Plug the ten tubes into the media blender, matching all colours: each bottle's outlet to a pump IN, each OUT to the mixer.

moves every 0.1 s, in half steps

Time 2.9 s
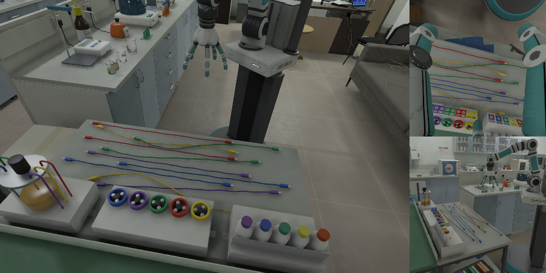C543 R509608480500600500567500426158t500410647i585472647m553573647r447573647l415472647e563508558

R499498504
R501492504
R501478504e500482500
R499464503e500464500
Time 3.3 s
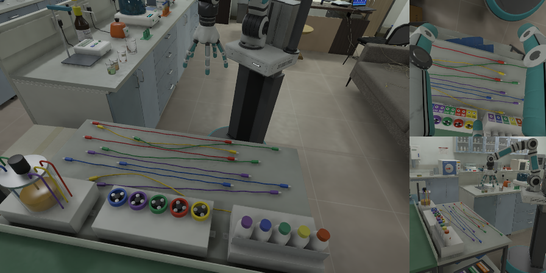C543 R509606480500600500567500426158t500410647i585472647m553573647r447573647l415472647e563506558

R499458503e499458498
R501466504e499462498
R501480504e499476498
hold
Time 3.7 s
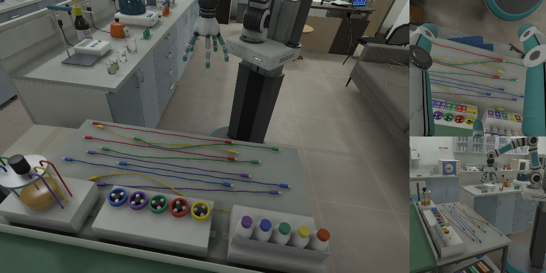C543 R509599480500600500567500426158t500410647i585472647m553573647r447573647l415472647e563498558

hold
hold
hold
hold
B502498503
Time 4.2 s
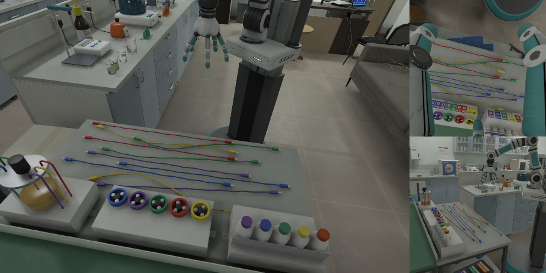C543 R509599480500600500567500426158t500410647i585472647m553573647r447573647l415472647e563498558

B507494509
B515488518
B523482527
B530477535
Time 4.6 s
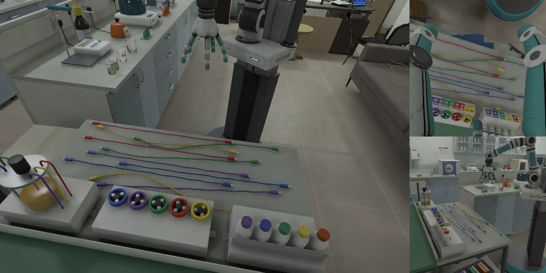C543 R506599475500600500572500431158t500410647i585472647m553573647r447573647l415472647e557498557

B536472543
B541468550
B546465555
B549463559
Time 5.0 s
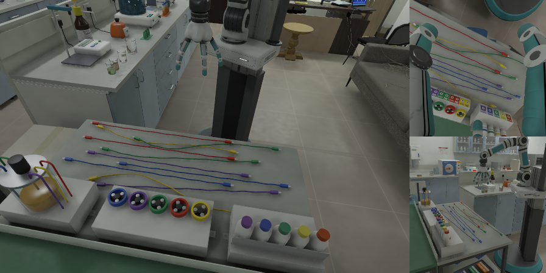C543 R501599464500600500581500441158t500410647i585472647m553573647r447573647l415472647e539498550

B552461563
B554460565
B555460565
B554460564
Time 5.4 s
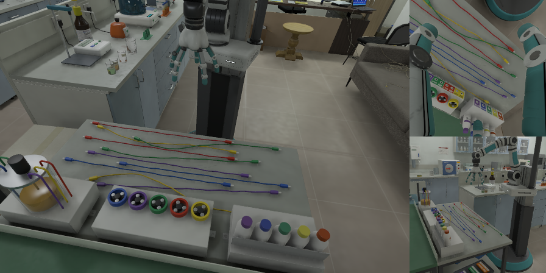C543 R498599445500600500591500458158t500410647i585472647m553573647r447573647l415472647e517498537

B551461562
B548463558
B545467553
B540470548
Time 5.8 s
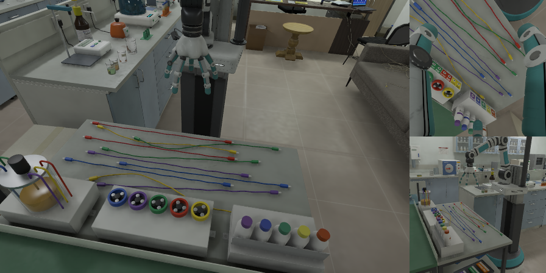C543 R497599426500600500597500477158t500410647i585472647m553573647r447573647l415472647e500498522

B534474542
B527478534
R501496504 B520484525
B513489516
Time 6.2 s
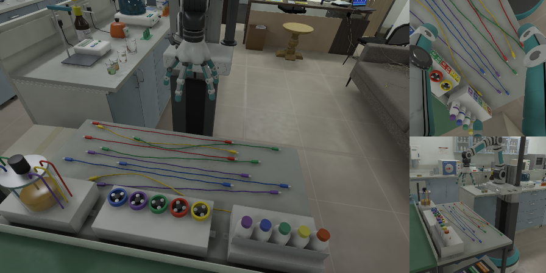C543 R499599417500600500599500486158t500410647i585472647m553573647r447573647l415472647e492498513

B506495508
hold
hold
hold
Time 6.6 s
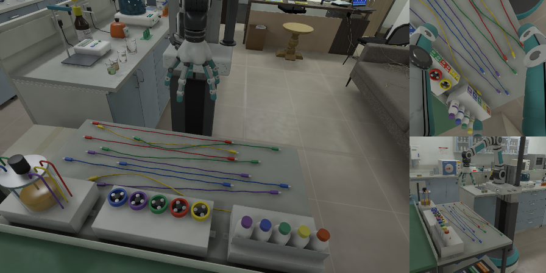C543 R500599417500600500599500487158t500410647i585472647m553573647r447573647l415472647e491498511

hold
hold
hold
hold
E499500
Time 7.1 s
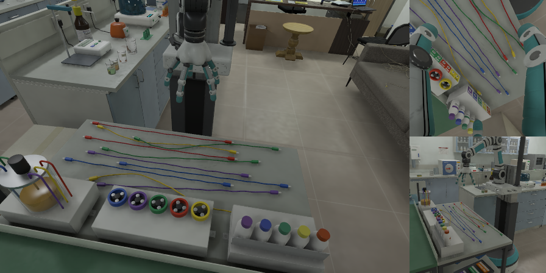C543 R499599417500600500599500487158t500410647i585472647m553573647r447573647l415472647e491498511

E486500
E458500
E427500
E406500
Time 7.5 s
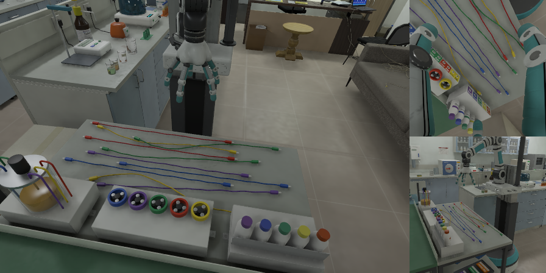C543 R499599417500600500599500487158t500410647i585472647m553573647r447573647l415472647e491498511

E406500
E427500
hold
hold
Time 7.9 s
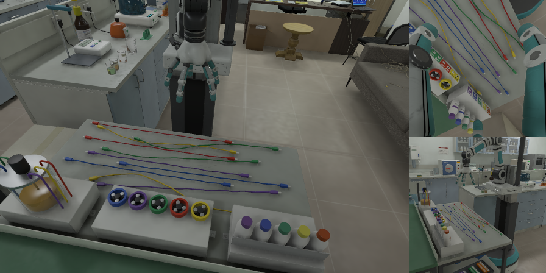C543 R499599417500600500599500487158t500410647i585472647m553573647r447573647l415472647e491498511

hold
hold
hold
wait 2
R502502500497508496500t500503500i497501500m498498500r502498500l503501500
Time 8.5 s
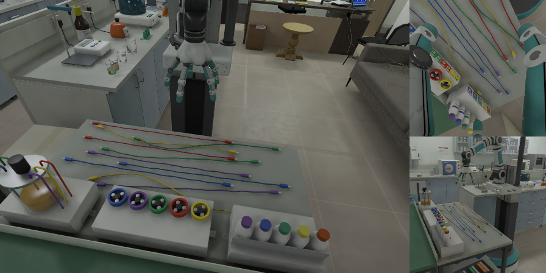C543 R499599416500600500599500486158t500410647i585472647m553573647r447573647l415472647e491498511

R507506495497514492500t500506500i494502500m496495500r504495500l506502500
R511510491495518491500t500509500i491503500m494492500r506492500l509503500
R514512486494522489500t500511500i490503500m494491500r506491500l510503500
R516514486494528487500t500509500i490503500m494491500r506491500l510503500
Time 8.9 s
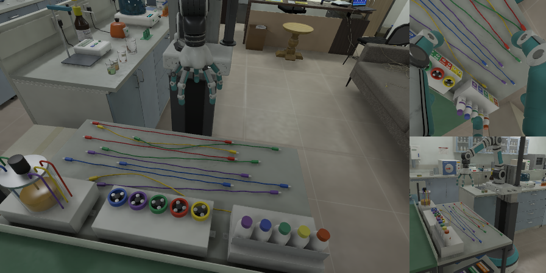C543 R502601414506600497596493474144t500419647i576475647m547565647r453565647l424475647e490499510

R520514481492530485500t500507500i490503500m494491500r506491500l510503500
R519514479492532485500t500505500i490504500m494491500r506491500l510503500
R517512480494532485500t500505500i490504500m494491500r506491500l510504500
R516512480496532484500t500506500i490504500m493491500r507491500l510504500
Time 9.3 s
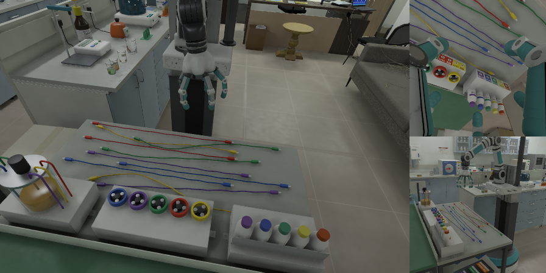C543 R508605408517598488584480449119t500429647i563480647m539553647r461553647l437479647e490499507

R514512480496532484500t500507500i489503500m493491500r507491500l510504500
R512510480494532485500t500508500i489503500m493491500r507491500l511503500
R510510481494532485500t500509500i489503500m493491500r507491500l511503500
R507508479496532484500t500509500i489504500m493491500r507491500l511503500
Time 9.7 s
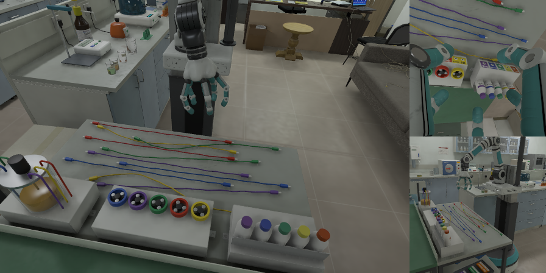C543 R511608403524595480566469431095t500438647i551483647m531543647r469543647l449483647e490500505

R505508479498532486500t500509500i489504500m493490500r507490500l511504500
R505508479498532486500t500509500i489504500m493490500r507490500l511504500
R503508479496532484500t500509500i488504500m493490500r507490500l512504500
R501508480496532484500t500510500i488504500m493490500r507490500l512504500
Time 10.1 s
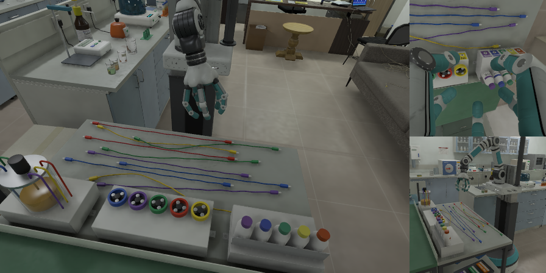C543 R513610397528592472543462418070t500449647i538488647m523532647r477532647l462488647e490501503

R499508480498532486500t500511500i488504500m493491500r507491500l512504500
R499508480498534486500t500512499i494502499m496495499r504495499l506502499
R497508480498534486500t500512499i495501499m497496499r503496499l505502499
R493508481498532486500t500512500
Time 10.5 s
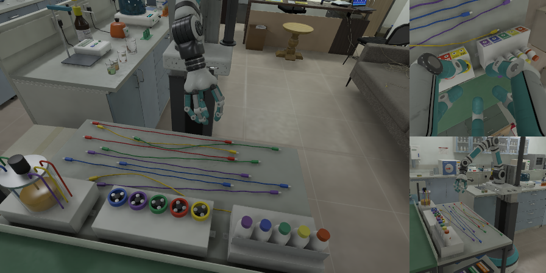C543 R513612392530588464517458411049t500464646i529491646m518525646r482525646l471491646e490502501

R491506481500532486500t500502499i495502498m497495498r503495498l505502498
R491506481500532486500t500510496i482506492m489484492r511484492l519506492
R489508481498532486500t500502500i500500501m500500501r500500501l500500501
R488510483498534486500t500502500i499500500m500499500r500499500l501500500
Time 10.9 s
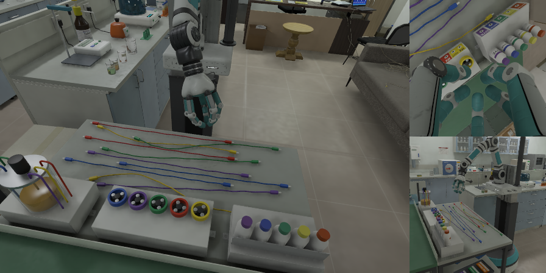C543 R511614387529586458493458410029t500471644i519494642m511515643r489515643l481494643e490502498

R488508483500534486500t500509497i492503496m495493496r505493496l508502496
R486508482500532486500t500499501i505498502m503505502r497505502l495498502
R484508482498532486500t500499502
R482508484498532486500
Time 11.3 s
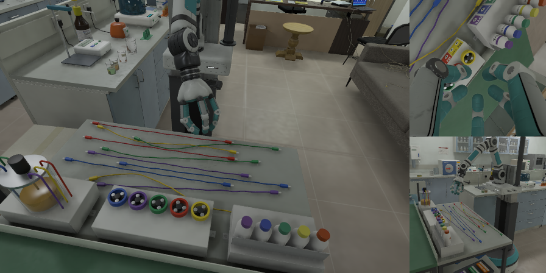C543 R508617382526582449463460416038t500471646i525492646m515521646r485521646l475492646e490504496

R480510486500534486500
R480510486500534486500
R478510487500532488500i501500500m501501500r499501500
R476512489500532488500
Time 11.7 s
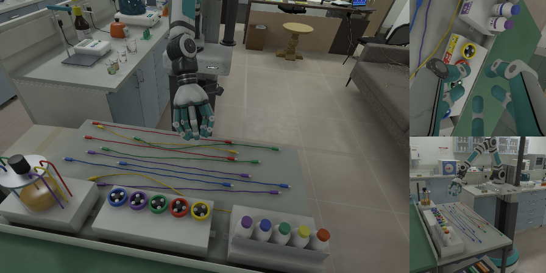C543 R504619379522580445442465427042t500470647i527491647m517523647r483523647l473491647e489505493

R474512489498534486500
R473512491498534486500
R473512493500534488500
R473514493500534488500
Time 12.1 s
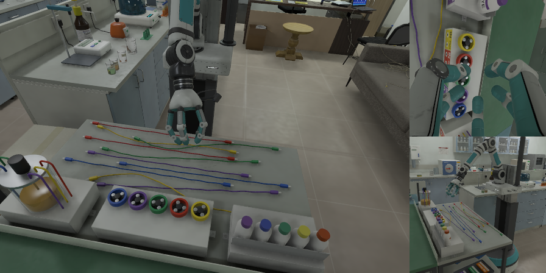C543 R498623376514578439420473447043t500470647i528491647m517524647r483524647l473491647e489506491

R471514494500532488500
R469514494498532488500
R469514496498534488500
R468516500500534488500
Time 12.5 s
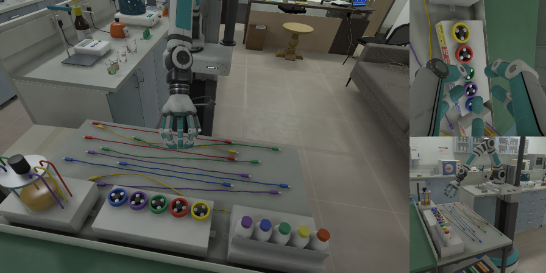C543 R491626374505577437407481469043t500470647i528491647m517524647r483524647l473491647e488507488

R468516500498534488500
R466516500499534490500
R466516502499534490500
R464518505499534490500
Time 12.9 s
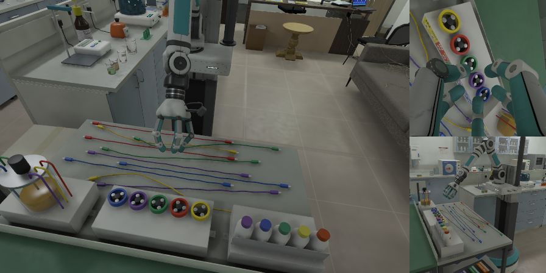C543 R484630374496577437401488492043t500470647i528491647m517524647r483524647l473491647e488509486

R464520505499534490500
R465520507499534490500
R463520509499534490500
R463520511497534490500
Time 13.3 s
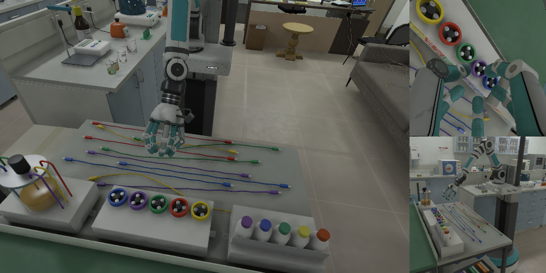C543 R475635375484577439402497521043t500470647i528491647m517524647r483524647l473491647e487511482

R463518513497534490500
R464520515499534492500
R464522515499536492500
R464522517497536492500
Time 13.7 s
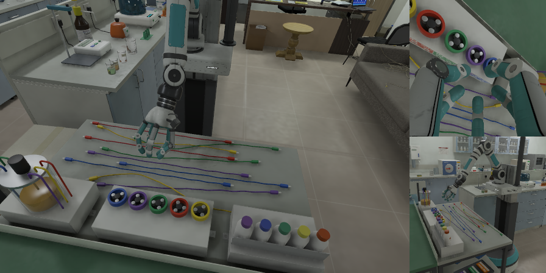C543 R467640378474578443412504546043t500470647i528491647m517524647r483524647l473491647e487513479

R462522519497534492500
R462522521497534494500
R462522521497536494500
R465524525497536494500
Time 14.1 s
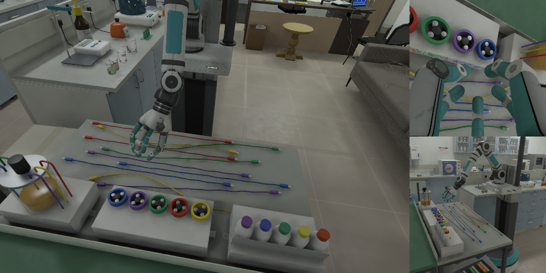C543 R459646382463578450427509568043t500470647i528491647m517524647r483524647l473491647e486515476

R465524527497534494500
R465524527497534496500
R467522526499534496500
R480514517500522498500
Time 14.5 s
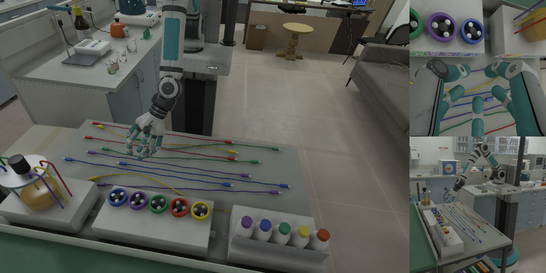C543 R453650387455579458445512583043t500470647i528491647m517524647r483524647l473491647e485518473

hold
hold
hold
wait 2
R498496502
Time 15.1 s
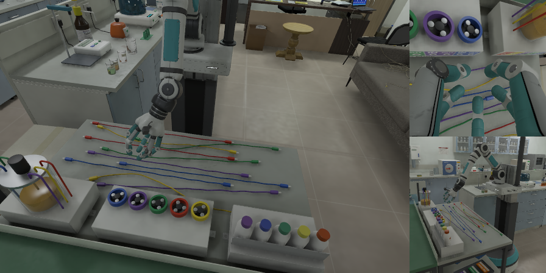C543 R452651388454579460448512584043t500470647i528491647m517524647r483524647l473491647e485519472

hold
hold
hold
R484510516498514498500
R471522528497530496500
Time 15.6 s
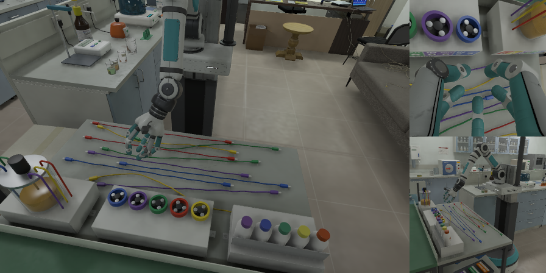C543 R451651388453579460449513585043t500470647i528491647m517524647r483524647l473491647e484519472

R466528533497536496500
R468526532496536499500
R468526534496536501500
R468528536498536500500
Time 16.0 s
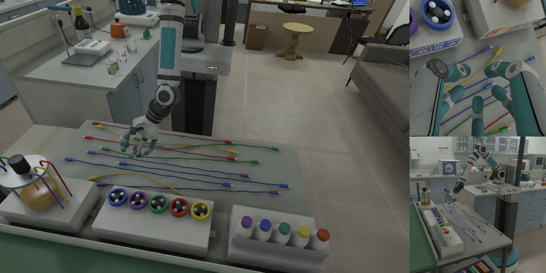C543 R443658396445579473477516596043t500470647i528491647m517524647r483524647l473491647e483523468

R470530536498536500500
R470530534496536503500
R472532534496536503500
R472536536498536502500
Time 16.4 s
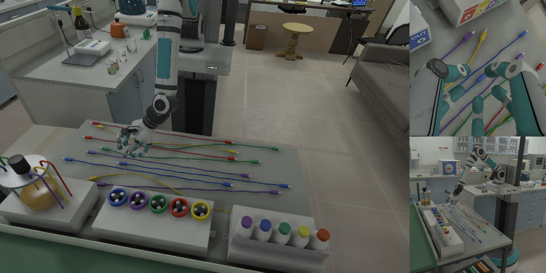C543 R438664403439578486500518598043t500470647i528491647m517524647r483524647l473491647e481528463

R472540534499534504500
R472546532499534504500
R471552524499530504500
R472554514499524504500
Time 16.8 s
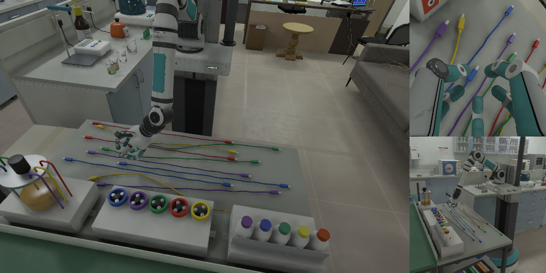C543 R431676411435576503528519594043t500470647i528491647m517524647r483524647l473491647e478538457

R476548503498514502500
R481538496498506500500
R490522497500502500500
hold
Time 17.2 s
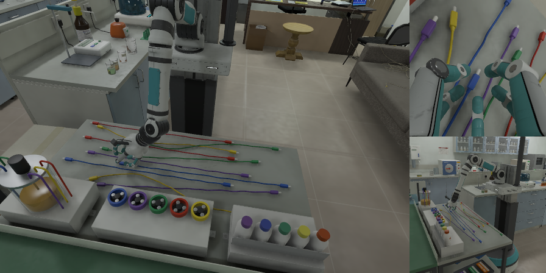C543 R427684411435576508534520592043t500470647i528491647m517524647r483524647l473491647e475547452

hold
hold
R493504507
R483512510500502500500
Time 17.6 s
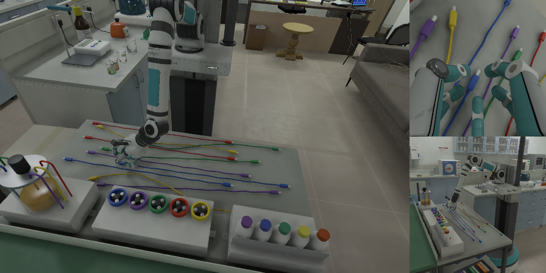C543 R426685411435575508534520592043t500470647i528491647m517524647r483524647l473491647e475547452

R481522513
R483528510
R489524508
R495520505t500503500i498500500m499499500r501499500l502501500
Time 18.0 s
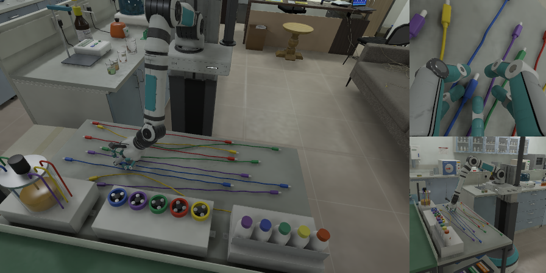C543 R423691413435575509535520592043t500470647i528491647m517524647r483524647l473491647e472551451

R498512502t500506500i495502500m497496500r503496500l505502500
R498508502t500509500i492503500m495493500r505493500l508503500
R500506502t500511500i490503500m494491500r506491500l510503500
R500506502t500507500i489503500m493490500r507490500l510503500
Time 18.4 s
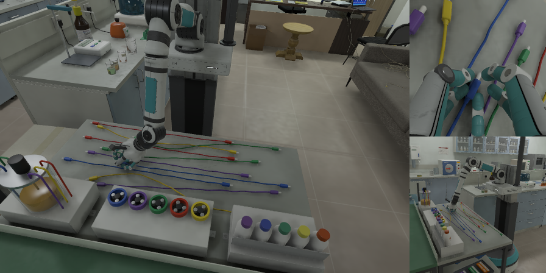C543 R423693413435575508535520591026t500481647i520494647m513517647r488518647l481492647e472553450

R498504502t500506500i495502500m497495500r500500499l500501500
R498504502t500504499i495502499m496495499r498501499l497501499
R498506502t500507497i493503496m496494496r504491495l509506495
R498506502t500512493i484505490m490487490r510482491l517508491
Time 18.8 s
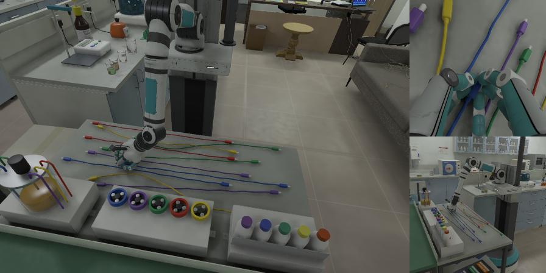C543 R423694413435576508535520591014t500487645i512496645m507510645r491517646l486492645e472554450

Rt500517490i477507484m486481484r515475484l525511485
Rt500516490i479507484m487482484r514475482l524513483
Rt500513492i483505488m490485488r511478485l520512486
Rt500512492i484505489r509479486
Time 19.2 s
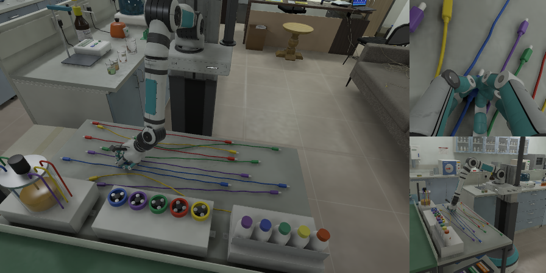C543 R423694413435576508535520591007t500490644i508497643m506508643r496514645l489492645e472554450

R498498502t500511493i485505490m490487489r508480487l518512487
R498486502i485505489r509480487l519512487
R500472502t500509494i488504491m492489491r507482489l516510489
R504458499t500506496i491503494m494491494r505485492l513509492
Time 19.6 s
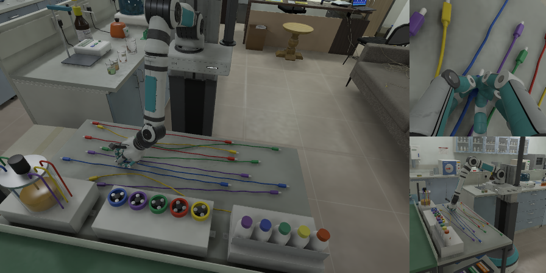C543 R423692413435575508535520592007t500490644i508498643m505508643r496515645l489492645e472552451

R506448497498498500500
R509450495498488500500t500507496
R511456492500478500500
R513462492500470502500
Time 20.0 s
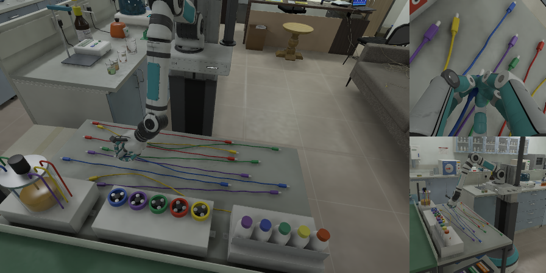C543 R425680411434575500524521595007t500490644i509497643m505508643r495515646l489492645e474543455

R517468490498466502500
R519474489496464503500
R521480487498464502500
R521488487498464502500
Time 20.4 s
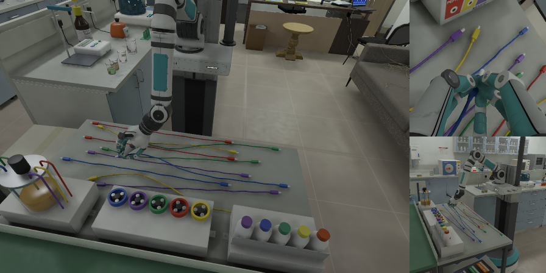C543 R429676408435574483500522598007t500490644i509497643m505508643r495515646l489492645e477536458

R522492485498464502500
R522494487498464502500
R524496485496464503500
R524500483496464503500
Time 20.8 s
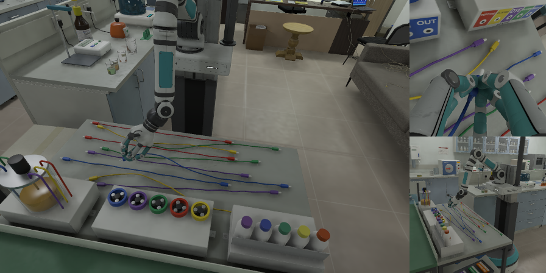C543 R435674404440572465473523593007t500490644i509497643m505508643r495515646l489492645e477533460

R522504483498462502500
R520504483498462500500
R520504483498464500500t500508495i489504493m494491493r506483490l514510490
R517506480498464502500
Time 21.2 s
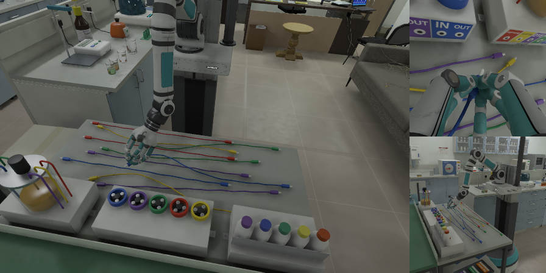C543 R440676399452571449448524582007t500490644i509497643m505508643r495515646l489492645e476533460

R516510480498464502500
R514510480498464502500i488504492m493490492r507483489l515510489
R513512478498462500500t500509494i487504491m492489491r507482488l516510488
R511516474498462500500
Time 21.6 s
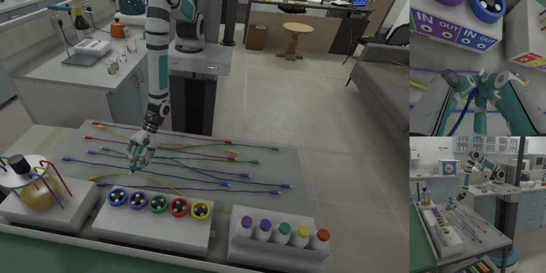C543 R444679393469570436425523562007t500490644i509497643m505508643r495515645l489492645e471536459

R509518473496464503500t500511493i485505490m491487490r508480487l518511487
R506522471496466503500i484505489m491486489r509479486l519512486
R504524469498468500500t500511493
R500526472500478500500
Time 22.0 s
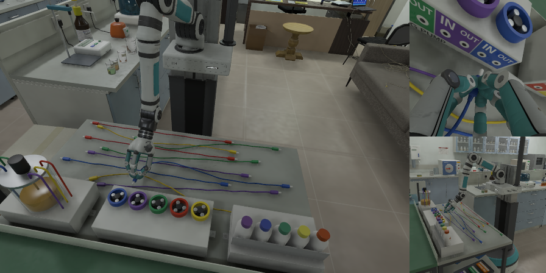C543 R446684386484568429412523541007t500490644i508497643m505508643r496514645l489492645e465542457

R497522476500488500500i485505489
R498512486t500507496i491503494m494492494r505485492l513509492
hold
hold
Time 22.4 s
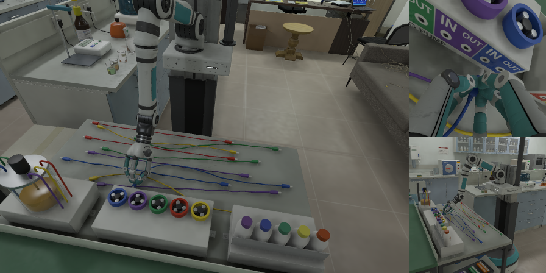C543 R446687383486568428411523539007t500490644i509497643m505508643r495515646l488491645e463546455

Rr505484491
hold
R500498500500498500500
R501496492502498500500
R500494486506500499500
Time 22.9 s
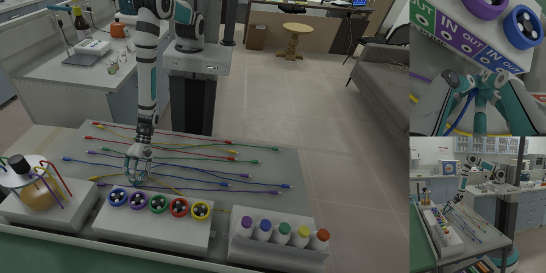C543 R446687382487569429410522538007t500490644i509497643m505508643r495515646l488491645e463546456

R500494482508500499500
R498496484506498499500
R496496484
R496498488502500500500
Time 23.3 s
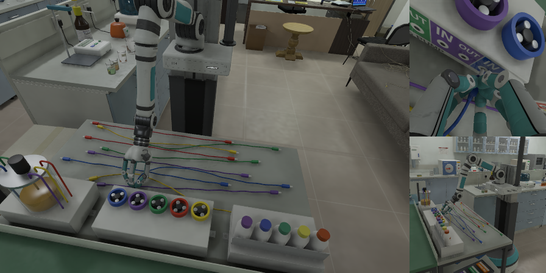C543 R446686378488572432410521538007t500490644i509497643m505508643r495515646l488491645e464546455

hold
Rt500508495i489504493m494491493r506483490l514510490
Rt500509494i487504491m493489491r508482488l517511488
R498498498t500511493i485505490m491487490r509480486l519511487
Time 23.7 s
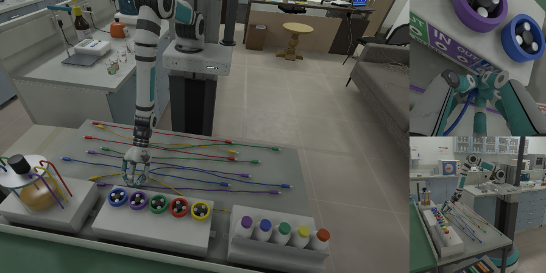C543 R446686377488573432410521539007t500490644i508497643m505508643r495515646l489491645e464546455

Rt500515490i481506485m488483485r512476481l523513482
R499498496t500522484i472509475m483475475r517468471l532517471
R499498492t500522483i471509473m482475473r518468469l533517469
R496498486t500522483m482474473r518468469
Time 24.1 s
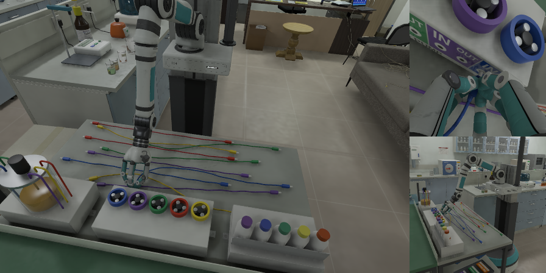C543 R446686377488573432410521539005t500492643i507498642m505508643r496513645l489491645e464546455

R495498478l533518469
R497500474
R496500472
R496500472
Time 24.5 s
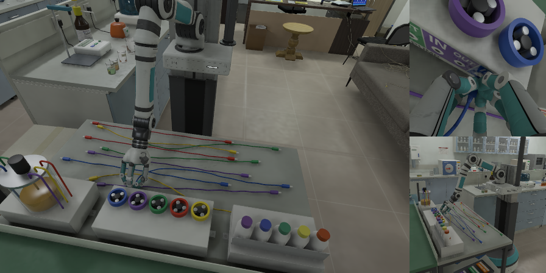C543 R445686375488573433410521539004t500493643i507499642m504508643r496513645l489491645e465547455

hold
Rm483474473
hold
R496498482
R497500492
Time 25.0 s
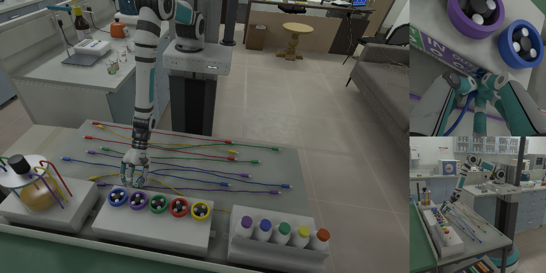C543 R445686375488573433410521539004t500493643i507499642m504508643r496513645l489491645e465547455

R500500502t500516488i478506482m486479481r514474478l527514478
R501500504t500506496i492502494m495492494r505490494l510505494
R500498502t500499500i500501500m499500500r499500500l500500501
Ri500500499m500501500l499500500
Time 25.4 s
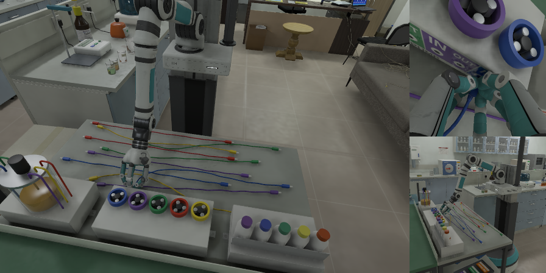C543 R445686375488572432410521538008t500490644i509498643m505509643r494516646l487491646e465547455

R500494502t500500499i500500499r500500499
R499492506t500500499i500500499m501500499r500499499l500500499
R499490510t500499499i502500499m502501499r499500499l499500499
R502486516t500493501i508498501m505506501r496503500l494500500
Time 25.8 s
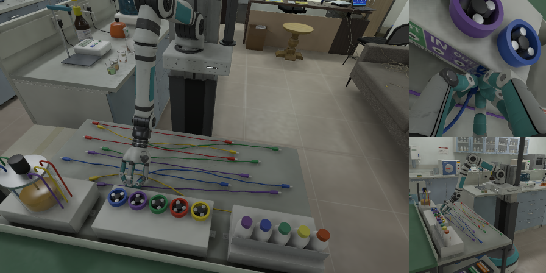C543 R445685376488572432410521538012t500489644i510498643m506510643r493517646l486490646e465546455

R502482518t500487502i512496503m508510502r492505500l490500500
R500488512t500485503i515494504m509511503r491507501l488500501
Rt500488502m508509502r493505501l491500501
Ri507497502
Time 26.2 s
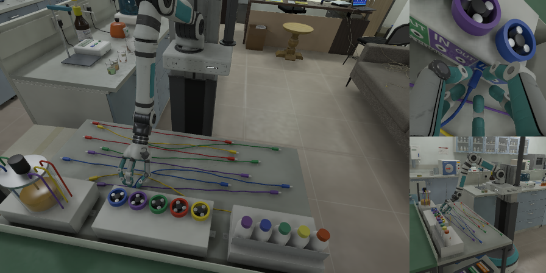C543 R446683378488572432410521538038t500473646i525492646m515522646r484523647l474490647e465543457

R500498502i504498501m503503501r498501500l497501500
hold
R500498502
R497492504
R489482509
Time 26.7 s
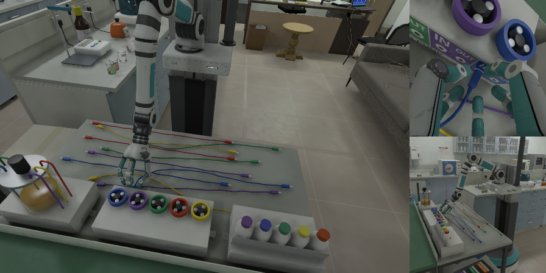C543 R445683378488572432410521538042t500471647i528491647m517524647r483524647l472491646e465543457

R478474517500506500500
R471472522500516498500
R463472525500526498500
R453474528500532500500
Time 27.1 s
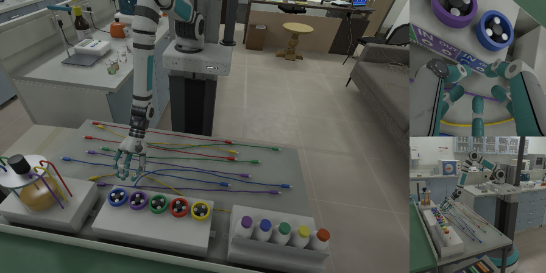C543 R440678382483573433414522546042t500471647i528491647m517524647r483524647l472491646e464537461

R445476529500536500500
R443480530500538500500
R441484530500538500500
R439488530502538500500
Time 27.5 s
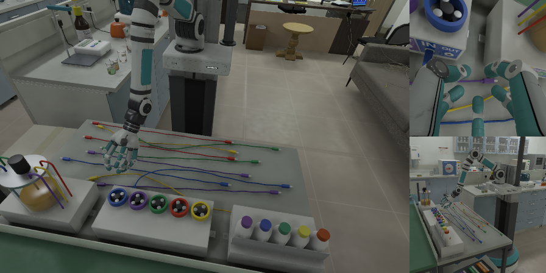C543 R426673389464573442432522570042t500471647i528491647m517524647r483524647l472491646e463534463

R435490529502536500500
R433492529500536500500
R429496529500538500500
R427498530500538500500
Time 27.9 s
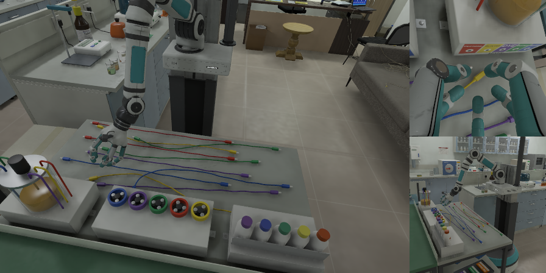C543 R411672395450573454454522586042t500471647i528491647m517524647r483524647l472491646e460534465

R428500532500538500500
R429500529502538500500
R431502527502536500500
R435506527500536500500
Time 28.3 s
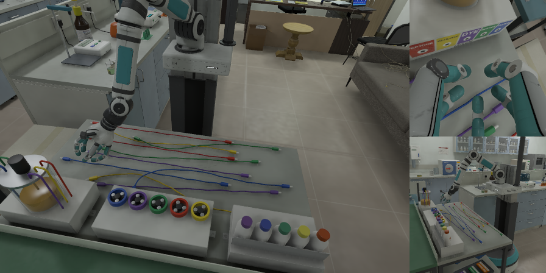C543 R395672402440574470480522595042t500471647i528491647m517524647r483524647l472491646e455537465

R437508526500538500500
R439510524500538500500
R440512522500538500500
R442518522502536500500
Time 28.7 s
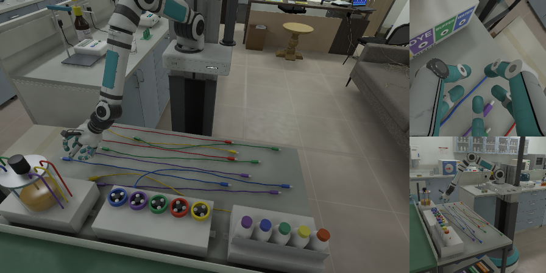C543 R383674407434574486504522598042t500471647i528491647m517524647r483524647l472491646e450543463

R446522521502536500500
R448526519500536500500
R454530516500528500500
R463530513500518500500
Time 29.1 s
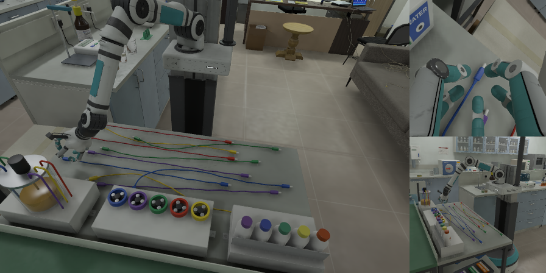C543 R370680411434575505530521593042t500471647i528491647m517524647r483524647l472491646e444554461

R477522509500510502500
hold
R500500502
hold
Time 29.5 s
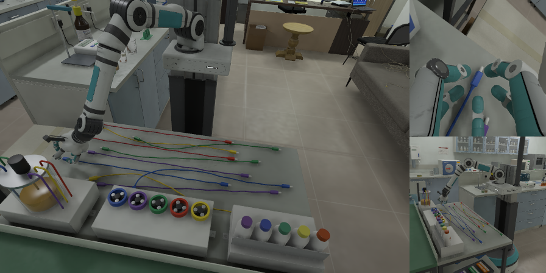C543 R366684412434574509536521591042t500471647i528491647m517524647r483524647l472491646e443558460

hold
hold
hold
R502496502
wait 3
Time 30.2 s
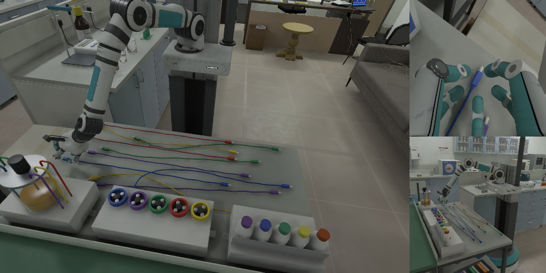C543 R366684412434574509536521591042t500471647i528491647m517524647r483524647l472491646e443558460

R491504507
R479512513500500498500
R474520516
R476526515498500498500
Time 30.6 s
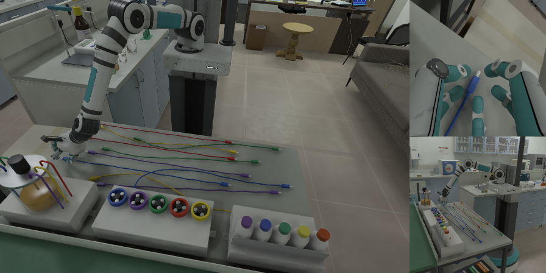C543 R362688415434575509536520591042t500471647i528491647m517524647r483524647l472491646e440560461

R485528512
R493520505t500502500i498501500m499499500r501498500l501500500
R498514502t500505500i495502500m497496500r503496500l505501500
R500508502t500509500i492503500m495493500r505493500l508502500
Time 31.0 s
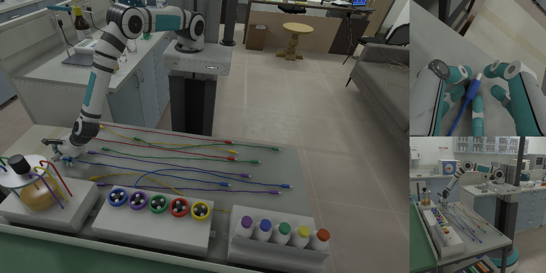C543 R360692415435575509536521591037t500474647i525492647m516522647r485522647l474492647e438565461

R500504502t500510500i490504500m494491500r506491500l510503500
R500504502t500511500i489504500m493490500r507490500l511504500
R500504502t500503497i493502496m496495496r504494496l506503496
R502504502t500508493i485504489m491488489r508486489l515506489
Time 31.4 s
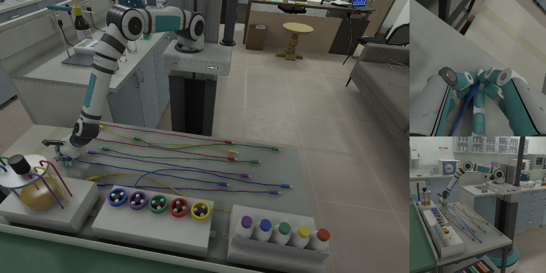C543 R360694416435575509536521591017t500484645i514496645m509512645r492516646l483492646e438566461

R502504502t500513488i478507481m487482482r513479480l523510481
Rt500515490i480507484m488483484r512478482l522511482
Rt500512493i485506488m490486488l519512485
R500498502i487505490r508481486l518513486
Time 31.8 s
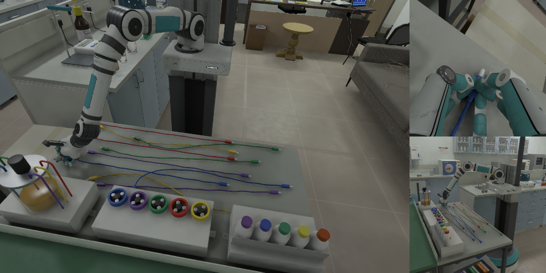C543 R360694416435575509536521591008t500489641i507497639m506508640r496513642l488491642e438566461

Rt500505497i493503496m494492494r504486492l512510492
Rt500504498i495502497m495493495r503487493l510510493
R502496502m495494496r502488494l510509493
R502484502t500503498i496502497m496495496r502489494l508509494
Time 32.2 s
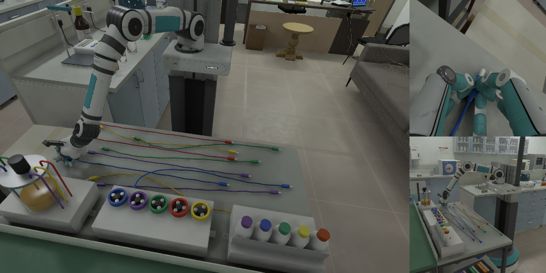C543 R360694416435575509536521591009t500488642i507497640m506509640r496514643l488491642e438566461

R500470502i497502498m497496497r501489495l508508495
R500458500500498500500t500502499i498501498r501490495l507508495
R502450500500496500500t500502499r500490495l506508495
R502450498502486502500m497496498
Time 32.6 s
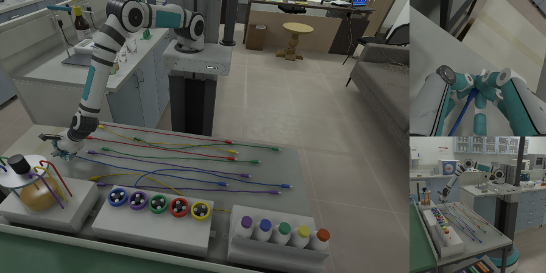C543 R360685415434575507533521592010t500487642i508497640m506509641r495514643l487491643e439559462

R502456498502476502500l507508495
R502464498503470504500
R502470498501466506500m497496497r501489495
R501478496501464506500i496502498r502489494l508508494
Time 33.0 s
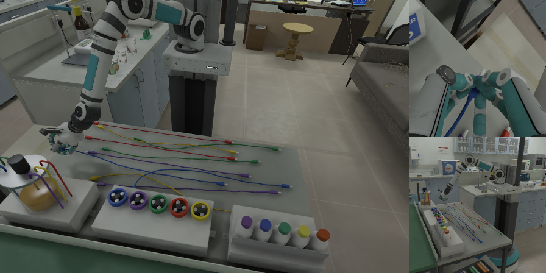C543 R360678414432573494513520597010t500487642i508497640m506509641r495514643l487491643e439550466

R501484496503464504500t500503498
R501488496503464504500m497495496
R501490494501464506500i496502497m496495496r502488494l509509494
R501494494501464506500i495502497
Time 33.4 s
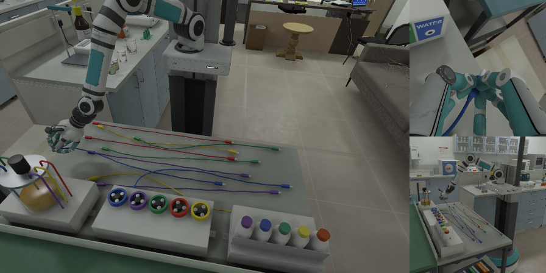C543 R360676412433571477485518597009t500487642i508497640m506509641r495514643l487491643e438546470

R499498494503462504500t500504498r503488493l509509493
R501500494503462504500i495502497m496494496l510509493
R501502494501464506500t500505497i494503496m495493495r503486492l511510492
R501502490501464506500r504486492
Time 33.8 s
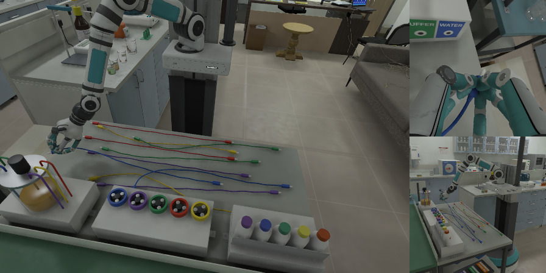C543 R361676409441569458456515588009t500488642i507497640m506509641r495514643l487491643e434545473

R501504490503462504500
R500504488503462504500
R498506488501462506500
R498508486501462506500
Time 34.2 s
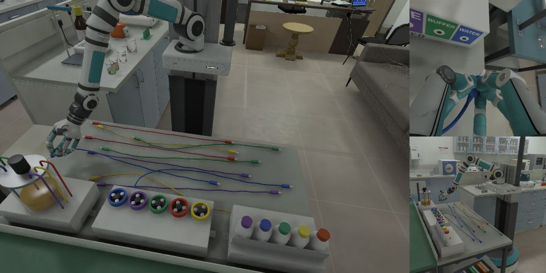C543 R360678406452568444432512573009t500488641i507497640m506509641r495514643l487491643e430547476

R498512484503462506500
R497512480501462506500
R499516478501464504500r503486492
R499518474503464504500
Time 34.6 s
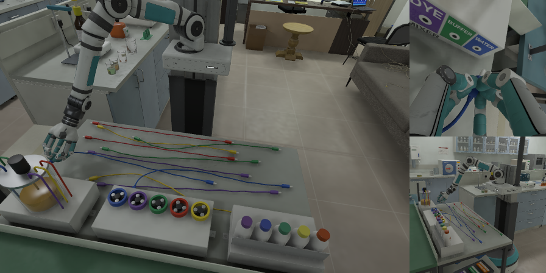C543 R360682401466567434415508552009t500488641i507497640m506509641r495514643l487491643e425553478

R497522474503468504500
R499524474501478504500
R499520476500486502500
R500510486
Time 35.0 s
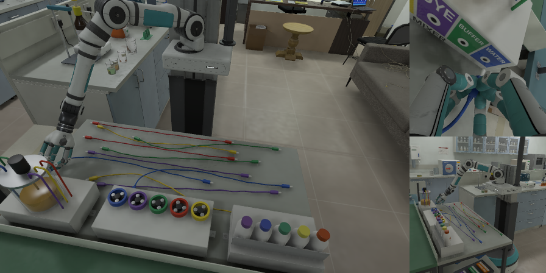C543 R359686396475567430408506539009t500488641i507497640m506509641r495514643l487491643e422562477

R501502496
hold
hold
R503496492508500499500
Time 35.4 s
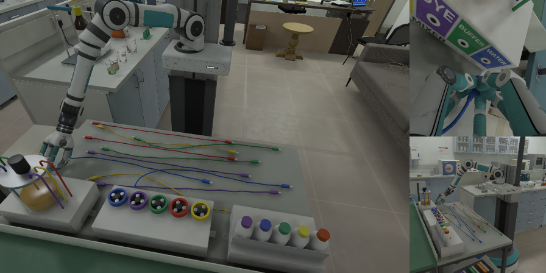C543 R359687395475567430408506539009t500488641i507497640m506509641r495514643l487491643e422563477

R502496482518500498500
R501496480520500497500
R498496484516500498500
R498496484
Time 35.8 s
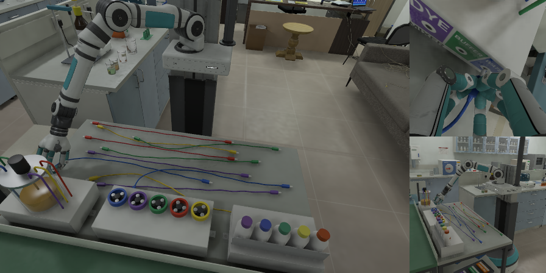C543 R359687390477576440408503539009t500488641i507497640m506509641r495514643l487491643e424563474

R498496488
R501496494
hold
hold
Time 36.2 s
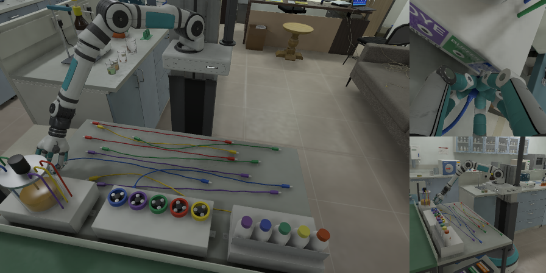C543 R359687389477577440408503539009t500488641i507497640m506509640r495514643l487491643e425564473

R501496496t500508495i490504492m493490491r506483489l515512488
R501496492t500516489i480507483m487481482r512475479l525516478
R500496484t500516488i479507481m486480480r513474477l526516476
R499498478i480507483
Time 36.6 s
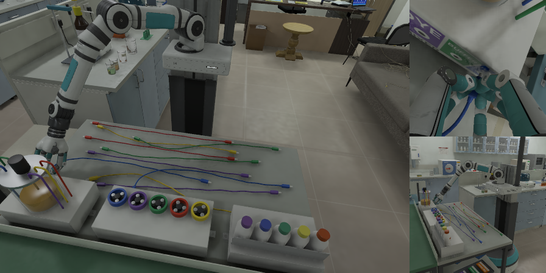C543 R358687388477577440408503539007t500490641i505498638m506509640r496514642l488491642e425565473

R499500476t500515489
R500498472i482506484r512474478
Rr513474477l526515477
hold
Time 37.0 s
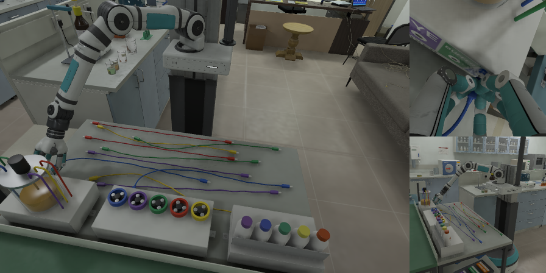C543 R358687387477577441408503540007t500490640i504499637m505509639r495514642l488491642e425566472

hold
R498500472498496502500
R500500470
R500498470498496500500
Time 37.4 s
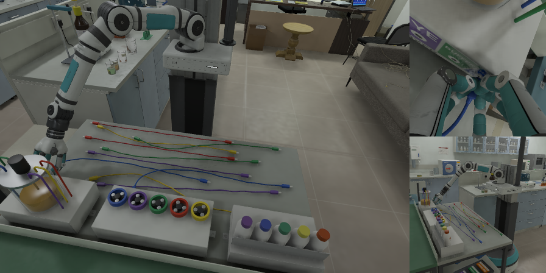C543 R358687387477576440408503538007t500490640i503499637m504509639r495514642l488491642e425567472

hold
hold
R502500488
R504500503t500514490i485504486m488480482l526514478
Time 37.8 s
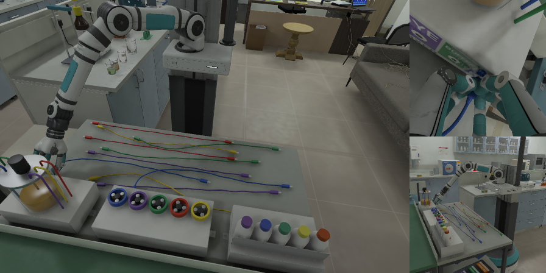C543 R358687387478576439407503537007t500490640i503499637m504509639r495513642l488491642e424567473

R504500503t500507495i493502493m493487490r509482486l518510486
R506498499t500492502i509497504m503502501r498497498l500504498
R506496499502500500500t500482506i522492509m511513506r489509504l486499504
R506494499t500482506i525492510m512515507r488511505l484498505
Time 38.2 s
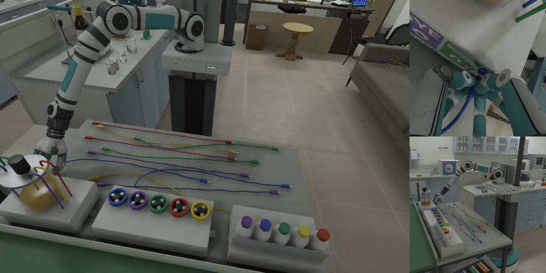C543 R358687387478576439407503537022t500479644i506498638m510515643r491517643l483490643e424566473

R506490503i530490511r487512505l483499505
R507484505i531489510r492507503l489501503
R507480509i532489509r498502501l497502501
R507478509i531490507r501499499
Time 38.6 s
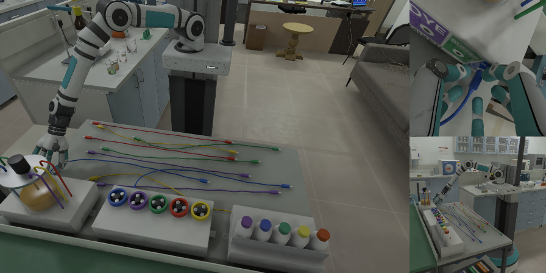C543 R359686390478576439407503537044t500471646i522493644m517524647r481525647l470490647e424563474

R507486505i526491505l502501499
Ri522493504
Ri519493504r500499500
hold
Ri517494504
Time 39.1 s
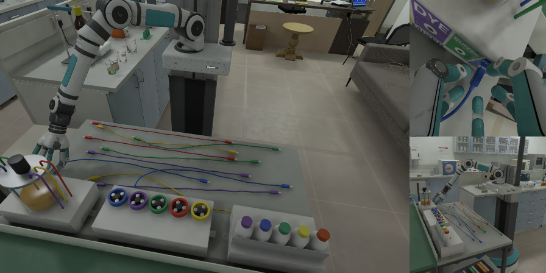C543 R359684391478576439407503537043t500471646i531490646m517524647r483524646l472491646e425561475

R504498499490498501500i516494505
R504498503480496503500
R505498505474494505500i513494504
R503498508471494506500i510495503
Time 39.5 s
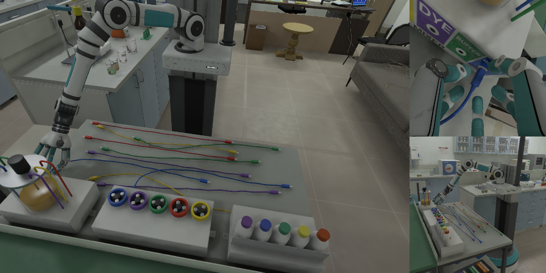C543 R360685392479568430406506534043t500471646i536489649m517524647r483524646l472491646e423562476

R501504510478498505500i507496502
R499512510490500501500i503499500m500499500
R499512508t500504500i489504497m498497500r502497500l503501500
R499508508t500505500i485506496m497496500r503496500l504501500
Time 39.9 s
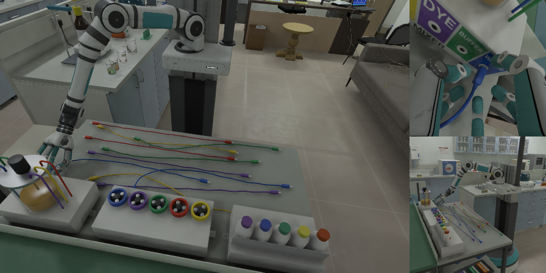C543 R360687393479561424406508533041t500471646i540486650m517523647r483523646l473491646e420566478

R501504508i487505497m497496500
Rt500505500i491503498m497496500r503496500l504501500
R502500502t500505500i494502499m497496500r503496500l504501500
R502500500t500505500i494502500m497496500r503496500l504501500
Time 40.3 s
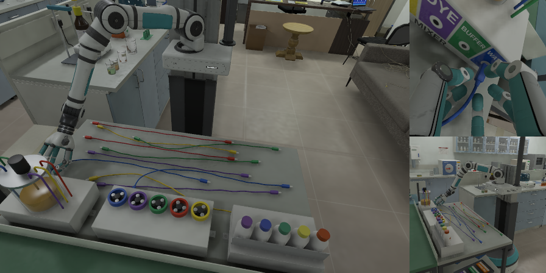C543 R359688394478561423406508533030t500478647i526492647m514519647r486519647l477493646e420567478

R502500500t500505500m497495500r503496500l504501500
R500500500t500505500i495502500m497495500r503496500l504501500
Rt500505500i495502500m496495500r503496500l504502500
R502496500t500505500i494502500m496495500r503496500l505502500
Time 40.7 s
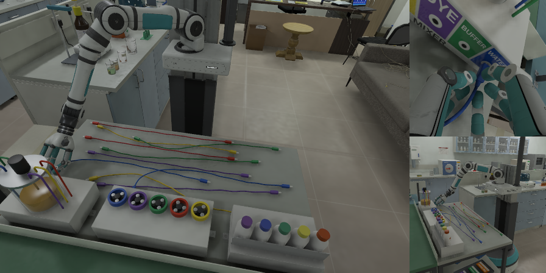C543 R359688394478561424406508533018t500484647i521493647m510513647r489514647l481494647e420567478

R502492500t500505500i495502500m496495500r503496500l505502500
R504490499t500505500i494502500m496495500r503496500l505501500
R504490497t500505500i494502500m496494499r504495500l505501500
R503488496t500500499i494502499m499498498r504495499l506502499
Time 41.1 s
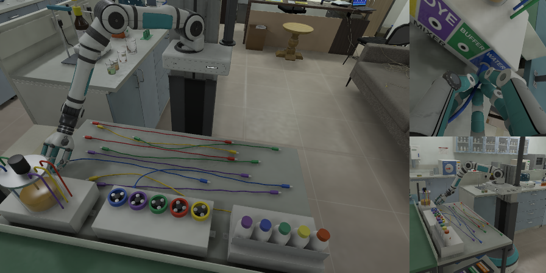C543 R359687393478561424406508533010t500488647i515495647m507510648r491512648l485495647e420566478

R501490492t500499499i494502499m500499498r505494498l506502499
R500490486i494502499r506492500l507502499
R500490482i494502499r503497498l502501498
R499490476i493502501
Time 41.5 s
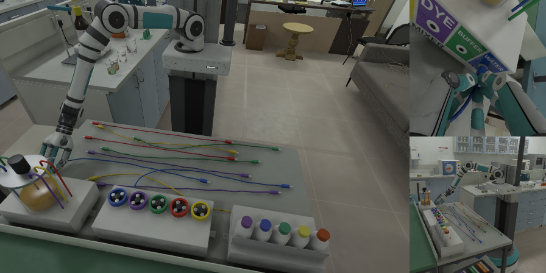C543 R359686392478561424406508533010t500487646i510497648m506510647r492511651l485495649e421566478

R498490472i492502501
R498490470i491503500
R501490474496498503500i491503497l505501498
Rt500505497i489504493m496493496r511489492l512503494
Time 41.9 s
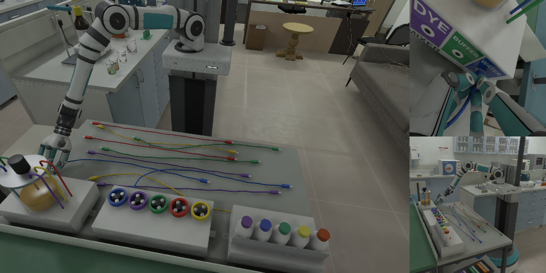C543 R359686390478562425406508533014t500487647i506498650m506511647r487513650l481495649e421567477

Rt500506497i489504493m496492495r513487491l514503493
hold
hold
hold
R503490492
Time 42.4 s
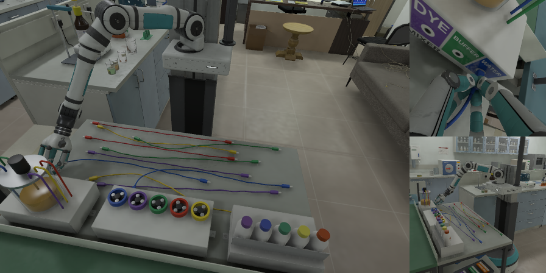C543 R359686390478562425406507534011t500488646i505498649m504510646r487513649l482496648e421567477

R504492501t500504498r512488492
R504492501t500499499i498501497m501498498r508493494l507501496
R504490497t500489501i515495501m507507500r500503497l497498498
R504488498t500483501i521493498m511513501r494510497l490496499
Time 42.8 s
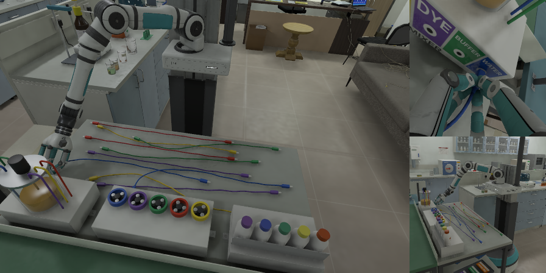C543 R359686391478561424406507533014t500486646i507498648m506511645r488514649l483495647e421566477

R504488498i523492500m511513501r494510497l488495499
R504490503i514495498r494509498
R505490507r497504500l495498500
R505486509
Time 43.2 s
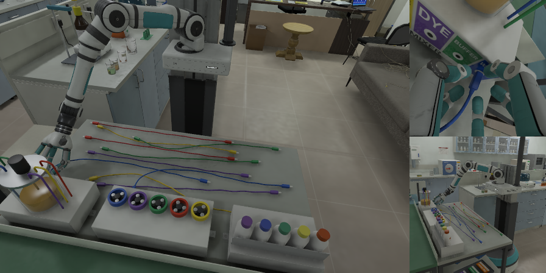C543 R360684391478560423406507532042t500471647i527491647m517523646r482524646l472491646e421565477

R506484511i501500500
R503486508
hold
hold
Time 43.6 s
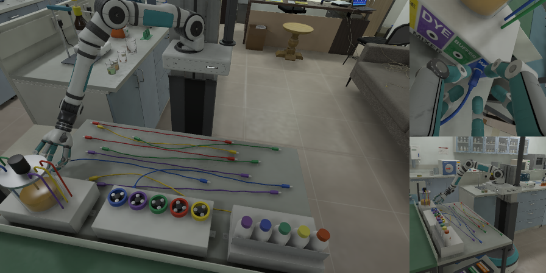C543 R360682392478560423406507532043t500471647i528491647m517524646r482524646l472491646e421562478

R505488507
R510478515500504500500
R514470518500512498500
R519472520499520496500
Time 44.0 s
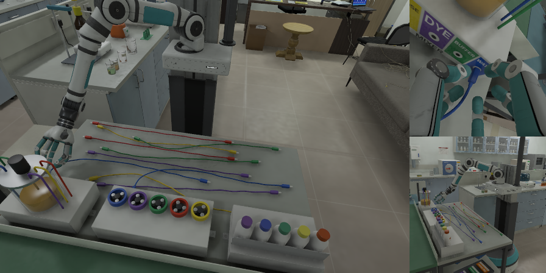C543 R361679394477560424407508535043t500471647i528491647m517524646r482524646l472491646e423557479

R521474521499528494500
R525478525499532494500
R527480525499534494500
R527484525499534494500
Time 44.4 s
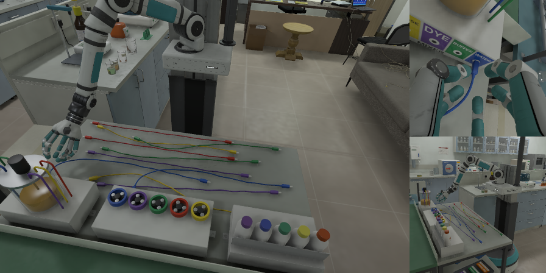C543 R365674399463561430417512554043t500471647i528491647m517524647r482524646l472491646e429548478

R527488525499534494500
R529490524499534494500
R529490524499536496500
R529492524499536496500
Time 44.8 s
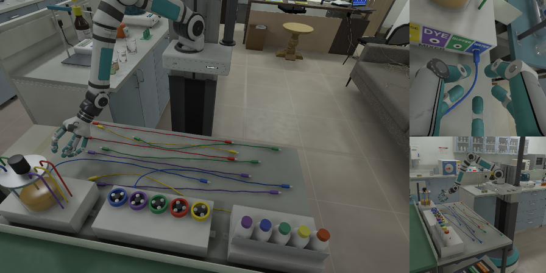C543 R372672405448563443436516576043t500471647i528491647m517524647r482524646l472491646e436541475

R529496524499534494500
R529496524499534494500
R532498526499536494500
R532498526499536494500
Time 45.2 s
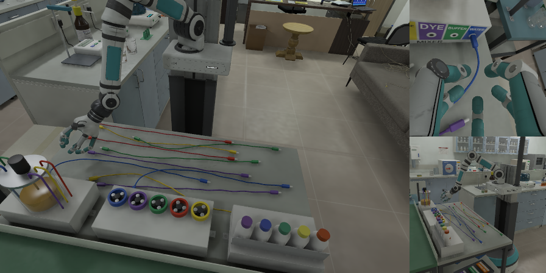C543 R378672411437565457459519589043t500471647i528491647m517524647r482524646l472491646e443538471

R529500524499534494500
R527504523499534494500
R523506521499536494500
R521506521501536494500
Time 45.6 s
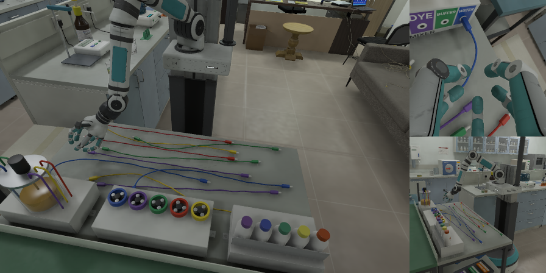C543 R383672415432568472481521596043t500471647i528491647m517524646r482524646l472491646e449537468

R519510522501534494500
R517512520499534494500
R513514519499536494500
R510518517499536494500
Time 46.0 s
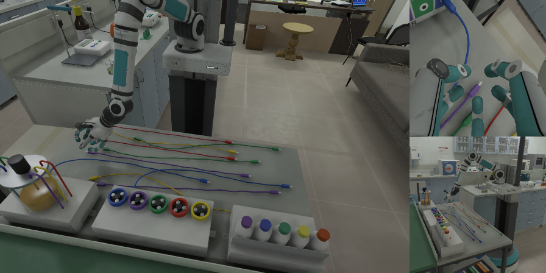C543 R387676421430571492511521597043t500471647i528491647m517524647r482524646l472491646e452539464

R508524517499534494500
R504528516499530494500
R500528512499522496500
R495526511500514498500
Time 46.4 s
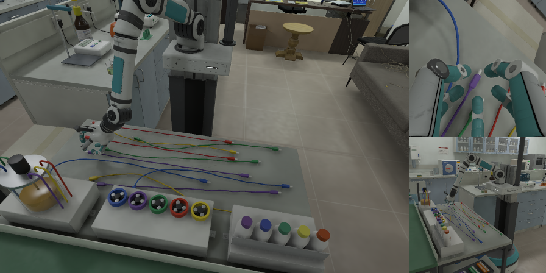C543 R388682424433574507533521592043t500471647i528491647m517524647r482524646l472491646e452545461

R497516506
R499504504500502500500
R500498502
hold
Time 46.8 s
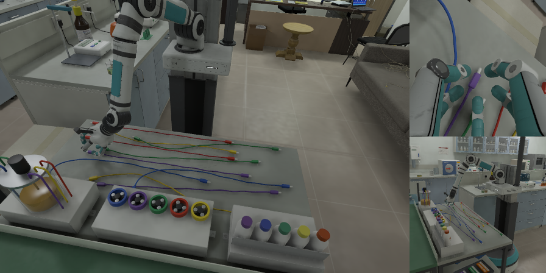C543 R388684425434574509536521591043t500471647i528491647m517524647r482524646l472491646e451547460

R498498502
R491504507500500498500
R483512512
R479522513
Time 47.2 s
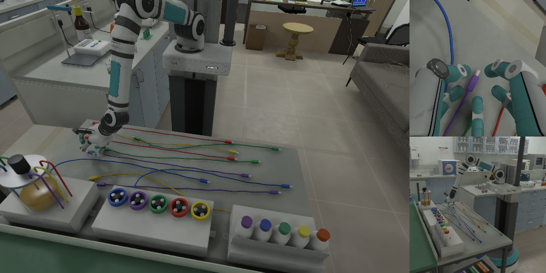C543 R385686426434575510536520591043t500471647i528491647m517524647r482524646l472491646e450548461

R481528513498500498500
R489526508
R495520505t500502500i498501500m499499500r501499500
R499514504t500506500i495502500m497496500r501498501l504502501
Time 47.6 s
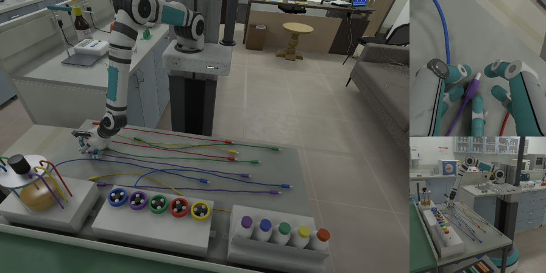C543 R383692427435576509537521591041t500472647i527491647m517524647r484523646l472491646e447552460

R500510502t500509500i491503500m495493500r503495501l507503501
R500504502t500511500i489503500m494491500r506492500l510504500
R500504502t500506500i489503500m493490500r507491500l511504500
R500504502t500506500i494502500m497495500r502498500l501500500
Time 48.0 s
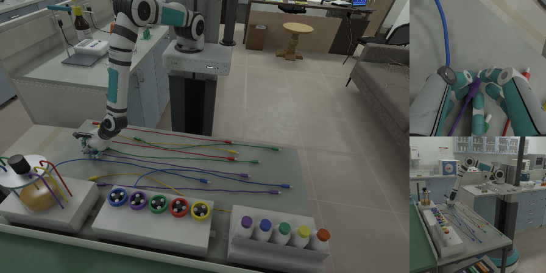C543 R383693427435575509536521591023t500482647i518494647m512516647r488518647l480493647e446554460

R500504500t500504499i496502499m497495499r498501499l499500499
R500504500t500506497i493503495m496495496r503492495l508504495
R500504502t500511493i484505489m490487490r509484490l517508490
Rt500516489i477507483m486481483r514477484l525510484
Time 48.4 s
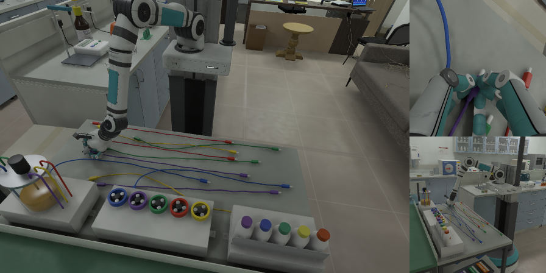C543 R383694427435575509536521591009t500489644i509497643m506509643r494515644l486492644e446555459

Rt500516489i476507482m486480482r514475481l526513481
Rt500516489i478507482m487481482r512475481l524514481
Ri479507483
R500496502r511476482
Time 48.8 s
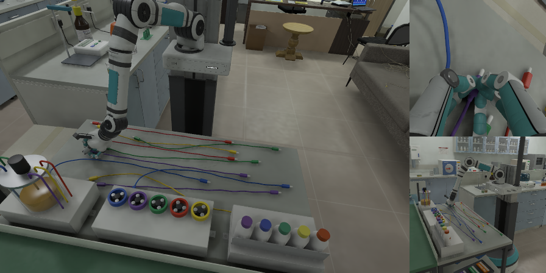C543 R383694427435575509536521591007t500490643i507498642m506508643r496514644l488491644e446555459

R500486500
R502472500
R502456498l523515481
R501448496500498500500r510476482
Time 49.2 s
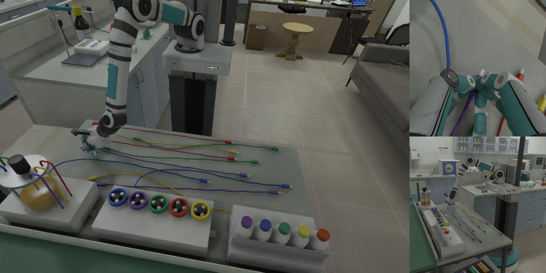C543 R383689427435575509536521591007t500490643i507498642m506508643r496514644l488492644e447550461

R501450494500488500500
R501456492500476502500
R501462490498468502500
R500468486498466502500
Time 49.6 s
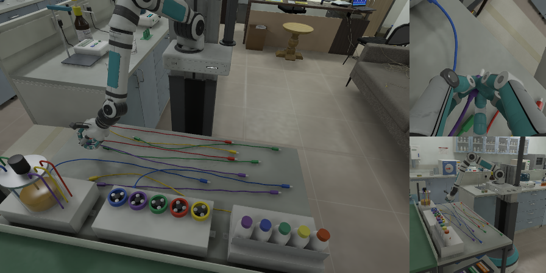C543 R383678424434575496518522596007t500490643i507498642m506508643r496514644l488492644e449541465

R500476484498464502500r510475482
R502482482498464502500
R502486484498464502500l523516481
R500490482498462502500
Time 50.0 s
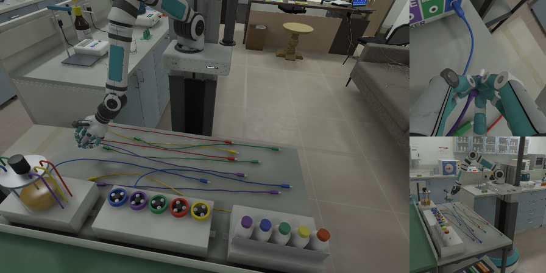C543 R384675419436573477491523597007t500490643i507498642m505508643r495514644l488492644e448537469

R499494480498462502500
R499498478498464502500r509475482
R501500476496464503500
R501502478496462503500
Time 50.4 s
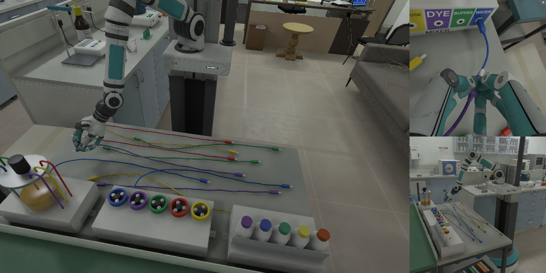C543 R384675413444572459464523590007t500490643i507498642m505508643r495514644l488492644e444537471

R499504478498462502500
R499504476498462502500l522517481
R499506476498462500500
R499508476498462500500r509474482
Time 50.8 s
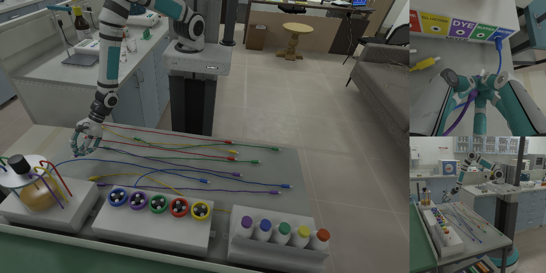C543 R384677407457571444440524576007t500490643i507498642m505508643r495514644l488492644e439539474

R499510474498462502500
R499512474498462502500
R496514470496462503500
R496518470496464503500
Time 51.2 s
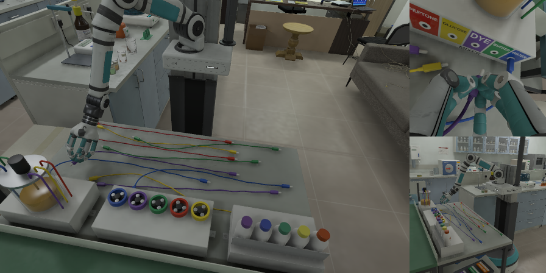C543 R383680400473569433421523556007t500490643i507498642m505508643r495514644l488492644e433545475

R498520468498466502500r508474481
R498522466498468502500
R498524470498476502500l522518481
R497524476500486500500
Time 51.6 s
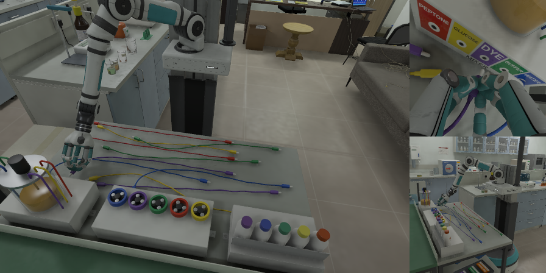C543 R383685394485568428411523540007t500490643i507498642m505508643r495514644l488492644e429554474

R500512486500494500500
R501502496
hold
Rr508473481
R502496500
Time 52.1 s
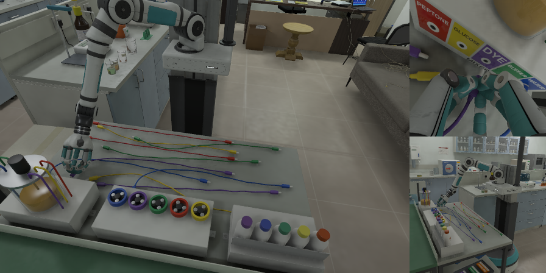C543 R382687392487568428410523538007t500490643i507498642m505508643r495514644l488492644e428556473

R501496494504500499500
R500494486508498499500
R500494482508498499500l522519481
R500496482508500499500
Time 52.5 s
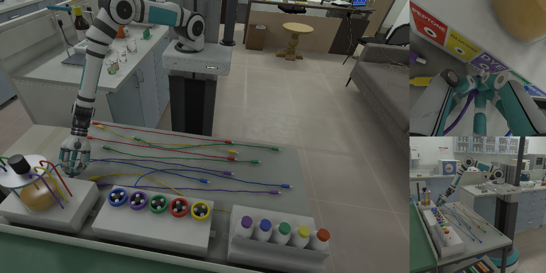C543 R382687388488572432410522538007t500490643i507498642m505508643r495514644l488492644e429556472

R498498484r507473481
R498498488
hold
R502496498
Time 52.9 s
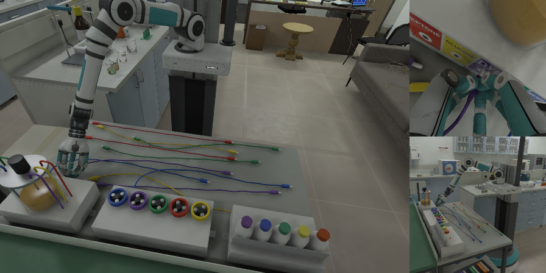C543 R382687386488573433410521539006t500491643i507498642m505508642r495514644l488492644e430557471

hold
hold
R499496496t500519486i474508477m484477477r511468474l528521474
R499496490t500520485i473508475m483476475r512467472l529522472
R500498484t500520484m483475474r517470472l531516472
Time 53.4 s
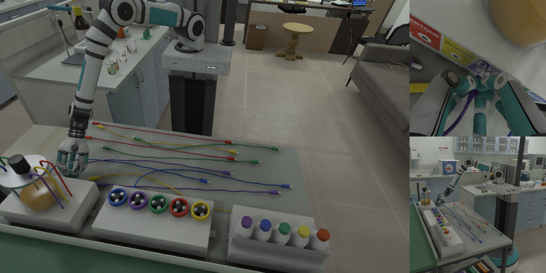C543 R382686386488573433410521539006t500491643i506499641m505508642r495514644l488492644e430557471

R499498478
R497498476
R498498472t500519485
R498498472
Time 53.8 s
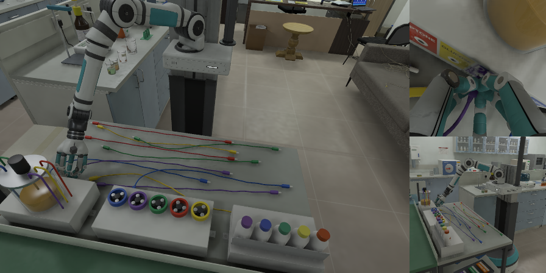C543 R381687384488574433410521539005t500492642i506499641m504509642r495514644l488491644e430559470

hold
hold
R501498492
R503498504t500518486m484475475r517471473l530515473
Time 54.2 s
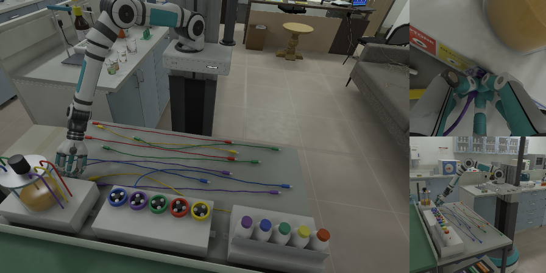C543 R381687384488573433410521539006t500492642i506499641m504509642r495514644l488491644e430559470

Rt500510492i484504486m490483485r511479483l521512483
R502496500t500493500i504498499m502500498r499496496l501504496
R502494500t500481504i520493505m511514504r489509502l486499502
R504492501t500481505i522492506m512515505r488511503l483498503
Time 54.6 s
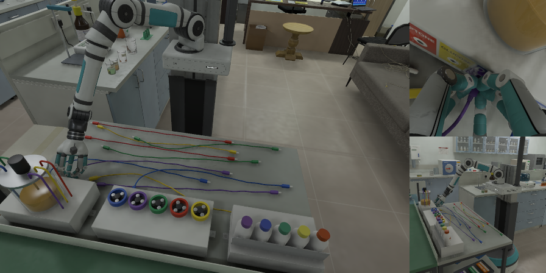C543 R381687384488573433410521539014t500485642i508498640m507511642r494516643l486491643e430559470

R503488506i526491507r487512503l483499503
R503484506i527491507r491507502l490500502
R503482508t500498500i525491506m502503500r497501501l497501501
R503484510i522493506l501501501
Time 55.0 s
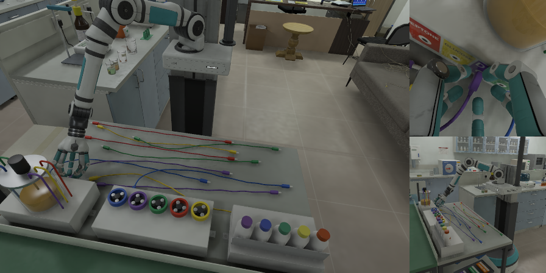C543 R382685386488573432410521539044t500471647i525492644m517523647r481526646l470490647e430556471

R503486506i518494505r502498500l502500500
Ri515495504
hold
Ri512496504
R502496500i511496504
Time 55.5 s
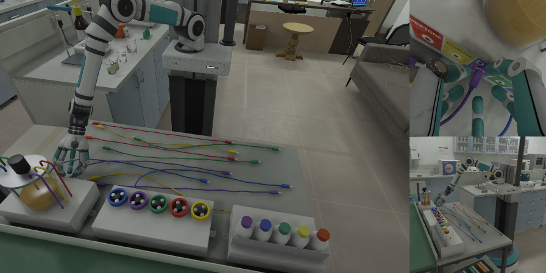C543 R382683387488573433410521539043t500471646i531490646m517524646r483524647l472491647e430554472

R503486506i510496504
R506476511500502500500
R510472517500510500500i506498502
R513472524500520500500i493502498
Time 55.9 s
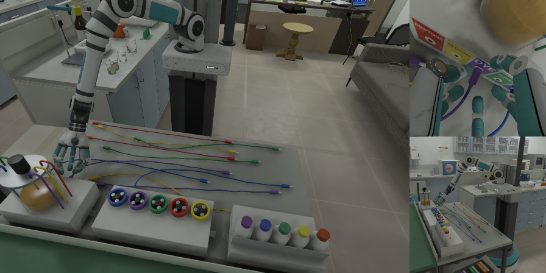C543 R383680389486573433412521542043t500471646i540487650m517524646r483524647l472491647e432550473

R516472528500526500500i489504497
R518474530500532500500i489504497
R520480532500534500500
R520484532502534500500
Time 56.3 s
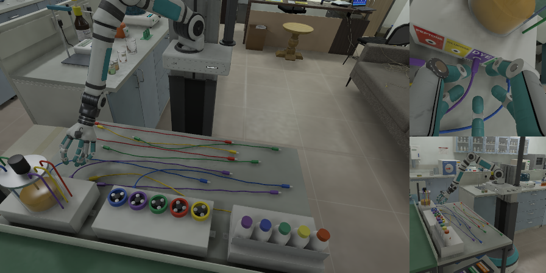C543 R386675396471573438423522561043t500471646i529490647m517524646r483524647l472491647e438541473

R518486530502534500500
R518488530500534500500
R518490530500534500500
R520492532500534500500
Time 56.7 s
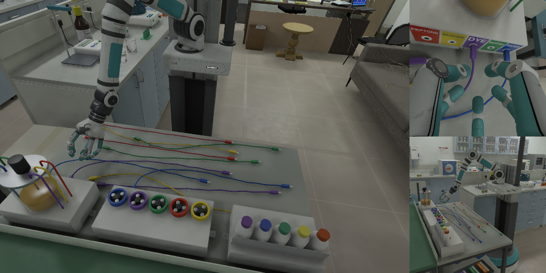C543 R390672402457573447441521578043t500471646i528491647m517524646r483524647l472491647e444535472

R521494534500536500500
R521496534500536500500
R523496533500536500500
R523498535500536500500
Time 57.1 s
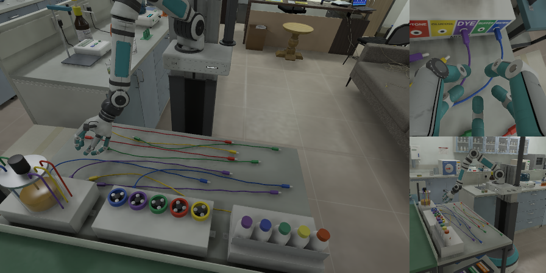C543 R394672410445573460464522591043t500471646i528491647m517524646r483524647l472491647e451533470

R521500536500536498500
R519502534500536498500
R518502530500536500500
R518504530502536500500
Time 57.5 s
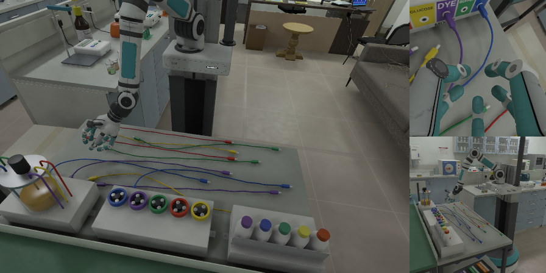C543 R398672417437574476489522597043t500471646i528491647m517524646r483524647l472491647e456532468

R516506528502536500500
R512508529500536500500
R512510527500534500500
R510512527500534500500
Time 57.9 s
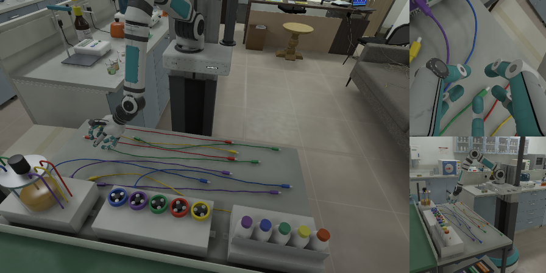C543 R401674424433574494515522596043t500471646i528491647m517524646r483524647l472491647e459534465

R507514525500536500500
R505518526502536498500
R503522524502534498500
R501526522500532500500
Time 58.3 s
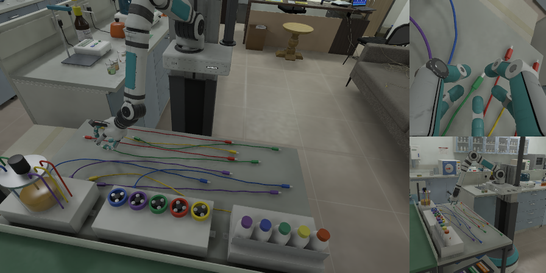C543 R402678429435575513541521589043t500471646i528491647m517524646r483524647l472491647e460539461

R496528517500524500500
R494526513500516500500
R493518511
R497506506500502500500
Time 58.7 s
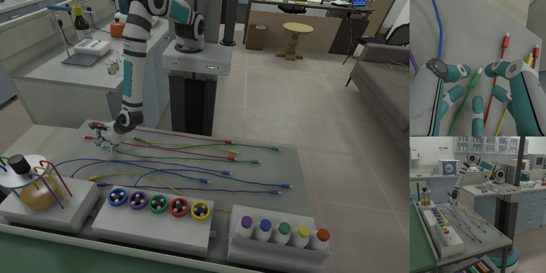C543 R402684432437574521552521583043t500471646i528491647m517524646r483524647l472491647e458545458

hold
hold
R493504507
R484512514
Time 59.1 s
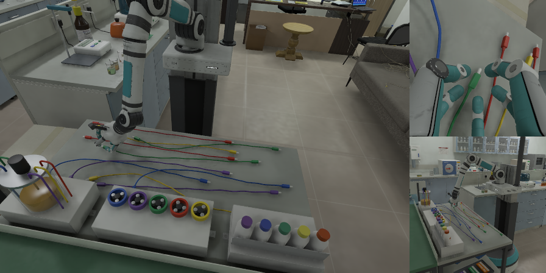C543 R401685433437574521552521583043t500471646i528491647m517524646r483524647l472491647e457545458

R482522516498502498500
R484528514
R489526509500500498500
R495520507t500501500i498501500m499499500r501498500l502501500
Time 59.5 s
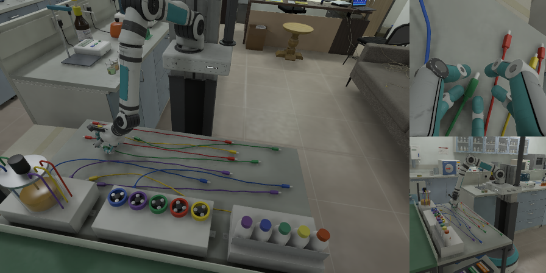C543 R397690435438575521553520582043t500471646i528491647m517524646r483524647l472491647e454549458

R499512504t500505500i495502500m497496500r503496500l505502500
R500508502t500508500i491503500m495493500r505493500l508503500
R500506500t500511500i489503500m494491500r506491500l510504500
R500504500t500511500i489503500m493491500r507490500l511504500
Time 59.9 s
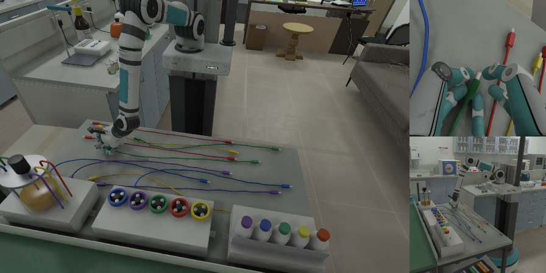C543 R397693436438575521553520582029t500478647i521493647m513519647r487519647l478493647e453551457

R500504502t500501499i497501498m499498498r502497498l503501498
R500504502t500505495i490503492m494492493r506490492l511505492
R500504502t500511491i482506485m489485486r511482484l520509484
R502504502t500516488i477508481m486481482r514477480l525511480
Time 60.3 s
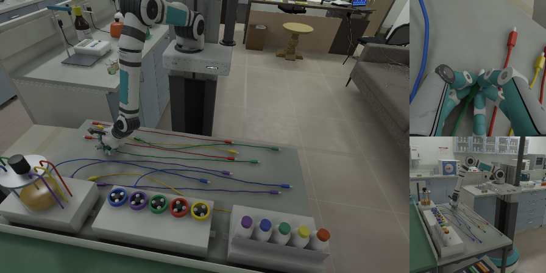C543 R397694436438575521553520582012t500486642i510496641m507510641r495515643l487492643e453552457

Rt500512492i483506487m490486487r510479484l520512484
Ri487505490r508480486
Rt500507496i491504494m492489492r506483489l516511488
Rt500503498i495502497m495494495r502487493l511509492
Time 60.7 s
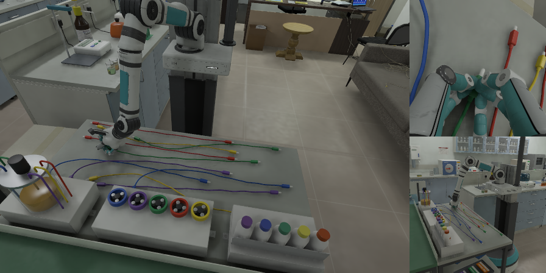C543 R397694436438575521553520582008t500488641i506497638m507508640r496514642l488491642e453553457

R500496502i496502498m495494496r502488494l510509493
R498486502t500502499i497502499m496495497r501489495l508509494
R498472500t500502499i498501499m497496497
R498458498i498501499m497497497r501490495l507508495
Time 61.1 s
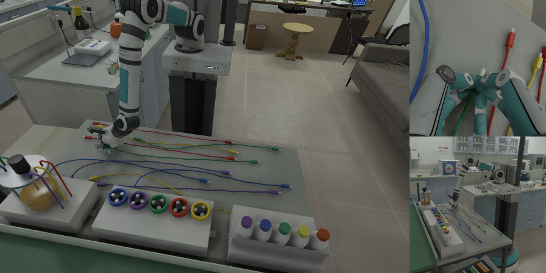C543 R397692436438575521553520582010t500487642i507497639m507509641r496514643l488491642e453550458

R495448495500498500500t500502499
R493452493500490500500
R491458491500480502500m497496497
R486464488501472504500
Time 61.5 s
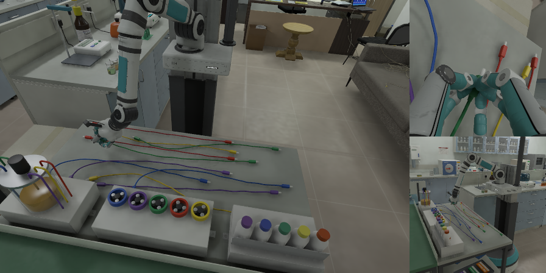C543 R396682434436575516546521586010t500487642i507497639m507509640r496514643l488491643e455542462

R484468484501468504500i497502498r502489494l508508494
R484474484501466504500t500503498m496495497
R484478484500464502500l509508494
R481484480500464502500i496502497m496495496r502488493
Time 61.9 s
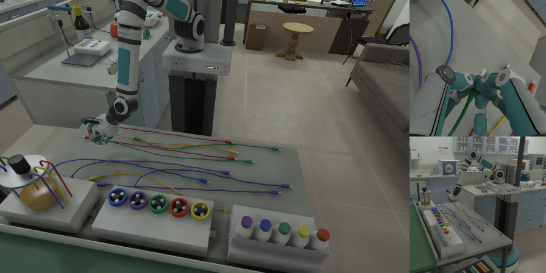C543 R393676430432573502525521594010t500487642i507497639m507509641r496514643l488491643e454536466

R479488481501464504500l509508493
R479490479499464504500t500504498m495494496r503488493
R479492477499466504500i496502497m495494496l510509493
R479496477500466502500i495502497r503487493
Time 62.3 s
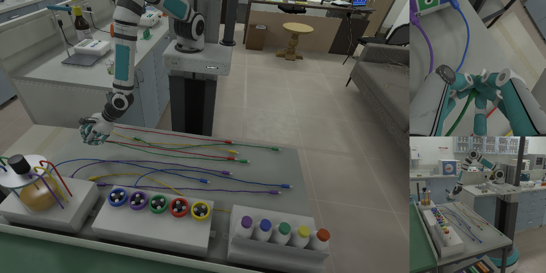C543 R387674423433571481495521598010t500487642i507497639m507509641r496514642l488491643e450535469

R479498477500464502500t500504497m495494495r503487492l511509492
R477500475501464504500t500505497i495503496m495493495r504487492
R477502475501464504500i494503496r504486492
R479502475498464502500m495493494
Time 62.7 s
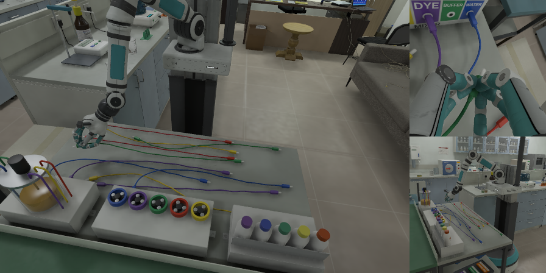C543 R383674418437570467472520594010t500487641i507497639m507509641r496514642l488491643e445536471

R479502475498464502500
R479504475501464504500
R480506474501464504500r504487492
R482508474500464502500
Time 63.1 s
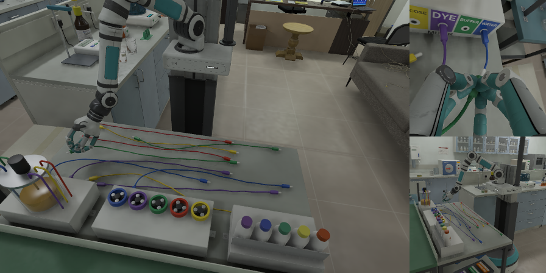C543 R378676410448569449445518581009t500487641i507497639m507509640r496514642l488491643e438539474

R483510476500464502500
R482510474499464504500
R484510472499464504500
R484514472500464502500
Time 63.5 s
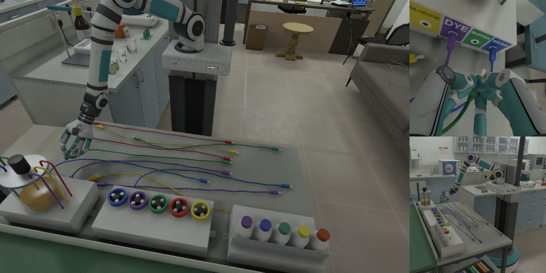C543 R374678404462568437425517564009t500487641i507497639m507509640r496514642l488491643e432545476

R486518470500464502500
R488522469501466504500
R490524469501470504500
R492524473500478502500
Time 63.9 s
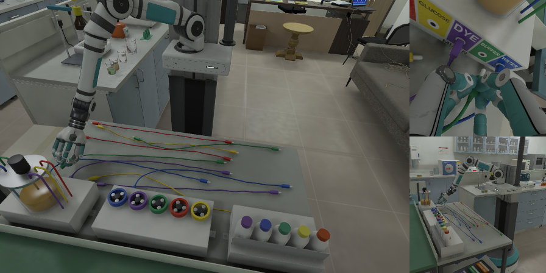C543 R372684397477568430411515543009t500487641i507497639m507509640r496514642l488491643e426554476

R495520478500488500500
R500510488
R501502496
hold
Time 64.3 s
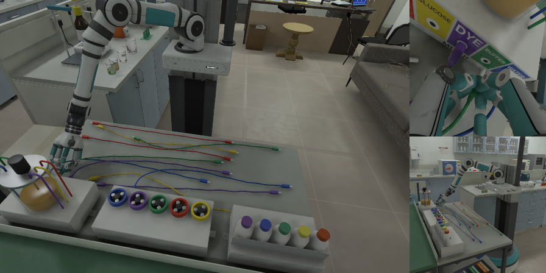C543 R371687393481568429409515539009t500487641i506497639m507509640r496514642l488491643e425559475

hold
R503498494508498499500
R502498484518498498500
R501496478520500497500
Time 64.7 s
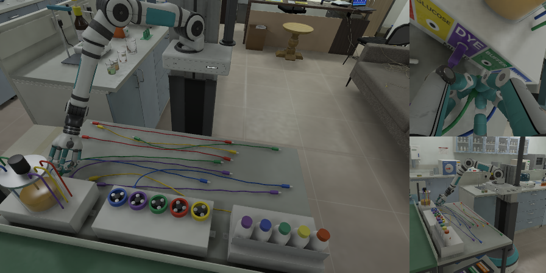C543 R371687392482571432409514538009t500487641i506497639m507509640r496514642l488491643e426559474

R500496482516502498500
R498496486
R498496488
hold
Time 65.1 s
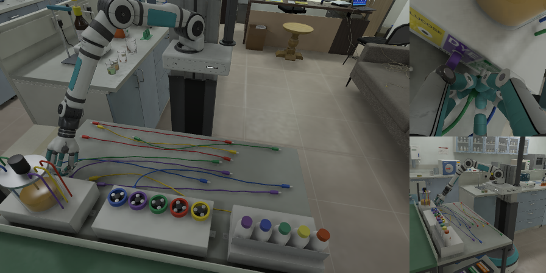C543 R370687388483577439409511540009t500487641i506497639m507509640r496514642l488491643e428560472

R501496496m495493495
R502496498
hold
Rt500508495i491504493m492490492r506483489l515511488
R501498496t500515489i482507484m487482482r512475479l525514478
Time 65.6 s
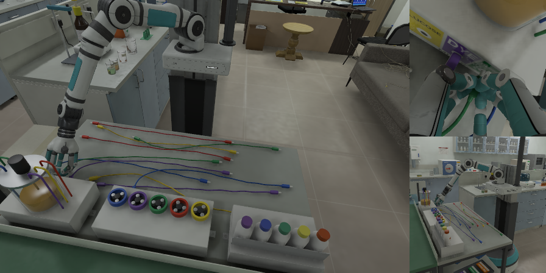C543 R370687388483578439409511540009t500488641i506497639m506509640r496514642l488491642e428560472

R501498492t500516488i481507483m486481481r513474477l526515477
R500498484
R499498478
R499498476t500514490
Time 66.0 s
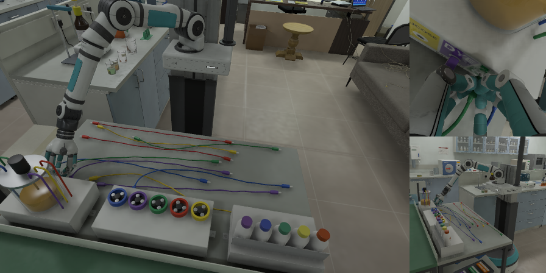C543 R370687386482578439409511541007t500489640i504498637m506508640r496513642l489491642e428561471

R498498472i483506486
R499498474
hold
Rl526515477
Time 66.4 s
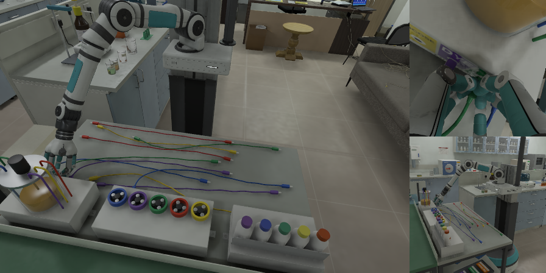C543 R370687385483578439409511541007t500490640i502499636m505509639r496514642l488491642e428563471

hold
R500498482
R501498492
R502500502t500511493i488504491m490485487r511480484l521511484
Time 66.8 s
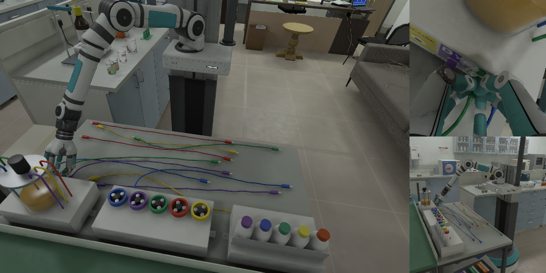C543 R370687385483577439409511540007t500490640i503499636m505509639r496514642l488491642e428562471

R504498503t500504498i496501497m496494496r504492496l507504496
Rt500499500i500500499m499500500r499500500l499500500
R504496499m500501500r499500500
R502494500t500500499i500500499r499500499
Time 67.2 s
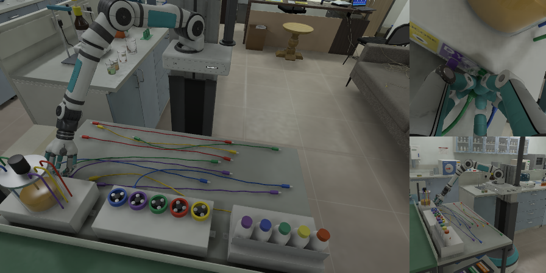C543 R370687385483577439409511540012t500487641i504499636m507510641r495516643l487490643e428561471

R503490506t500500499i501500500m500500499l500500499
R504488512t500498500i503499501m501501499r499501499l498500500
R504484516t500493502i512496505m504506502r494505501l492499501
R506484517t500490504i517494508m506508504r492506503l487500503
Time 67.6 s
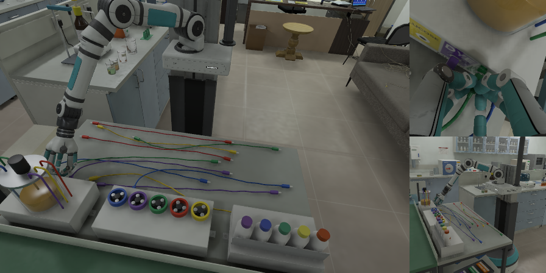C543 R370686387483577439409511540015t500486641i505498636m508512641r494517643l485490643e428559472

R506488511t500489504i518494508m507509504r492506503l488501503
Rt500491504i513496506m506507504r494504503
R502498502t500494502i509497503m504505502l497501501
Ri505498502m503503502r497501501l499500501
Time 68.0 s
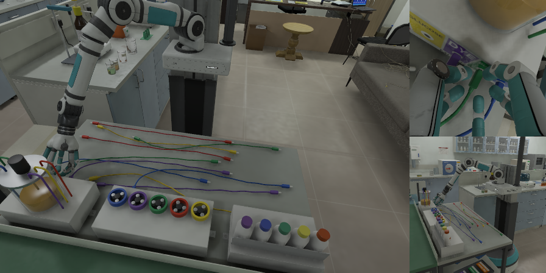C543 R371684388483577439409511540038t500473646i524492645m515522646r485523646l473491646e428557472

R503498504i503499501m502502501
R503500508490496501500i503499501
R503500510478494503500i503499501
R502502514472494504500t500499501i501500501
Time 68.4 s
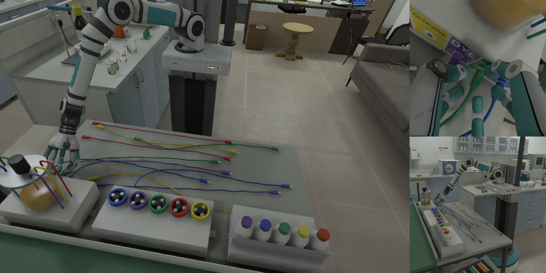C543 R371684389483572433408513537041t500471646i527491646m517523646r483523647l472491647e427558474

R502502514471494506500
R502508512478496505500
R501514510t500501500i499500500m500499500r501499500l501501500
R501512508t500505500i495501500m497497500r503496500l504502500
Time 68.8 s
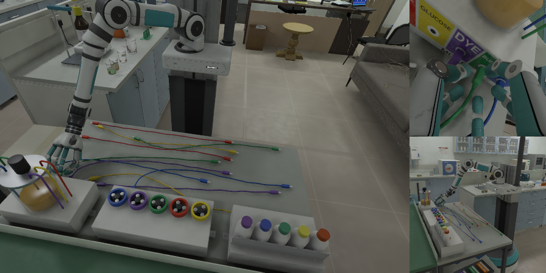C543 R371686391484561423407516532042t500471647i528491647m517523646r483523647l472491647e423562476

R501506506t500506500i494502500m497496500l505502500
R501504506t500506500r503496500l505502500
R503502506t500506500i494502500m497496500r503496500l505502500
R503500504t500506500i494502500m497496500r503496500l505502500
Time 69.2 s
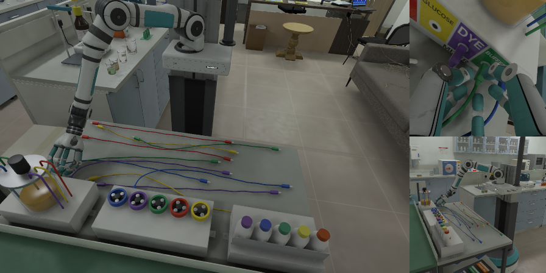C543 R371688392484561423407516532032t500477647i523493647m514520647r486519647l477493647e423563476

R500500500t500506500i494502500m497496500r503496500l505501500
Rt500506500i494502500m497496500r503496500l505501500
R502500500t500506500i494502500m497496500r503496500l506501500
R502498500t500506500i494502500m497496500r503496500l505502500
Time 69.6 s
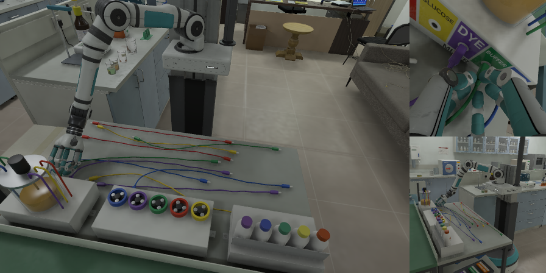C543 R371688392484561423407516532020t500484647i516495647m511516647r489515647l482494647e423564476

R502496500t500506500i493502499m497496500r503495500l506502500
R502492500t500506500i493502499m497495500r503495500l506502500
R502490500t500501500i499500499m497495500r503495500l506502500
R499490496t500500499m497495500r504494499l507502499
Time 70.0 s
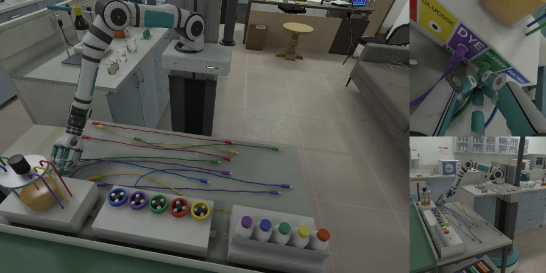C543 R371687392484561423407516532009t500489648i511496648m508511647r492511648l487496648e423563476

R499490494m496495499r505493499l510503500
R500488488m495493501r502497498l507502500
R500488482t500509496i489504495m494491494r508490493l513505492
R499490476t500510496i488504494m494491492r509488491l515505489
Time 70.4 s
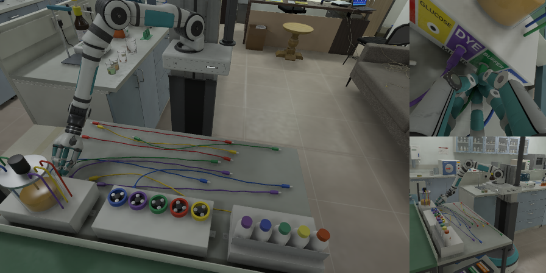C543 R371686392484562423407516533006t500489647i512496647m503508649r490510649l487495652e423562476

R498490472t500510495i488504493m495490490r511488490l517506487
R498490468t500508496i488502493m495489491r512487490l519506487
R495490462i487502492m495487492r513485489l521506487
R495490462t500508496i486502492m494486491r514484488l522506487
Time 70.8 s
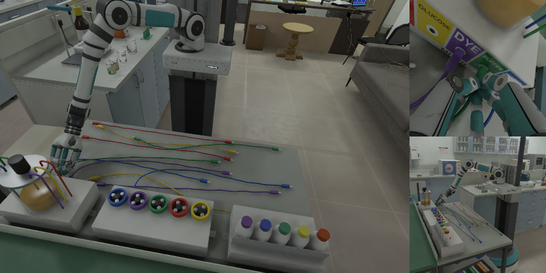C543 R371686391484563424407516533004t500494645i510500646m502509646r490511649l486497650e424563475

R495490462t500509495i485502491m494485490r515483487l524506485
Ri484502491m494484490r516481487l525506485
Rt500510494i483502490m493483489r516480485l526506484
R495492464t500511494i482502489m492482488r517479484l527507483
R497492480t500512493i481503488m492481487r518478483l529507482
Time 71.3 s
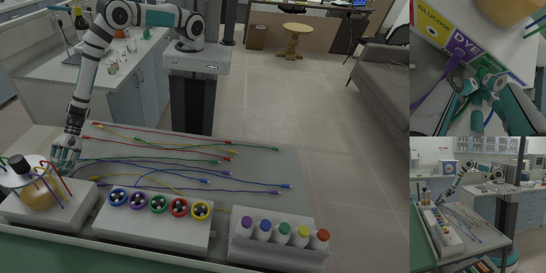C543 R371686391484563424407516533004t500494645i509501645m501510646r490511649l485497650e424563475

R500494502i481503487m491481486r518478482l529507481
R503494506t500506495i487501491m495487490r514483486l522505485
R502492500t500492499i503496498m504500497r503498494l504500493
R504488498t500483501i516492501m513512500r494511498l488495497
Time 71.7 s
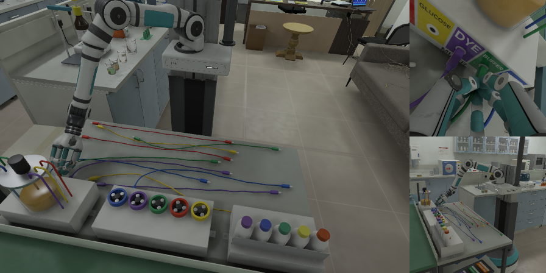C543 R371687391484562423407516532006t500491644i511499645m503510644r490511647l486496648e423562475

R504486499t500478502i518491501m515514501r492514498l485495497
R502486504i515494502r492514499l484494499
R503490508t500491501r495508500l491497500
R503488510r498502501l497499501
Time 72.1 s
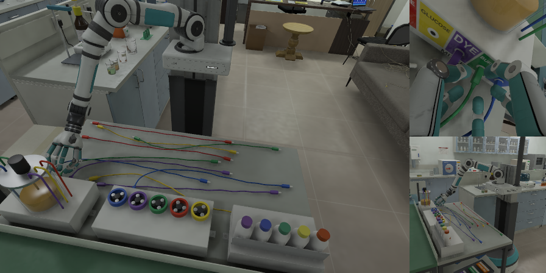C543 R371684392484561423407516532041t500472646i526492646m516522646r483525646l472491646e424560476

R506484511
R505486507
R503492504
hold
hold
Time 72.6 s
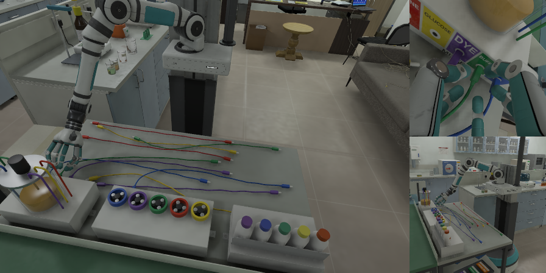C543 R372682393484561423407516532042t500471647i527491647m517523646r483524647l472491647e424558477

R513492504
R525484509
R540478511500494500500
R552476511502488500500
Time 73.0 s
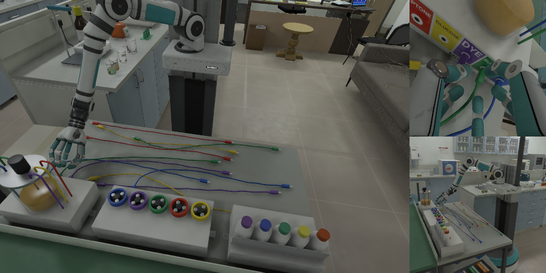C543 R376680394485561422406516531042t500471647i527491647m517523646r483524647l472491647e426554477

R566476512502482502500
R580476514502476502500
R591480514504472499500
R595482514504470499500
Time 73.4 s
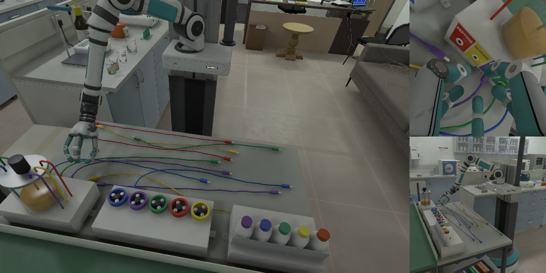C543 R393675397497563422402515515042t500471647i527491647m517523646r483524647l472491647e430545478

R599484513504470501500
R600488511504470499500
R598490511504472499500
R598492511504472499500
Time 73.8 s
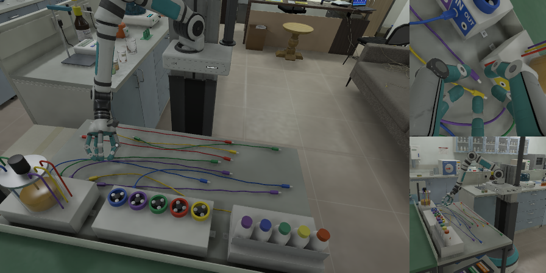C543 R415673399514565426401514494042t500471647i527491647m517523646r483524647l472491647e436539477

R600494511504472499500
R598494511504474499500
R598494509504476499500
R598496509502476502500
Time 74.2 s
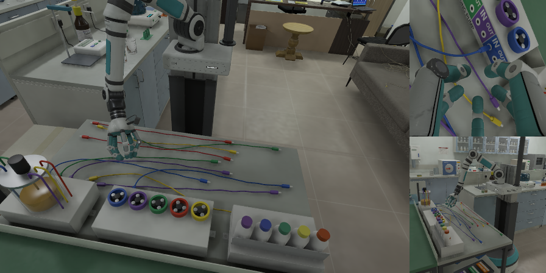C543 R438672402527568432404514475042t500471647i527491647m517523646r483524647l472491647e444534474

R600498509502476500500
R600498509504476499500
R598498509504476499500
R598500509504476499500
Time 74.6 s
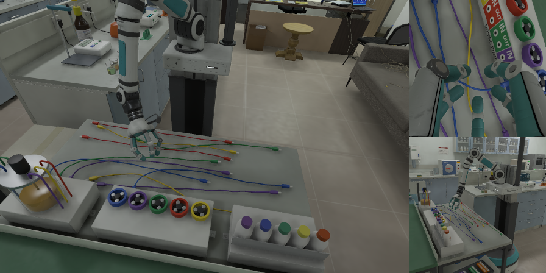C543 R460672404539570440410514459042t500471647i527491647m517523646r483524647l472491647e452532470

R598500509504476499500
R598500509502476500500
R598502509502474500500
R598504507504472499500
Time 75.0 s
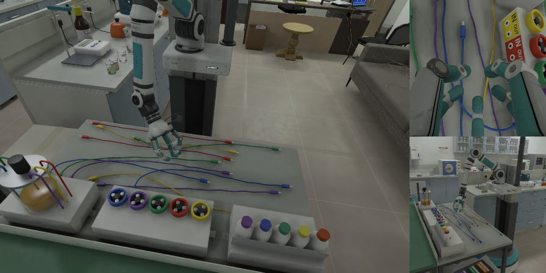C543 R482672406549571450419515443042t500471647i527491647m517523646r483524647l472491647e463531466

R598506507504472501500
R598508507504472501500
R598510507504470499500
R596512508504470499500
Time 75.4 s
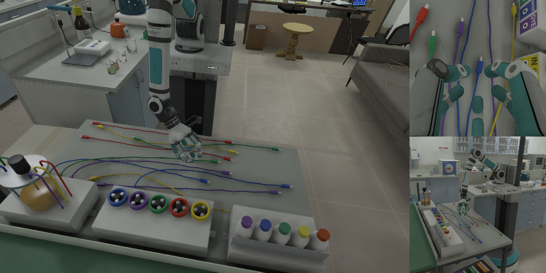C543 R505675407558573464433517428042t500471647i527491647m517523646r483524647l472491647e475532461

R594516506504468499500
R590520506504468499500
R579522504504472499500
R567524503504476499500
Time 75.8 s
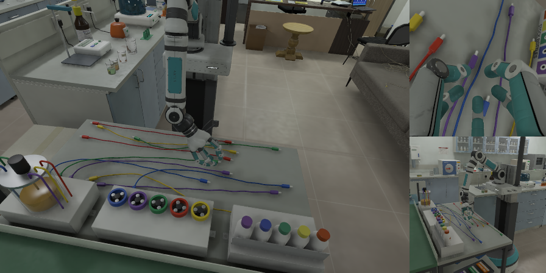C543 R525679408564574480452519415042t500471647i527491647m517523646r483524647l472491647e486537456

R551524503502484500500
R536522501500492500500
R518512502500496500500
hold
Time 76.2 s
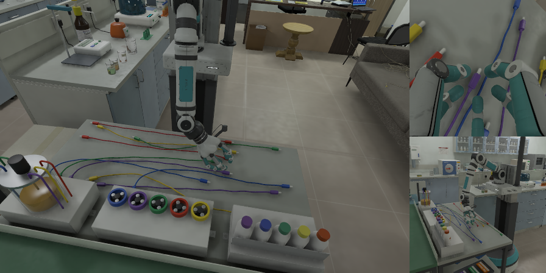C543 R534684409565575487459520411042t500471647i527491647m517523646r483524647l472491647e491542454

hold
hold
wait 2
R496498503
hold
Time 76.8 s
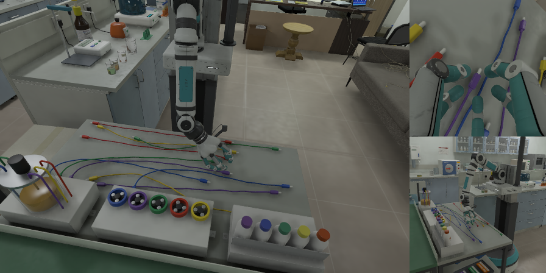C543 R533684409565575487459520411042t500471647i527491647m517523646r483524647l472491647e491542454

hold
hold
R508506497
R517514492
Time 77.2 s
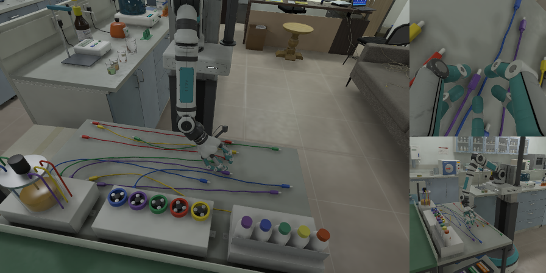C543 R534685408565575487459520411042t500471647i527491647m517523646r483524647l472491647e491543453

R519520489
R517524490
R509526495
R504520499t500502500i499500500m499499500r501498500l502501500
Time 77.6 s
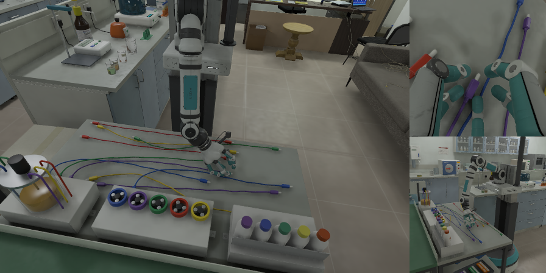C543 R538691406565575487459520411042t500471647i527491647m517523646r483524647l472491647e494548451

R500512500t500506500i495501500m497497500r504495500l505502500
R498508502t500509500i492503500m495494500r506492500l508503500
R498506502t500511500i489504500m494492500r506491500l510503500
R498506502i489504500m493491500l511504500
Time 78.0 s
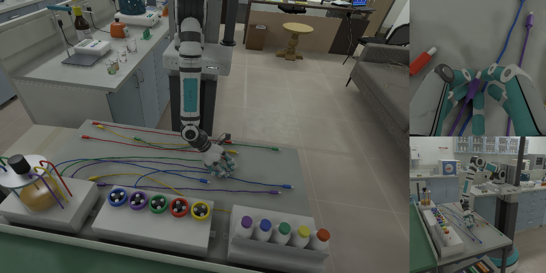C543 R538693406565575487459520411027t500479647i521493647m514519647r489518647l478493647e494550450

R500504502t500506500i495502500m497496500r499499500l500500499
R500504502t500504500i495501500m497496500
R500504502t500503498i496501498m498497498r501494498l506504497
R498506502t500508495i488504493m493490494r506487494l515507494
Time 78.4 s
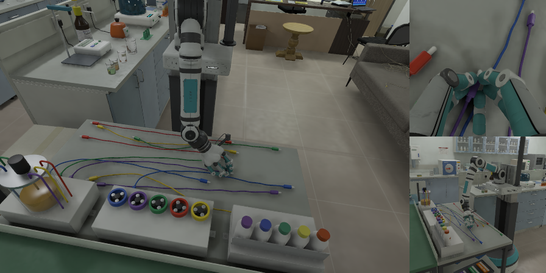C543 R538694406565575487459520411016t500486647i514495647m509513647r492516646l481492646e494551449

Rt500513492i481506487m488484488r511480488l523510488
Rt500515490i478507484m487482485r511477484l525512483
Rr510478484
R500498502t500512492i482506487r509479485l521512484
Rt500511493i483505488m489486488r508479486l520512485
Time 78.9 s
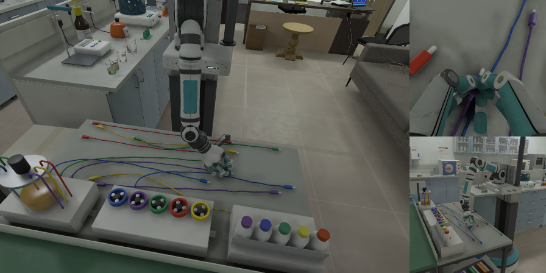C543 R538695406565575487459520411006t500490643i508497643m507508643r497513644l488492645e494552449

R500496502t500506496i490503493m493492493r504485491l514509491
R500486502
R498472502t500507496m493491493
R496454501
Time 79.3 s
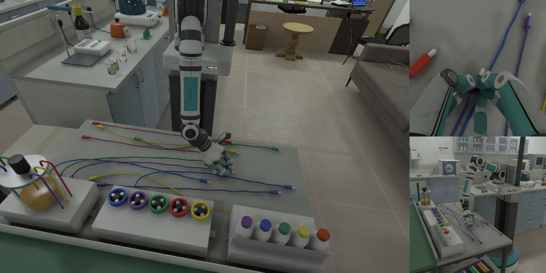C543 R538691406565575487459520411007t500490644i508497643m507508643r497514645l488491645e494549450

R494440501
R490424501i489504493
R486412502
R480406499500508500500t500508495i488504492m492490492r505484490l516510489
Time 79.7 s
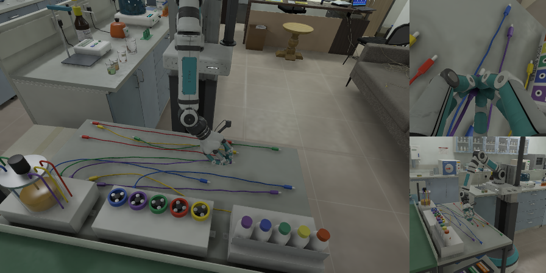C543 R536676406565575487459520411007t500490644i508497643m507508643r497514645l488491645e493536457

R471404498500516500500t500510494i486505490m490488490r507482488l518511487
R459404497500522498500i485505489r507481487l519511486
R449410497500528498500t500511493i484506488m489487489r508480487l520512486
R443422495498534498500t500512493i483506488m489486488r508479486l521512485
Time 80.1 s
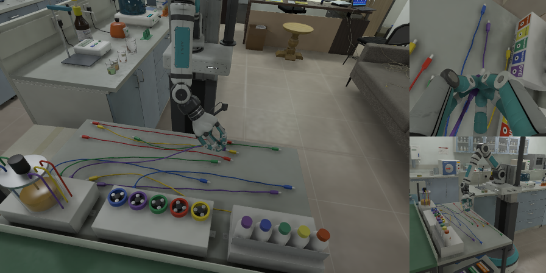C543 R526653404561574473442520421007t500490644i508497643m507508643r497513644l488492645e488520470

R437436494498536498500
R432450493498536498500t500509495i486504491m491488491r506482489l517511488
R430458491498536498500t500506496i490503493m493491493r504485491l514509490
R424468490498536498500l514509491
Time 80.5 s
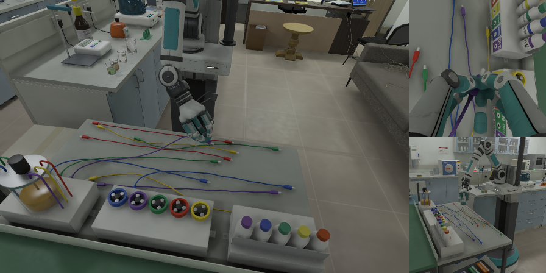C543 R511643401553573456423520440007t500490644i508497643m507508643r497514645l488491645e484511482

R422476490498536498500t500507496
R418484491498536498500
R418490491498536498500
R420498488498536500500
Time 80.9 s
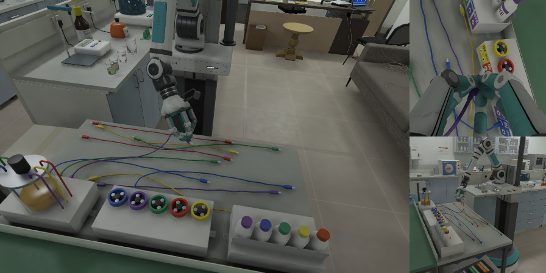C543 R493640398540571442409520463007t500490644i508497643m507508643r497514645l488491646e479509487

R422504488498536500500
R426512488498536500500t500509494i487504491m491489491r506483489l517511488
R432518487498536498500t500510493i485505489m490487489r507481487l519512486
R437526484498536498500t500512492i483506487m489486487r509479485l521512484
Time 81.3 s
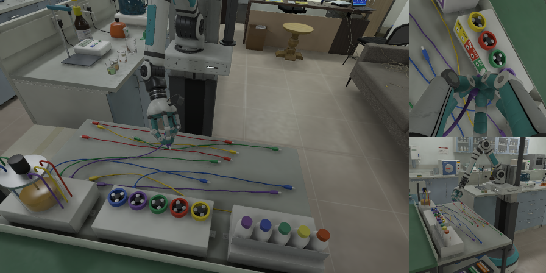C543 R478643395525570434403521485007t500490644i508497643m507508643r497514645l488492646e476510485

R439534484498538500500r509479486
R443544481496538501500m489486488
R447554481496536501500r508479486
R453568478498536500500
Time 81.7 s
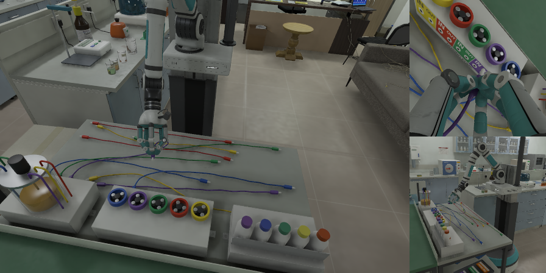C543 R464655390504569428404522515006t500490643i508497643m507508643r497513645l488492645e473517476

R458580475498534498500
R469588476498530498500
R477590477498524500500
R485584480498518502500
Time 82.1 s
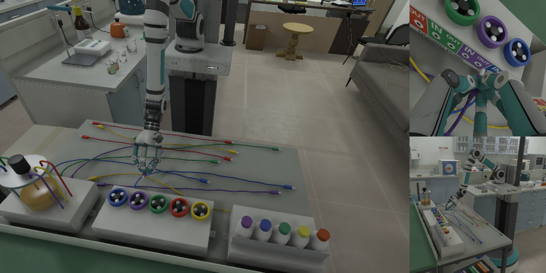C543 R457672385491569428408523533006t500490643i508497643m507508643r497513644l488491645e471532462

R490574483498512500500
R494560487
R497544490
R499522496
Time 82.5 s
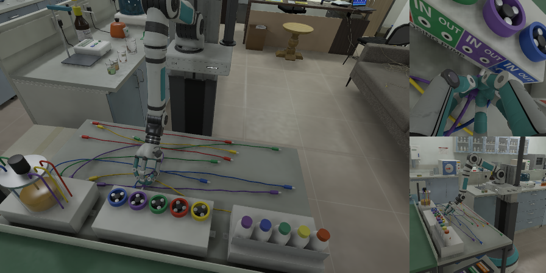C543 R455687381487568428410523538006t500490643i508497643m507508643r497513644l488491645e470545454

R500506500
R500498502
hold
R500498500
R499496494504498499500
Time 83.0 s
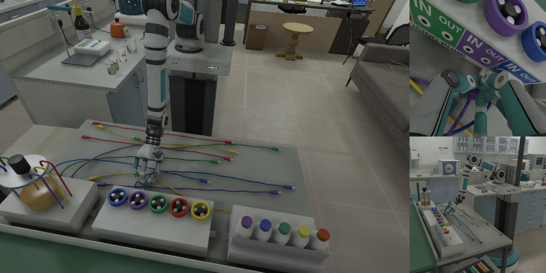C543 R455687381487568428410523538006t500490643i508497643m507508643r497513644l488491645e470546454

R498496488510496499500
R498496484510496499500
R496496482508496499500l520513485
R496496484
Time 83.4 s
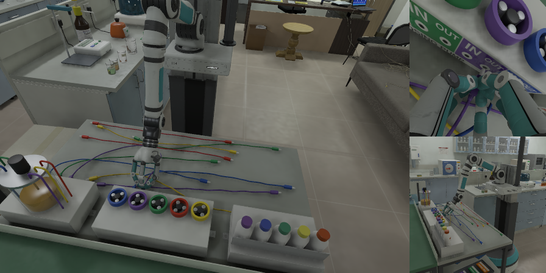C543 R455687377490573433409521536006t500490643i508497643m507508643r497513645l488492645e470545454

R496496488
R499498494
hold
hold
R497498496t500514490i479507484m487483484r511476481l524514480
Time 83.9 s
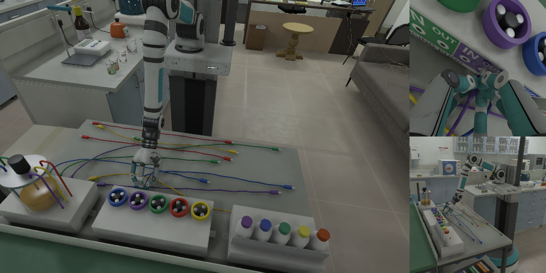C543 R455687376490573433409521537006t500490643i508498643m507508643r497513645l488492645e470546454

R497498492t500521485i472509475m482476475r516469472l532517471
R496498484t500521483i471509473m481475473r516468470l533517469
R497498478
R497500474
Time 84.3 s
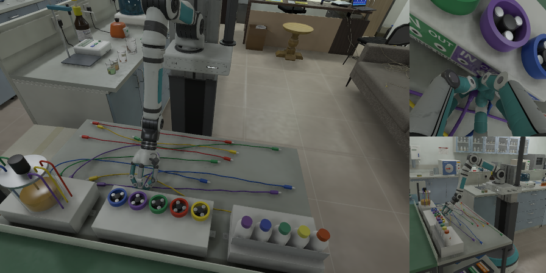C543 R455687375490574433409521537005t500492642i507499642m506508643r497513644l489492645e470546454

R496498470
hold
hold
Rt500520485
hold
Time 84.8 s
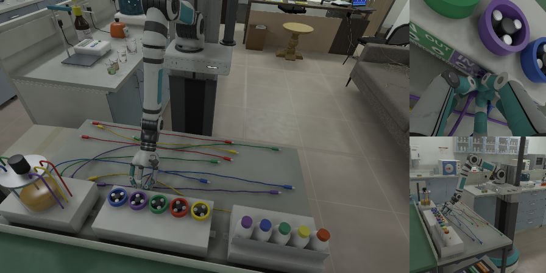C543 R454687373490574433409521537005t500492642i506499642m506508643r497513644l489492645e470547453

hold
R499498492
R500500502i473508475m482475474r517470471l532516470
R501498504t500511491i482505485m488483484r512478481l523512481
Rt500493500i503498499m500500497r499496496l502504495
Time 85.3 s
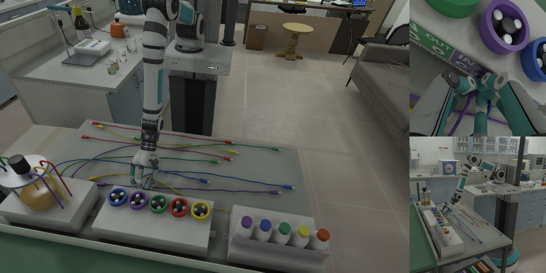C543 R454687374490573433409521537005t500492642i507499642m506508643r498513644l489492645e470547453

R500496502t500481504i519493504m510514503r489510502l486499501
R500494502t500480504i521493505m510515504r487512503l483498502
R501490506t500485504i524492506r486513503l482498503
R499486506i525492506m505507502r486509502l489500502
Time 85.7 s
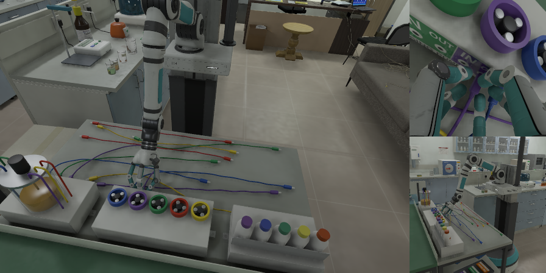C543 R455687375490573433409521536037t500472646i515495642m515521646r487522646l475490646e470546454

R499484508i524492506m502503501r489506501l497501501
R500484512i521493505r492504501l501501500
R499488508i517494504
Ri514496504r499501501
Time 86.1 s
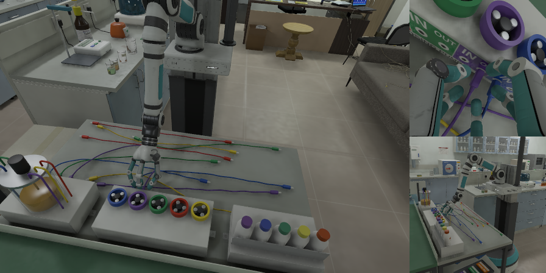C543 R455684377490573433409521536047t500471647i531490646m517523647r477527647l471491647e470543455

R498496498i511497503r501500500
Ri510497503r502499500
R500494498i509498503r503498500
R504484501i508498504r504498500
R509474507500498500500i506498504r504497500
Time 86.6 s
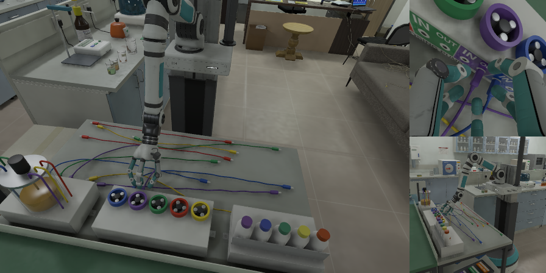C543 R456683377490573433409521536045t500471647i534489647m517523647r479526647l472491647e471542456

R516470512500490500500i504498503
R523470519500480500500i493502499
R529472520500472500500i490503497
R533474520500468500500r501500500
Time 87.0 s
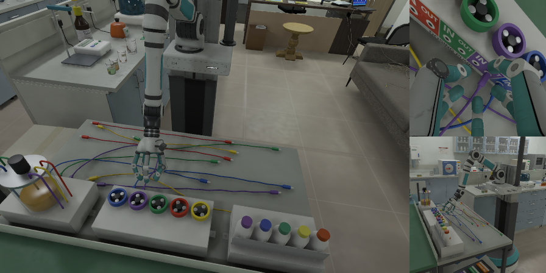C543 R461677380499573432405521524043t500471647i533489649m517523647r482524647l472491647e471536459

R535478522500466500500i495502498
R535482522502464500500i497501499
R537486519502464500500
R539490519500464500500
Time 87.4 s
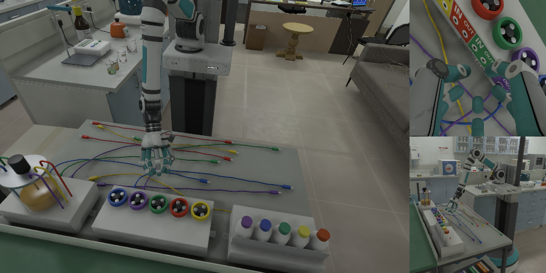C543 R469673385516574434402520498043t500471647i528491647m517523647r483524647l472491647e469532463

R541492519500464500500
R543494519500466498500
R545496520500466498500
R547498520502464500500
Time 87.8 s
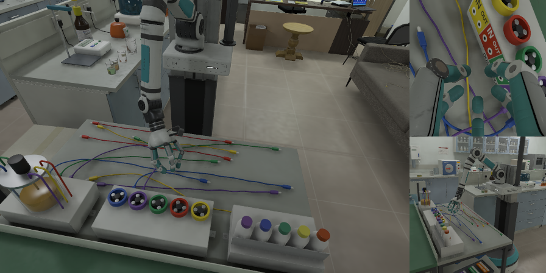C543 R481672389535574442407520470043t500471647i528491647m517523647r483524647l472491647e469531463

R545500518502464500500
R545502516500464500500
R545504516500464500500
R542506515500464500500
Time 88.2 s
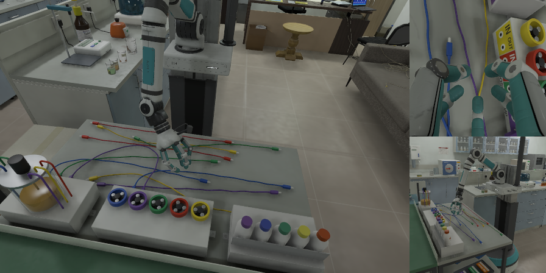C543 R491673393549574454419520445043t500471647i528491647m517523647r483524647l472491647e471533462

R540508513500466500500
R538512513502466500500
R538514511502464500500
R540520511500464500500
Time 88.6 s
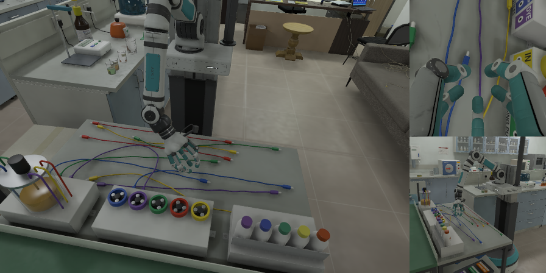C543 R499676395558575468433520428043t500471647i528491647m517523647r483524647l472491647e473537459

R538524509500468500500
R535528507500470500500
R529530504500478500500
R523526503500486500500
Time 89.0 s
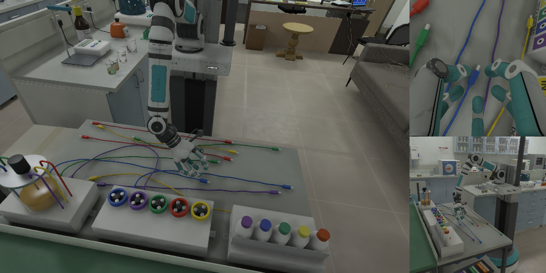C543 R507682397563575481451520415043t500471647i528491647m517523647r483524647l472491647e475544454

R512514502
hold
hold
R505504495
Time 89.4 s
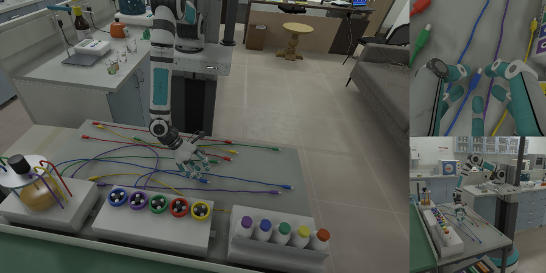C543 R509684397564575483453520414043t500471647i528491647m517523647r483524647l472491647e476546453

R515514488
R519522487
R517528490500498498500
R509524493
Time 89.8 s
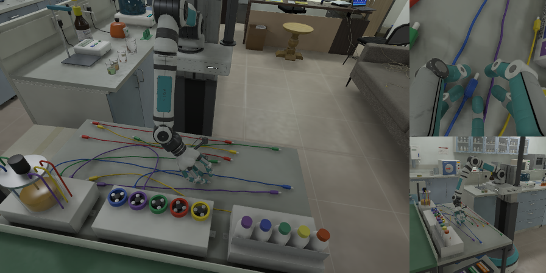C543 R513690394564575484454521414043t500471647i528491647m517523647r483524647l472491647e478551450

R502520498500500500500t500502500i497501500m499499500r502498500l502501500
R500512502t500505500i494502500m497496500r504495500l505502500
R500508502t500509500i491503500m495493500r505492500l508503500
R498504502t500511500i489503500m493491500r506491500l510503500
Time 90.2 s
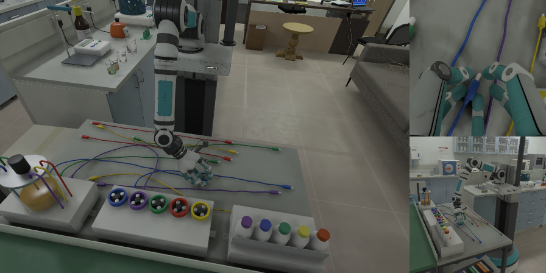C543 R514693394564575483454521414031t500477647i522493647m514519647r486519647l477493647e479554449

R498504502t500511500i494502499m493490500r505493499l511504500
R498504502t500505500i494502499m497495500r500499499l500500499
R498504502t500502500i497501499m498497499r500498499l501501499
R498504502t500504497i491503496m496495495r504490495l508504495
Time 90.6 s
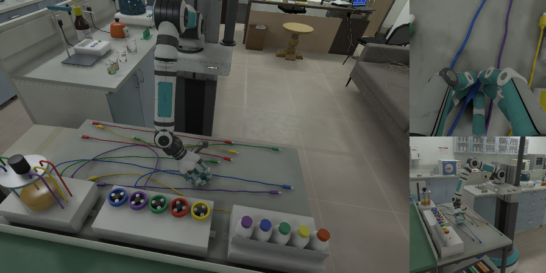C543 R514694394564575483454520414018t500484647i515495646m509513647r490517646l482492646e479555448

R498504502t500510493i484505490m491488490r509483490l517508491
Rt500516489i477507483m486481484r514477483l524511484
Rt500517489i477508482m486481483r514474480l526513481
Rt500516489i478507483m487481483r513475480l525514480
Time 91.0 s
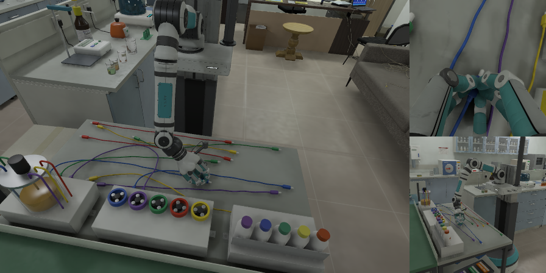C543 R514695394564575483454521414006t500490643i507498642m505508642r496513644l488491644e478556448

Rt500510493i486505489m491487489r508481487l517512487
Rt500509495i487504492m492488491r507482489l515512489
R498496502t500508495i488504492m492489491r506482489
R498486502t500507496i489504493m493490493r506483490l513511491
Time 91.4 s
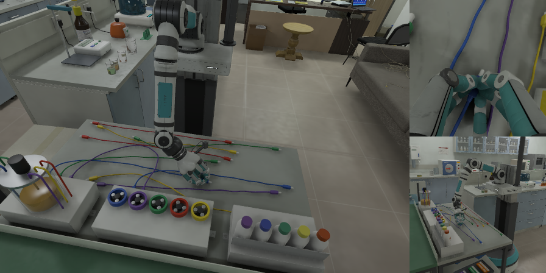C543 R514694394564575483454521414007t500489643i508497642m506508643r495514645l488491644e479555448

R498472502i490503493m494491493r505484491l512511491
R494456503t500506496i491503494m494491494l512511492
R490442501m494492494r504485491l511510492
R484432502500504500500
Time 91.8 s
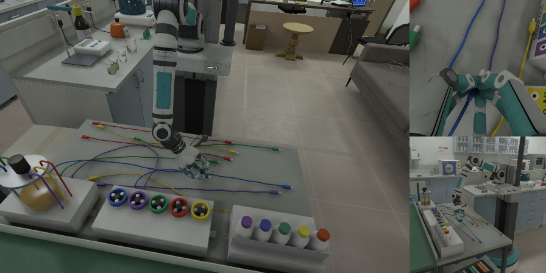C543 R512684394564575483453520414008t500489643i508497643m506508643r495514645l487491645e478548451

R476426503500510500500t500506497i492503495r504485492
R466428504498518498500m495492495l511510493
R456432504498526498500t500505497
R446442505498532498500m495493495l510511493
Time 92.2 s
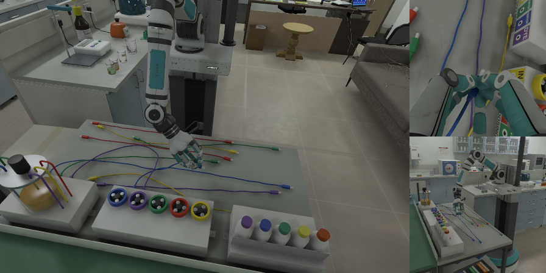C543 R504669394561574472440520423008t500489644i508497643m506508643r495514645l487491645e476535459

R440452506498536498500r504485492
R436464506498536498500
R434472505498536498500r503485492
R430480505498536498500
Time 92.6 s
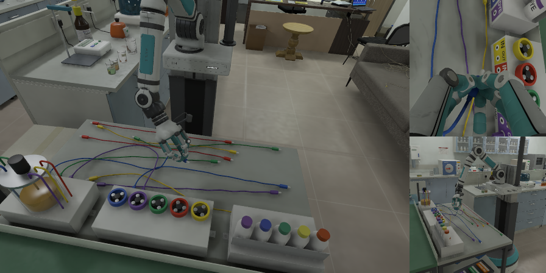C543 R490661394551573455421519442008t500489644i508497643m506508643r495514645l487491645e471526467

R426484506498536498500
R422490504498536498500
R422496504498536498500
R424500504498536500500
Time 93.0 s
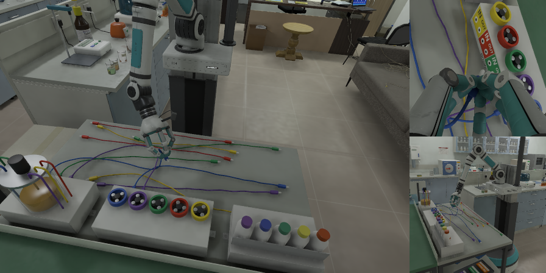C543 R474660394540571443410520462008t500489644i508497643m505508643r495514645l487491645e465523472

R426504502498536500500t500506497i491503494m495492494r504484491l511511492
R432508501498536498500t500508495i489504492m493490492r505482489l513512490
R435512498498536498500
R439516496498536500500t500509495i487504491m492489491r506481488l515513489
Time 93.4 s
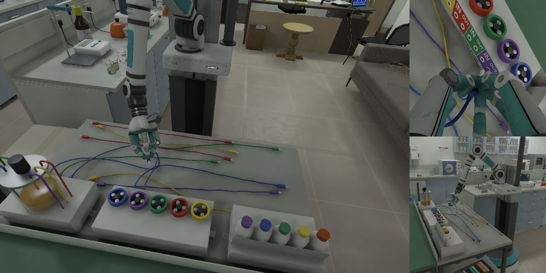C543 R459662394524570433403521488007t500489643i508497642m505508643r495514645l487491645e461524473

R443522493498536500500
R448528491498536500500t500509494i487504490m492488490r507480487l516514488
R452534490498536498500
R456542486498536498500
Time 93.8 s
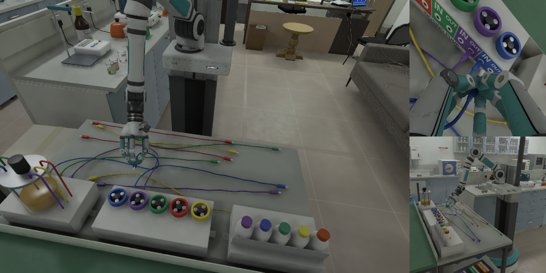C543 R445670391503569428404522517007t500490643i508498642m505508643r495514645l488491645e458530469

R459552479498536500500i487504491l515514488
R471560478498532500500
R479560477498524500500
R487554479498514500500r506480487
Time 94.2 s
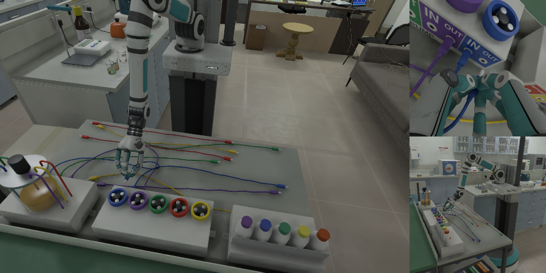C543 R438681386489569428409523536007t500490643i508498642m505508643r495514645l488491645e458541460

R494542485
R497522492t500507496i490503493m494490493r504482490l512513491
Rt500504497i493502495m496493495r502485492l509512493
hold
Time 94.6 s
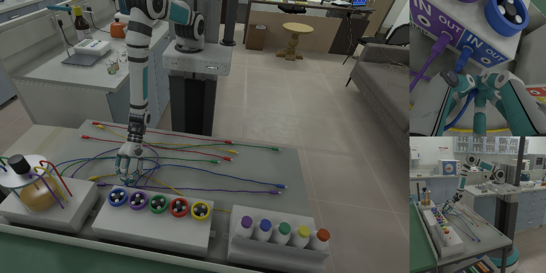C543 R437687384487568428410523538008t500489643i508497642m505508643r495514645l487491645e457547457

Rt500505497
Ri492503495
R500498502
Rm495493495r503484492l510513493
R502498502m495492495
Rt500506497i491503494m495492494r503483491l510513492
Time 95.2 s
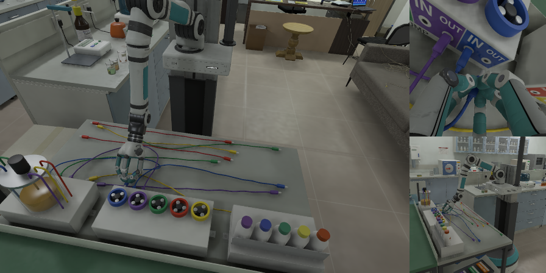C543 R438687384487568428410523537008t500489643i508497642m505508643r495514645l487491645e457547457

Rl511513491
Rt500507496i490503494m494491493r504482490
Rl512514491
R499496496502500500500i489504493r504482489l512514490
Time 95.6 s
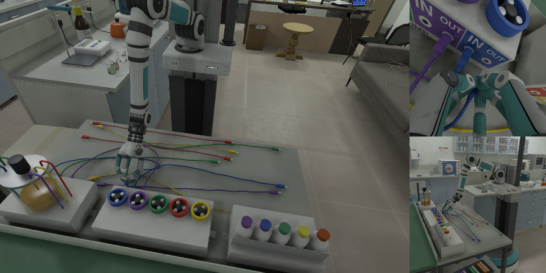C543 R438687384487568428410523538008t500489644i508497642m505508643r495514645l487491645e457547457

R498494488508498499500
R498494482510496499500m494490493
R496496482510494499500r504482490
R496496484508496499500
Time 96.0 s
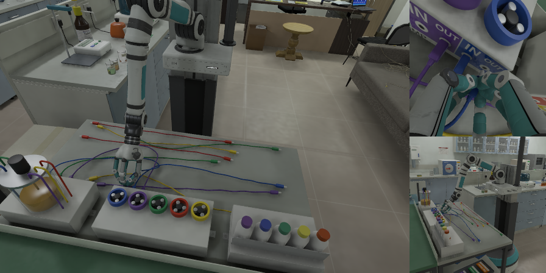C543 R437687380490573433409521536007t500489643i508497642m505508643r495514645l487491645e458546457

R496496486
R499498490
hold
R500498498t500508495i489504492m493490492r505481489l513515490
Rt500509494i487504491m492488491r506479487l515516488
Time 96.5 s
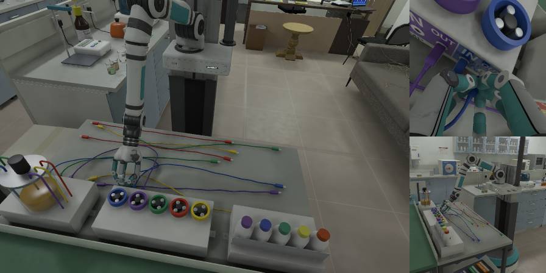C543 R437687378490574434409521537007t500490643i508498642m505508643r495514645l487491645e458547457

hold
R500498498t500516489i478507482m487480482r512472478l524519479
R499498494t500520485i473509476m483476475r515467471l529521472
R498498488t500520484i473509475m483475474r516467470l530521471
R497500480r518469470l531516471
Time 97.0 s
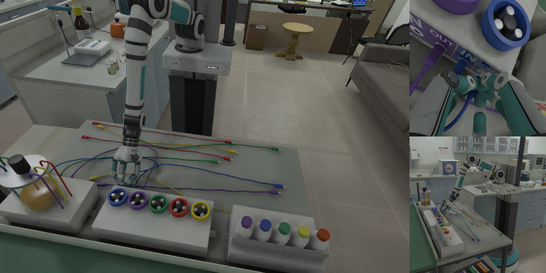C543 R437687378490574434409521537005t500491642i506499641m505508642r495513645l488491644e458547457

R497500474t500519485
R497500474
R496498472
hold
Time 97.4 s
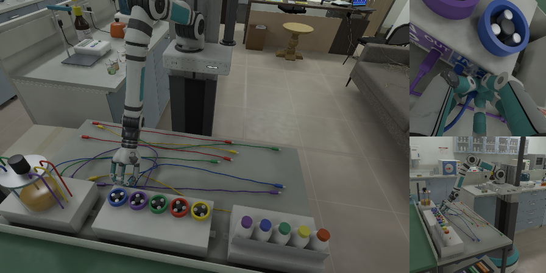C543 R436687376490575434409521537005t500492642i505499641m504509642r495513644l488491644e459548457

R497498478
hold
hold
R499500492
R501500504t500518486i475507477m484475475r518470471l530516472
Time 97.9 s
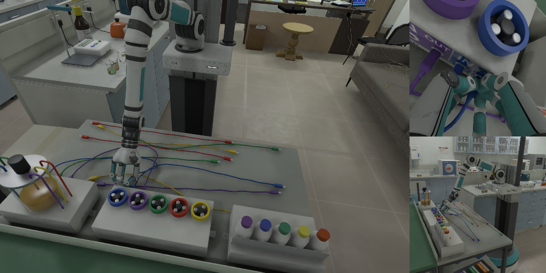C543 R436687376490574433409521537005t500492642i506499641m504509642r495513644l489491644e458548456

Rt500510492i485504486m490483484r512478481l521512482
R502498502t500493501i505497500m502500498r499496496l502504496
R502496502t500481504i520493505m512514504r489509501l486499502
R502494502t500481505i523492506m512515505r487512502l483498503
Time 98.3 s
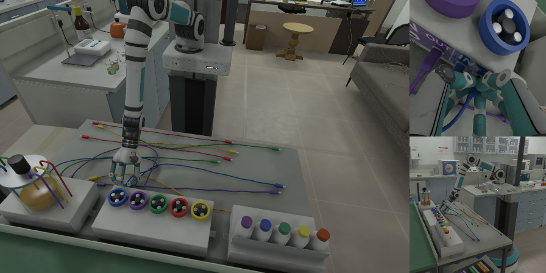C543 R437687376490574433409521537020t500481644i508498639m510514643r492517644l485490644e458548457

R501490506t500485504i526491508r486512503l482498503
R501486508i528490508r492507502l483500503
R501484510i527491507r498502501l487501502
R504484512i523492505r501499500l490501502
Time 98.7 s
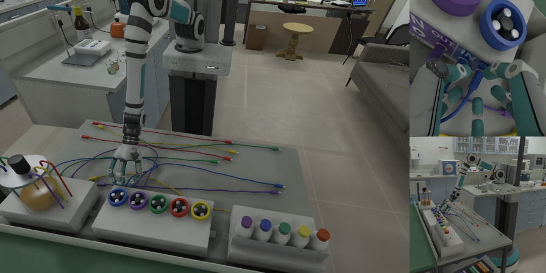C543 R437685379490574433409521536043t500471646i525492645m517523646r481525647l469491646e458545458

R503486506i520494504l494500501
Ri515495504l498499501
R500496498l501499501
Ri511496504l503499500
R498494498i510497504l504499500
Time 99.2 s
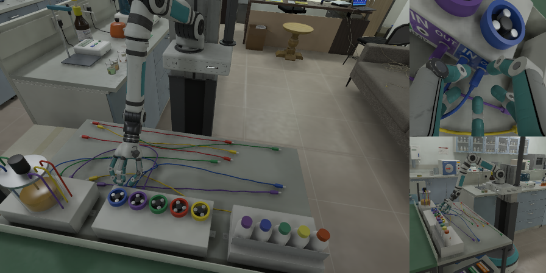C543 R437684380490574433409521536042t500471646i532489647m517523646r482524646l466491648e459544459

R496484501i509497504l506500499
R493474505500504500500i508498503
R485466512500512500500l504501499
R482464518500522500500i495502499
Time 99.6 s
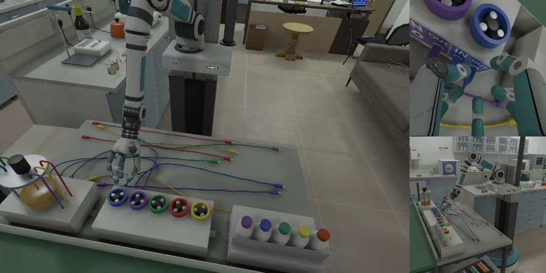C543 R435678381486574434412521542042t500471646i540487650m517523646r482524646l471491647e459540461

R478466519500530500500i490503497
R474472518500532500500i489503497
R472478518500534500500i493502498
R468484516500536500500
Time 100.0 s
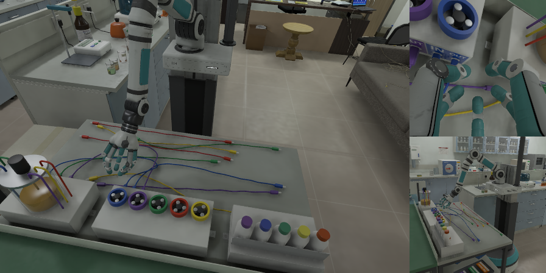C543 R430673385472574438423521560043t500471646i530490647m517523646r482524646l472491647e462534463

R466490517502536500500
R466492515502536500500
R464496515500536500500
R464502515500536500500
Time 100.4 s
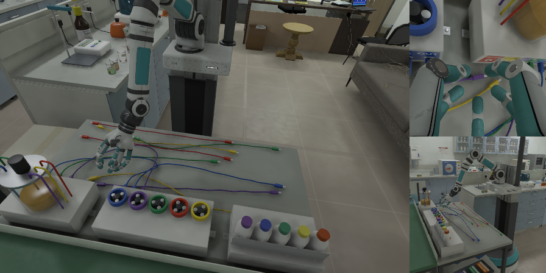C543 R420672388456574450445521581043t500471646i528491647m517523646r482524646l472491647e464534463

R463506513500536500500
R463510511500536500500
R463514511502536500500
R465518509502536500500
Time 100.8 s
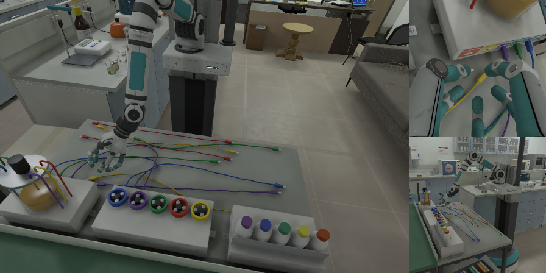C543 R412675391445575464468520593043t500471646i528491647m517523646r482524646l472491647e464538460

R467528506500534500500
R466534504500532500500
R470536502500524500500
R478532501500514500500
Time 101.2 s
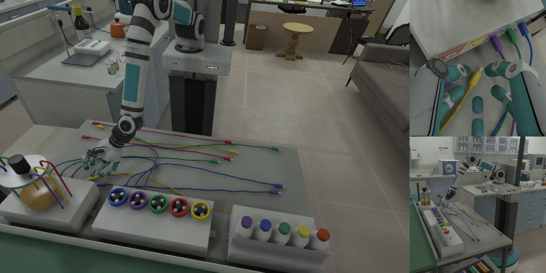C543 R405683391439575477488520597043t500471646i528491647m517523646r482524646l472491647e462547456

R488518502
R496504503500502500500
hold
R500498502
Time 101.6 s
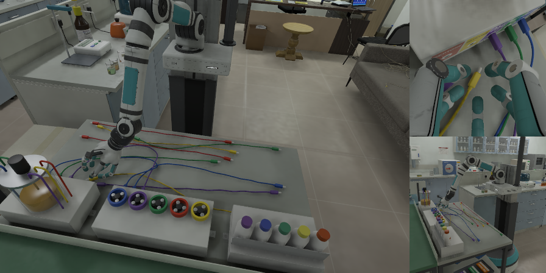C543 R404684391438575478490520597043t500471646i528491647m517523646r482524646l472491647e461549455

R498500502498500500500
R490504501
R480512503496502499500
R476522503494502497500
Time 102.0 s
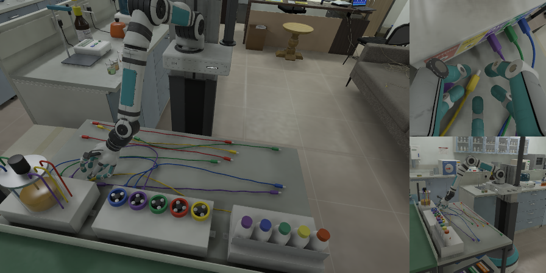C543 R402686391438575477491522597043t500471646i528491647m517523646r482524646l472491647e459551455

R478526503492502497500
R486524502
R494520501t500501500i498501500m499499500r501499500l502500500
R498514502t500505500i494502500m497496500r503496500l505501500
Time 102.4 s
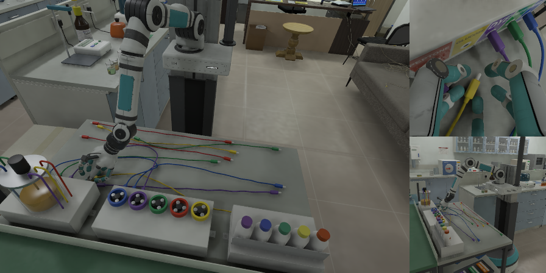C543 R399691391439575475492525596042t500471646i528491647m517523647r483524646l472491647e457556454

R500508502t500508500i491503500m495493500r505493500l508502500
R500504502t500511500i489504500m494491500r506492500l510503500
R500504502t500511500i489504499m493491500r506491500l511504500
R500504502t500505500i494502499m497495500r501498500l501501500
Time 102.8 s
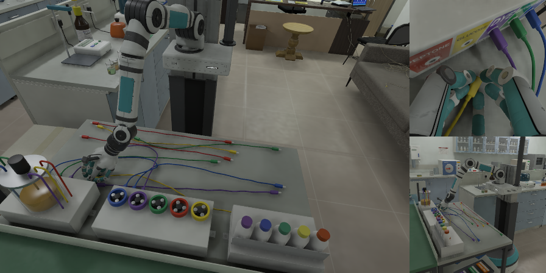C543 R399693391439575475492525596020t500483647i516495647m510514647r490517647l482492648e456557453

R500504502t500505500i495501499m497496499r498501499
R500504502t500504498i493502496m496494496r503492496l508505495
R500506502t500510494i484505490m490487490r509484491l518508490
Rt500516489i477508483m486481483r514477484l527511482
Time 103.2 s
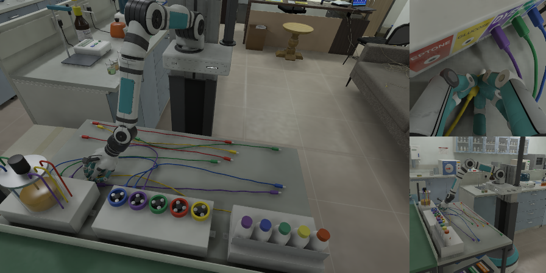C543 R399695391439575475492525596009t500489644i509497643m506508643r494515644l487491645e456558453

Rt500514490i479507484m488482484r512477483l524512482
Rt500514490i480507484m487482484r511478483l523514482
Rt500514490i480507484m487482483r511477483l523514481
R500496502i479507483m486481482r511477482l524515481
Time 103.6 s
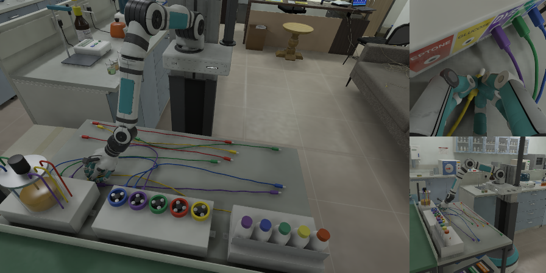C543 R399695391439575475491525596007t500490643i507498642m506508643r496514644l488491644e456558453

R500486502t500514490
R498472502
R499458504
R499450506500496500500r510476482
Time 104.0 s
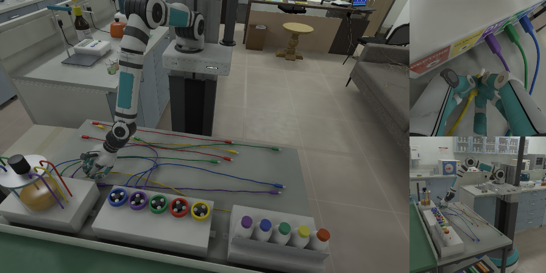C543 R399689391439575475491525596006t500490643i507498642m506508643r496514644l489491644e457554455

R499450508500488500500
R495454511498478502500
R496462513499472504500
R496470515499468504500
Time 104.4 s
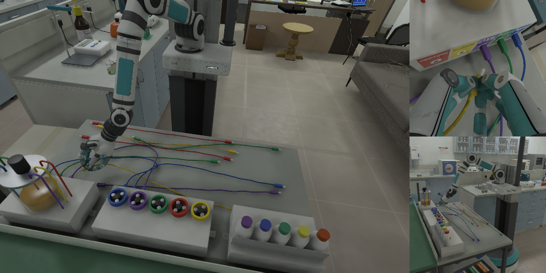C543 R398679393443574464474526593006t500490643i507498642m506508643r496514644l489491644e455544460

R494478515498466502500
R494486517498464502500
R494494517499464504500
R494500517499464504500
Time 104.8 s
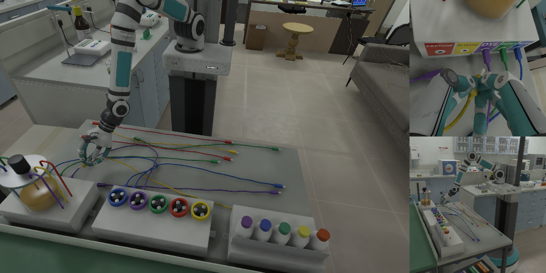C543 R397676396451572451452526584006t500490643i507498642m506508643r496514644l489491644e450539465

R494504515499464504500l523516480
R495504511499464504500
R495508507498464502500
R494512503498464502500r509476482l523516481
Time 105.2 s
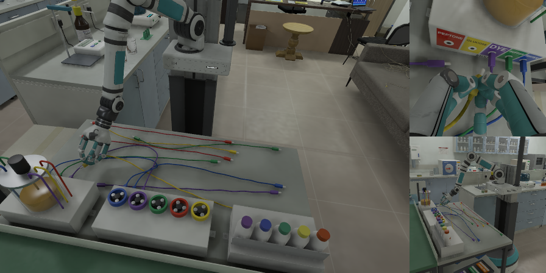C543 R396678398466570437429525566006t500490643i507498642m506508643r496514644l489491644e443540469

R494514497499464504500
R493516491497464504500
R494522485498466502500
R493524479498470502500
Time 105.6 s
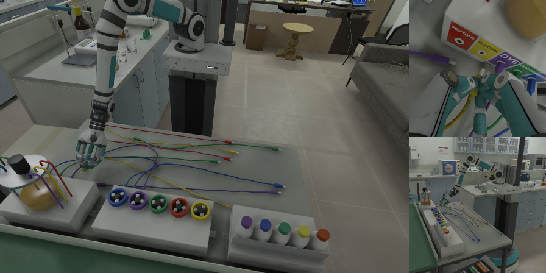C543 R395682395480569430415524548006t500490643i507498642m506508643r496514644l489491644e436547471

R495524474498480502500
R497522476498488502500
R500512484
R501502496500498500500
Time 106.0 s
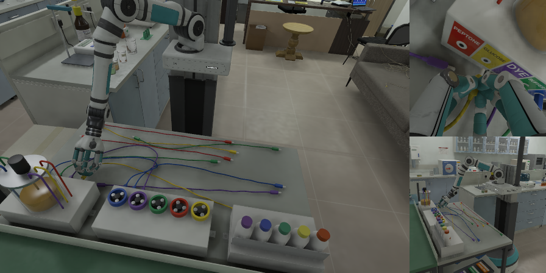C543 R394687390487568428410523538006t500490643i507498642m506508643r496514644l489491644e433553470

hold
hold
R499498494504498499500r509475481l523517480
R498496486508496499500
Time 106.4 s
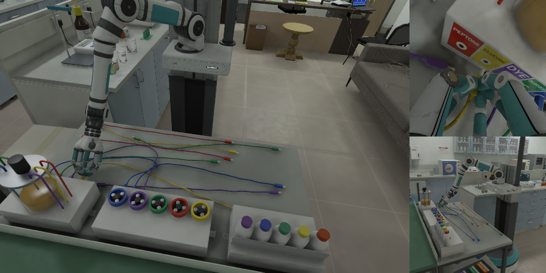C543 R394687389488570429410522537006t500490643i507498642m506508643r496514644l489491644e433553469

R500494484508498499500
R498496484506498499500
R498496486
R498498488
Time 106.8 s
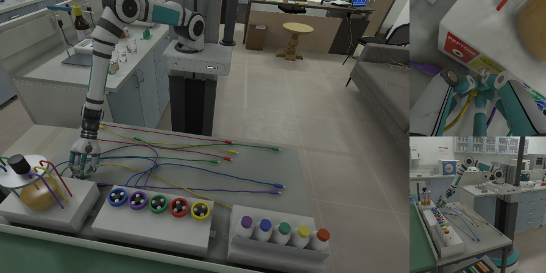C543 R394687386489572432410521537006t500490643i507498642m506508643r496514644l489491644e434554468

R499498494
hold
hold
hold
R499498494t500517487i476508479m484478478r511472477l526519476
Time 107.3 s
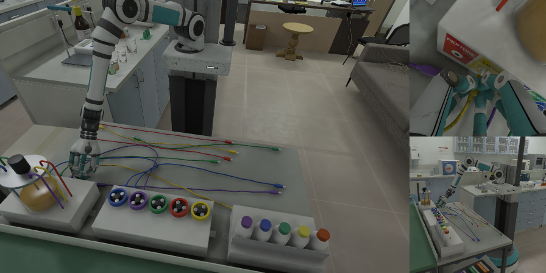C543 R393687385489572432410521537006t500490643i507498642m505508643r496514644l488491644e435554468

R499498490t500519486i474508476m483476475r512469474l529520473
R500498484t500519485i473508475m483475474r516471473l531516472
R499498478l531516471
R497500474
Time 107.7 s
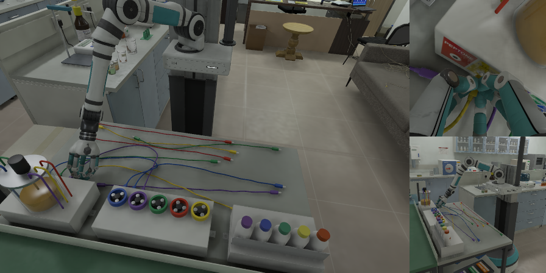C543 R393687384489573432410521538005t500491642i506498641m505508642r496513643l489491644e435555467

R496498470m483475474
R498498472
Ri474508476
hold
hold
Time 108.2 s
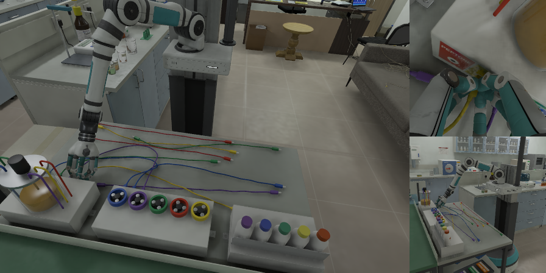C543 R393687382489573433410521538005t500492642i506499641m505508642r496513643l489491644e435556467

R499498492
R501498504m483476475r516472474l531516473
Rt500509492i484505486m489483484r511480483l522512482
Rt500493501i504498499m501501498r498497497l501504496
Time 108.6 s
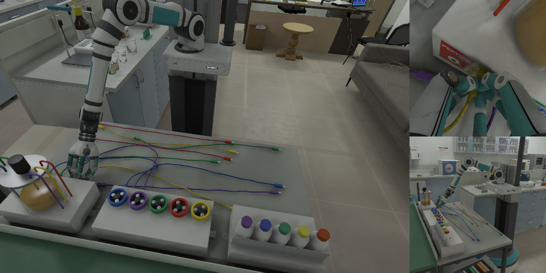C543 R393687382489572432410521537006t500491642i507498641m505508642r496513643l489491644e435555467

R502496500t500481504i519493505m511514504r489510503l486499502
R502494502t500481505i520494506m511516505r487512504l483498503
R503490506i523493507r486512504l482499504
R503486506i524493507m505507502r492506502l489500502
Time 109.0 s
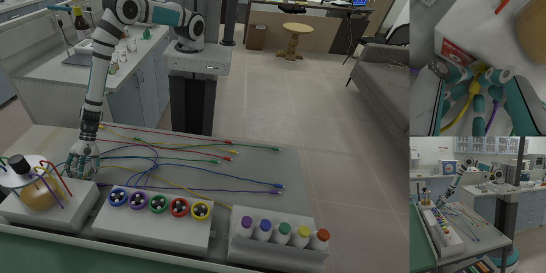C543 R393687384489572432410521537038t500472646i515495643m515521646r485523646l474490646e435555468

R503482508i523493505r497501500l497501500
R503482510i520494504r501498500l501501500
R501486506i516494504
Rr501499500
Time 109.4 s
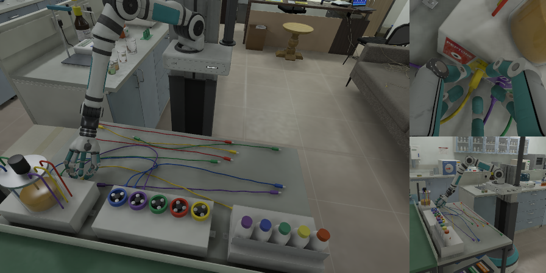C543 R394684386489572432410521537043t500471647i530491646m517524647r482524647l471491647e435552469

hold
Ri510496503
R504494497i509497503
R512486498i508497503
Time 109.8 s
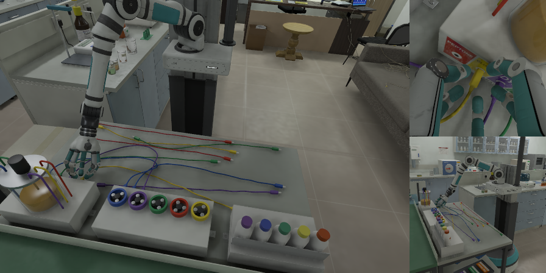C543 R394684386489572432410522537043t500471647i532490647m517524647r483524647l472491647e435551469

R524478501i507497503
R540472501498498500500i505497503
R557472503498496500500i497500500
R573470503496496501500i492503498
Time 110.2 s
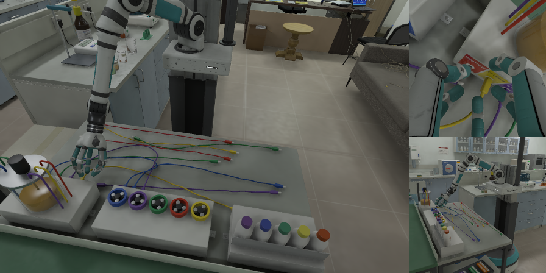C543 R404678386490571431409522535043t500471647i536488649m517524647r483524647l472491647e439545469

R587472499494494501500i491503497
R596478497494494501500
R602482495496494499500t500502500i496502499m499498500r501498500l502501500
R604486492494494499500t500505500i494502500m497495500r503496500l505502500
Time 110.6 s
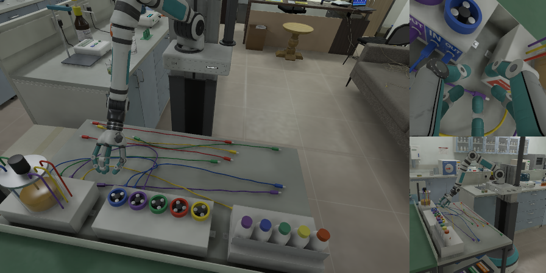C543 R425673384493568427408523531041t500472647i528491647m517523647r483523647l472491647e449538467

R604488492494492501500t500505500i495502500r503496500
R604492494496492501500t500505500i495502500m497496500r503496500l505502500
R604494492494494499500t500504499i494502498m497496498r504495498l505502498
R604496490494494499500t500509496i487504494m492489494r508489494l513504494
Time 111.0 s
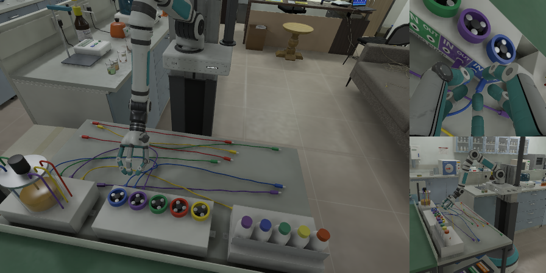C543 R448672382496565424406524525028t500478646i522493646m513518646r487518646l478493646e461535463

R604498490496494501500t500501499i497501499m498498499r502498499l502500499
R604498490496494501500t500498501i502499501m501502501r498502501l498499501
R604500490494494499500r496505503l494498503
R602502491494494499500
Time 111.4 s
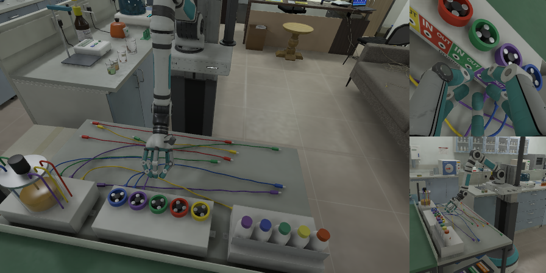C543 R472672380500563422405525520027t500477646i521493646m512517646r487517646l479493646e475535459

R602502491496494499500
R602504491496494499500m501501501
R601508489494494501500
R601512489494494501500
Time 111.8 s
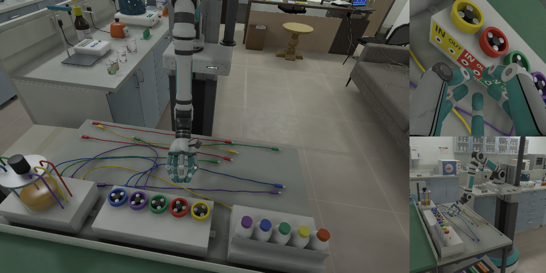C543 R495674377503560420404525515029t500477647i522493646m513519647r487518646l478493646e490538456

R601516489494492499500
R597520489494492499500
R593526490494492499500
R583530489494494501500
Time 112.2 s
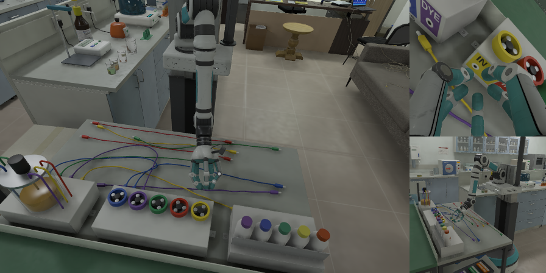C543 R514678374507557418404526510029t500477647i522493646m513519647r487518646l478493646e504545454

R567534491496494501500
R550532494496496499500
R534526496
R518514498
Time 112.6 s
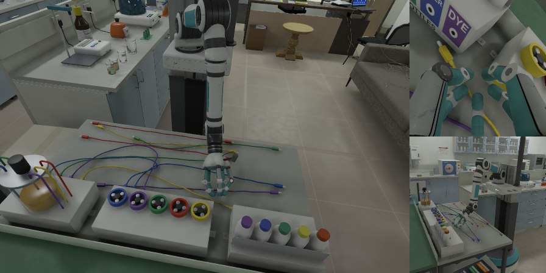C543 R527686372509554417404526506029t500477647i522493646m513519647r487518646l478493646e512554452

R504504501500498500500
hold
hold
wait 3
R496496501
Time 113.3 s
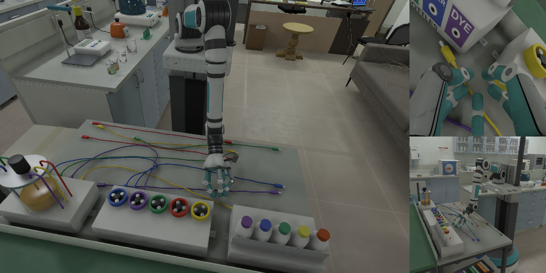C543 R527687372510555417404526506029t500477647i522493646m513519647r487518646l478493646e513554451

hold
hold
hold
R506500497t500503500i498501500m498497500r502498500l503501500
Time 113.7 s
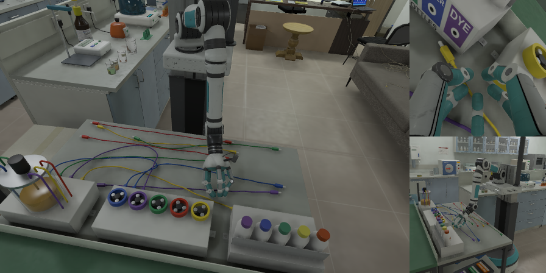C543 R527686372510555417404526506029t500477647i522493646m513519647r487518646l478493646e512554451

R511500491500502500500t500505500i496501500m497496500r503497500l504501500
R515502488502502500500t500505500m497495500r503496500
R516504486502502500500t500505500i496501500m497495499r503496500l504501500
R518504484502502500500t500505500i496501500m497495499r503496500l504501500
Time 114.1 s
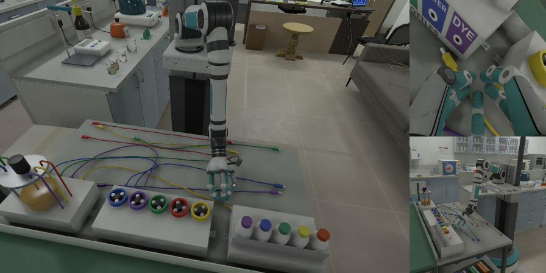C543 R530688368508556417404526508018t500483647i518494646m510513647r490514647l482494646e514556451

R516504484504502501500t500505500i496502500m497496500r503496500l504502500
R514506484504504501500t500505500i496502500m497496500r503496500l504502500
R514508486504504499500t500505500i496502500m497496500r503496500l505502500
R515510488t500505500i495501500m497496500r503496500l505501500
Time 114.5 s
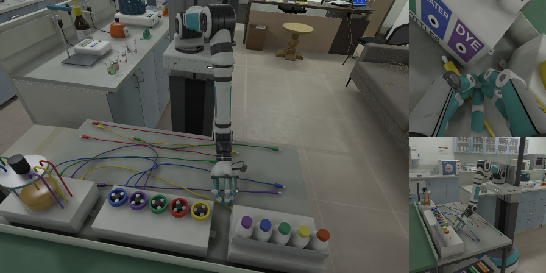C543 R534690365506558419404525511008t500489647i513496647m507509647r493510647l487496647e517558451

R511510489502502500500t500505500i495501500m497496500r503495500l505501500
R505510491t500506500i495502500m496495501r504495500l506502500
R500508498t500506499i494502499m495494501r505493501l507502499
R499504506i492503501l509503501
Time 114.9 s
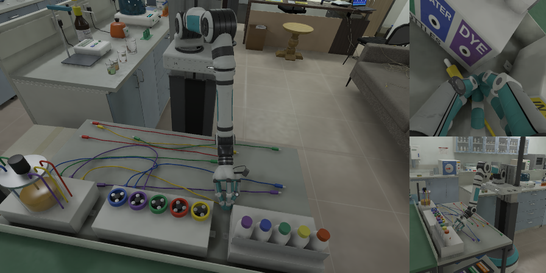C543 R535692363505559419404525512004t500491649i512497649m506508650r493509650l489497649e518561451

R500500514t500508498i490503500m494492497r506491497l510503499
R503498524t500509499i489503499r507491496l511503498
R504498532i488503496m494492496
R503498536t500514492i480506490m489485491r511484491l519506491
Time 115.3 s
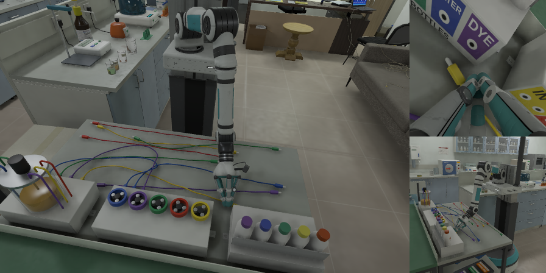C543 R536692367505559419404525512003t500492651i510497652m506508652r494509652l490497652e519560452

R503498536t500525483i465511478m479471478r521470478l535511478
R502498532t500534473i452515460m471460461r530459460l548515460
R501496526t500535473i452515458m471460459r530459458l548515458
R502486514t500523482i463512472m478470472r522469472l537511472
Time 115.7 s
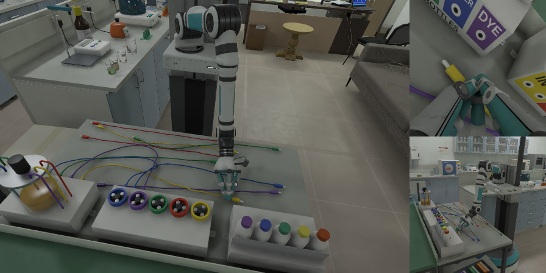C543 R537692374505559419404525512000t500495649i509497651m505506651r496507651l492498651e521558453

R501476506500498500500t500500493i488504488m494492489r506490488l511503488
R501474504502490502500t500478498i516495496m510515496r489514496l484494496
R501476504504482503500t500478499i519494496m512518497r488517496l481494496
R500478502504474503500i518495498m511517499l482495498
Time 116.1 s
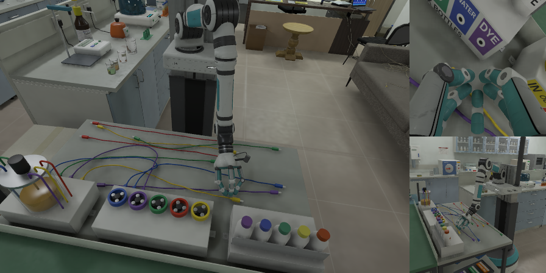C543 R538687375512561421403523503027t500476646i520493647m512517647r488516646l480493647e519553454

R503480504506468503500i512497499
R503482504509468505500t500497500m503504500
R503484504507468505500
R505488505506466503500
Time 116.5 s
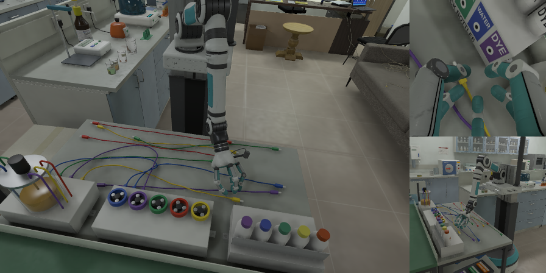C543 R539684375526565428404520483042t500471647i528491646m517523647r483523647l472491647e512548454

R505488505506466503500
R504488503509468505500
R504490503509468505500
R504490503506466503500
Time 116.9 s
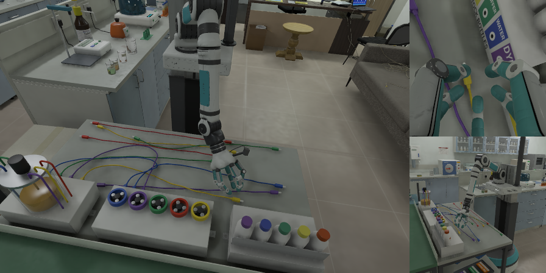C543 R541683376542570442411518458042t500471647i528491646m517523647r483523647l472491647e506545454

R503492504506466503500
R502494502507466505500
R503496504507466505500
R503498504509466505500
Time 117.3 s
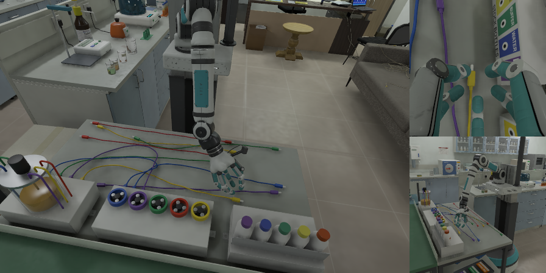C543 R542682377552575458424518438042t500471647i528491646m517523647r483523647l472491647e502546453

R500500502509468505500
R500502502506472503500
R501502504504478503500
R499500504502486502500
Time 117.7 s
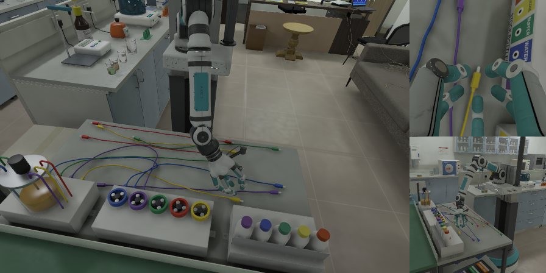C543 R542683377556578472436519425042t500471647i528491646m517523647r483523647l472491647e500548451

R498498502
hold
hold
R503506496498494500500
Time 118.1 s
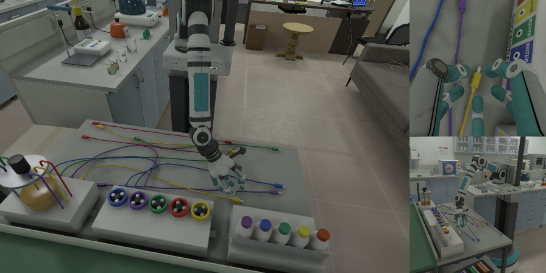C543 R542683377557578473437519425042t500471647i528491646m517523647r483523647l472491647e499549451

R509512489496486499500
R510516485494480499500
R508518485494476499500
R507518489494478499500
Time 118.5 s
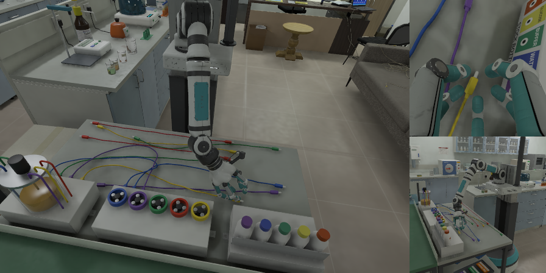C543 R545687374560577478449517416042t500471647i528491646m517523647r483523647l472491647e499556448

R505520491496484499500
R503520496498492498500
R502518500t500502500i499500501m499498500r501498500l503501500
R500512502t500505500i496501501m497495500r503495500l506502500
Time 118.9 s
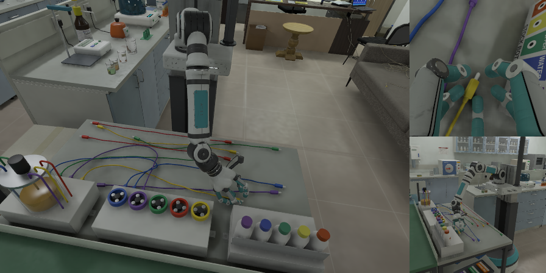C543 R546692373563576482455516412040t500472647i528491647m516523647r483523647l473491647e499563446

R500508502t500509500i492502500m495492500r505493500l509503500
R498504500t500511500i490503500m493491500r507491500l511503500
R498504500t500511500i489503500m496495500l506502500
R498504502t500505500i494502500m496495499r500500499l500501499
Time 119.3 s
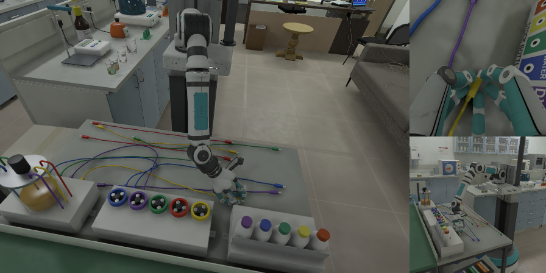C543 R546693373563576481455516412022t500482647i519494647m511515647r489517648l482492648e499564446

R500504502t500504500i494502499m497496499
R500504502t500502498i496501497m497496497r502493497l506504497
R498504502t500508495i489504493m493490493r508486493l513507494
Rt500513491i482506487m488484487r513478487l522510488
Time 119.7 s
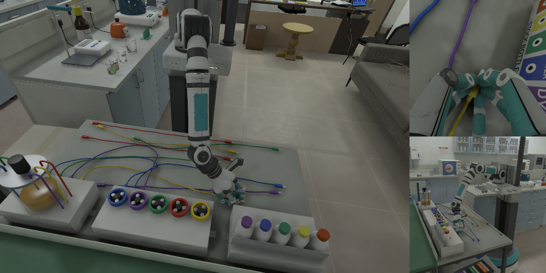C543 R546694373563576481455515412012t500487645i512496645m507510644r492516646l485492645e499565445

Rt500517488i477508482m485480482r515474480l527513480
Rt500517489i477508482m486480482r514473479l526514479
Rt500511493i485505490m490486489r509480487l519513486
R499496504t500509495i488504492m491488491r506482489l516512488
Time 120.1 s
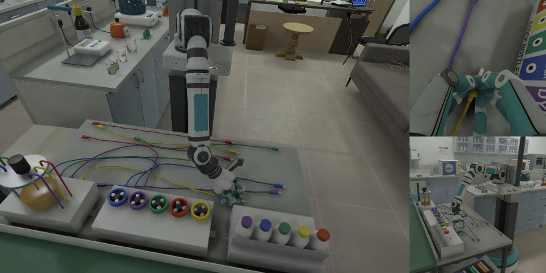C543 R546694373563576481455515412007t500490643i508497642m506507643r496514645l488491645e499565445

R499484504t500508495i489504493m492489491r505483490l515511489
R498470502t500507496i490504493m492490492r505483490l514511490
R498452500i491503494m493491493r505483491
R496438503t500507496r504484491l514511491
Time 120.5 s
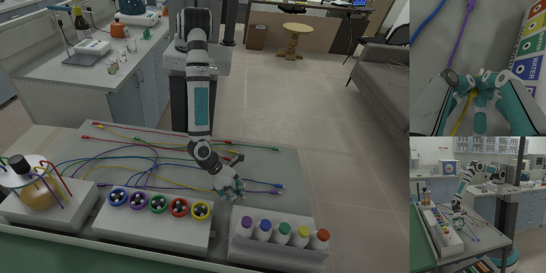C543 R546687373563576481455515412007t500490644i509497643m506508643r496514645l488492645e499560447

R494420503l513510491
R493408505500502500500t500506496i491503494
R489402508500510498500t500507496r505483490l514511490
R483400510498520498500
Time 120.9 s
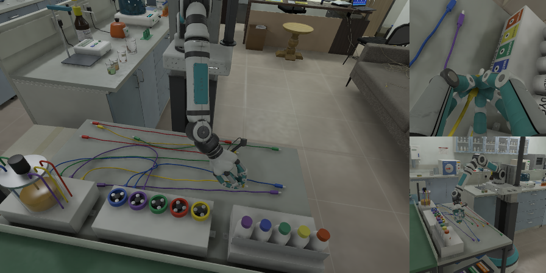C543 R544670373562575479452515414007t500489644i509497643m506508643r495514645l488491645e498545453

R477404511498528498500t500506496i492503495m494492494r504484491l513511491
R474414514500534498500
R472430514499536496500r503484491
R470444514497536496500t500507496i491503494m493491493r504483491l514511490
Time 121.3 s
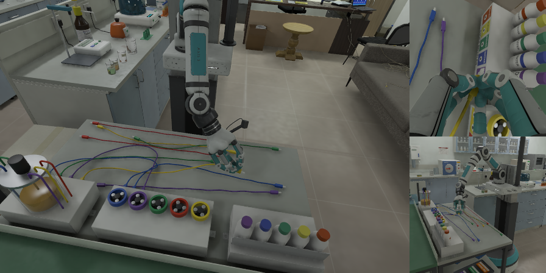C543 R538650375555574461430515430007t500489644i509497643m506508643r495514645l488491645e496527464

R468458514498536498500t500506497i492503495m494492494r503484492l513511491
R468468514498536498500
R466476517499536496500r503484491
R464482517499538496500t500506496
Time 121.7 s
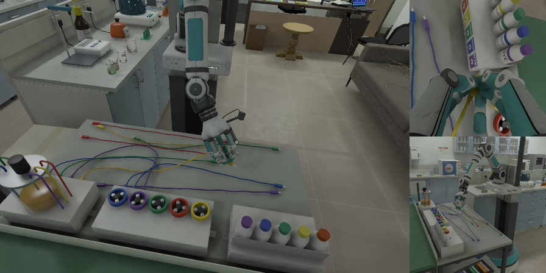C543 R531644378546572448416516449007t500489644i509497643m506508643r495514646l488491645e495518473

R462490515498538498500
R464498515498536498500
R467504512497536496500
R469508510497534496500
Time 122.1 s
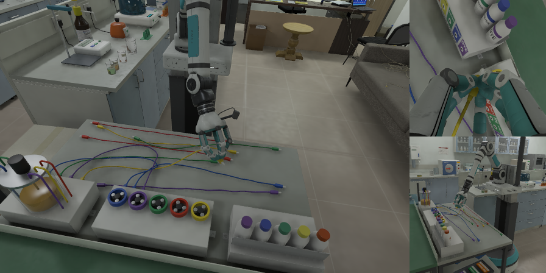C543 R523644380529570435404518477007t500489644i509497643m506508643r495514645l488491645e496515477

R469516508498534498500
R471522506500534498500
R474532503500536498500t500507496i491503494m493491493r503482491l514512490
R473540497498538498500i490504493m493490492r504481490l515512489
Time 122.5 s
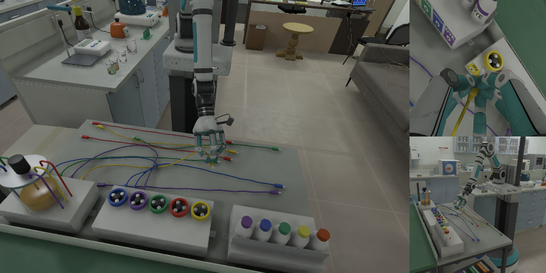C543 R516650381512570429402520502007t500489644i509497643m506508643r495514645l488491645e499517475

R473554495498538498500t500508495i489504492m492489491r504481489
R475568491497538496500t500510494i487505491m491488490r506479487l518513487
R478582489497536496500t500511493i486505490m491487489r506478486l519514486
R482592486498532498500
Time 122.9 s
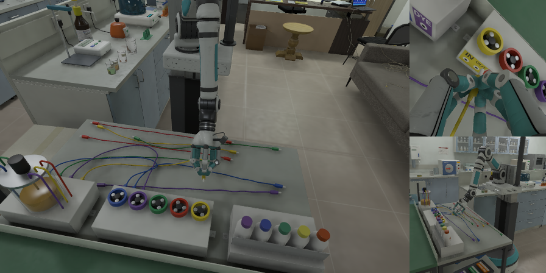C543 R511667378494569428407522528007t500490643i509497642m505507643r495514645l488491645e504528465

R486590484498524498500l518514486
R490580485498516498500
R492566487500510500500
R495552491500504500500
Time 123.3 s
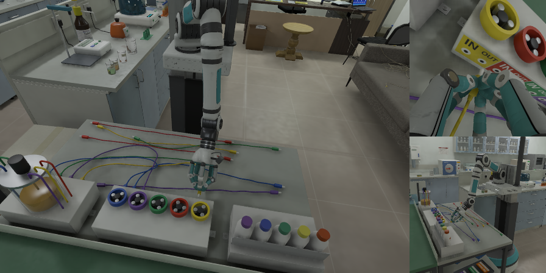C543 R509684374486568428410522538007t500490643i508497642m505507643r495514645l488491645e508544455

R497532494t500508495i489504493m493490492r504481489l515513489
Rt500505497i493503495m495492494r501483492l512512491
hold
hold
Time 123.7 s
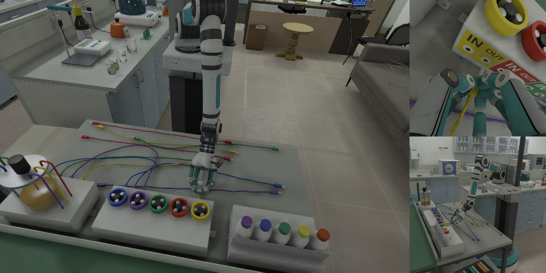C543 R509687374487568428410523538007t500489644i509497642m505508643r495514646l488491645e509548453

R498498500i492503495r502483491
R497496492504500499500
R498494486510500499500
R498492482510500499500
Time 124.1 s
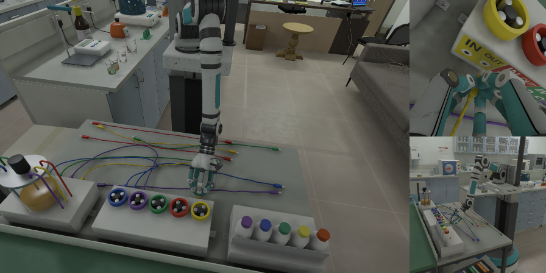C543 R509687371487572431411521539007t500489644i509497642m505508643r495514646l488491645e508548453

R496496484508500499500
R496498484
R496498488
R497496494
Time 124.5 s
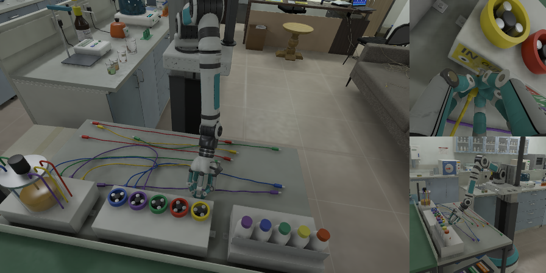C543 R508687368487573433411520540007t500489644i509497642m505508643r495514646l488491645e507548452

Rt500507496i491503494m494491493r502482490l514513490
Rt500508495i489504493m493490492r504480489l516514488
Rt500510494i487505491m491488490r505478487l518514486
R498498498t500513491i482506486m489484485r508474482l522516481
R497498494t500521484i474509476m483476475r514467471l531519470
R497498490t500521484i473509475m483475474r515466470l532520469
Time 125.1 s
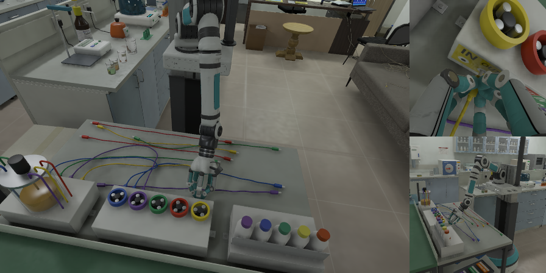C543 R508687368487574433411520540005t500491643i508498641m505507642r495513645l488491645e507548452

R496498484r518469470l533517470
R495498478m483475474
R495500474l532518470
R494500471
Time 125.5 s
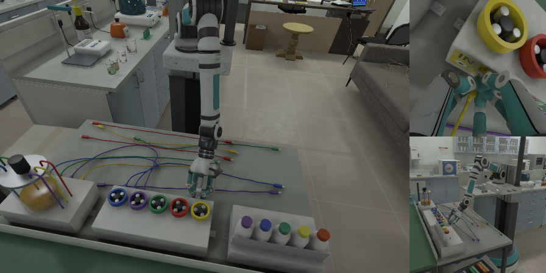C543 R508687366487574434411520540004t500492642i507498641m504508642r495513645l488491645e506549452

R494500472i474508477
hold
hold
R499500492
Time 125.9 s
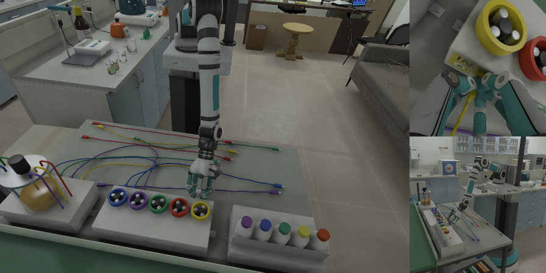C543 R508687366487574433410520540004t500492642i506499641m504508642r495513645l488491645e506550452

R500502502t500515489i480506484m487480482r514475479l526514479
R499500504t500505497i493502495m495493495r505491494l510505494
R498498502t500499500i500500499m499500500r499500500l499500500
Ri500500499m500501500
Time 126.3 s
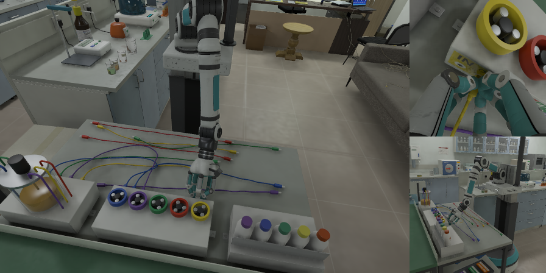C543 R508687366487573433411520540007t500491643i508498642m505508643r495515645l487491645e506549452

R498494502i500500499r500500499
R499492506t500500499i500500499m501500499r500499499l500500499
R499490510t500498499i502499499m502501499r499500499l498500499
R500484514t500492501i508497502m505506501r496503500l493500500
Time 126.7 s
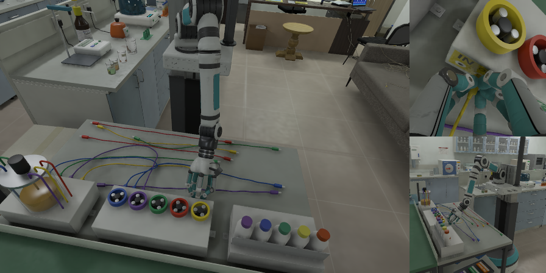C543 R508686367487573433411520540012t500489643i510497642m506510643r493517646l485490645e506548452

R500482516t500487502i514495503m508510502r492506500l487500500
R500488512t500486503i514495504m509511503r491507501l487500501
Rt500489502i511496503l492501501
R498498502t500494502i507497502m505505502r496503501
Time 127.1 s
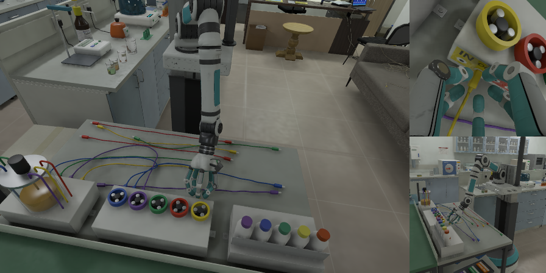C543 R508684369487573433411520540036t500474645i524493645m514521645r485523646l473490646e506546454

Rt500497501m503503501
R499496504i502499501
R499486510500498500500
R502476518500496500500
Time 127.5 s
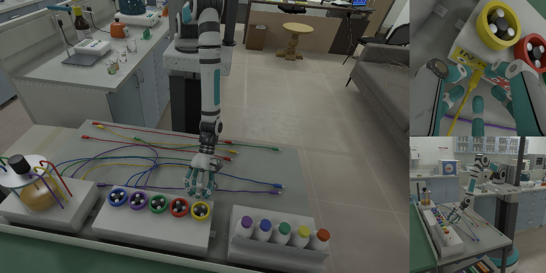C543 R509683370487573433410520539042t500471646i527491646m517523646r484524646l472491646e506544454

R501472526500488500500
R500470532500480500500
R501472538502472500500
R501476542502466500500
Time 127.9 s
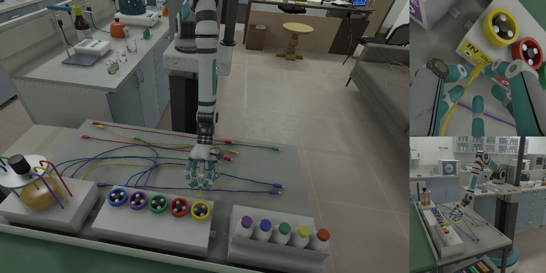C543 R510677376497574432406520526042t500471646i528491646m517524646r483524646l472491646e503537458

R501480542500462498500
R501482542500462498500
R501486542500464500500
R502490544500462500500
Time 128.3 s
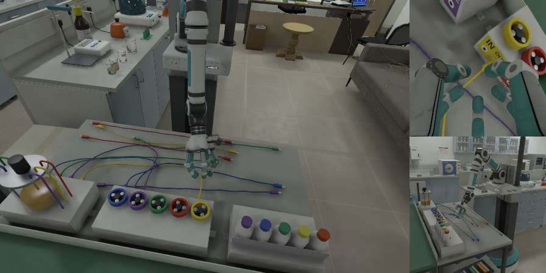C543 R511673385516574434402520499042t500471646i528491646m517524646r483524646l472491646e497531461

R502492544500462500500
R500494546502464500500
R502494546502464500500
R502496548500462500500
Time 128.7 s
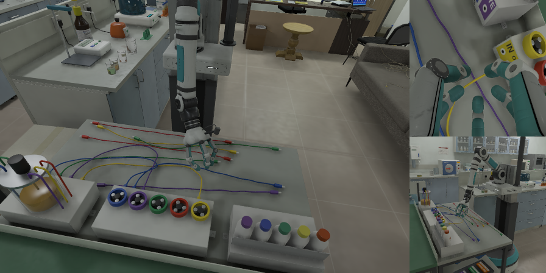C543 R512672395533574442406520472042t500471646i528491646m517524646r483524646l472491646e490528463

R502498548500462498500
R502500548502462500500
R504502544500462500500
R503504542500462500500
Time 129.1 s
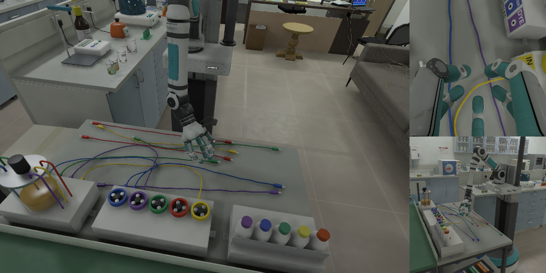C543 R513672404546574452416520450042t500471646i528491646m517524646r483524646l472491646e485528463

R503506540502464500500
R505506538502464500500
R507508535500462500500
R507512535500462500500
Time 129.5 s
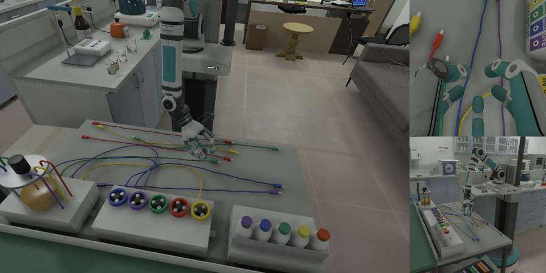C543 R515674414559575469436520426042t500471646i528491646m517524646r483524646l472491646e481529462

R508516533500464498500
R510518529500464500500
R512522527502464500500
R513528524502468500500
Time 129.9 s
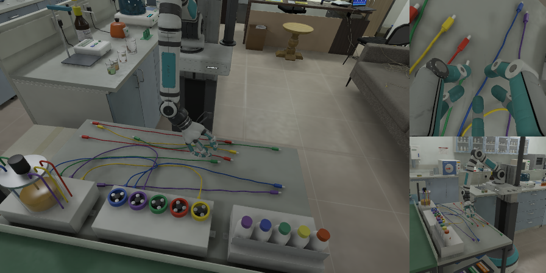C543 R517678420565575484456520413042t500471646i528491646m517524646r483524646l472491646e480534459

R514530518500476500500
R514526512500484500500
R507516507500492500500
hold
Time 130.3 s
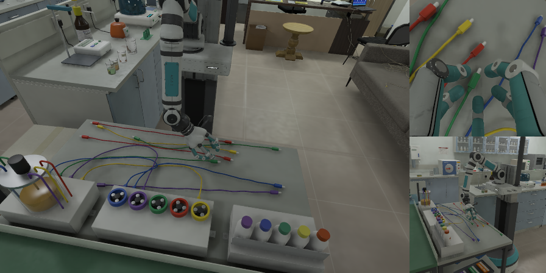C543 R520684424566575496471521407042t500471646i528491646m517524646r483524646l472491646e481540455

hold
hold
R508504499
R517512494
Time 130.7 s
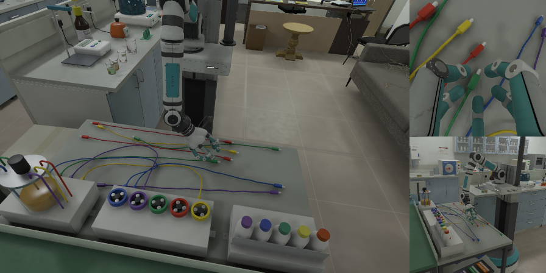C543 R521685423566575496471521407042t500471646i528491646m517524646r483524646l472491646e482540455

R519522491
R517526492
R512526496
R504520499t500501500i499501500m499499500r500499500
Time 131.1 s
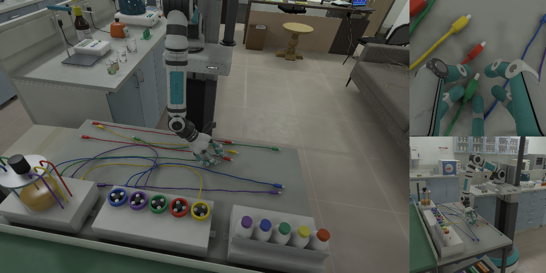C543 R525691422566575496471521407042t500471646i528491646m517524646r483524646l472491646e485545452

R500512500t500505500i496502500m497496500r503496500l504501500
R498506502t500508500i492503500m495493500r505493500l507503500
R498504502t500511500i490503500m494491500r506491500l510503500
R498504502t500511500i489503500m493491500r507490500l511504500
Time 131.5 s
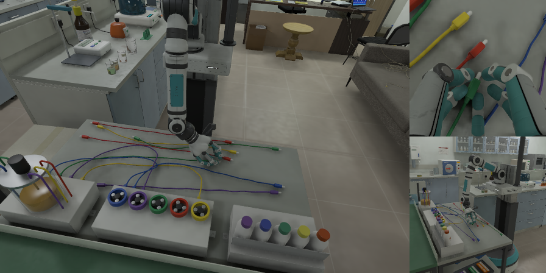C543 R525693421566575496471521407025t500480647i520494647m512517647r488518647l479492647e485548451

R498504502t500501499i498500498m499498498r501497498l502501498
R498504502t500504495i491503493m494492493r506490492l509504493
R498504502t500511491i482506486m489485486r510482485l518508486
R498504502t500517488i476508482m485480482r514477480l525511481
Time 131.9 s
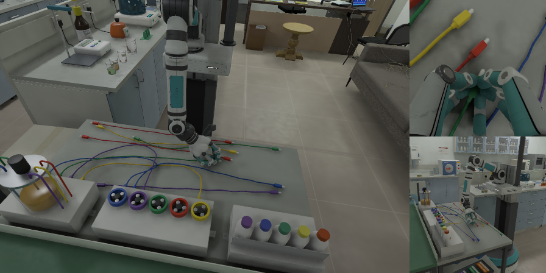C543 R525694422566575496471521407008t500488642i509497640m506508640r495513642l487491642e484549450

Rt500513492i482506487m489485487r511479484l521512485
Ri486505489r509480485l518512486
Rt500508495i490504493m492489491r507482488l515511489
Rt500504498i495502497m495493495r503487493l510509493
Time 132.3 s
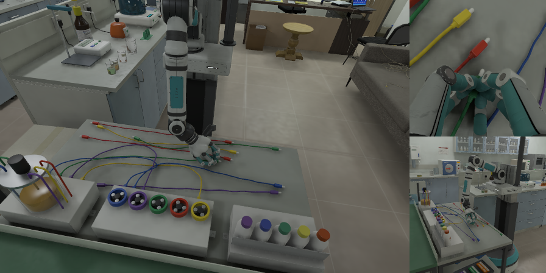C543 R525695422566575496471521407008t500488641i507497639m506508640r496513642l487491642e484549450

R500496500i496502497m495494496l509509494
R500484500t500503499i497502498m496495497r502488494l508509495
R498470502t500502498i497502498m496496497r502489494l507508495
R496454501i498502498m497496497r501489494l507508495
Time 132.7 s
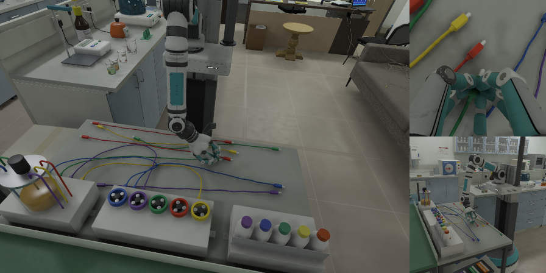C543 R525690421566575495470521407009t500487642i508497640m506508641r496514643l487491643e485546451

R494442499t500502498m497497497l506508495
R487432496500506498500t500502499i498501499r501490495
R483430494500512498500
R477432491500520498500
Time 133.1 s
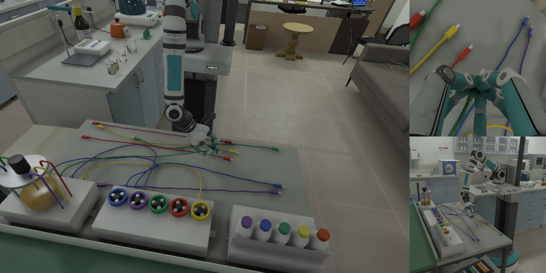C543 R523678420567574492466521408010t500487642i509496640m507509641r495514643l486491643e483535458

R472438486498528498500i497502498m497496497r501489494
R465446482498534498500l507509495
R463454483498536498500i496502498m496496497r502489494
R461464481498536498500t500503498r502488494l508509494
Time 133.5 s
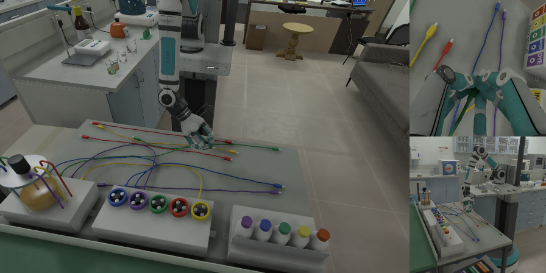C543 R515665415563573473442520421009t500487642i508496640m507508641r495514643l486491643e480524467

R459472479498536500500i496502497m496495496
R459480477498536498500t500504498
R456484475498536498500i495502497r502487493l509509494
R454488474498536498500m495494496r503487493
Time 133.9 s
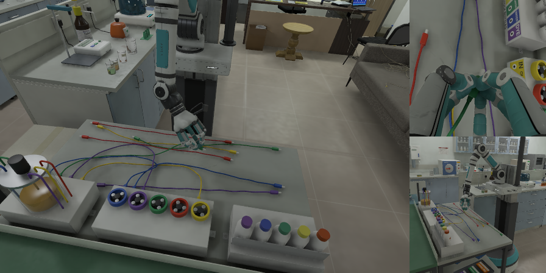C543 R506661410555572458425520437009t500487642i508496639m506508640r495514643l486491643e478520471

R452492474498538498500l509510493
R452498474498538500500t500504497i495503496m495494495r503486492l510510493
R452500474498536500500t500505497i494503496m495493495
R456502473498536498500m495493494r504485491l511510492
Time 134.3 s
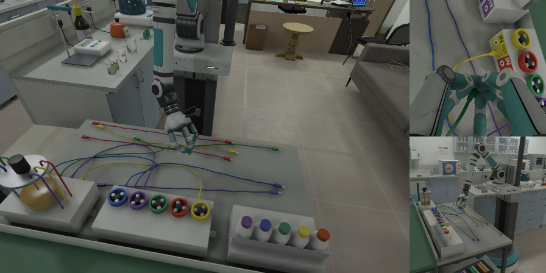C543 R494661402540571442409520463009t500488641i508497639m506508640r495514643l487491643e476520472

R458506473498536498500i494503496
R460510473498536500500l510511492
R462512473498538500500
R464516472498538498500
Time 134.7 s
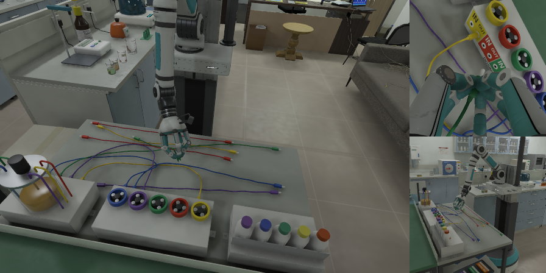C543 R487663396525570433403520486009t500488641i508497639m506508640r496514642l487491642e477522469

R466520472498538498500
R468526470498538500500
R470532470498536500500r503485492
R472540469498536498500
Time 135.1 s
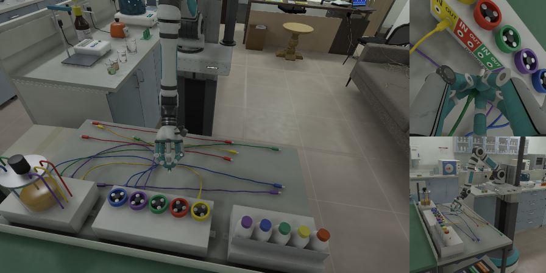C543 R478670388504569428404522516009t500488641i508497639m506508640r496514643l487491642e479528464

R475546467498536498500
R481554466498534500500
R484558470498528500500
R489552475498516500500r503485491
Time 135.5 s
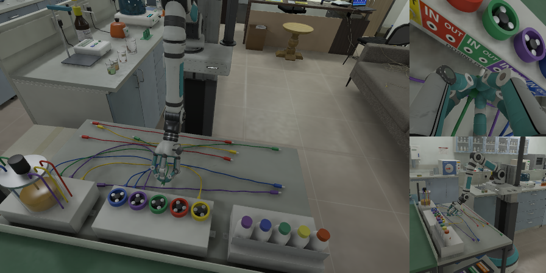C543 R474683381488568428410523537009t500488641i508497639m506508640r496514643l487491642e483540455

R494540483
R497522492
hold
hold
hold
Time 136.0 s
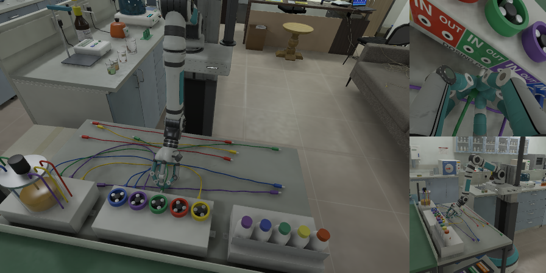C543 R473687379487568428410522538008t500488641i508497639m506508640r496513642l487491642e483546452

R497498490508502499500
R495498480518502498500
R495498478518500498500
R496496482514500498500
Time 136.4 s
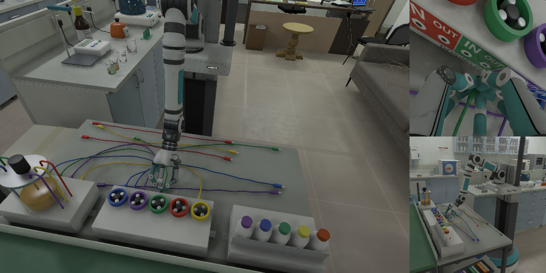C543 R473687375487575435411520540008t500488641i508497639m506508640r496513642l487491642e483545452

R496496484508500497500l510512492
R496496486
hold
hold
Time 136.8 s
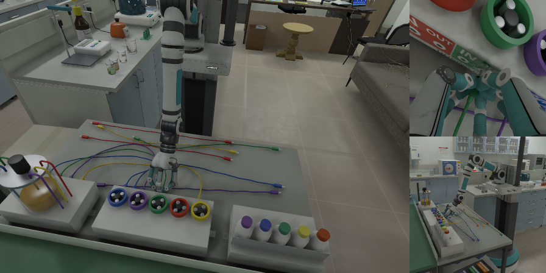C543 R472687373488577438411519541008t500488641i508497639m506508640r496514642l487492642e483545452

hold
R499498494t500512492i485506488m489486487r508477483l519515484
R499498490t500516488i480507482m486481481r512473476l524517478
R496498484t500516488i480507482r512472476l525517477
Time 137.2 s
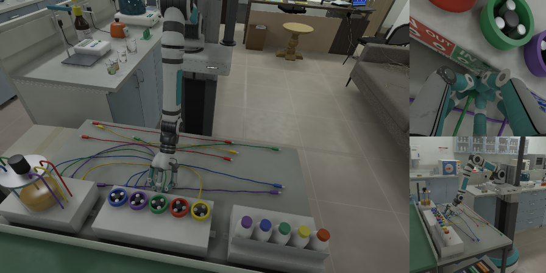C543 R472688373488577438411519541008t500489641i507497639m506508640r496513642l487492642e483545452

R495498478m486480481
R495498474i482506485
R496496470t500514490i482506485r513474477l526514478
hold
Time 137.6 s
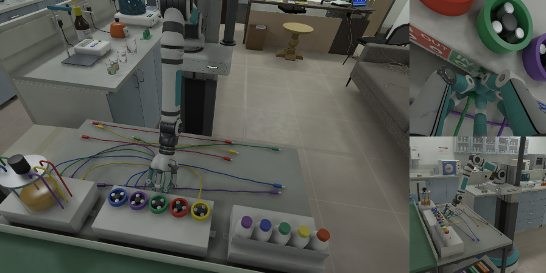C543 R472688371488578439411519541007t500490640i505499637m505509640r496514642l487492642e483546452

R496498472
hold
hold
R494498469
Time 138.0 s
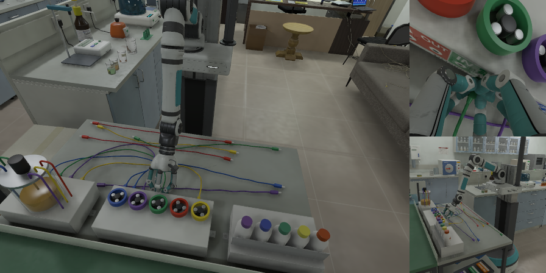C543 R472688371488578438411519541007t500490640i504499637m505509640r496513642l487491642e483547451

R494498467
hold
hold
R496500486
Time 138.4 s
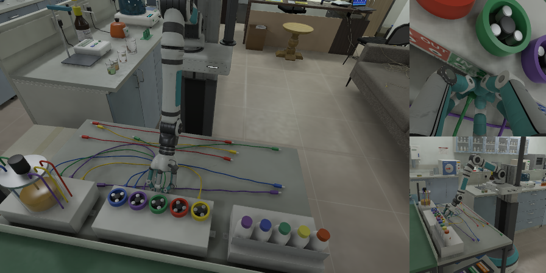C543 R472687370488577437411520541007t500490640i503500636m505509640r495514642l487491642e482547451

R498500502i485504487r514474477l526513478
R499500504t500506495i493502494m492487489r509482485l518510486
R498498502t500492503i509497505m503502501r498498499l500504499
Rt500482506i522493509m511514506r489510504l487499504
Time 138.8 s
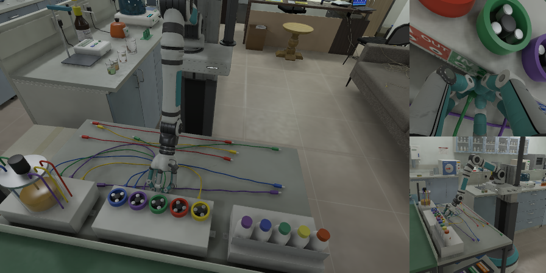C543 R472688371488577437411520541008t500488640i505498637m506509640r496514642l488491642e483546451

R500494502t500482507i525492510m511515507r487512505l484498505
R501490504i529491511r486512505l483499505
R499484504i529490509m504506502r492506502l490501502
R499480506t500499500i529490508r497501500l497501500
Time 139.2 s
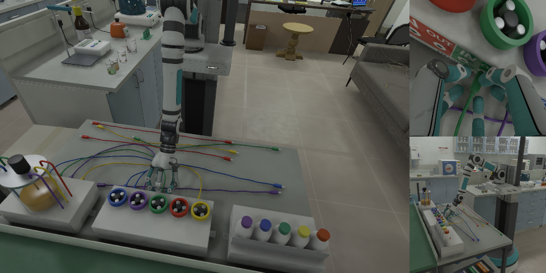C543 R473687373488577438411519541043t500471647i517495643m517523647r482525647l471490647e483545452

R499478506i528490507r500499500l501501500
R499488504i523492505
Ri519493504r501499500
hold
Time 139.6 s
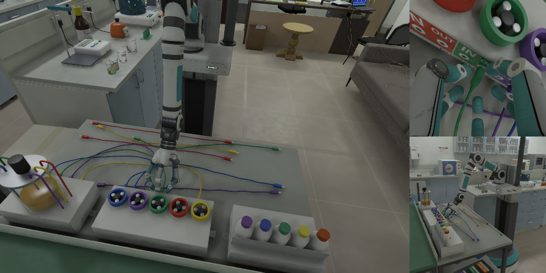C543 R473685375488577438411519541043t500471647i531490647m517524646r482524647l472491647e483542454

R497494494i515494503
R497494494498500500500
R498496498488498502500i514495504
R499498504476494503500i513495504
R501500508470494504500
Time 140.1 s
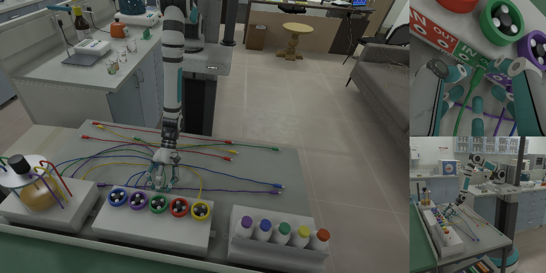C543 R473685375488572431410521538042t500471647i534489648m517524646r482524647l472491647e482544453

R501500510472496504500i508497502
R502508512482496502500i505498501
R499514510t500502500i495502499m499499500r501498500l502501500
R499514510t500505500i487504497m497496500r503496500l505502500
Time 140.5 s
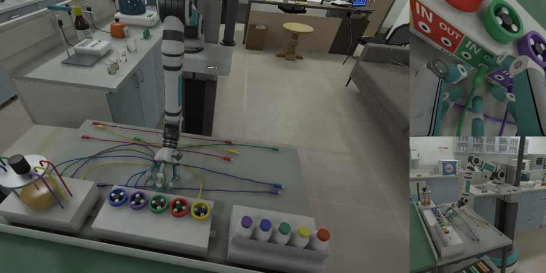C543 R473687377489561422408524532041t500472647i538487650m517523646r483523647l473491647e482549450

R499506508i487505497r503496500l505502500
R499504506t500505500i489504498m497496500r503496500l505502500
R499502504t500505500i492503499m497496500r504495500l506502500
R498502502t500505500i494502499m497496500l506502500
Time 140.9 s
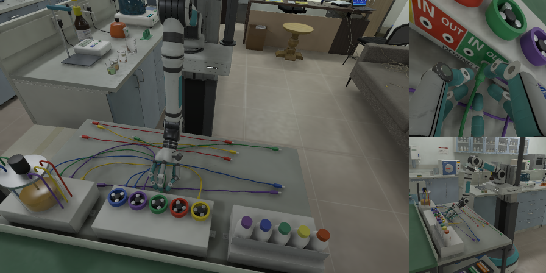C543 R473688378489562422408524532029t500478647i525492647m513519647r486518647l479493647e482550450

Rt500505500i494502499m497496500r504495499l506502499
R500500500t500505500i494502500m497496500r504495500l506502500
Rt500505500m497496500r503495500l506502500
R498498500t500505500i495502500m497496500r503496500
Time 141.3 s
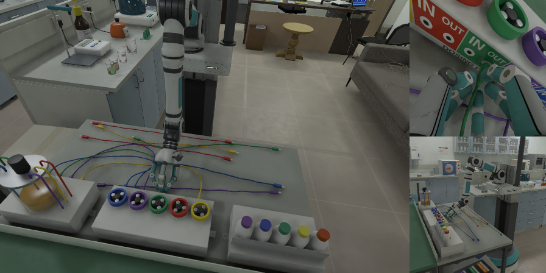C543 R473688377489562422408524532017t500484647i519494647m510514647r490513647l485495647e482551450

R498496498t500505500i494502500m497495500r504495500l506502500
R498494498t500505500i494502500m497495500r504495500l506502500
R498490498t500505500i494502500m497495500r504495500l506502500
R497488496t500505500i494502500m496495500r504494499l509503501
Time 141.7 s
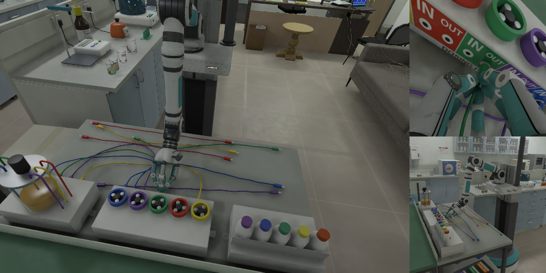C543 R473688377489562422408524532009t500488647i514496647m508511648r492511648l488496649e482550450

R497488494t500501499i494502499m499499499r506492500l510503500
R496490488i493502499r503496498l508502498
R496490482i492502501r503496496l506501494
R495490474i492502501
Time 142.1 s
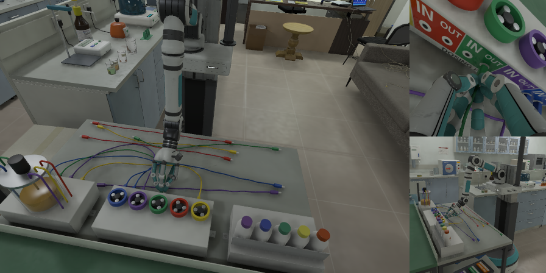C543 R473687377489563423409524532009t500489647i510497650m506511647r491512650l488497652e482549450

R494490471i490503499
R494490469t500505497i489503492m497493496r511487492l517505493
R494492467t500514491i479507482m492482488r519476482l532509484
R494492469t500522485i470509471m487474479r526467471l545512472
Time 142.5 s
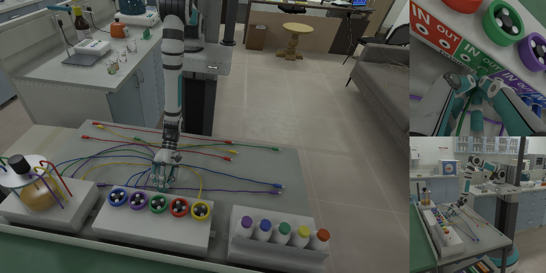C543 R473687375489563423409524533009t500490646i506499648m502511645r489512650l485497653e482549450

Rt500522485i468509470m486473477r527466468l547513467
Ri469508472l546513466
hold
R494490471
R496492486
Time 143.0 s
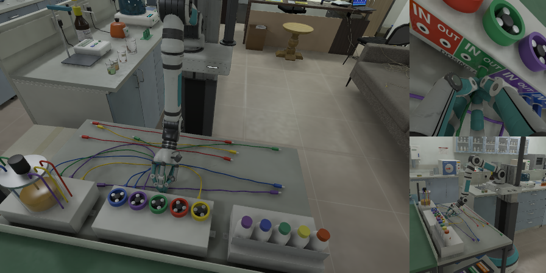C543 R473687376490564424408524532005t500494644i506501647m501510645r490511650l487497653e482549451

R498492502t500517488i469507473m486475478l544513467
R498492502t500508493i480504483m492483486r518477479l532510478
R498490500t500491500i503496496m504500497r503497492l506502491
R498488498t500480502i522490501m513513501r492512497l490497493
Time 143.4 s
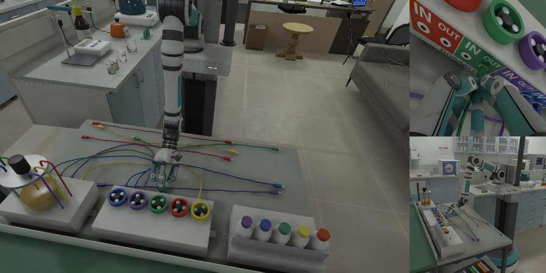C543 R473687376489562423408524532005t500492643i508500646m502510644r491511649l488495652e482549450

R500486500t500481503i520491500m514514502r491514497l482495494
R501486506t500485503m512513504r491514499l481495495
R500490512r495508500l487496499
R500488512r498502501l496499501
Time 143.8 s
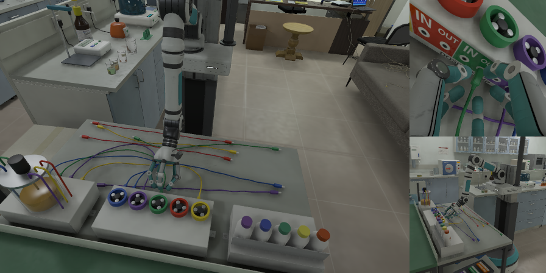C543 R473684376489561422408525532040t500473646i526492646m515522646r483524646l473491645e482547451

R500486512
R499490508i501500500m501500500r501499500
Rr501499500
hold
hold
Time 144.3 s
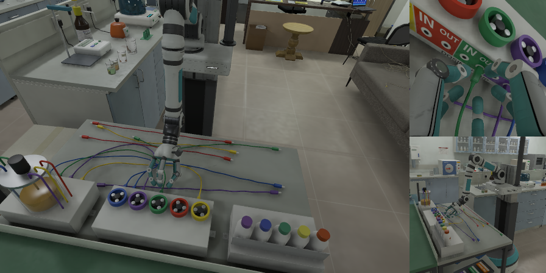C543 R473682378489562422408524532043t500471647i528491647m517523647r482524647l472491646e482545452

R493486505
R485474510500502500500
R472466514502506500500
R460464515502510500500
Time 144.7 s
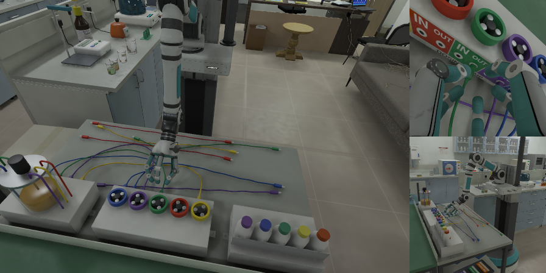C543 R470678380488562423409524534042t500471647i528491647m517523647r483524647l472491646e481541455

R442466516502514498500
R424472518504516497500
R411480514506518499500
R405488512506518499500t500502500i499500500m499499500r501499500l501500500
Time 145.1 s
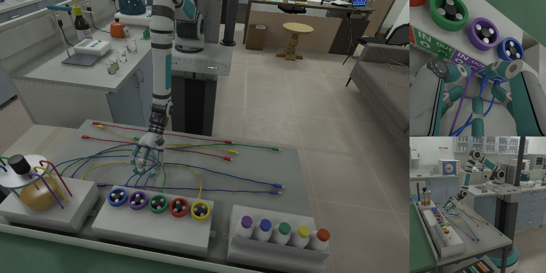C543 R457673382481564426413524543042t500471647i528491647m517523647r483524647l472491646e474535459

R403498511506518497500t500506500i495501500m497496500r503496500l504501500
R403508511504520497500
R407520510504520499500i495502500m497496500r503496500l504502500
R414530509506518499500i499501500m499499500r501499500l501500500
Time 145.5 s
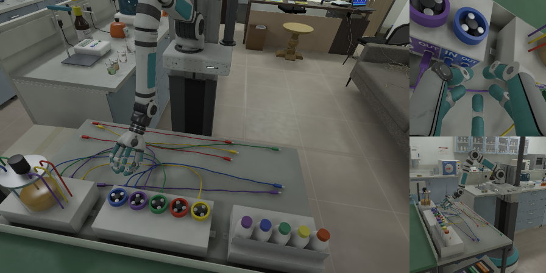C543 R435674385472567431421524556034t500476647i524492647m515520647r485521647l475492647e463537461

R428540507504516499500t500505498i494502497m496495497r504495497l506502497
R444544505502512500500t500501500i499500500m499499500r501499500l503501500
R460540503502508500500
R474534503
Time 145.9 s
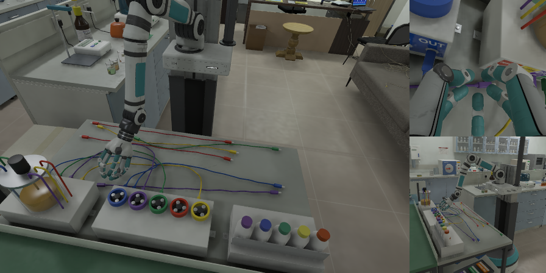C543 R420684386465569437428523565028t500479646i521493646m513518646r487518646l479493646e456545459

R488520504t500499500
Rt500499500
hold
hold
hold
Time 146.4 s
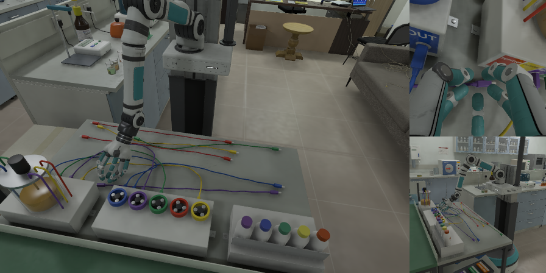C543 R418687386465569437428522566030t500477647i522493647m513518647r487519647l479493647e455548458

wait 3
R501504496t500504500i497501500m498497500r502497500l503501500
R499508490t500505500i495502500m497496500r503496500l505501500
R498514484t500505500m497496500r503496500l505502500
R498516484500498500500t500505500i495502500m497495500r503496500l505502500
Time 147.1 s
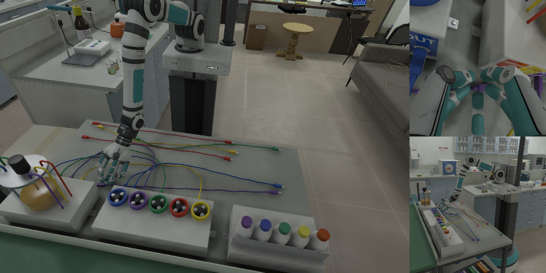C543 R418689383465569437428522566022t500482647i518494647m511515647r489516647l482494647e455550457

R498518486t500505500i495502500m497495500r503496500l505502500
R499516490500498500500t500505500i495502500m497495500r503495500l505502500
R499514494t500505500i495502500m496495500r503495500l505502500
R500510498t500505500i495502500m496495500r503495500l505502500
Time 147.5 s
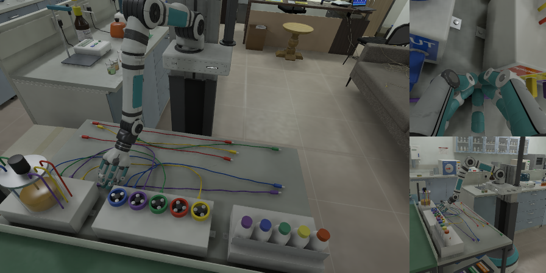C543 R418692381465570437427522565011t500487647i514496647m508511647r492511647l487496647e455554455

R501506504t500505500i494502500m496495500r503496501l506502500
R502504512t500506499i494502499m495493501r503496500l506502499
R503502520t500507499i492503501m494493500r504494502l509503501
R503500524t500508499i491503500m493491498r504494501l509503500
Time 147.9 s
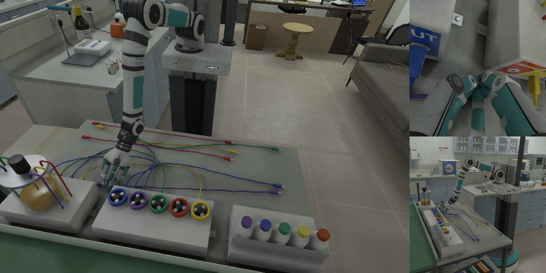C543 R418694383465569437427522565004t500490648i511497649m508509652r496507649l489496650e454555455

R504500530t500508499i489503499m492491496r504493499l511503498
R502500530t500510498i489503496l511504495
R502500528t500511495i487504494m490488493r506491495l513504494
R503496522t500513492i483506491m488484491r509487492l518506491
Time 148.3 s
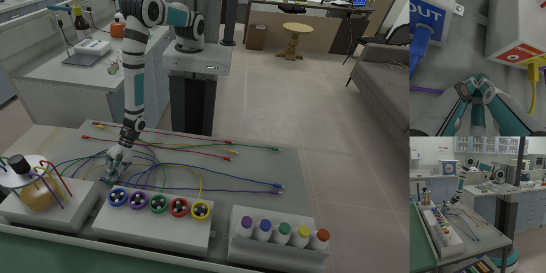C543 R419694388465569437427522565002t500491651i509498651m507509652r496506651l490496652e454553456

R502488514t500505495i491502496m493491495r504494496l510504495
R499476506500504500500t500490497i507497498m503505497r495507498l495498497
R498472502500512500500t500482498i513495496m510513496r488516497l484495496
R498474500500522500500t500482499i517494495m508511494r490513496l483495497
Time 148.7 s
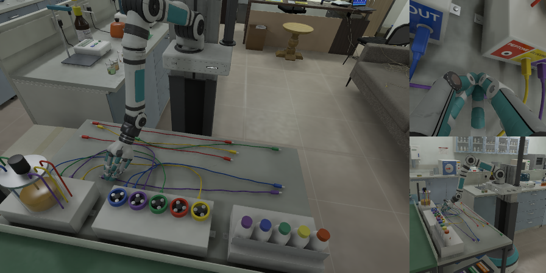C543 R419690390463570438430522567012t500484648i511496650m508511650r493510649l487495650e455549457

R498478500502530498500t500487499i517495497m509512497r490514498l485496497
R498480500502536498500r494508499
R498484500500538498500
R498486502502538498500i503499500
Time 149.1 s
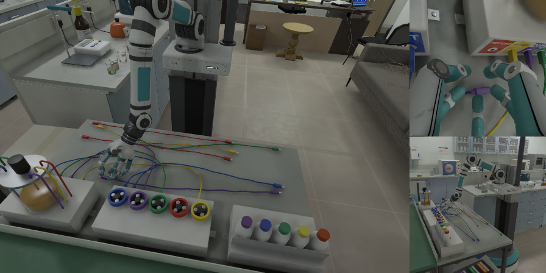C543 R418686390452571448446523581040t500471647i526492647m516522647r484522646l474492647e462546456

R496488503502536500500
R496490501502536500500
R496492503502538498500
R496492503500538498500
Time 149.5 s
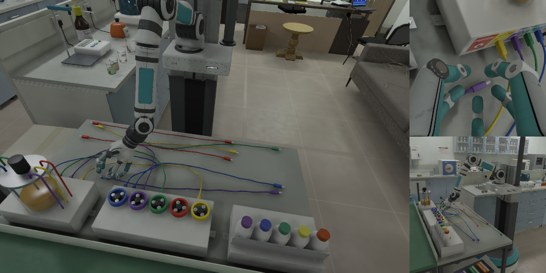C543 R417684390439572466474522594042t500471647i528491647m517523647r483523646l473491647e467547454

R496494503502538498500
R496496503502538498500
R498498500502538498500
R498500500502536498500
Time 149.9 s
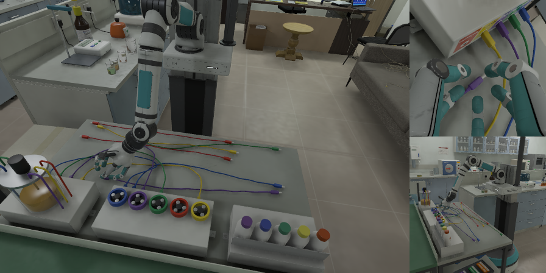C543 R416683391433573486502521598042t500471647i528491647m517523647r483523646l473491647e470550452

R498502502500532498500
R498504502500526498500
R498502502500514500500
R498500502500504500500
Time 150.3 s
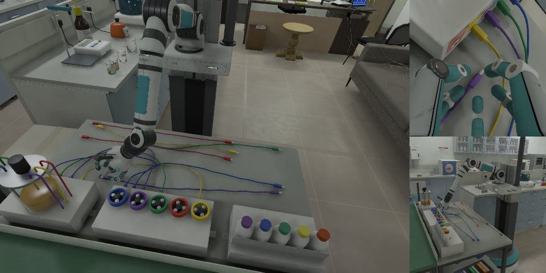C543 R416684391433574498521521596042t500471647i528491647m517523647r483523646l473491647e471554450

hold
R500498502
R498498502
R491504505498506500500
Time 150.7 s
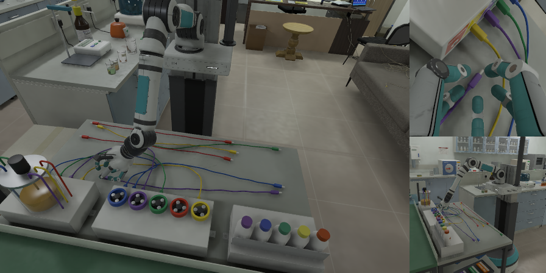C543 R416684391433574499521521595042t500471647i528491647m517523647r483523646l473491647e471555450

R485510508496514501500
R483512508496518501500
R485512506494520501500
R487516506494518499500
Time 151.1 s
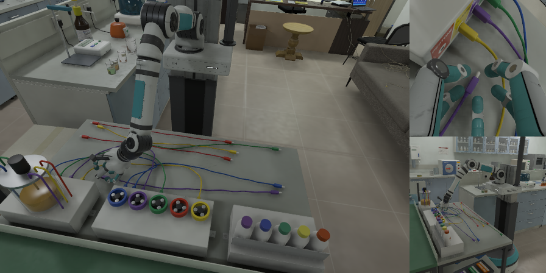C543 R412688392433574505534525591042t500471647i528491647m517523647r483523646l473491647e469559449

R489518506496514499500
R493518505
R497518504t500502500i498501500m498498500r501499500l502501500
R498514502t500506500i495502500m496495500r503496500l506502500
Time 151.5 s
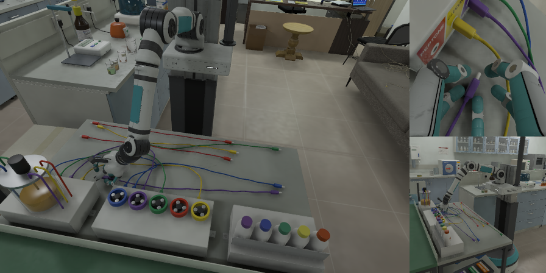C543 R411692393434574508538525589040t500472647i527491647m517523647r483523646l473492647e468563448

R498508502t500509500i492503500m494492500r505493500l509503500
R498504502t500511500i490503500m493491500r506492501l511503500
R498504502t500506499i489503499m496495499r506491500l506502499
R500504502t500506500i494502500m496494499r499501500l500500499
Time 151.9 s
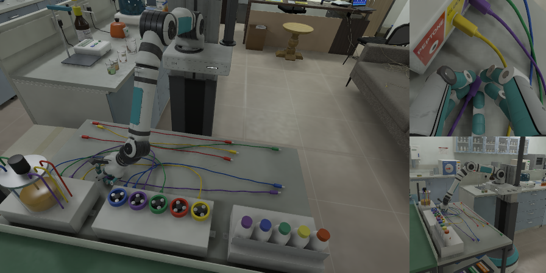C543 R411693393434574507538525589020t500482647i517494647m510515647r490517648l482492647e467565448

R500504502t500504500i495502500
R498504500t500505498i494502497m495493496r504491496l509505496
R498506502t500511493i484505489m489486489r510482490l520509489
Rt500517487i476508481m485479481r515474482l529512481
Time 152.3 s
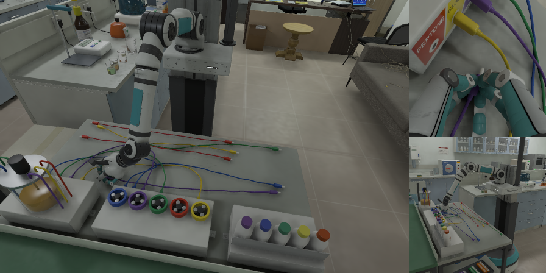C543 R411695393434574507538525589008t500489644i510496643m506508643r495514645l487491645e467566447

R500500502t500515490r513476482
Rt500514491m487483484r512476482l524514482
Rt500514490i480507484m486482482r512476480l525514480
R498496502r512475480
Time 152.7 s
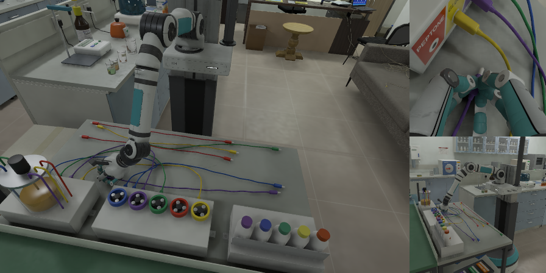C543 R411695393434574507538525589006t500490643i508497642m506507643r496513644l488491644e467566447

R500486502m486481482
R502472502
R506458501
R510448501
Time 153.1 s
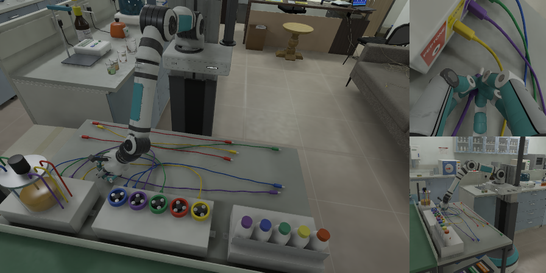C543 R412688393434574507538526589005t500491643i508497642m506507643r496513644l488491644e468561448

R516450502500492502500
R523456503500482502500
R531462502500472502500
R535466504500468502500
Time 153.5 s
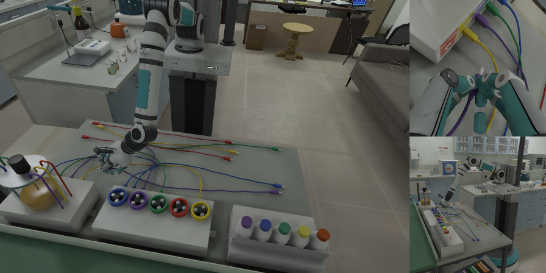C543 R418679393432573496523526594005t500491643i508497642m506507643r496513644l488491644e471550451

R539472503500466502500
R543478502500466502500
R545484502498466502500
R545488502498466502500
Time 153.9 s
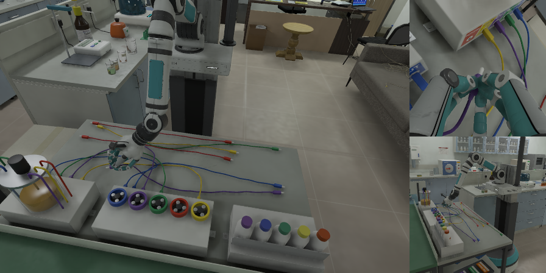C543 R426675392433572481501527596005t500491643i508497642m506507643r496513644l488491644e476541455

R549490502500466502500
R551494503500466502500
R551498503500466502500
R553502501500464502500
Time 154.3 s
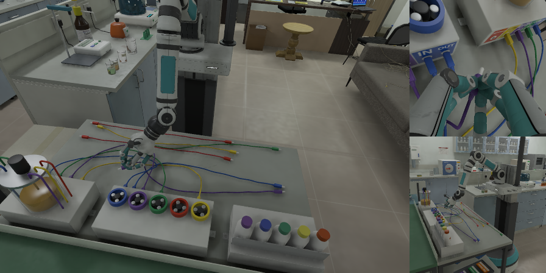C543 R439674392440571462472526592005t500491643i508497642m506507643r497513644l488491644e480537457

R550502499500464502500
R548502500498466502500
R544504498498466502500
R542508497500466502500
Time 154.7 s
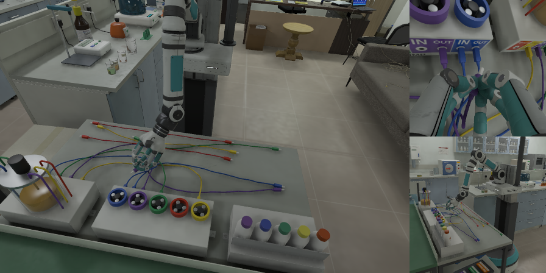C543 R449675391449569449450525583005t500491643i508497642m506507643r497513644l488491644e483535458

R538510495500466500500
R535510493500464500500
R531512492500464502500
R529512488498466502500
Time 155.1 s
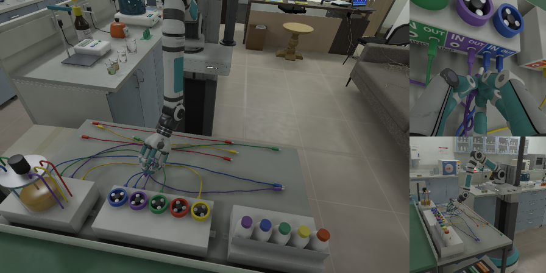C543 R457677389464569438430524567005t500491643i508497642m506507643r497513644l488491644e482536457

R526516486498466502500
R522520483500466502500
R517524480500468500500
R513526478498470500500
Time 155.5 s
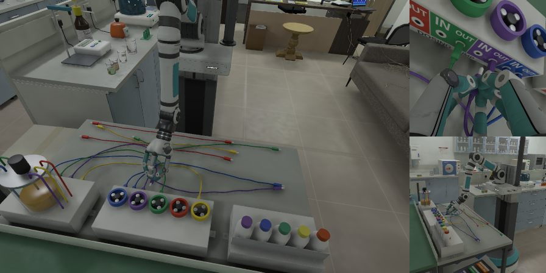C543 R464683384481569430414523545005t500491643i508497642m506507643r497513644l488491644e479541455

R505526477498480500500
R501524478500488500500
R500512488
R498502498t500514490i479507483
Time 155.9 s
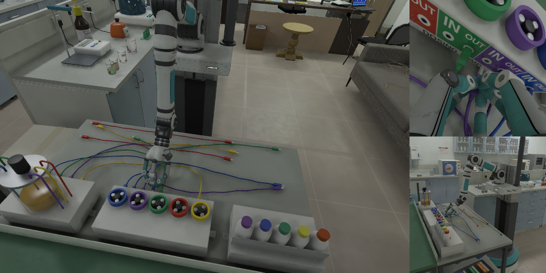C543 R464687380487568428410522538005t500491643i508497642m506507643r497513644l488491644e477546452

hold
hold
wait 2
R499498496500504500500
R499496490500506500500
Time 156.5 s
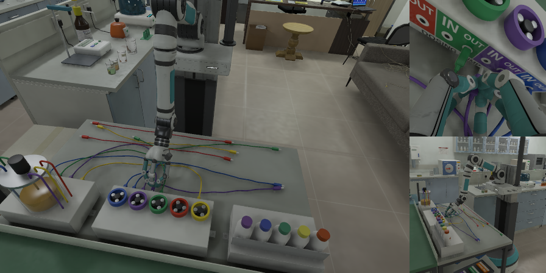C543 R464687379486568428411522539005t500491643i508497642m506507643r497513644l488491644e477546452

R498498486500506500500
R498498484500506500500
R498498484l525514480
R498498488
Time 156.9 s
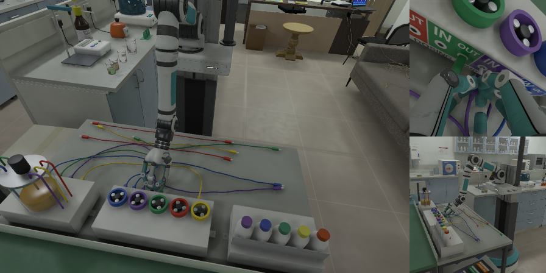C543 R464687376483569429412522542005t500491643i508497642m506507643r497513644l488491644e478547452

R497498492
hold
hold
R499498494t500517487i476508479m483478477r514472475l529516475
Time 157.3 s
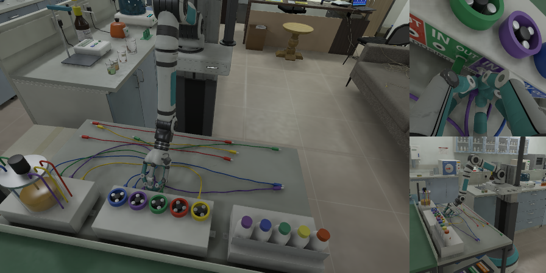C543 R464687375483569429412522542005t500491643i508497642m506507643r497513644l488491644e478547452

R499498490t500519485i473509476m482476474r515470472l531517472
R498498484t500520485i473509475r516469471l532517471
R497498476m481475473
R497500474
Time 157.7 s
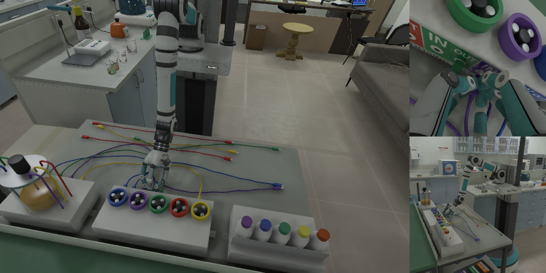C543 R463687374483569430412522543004t500492642i508497642m506507642r497513644l489492644e478548451

R496498470
R496498470
hold
hold
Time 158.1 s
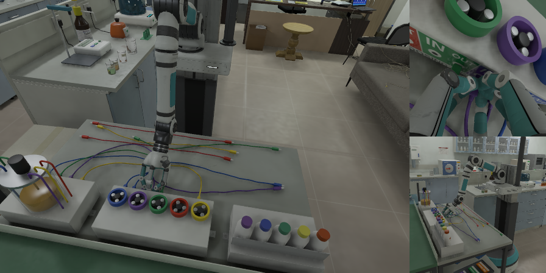C543 R463687372483569430412522543004t500492642i508498641m505507642r497513644l488492644e478548451

hold
hold
hold
R499500492
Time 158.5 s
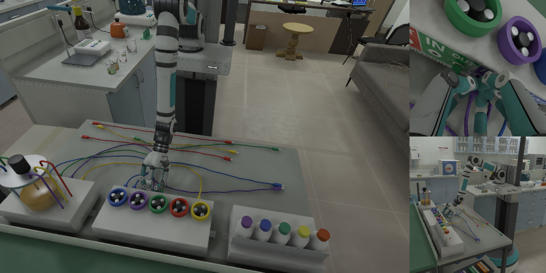C543 R463687372483569430412522543004t500492642i508498641m505507642r497513644l488492644e478548451

R500500502t500518486i474508476m482475474r517470472l532516471
R500500502t500510492i483505486m488484484r511479482l523512482
R500498500t500493501i503499499m500501498r498497496l502504496
R500496500t500481504i518494504m510515503r489510502l486499502
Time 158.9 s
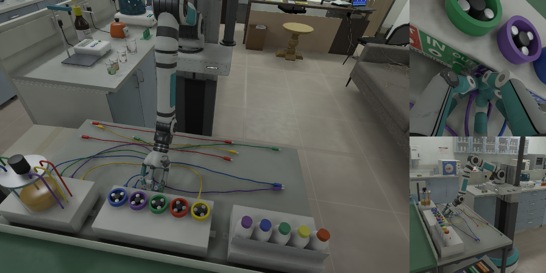C543 R463687373483569429412522543006t500490642i509497642m506507642r497514644l488491644e478548451

R500494502t500480505i519494505m511517505r487512503l483498503
R501492508t500485504i519495506m510515505r486512504l482498503
R500490512i520494507r488507503l483499503
R502488516i517495505r491504501l485499502
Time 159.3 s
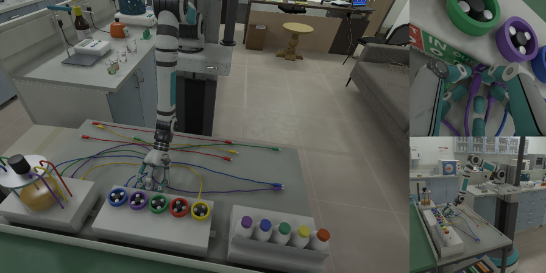C543 R463686374483568429412522542042t500471647i522493645m517523647r483525646l474492646e478547452

R502484516i515495504l488498502
R502486512i511496502
Rr500500501l496497501
Ri504498501r503498500l499498501
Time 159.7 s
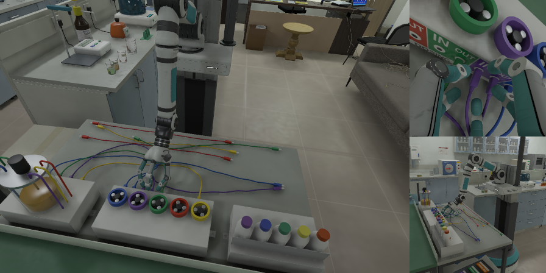C543 R464684376483568429412522542046t500471647i534489648m517524647r478527647l465491647e478544453

Ri502499501r504497500l501498500
R498498502i500499501r504497499l502498500
R491490509i499500501l503498500
R484480518i498500500l504499500
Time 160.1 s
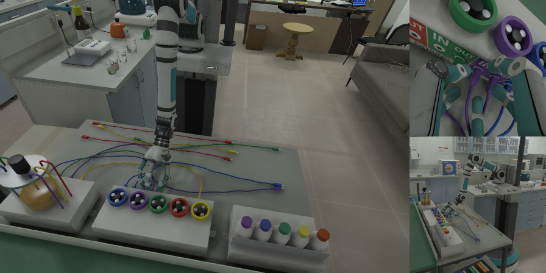C543 R464684376483568429412522542043t500471647i534489648m517524647r482524647l466490647e478544453

R474472530500508500500i495502499l504500500
R461468539500518498500i494502498l504501499
R448470549500528498500l503501499
R439472556502534498500
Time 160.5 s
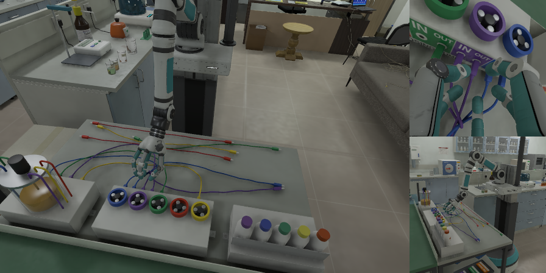C543 R455677385475569432418523553043t500471647i529490647m517524647r482524647l471490647e476537458

R433476561502536498500l501501500
R429480562502538500500
R425486562502538500500
R422490565502538498500
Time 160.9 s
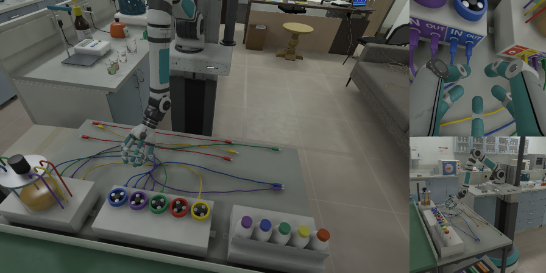C543 R439673398459570442436523573043t500471647i528491647m517524647r482524647l472491647e472531463

R420492567502536498500
R418494567502536500500
R418496567502536500500
R418498565502534498500
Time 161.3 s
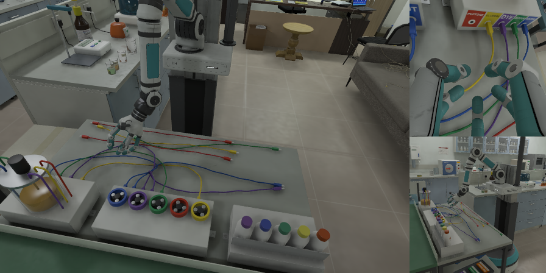C543 R421672413446571456459523588043t500471647i528491647m517524647r482524647l472491647e465529467

R418500563502534498500
R418500563502536500500
R420504563502536500500
R421506561502536500500
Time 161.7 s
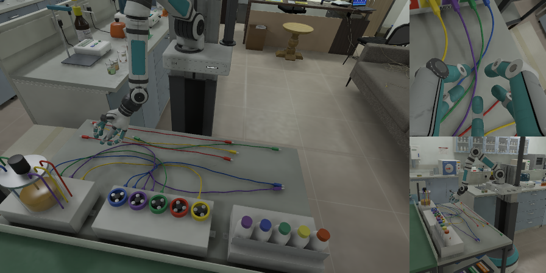C543 R403673428437573472484523596043t500471647i528491647m517524647r482524647l472491647e456529470

R423508559502538498500
R425512556502538498500
R428516552502536500500
R432520547502536500500
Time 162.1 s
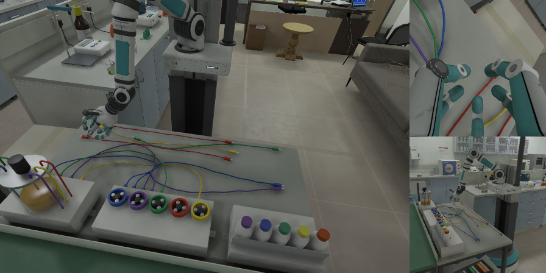C543 R386676440433574491511522597043t500471647i528491647m517524647r482524647l472491647e447533473

R437526545502536498500
R442528538500532498500
R455528528500524500500
R468526520502514500500
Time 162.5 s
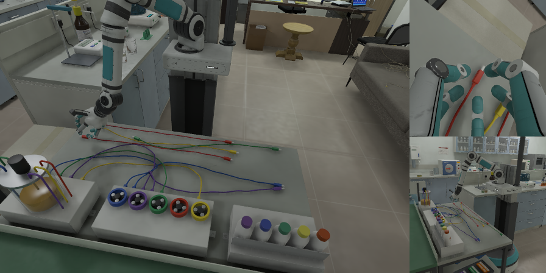C543 R373682449434575508534521592043t500471647i528491647m517524647r482524647l472491647e439540473

R483516510500506500500
R495504505
hold
hold
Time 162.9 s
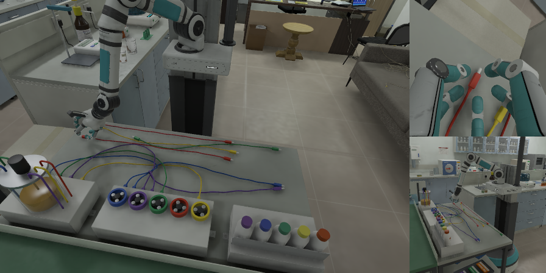C543 R371684450435575509537521591043t500471647i528491647m517524647r482524647l472491647e437543473

R493504505
R485512510
R481522513
R483528512500500502500
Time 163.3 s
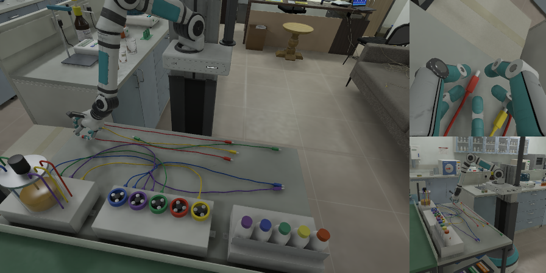C543 R368686451434575509537521591043t500471647i528491647m517524647r482524647l472491647e434545473

R489526509
R497520504500500500500t500502500i498501500m499498500r501499500l502501500
R500512502t500505500i495502500m497495500r503496500l505502500
R502508502t500509500i492503500m495493500r505493500l508503500
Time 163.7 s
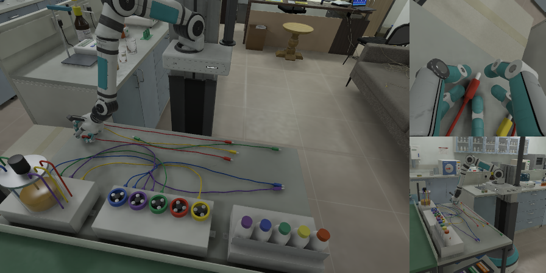C543 R366692453434575510537521591041t500472647i527491647m517523647r483523646l473491647e432550472

R500504502t500511500i490503500m493491500r506491500l510503500
R500504500t500511500i489504500m493491500r507491500l511503500
R500504500t500501499i497501498m497497498r502497498l504501498
R500504502t500505495i490503492m493491492r506490492l511505492
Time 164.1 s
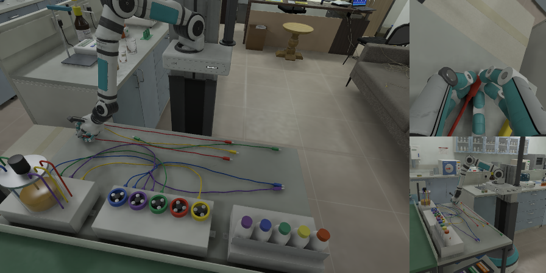C543 R366694452434575510537521591019t500484647i516495647m510514647r491517647l483492648e432551472

R500504502t500511490i482506485m489484484r510482484l519509484
Rt500516488i478507483m486481482r513478481l524511481
R502500502i484506488m489485487r510480485l520512484
Rt500511493m489486487r508481487
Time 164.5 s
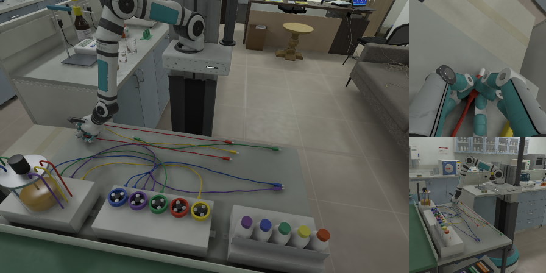C543 R366695453434575510537521591008t500488641i506497638m507508641r496514641l488491642e432552472

Ri488505491r507481487
hold
R500496500
R502486500
R502472500
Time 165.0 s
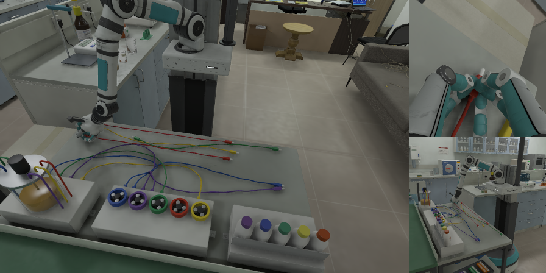C543 R366693452434575510537521591008t500488641i506497638m507508641r496514642l488491642e432551472

R506458497
R509450493500498500500r506481487
R514448486500492500500
R518452482500484500500
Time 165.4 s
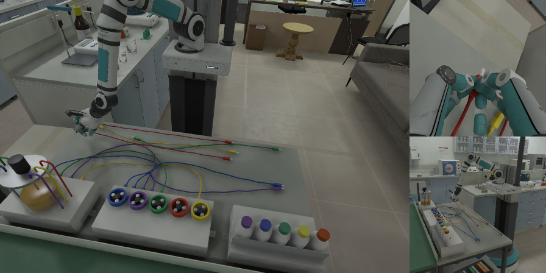C543 R368682450434575507533521592008t500488641i506497638m507508641r496514642l488491642e436543474

R523458475498476502500
R528462470498470502500l519513485
R532468466500466502500r506480487
R533476461498464502500
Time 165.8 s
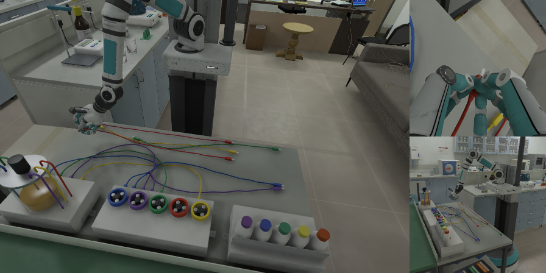C543 R374676443433574493513521597008t500488641i506497638m507508641r496514642l488491642e441535476

R533482459498464502500
R535486459498466502500
R537490457498466500500
R540494454498466500500
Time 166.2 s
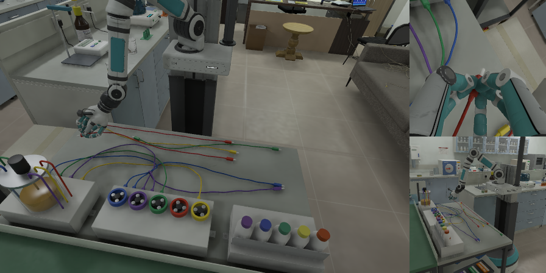C543 R383673431437573472484522596008t500488641i506497638m507508641r496514642l488491642e444532476

R540496450498464502500r505480486
R540500450498464502500
R540504450498466500500
R538504453498466500500
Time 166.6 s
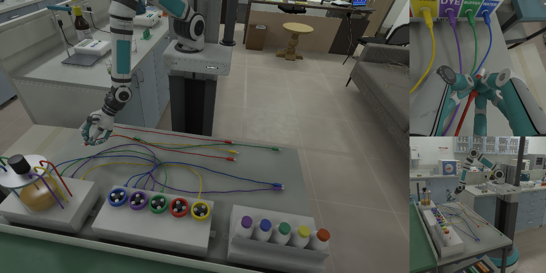C543 R392673419446572456459523588008t500488641i506497638m507508641r496514642l488491642e446532474

R534504453498464502500
R532506453496464503500
R530510456496466501500
R527510456498466500500
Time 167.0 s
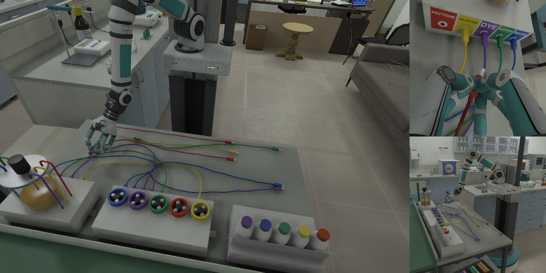C543 R399675409458570442437523574008t500488641i506497638m507508641r496514642l488491642e445535472

R525512456498464502500
R523514457498464502500
R521520457498464500500r504479486
R519522457498466500500
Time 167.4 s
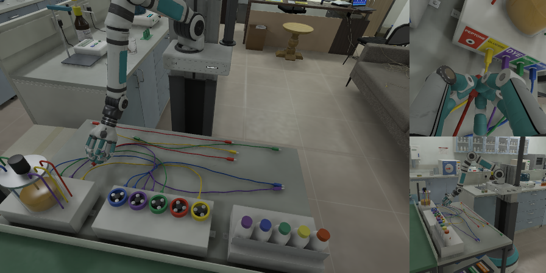C543 R404679399472569433421523557008t500488641i506497638m507508641r496514642l488491642e443540470

R513526458498468500500
R509528459498472500500
R504528467498480500500
R501524476498490502500
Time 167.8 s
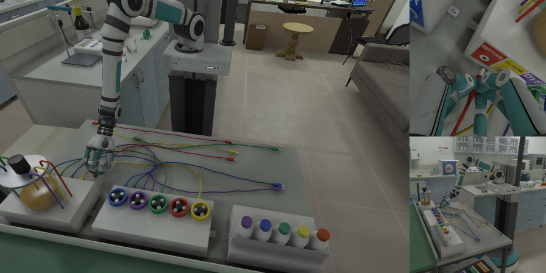C543 R406686390486568428411523539008t500488641i506497638m507508641r496513642l488491642e439549467

R500514486
R501502496500498500500
hold
hold
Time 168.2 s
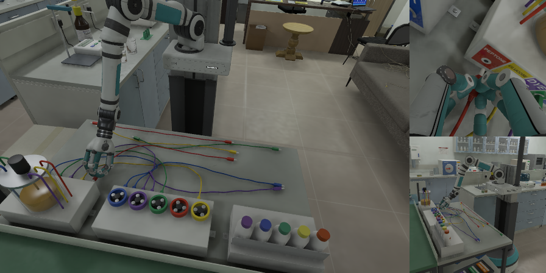C543 R406687388487568428410522538008t500488641i506497638m507508641r496513642l488491642e439551466

R500498502
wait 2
R501500492506502499500l518514484
R500500484512502498500r503479486
R497498480514502498500
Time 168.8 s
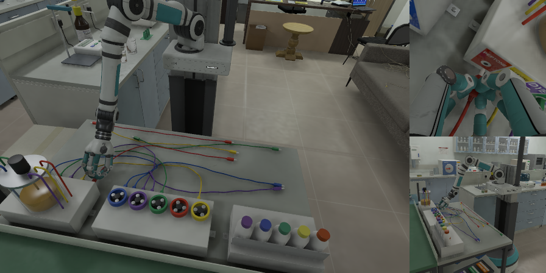C543 R406688386487572432411521540008t500488641i506497638m507508641r496513642l488491642e440551465

R498496482512502498500
R498496486
R498496488
R499498494r503478486
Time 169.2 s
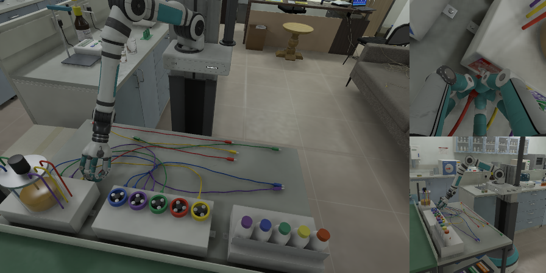C543 R405688383487575435411520541008t500488641i506497638m506508641r496514642l488491642e442551464

hold
Rl519514485
hold
Rt500513491i485505488m487483484r506475483l522516481
R499498494t500515489i483506485m485481480r508473479l525517477
R499498490i482506485m485480480r508472479
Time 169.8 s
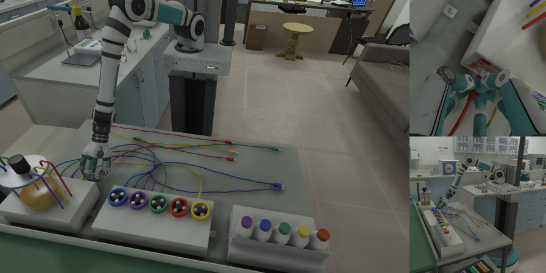C543 R405688383487575436411520541008t500489641i505498638m506508640r495513642l488491642e442551464

R500498484l526517476
R497498476t500515489m485480480
R497500474i483506485
R496498470r513475478l526515477
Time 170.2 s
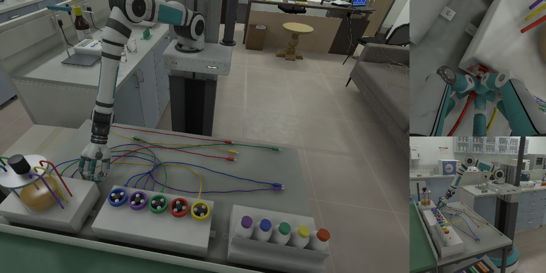C543 R405688381487576436411520542007t500489640i505498637m505508640r495513642l488491642e442552463

R496498472
R497500478
hold
hold
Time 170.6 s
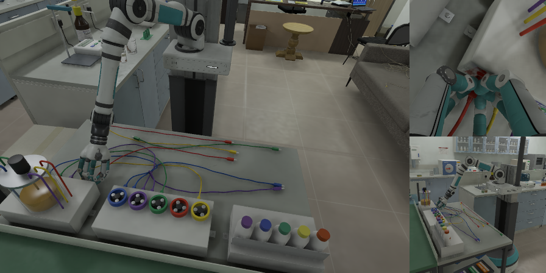C543 R405688380487575436411520542007t500490640i504499636m505509640r495514642l488491642e442553463

R499500492
R501500504t500511492i488504490m489484485r510480484l521512483
R501500504t500504498i496501497m496494496r504493496l508504496
R502498502t500499500i499500500m499500500r499500500l499500500
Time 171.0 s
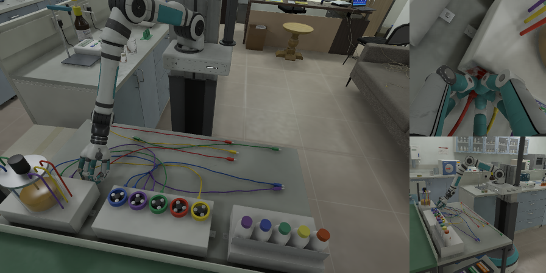C543 R405688380487575435411520541008t500489640i505498637m506508641r496514642l488491642e442552463

Ri500500499m500501500r499500500
R503496504t500500499i500500499r499500499l499500499
R503494510t500500499i501500499m500500499l499500499
R502490516t500498499i503499500m501502499r498501499l498500500
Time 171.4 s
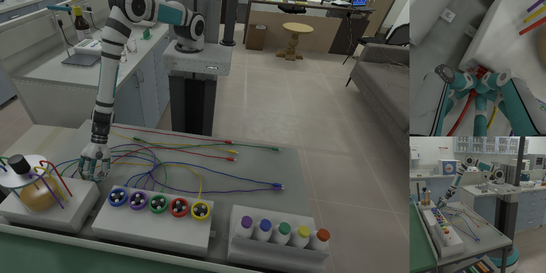C543 R405687381487575435411520541013t500487641i506498637m507511641r494517642l485490642e442551464

R503486522t500492502i510497504m505507502r494505501l493499502
R503482522t500489504i515495507m507509503r491506503l490500503
R504488514t500489505i516495508m507509504r492506504l490501503
Rt500492504i513496506m506507504r494504503l492501503
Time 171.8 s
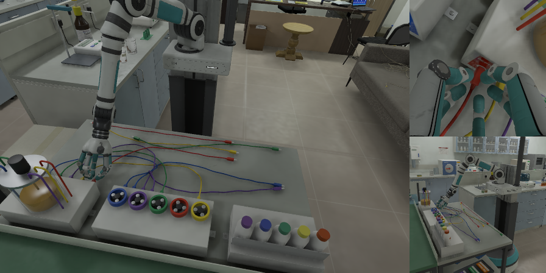C543 R406684385487575435411520541034t500475645i521493644m514519644r486522645l476490645e442548465

R500498502t500495503m504505503
Rt500497501i505498502r498501501
hold
Rt500499500l499500500
R507494505t500499500
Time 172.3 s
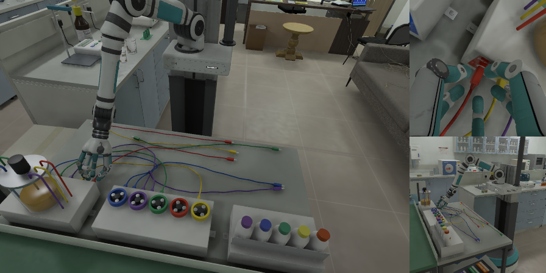C543 R405684385487575435411520541041t500471646i527491646m517523647r483523646l473491647e442548466

R515486510
R528478514500496500500
R541472519500488500500
R554470525500480500500
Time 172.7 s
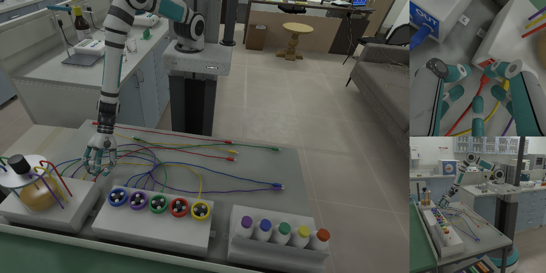C543 R413679388490575435409520536042t500471647i527491646m517523647r483523647l472491647e444543467

R569472531500474500500
R581474534500470500500
R589478535500466500500
R593482534500464498500
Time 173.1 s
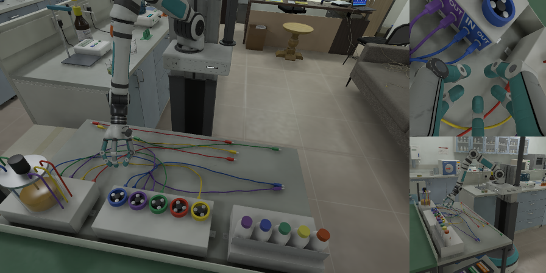C543 R431674395506575434403519514042t500471647i527491646m517523647r483523647l472491647e449534470

R593486534500464498500
R595488534500464498500
R595492534500466498500
R595494534500468500500
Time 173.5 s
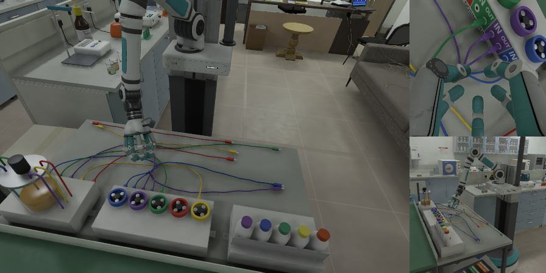C543 R450673402521575437402520491042t500471647i527491646m517523647r483523647l472491647e454530471

R595494534500470500500
R597496532500470498500
R597498532500470498500
R595498532500470498500
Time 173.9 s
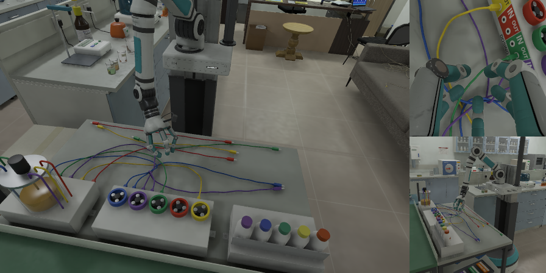C543 R472672409534575444407520469042t500471647i527491646m517523647r483523647l472491647e461527470

R595500532500470498500
R595502532500470500500
R595502532500468500500
R595504530500468498500
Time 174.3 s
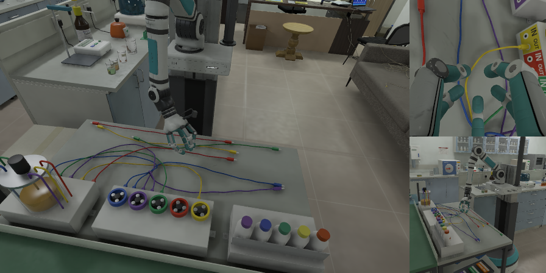C543 R493672416546575453416520449042t500471647i527491646m517523647r483523647l472491647e470526467

R595506530502466498500
R595508530502464498500
R592510528500464498500
R590514527498464500500
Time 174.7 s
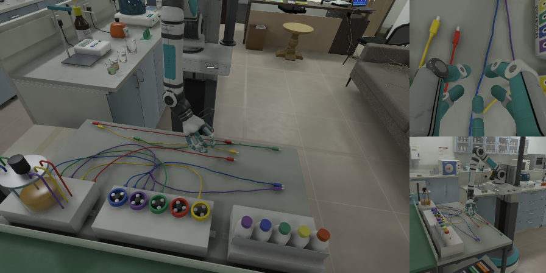C543 R515675422558575467433521429042t500471647i527491646m517523647r483523647l472491647e481528464

R586518525500464500500
R580524522500466498500
R571526517500468498500
R556526513500474498500
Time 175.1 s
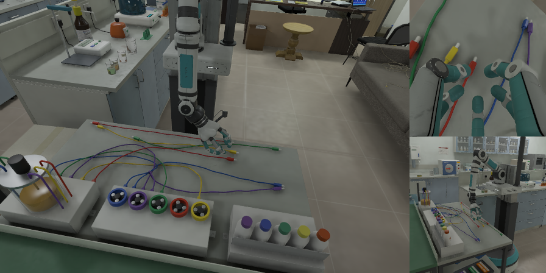C543 R535681427565575485456520413042t500471647i527491646m517523647r483523647l472491647e492533459

R544526510500484500500
R527520509500492500500
hold
hold
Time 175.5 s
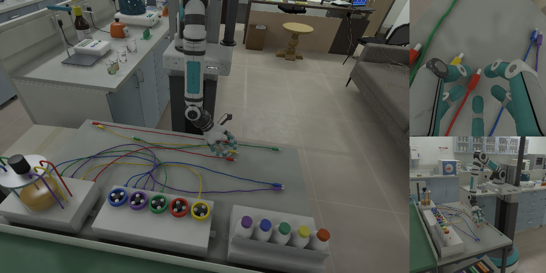C543 R540684429565575489461520410042t500471647i527491646m517523647r483523647l472491647e497538456

hold
hold
hold
R507506495
R517514490
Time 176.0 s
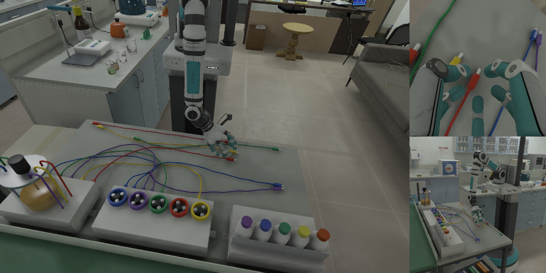C543 R540684428565575488461521410042t500471647i527491646m517523647r483523647l472491647e497538456

R519522489
R515526492
R509524495
R504520499t500502500i499501500m499499500r501499500l502501500
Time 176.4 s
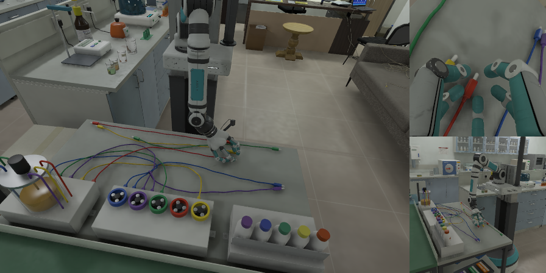C543 R544691426565575489461521410042t500471647i527491646m517523647r483523647l472491647e500544453

R500512500t500505500i496502500m497496500r503496500l505502500
R498508502t500508500i493503500m495493500r505493500l508503500
R498504502t500510500i490503500m493491500r506491500l510504500
R498504502t500511500i489503500m493491500r506491500l510504500
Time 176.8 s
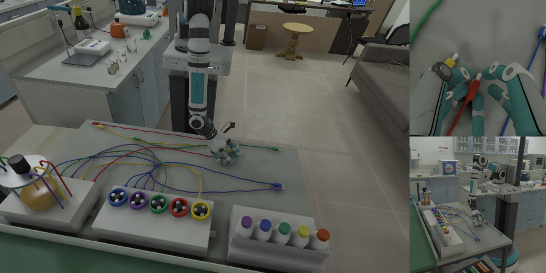C543 R544693426565575489461521410028t500478647i522493647m513518647r487518647l479493647e500546452

R500504502t500503498i494502497m496495496r503494496l506503496
R500504500t500508493i487504490m492488489r508487489l514506489
R498504500t500513489i480507483m487482482r512479481l523510481
R498502502t500515490i480506484m488483484r512478482l523511482
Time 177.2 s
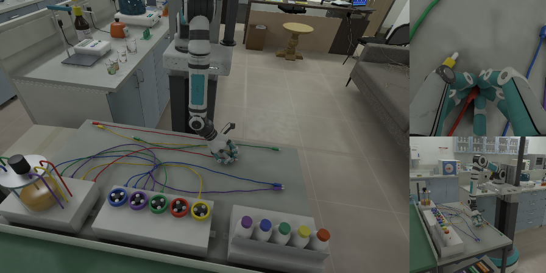C543 R545694425565575489461521410009t500487642i509496640m507508641r495514642l487491643e500547452

Rt500511493i485505489m489486487r509480485l520512485
Ri488505491r507481486
R498498502
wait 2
Rl519513485
R498498502
hold
Rr506480487
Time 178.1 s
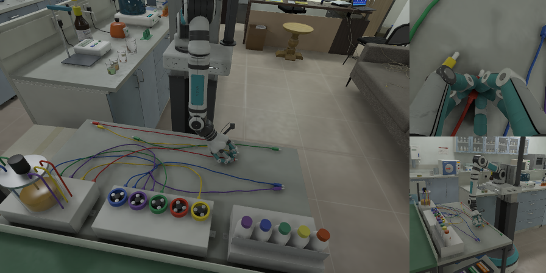C543 R544695426565575488461521410008t500488641i507497638m507508640r496514642l488491642e500548452

hold
R498498502
hold
hold
R498484502
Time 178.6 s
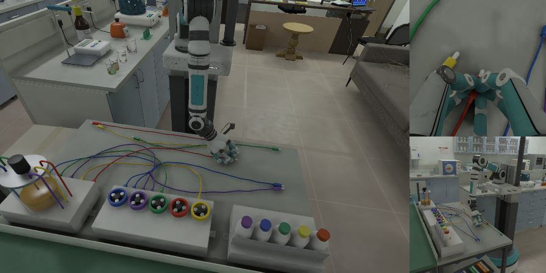C543 R544694426565575489461521410008t500488641i506497638m507508641r496514642l488491642e500548452

R498470502
R496454501
R496440501i489504492
R494426497
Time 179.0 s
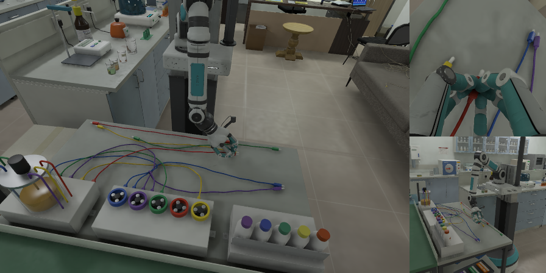C543 R544683425565575488461520410008t500488641i506497638m507508640r496514642l488491642e500539456

R489414495500502498500r505480487
R485406492500508498500
R480402488500516498500
R474404483500524498500
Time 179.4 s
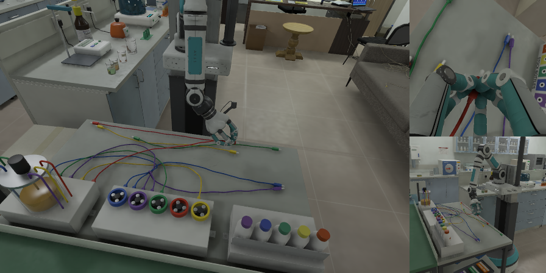C543 R540663423565574482453520414008t500488641i506497638m507508640r496514642l488491642e496523468

R467410480498530498500
R461424477498534498500
R458438473498536498500
R458452471498536498500
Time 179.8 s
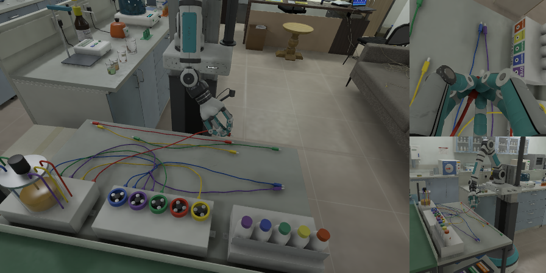C543 R533649417560573467435520427008t500488641i506497638m507508640r496514642l488491642e492511482

R456462470498536500500r505479487
R451470468498536500500
R451476468498536498500
R449484464498536498500
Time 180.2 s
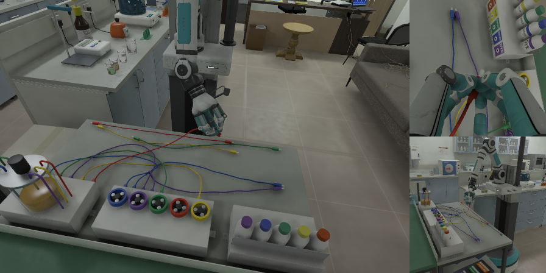C543 R521642408547572449416520450008t500488641i506497638m507508640r496513642l488491642e490507488

R447492463498538498500
R449498464498538498500
R451504466498536500500r504479487
R453510466498536500500l518514485
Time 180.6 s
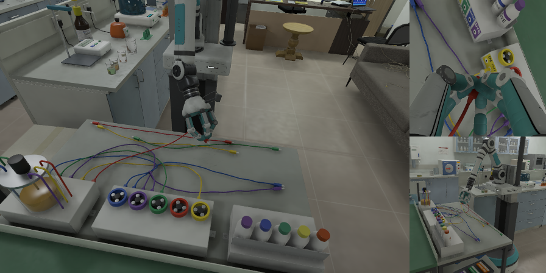C543 R510642399532571437405520475008t500488641i506497638m507508640r496513642l488491642e489508488

R455516466498536498500
R459524465496536499500
R461532465496536501500
R465542466498538500500
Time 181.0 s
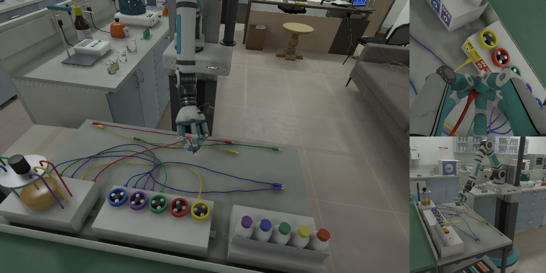C543 R502648392517570430402521498008t500488641i506497638m507508640r496513642l488491642e490512480

R467554466498538500500
R469568464498536500500
R471580463498534498500
R477586467496530499500
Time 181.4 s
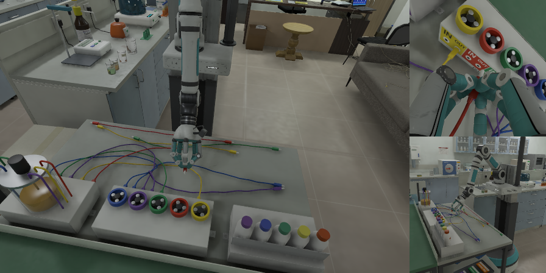C543 R494665382496569428406523527008t500488641i506497638m507508640r496513642l488491642e493524467

R482588470496526501500
R489584475498518500500
R493574481500510500500r503478487
R494558487500506500500
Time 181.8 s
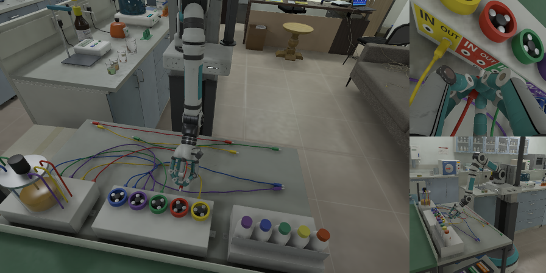C543 R491681377488569428410523537008t500488641i506497638m507508640r496513642l488491642e496541454

R497544492
R497524496r503478486
hold
hold
hold
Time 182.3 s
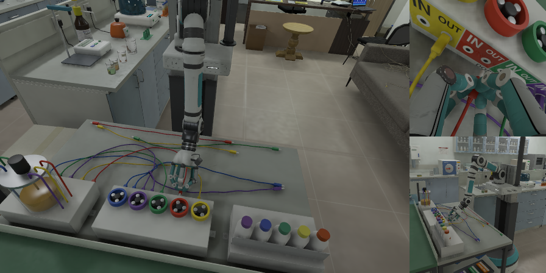C543 R491687376487569428410523538008t500488641i506497638m507508640r496513642l488491642e496547451

R499498490506500499500
R497498480514500498500
R495498478516502498500
R496496482514502498500
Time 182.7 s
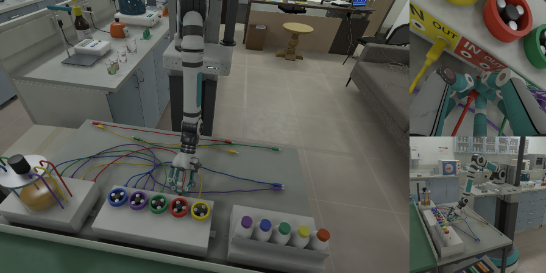C543 R491688372487574434411520541008t500488641i506497638m507508640r496513642l488491642e496546452

R498496484
R498496488
R497498494
hold
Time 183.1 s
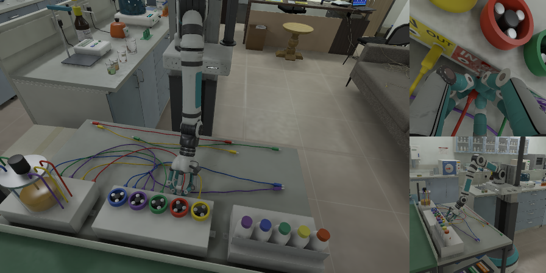C543 R490688370487576437411519542008t500488641i506497638m507508640r496513642l488491642e495547451

Rl519515484
hold
Rt500513491i486506488m487483484r505474482l522516480
R497498494t500515489i483506485m485481480r507472478l525517476
R497498490i482507485m485480480l526517476
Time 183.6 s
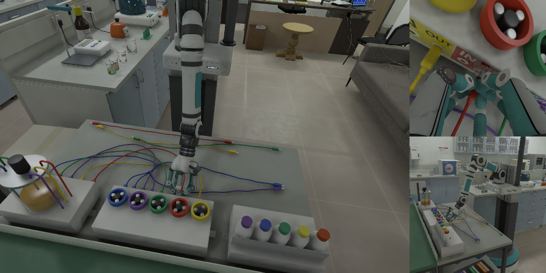C543 R490688370487577437411519542008t500489641i506498638m507508640r496513642l488491642e495547451

R496498484t500515489r508471478
R495498476l526518475
R495498474
R494498471r513475477l526515477
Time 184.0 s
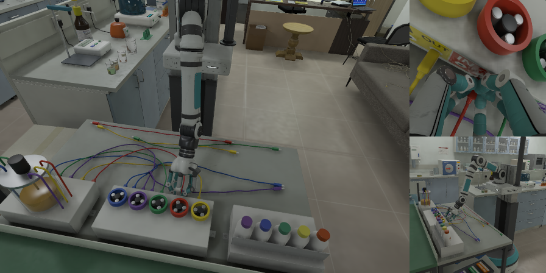C543 R490688368487577438411519542007t500490640i504499637m506509640r495513642l488491642e495548451

R494498471i484505486
hold
Rr513474477
Ri486504488
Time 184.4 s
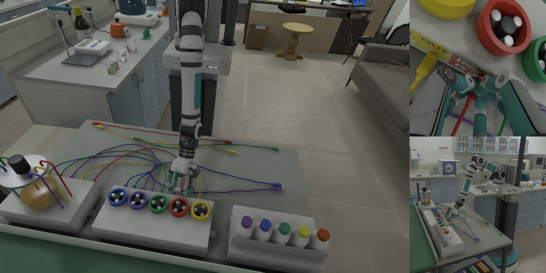C543 R490688368487576437411519541007t500490640i503499636m506509640r496514642l488491642e495548451

R495500474500498498500
R490500471500486498500
R488500469500478500500
R490500471500484500500i490503492
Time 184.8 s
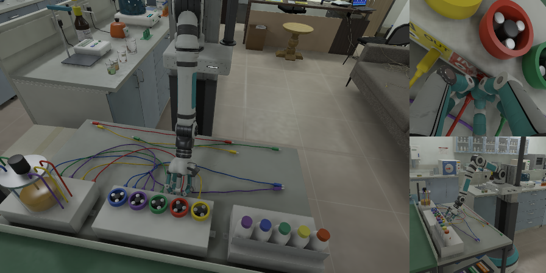C543 R490687367494577436407519532007t500490640i499500632m505509640r495513642l488490642e492548451

R492500471i491503493
R494500471498498500500
R494500472i498501499
R495500476i499500500
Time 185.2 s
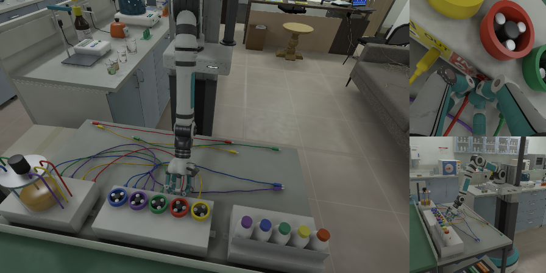C543 R489687367495577437407519531005t500491639i493502628m505508639r495512642l488490642e491548451

R496502488
R498502502t500512491i499500501m487481482r514476478
R499502504t500506496i507498507m491488490r508483487l518513486
R498500502t500492503i521493514m502504501r497499499l500507498
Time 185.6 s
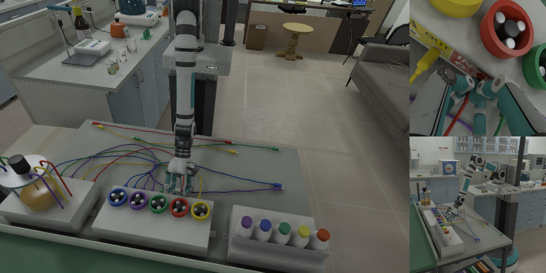C543 R489687367495576436407520531005t500490640i494502628m506507639r496512641l488489642e491547451

Rt500482507i532490518m510516507r488511505l486502504
R499496504t500479507i533489517m511519507r487513505l484501504
R499492510t500485505i530491513m508514505r486513505l483502504
R499486510t500494501i530491510r493506502l486501503
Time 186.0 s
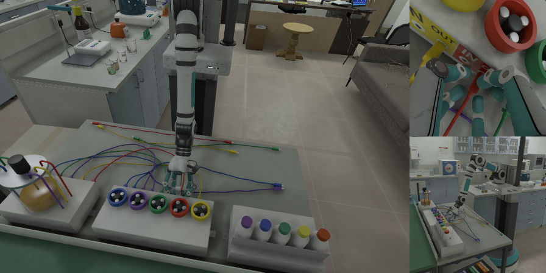C543 R490688370495577436407519531040t500471646i511496640m516522646r484523646l474491646e491546451

R500482514t500499500i529491509r498501501l496500501
R502478518t500501500i527492507m501500500r501499500l501500500
R502486514i522494505
R499494504i515496503
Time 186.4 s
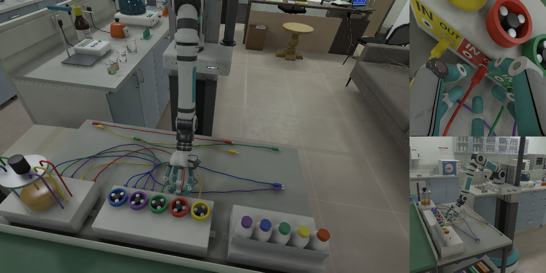C543 R490685373495576436407519531043t500470647i534489647m517524646r482524647l470491647e492543453

Ri510498503l502500500
Ri508498502
R500494498i507499502
R506486501i505499502
R515476504500498500500i504500502
R523472509500492500500i501500501
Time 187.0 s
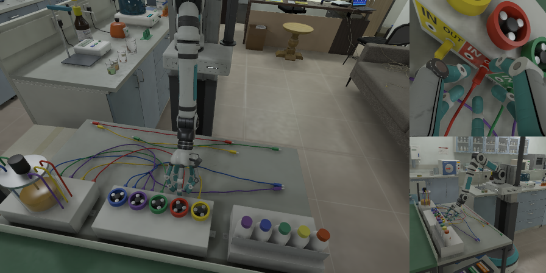C543 R492682373495576436407519530043t500471647i537489649m517523646r482524647l472491647e493541454

R532472514498482498500i496501500
R542470515498474498500i491502498
R550472516500468498500i491502497
R554478515500466498500
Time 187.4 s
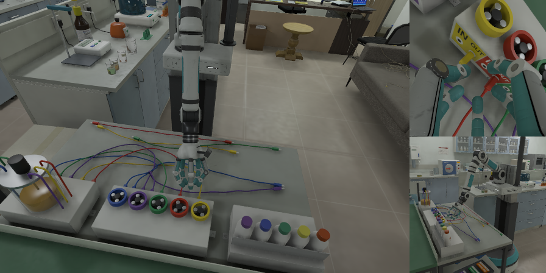C543 R500677376505576435403520516043t500471647i533490649m517523646r482524647l472491647e494535458

R556482515498466498500
R558484513498464498500
R560486512499464496500
R562488512499464496500
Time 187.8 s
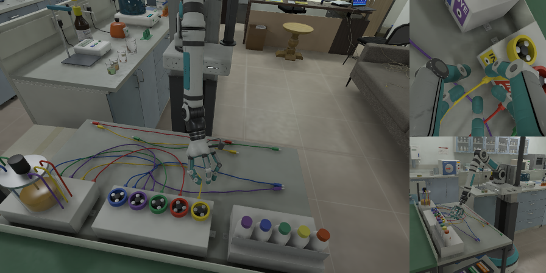C543 R515673379525575439403521487043t500471647i529491647m517523646r482524647l472491647e496533459

R564490512498464498500
R566494512498464498500
R568496511500464498500
R570496511500466498500
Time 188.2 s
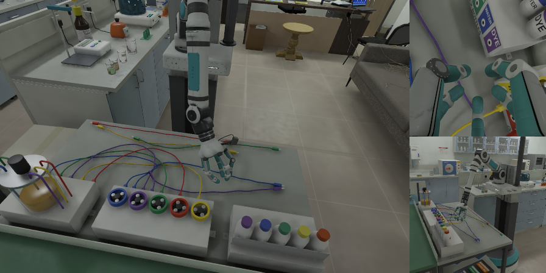C543 R529672381539574446409522464043t500471647i529491647m517523646r482524647l472491647e499534459

R572496511497466496500
R574500512497464496500
R570502511500464498500
R568502509500464498500
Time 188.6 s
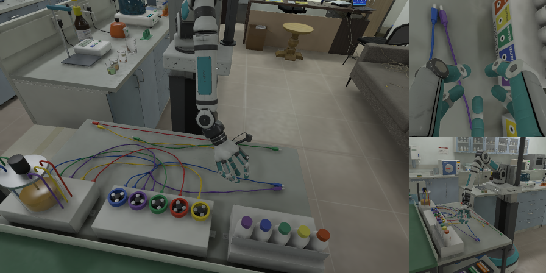C543 R548672383555573459424523439043t500471647i529491647m517523646r482524647l472491647e503537458

R564504510498464498500
R564504508497464496500
R562506508497466496500
R558508509498466498500
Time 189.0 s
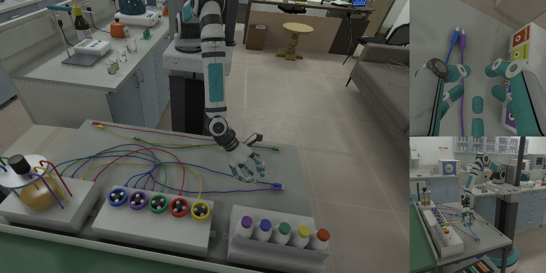C543 R562674385565572475444523421043t500471647i529491647m517523646r482524647l472491647e508543455

R558512509500464498500
R555516507500464498500
R555518507498466498500
R551522505498468498500
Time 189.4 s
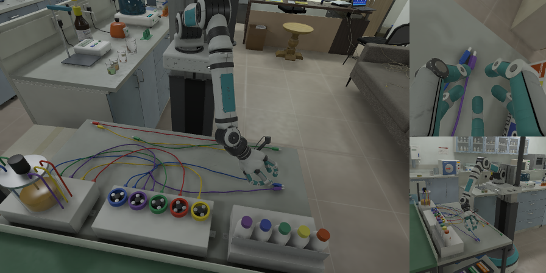C543 R576678387570571492467522408043t500471647i529491647m517523646r482524647l472491647e513553452

R545526506498470498500
R537526505500478498500
R529522504500488498500
R515512504
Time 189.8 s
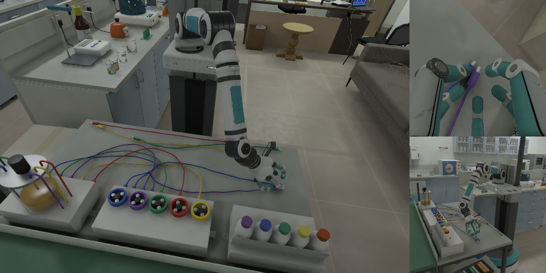C543 R584684388571570504484522404043t500471647i529491647m518523646r482524647l472491647e517563450

hold
hold
hold
hold
R508498497502500500500
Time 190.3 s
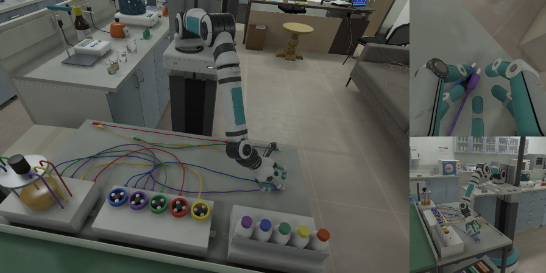C543 R585685388571570504484522404043t500471647i529491647m518523646r482524647l472491647e517564450

R517500494504502501500
R521506493506502501500
R517510494506504501500
R510512497
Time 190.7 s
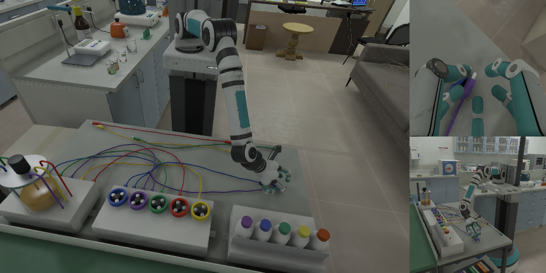C543 R589686386570571506482526405043t500471647i529491647m518523646r482524647l472491647e520569450

R504512499
R501506496500500500500
R499500494
R499498490
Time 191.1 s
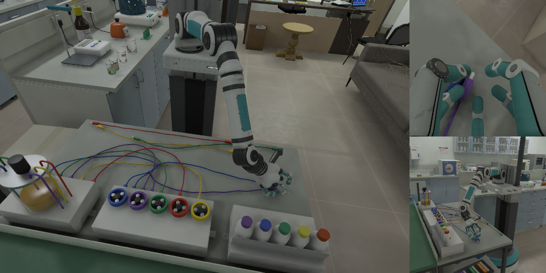C543 R590688385570571506481526405043t500471647i529491647m518523646r482524647l472491647e520572449

R498498488
R498496486
R498494488
R497488496
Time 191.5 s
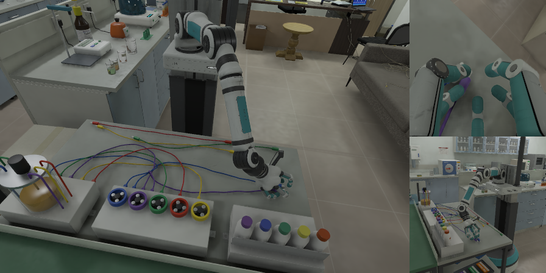C543 R590688382570571506482526405043t500471647i529491647m518523646r482524647l472491647e519574449

R495480505498500500500
R489476509493500505500
R484476514487500508500
R480478519487500508500
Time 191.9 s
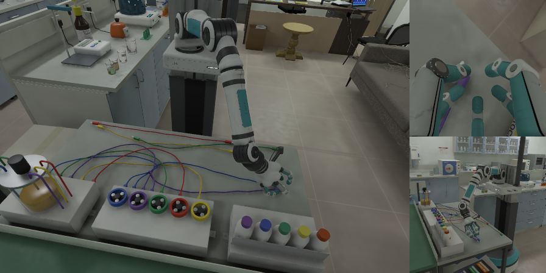C543 R589685383568573503481522404043t500471647i529491647m518523646r482524647l472491647e519566450

R479484521489500508500
R486492514
R495496507498500502500
hold
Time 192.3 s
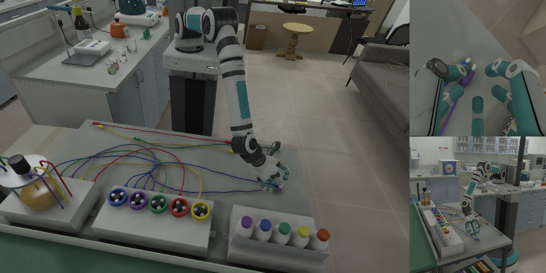C543 R585682386565576498480515403043t500471647i529491647m518523646r482524647l472491647e519560452

hold
hold
hold
hold
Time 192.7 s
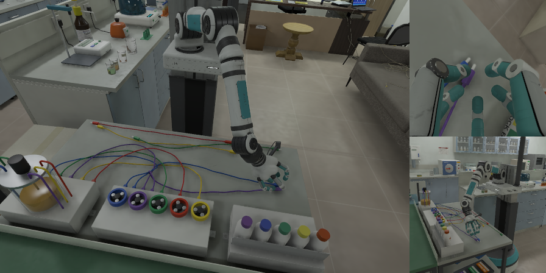C543 R585682386565576498480515403043t500471647i529491647m518523646r482524647l472491647e519560452

hold
hold
hold
hold
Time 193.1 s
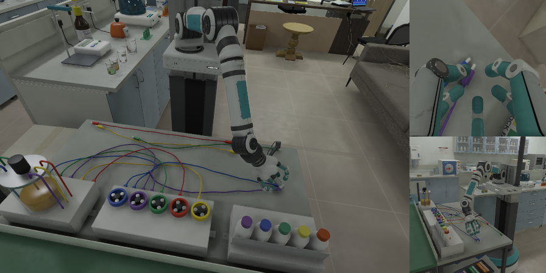C543 R585682386565576498480515403043t500471647i529491647m518523646r482524647l472491647e519560452

hold
hold
hold
hold
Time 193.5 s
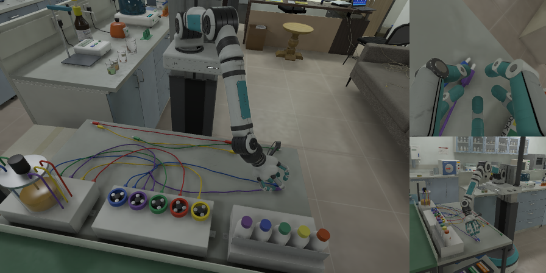C543 R585682386565576498480515403043t500471647i529491647m518523646r482524647l472491647e519560452

R504504499505498493500
R512512498513498488500
R512518496516496484500
R512516496518496482500
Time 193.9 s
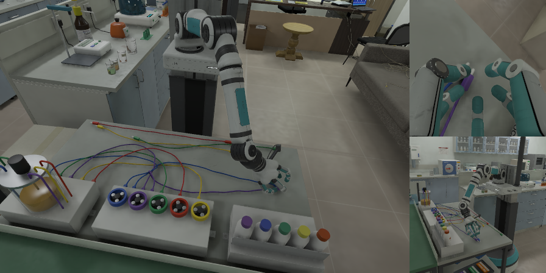C543 R588685385570571506483524404043t500471647i529491647m518523646r482524647l472491647e518568449

R508516499516496482500
R506516499512498486500
R504518501507500493500
R502518502
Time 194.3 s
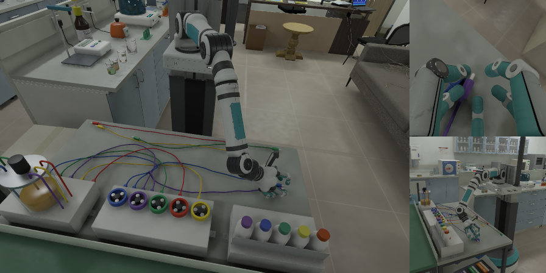C543 R590689385577563513488535407043t500471647i529491647m518523646r482524647l472491647e517580447

R502510498
R501500492l499500500
R498498488
R498496488l498501500
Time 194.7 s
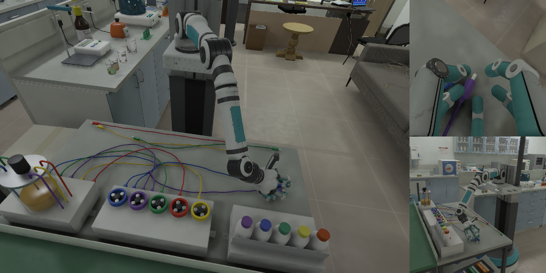C543 R590690383577563513488535407043t500471647i529491647m518523646r482524647l473490647e517584447

R497488494
R494480501
R489476508492500501500
R483476512486498504500
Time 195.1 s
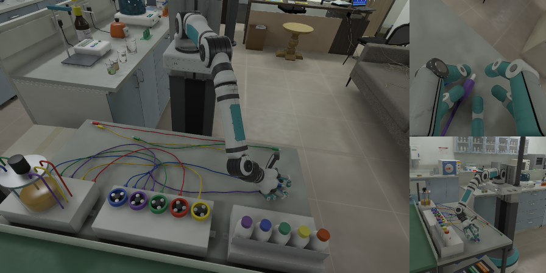C543 R589688382577563513488534407043t500471647i529491647m518523646r482524647l472491647e517579447

R480478519485498506500
R478484519485500506500
R484490514
Rl501500500
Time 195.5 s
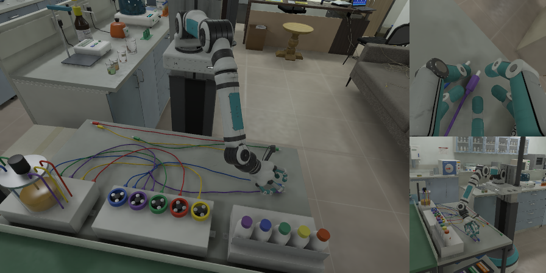C543 R585685385574567506487523404043t500471647i529491647m518523646r482524647l472491647e516568448

hold
hold
R510498499500504502500
R522498495503508504500
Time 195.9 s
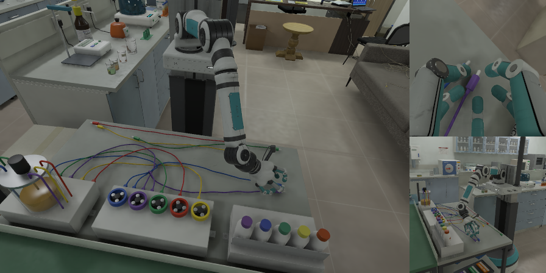C543 R586685385574567505486523404043t500471647i529491647m518523646r482524647l472491647e517568449

R524504495505510505500
R520512497503510506500
R514514498
R506514497500504500500
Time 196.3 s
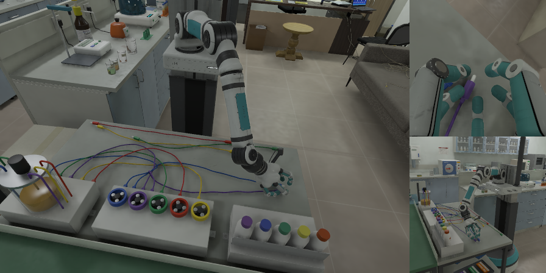C543 R590687383572570502479525405043t500471647i529491647m518523646r482524647l472491647e520571449

R499510492
R496502486498500500500
R495502493490500499500
R494506503484500500500
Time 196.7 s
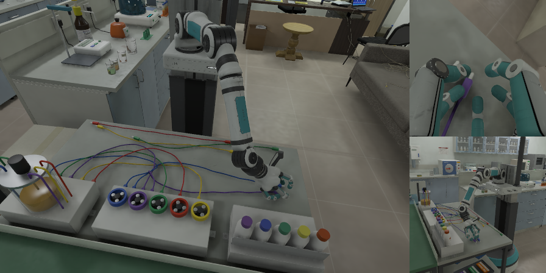C543 R590689381572570500478522405043t500471647i529491647m518523646r482524647l474491646e520573449

R495504509488500500500
Rl496500501
R498500502l495501502
Rl494501502
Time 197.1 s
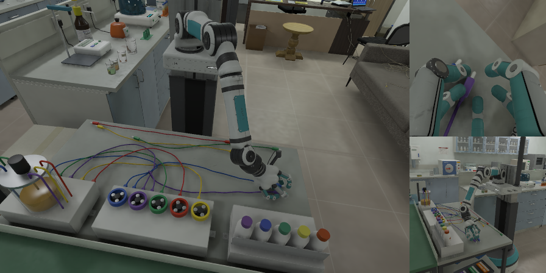C543 R590690382572569496478517404043t500471647i529491647m518523646r482524647l476490645e520571449

Rt500502500i498500500m499500500r501498500l497502502
R498502500500500502500t500505500i495502500m497497500r503495500l501503501
R500506500501500504500t500509500i492503500m495494500r505493500l505504501
R500506502499500504500t500511500i490503500m494491501r507491500l507504502
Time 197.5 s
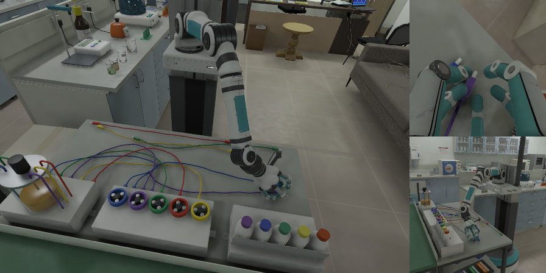C543 R590690381571570496478517404038t500474647i526492647m516522646r484522647l479491645e520572449

R501506504499500504500t500511500i489504500m493491500r507491500l507505502
R500504502501500504500t500505500i494502500m497496500r504495500l501503502
R500506502501500504500t500504499i494502499m497496499r503495499l501503500
R500506502499500504500t500503499i496501498m498497498r502495497l500503499
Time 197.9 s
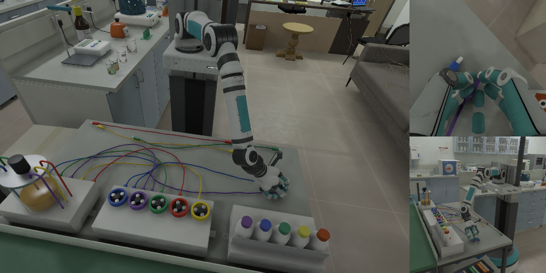C543 R590692381569573496477516404018t500484647i516495647m510514647r491515648l489493645e521572449

R501506504t500507497i491503495m494492495r505490494l505505497
R501504504500500502500t500503499i496501498m497496498r502494497l500504500
hold
R500502502t500502499l499503501
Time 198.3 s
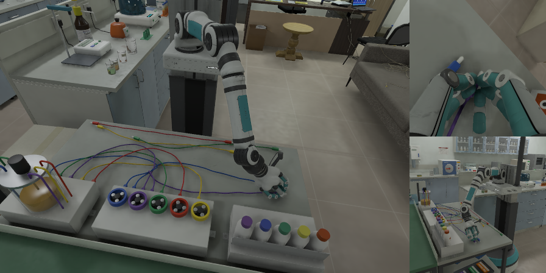C543 R590692381567574496477516404011t500486646i511496645m507510645r494514646l492494644e521572450

hold
Rr500494498
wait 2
Rl498503501
R501500504t500502499
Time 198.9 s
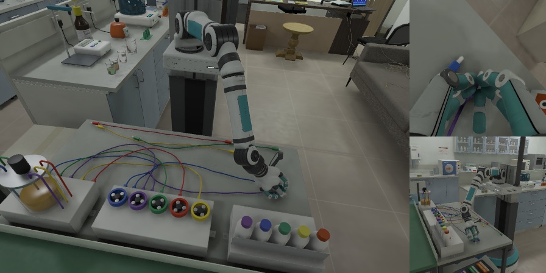C543 R590692381567574496477516404011t500487646i511496645m507510645r494514646l492495644e521572450

Rl498504501
R500500502
Rt500501499
hold
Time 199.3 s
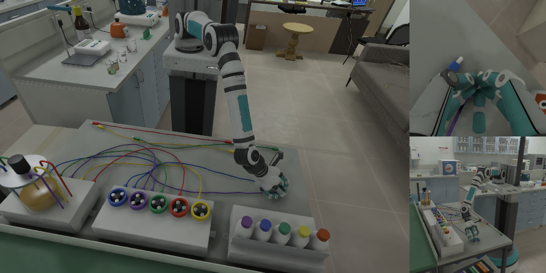C543 R590692381567574496477516404011t500487646i511496645m507510645r494513646l491495644e521572450

hold
hold
Rl497503500
hold
Rl497503501
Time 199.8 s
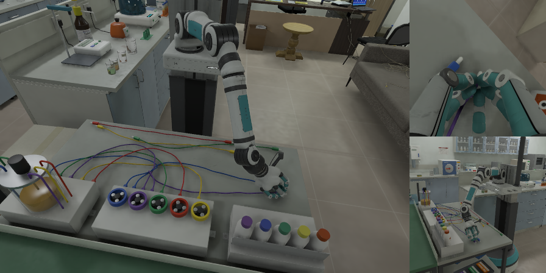C543 R590692381567574496477516404011t500486646i511496645m507510645r494513646l491496643e521572450

R499500504t500499500i502500500m501501500r499497499l495502502
R499498504t500491500i509497501m505507501r494504500l487499503
R498496502t500485501i515495502m509512502r490509501l481497504
R496494503t500485501i515495502m509513502r489511501l480497504
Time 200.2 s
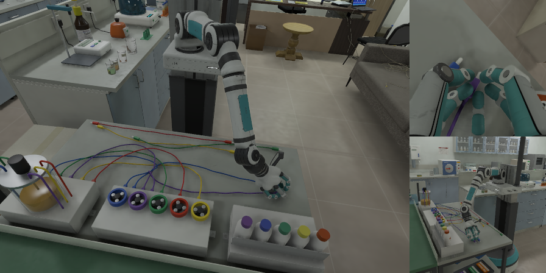C543 R590692381567574496477516404022t500479646i517494645m511515645r490515646l487494643e521572450

R496492503m506509501l480497504
R496494503l482498503
R498494502t500499500r499502500l492498501
R498492502l500499500
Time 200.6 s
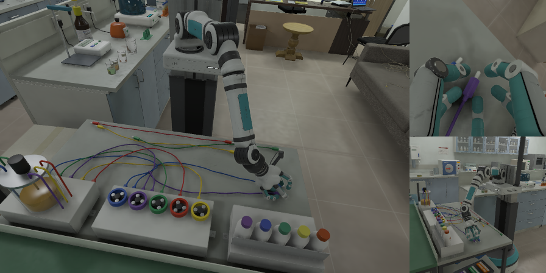C543 R590691381567574496477516404043t500470647i528491647m517523646r483524647l467491647e521571450

R498490502l504500500
R498490502t500501500l505500500
R499484504
R497476504
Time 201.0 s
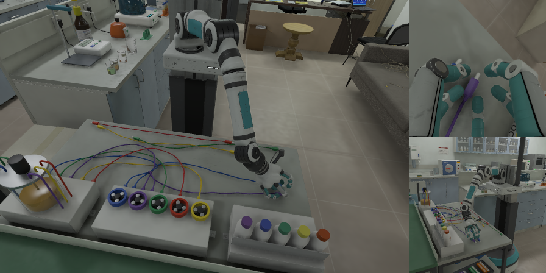C543 R590688382567574496477516404043t500471647i528491647m517524647r483524647l471491647e521569450

R491470509
R482470518500500502500
R479474521
R479484521
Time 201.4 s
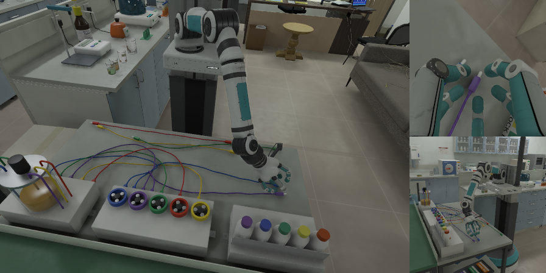C543 R586683385567574496477515404042t500471647i528491647m517524647r483524647l472491647e520561452

R486494516
R493496507
hold
hold
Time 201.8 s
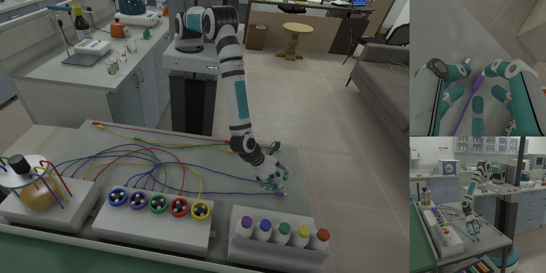C543 R585683386567574496477516404042t500471647i528491647m517524647r483524647l472491647e519559452

hold
hold
hold
hold
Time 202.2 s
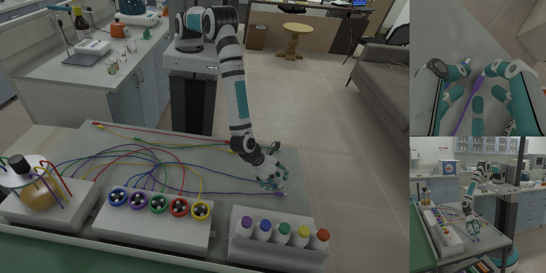C543 R585683386567574496477516404042t500471647i528491647m517524647r483524647l472491647e519559452

R509506493502502498500
R518516482504502497500
R521526477505502495500
R519532477507502493500
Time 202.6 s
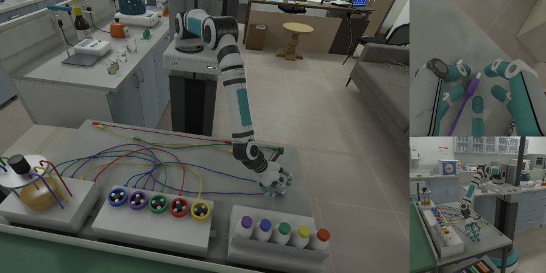C543 R589687382568573498476520405042t500471647i528491647m517524647r483524647l472491647e520566450

R512532484505502495500
R505524493t500502500i498501500m499499500r501498500l503501500
R502514500t500506500i494502500m497496500r503495500l506502500
R500508502t500509500i491503500m495493500r505493500l509503500
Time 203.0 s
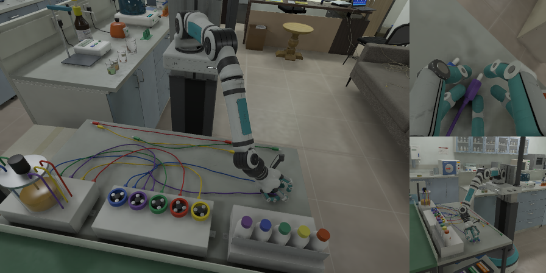C543 R591692380569572499476522405039t500473647i526491647m516523647r484522647l474491647e521575449

R498504502t500511500i489504500m494491500r506491500l510504500
R498504502t500509500m493490500r499500500l506503500
R498504502i494502500m497496500l507503499
R498504502t500504499i495502499m497496499r496502499l506504498
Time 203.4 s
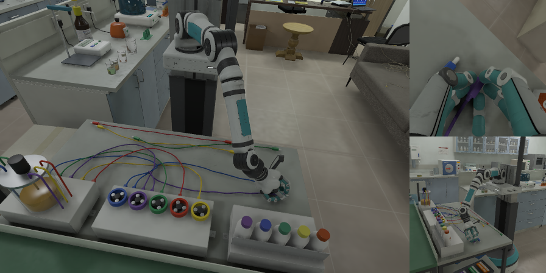C543 R591693380569572499476522405020t500484647i516495647m510513647r489519646l482492648e521576449

R498506502t500505497i492503496m496495496r504490497l510505495
R498506502t500511493i483505489m490487490r510482492l518509489
Rt500516489i477507482m486480483r514476485l525512481
Rt500512492i483505487m489485487r510480487l521512484
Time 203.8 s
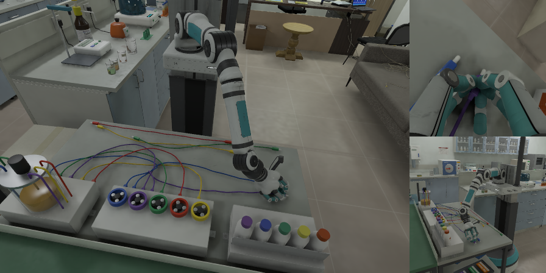C543 R591695380569572499476522405009t500490643i508497643m508509644r496514644l488492646e521578449

Rt500514491i480506485m486483484r510478484l524513481
Rt500515490i480507484m485482482r509477483l525513479
R498496502i479507483m484481481r509476482l526513478
R499484504m485481482r509476483l526513479
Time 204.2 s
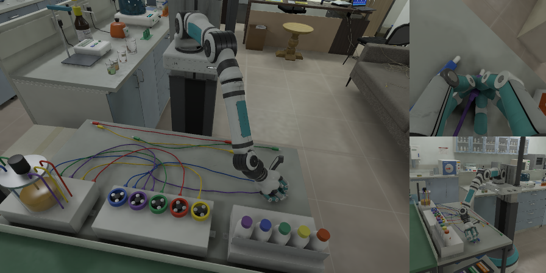C543 R591694380569572499476522405008t500490643i507498642m508508643r497514643l488492645e521577449

R499470504r508476483
R499454504
R499446504i480506484
R499462504
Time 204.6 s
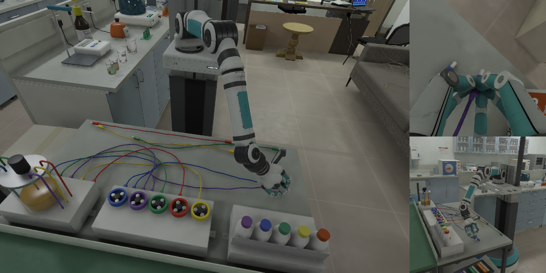C543 R591686380570572498476521405008t500490643i507498642m507508643r497514643l488492645e520569450

hold
R498498502
Rr507476483
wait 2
Rr507475483
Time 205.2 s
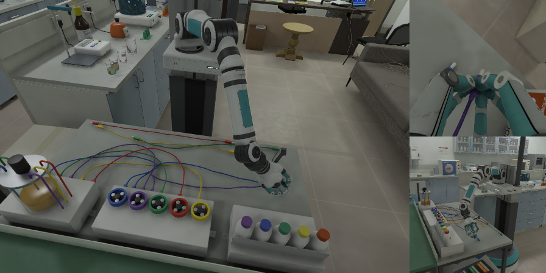C543 R591685381569572499476522405008t500490643i507498642m507508643r497514643l488492645e520568450

Rl526512479
hold
R498482502
R495448505r506475483
R491416507500504500500
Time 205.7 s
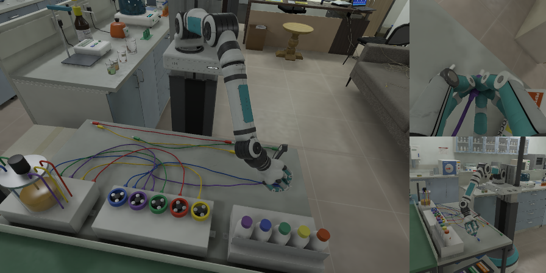C543 R590678381570572498475522406008t500490643i506498641m507508643r497514643l488492645e520564451

R487404508500510500500
R483406508500518500500
R479410507500528498500i481506485
R475416507498534498500
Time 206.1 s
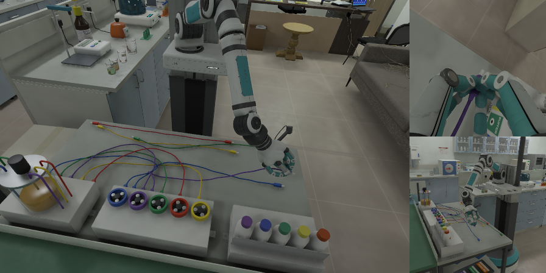C543 R586658382569571486460521411008t500490643i506498641m507508643r497514643l488491645e517544458

R473428508498534500500
R473442508500534500500r506475483
R470454504500536500500
R468462504498536498500
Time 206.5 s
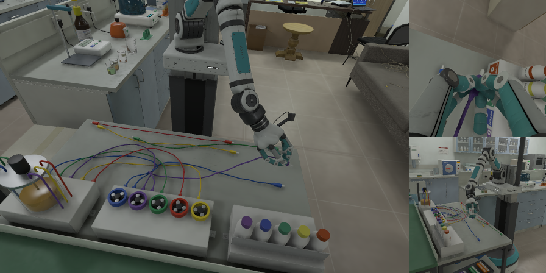C543 R580646382563571467437521425008t500489644i506498641m507508643r496514643l488491645e514529467

R466470504498536498500
R464476505500536500500
R464482505500536500500r505474483
R464488505498534500500
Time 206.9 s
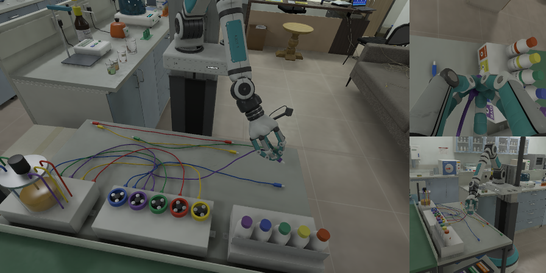C543 R573642382553570453421521442008t500489644i506498641m507508643r496514643l488491645e513521474

R466494502498532500500
R470496502500530500500
R472500502500528498500
R474502499498526498500
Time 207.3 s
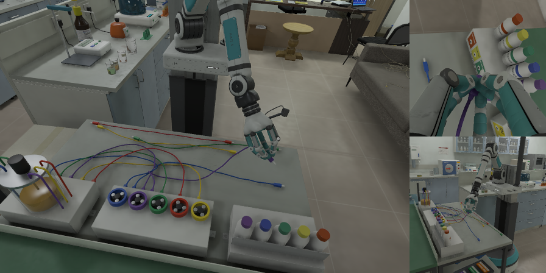C543 R566641382542570442410521461007t500489644i506498641m507508643r496513644l488491645e513519477

R475506497500526500500
R477508497500526500500t500516489
R478512499498526500500
R475516497498528500500
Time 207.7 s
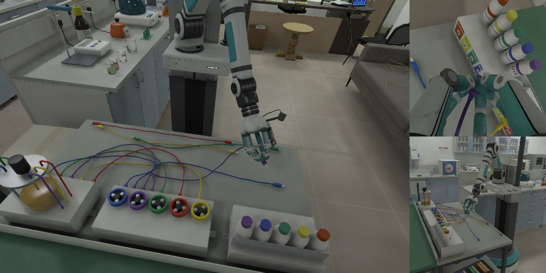C543 R560644381528569434404521481007t500489644i505498641m507508643r496513644l488491645e515519478

R475522493500532498500
R475530491500534498500
R472540489498536500500l526514478
R474550487498536500500
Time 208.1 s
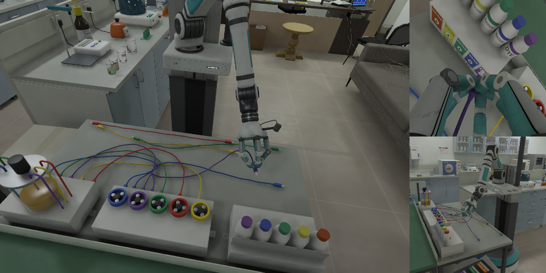C543 R555651378513569429402522503007t500489644i505498641m506508643r496513644l488491645e519524474

R476564483500536500500i483506486
R477574481500536498500
R481584478498534498500r505474483
R485588478498528500500
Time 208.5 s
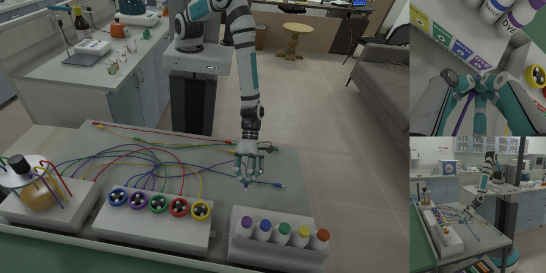C543 R550670373493568427408522531007t500489644i505498640m506508643r496513644l488491645e526538466

R489582479498520500500
R491570481498512500500l527514478
R494556487
R495542491
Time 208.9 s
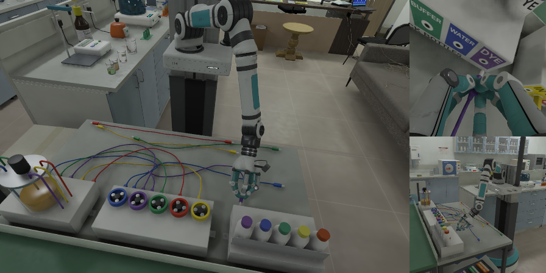C543 R548685369487568428410522538007t500489644i505498640m506508643r496513644l488491645e530554459

R497522494500500498500
Rl527514477
hold
hold
hold
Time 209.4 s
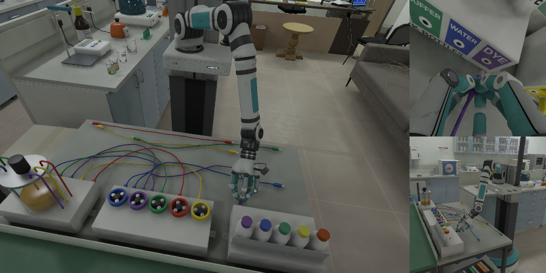C543 R548687368487568428410523538007t500489644i504498640m506508643r495513644l488491645e530557458

R496496497494494501500
R495496491488488502500
R494498489488488502500l527515477
R496498486492490501500
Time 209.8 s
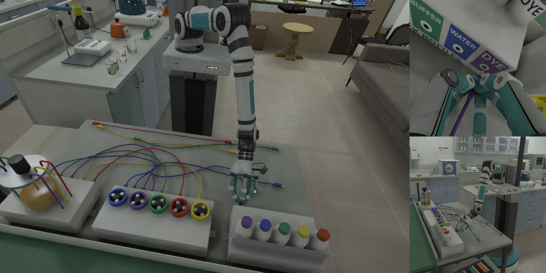C543 R548687365492563423408524529007t500489644i504498640m506508643r495513644l488491645e529558457

R496498486494494501500
R496496488r505474483
R497496494
hold
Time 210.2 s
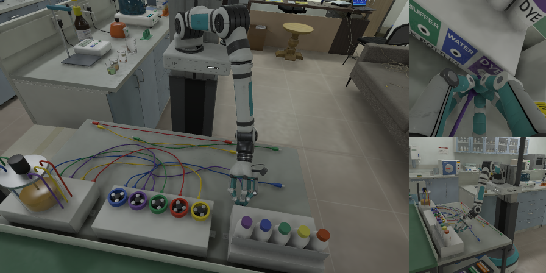C543 R548687363493561421407524527007t500489644i504498639m506508643r495513644l488491645e529559456

hold
hold
R497498494t500519486i480507484m485478479r508471479l531516472
R497498490t500522483i478508480m483476475r510469475l534518467
R496498482m482475474r510468474
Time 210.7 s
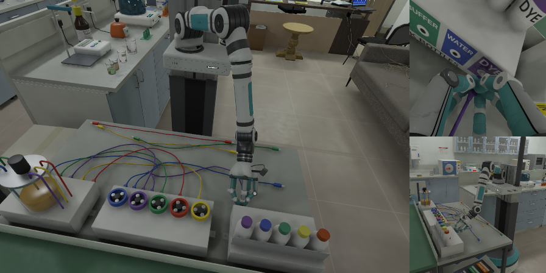C543 R547687363493561421407524527007t500489644i504499639m506508643r495513644l488491645e528559456

R495498476i478508479
R495500474i477507479r517471473l532518469
R494500471
R494500472i478507480
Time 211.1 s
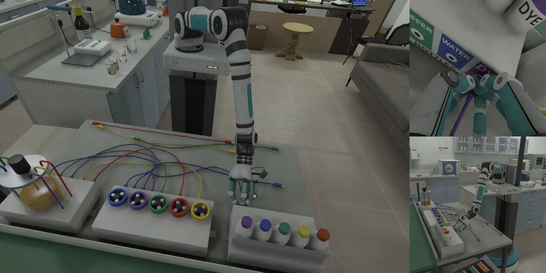C543 R547687360493562422407524527007t500490643i503499638m505509642r495513644l488491645e528561455

hold
R497498478
hold
R497498480
R499498492
R500500502t500516489i483505487m486480482r513477481l526513479
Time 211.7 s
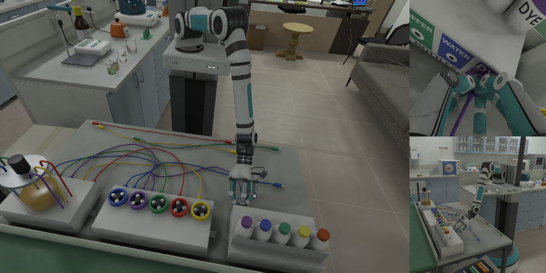C543 R547687361493562422407524527007t500490643i503499638m505509643r496513644l488491645e528561455

R501498504t500506497i494502496m495493495r505491495l510505495
Rt500499500i500500499m499500500r499500500l499500500
R498496500m500501500
R498494500t500500499i501500499r499500499
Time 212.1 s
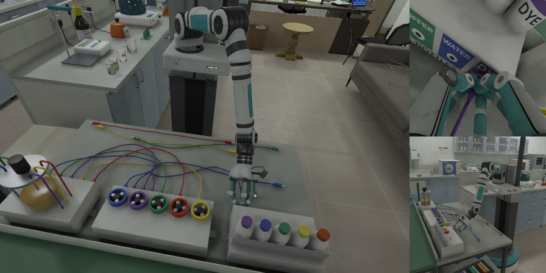C543 R547687361493561421407524527012t500487644i504499639m507511644r494516645l486490646e528560455

R499492506t500500499m499500499l500500499
R500490512t500498499i503499500m500501499r498500499l498500499
R500484516t500492500i510497503m504506500r494504500l493499499
R500480516t500487502i517494506m508510501r489508501l488500500
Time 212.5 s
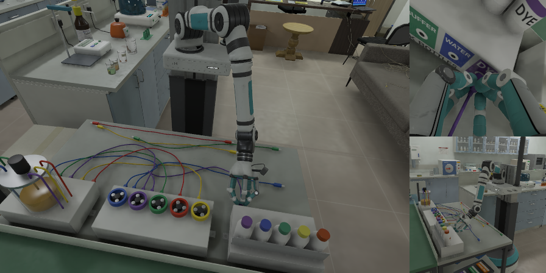C543 R547685363493561421407524527020t500483644i509497639m509514644r491518644l483490645e528558456

R499486510t500487502i518494507m508510502r488509501l488500501
Rt500491503i514495506m507508503r493505502l492501502
Ri509497503r498501501
Rt500498501i505498502
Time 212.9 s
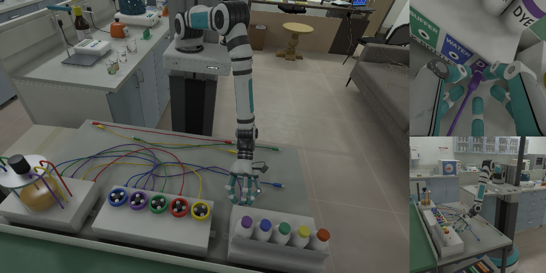C543 R547684364493561421407524527042t500472647i525492646m516523646r482524646l473491647e528556457

R501496504i503499501r501499501
R503486510m501501500
R508474513500498500500
R511470519502490500500
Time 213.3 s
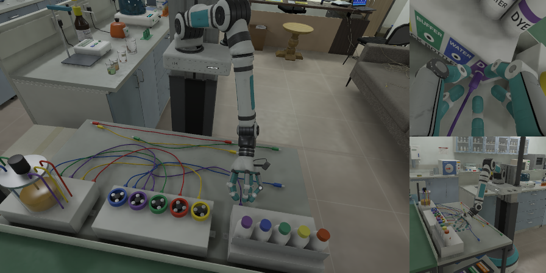C543 R549681365494562421406524526042t500471647i527491647m517524647r483524647l472491647e529554458

R515470522502480502500
R518470526502472502500
R520472528502466502500
R522476529504464501500
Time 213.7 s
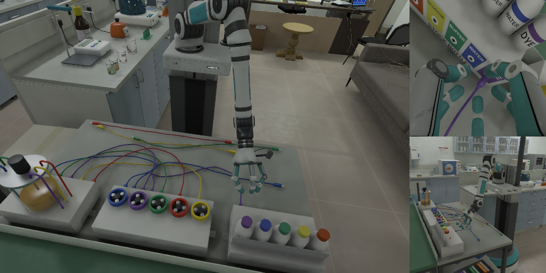C543 R554675371511563423403522505042t500471647i527491647m517524647r483524647l472491647e526546461

R524482529504464501500
R524486527503466504500
R526488527503466504500
R528490529504464501500
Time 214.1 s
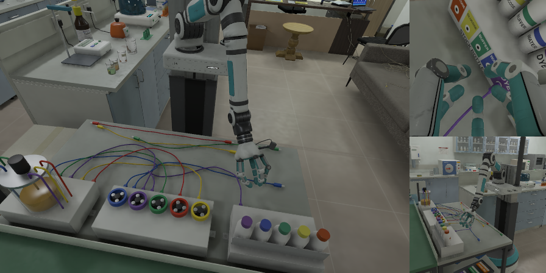C543 R561672377529566430404520480042t500471647i527491647m517524647r483524647l473491647e523540462

R528492529504464501500
R528496529504464501500
R530498528504464501500
R530498528504464501500
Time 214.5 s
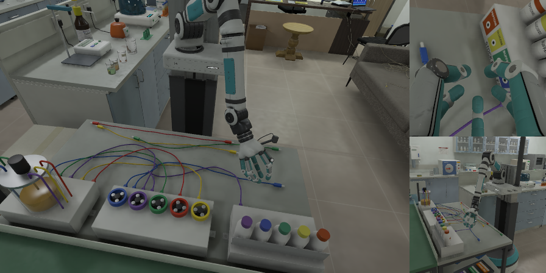C543 R568672383545568442413520455042t500471647i527491647m517524647r483524647l473491647e520539462

R530500526502464502500
R529502524502464502500
R529506524504464501500
R529508522504464503500
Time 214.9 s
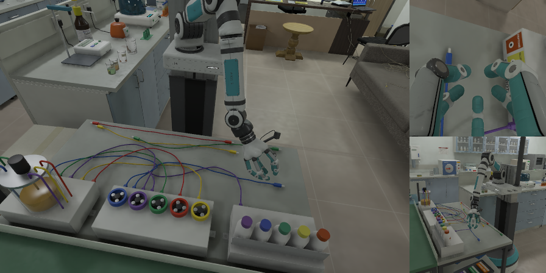C543 R574673388556570456425520437042t500471647i527491647m517524647r483524647l473491647e519540461

R529512520503462504500
R527514521502462502500
R527518519504464501500
R528524516504466503500
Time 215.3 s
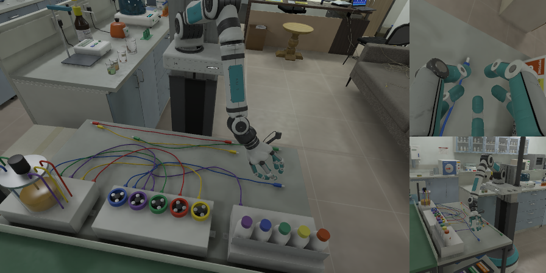C543 R582678393565573476447520417042t500471647i527491647m517524647r483524647l473491647e519545458

R528528514504468501500
R524530511502476502500
R519528508500486502500
R511514507500494500500
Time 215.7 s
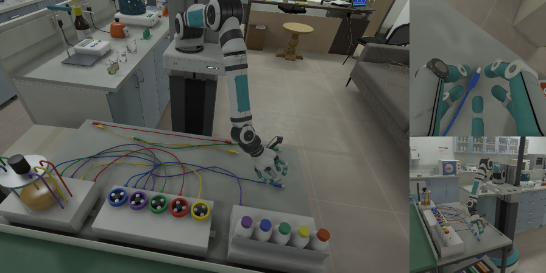C543 R587684395566574488460521411042t500471647i527491647m517524647r483524647l473491647e522553455

hold
hold
hold
R507504495
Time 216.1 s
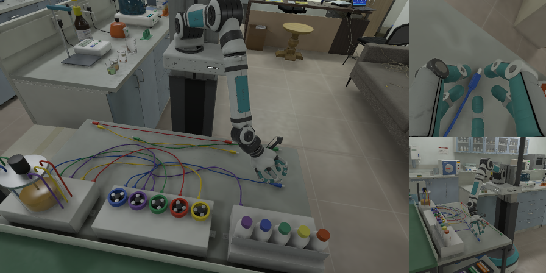C543 R587684395566574488460521411042t500471647i527491647m517524647r483524647l473491647e522553455

R517512490
R519522489
R515526492
R509524495
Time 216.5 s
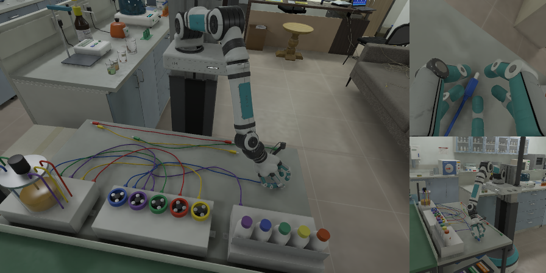C543 R591690392566574488461521411042t500471647i527491647m517524647r483524647l473491647e524559454

R504518497t500502500i498500500m499499500r501498500l502501500
R500512500500500500500t500505500i495502500m497496500r504495500l505502500
R500506502t500508500i492503500m495493500r505492500l508503500
R498504502t500510500i490504500m494491500r507491500l511504500
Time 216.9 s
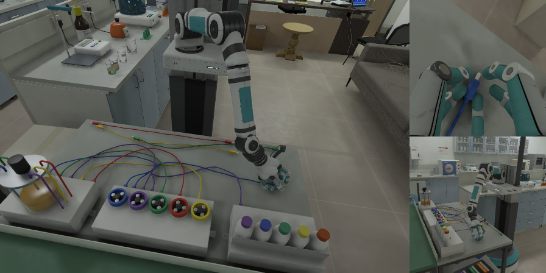C543 R592693392566574488461521411031t500477647i522493647m514520647r486519647l477492647e525563453

R498504502t500511500i489503500m493490500r504495500l511504500
R498504502t500505500i495502500m497495500r500499499l500501499
R500504502t500504500i495501500m496495500r498500499
R500504502t500503498i494502496m496495496r504491496l508505495
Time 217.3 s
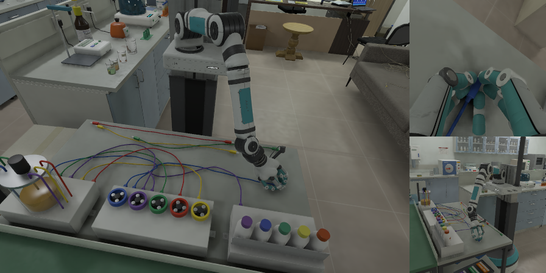C543 R592694392566574488460521411018t500485647i515495647m509512647r491517646l482492646e525564453

R498504502t500509494i486504491m492489491r509484492l517508492
Rt500514491i479507485m488483485r513477486l525511486
Rt500514491i481506486m488484486r512477484l524512484
Rt500515490i480507484m487483484r512476481l524514481
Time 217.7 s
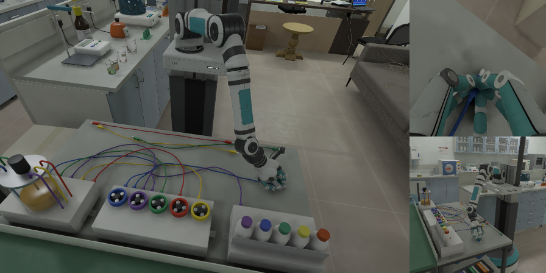C543 R592695392566574488460521411007t500489644i508497643m506508643r496514645l489491645e525565453

Rt500512492i484506488m489486488r509479485l521513484
R498494502t500507496i490504493m493491493r505484490l515511490
R498484502t500506496i491503494m494492494r504485491l513510491
R498470502t500505497i492503495r504485492
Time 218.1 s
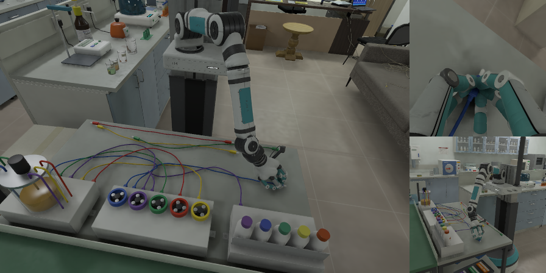C543 R592693392566574488460521411008t500489644i508497643m506508643r496514645l488491645e525564453

R496452501i492503495m495493495r503485492l512510492
R494440501r503486492
R492432499500506500500t500505497i493503495
R490430499500512500500r503486493
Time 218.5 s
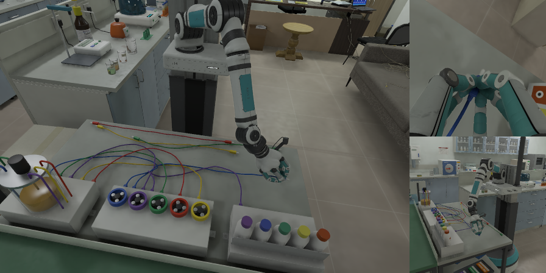C543 R591682391566574487459521411008t500489644i508497643m506508643r496514645l488491645e523554456

R486432498498522500500m495494495l511510492
R481438494498530500500
R479448493498534498500
R477458493498536498500
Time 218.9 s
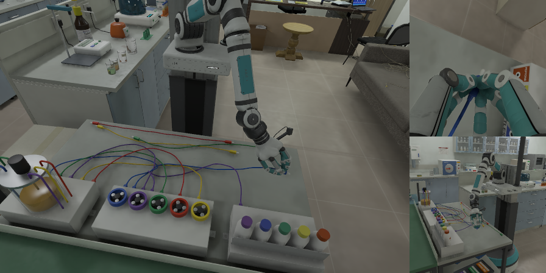C543 R586667389561573470439520424009t500489644i509497643m506508643r495515645l488492645e522540462

R475468493498538498500i493502496
R475474491498538498500
R475482491498536498500
R474486489498534500500r503486493
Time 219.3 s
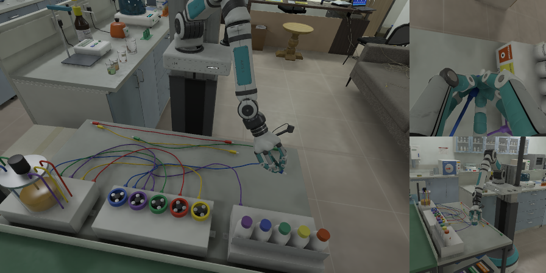C543 R582663387553572455422520441009t500489644i509497643m506508643r495515645l488492645e522534467

R472490489498534500500
R472494489498536498500
R472498488498534498500
R474502487498532498500r503485492
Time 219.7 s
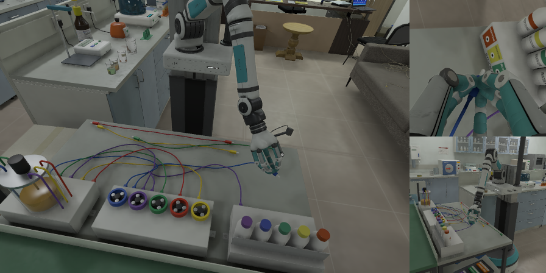C543 R576662383540571442410520462009t500489644i509497643m506508643r495515645l488492645e523532469

R476504487498534498500i492503495m495493495l512511492
R476506487498536498500t500506496i491503494m494492494r504484491l513511491
R476510485498536498500t500508495i489504492m493490492r505482489l515512489
R476516483498538500500
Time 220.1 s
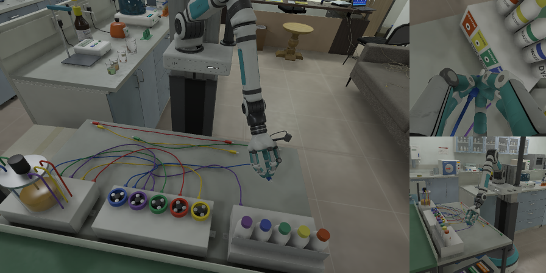C543 R570665379522570432403521489008t500489643i508497642m506508643r496514645l488492645e526534469

R478520483498538500500
R479524481498538498500t500508495i488504492m492489492r505481489l516512488
R479530479498538498500
R479540477498538498500
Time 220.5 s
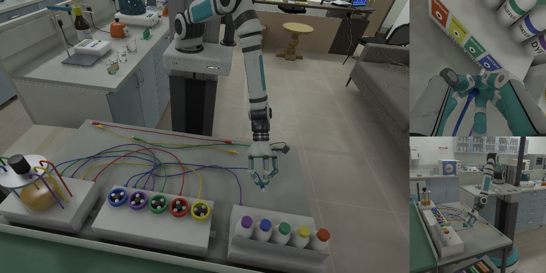C543 R565671374503569428404522517008t500489643i508497642m506508643r496514645l488492645e531541467

R482548474498536498500l516513488
R486554474498532498500
R489556475498526500500
R491548479500514500500
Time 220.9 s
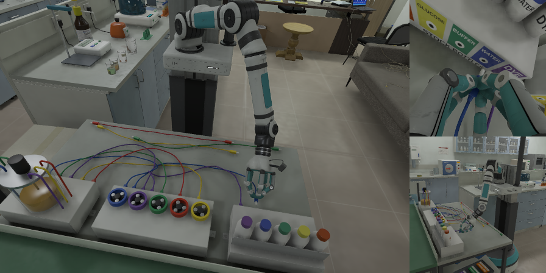C543 R562682368488568428409522536008t500489643i508497642m506508643r496514645l488492645e536556462

R494534485
R495514493
hold
hold
hold
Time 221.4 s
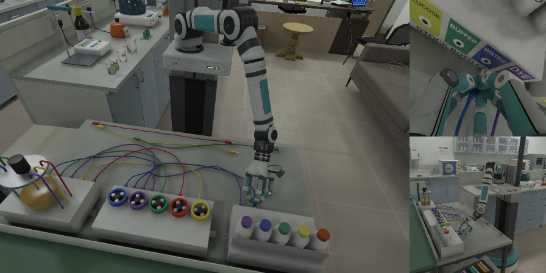C543 R561687366487568428410522538008t500489643i508497642m506508643r496514645l488492645e536561460

R497496494504500499500
R496494484510500499500
R495494480512500498500
R496496482510500497500
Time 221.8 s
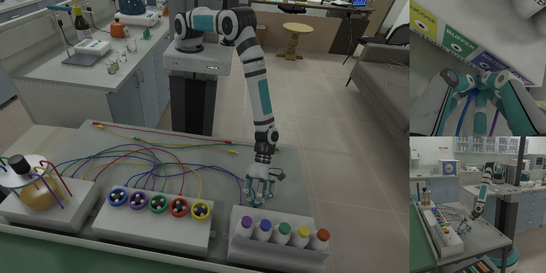C543 R561687363487573432410521539008t500489643i508497642m506508643r496514645l488492645e535561459

R496496486
R498496488502498500500
R497498494
hold
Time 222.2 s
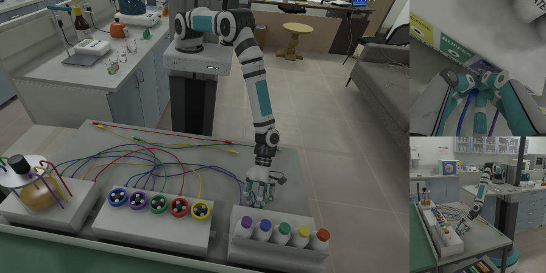C543 R561687361488575434410520539008t500489643i508497642m506508643r496514645l488492645e533562458

hold
R497498494t500511493i485505489m490486488r507478485l520515484
R497498490t500519486i475508478m484477477r514469474l530518472
R496498484t500521484i472509475m482475474r516467470l532519469
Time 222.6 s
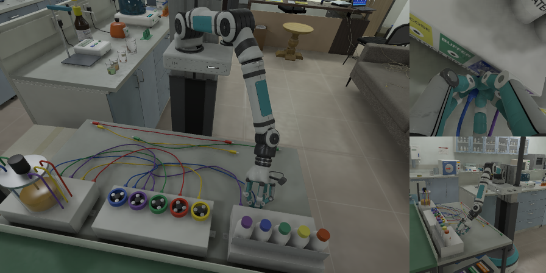C543 R561687360488575435410520539007t500490643i507498642m506508643r496514645l488492645e533562458

R495498478
R495500476l532520469
R494500471r517468470l533517470
hold
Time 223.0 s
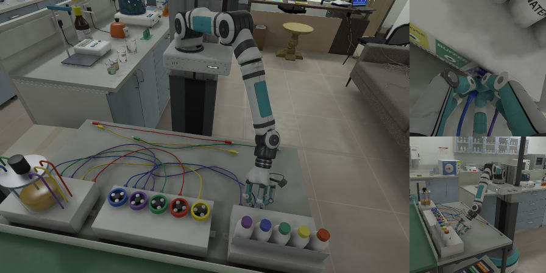C543 R560687358488575435410520539006t500492642i505499641m505509642r496514645l489492645e533564457

hold
Ri476507477
hold
R499500492
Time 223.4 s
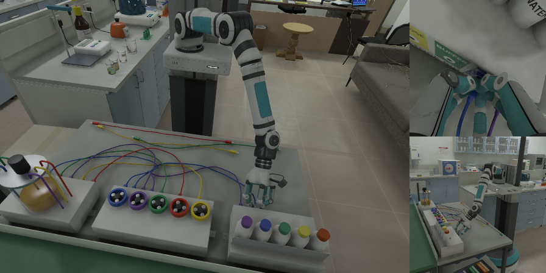C543 R560687358488575435410520539006t500491642i505499640m505509642r496514645l489492645e533564457

R500500502m483475475r518469471l532516471
R498500502t500510492i485504487m489483484r512478481l523512481
R498498500t500493501i505498500m501500498r499496496l502504496
R498496500t500481504i520493505m510514503r489510501l486499501
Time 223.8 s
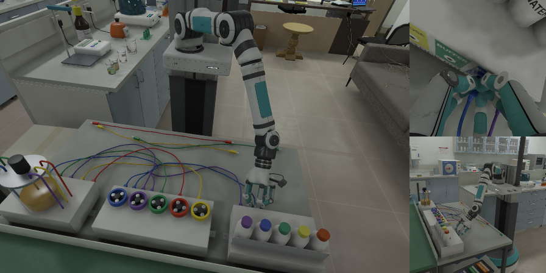C543 R560687358488574434410520539007t500491642i506499641m506508643r497514644l489492645e533563457

R498494502t500481504i524492506m511515504r487512502l483498502
R499490508i527491508r486512503l481498503
R499484510i529490508r490506502l489500502
R498480514i527490507r497501501l497501501
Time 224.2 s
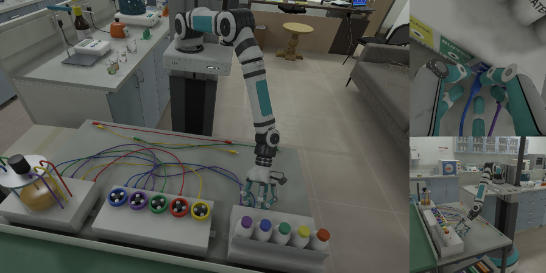C543 R561686360489574434410520539042t500471646i521494644m516523646r483526646l471490647e533561458

R498482518i523492505r500498500
R500486512i518494504
hold
Ri509497503l501500500
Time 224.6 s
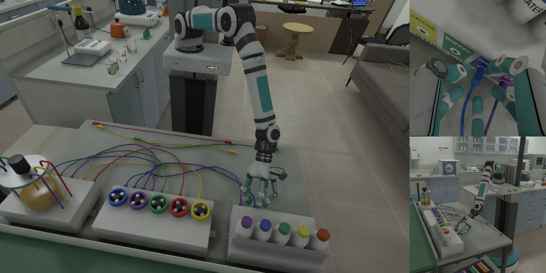C543 R561684363489574434410520539043t500471646i535489647m517523646r482524647l472491647e534558459

Ri507497503
R496496501i505498503
R489490508i504498502
R478482517500502500500i503499502
R465476529500508500500i500500501
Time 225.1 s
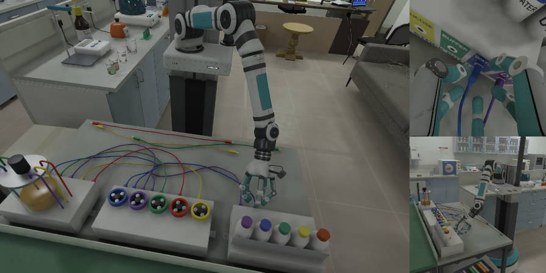C543 R560683364488574434410520539042t500471646i537487649m517523646r482524647l472491647e533555460

R457472538500516500500i493503499
R445472545500526500500i491503497
R434474553500532500500i492503497
R425478558500536500500i495502498
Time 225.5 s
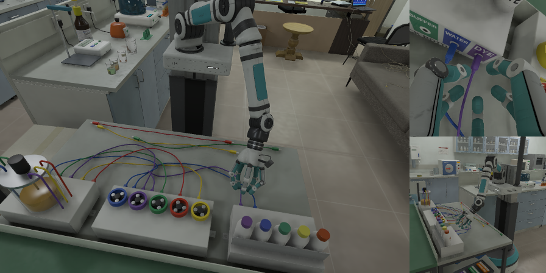C543 R549677372479574437417521551042t500471646i531490648m517523646r482524647l472491647e531546463

R419482559500538500500
R417484559500538500500
R415486560500538500500
R413490560500538502500
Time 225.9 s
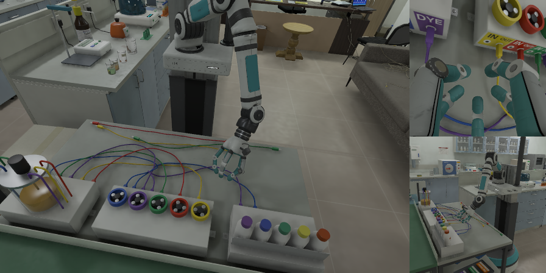C543 R529673387461575446437521574042t500471646i528491647m517523646r482524647l472491647e527539466

R411492560500538502500
R411494560500536500500
R411496560500534500500
R411496558500532500500
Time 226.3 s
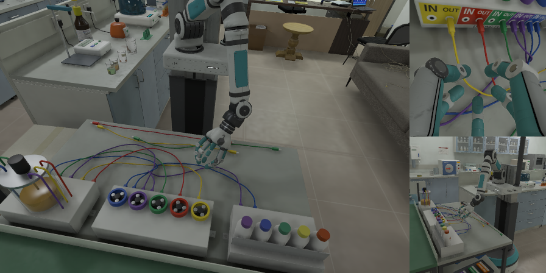C543 R512672398449574456456521587042t500471646i528491647m517523646r482524647l472491647e522534466

R411496558502532500500
R411498558502532500500
R413500560500532502500
R413500558500532502500
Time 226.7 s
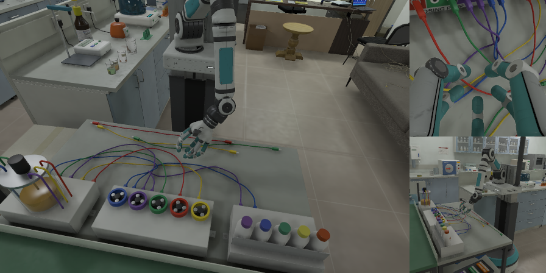C543 R490672413440575472481521596042t500471646i528491647m517523646r482524647l472491647e514530466

R411502558500534500500
R411504558500536500500
R411504556500536500500
R413506556500536500500
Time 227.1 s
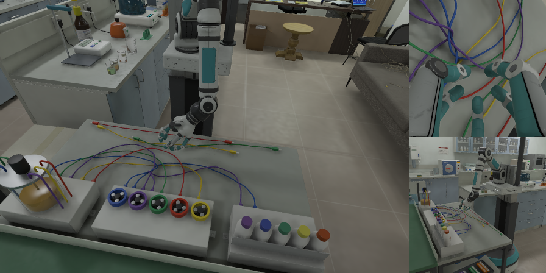C543 R470673426435575489507521597042t500471646i528491647m517523646r482524647l472491647e504529464

R414508556500536500500
R416510553500536500500
R420512551500538500500
R422516549500538502500
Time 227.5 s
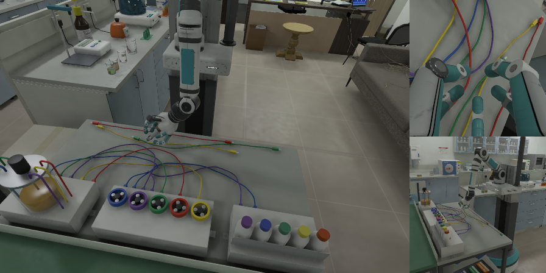C543 R454675436434575505531521593042t500471646i528491647m517523646r482524647l472491647e492530461

R425520546502536502500
R431524543500534500500
R439526540500532500500
R450526531500522500500
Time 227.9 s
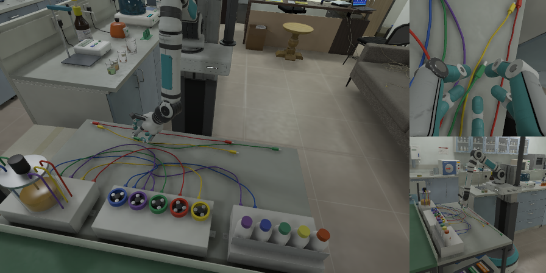C543 R437681447439575525557521579042t500471646i528491647m517523646r482524647l472491647e479536458

R465524523500512500500
R481512511500506500500
R495502505
hold
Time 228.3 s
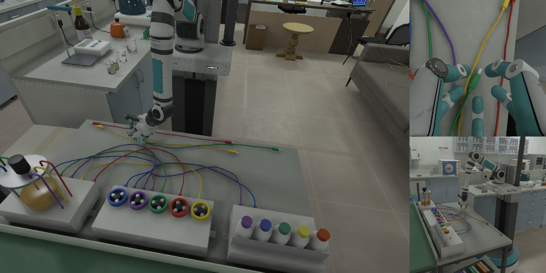C543 R432684450441575529562520576042t500471646i528491647m517523646r482524647l472491647e474539457

hold
R491504511492500503500
R485510522485500506500
R485516526481500509500
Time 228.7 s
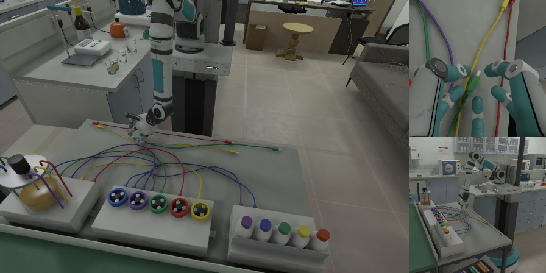C543 R430686452439575525562526574042t500471646i528491647m517523646r482524647l472491647e473539457

R487520522481500509500
R490524515487500506500
R496524513
R507514519
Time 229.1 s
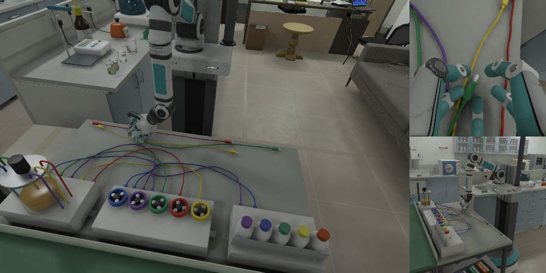C543 R428690455435574518560535571042t500471646i528491647m517523646r482524647l472491647e471543455

R513504524502498498500
R510500517507498495500
R502502502515500492500
R497502494519502491500
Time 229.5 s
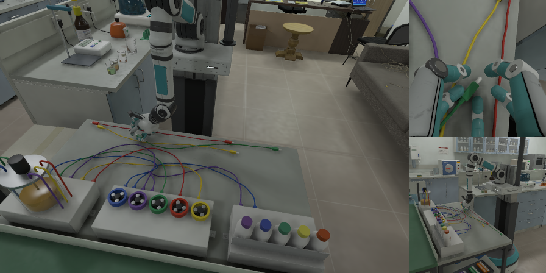C543 R431692459438575522561529574043t500471646i528491647m517523646r482524647l472491647e472543455

R499502494517500492500
R500502498509500495500
R500500502504500497500
hold
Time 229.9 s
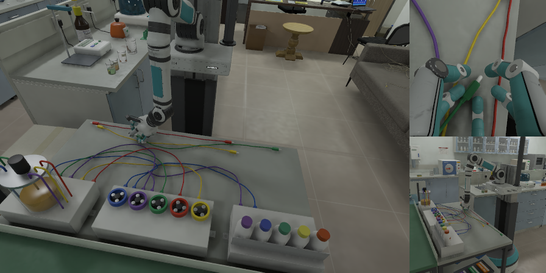C543 R431692458441576528562521576042t500471646i528491647m517523646r483524646l474490646e471544455

Rl497501500
hold
hold
R500500500500506500500l497502501
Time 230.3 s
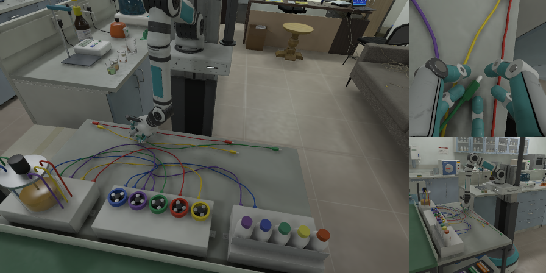C543 R431692458441576528562520576042t500471646i528491647m517523646r483524646l474490646e471544455

R500500498500514500500l496502501
R502500498500518500500
R502500498500520500500
R500500500500518500500
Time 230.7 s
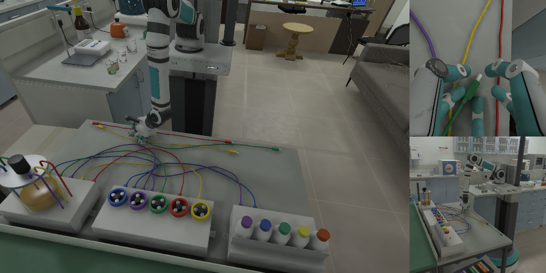C543 R431692457445576535571521567042t500471646i528491647m517523646r483524646l474492646e470545454

R500500498500514500500t500501500i498500500m500499500r501499500l498500501
R500502500500510500500t500504500i495502500m498497500r503496500l503500501
R498504500t500508500i492503500m496494500r505493500l506501501
R496506503t500510500i490503500m494492500r506491500l509501501
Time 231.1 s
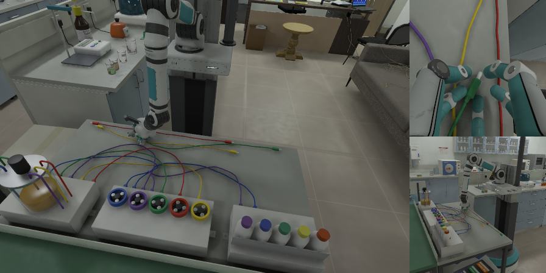C543 R432692457448576539576521562038t500473646i526492647m516522646r484522647l476493646e470546454

R497506504t500511500i489504500m493491500r507490500l510503501
R497506504t500502499i496501498m498497499r502496498l502501499
R498506502t500509496i486505492m492489493r508486492l513506493
R498506502t500517490i476508484m486480485r514477483l523511484
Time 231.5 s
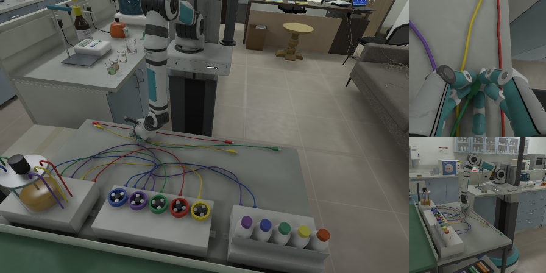C543 R431694457448576539576521562019t500483645i515495645m510513645r491516646l485492645e469547453

R498506502t500522487i471509479m482476479r517471477l529513478
Ri478507484m486481484r514473480l525514481
Rt500516490l524514481
Ri482506486
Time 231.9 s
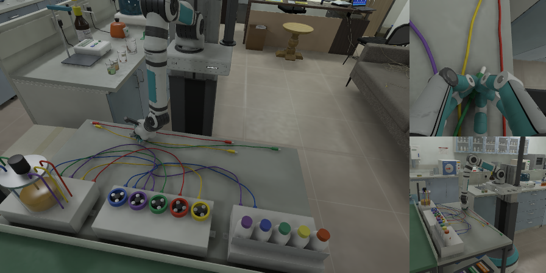C543 R431695457448576539576521562008t500489643i505498640m506508642r497514645l489492644e469548453

Rm486481483
R499498504
R501488506r512474479
R505474509
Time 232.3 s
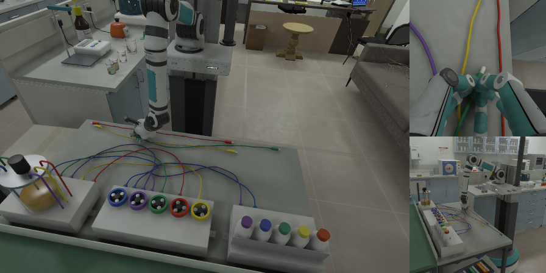C543 R431694457448576539576521562008t500489643i505498640m506508643r497514645l489492644e469547454

R511458511
R517448508500498500500
R520450501500490500500
R523456493500482502500
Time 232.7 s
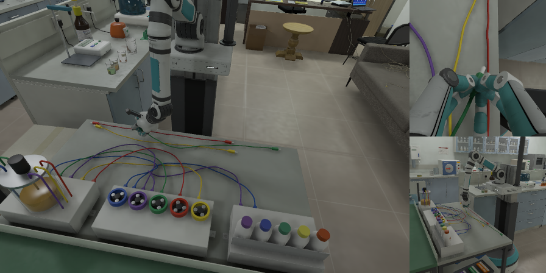C543 R435684459446576537574521564008t500489643i505498640m506508643r497514645l489492644e473537458

R528460484500474502500
R533462477500468502500
R533468472498464502500
R532476468498464502500
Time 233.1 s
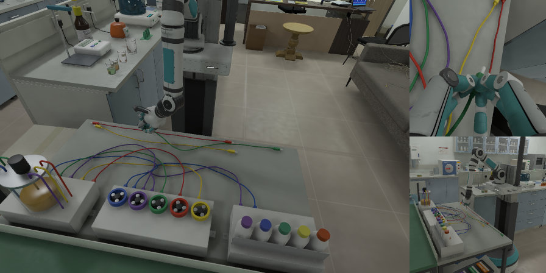C543 R441677454439575526559522578008t500489643i505498640m506508643r497514645l489492644e482530462

R534482463500464502500
R533484459500464502500
R533488457498464502500
R534490455498464500500
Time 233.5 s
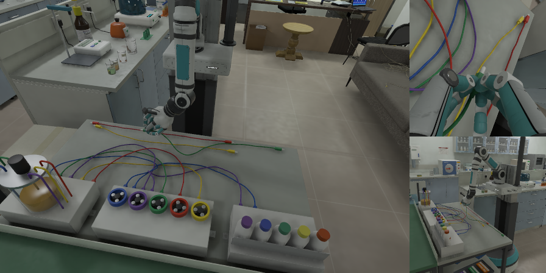C543 R449673443432573505532523592008t500489643i505498640m506508643r497514645l489492644e491527464

R536492451498464500500
R536494449498464502500
R535498445498464502500
R537500443498462502500
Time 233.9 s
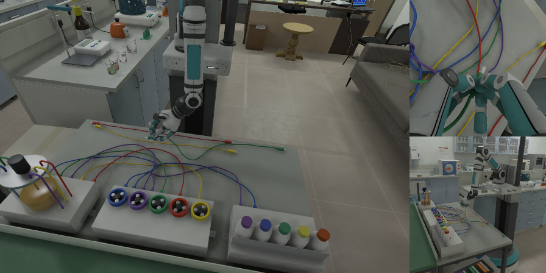C543 R457672431432572486506524597008t500489643i505498640m506508643r497514645l489492644e497527464

R537500443500462502500
R535502443500464500500
R533502445498464500500
R531504445498464502500
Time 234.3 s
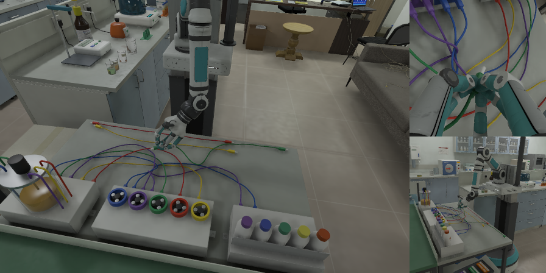C543 R465672419437572470482524595008t500489643i505498640m506508643r497514645l489492644e500529463

R529506448498464502500
R528506450498462500500
R526506452498462500500
R524508452498464502500
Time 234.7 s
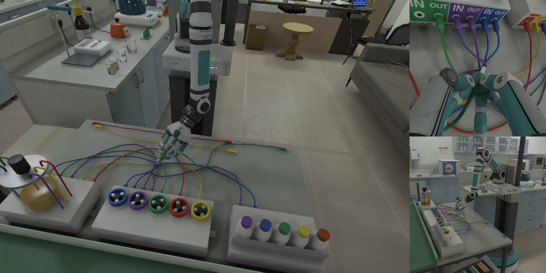C543 R472674406447571453455524586008t500489643i505498640m506508643r497514645l489492644e500531462

R522510453498464502500
R520510453498464500500
R518512455498464500500
R516514455498462502500
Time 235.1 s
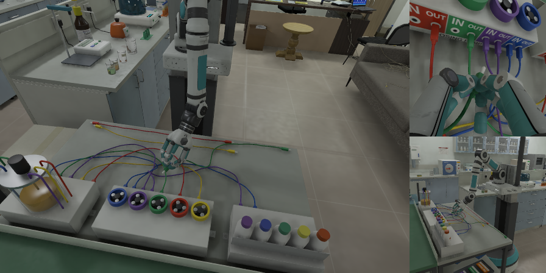C543 R478677394463569438431524568008t500489643i505498640m506508643r497514645l489492644e498535459

R514518454498462502500
R512522456498464500500
R509524459498466500500
R505526461500470500500
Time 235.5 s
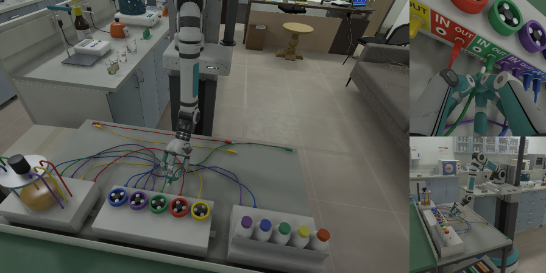C543 R482682383480568430415523547008t500489643i505498640m506508643r497514645l489492644e493541454

R502528467500480500500
R499526476498490500500
R498514488
R500502498500498500500
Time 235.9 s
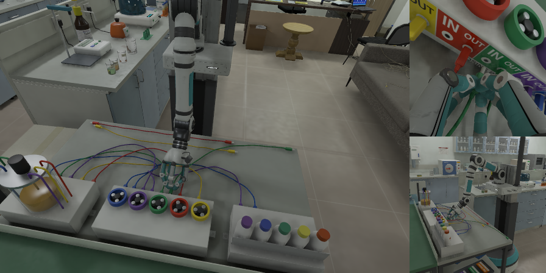C543 R482687378486568428410523538008t500489643i505498640m506508643r497514645l489492644e490547451

hold
hold
R497496496504500499500
R499496492508500499500
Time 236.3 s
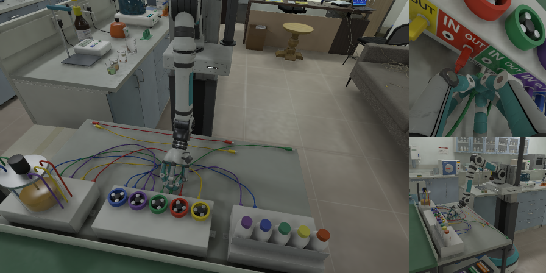C543 R482687377487568428410522538008t500489643i505498640m506508643r497514645l489492644e490546451

R498496488508502497500
R496496486506502497500
R496496486504500499500
R496496488
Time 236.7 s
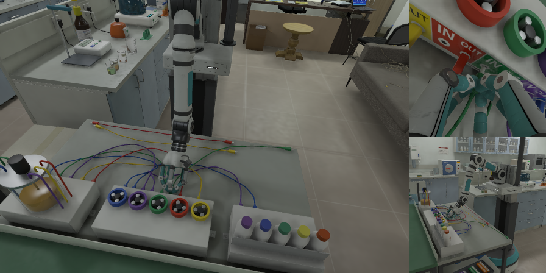C543 R482687374487572432411521540008t500489643i505498640m506508643r497514645l489492644e490546452

R497498492
hold
hold
R497498494t500520485i477508479m483477476r516469472l530516473
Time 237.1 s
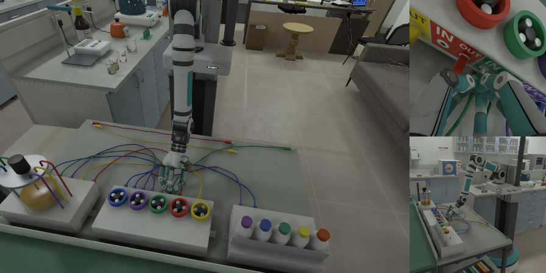C543 R482687373487573433411521540008t500489643i505498640m506508643r497514645l489492644e489546452

R497498490t500521484i476508478m482475474r516468470l531516471
R496498482i475508478r517468470
R495498476t500521484
R495500474i476508478
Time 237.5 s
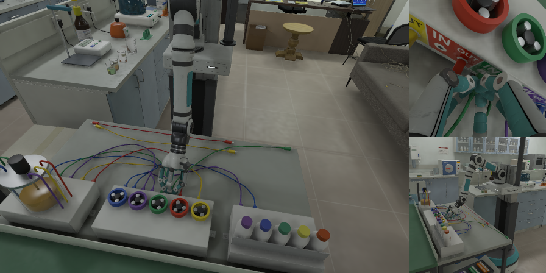C543 R482687372487573433411521540007t500490643i504499640m506509642r496514645l489492644e489547451

R494500471l532517471
R494500471
hold
hold
R499500492
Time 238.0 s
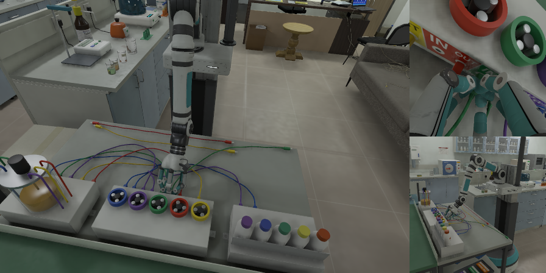C543 R481687370487573433411521540007t500490643i503499639m506509642r496514645l489492644e489547451

R500500502t500516489i482506485m486480482r514474479l525513480
R501500504t500506496i493502495m495493494r505490494l509505494
Rt500499500i500500499m499500500r499500500l499500500
R498498500i500500499m500501500r499500500
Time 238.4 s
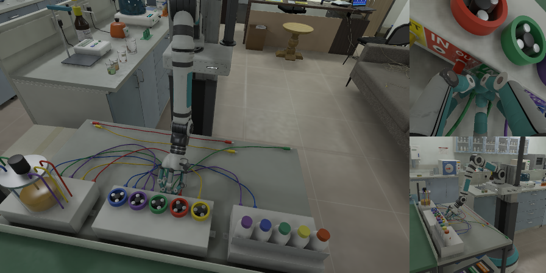C543 R481687371487573432411521540010t500489643i504499640m507510643r496516646l488492645e489547451

R498496502i501500500
R499494506t500500499r500499499l500500499
R499490510t500498499i502499500m500501499r498500499l498499499
R500484516t500493500i510497502m504506500r493504499l493499500
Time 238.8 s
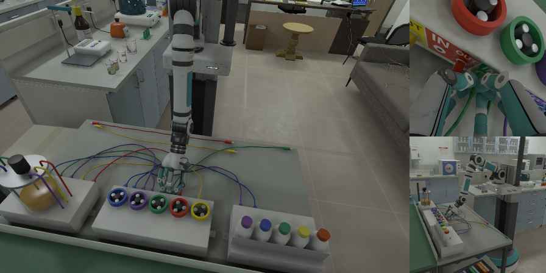C543 R482686371487573432411521540014t500487644i506499640m508511644r495517646l486491645e489546452

R500482518t500487502i517494505m508510502r489508500l489499501
R500488512t500488503i518494506m508510503r490507501l488500502
Rt500491503i514495505
Rt500495501m503504501r497501501
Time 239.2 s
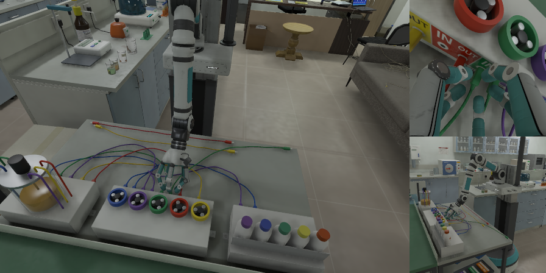C543 R482684374487572432411521540038t500474646i523493645m515521646r484524646l475491646e489543453

Ri505498502
R500496502m501502500l499500500
R507490509l499500500
R518482516i501500500
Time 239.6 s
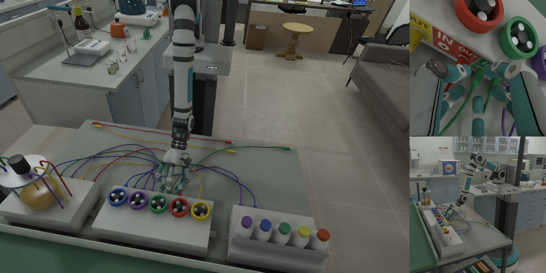C543 R483683374487573432411521540042t500471646i527491647m517523646r483524647l473491646e490542453

R529476524500494500500
R541474533500486500500
R552472540500478500500
R563474546500472500500
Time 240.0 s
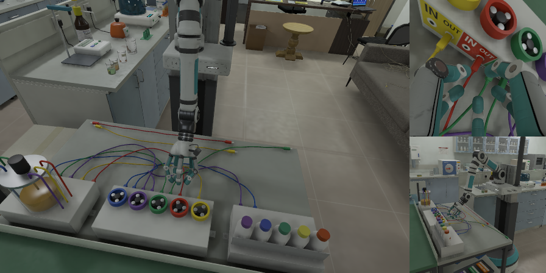C543 R490679380492573432408521533042t500471646i528491647m517524646r483524647l473491646e494536457

R572478553500468500500
R578482556500466500500
R582484554500466500500
R582486554502466500500
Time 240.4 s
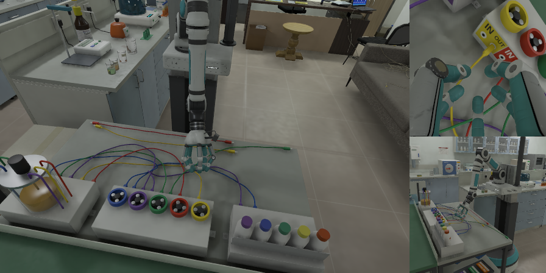C543 R507674391508573432403520510042t500471646i528491647m517524646r483524647l472491646e499530462

R582488554502466500500
R582490554500468498500
R584494554500468498500
R584496554500468500500
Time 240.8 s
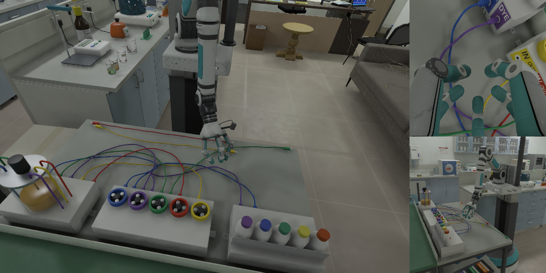C543 R529672404526573437404520483042t500471646i528491647m517524646r483524647l472491646e506527466

R583496552500470500500
R584496554502472500500
R583496552502472500500
R583498552500472498500
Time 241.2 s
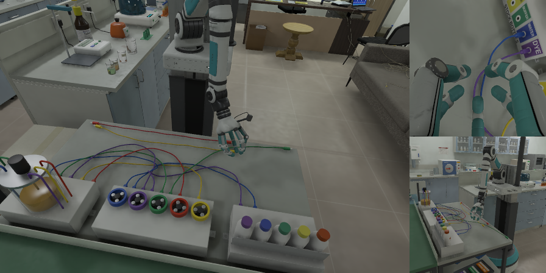C543 R546672414537574443408520465042t500471646i528491647m517524646r483524647l472491646e515526470

R583500552500470498500
R583502552502470500500
R583502552502468500500
R583504552500468500500
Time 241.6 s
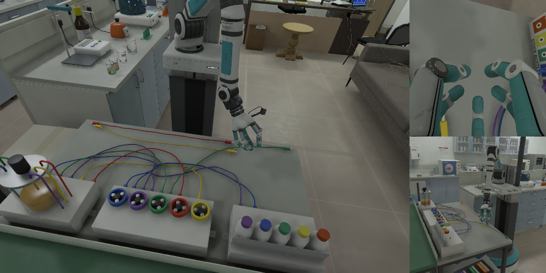C543 R567673427550574455420520443042t500471646i528491647m517524646r483524647l472491646e524527474

R583504550500466500500
R585506549502466498500
R583510548502464498500
R581512546500464500500
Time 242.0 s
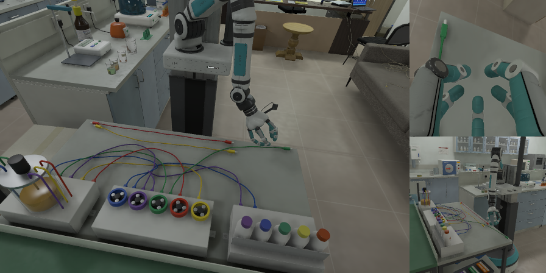C543 R587675438560574470438520425042t500471646i528491647m517524646r483524647l472491646e532530477

R578514542500464500500
R574520541502464500500
R567524536502468500500
R558526529500472500500
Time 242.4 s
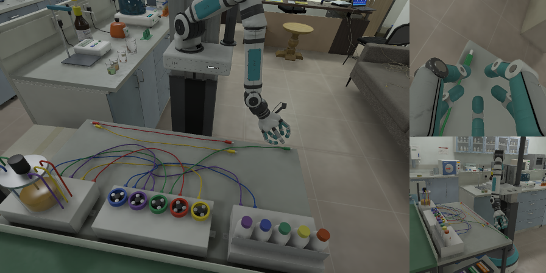C543 R604679447565574487459520411042t500471646i528491647m517524646r483524647l472491646e540536478

R547524522500478500500
R534522516502486498500
R517512508
hold
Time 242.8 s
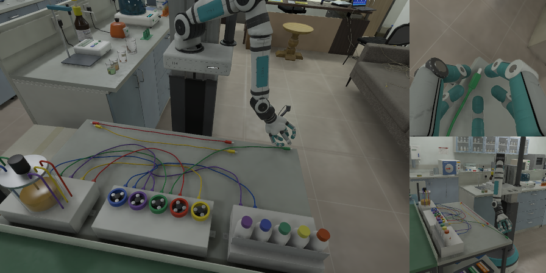C543 R612684450567574495470521407042t500471646i528491647m517524646r483524647l472491646e545542478

hold
hold
R506506497
R515514492
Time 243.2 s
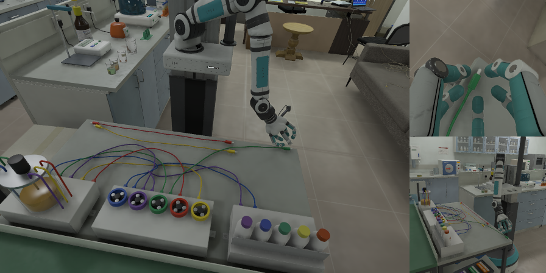C543 R612685450567574495469521407042t500471646i528491647m517524646r483524647l472491646e545542477

R519522491
R517526492
R509524495
R504518497i498501500m500499500r501498500l501501500
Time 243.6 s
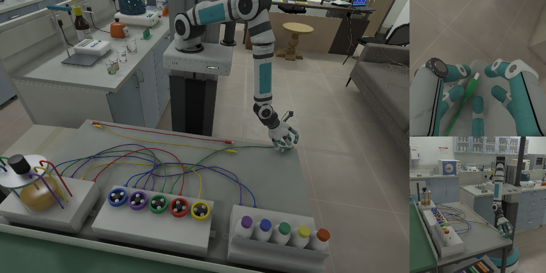C543 R616691448567574495469521407042t500471646i528491647m517524646r483524647l472491646e548549476

R500512500t500504500i495502500m498496500r503496500l504502500
R498508502t500508500i491503500m496494500r505493500l507503500
R498504502t500510500i489503500m494491500r506491500l510503500
R498504502t500511500i489503499m493491500r506491500l510504500
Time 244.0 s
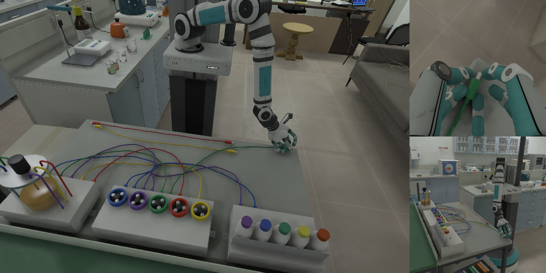C543 R616693448567574495469521407029t500478646i521493647m514519646r487518647l478493646e548551475

R498504502t500505500i494502499m494492500r499500499l499500500
R498504502t500504501i495501500m497496500
R500504502t500501499i497501498m498498498r501494497l504503498
R498504502t500508496i488504493m493491493r508485494l514507494
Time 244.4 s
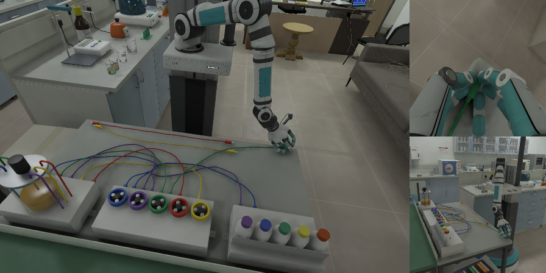C543 R616694448567574495469521407018t500484647i514495647m509512646r491517645l482492645e549552475

R498504502t500515490i478507484m487483485r514477486l524510486
Rt500519487i474509480m485478480r516472479l528513479
Ri478508482m486481482l525514480
Rt500513491i482506486m488484485r511477482l521514483
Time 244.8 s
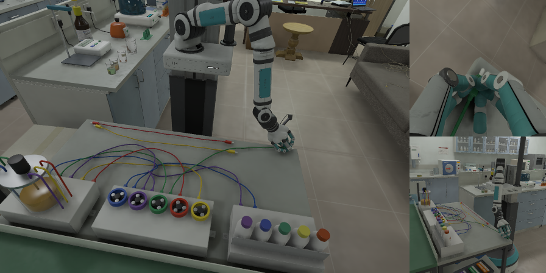C543 R617695448567574495469521407007t500489643i506498642m506508643r496513644l489491644e549552475

Rt500509494i488504491m491488490r507482488l516512488
R498496500t500508495i489504492m492489491r507482489l515512490
R498484500i490504493m492490492r506483490l514511491
R498470502t500507496i491504493m493490492l513511491
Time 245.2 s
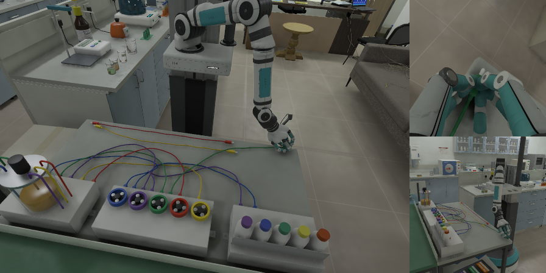C543 R616694448567574495469521407008t500489643i506497642m506508643r496513645l488491645e549551475

R498454502i491503494m493491493r505484490
R498442500t500506496l512511491
R495426495i491503494m494491493r505484491
R493416491i492503494r504484491
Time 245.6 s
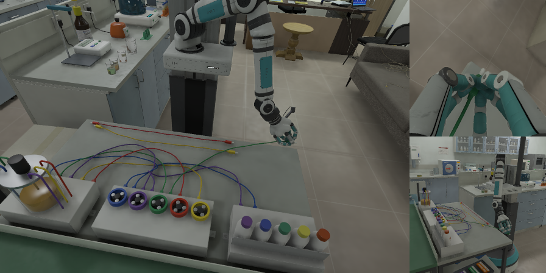C543 R616681447567574495469521407008t500488644i507497642m506508643r496514645l488491645e545541478

R488408485498506500500t500507496i491504494m493491493r505483491
R485404480498514498500t500508495i490504493m492490492r505483489l514512490
R482406472500524498500
R477412463500530500500i489504492m492489491r506482488l514512489
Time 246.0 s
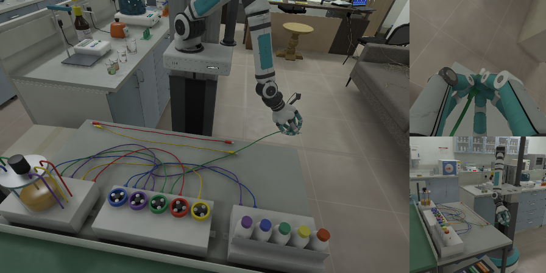C543 R613661442567573487460520411008t500488643i507497642m506508643r496513645l488491645e536526485

R472422457498532500500r506482489
R472434453498534498500
R469446450498536498500t500509495i488505492r506481489l515513489
R469456446498536498500r506481488
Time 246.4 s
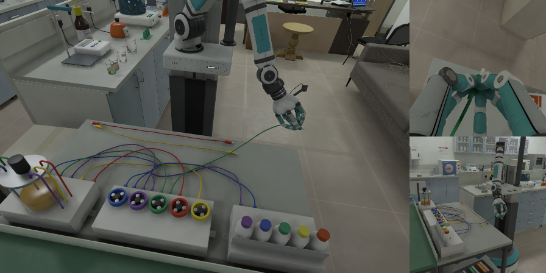C543 R607647431561573469438520424008t500488643i507497642m506508643r496513645l488491644e528516491

R466466444498536498500t500510494i487505491m491488490r507480487l516513488
R466472440498536498500i486505490m490487489r507479486l517514487
R466480440498536500500
R466484440498534500500
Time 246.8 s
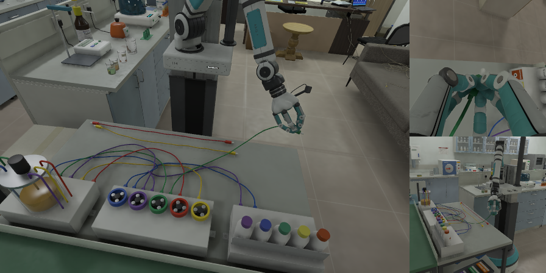C543 R600641419553572455422520440008t500489643i506497642m506508643r496513645l488491644e525514492

R466490440498532498500
R464496440498532498500
R464500442498532498500
R466504444498532498500
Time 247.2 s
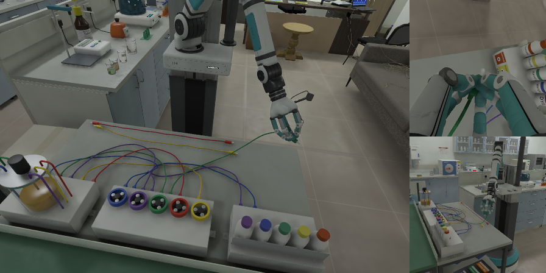C543 R592640403540571442409520463008t500489643i506497642m506508643r496513645l488491644e525516489

R468510444498534500500
R468518444498536500500
R468524444498536498500
R469530446498536498500
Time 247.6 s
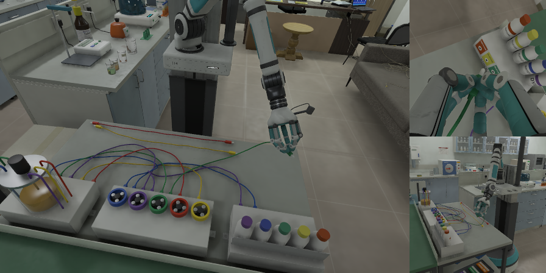C543 R585644390524570433403521488008t500489643i506497642m506508643r496513645l488491644e528522483

R471538447498538498500r507478486l516515487
R473548449498538500500
R477560451498536500500
R479572450498534498500
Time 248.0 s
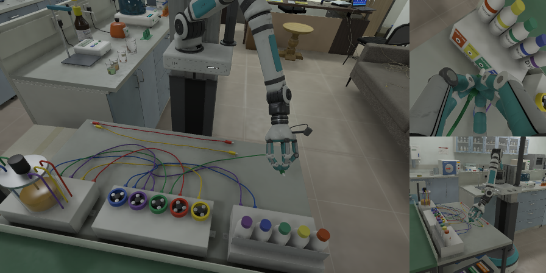C543 R579655378504569428403521515008t500489643i506497642m506508643r496513645l488491644e534534475

R480580454496532499500
R483584460496528499500
R488584467498522498500
R492576473500514498500r506478486
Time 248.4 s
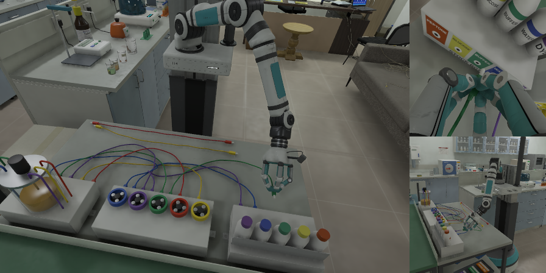C543 R575674368489568428409522535008t500489643i506497642m506508643r496513645l488491644e540554466

R493564481498508500500
R494552489498504500500
R497536492i487505490
R497516496
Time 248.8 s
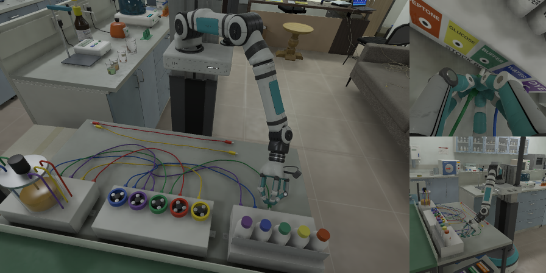C543 R574686364486568428410522538008t500489643i506497642m506508643r496513645l488491644e542566463

hold
hold
hold
hold
R497496494508498499500l516516487
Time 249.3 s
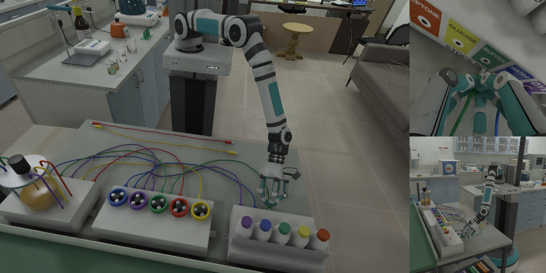C543 R574687364486568428410522538008t500489643i506498642m506508643r496513645l488491644e542567462

R496494486514498498500
R496492482514498496500
R496494482512498496500
R496496484506498499500
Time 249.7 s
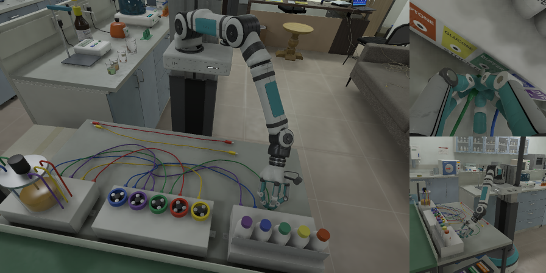C543 R574687360489575435410520539008t500489643i506498642m506508643r496513645l488491644e539567460

R498498488
hold
hold
R496498497t500513491i483506486m488483485r509474481l520517483
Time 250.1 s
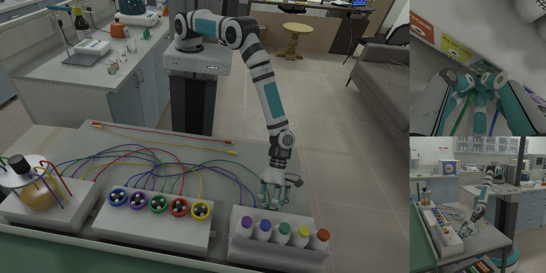C543 R574687359489576435410519538008t500489643i506498642m506508643r495513645l488491644e539568460

R495498493t500520485i475508477m483476476r514467471l528520473
R496496484t500521484i474509475m483475474r515467469l529521471
R495498478
R495500476i475508477m483475474r515466470
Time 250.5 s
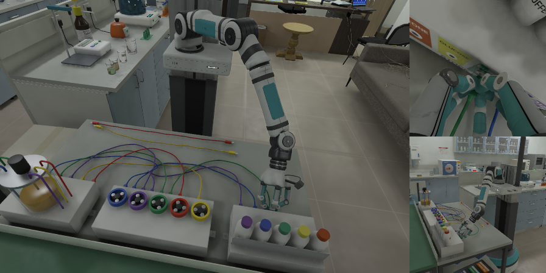C543 R574687357489576436410519538006t500490642i504499640m505509642r496513644l488491644e538570459

R494498472r518469470l531516471
R494500472i476507478
hold
hold
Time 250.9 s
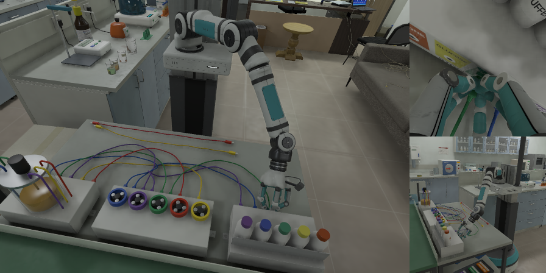C543 R573687356489576436410519539006t500491642i504499640m505509642r495513645l488492644e538571459

R497500494t500519486
R499500504t500518486i477507479m484475475r518469471l531515472
R499498504t500510492i486504488m489483485r512478481l522512482
Rt500494501i506498501m501500498r499496496l502504496
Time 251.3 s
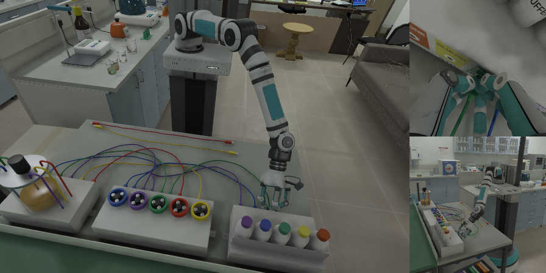C543 R573687356489575435410519538006t500490642i504499640m505508642r496513644l489491644e538570459

R498496500t500482504i521493506m511514504r489509502l486499502
R498494502t500482504i523493506m511515504r487512502l483498502
R499490508i526492508r486512503l482498503
R500484512i527491508r491507502l489500502
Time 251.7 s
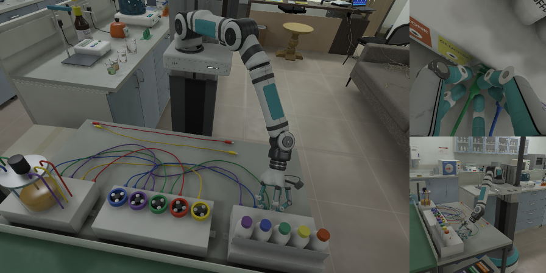C543 R574687358489575435410519538038t500472646i514496641m515521646r485523646l474490646e538569459

R500480514i526491507r497501501l497501501
R498482518i521493505
R498486512i516494503l502501500
Ri511496503r501499500
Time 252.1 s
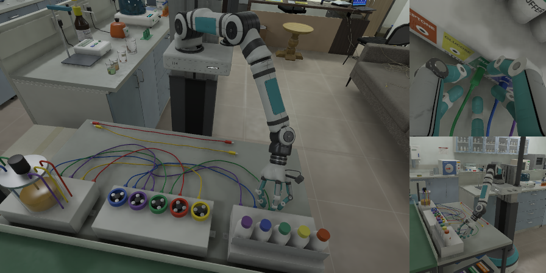C543 R574684361489575435410520538043t500471646i534489647m517523646r482524647l471491647e539565461

Ri508497502
Ri506498502
R498494502i505499502
R495486509i503499502
R492476519500498500500i502500502
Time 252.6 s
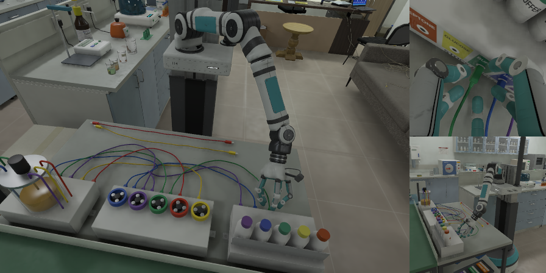C543 R574682362489575435410520538042t500471646i537488649m517523646r482524647l472491647e539563461

R488470534500490500500i496501500
R484468545500482500500i492503498
R477470551500474498500i492503497
R475476554500470498500i494502498
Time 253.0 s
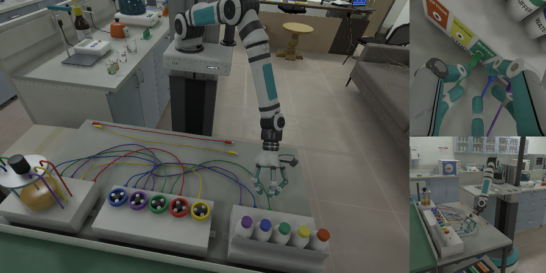C543 R570676372500575434405520523042t500471646i530490647m517523646r482524647l472491647e535550464

R475482552500472500500
R474486550500472500500
R474488550500474500500
R474488550500474500500
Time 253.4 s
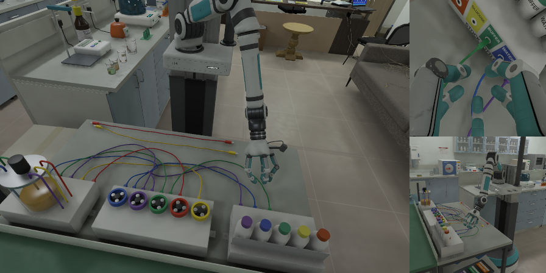C543 R565673382513575435402520503042t500471646i528491646m517523646r482524647l472491647e530539467

R474490548500474500500
R474492550500472500500
R471494556498470498500
R466494563498468498500
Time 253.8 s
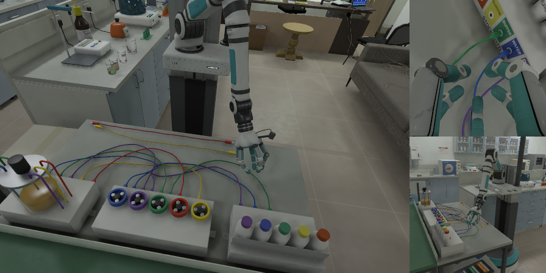C543 R560672394527574439404521482042t500471646i528491646m517523646r482524647l472491647e524533468

R463494571500464500500
R462496576500462500500
R462500576500462498500
R463502571500462498500
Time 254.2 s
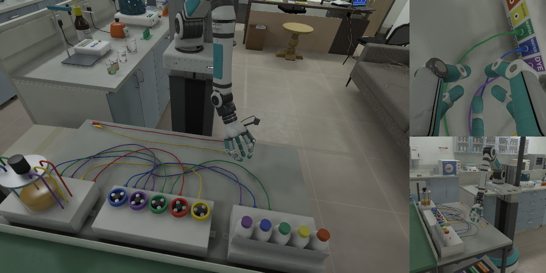C543 R553672408541574447411521459042t500471646i528491646m517523646r482524647l472491646e515528469

R465504569500462500500
R468506565500462500500
R472508560500464498500
R473512558500464498500
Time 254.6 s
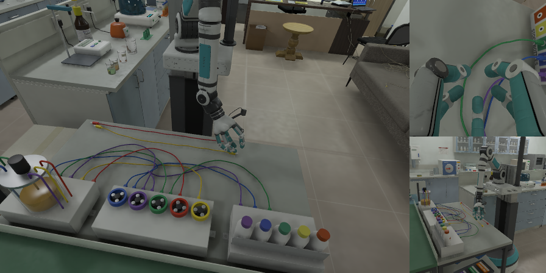C543 R546674425556574462428521434042t500471646i528491646m517523646r482524647l472491647e507527466

R477516553500462500500
R480518549500462500500
R484524545500464500500
R489528540500466498500
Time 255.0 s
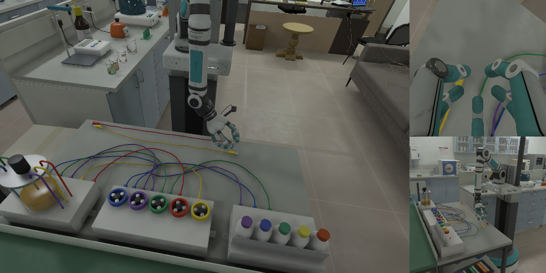C543 R542678434564574477446521418042t500471646i528491646m517523646r482524647l472491647e500531462

R496532531500472498500
R501530520500482500500
R502520512500490500500
hold
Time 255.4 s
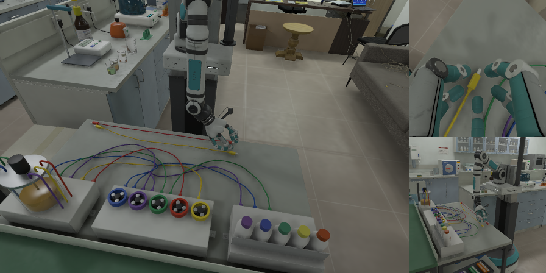C543 R543684439567573487460521411042t500471646i528491646m517523646r482524647l472491646e499537457

hold
hold
R507504495500502502500
R515512490
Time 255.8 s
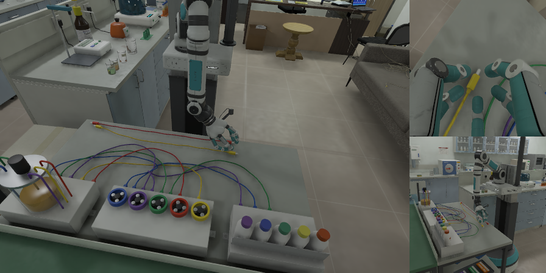C543 R543685439567573487459521411042t500471646i528491646m517523646r482524647l472491647e500537457

R519522489
R517526490500502502500
R509524495
R504518497t500501500i499500500m499499500r502498499l501500500
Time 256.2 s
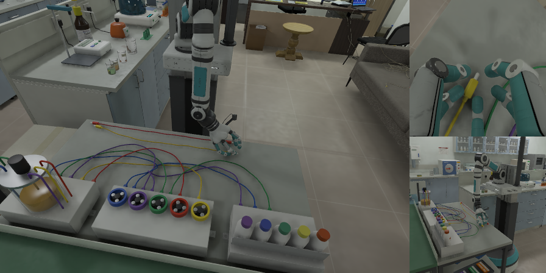C543 R547691436566574487458521412042t500471646i528491646m517523646r482524647l472491647e503542455

R500512500t500504500i495501500m497496500r504495499l505501500
R498508502t500508500i492503500m495493500r506493500l508503500
R498506502t500510500i490504500m494491500r506491500l510503500
R498504502t500511500i489504500m493490500r507491500l511504500
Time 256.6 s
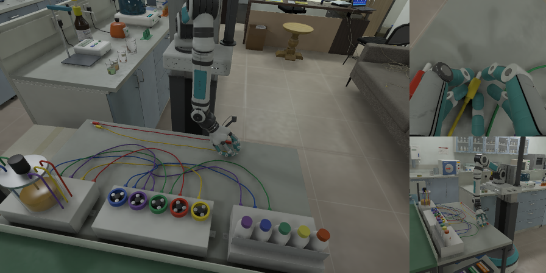C543 R547693436566574487458521412026t500479646i520494647m512517647r488518647l479492647e504545453

R498504502t500500499i497501498m498498498r501497498l503501498
R498504500t500504496i490503493m494492493r506490492l511505492
R498504500t500510491i482506485m489485485r510482484l519509484
Rt500517489i477507482m486481482r514477481l524511481
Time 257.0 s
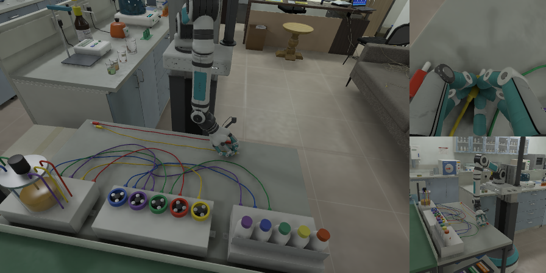C543 R547694436566574487458521412009t500487641i508497639m507508640r495514642l487491642e504546453

R498500502t500513492i483506487m489485487r510479484l520512484
Rt500510494i488505491r508481486l518513486
Rt500504497i495502497m493492494r504486492l512510492
Rt500503498i497502498m494493495r503488493l510510493
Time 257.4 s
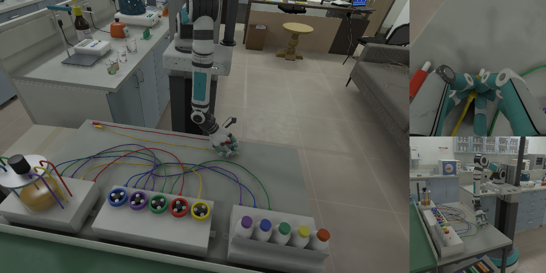C543 R547695436566574487458521412009t500487641i506497638m507508641r496513642l488491642e504546453

R500496502m495494495r502488493l509509493
R500486502t500502499i498502499m495495496r502489494l508509494
R500472500i499501499m496496496r501490495l507508495
R501458496t500501499i500501500m496496497
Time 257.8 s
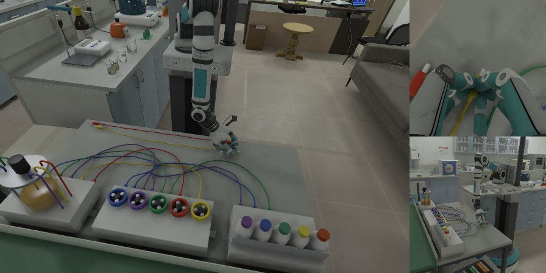C543 R547691436566574486458521412010t500487642i507497639m507508641r496514642l487491642e504544454

R507448491m497497497r500490495l506508495
R512448486500508500500t500501499
R515452478498518498500r501491495
R522456471498526498500m496496497l507508495
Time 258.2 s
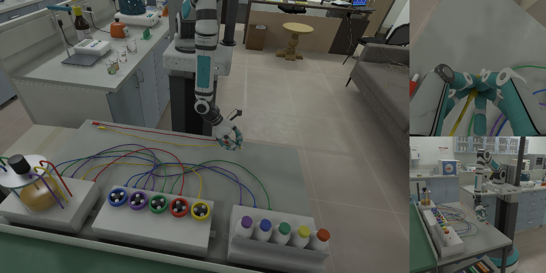C543 R550680431564574480450520416011t500486641i508496639m507509641r495514642l487491642e505534460

R527460462498530498500t500502499
R531466458498534498500i498502499r502490495
R532474455498536498500l508508495
R534480453498534498500t500503499i497502498m495494496r503489494l509508494
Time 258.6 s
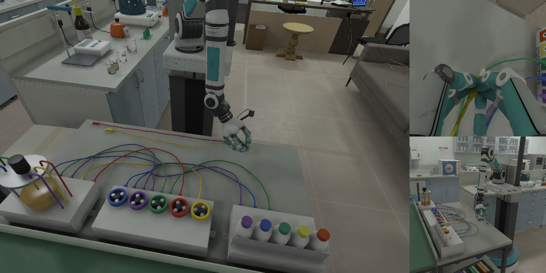C543 R557674421558573463431520431011t500486641i507496639m507509641r495514642l487491642e512529466

R536484451498534498500t500504498m495494495
R537490447498536498500r503488493l510509493
R541494444498536500500t500505497i495503497m494493494r504487492l511509492
R543496442496536501500
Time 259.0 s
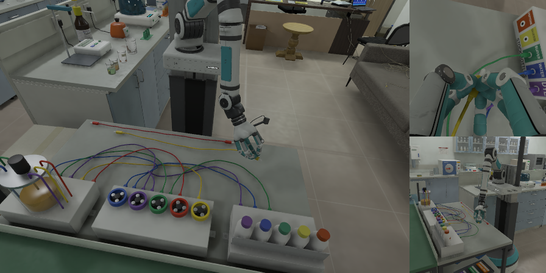C543 R565672409548572450417520449010t500487641i507497639m507508641r496514642l487491642e520530469

R543498440496536499500
R541502440498536498500
R539502442498534498500
R537504445498534498500
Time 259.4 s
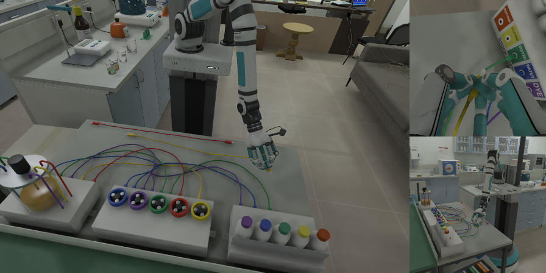C543 R575673394532571437405520475010t500487641i507497639m507508641r496514642l488491642e529535470

R533506445496536499500
R531508447496536501500
R530508450498534500500
R526510452498534498500
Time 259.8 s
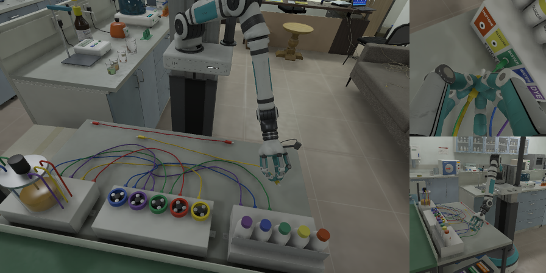C543 R582675382515570430402521500010t500487641i507497639m507508641r496514642l488491642e537544469

R524514450498536498500
R522520451498536498500
R520522451498536498500
R514526454498534498500
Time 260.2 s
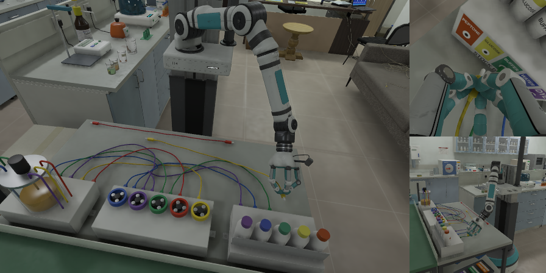C543 R587680370496569427406522526010t500487641i507497639m507508641r496514642l488491642e544558467

R511530458498530498500
R504530465498520498500
R499526474498510498500
R498514484
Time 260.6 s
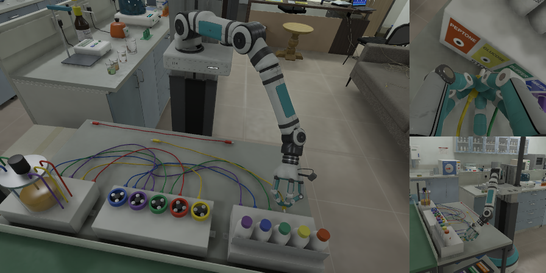C543 R587687363487568428410523538010t500487641i507497639m507508641r496514642l488491642e546574465

hold
R498496502500500500500
hold
hold
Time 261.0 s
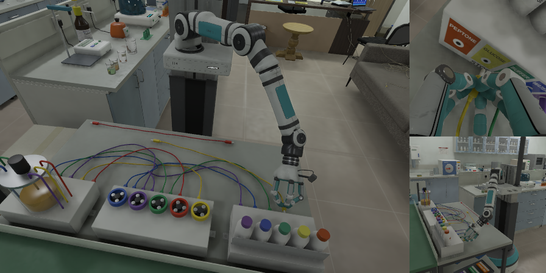C543 R588687362487568428410522538010t500487641i507497639m507508641r496514642l488491642e546575464

R497498492508500499500
R496498482516500498500
R493496481516500498500
R494496483514500498500
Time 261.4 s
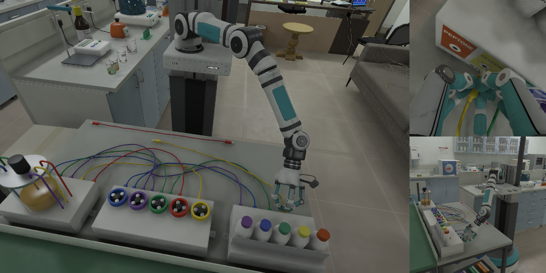C543 R587687359487574434410520540010t500487641i507497639m507508641r496514642l488491642e544577463

R496496486
R496496488
R497498494
hold
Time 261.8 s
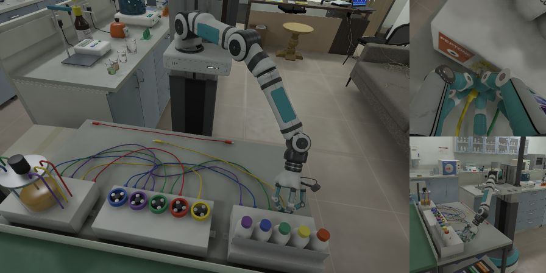C543 R587687357488577437410519540010t500487641i506497638m507509641r496514642l488491642e543579462

hold
hold
R497496496t500507496i492504494m492489491r507483489l515510489
R495496493t500515490i483507485m486481482r512475479l524514480
R494498485t500516489i482507484m485480480r513474477l525515478
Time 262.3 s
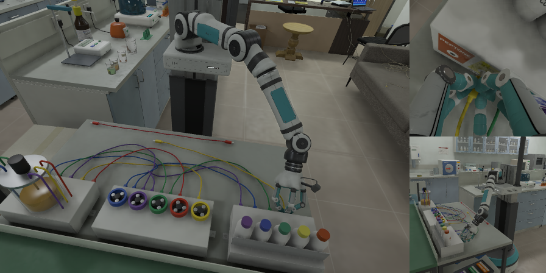C543 R587687356488577437410519540009t500487641i506497638m506508640r496514642l488491642e543580461

R493498479
R495498476l525515478
R494498472
R493500475t500513490i484505487
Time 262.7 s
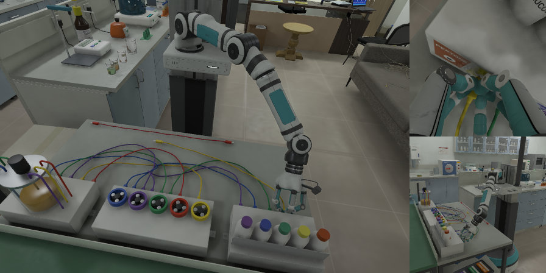C543 R587687354487577437410518541007t500490640i503499636m506509640r496514642l488491642e542583461

hold
hold
R497500494
R499502504i487504488r514475478l526513478
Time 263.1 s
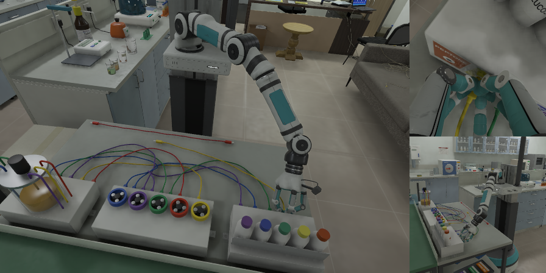C543 R587687354487576437410519540007t500490640i503499636m506509640r496514642l488491642e543583461

R497500504t500506495i494502495m491487488r509482486l517510486
Rt500492503i511496506m502502501r498498499l500504499
R496496501t500483506i523493510m510514506r489510504l486499504
R496494503t500483506i526492511m511515506r487512505l484498505
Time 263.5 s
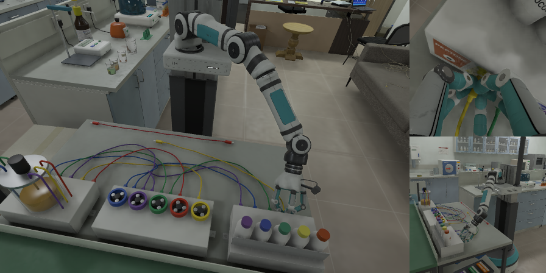C543 R586688354488576437410519540011t500486641i505498636m508509641r495514642l487491642e543581461

R499490508i530491512r486512505l483499505
R499484510t500495502i531490511r491506503l490500503
R498478514500500498500i530490509r497501501l497501501
R498478516i528490507r500498500
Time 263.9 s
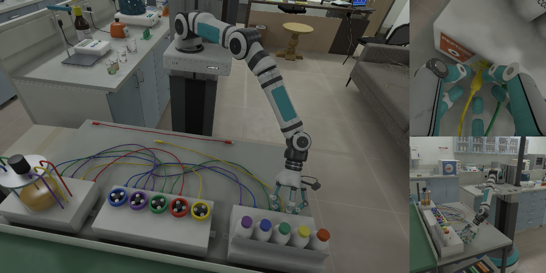C543 R587686358488576436410519540044t500471647i525492646m517523646r481525647l470490647e543577462

R497486510i522492504
Rl501501499
R498494500i513496502
Ri512496502
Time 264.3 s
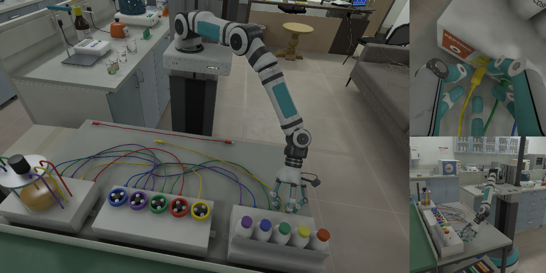C543 R587685359488577437411519540043t500470647i534489648m517523646r482524647l472491646e544574462

R496494499498500500500i510497502
R496496501488498502500i508497502
R499498504478496503500i507497502
R499498506472496504500i506498502
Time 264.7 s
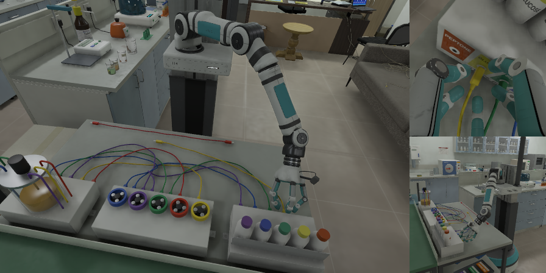C543 R587685359488569429409522536043t500470647i536488649m517523646r482524647l472491646e545574463

R501500508474496503500i503499501
R501508510484496502500i499500500
R499514510t500503500i493502498m499499501r502498500l501500501
R499512508t500506500i489504498m497497501r504496500l504501501
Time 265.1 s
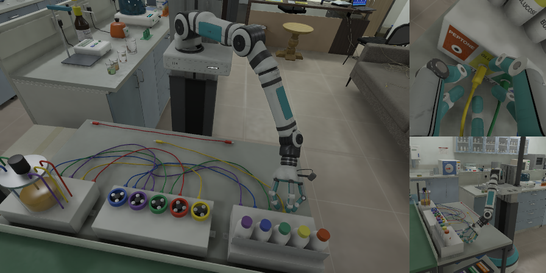C543 R587687360489562422408524532041t500472647i535488649m517523647r483523647l472491647e546576464

R499506508i489504498m497496500r504496500l504501500
R499502506t500506500i492503499m496495500r504495500l506502500
R499502504t500506500i493502499m496495500r503495500l506502500
Rt500506500i494502500m497495500r503495500
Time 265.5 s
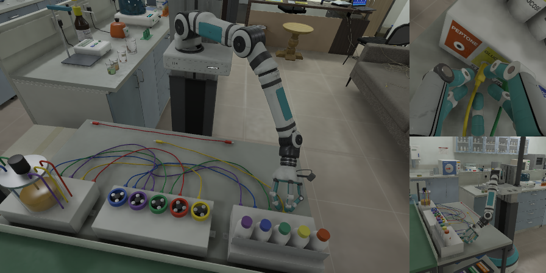C543 R588688361489562422408524532027t500479647i525492647m513518647r487518647l478493647e547577465

R498500502t500506499i494502499m496495499r504495499l506502499
R498498500t500506499i494502499m496495499r504495499l506502499
Rt500505500i494502500m496495500r504495500l506502500
Rt500504500m497496500r503496500l505501500
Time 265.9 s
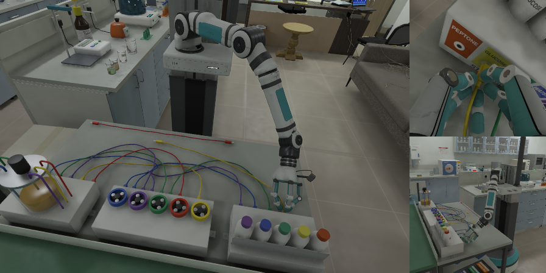C543 R588688361489562422408524532014t500486647i519494647m509513647r491512647l484495647e547577465

R498496500t500504500i495502500m497496500r503496500l505501500
R498492498t500505500i494502500m497495500r504495500l506502500
R498490498t500505500i494502500m497495500r504495499l505502500
R498488498t500499500i494502500m500499500r504494499l506502500
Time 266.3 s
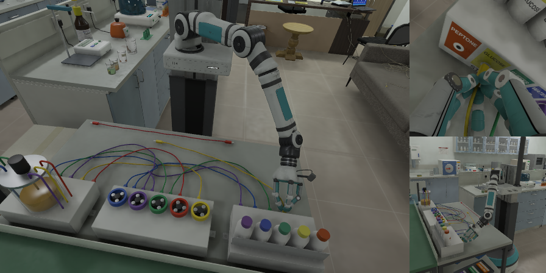C543 R588687361489562422408524532008t500489648i513496648m507510648r493511649l488496648e547577465

R495488495t500499499i494502499r505492500l508503500
R494488489i493502499m500500498r502496498l508502501
R496488484i492503501l504501497
R495490478i492503501
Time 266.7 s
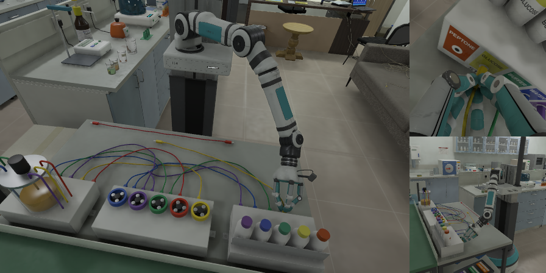C543 R588687360489562423408524532011t500488647i510497650m506511646r490512650l486496652e546576464

R493490475i490503499
R492490473t500504498i490503494m499494497r510489493l516504493
R494492471t500513492i480506484m492484489r519478483l530508484
Rt500512493i481506485m492485490r519478484l530507485
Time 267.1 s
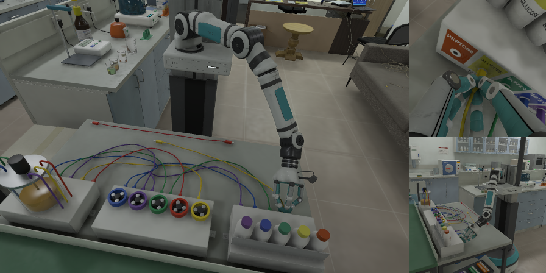C543 R587687358489563423408523532010t500490646i506499649m505511646r488513650l484497651e546578464

R493490475t500506497i488503492m496490495r515483489l523505490
R493488475494502499500t500502499i491501494m498493497r512485491l519504492
hold
hold
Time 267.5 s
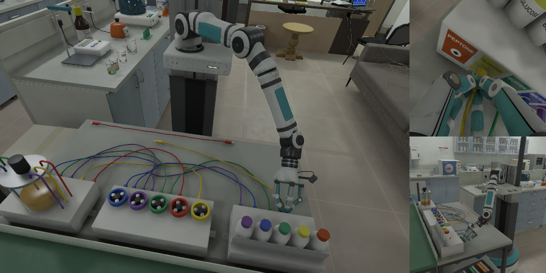C543 R588686358489563423408524532011t500490645i506499648m505511646r489514651l485498652e546578464

R494490489
R494492503i491502495r512485491
R496492503t500498499i498499497m501497498r507491493l511502493
Rt500489501i511495499m506507500r498503496l495498496
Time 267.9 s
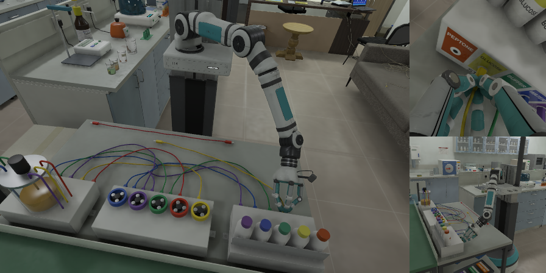C543 R587687359489562423409524532011t500488645i507498648m506510646r491512650l486496651e546576464

R496488497t500483501i521493499m511513500r492511496l484495497
R496486499t500484501m510513501r492512497l486495495
R499488506i515495500l488495496
R499490510t500496500r497505500l495498498
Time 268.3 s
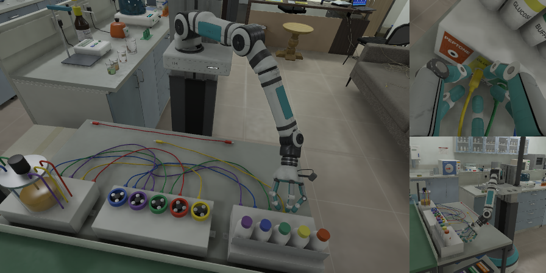C543 R587685359489561422409524532040t500472646i525492647m516522646r484522646l473491646e546575464

R500486512l499500500
R500482512
R499488508
hold
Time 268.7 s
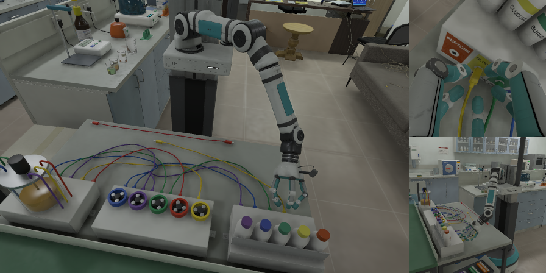C543 R587682361489561422409524532043t500470647i528491647m517524647r483524646l472491646e546572465

hold
R491488509
R480480519
R467476528500506500500
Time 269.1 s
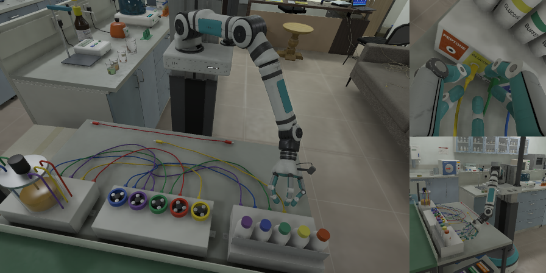C543 R585680363488561422409524533043t500470647i528491647m517524647r483524646l472491646e546568465

R459476538502514498500
R447476545502522498500
R436476551502528498500
R425480556504532497500
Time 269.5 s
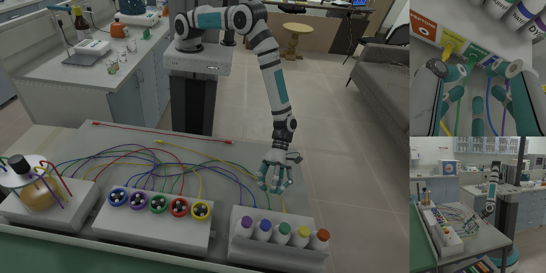C543 R572675373476563426416526548043t500470647i528491647m517524647r483524646l472491646e545558468

R419482561504532497500
R417484561502532498500
R417488559502534498500
R417490559504534497500
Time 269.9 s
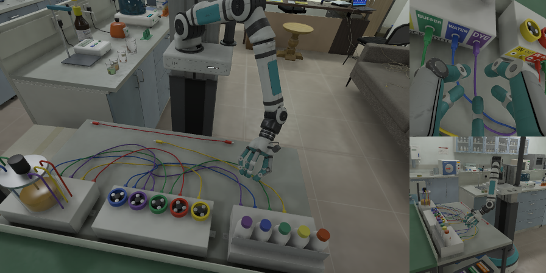C543 R556673385463564433429527565043t500471647i528491647m517524647r483524646l472491646e542548470

R417492559504532497500
R415494558502530498500
R415496558502530498500
R415496558504528497500
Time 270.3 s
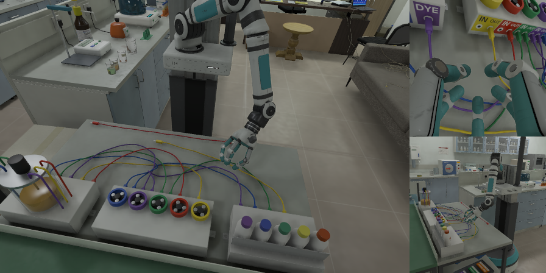C543 R536672399449567446448527581043t500471647i528491647m517524647r483524646l472491646e537541471

R415496558504528497500
R415498558502528498500
R417498557502526498500
R417500557502526498500
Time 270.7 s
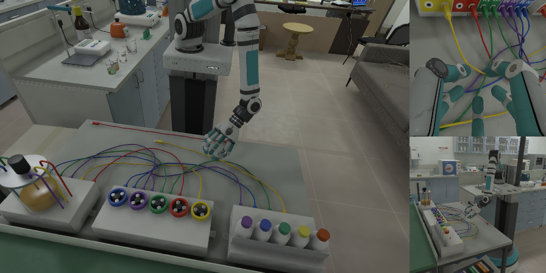C543 R519672410442569456464527589043t500471647i528491647m517524647r483524646l472491646e531535471

R415500558502528498500
R414502556504530497500
R414504556504530497500
R414506556504532497500
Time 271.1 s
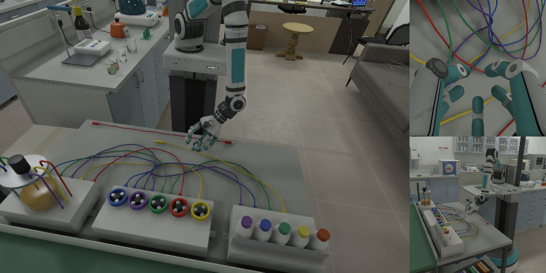C543 R498673425435571473488525596043t500471647i528491647m517524647r483524646l472491646e524532470

R416506555502532498500
R416508553502534498500
R414512554504534497500
R416518551503534496500
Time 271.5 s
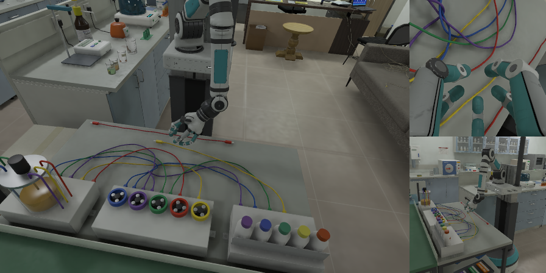C543 R479676436432573492513523596043t500471647i528491647m517524647r483524646l472491646e515531466

R420522549503534496500
R429524542502532498500
R438524536502528498500
R451526529502520498500
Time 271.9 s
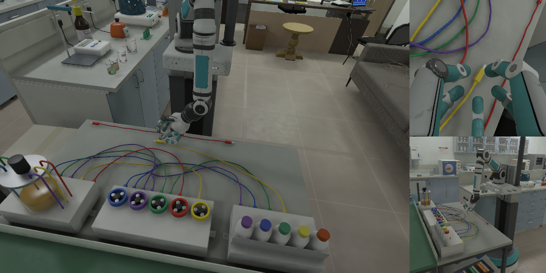C543 R465681445434575508535521591043t500470647i528491647m517524647r483524646l472491646e503534460

R464524519500510500500
R481514511500504500500
hold
hold
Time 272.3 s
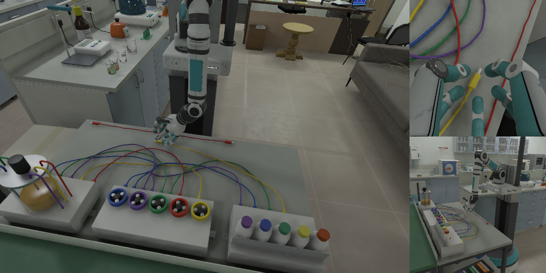C543 R461684447435575511538521590043t500471647i528491647m517524647r483524646l472491646e500537457

R491504507
R481512513
R479522513
R481528511500502498500
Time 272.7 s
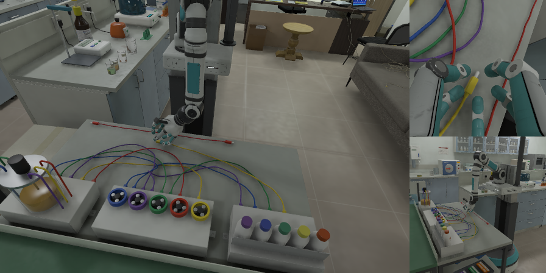C543 R458688449435575511538520590043t500471647i528491647m517524647r483524646l472491646e498539456

R487526508
R493520505t500502500i498501500m499498500r500499500l501500500
R497514504t500505500i495502500m497496500r502496500l504501500
R498508502t500508500i492503500m495493500r504494500l508502500
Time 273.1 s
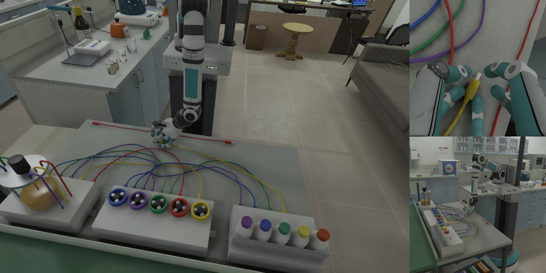C543 R457692450435575511539520590040t500472647i527491647m516523647r483523646l473491646e496544453

R500504500t500510500i490503500m494491500r506492500l510503500
R500504502t500511500i489504500m493490500r507491500l511504500
R498506502t500505500i495502500m497495500r505494500l504502500
R498506502t500505500i494502500m497495500r498501500l498500500
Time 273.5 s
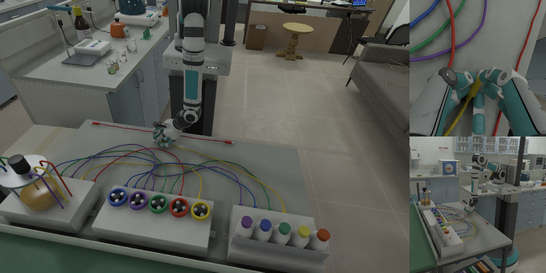C543 R457694450435575511539520590018t500484647i516495647m510513647r491517647l483492647e497545452

R498504502t500504498i493502496m496494496r503493496l507504496
R498504502t500510493i484505489m490487489r508485490l516508490
Rt500515489i478507483m486481483r513478484l524511484
Rl522511484
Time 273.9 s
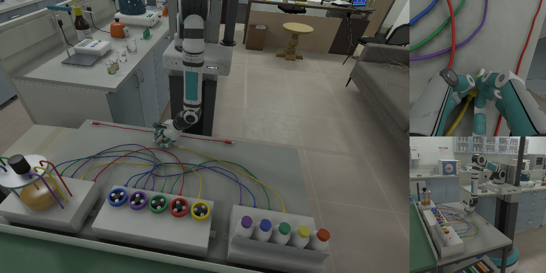C543 R457694450435575511539520590007t500490643i508497642m505508643r495514644l488491644e497546452

Rt500515490i479507483m487481482r512476481l524514480
Rt500509494i486505490m490487489r507482488l517512487
Rt500508495i487504491m491488490r506484490l516512489
R498496502t500507496i488504492m492489491l515511490
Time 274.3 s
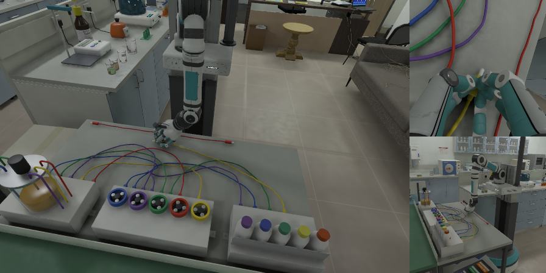C543 R457694450435575511539520590006t500490643i508497642m505508643r495514644l488491644e497546452

R498486502t500506496i489504493m493490492r505486491l514510491
R498472500t500506497i490503494m494491493r505486492l513510491
R500454500i491503494r504487492l512510491
R502440500t500505497m494492494l512509492
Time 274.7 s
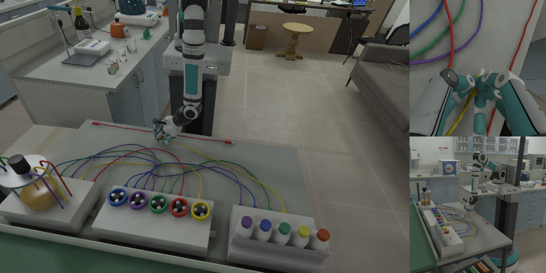C543 R457687450435575511539520590007t500490643i509497643m505508643r495514644l488491644e496540455

R503426496i491503494r504487493
R507414491500498500500i492503494m495492494l511509492
R514404486500492502500i491503494m494491494r505487492l512510492
R522402481500486502500
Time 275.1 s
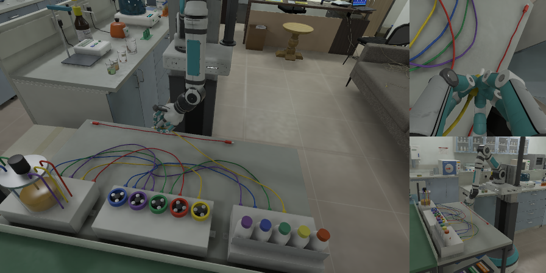C543 R460668447435575508535521591007t500489643i509497642m505508643r495514644l488491645e497524467

R529406472500478502500t500507495i489504492m493490492r506485490l514510490
R536412465498472502500t500508495i487505491m492488490r507483489l516511488
R543424456498468502500t500509494i486505490m491487489r508483488l517511487
R546434452498464502500
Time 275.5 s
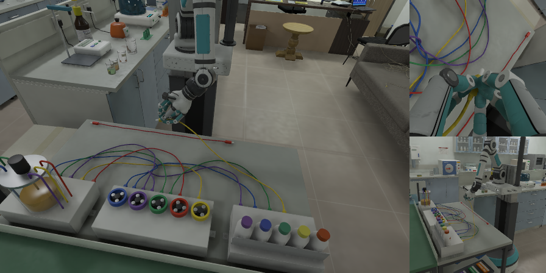C543 R469649437433574492513522597007t500490643i508497642m505508643r495514644l488491644e500511483

R550448447498464502500t500506496i489504493m493490492r506486491l513510491
R554458447498464502500t500504498i493503495m495493494r503488493l510509493
R555468442498464502500
R556476438498464502500
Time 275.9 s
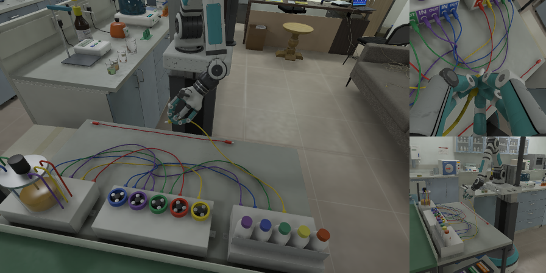C543 R480642426436573476489523597007t500489643i509497642m505508643r495514644l488491644e503508490

R560484436498462502500m495493495r504488493
R564490435498462502500
R562498435498464502500t500505497i491503494m494492494r505487492l512509492
R556506436498464500500t500507496i489504493m493490493r506485491l514510491
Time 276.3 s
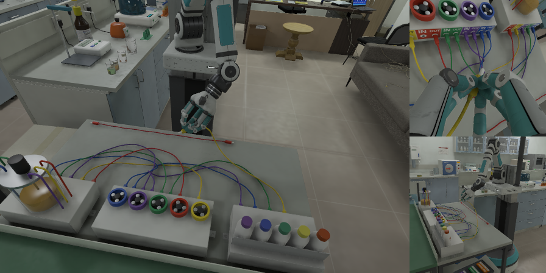C543 R494640411444571458462523590008t500489643i509497642m505508643r495514644l488491644e507509488

R552512439498462500500t500508495i487504491m492488491r507484489l516511489
R549518441498462500500t500509495i486505491m491487490r508483489l517511488
R545528444498462500500
R541536444496464501500
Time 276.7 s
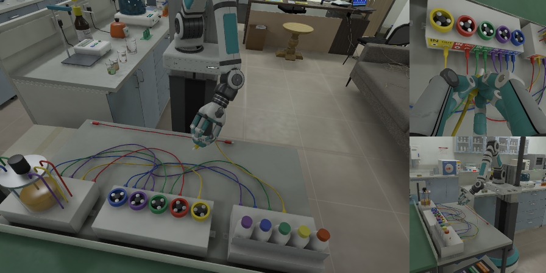C543 R506644396457571444438523575007t500490643i508497642m505508643r495514644l488491644e510514482

R537548447496464501500
R533558447498462502500
R528572450498464502500t500508494
R522582453498466500500
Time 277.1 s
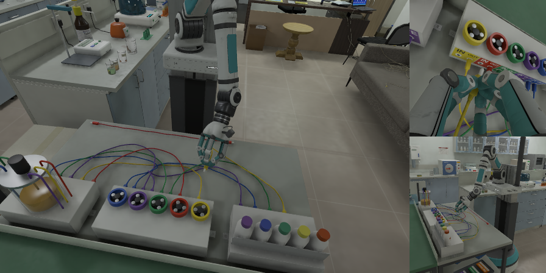C543 R515659382474569432418522553007t500490643i508497642m505508643r495514644l488491644e513524471

R515588458498470498500
R509590464498476498500
R505586473498484500500
R499576480500490500500r507483488
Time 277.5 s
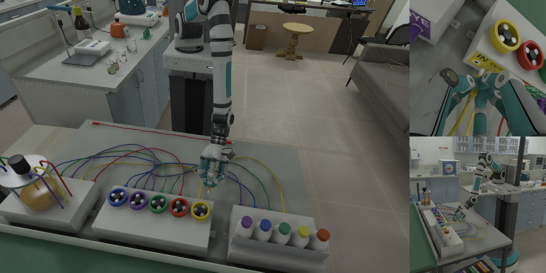C543 R518679374485568428411522539007t500490643i508497642m505508643r495514644l488491644e514540459

R498560486i487504490
R497544492
R496524497t500506497i490503493m493490492r505486491l513510491
R496506501t500504498i493502496m495493495r503488494l510509493
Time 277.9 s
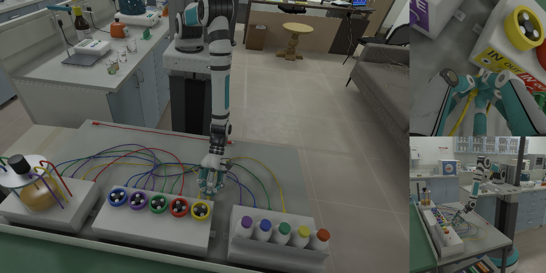C543 R518687372486568428410522538007t500490643i508497642m505508643r495514644l488491644e514550454

hold
hold
R497496494502500500500i492503495
R496494486506500499500r504488493
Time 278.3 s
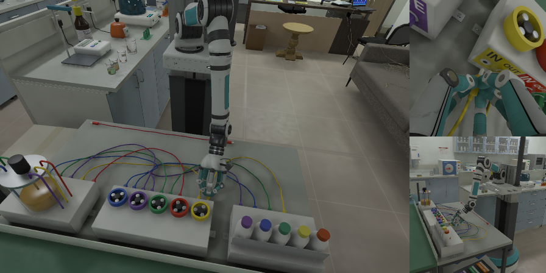C543 R518687371486569429410522539007t500490643i509497643m505508643r495514644l488491644e514550454

R496494484508498499500
R498496484
R498498486502500500500
R496498488
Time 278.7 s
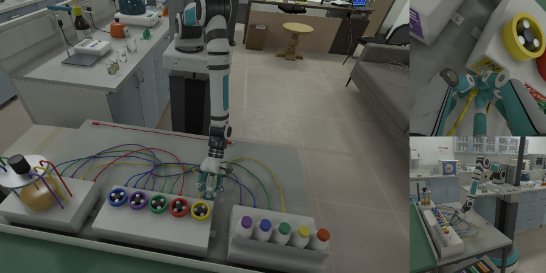C543 R517687368487572432410521539007t500490643i509497643m505508643r495515644l488491644e512550453

hold
R498496498t500505497i491503494m494492494r504487492l512509492
Rt500507496i489504492m493490492r506485490l514510490
Rt500508495i487504491m492488490r507483489l516510489
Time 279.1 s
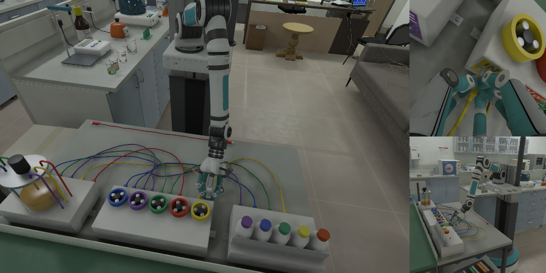C543 R517687367487572432410521539007t500490643i509497642m505508643r495514644l488491644e512550453

R498498498t500512492i482506487m489484486r510479484l521512484
R497498494t500519486i474509477m483477476r516472474l529516474
R497498490t500519485i473509475m483476474r516471473l530517472
R496498484t500519485l530517472
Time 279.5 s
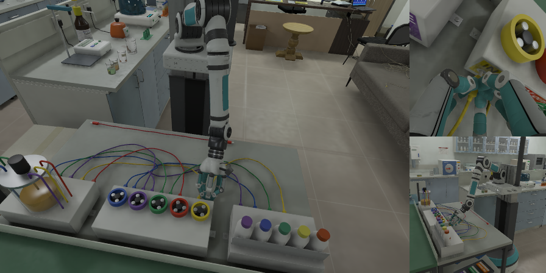C543 R517687367487572432410521539005t500492642i507498641m505508642r496513643l488491644e512550453

R495498476
R494500472
R494498472
R494500472
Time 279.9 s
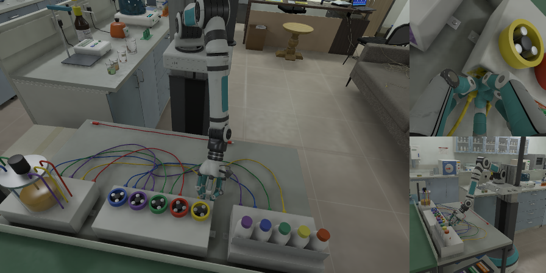C543 R517687365487572432410520539005t500492641i507499641m504508642r495513643l488491644e511551452

hold
hold
R499500492
R500500502t500513490i480506483m487480482r512477481l524513480
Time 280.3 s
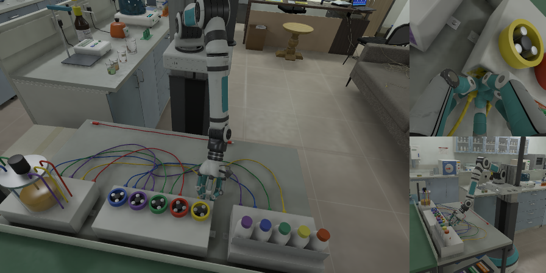C543 R517687365487572432410521539005t500492641i507499641m505508642r496513643l489491644e512551452

R499500504t500505497i492502495m495493495r505491495l509505495
R498498502t500499500i500501500m499500500r499500500l499500500
R498496500i500501500m500501500
R498494502t500500499i500500499r500500499
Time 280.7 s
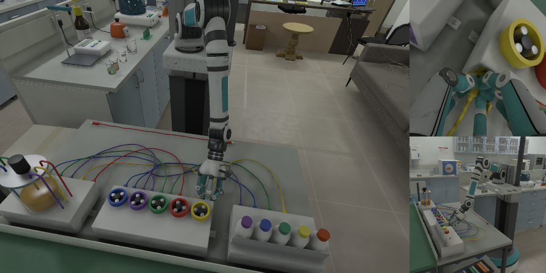C543 R517687365487572432410521539010t500490642i509498642m505510643r494516645l486490645e512551452

R499492508t500500499i500500499m500500499r500499499l500500499
R500488514t500498499i502500499m501502499r499500499l498500499
R501484520t500492501i508497501m505507501r495504500l493500500
R501482522t500486503i514495503m509511502r491507501l489500501
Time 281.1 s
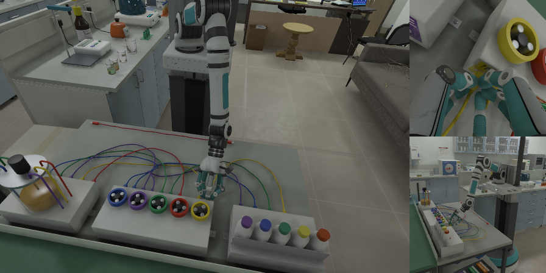C543 R517684368487572432410521539018t500485642i513497642m508513643r491518644l483490644e512548454

R500488514t500486504i514495504m509511503l489500502
Rt500490503i511496504m507508503r494504502l492500502
Rt500494502r496502501l496501501
Ri504498501m502502501l498501501
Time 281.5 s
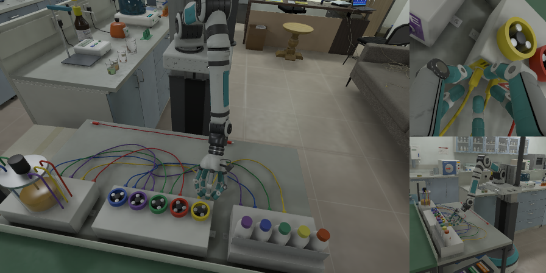C543 R517684369487572432410521539039t500473646i526492646m516522646r484523646l474490646e512547455

R499496506
R502488514m501501500
R503480522
R504472532500492500500
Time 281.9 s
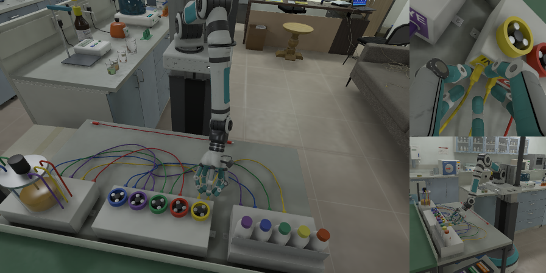C543 R518681372487572431410521538042t500471647i528491646m517524646r483524646l473491647e512544456

R506470544500482500500
R505472554500474500500
R506474562502468500500
R509478565502464500500
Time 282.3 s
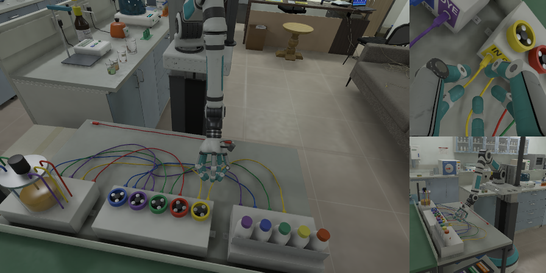C543 R520675384502572431404520518042t500471647i528491646m517524646r483524646l473491647e510535461

R509482567502464500500
R509486569502464500500
R509488571500464500500
R510490573500464500500
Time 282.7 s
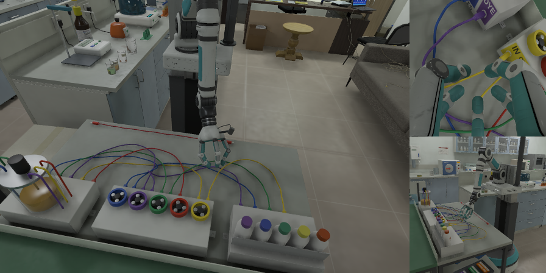C543 R523673397518573434402520495042t500471647i528491646m517524646r483524646l473491647e505529464

R510492573502464500500
R510496577502464500500
R510498579500464500500
R510498579500464500500
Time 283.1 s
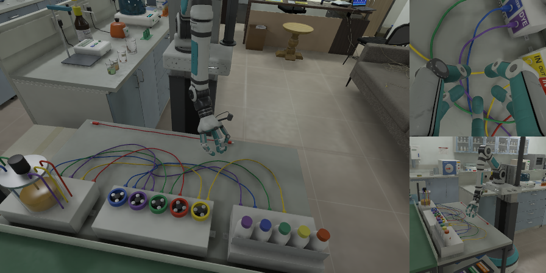C543 R526672416537573443408519466042t500471647i528491646m517524646r483524646l473491647e501525466

R512498577502464500500
R512502575502464500500
R511504571502464500500
R513506567502464500500
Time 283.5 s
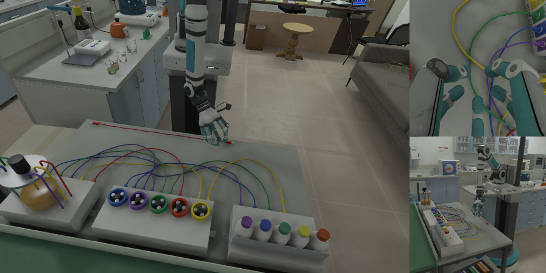C543 R529672431549574454419519445042t500471647i528491646m517524646r483524646l473491647e497524467

R513508565500464500500
R512510561500464500500
R513512557502464500500
R513516555502464500500
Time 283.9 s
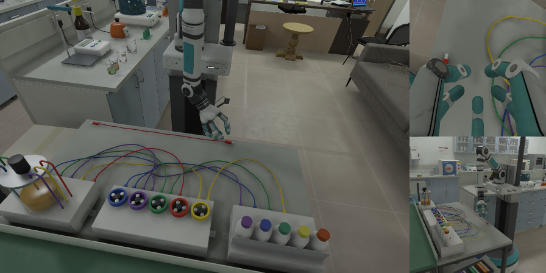C543 R533675446560574471439520423042t500471647i528491646m517524646r483524646l473491647e495526465

R515520551502464500500
R516522544502466500500
R517526540500468500500
R518528528500476500500
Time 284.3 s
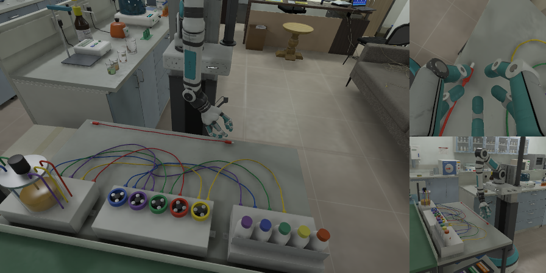C543 R537681456565575487460520411042t500471647i528491646m517524646r483524646l473491647e496532461

R515528520500484500500
R508516511
hold
R498498502
hold
R500500500
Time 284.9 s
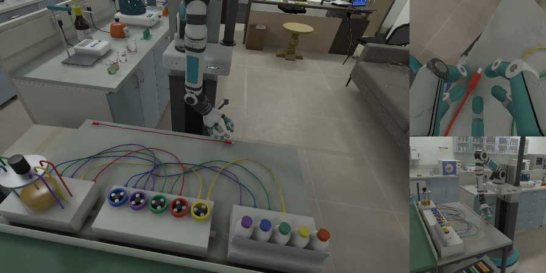C543 R539684458566575490464520409042t500471647i528491646m517524646r483524646l473491647e498536458

R507504495
R515512492
R519522491
R517528492502500498500
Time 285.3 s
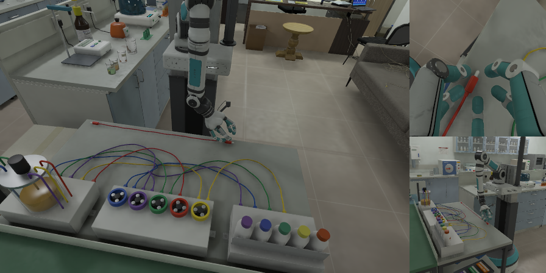C543 R542687456566575491464520409042t500471647i528491646m517524646r483524646l473491647e502539456

R509526495
R502520500t500502500i499500500m500499500r500499500l502501500
R500512500t500505500i496501500m498496500r502496500l505502500
R500506502t500508500i492503500m495493500r505494500l508503500
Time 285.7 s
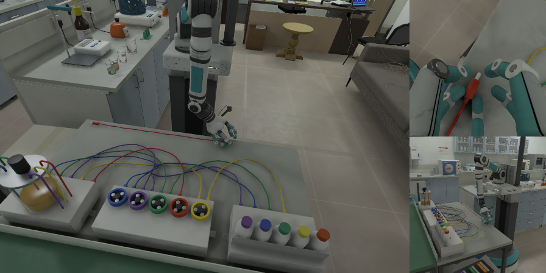C543 R544692455566574491464521409040t500473647i527491646m517523646r483523646l474492647e503544454

R498504502t500510500i490503500m494491500r506492500l510503500
R498506502t500511500i489504500m493490500r507491500l511503500
R498506500t500505500i495502500m497496500r499501500l500500499
R498504502t500505500i495502500m497496500
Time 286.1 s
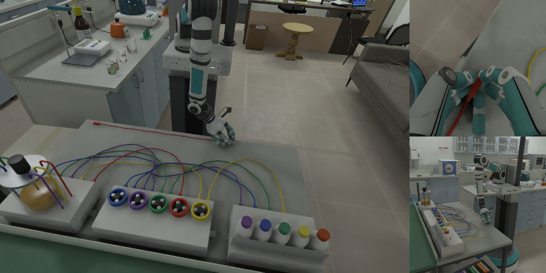C543 R544694455566574491464521409019t500484647i517495647m510514647r491517647l483492647e503546453

R500504502t500502498i497501498m498497498r500495498l505504497
Rt500508495i488504493m492490493r506487495l514508494
R498502502t500515491i479506486m487482486r512479488l524511487
Rt500519488i474508480m484478480r515474480l529514479
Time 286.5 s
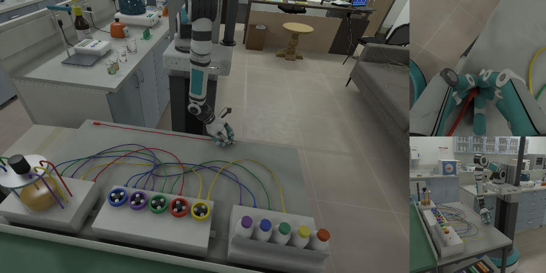C543 R544695455566574491464521409008t500490644i510497643m506508643r494515645l488492645e503547453

Rt500516489i478507483l527514479
Rt500514490i480506484m487482483r511476482l525514480
Rt500510493i485505489m489485487r507480487l520512485
R500486500t500507495i489503492m492489491r506484490l516510489
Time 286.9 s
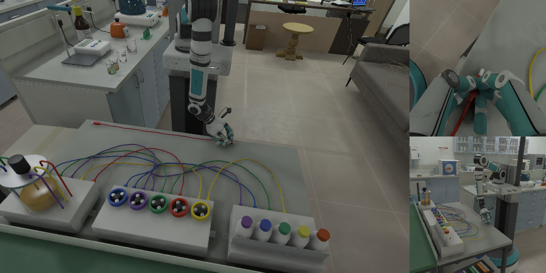C543 R544694455566574491464521409006t500491643i508498642m506508643r496514644l489492645e503547452

R502472498
R505456493
R509446489
R516444480500508500500l517511488
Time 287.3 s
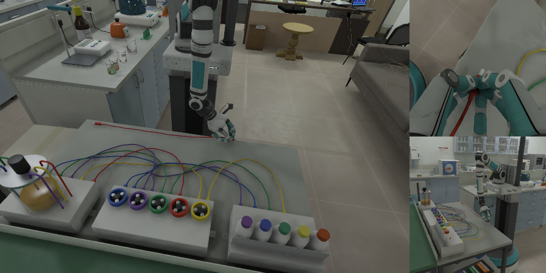C543 R545688453566574491464521409007t500490643i509497643m506508643r496514644l488492645e503538458

R522448469500518498500
R531452460497526496500
R538458449497534496500
R543466442499536496500
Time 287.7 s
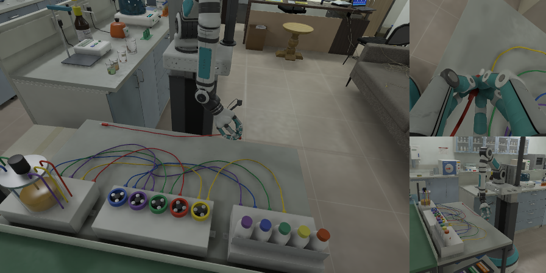C543 R552676443565573478448521417007t500490643i509497643m506508643r496514644l488492645e509528466

R545472440499536496500
R546478435500536498500t500509495i487504491m491488490r506482489l518511487
R550484433500538498500t500510494i486505490m490487489r507481488l519512486
R553490428497538496500t500511493i485505489m489486488r508480487l520512485
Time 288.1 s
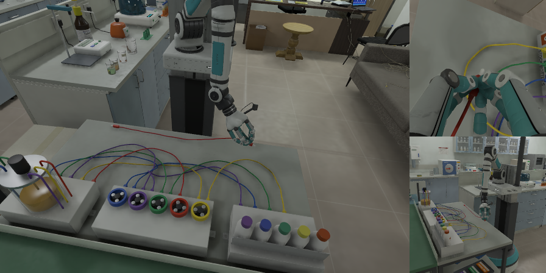C543 R561671430559572463430523432007t500490643i509497642m506508643r496514644l488492645e517526471

R555494426497536496500t500513491i482506486m488484485r510478484l523513482
R556496422498536498500i481506485m487483484r510477483l524513481
R558498420498536498500t500513491
R556502422499536496500
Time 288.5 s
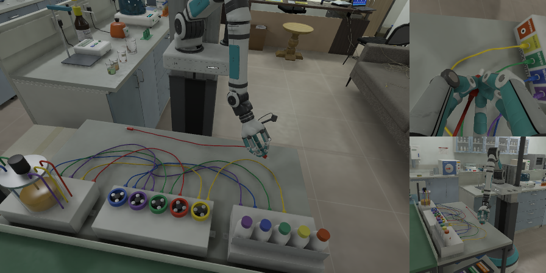C543 R573671413548571448414524454006t500491643i508497642m506508643r496514644l489492645e527530473

R554504422499538496500i482506486
R551504427498536498500
R547506431498536498500
R540508436498534498500
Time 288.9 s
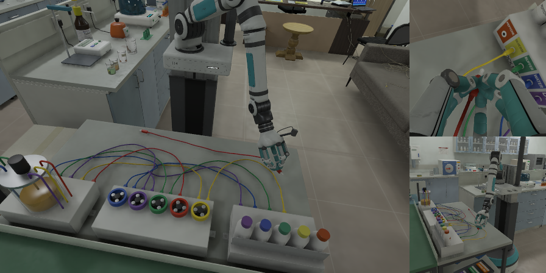C543 R586672393531569435405526483006t500491643i508497642m506508643r496514644l489492645e536539472

R537510441498532498500
R533512443498532498500
R531514444499532496500
R529516444499534496500
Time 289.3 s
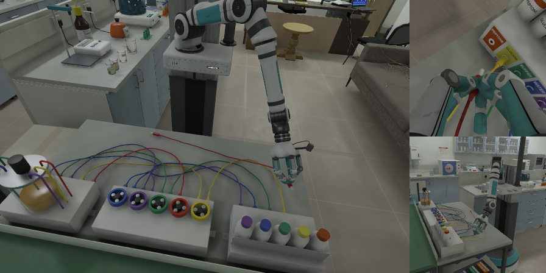C543 R593675381518568429404528503006t500491643i508497642m506508643r496514644l489492645e543551470

R527520442498536498500
R525526444498536498500
R521532447499532496500
R512534454499526496500
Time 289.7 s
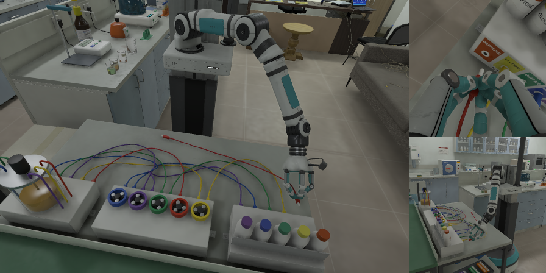C543 R600681368500568427408530527006t500491643i508497642m506508643r496514644l489492645e549570468

R503532463500518498500
R499524476
R497510490
hold
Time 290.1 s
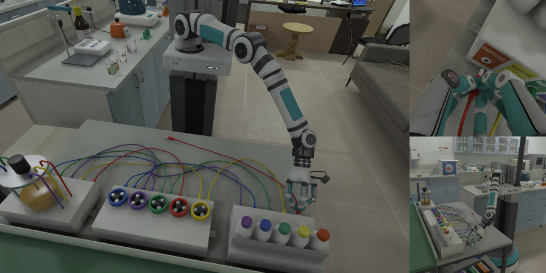C543 R601687361493568427412530537006t500491643i508497642m506508643r496514644l489492645e549583466

R498496502
hold
hold
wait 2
R497494496500502500500
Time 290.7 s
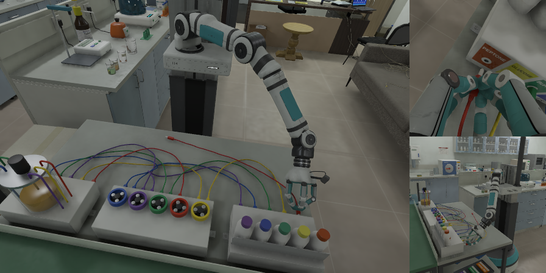C543 R601687360493568427412530537006t500491643i508497642m506508643r496514644l489492645e549583466

R496494488
R496496484
R496496484
R494498487
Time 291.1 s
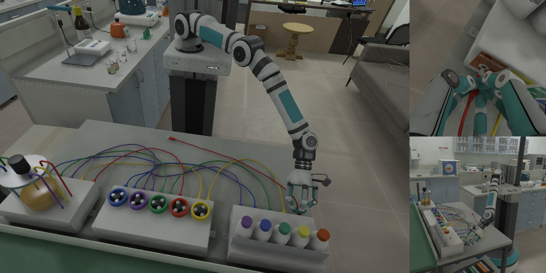C543 R600687357492568427413530538006t500491643i508497642m506508643r496514644l489492645e548586465

R494496489
hold
R498496498500502500500
hold
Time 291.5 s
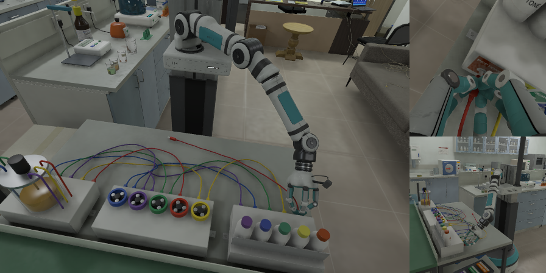C543 R600687356492569428413530538006t500491643i508498642m506508643r496514644l489492645e548589465

hold
hold
R496498497t500516488i478507482m485480480r512474478l527515476
R495498493t500520485i474508477m482476475r515470473l532516471
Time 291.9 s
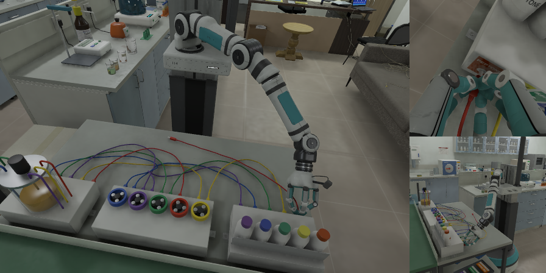C543 R600687355492569428413530539006t500491643i508498642m506508643r496514644l489492645e548589465

R496496484i473509476m482475474r516470472l532517470
R495498478t500520485
R493500477t500519485
R492498473m482475473
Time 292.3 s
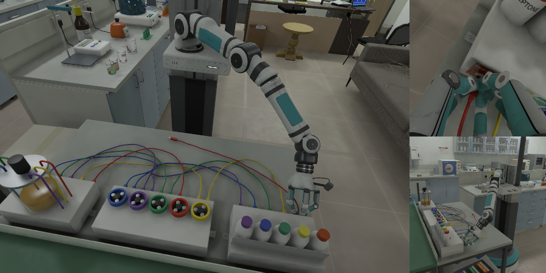C543 R600687353491569428413530539005t500493642i508499641m505508643r497514644l489492645e547593465

R493500475l532516470
hold
hold
R497500494
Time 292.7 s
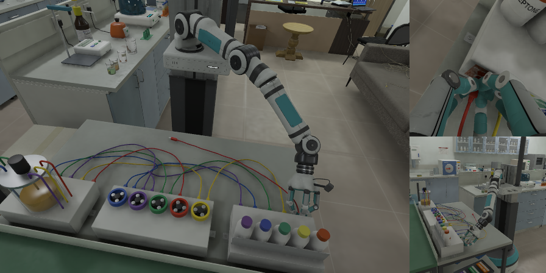C543 R600687353491569428413529539005t500493642i508499641m505508643r496514644l489492645e546595465

R499500504t500514489i479506483m486480481r513476480l526513479
R497500504t500505497i492502495m494493495r505491495l510505494
Rt500499500i500501500m499500500r499500500l500501500
R496496501i500501500m500501500r499500500l499500500
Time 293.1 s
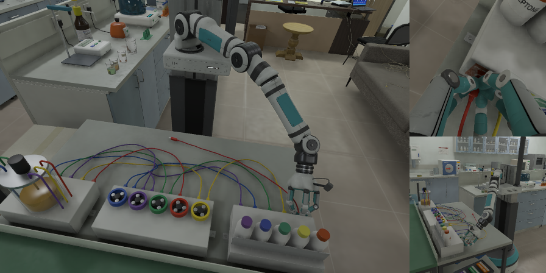C543 R600687353492568428413530539008t500491643i510498642m506509643r496516645l487492645e547592464

R496496503t500500499i500501499r499500499
R495494509t500500499m500501499r500499499l500500499
R498490514t500498499i501500499m501502499r499501499l498500499
R499484520t500492501i507497501m504506501r495504501l493500500
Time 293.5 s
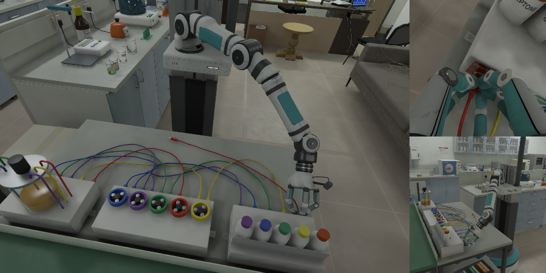C543 R600686354492568428413530539012t500489643i511498642m507511643r494517645l485490645e547589465

R499480520t500486503i513495503m508510502r491507501l487500500
R498486514t500485504i514494504m508510503r490506502l486500501
R499494506t500489503i511496503m507508502l491500501
Rt500494501i507497502l496500501
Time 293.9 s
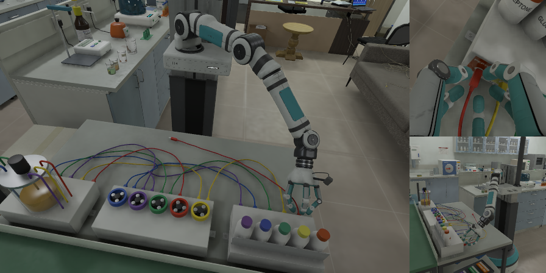C543 R600684357492568428413530539037t500474646i524493645m515521646r485523646l473491646e548584465

Rm502503501
R497496504t500498500r499500500
R489488511r499500500
R483480520
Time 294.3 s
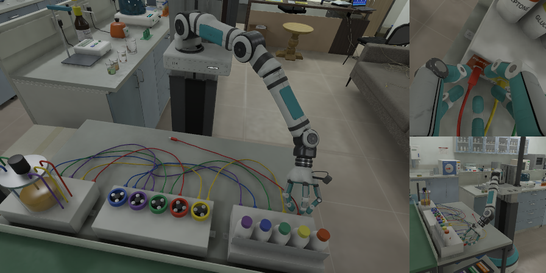C543 R599683358492568427413530538042t500471646i527491646m517523647r483523646l472491646e548582465

R474474532500506500500
R463474541502512500500
R452472553502520500500
R444472562502526500500
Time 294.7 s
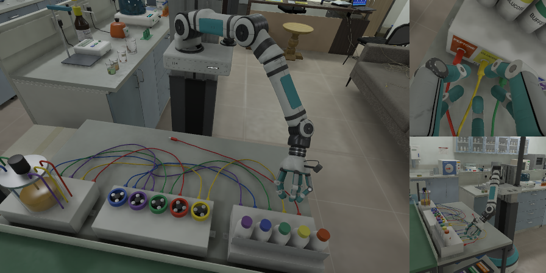C543 R592678366486569429417530546042t500471646i527491646m517524647r483524646l472491646e548568467

R436476567502530500500
R430480570504532499500
R427484572504532499500
R427486572504532501500
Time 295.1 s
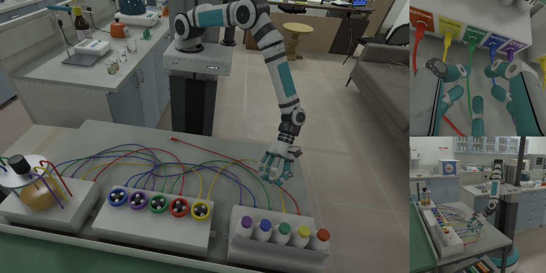C543 R575674383469571436431530566042t500471646i527491646m517524647r483524646l472491646e546554471

R426488570502532502500
R426490570502532502500
R425494572504530499500
R425496570504528499500
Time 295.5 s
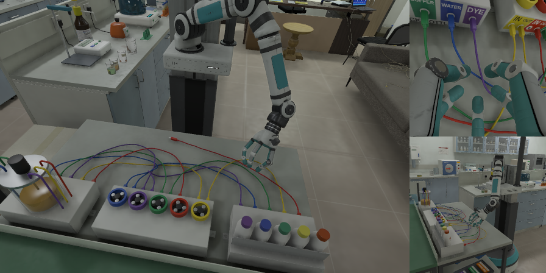C543 R558672398456572446448529580042t500471646i527491646m517524647r483524646l472491646e544545474

R425496570502528502500
R425496570502528502500
R425498570504526499500
R424498568504526499500
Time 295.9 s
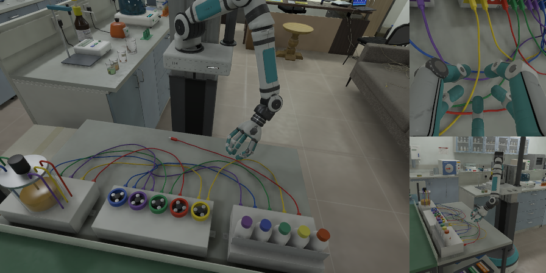C543 R544672412448573455462527588042t500471646i527491646m517524647r483524646l472491646e541538477

R424498568502528500500
R424500568502528500500
R424500568502528502500
R424500568504530501500
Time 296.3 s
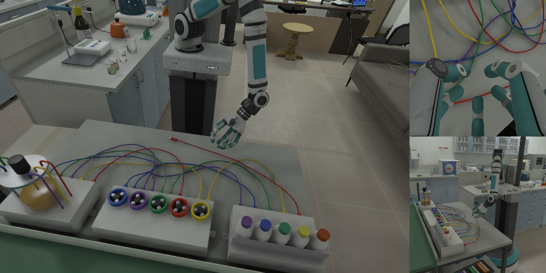C543 R525672429439573470484526595042t500471646i527491646m517524647r483524646l472491646e537533478

R424502566504530499500
R422504567502530500500
R422504567502532500500
R424504566504534499500
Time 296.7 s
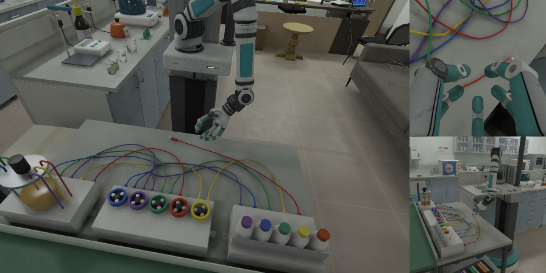C543 R508673444434574487507524597042t500471646i527491646m517524647r483524646l472491646e531530476

R424506564504536499500
R425510560504534499500
R432512553502532500500
R439512546502528502500
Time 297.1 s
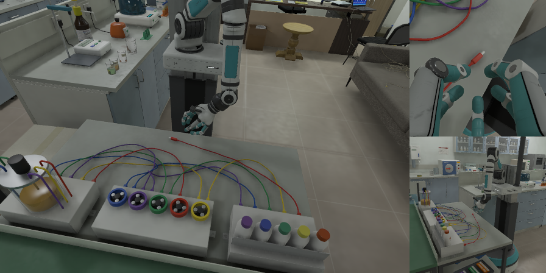C543 R492676457434575505531522592042t500471646i527491646m517524647r483524646l472491646e524529472

R452512535502520502500
R463512525502514500500
R478508515
R493502507
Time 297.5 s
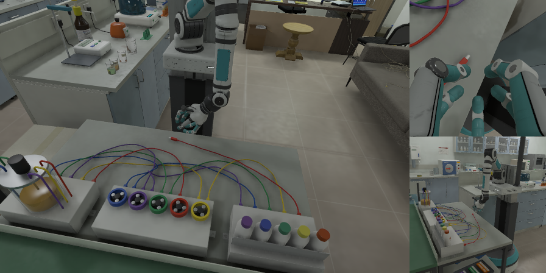C543 R486678461434574512539521590042t500471646i527491646m517524647r483524646l472491646e520531468

hold
hold
R485506496500504500500
R472516489500508500500
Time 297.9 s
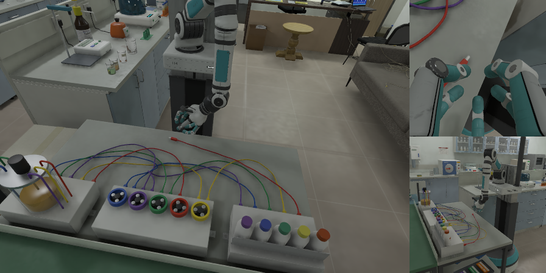C543 R484679461434574513541521589042t500471646i527491646m517524647r483524646l472491646e519532467

R464528485500514498500
R459536483498520498500
R462538485498520500500
R470536488500514500500
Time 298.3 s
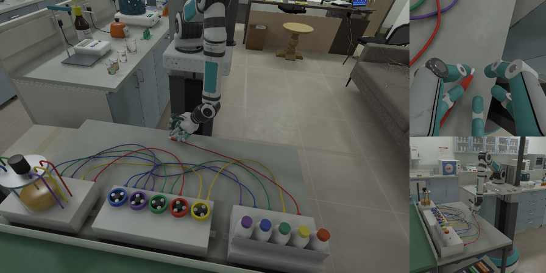C543 R476687457437575522553521582042t500471646i527491646m517524647r483524646l472491646e512539459

R481532492
R492526497498502498500t500501500i499500500m499498500r501499500l501501500
R496516501t500505500i495501500m497496500r503496500l504502500
R498508502500500500500t500508500i492503500m495493500r505493500l508503500
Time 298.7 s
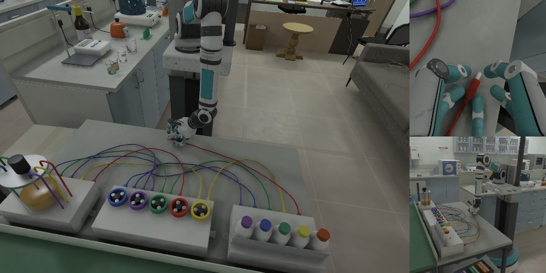C543 R475693456438575523555521581037t500473646i525491647m515522647r484522647l474492646e510544455

R498506502t500510500i490504500m494491500r506491500l510503500
R498506502t500511500i489504500m494491500r507490500l511503500
R498504502t500501499i497501498m498497498r501498498l502501499
R498504502t500505496i490503493m494492493r505491493l509505493
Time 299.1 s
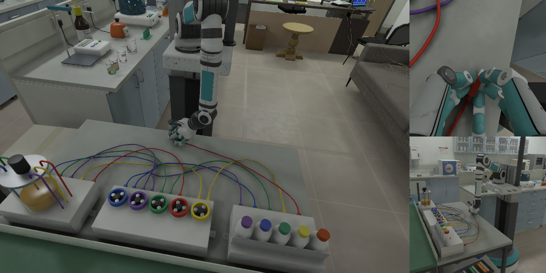C543 R475694456438575523554520581019t500483646i516495647m510514647r491516647l483492647e510546454

R498504502t500511491i482506486m489485486r510482485l518509486
R498504502t500517488i477507482m486480481r514477480l524511481
Rt500512491i483506486m489485486r511479483l520511484
Rt500510493i487505489r509480485l518512485
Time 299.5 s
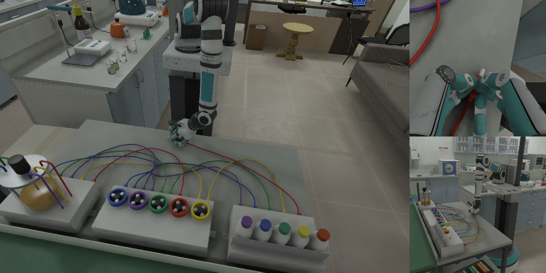C543 R475695456438575523554520581008t500488641i506497638m507508641r496513642l488491642e510547454

Ri488505491r508481486
Rl518513486
R498496502
R498486500
R500472500
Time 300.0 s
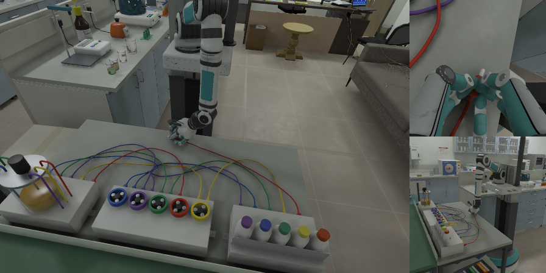C543 R475694456438575523554520581008t500488641i506497638m507508641r496513642l488491642e510546455

R500458500
R502446498r507480486
R503436490500496500500
R506430483500492500500
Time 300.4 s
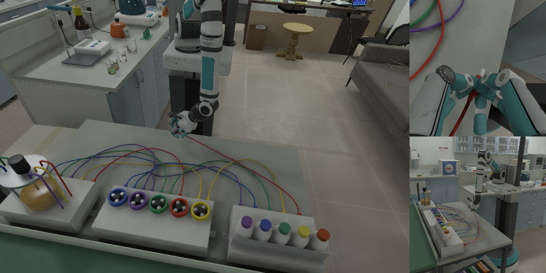C543 R475680454437575521553521583008t500488641i506497638m507508641r496513642l488491642e509535460

R509432477500484502500
R512438470498474502500
R515446464498468502500
R517452457498466502500
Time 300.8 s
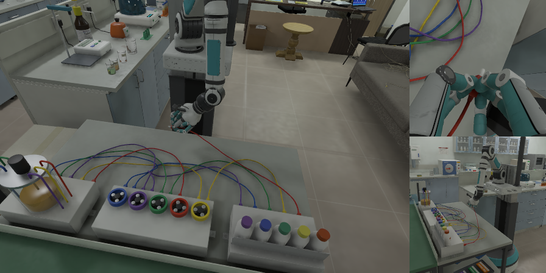C543 R479668446433574508535522591008t500488641i506497638m507508641r496513642l488491642e510525469

R516460454498464502500
R516470454500464502500
R518476453500466502500
R520480449498464502500
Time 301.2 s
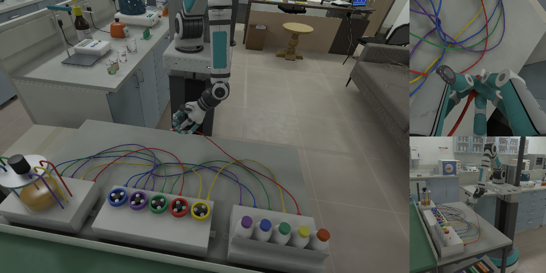C543 R483661434433573489509522597008t500488641i506497638m507508641r496513642l488491642e511520475

R521486447496464503500
R521490445498464502500
R522494441498464502500
R522496439498464500500r506480486
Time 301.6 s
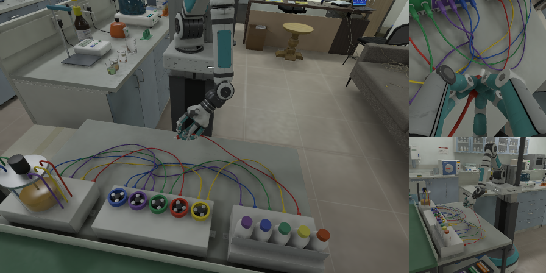C543 R488660421437572470481523595008t500488641i506497638m507508641r496513642l488491642e512520475

R520500441498464500500l518514486
R519502443498464500500
R519504445498464502500
R517508447498466502500
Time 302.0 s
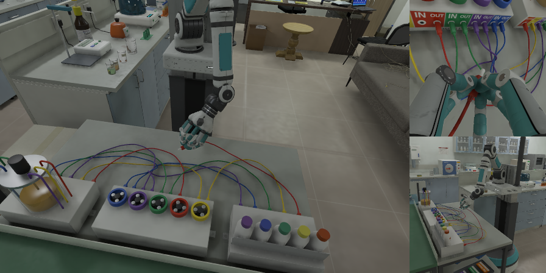C543 R493661407446571454456523587008t500488641i506497638m506508641r496513642l488491642e512522473

R515512448498466500500
R513514448498464500500
R512518450498464502500
R512524452498464500500r506479486
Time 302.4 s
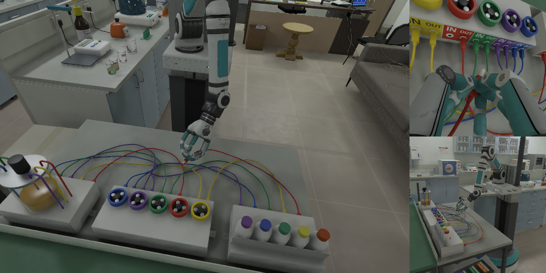C543 R497665395459570441434523572008t500488641i506497638m506508641r496513642l488491642e510526469

R512528452498464500500
R508532453498464500500
R506542453498464500500
R502550455498464500500
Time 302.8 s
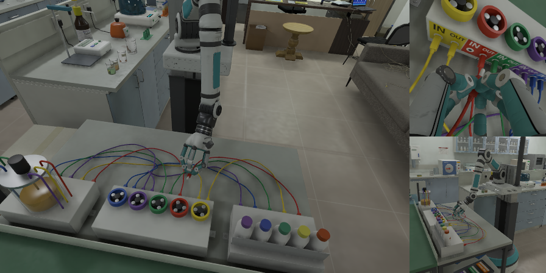C543 R499674383476569432417523552008t500488641i506497638m506508641r496513642l488491642e507533461

R500554458498468500500
R499556464498476500500
R499550474498486500500
R498538482r505479486
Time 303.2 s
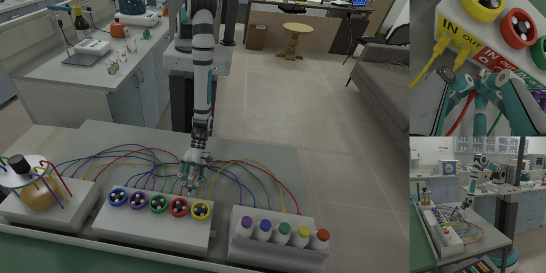C543 R500684376486568428410522539008t500488641i506497638m506508641r496513642l488491642e503545453

R499520490
Rl517515485
hold
hold
R495498493506498499500
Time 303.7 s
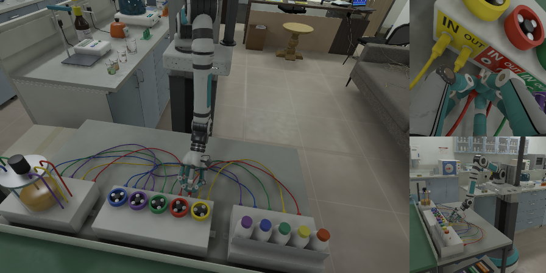C543 R500687375487568428410523538008t500488641i506497638m506508641r496513642l488491642e503548452

R494498485512498498500
R495498480512498498500
R496498482510500499500
R496496486506500497500
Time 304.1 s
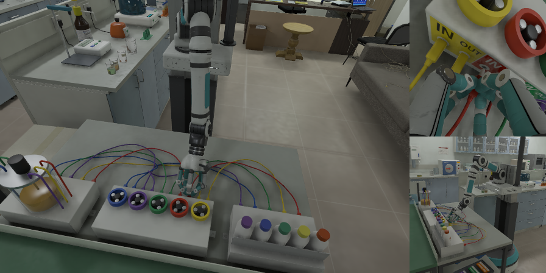C543 R499688371488574434410520539008t500488641i506497638m506508641r496513642l488491642e501547452

R496496488
hold
hold
R497498494t500512491i485506487m487483483r507475482l521516481
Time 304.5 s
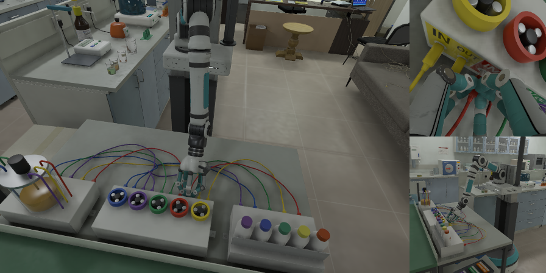C543 R499687369489575435410521539008t500488641i506497638m506508641r496513642l488491642e500547452

R497498490t500514490i482507485m485480481r509473479l524517478
R496496484t500515489i482507484m485480480r510473478l524518477
R495496476l525518477
R495500474
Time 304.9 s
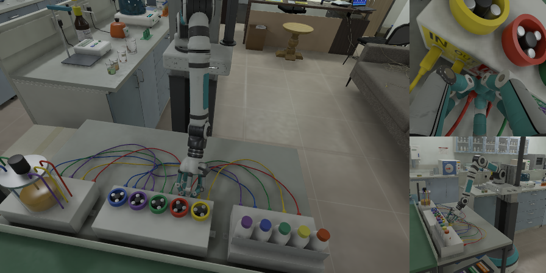C543 R499688368489575435410520539007t500489640i505498637m506508640r495513642l488491642e500548451

R494498471t500514490r514474477l525515477
hold
R495498478i484505486m486479480
hold
R495498478498500500500
hold
R495498480
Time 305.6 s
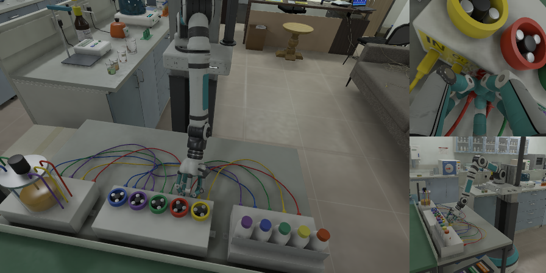C543 R499688367489575435410520539007t500490640i504499636m505509640r495513642l488491642e499549451

R497500492
R498500502m486480480r514475477l525514478
R499498504t500506495i492503494m491487488r509482486l517510486
Rt500493503i509497505m502502501r498498499l500504499
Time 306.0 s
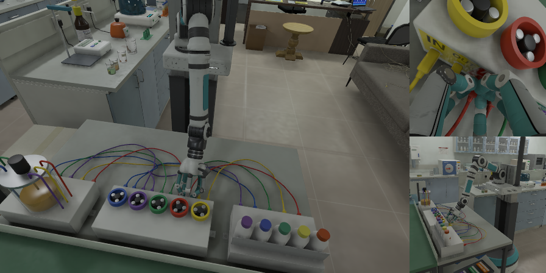C543 R499688367489575434410520539007t500489640i504498637m506508640r496513642l488491642e500548451

R498496502t500483506i522493509m510514505r489510504l486499504
R499494504t500483506i525493510m511515506r487512505l484498505
R499492508i528492510r486513505l483499505
R499486510t500495502i528491509r488510504l485500504
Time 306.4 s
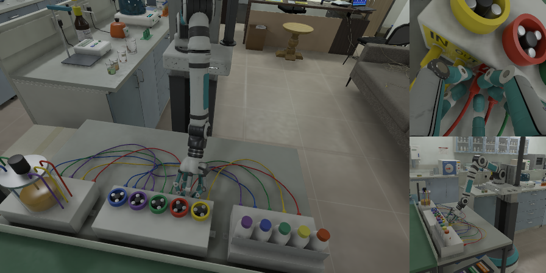C543 R499687369489575435410520539035t500473645i514496641m515519645r485522646l476490646e500548451

R500482514t500497501i528491508m503506502r491507502l489501502
R502480516i525492506m501503501l492501502
R501486510i518494503r497502500l496500500
Ri513496503r500501500l499500500
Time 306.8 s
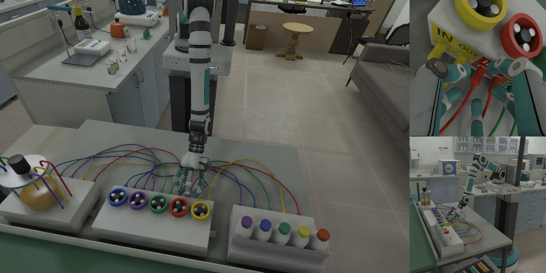C543 R499685372489575434410520539047t500471646i533490647m518524647r477528648l466491648e500544453

Ri510497502r504497499l504500499
Ri507497502r505496499l506500499
R498492498i506498502r505496499l506500499
R499478504i504498502
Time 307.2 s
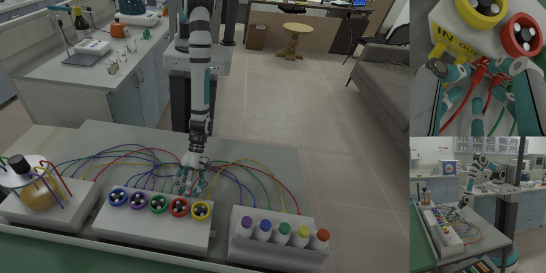C543 R499685372489575435410520539045t500470646i535489648m518524647r480526647l469491647e500544453

R500462512i503499502
R501446522i500500501
R504436530i492502498
R505424538i491503497
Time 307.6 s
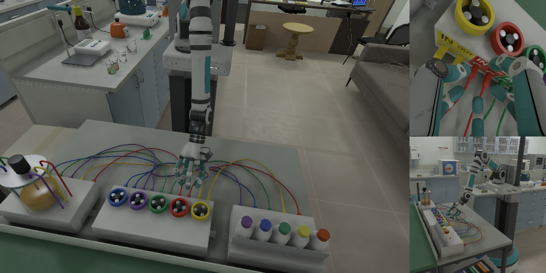C543 R500676375489575434410521539044t500470646i538488649m518524647r482524647l471491647e500534459

R504418546i492503497
R504422546
R503432542
R503446536
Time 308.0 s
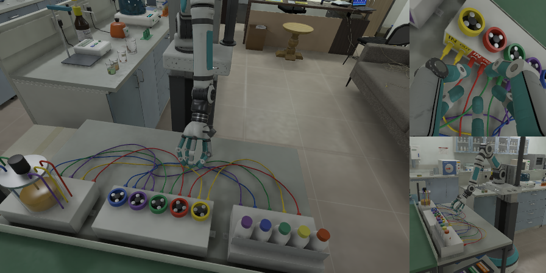C543 R501659384489575434410521539044t500470646i529491646m518524647r482524647l471491647e500520472

R502460528i499500500
R500478516
hold
R498498502
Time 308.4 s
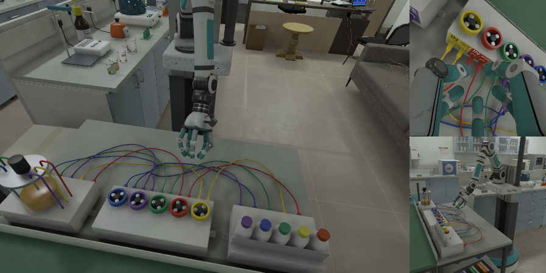C543 R502652389489575434410520539044t500470646i528491646m518524647r482524647l471491647e499515477

hold
hold
hold
hold
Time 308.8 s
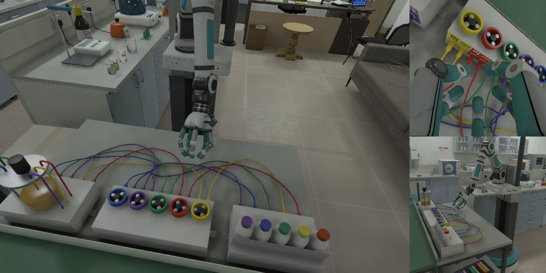C543 R502652389489575435410520539044t500470646i528491646m518524647r482524647l471491647e499515477

hold
hold
hold
hold
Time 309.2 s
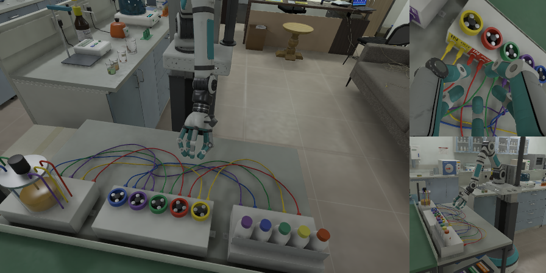C543 R502652389489575435410520539044t500470646i528491646m518524647r482524647l471491647e499515477

done
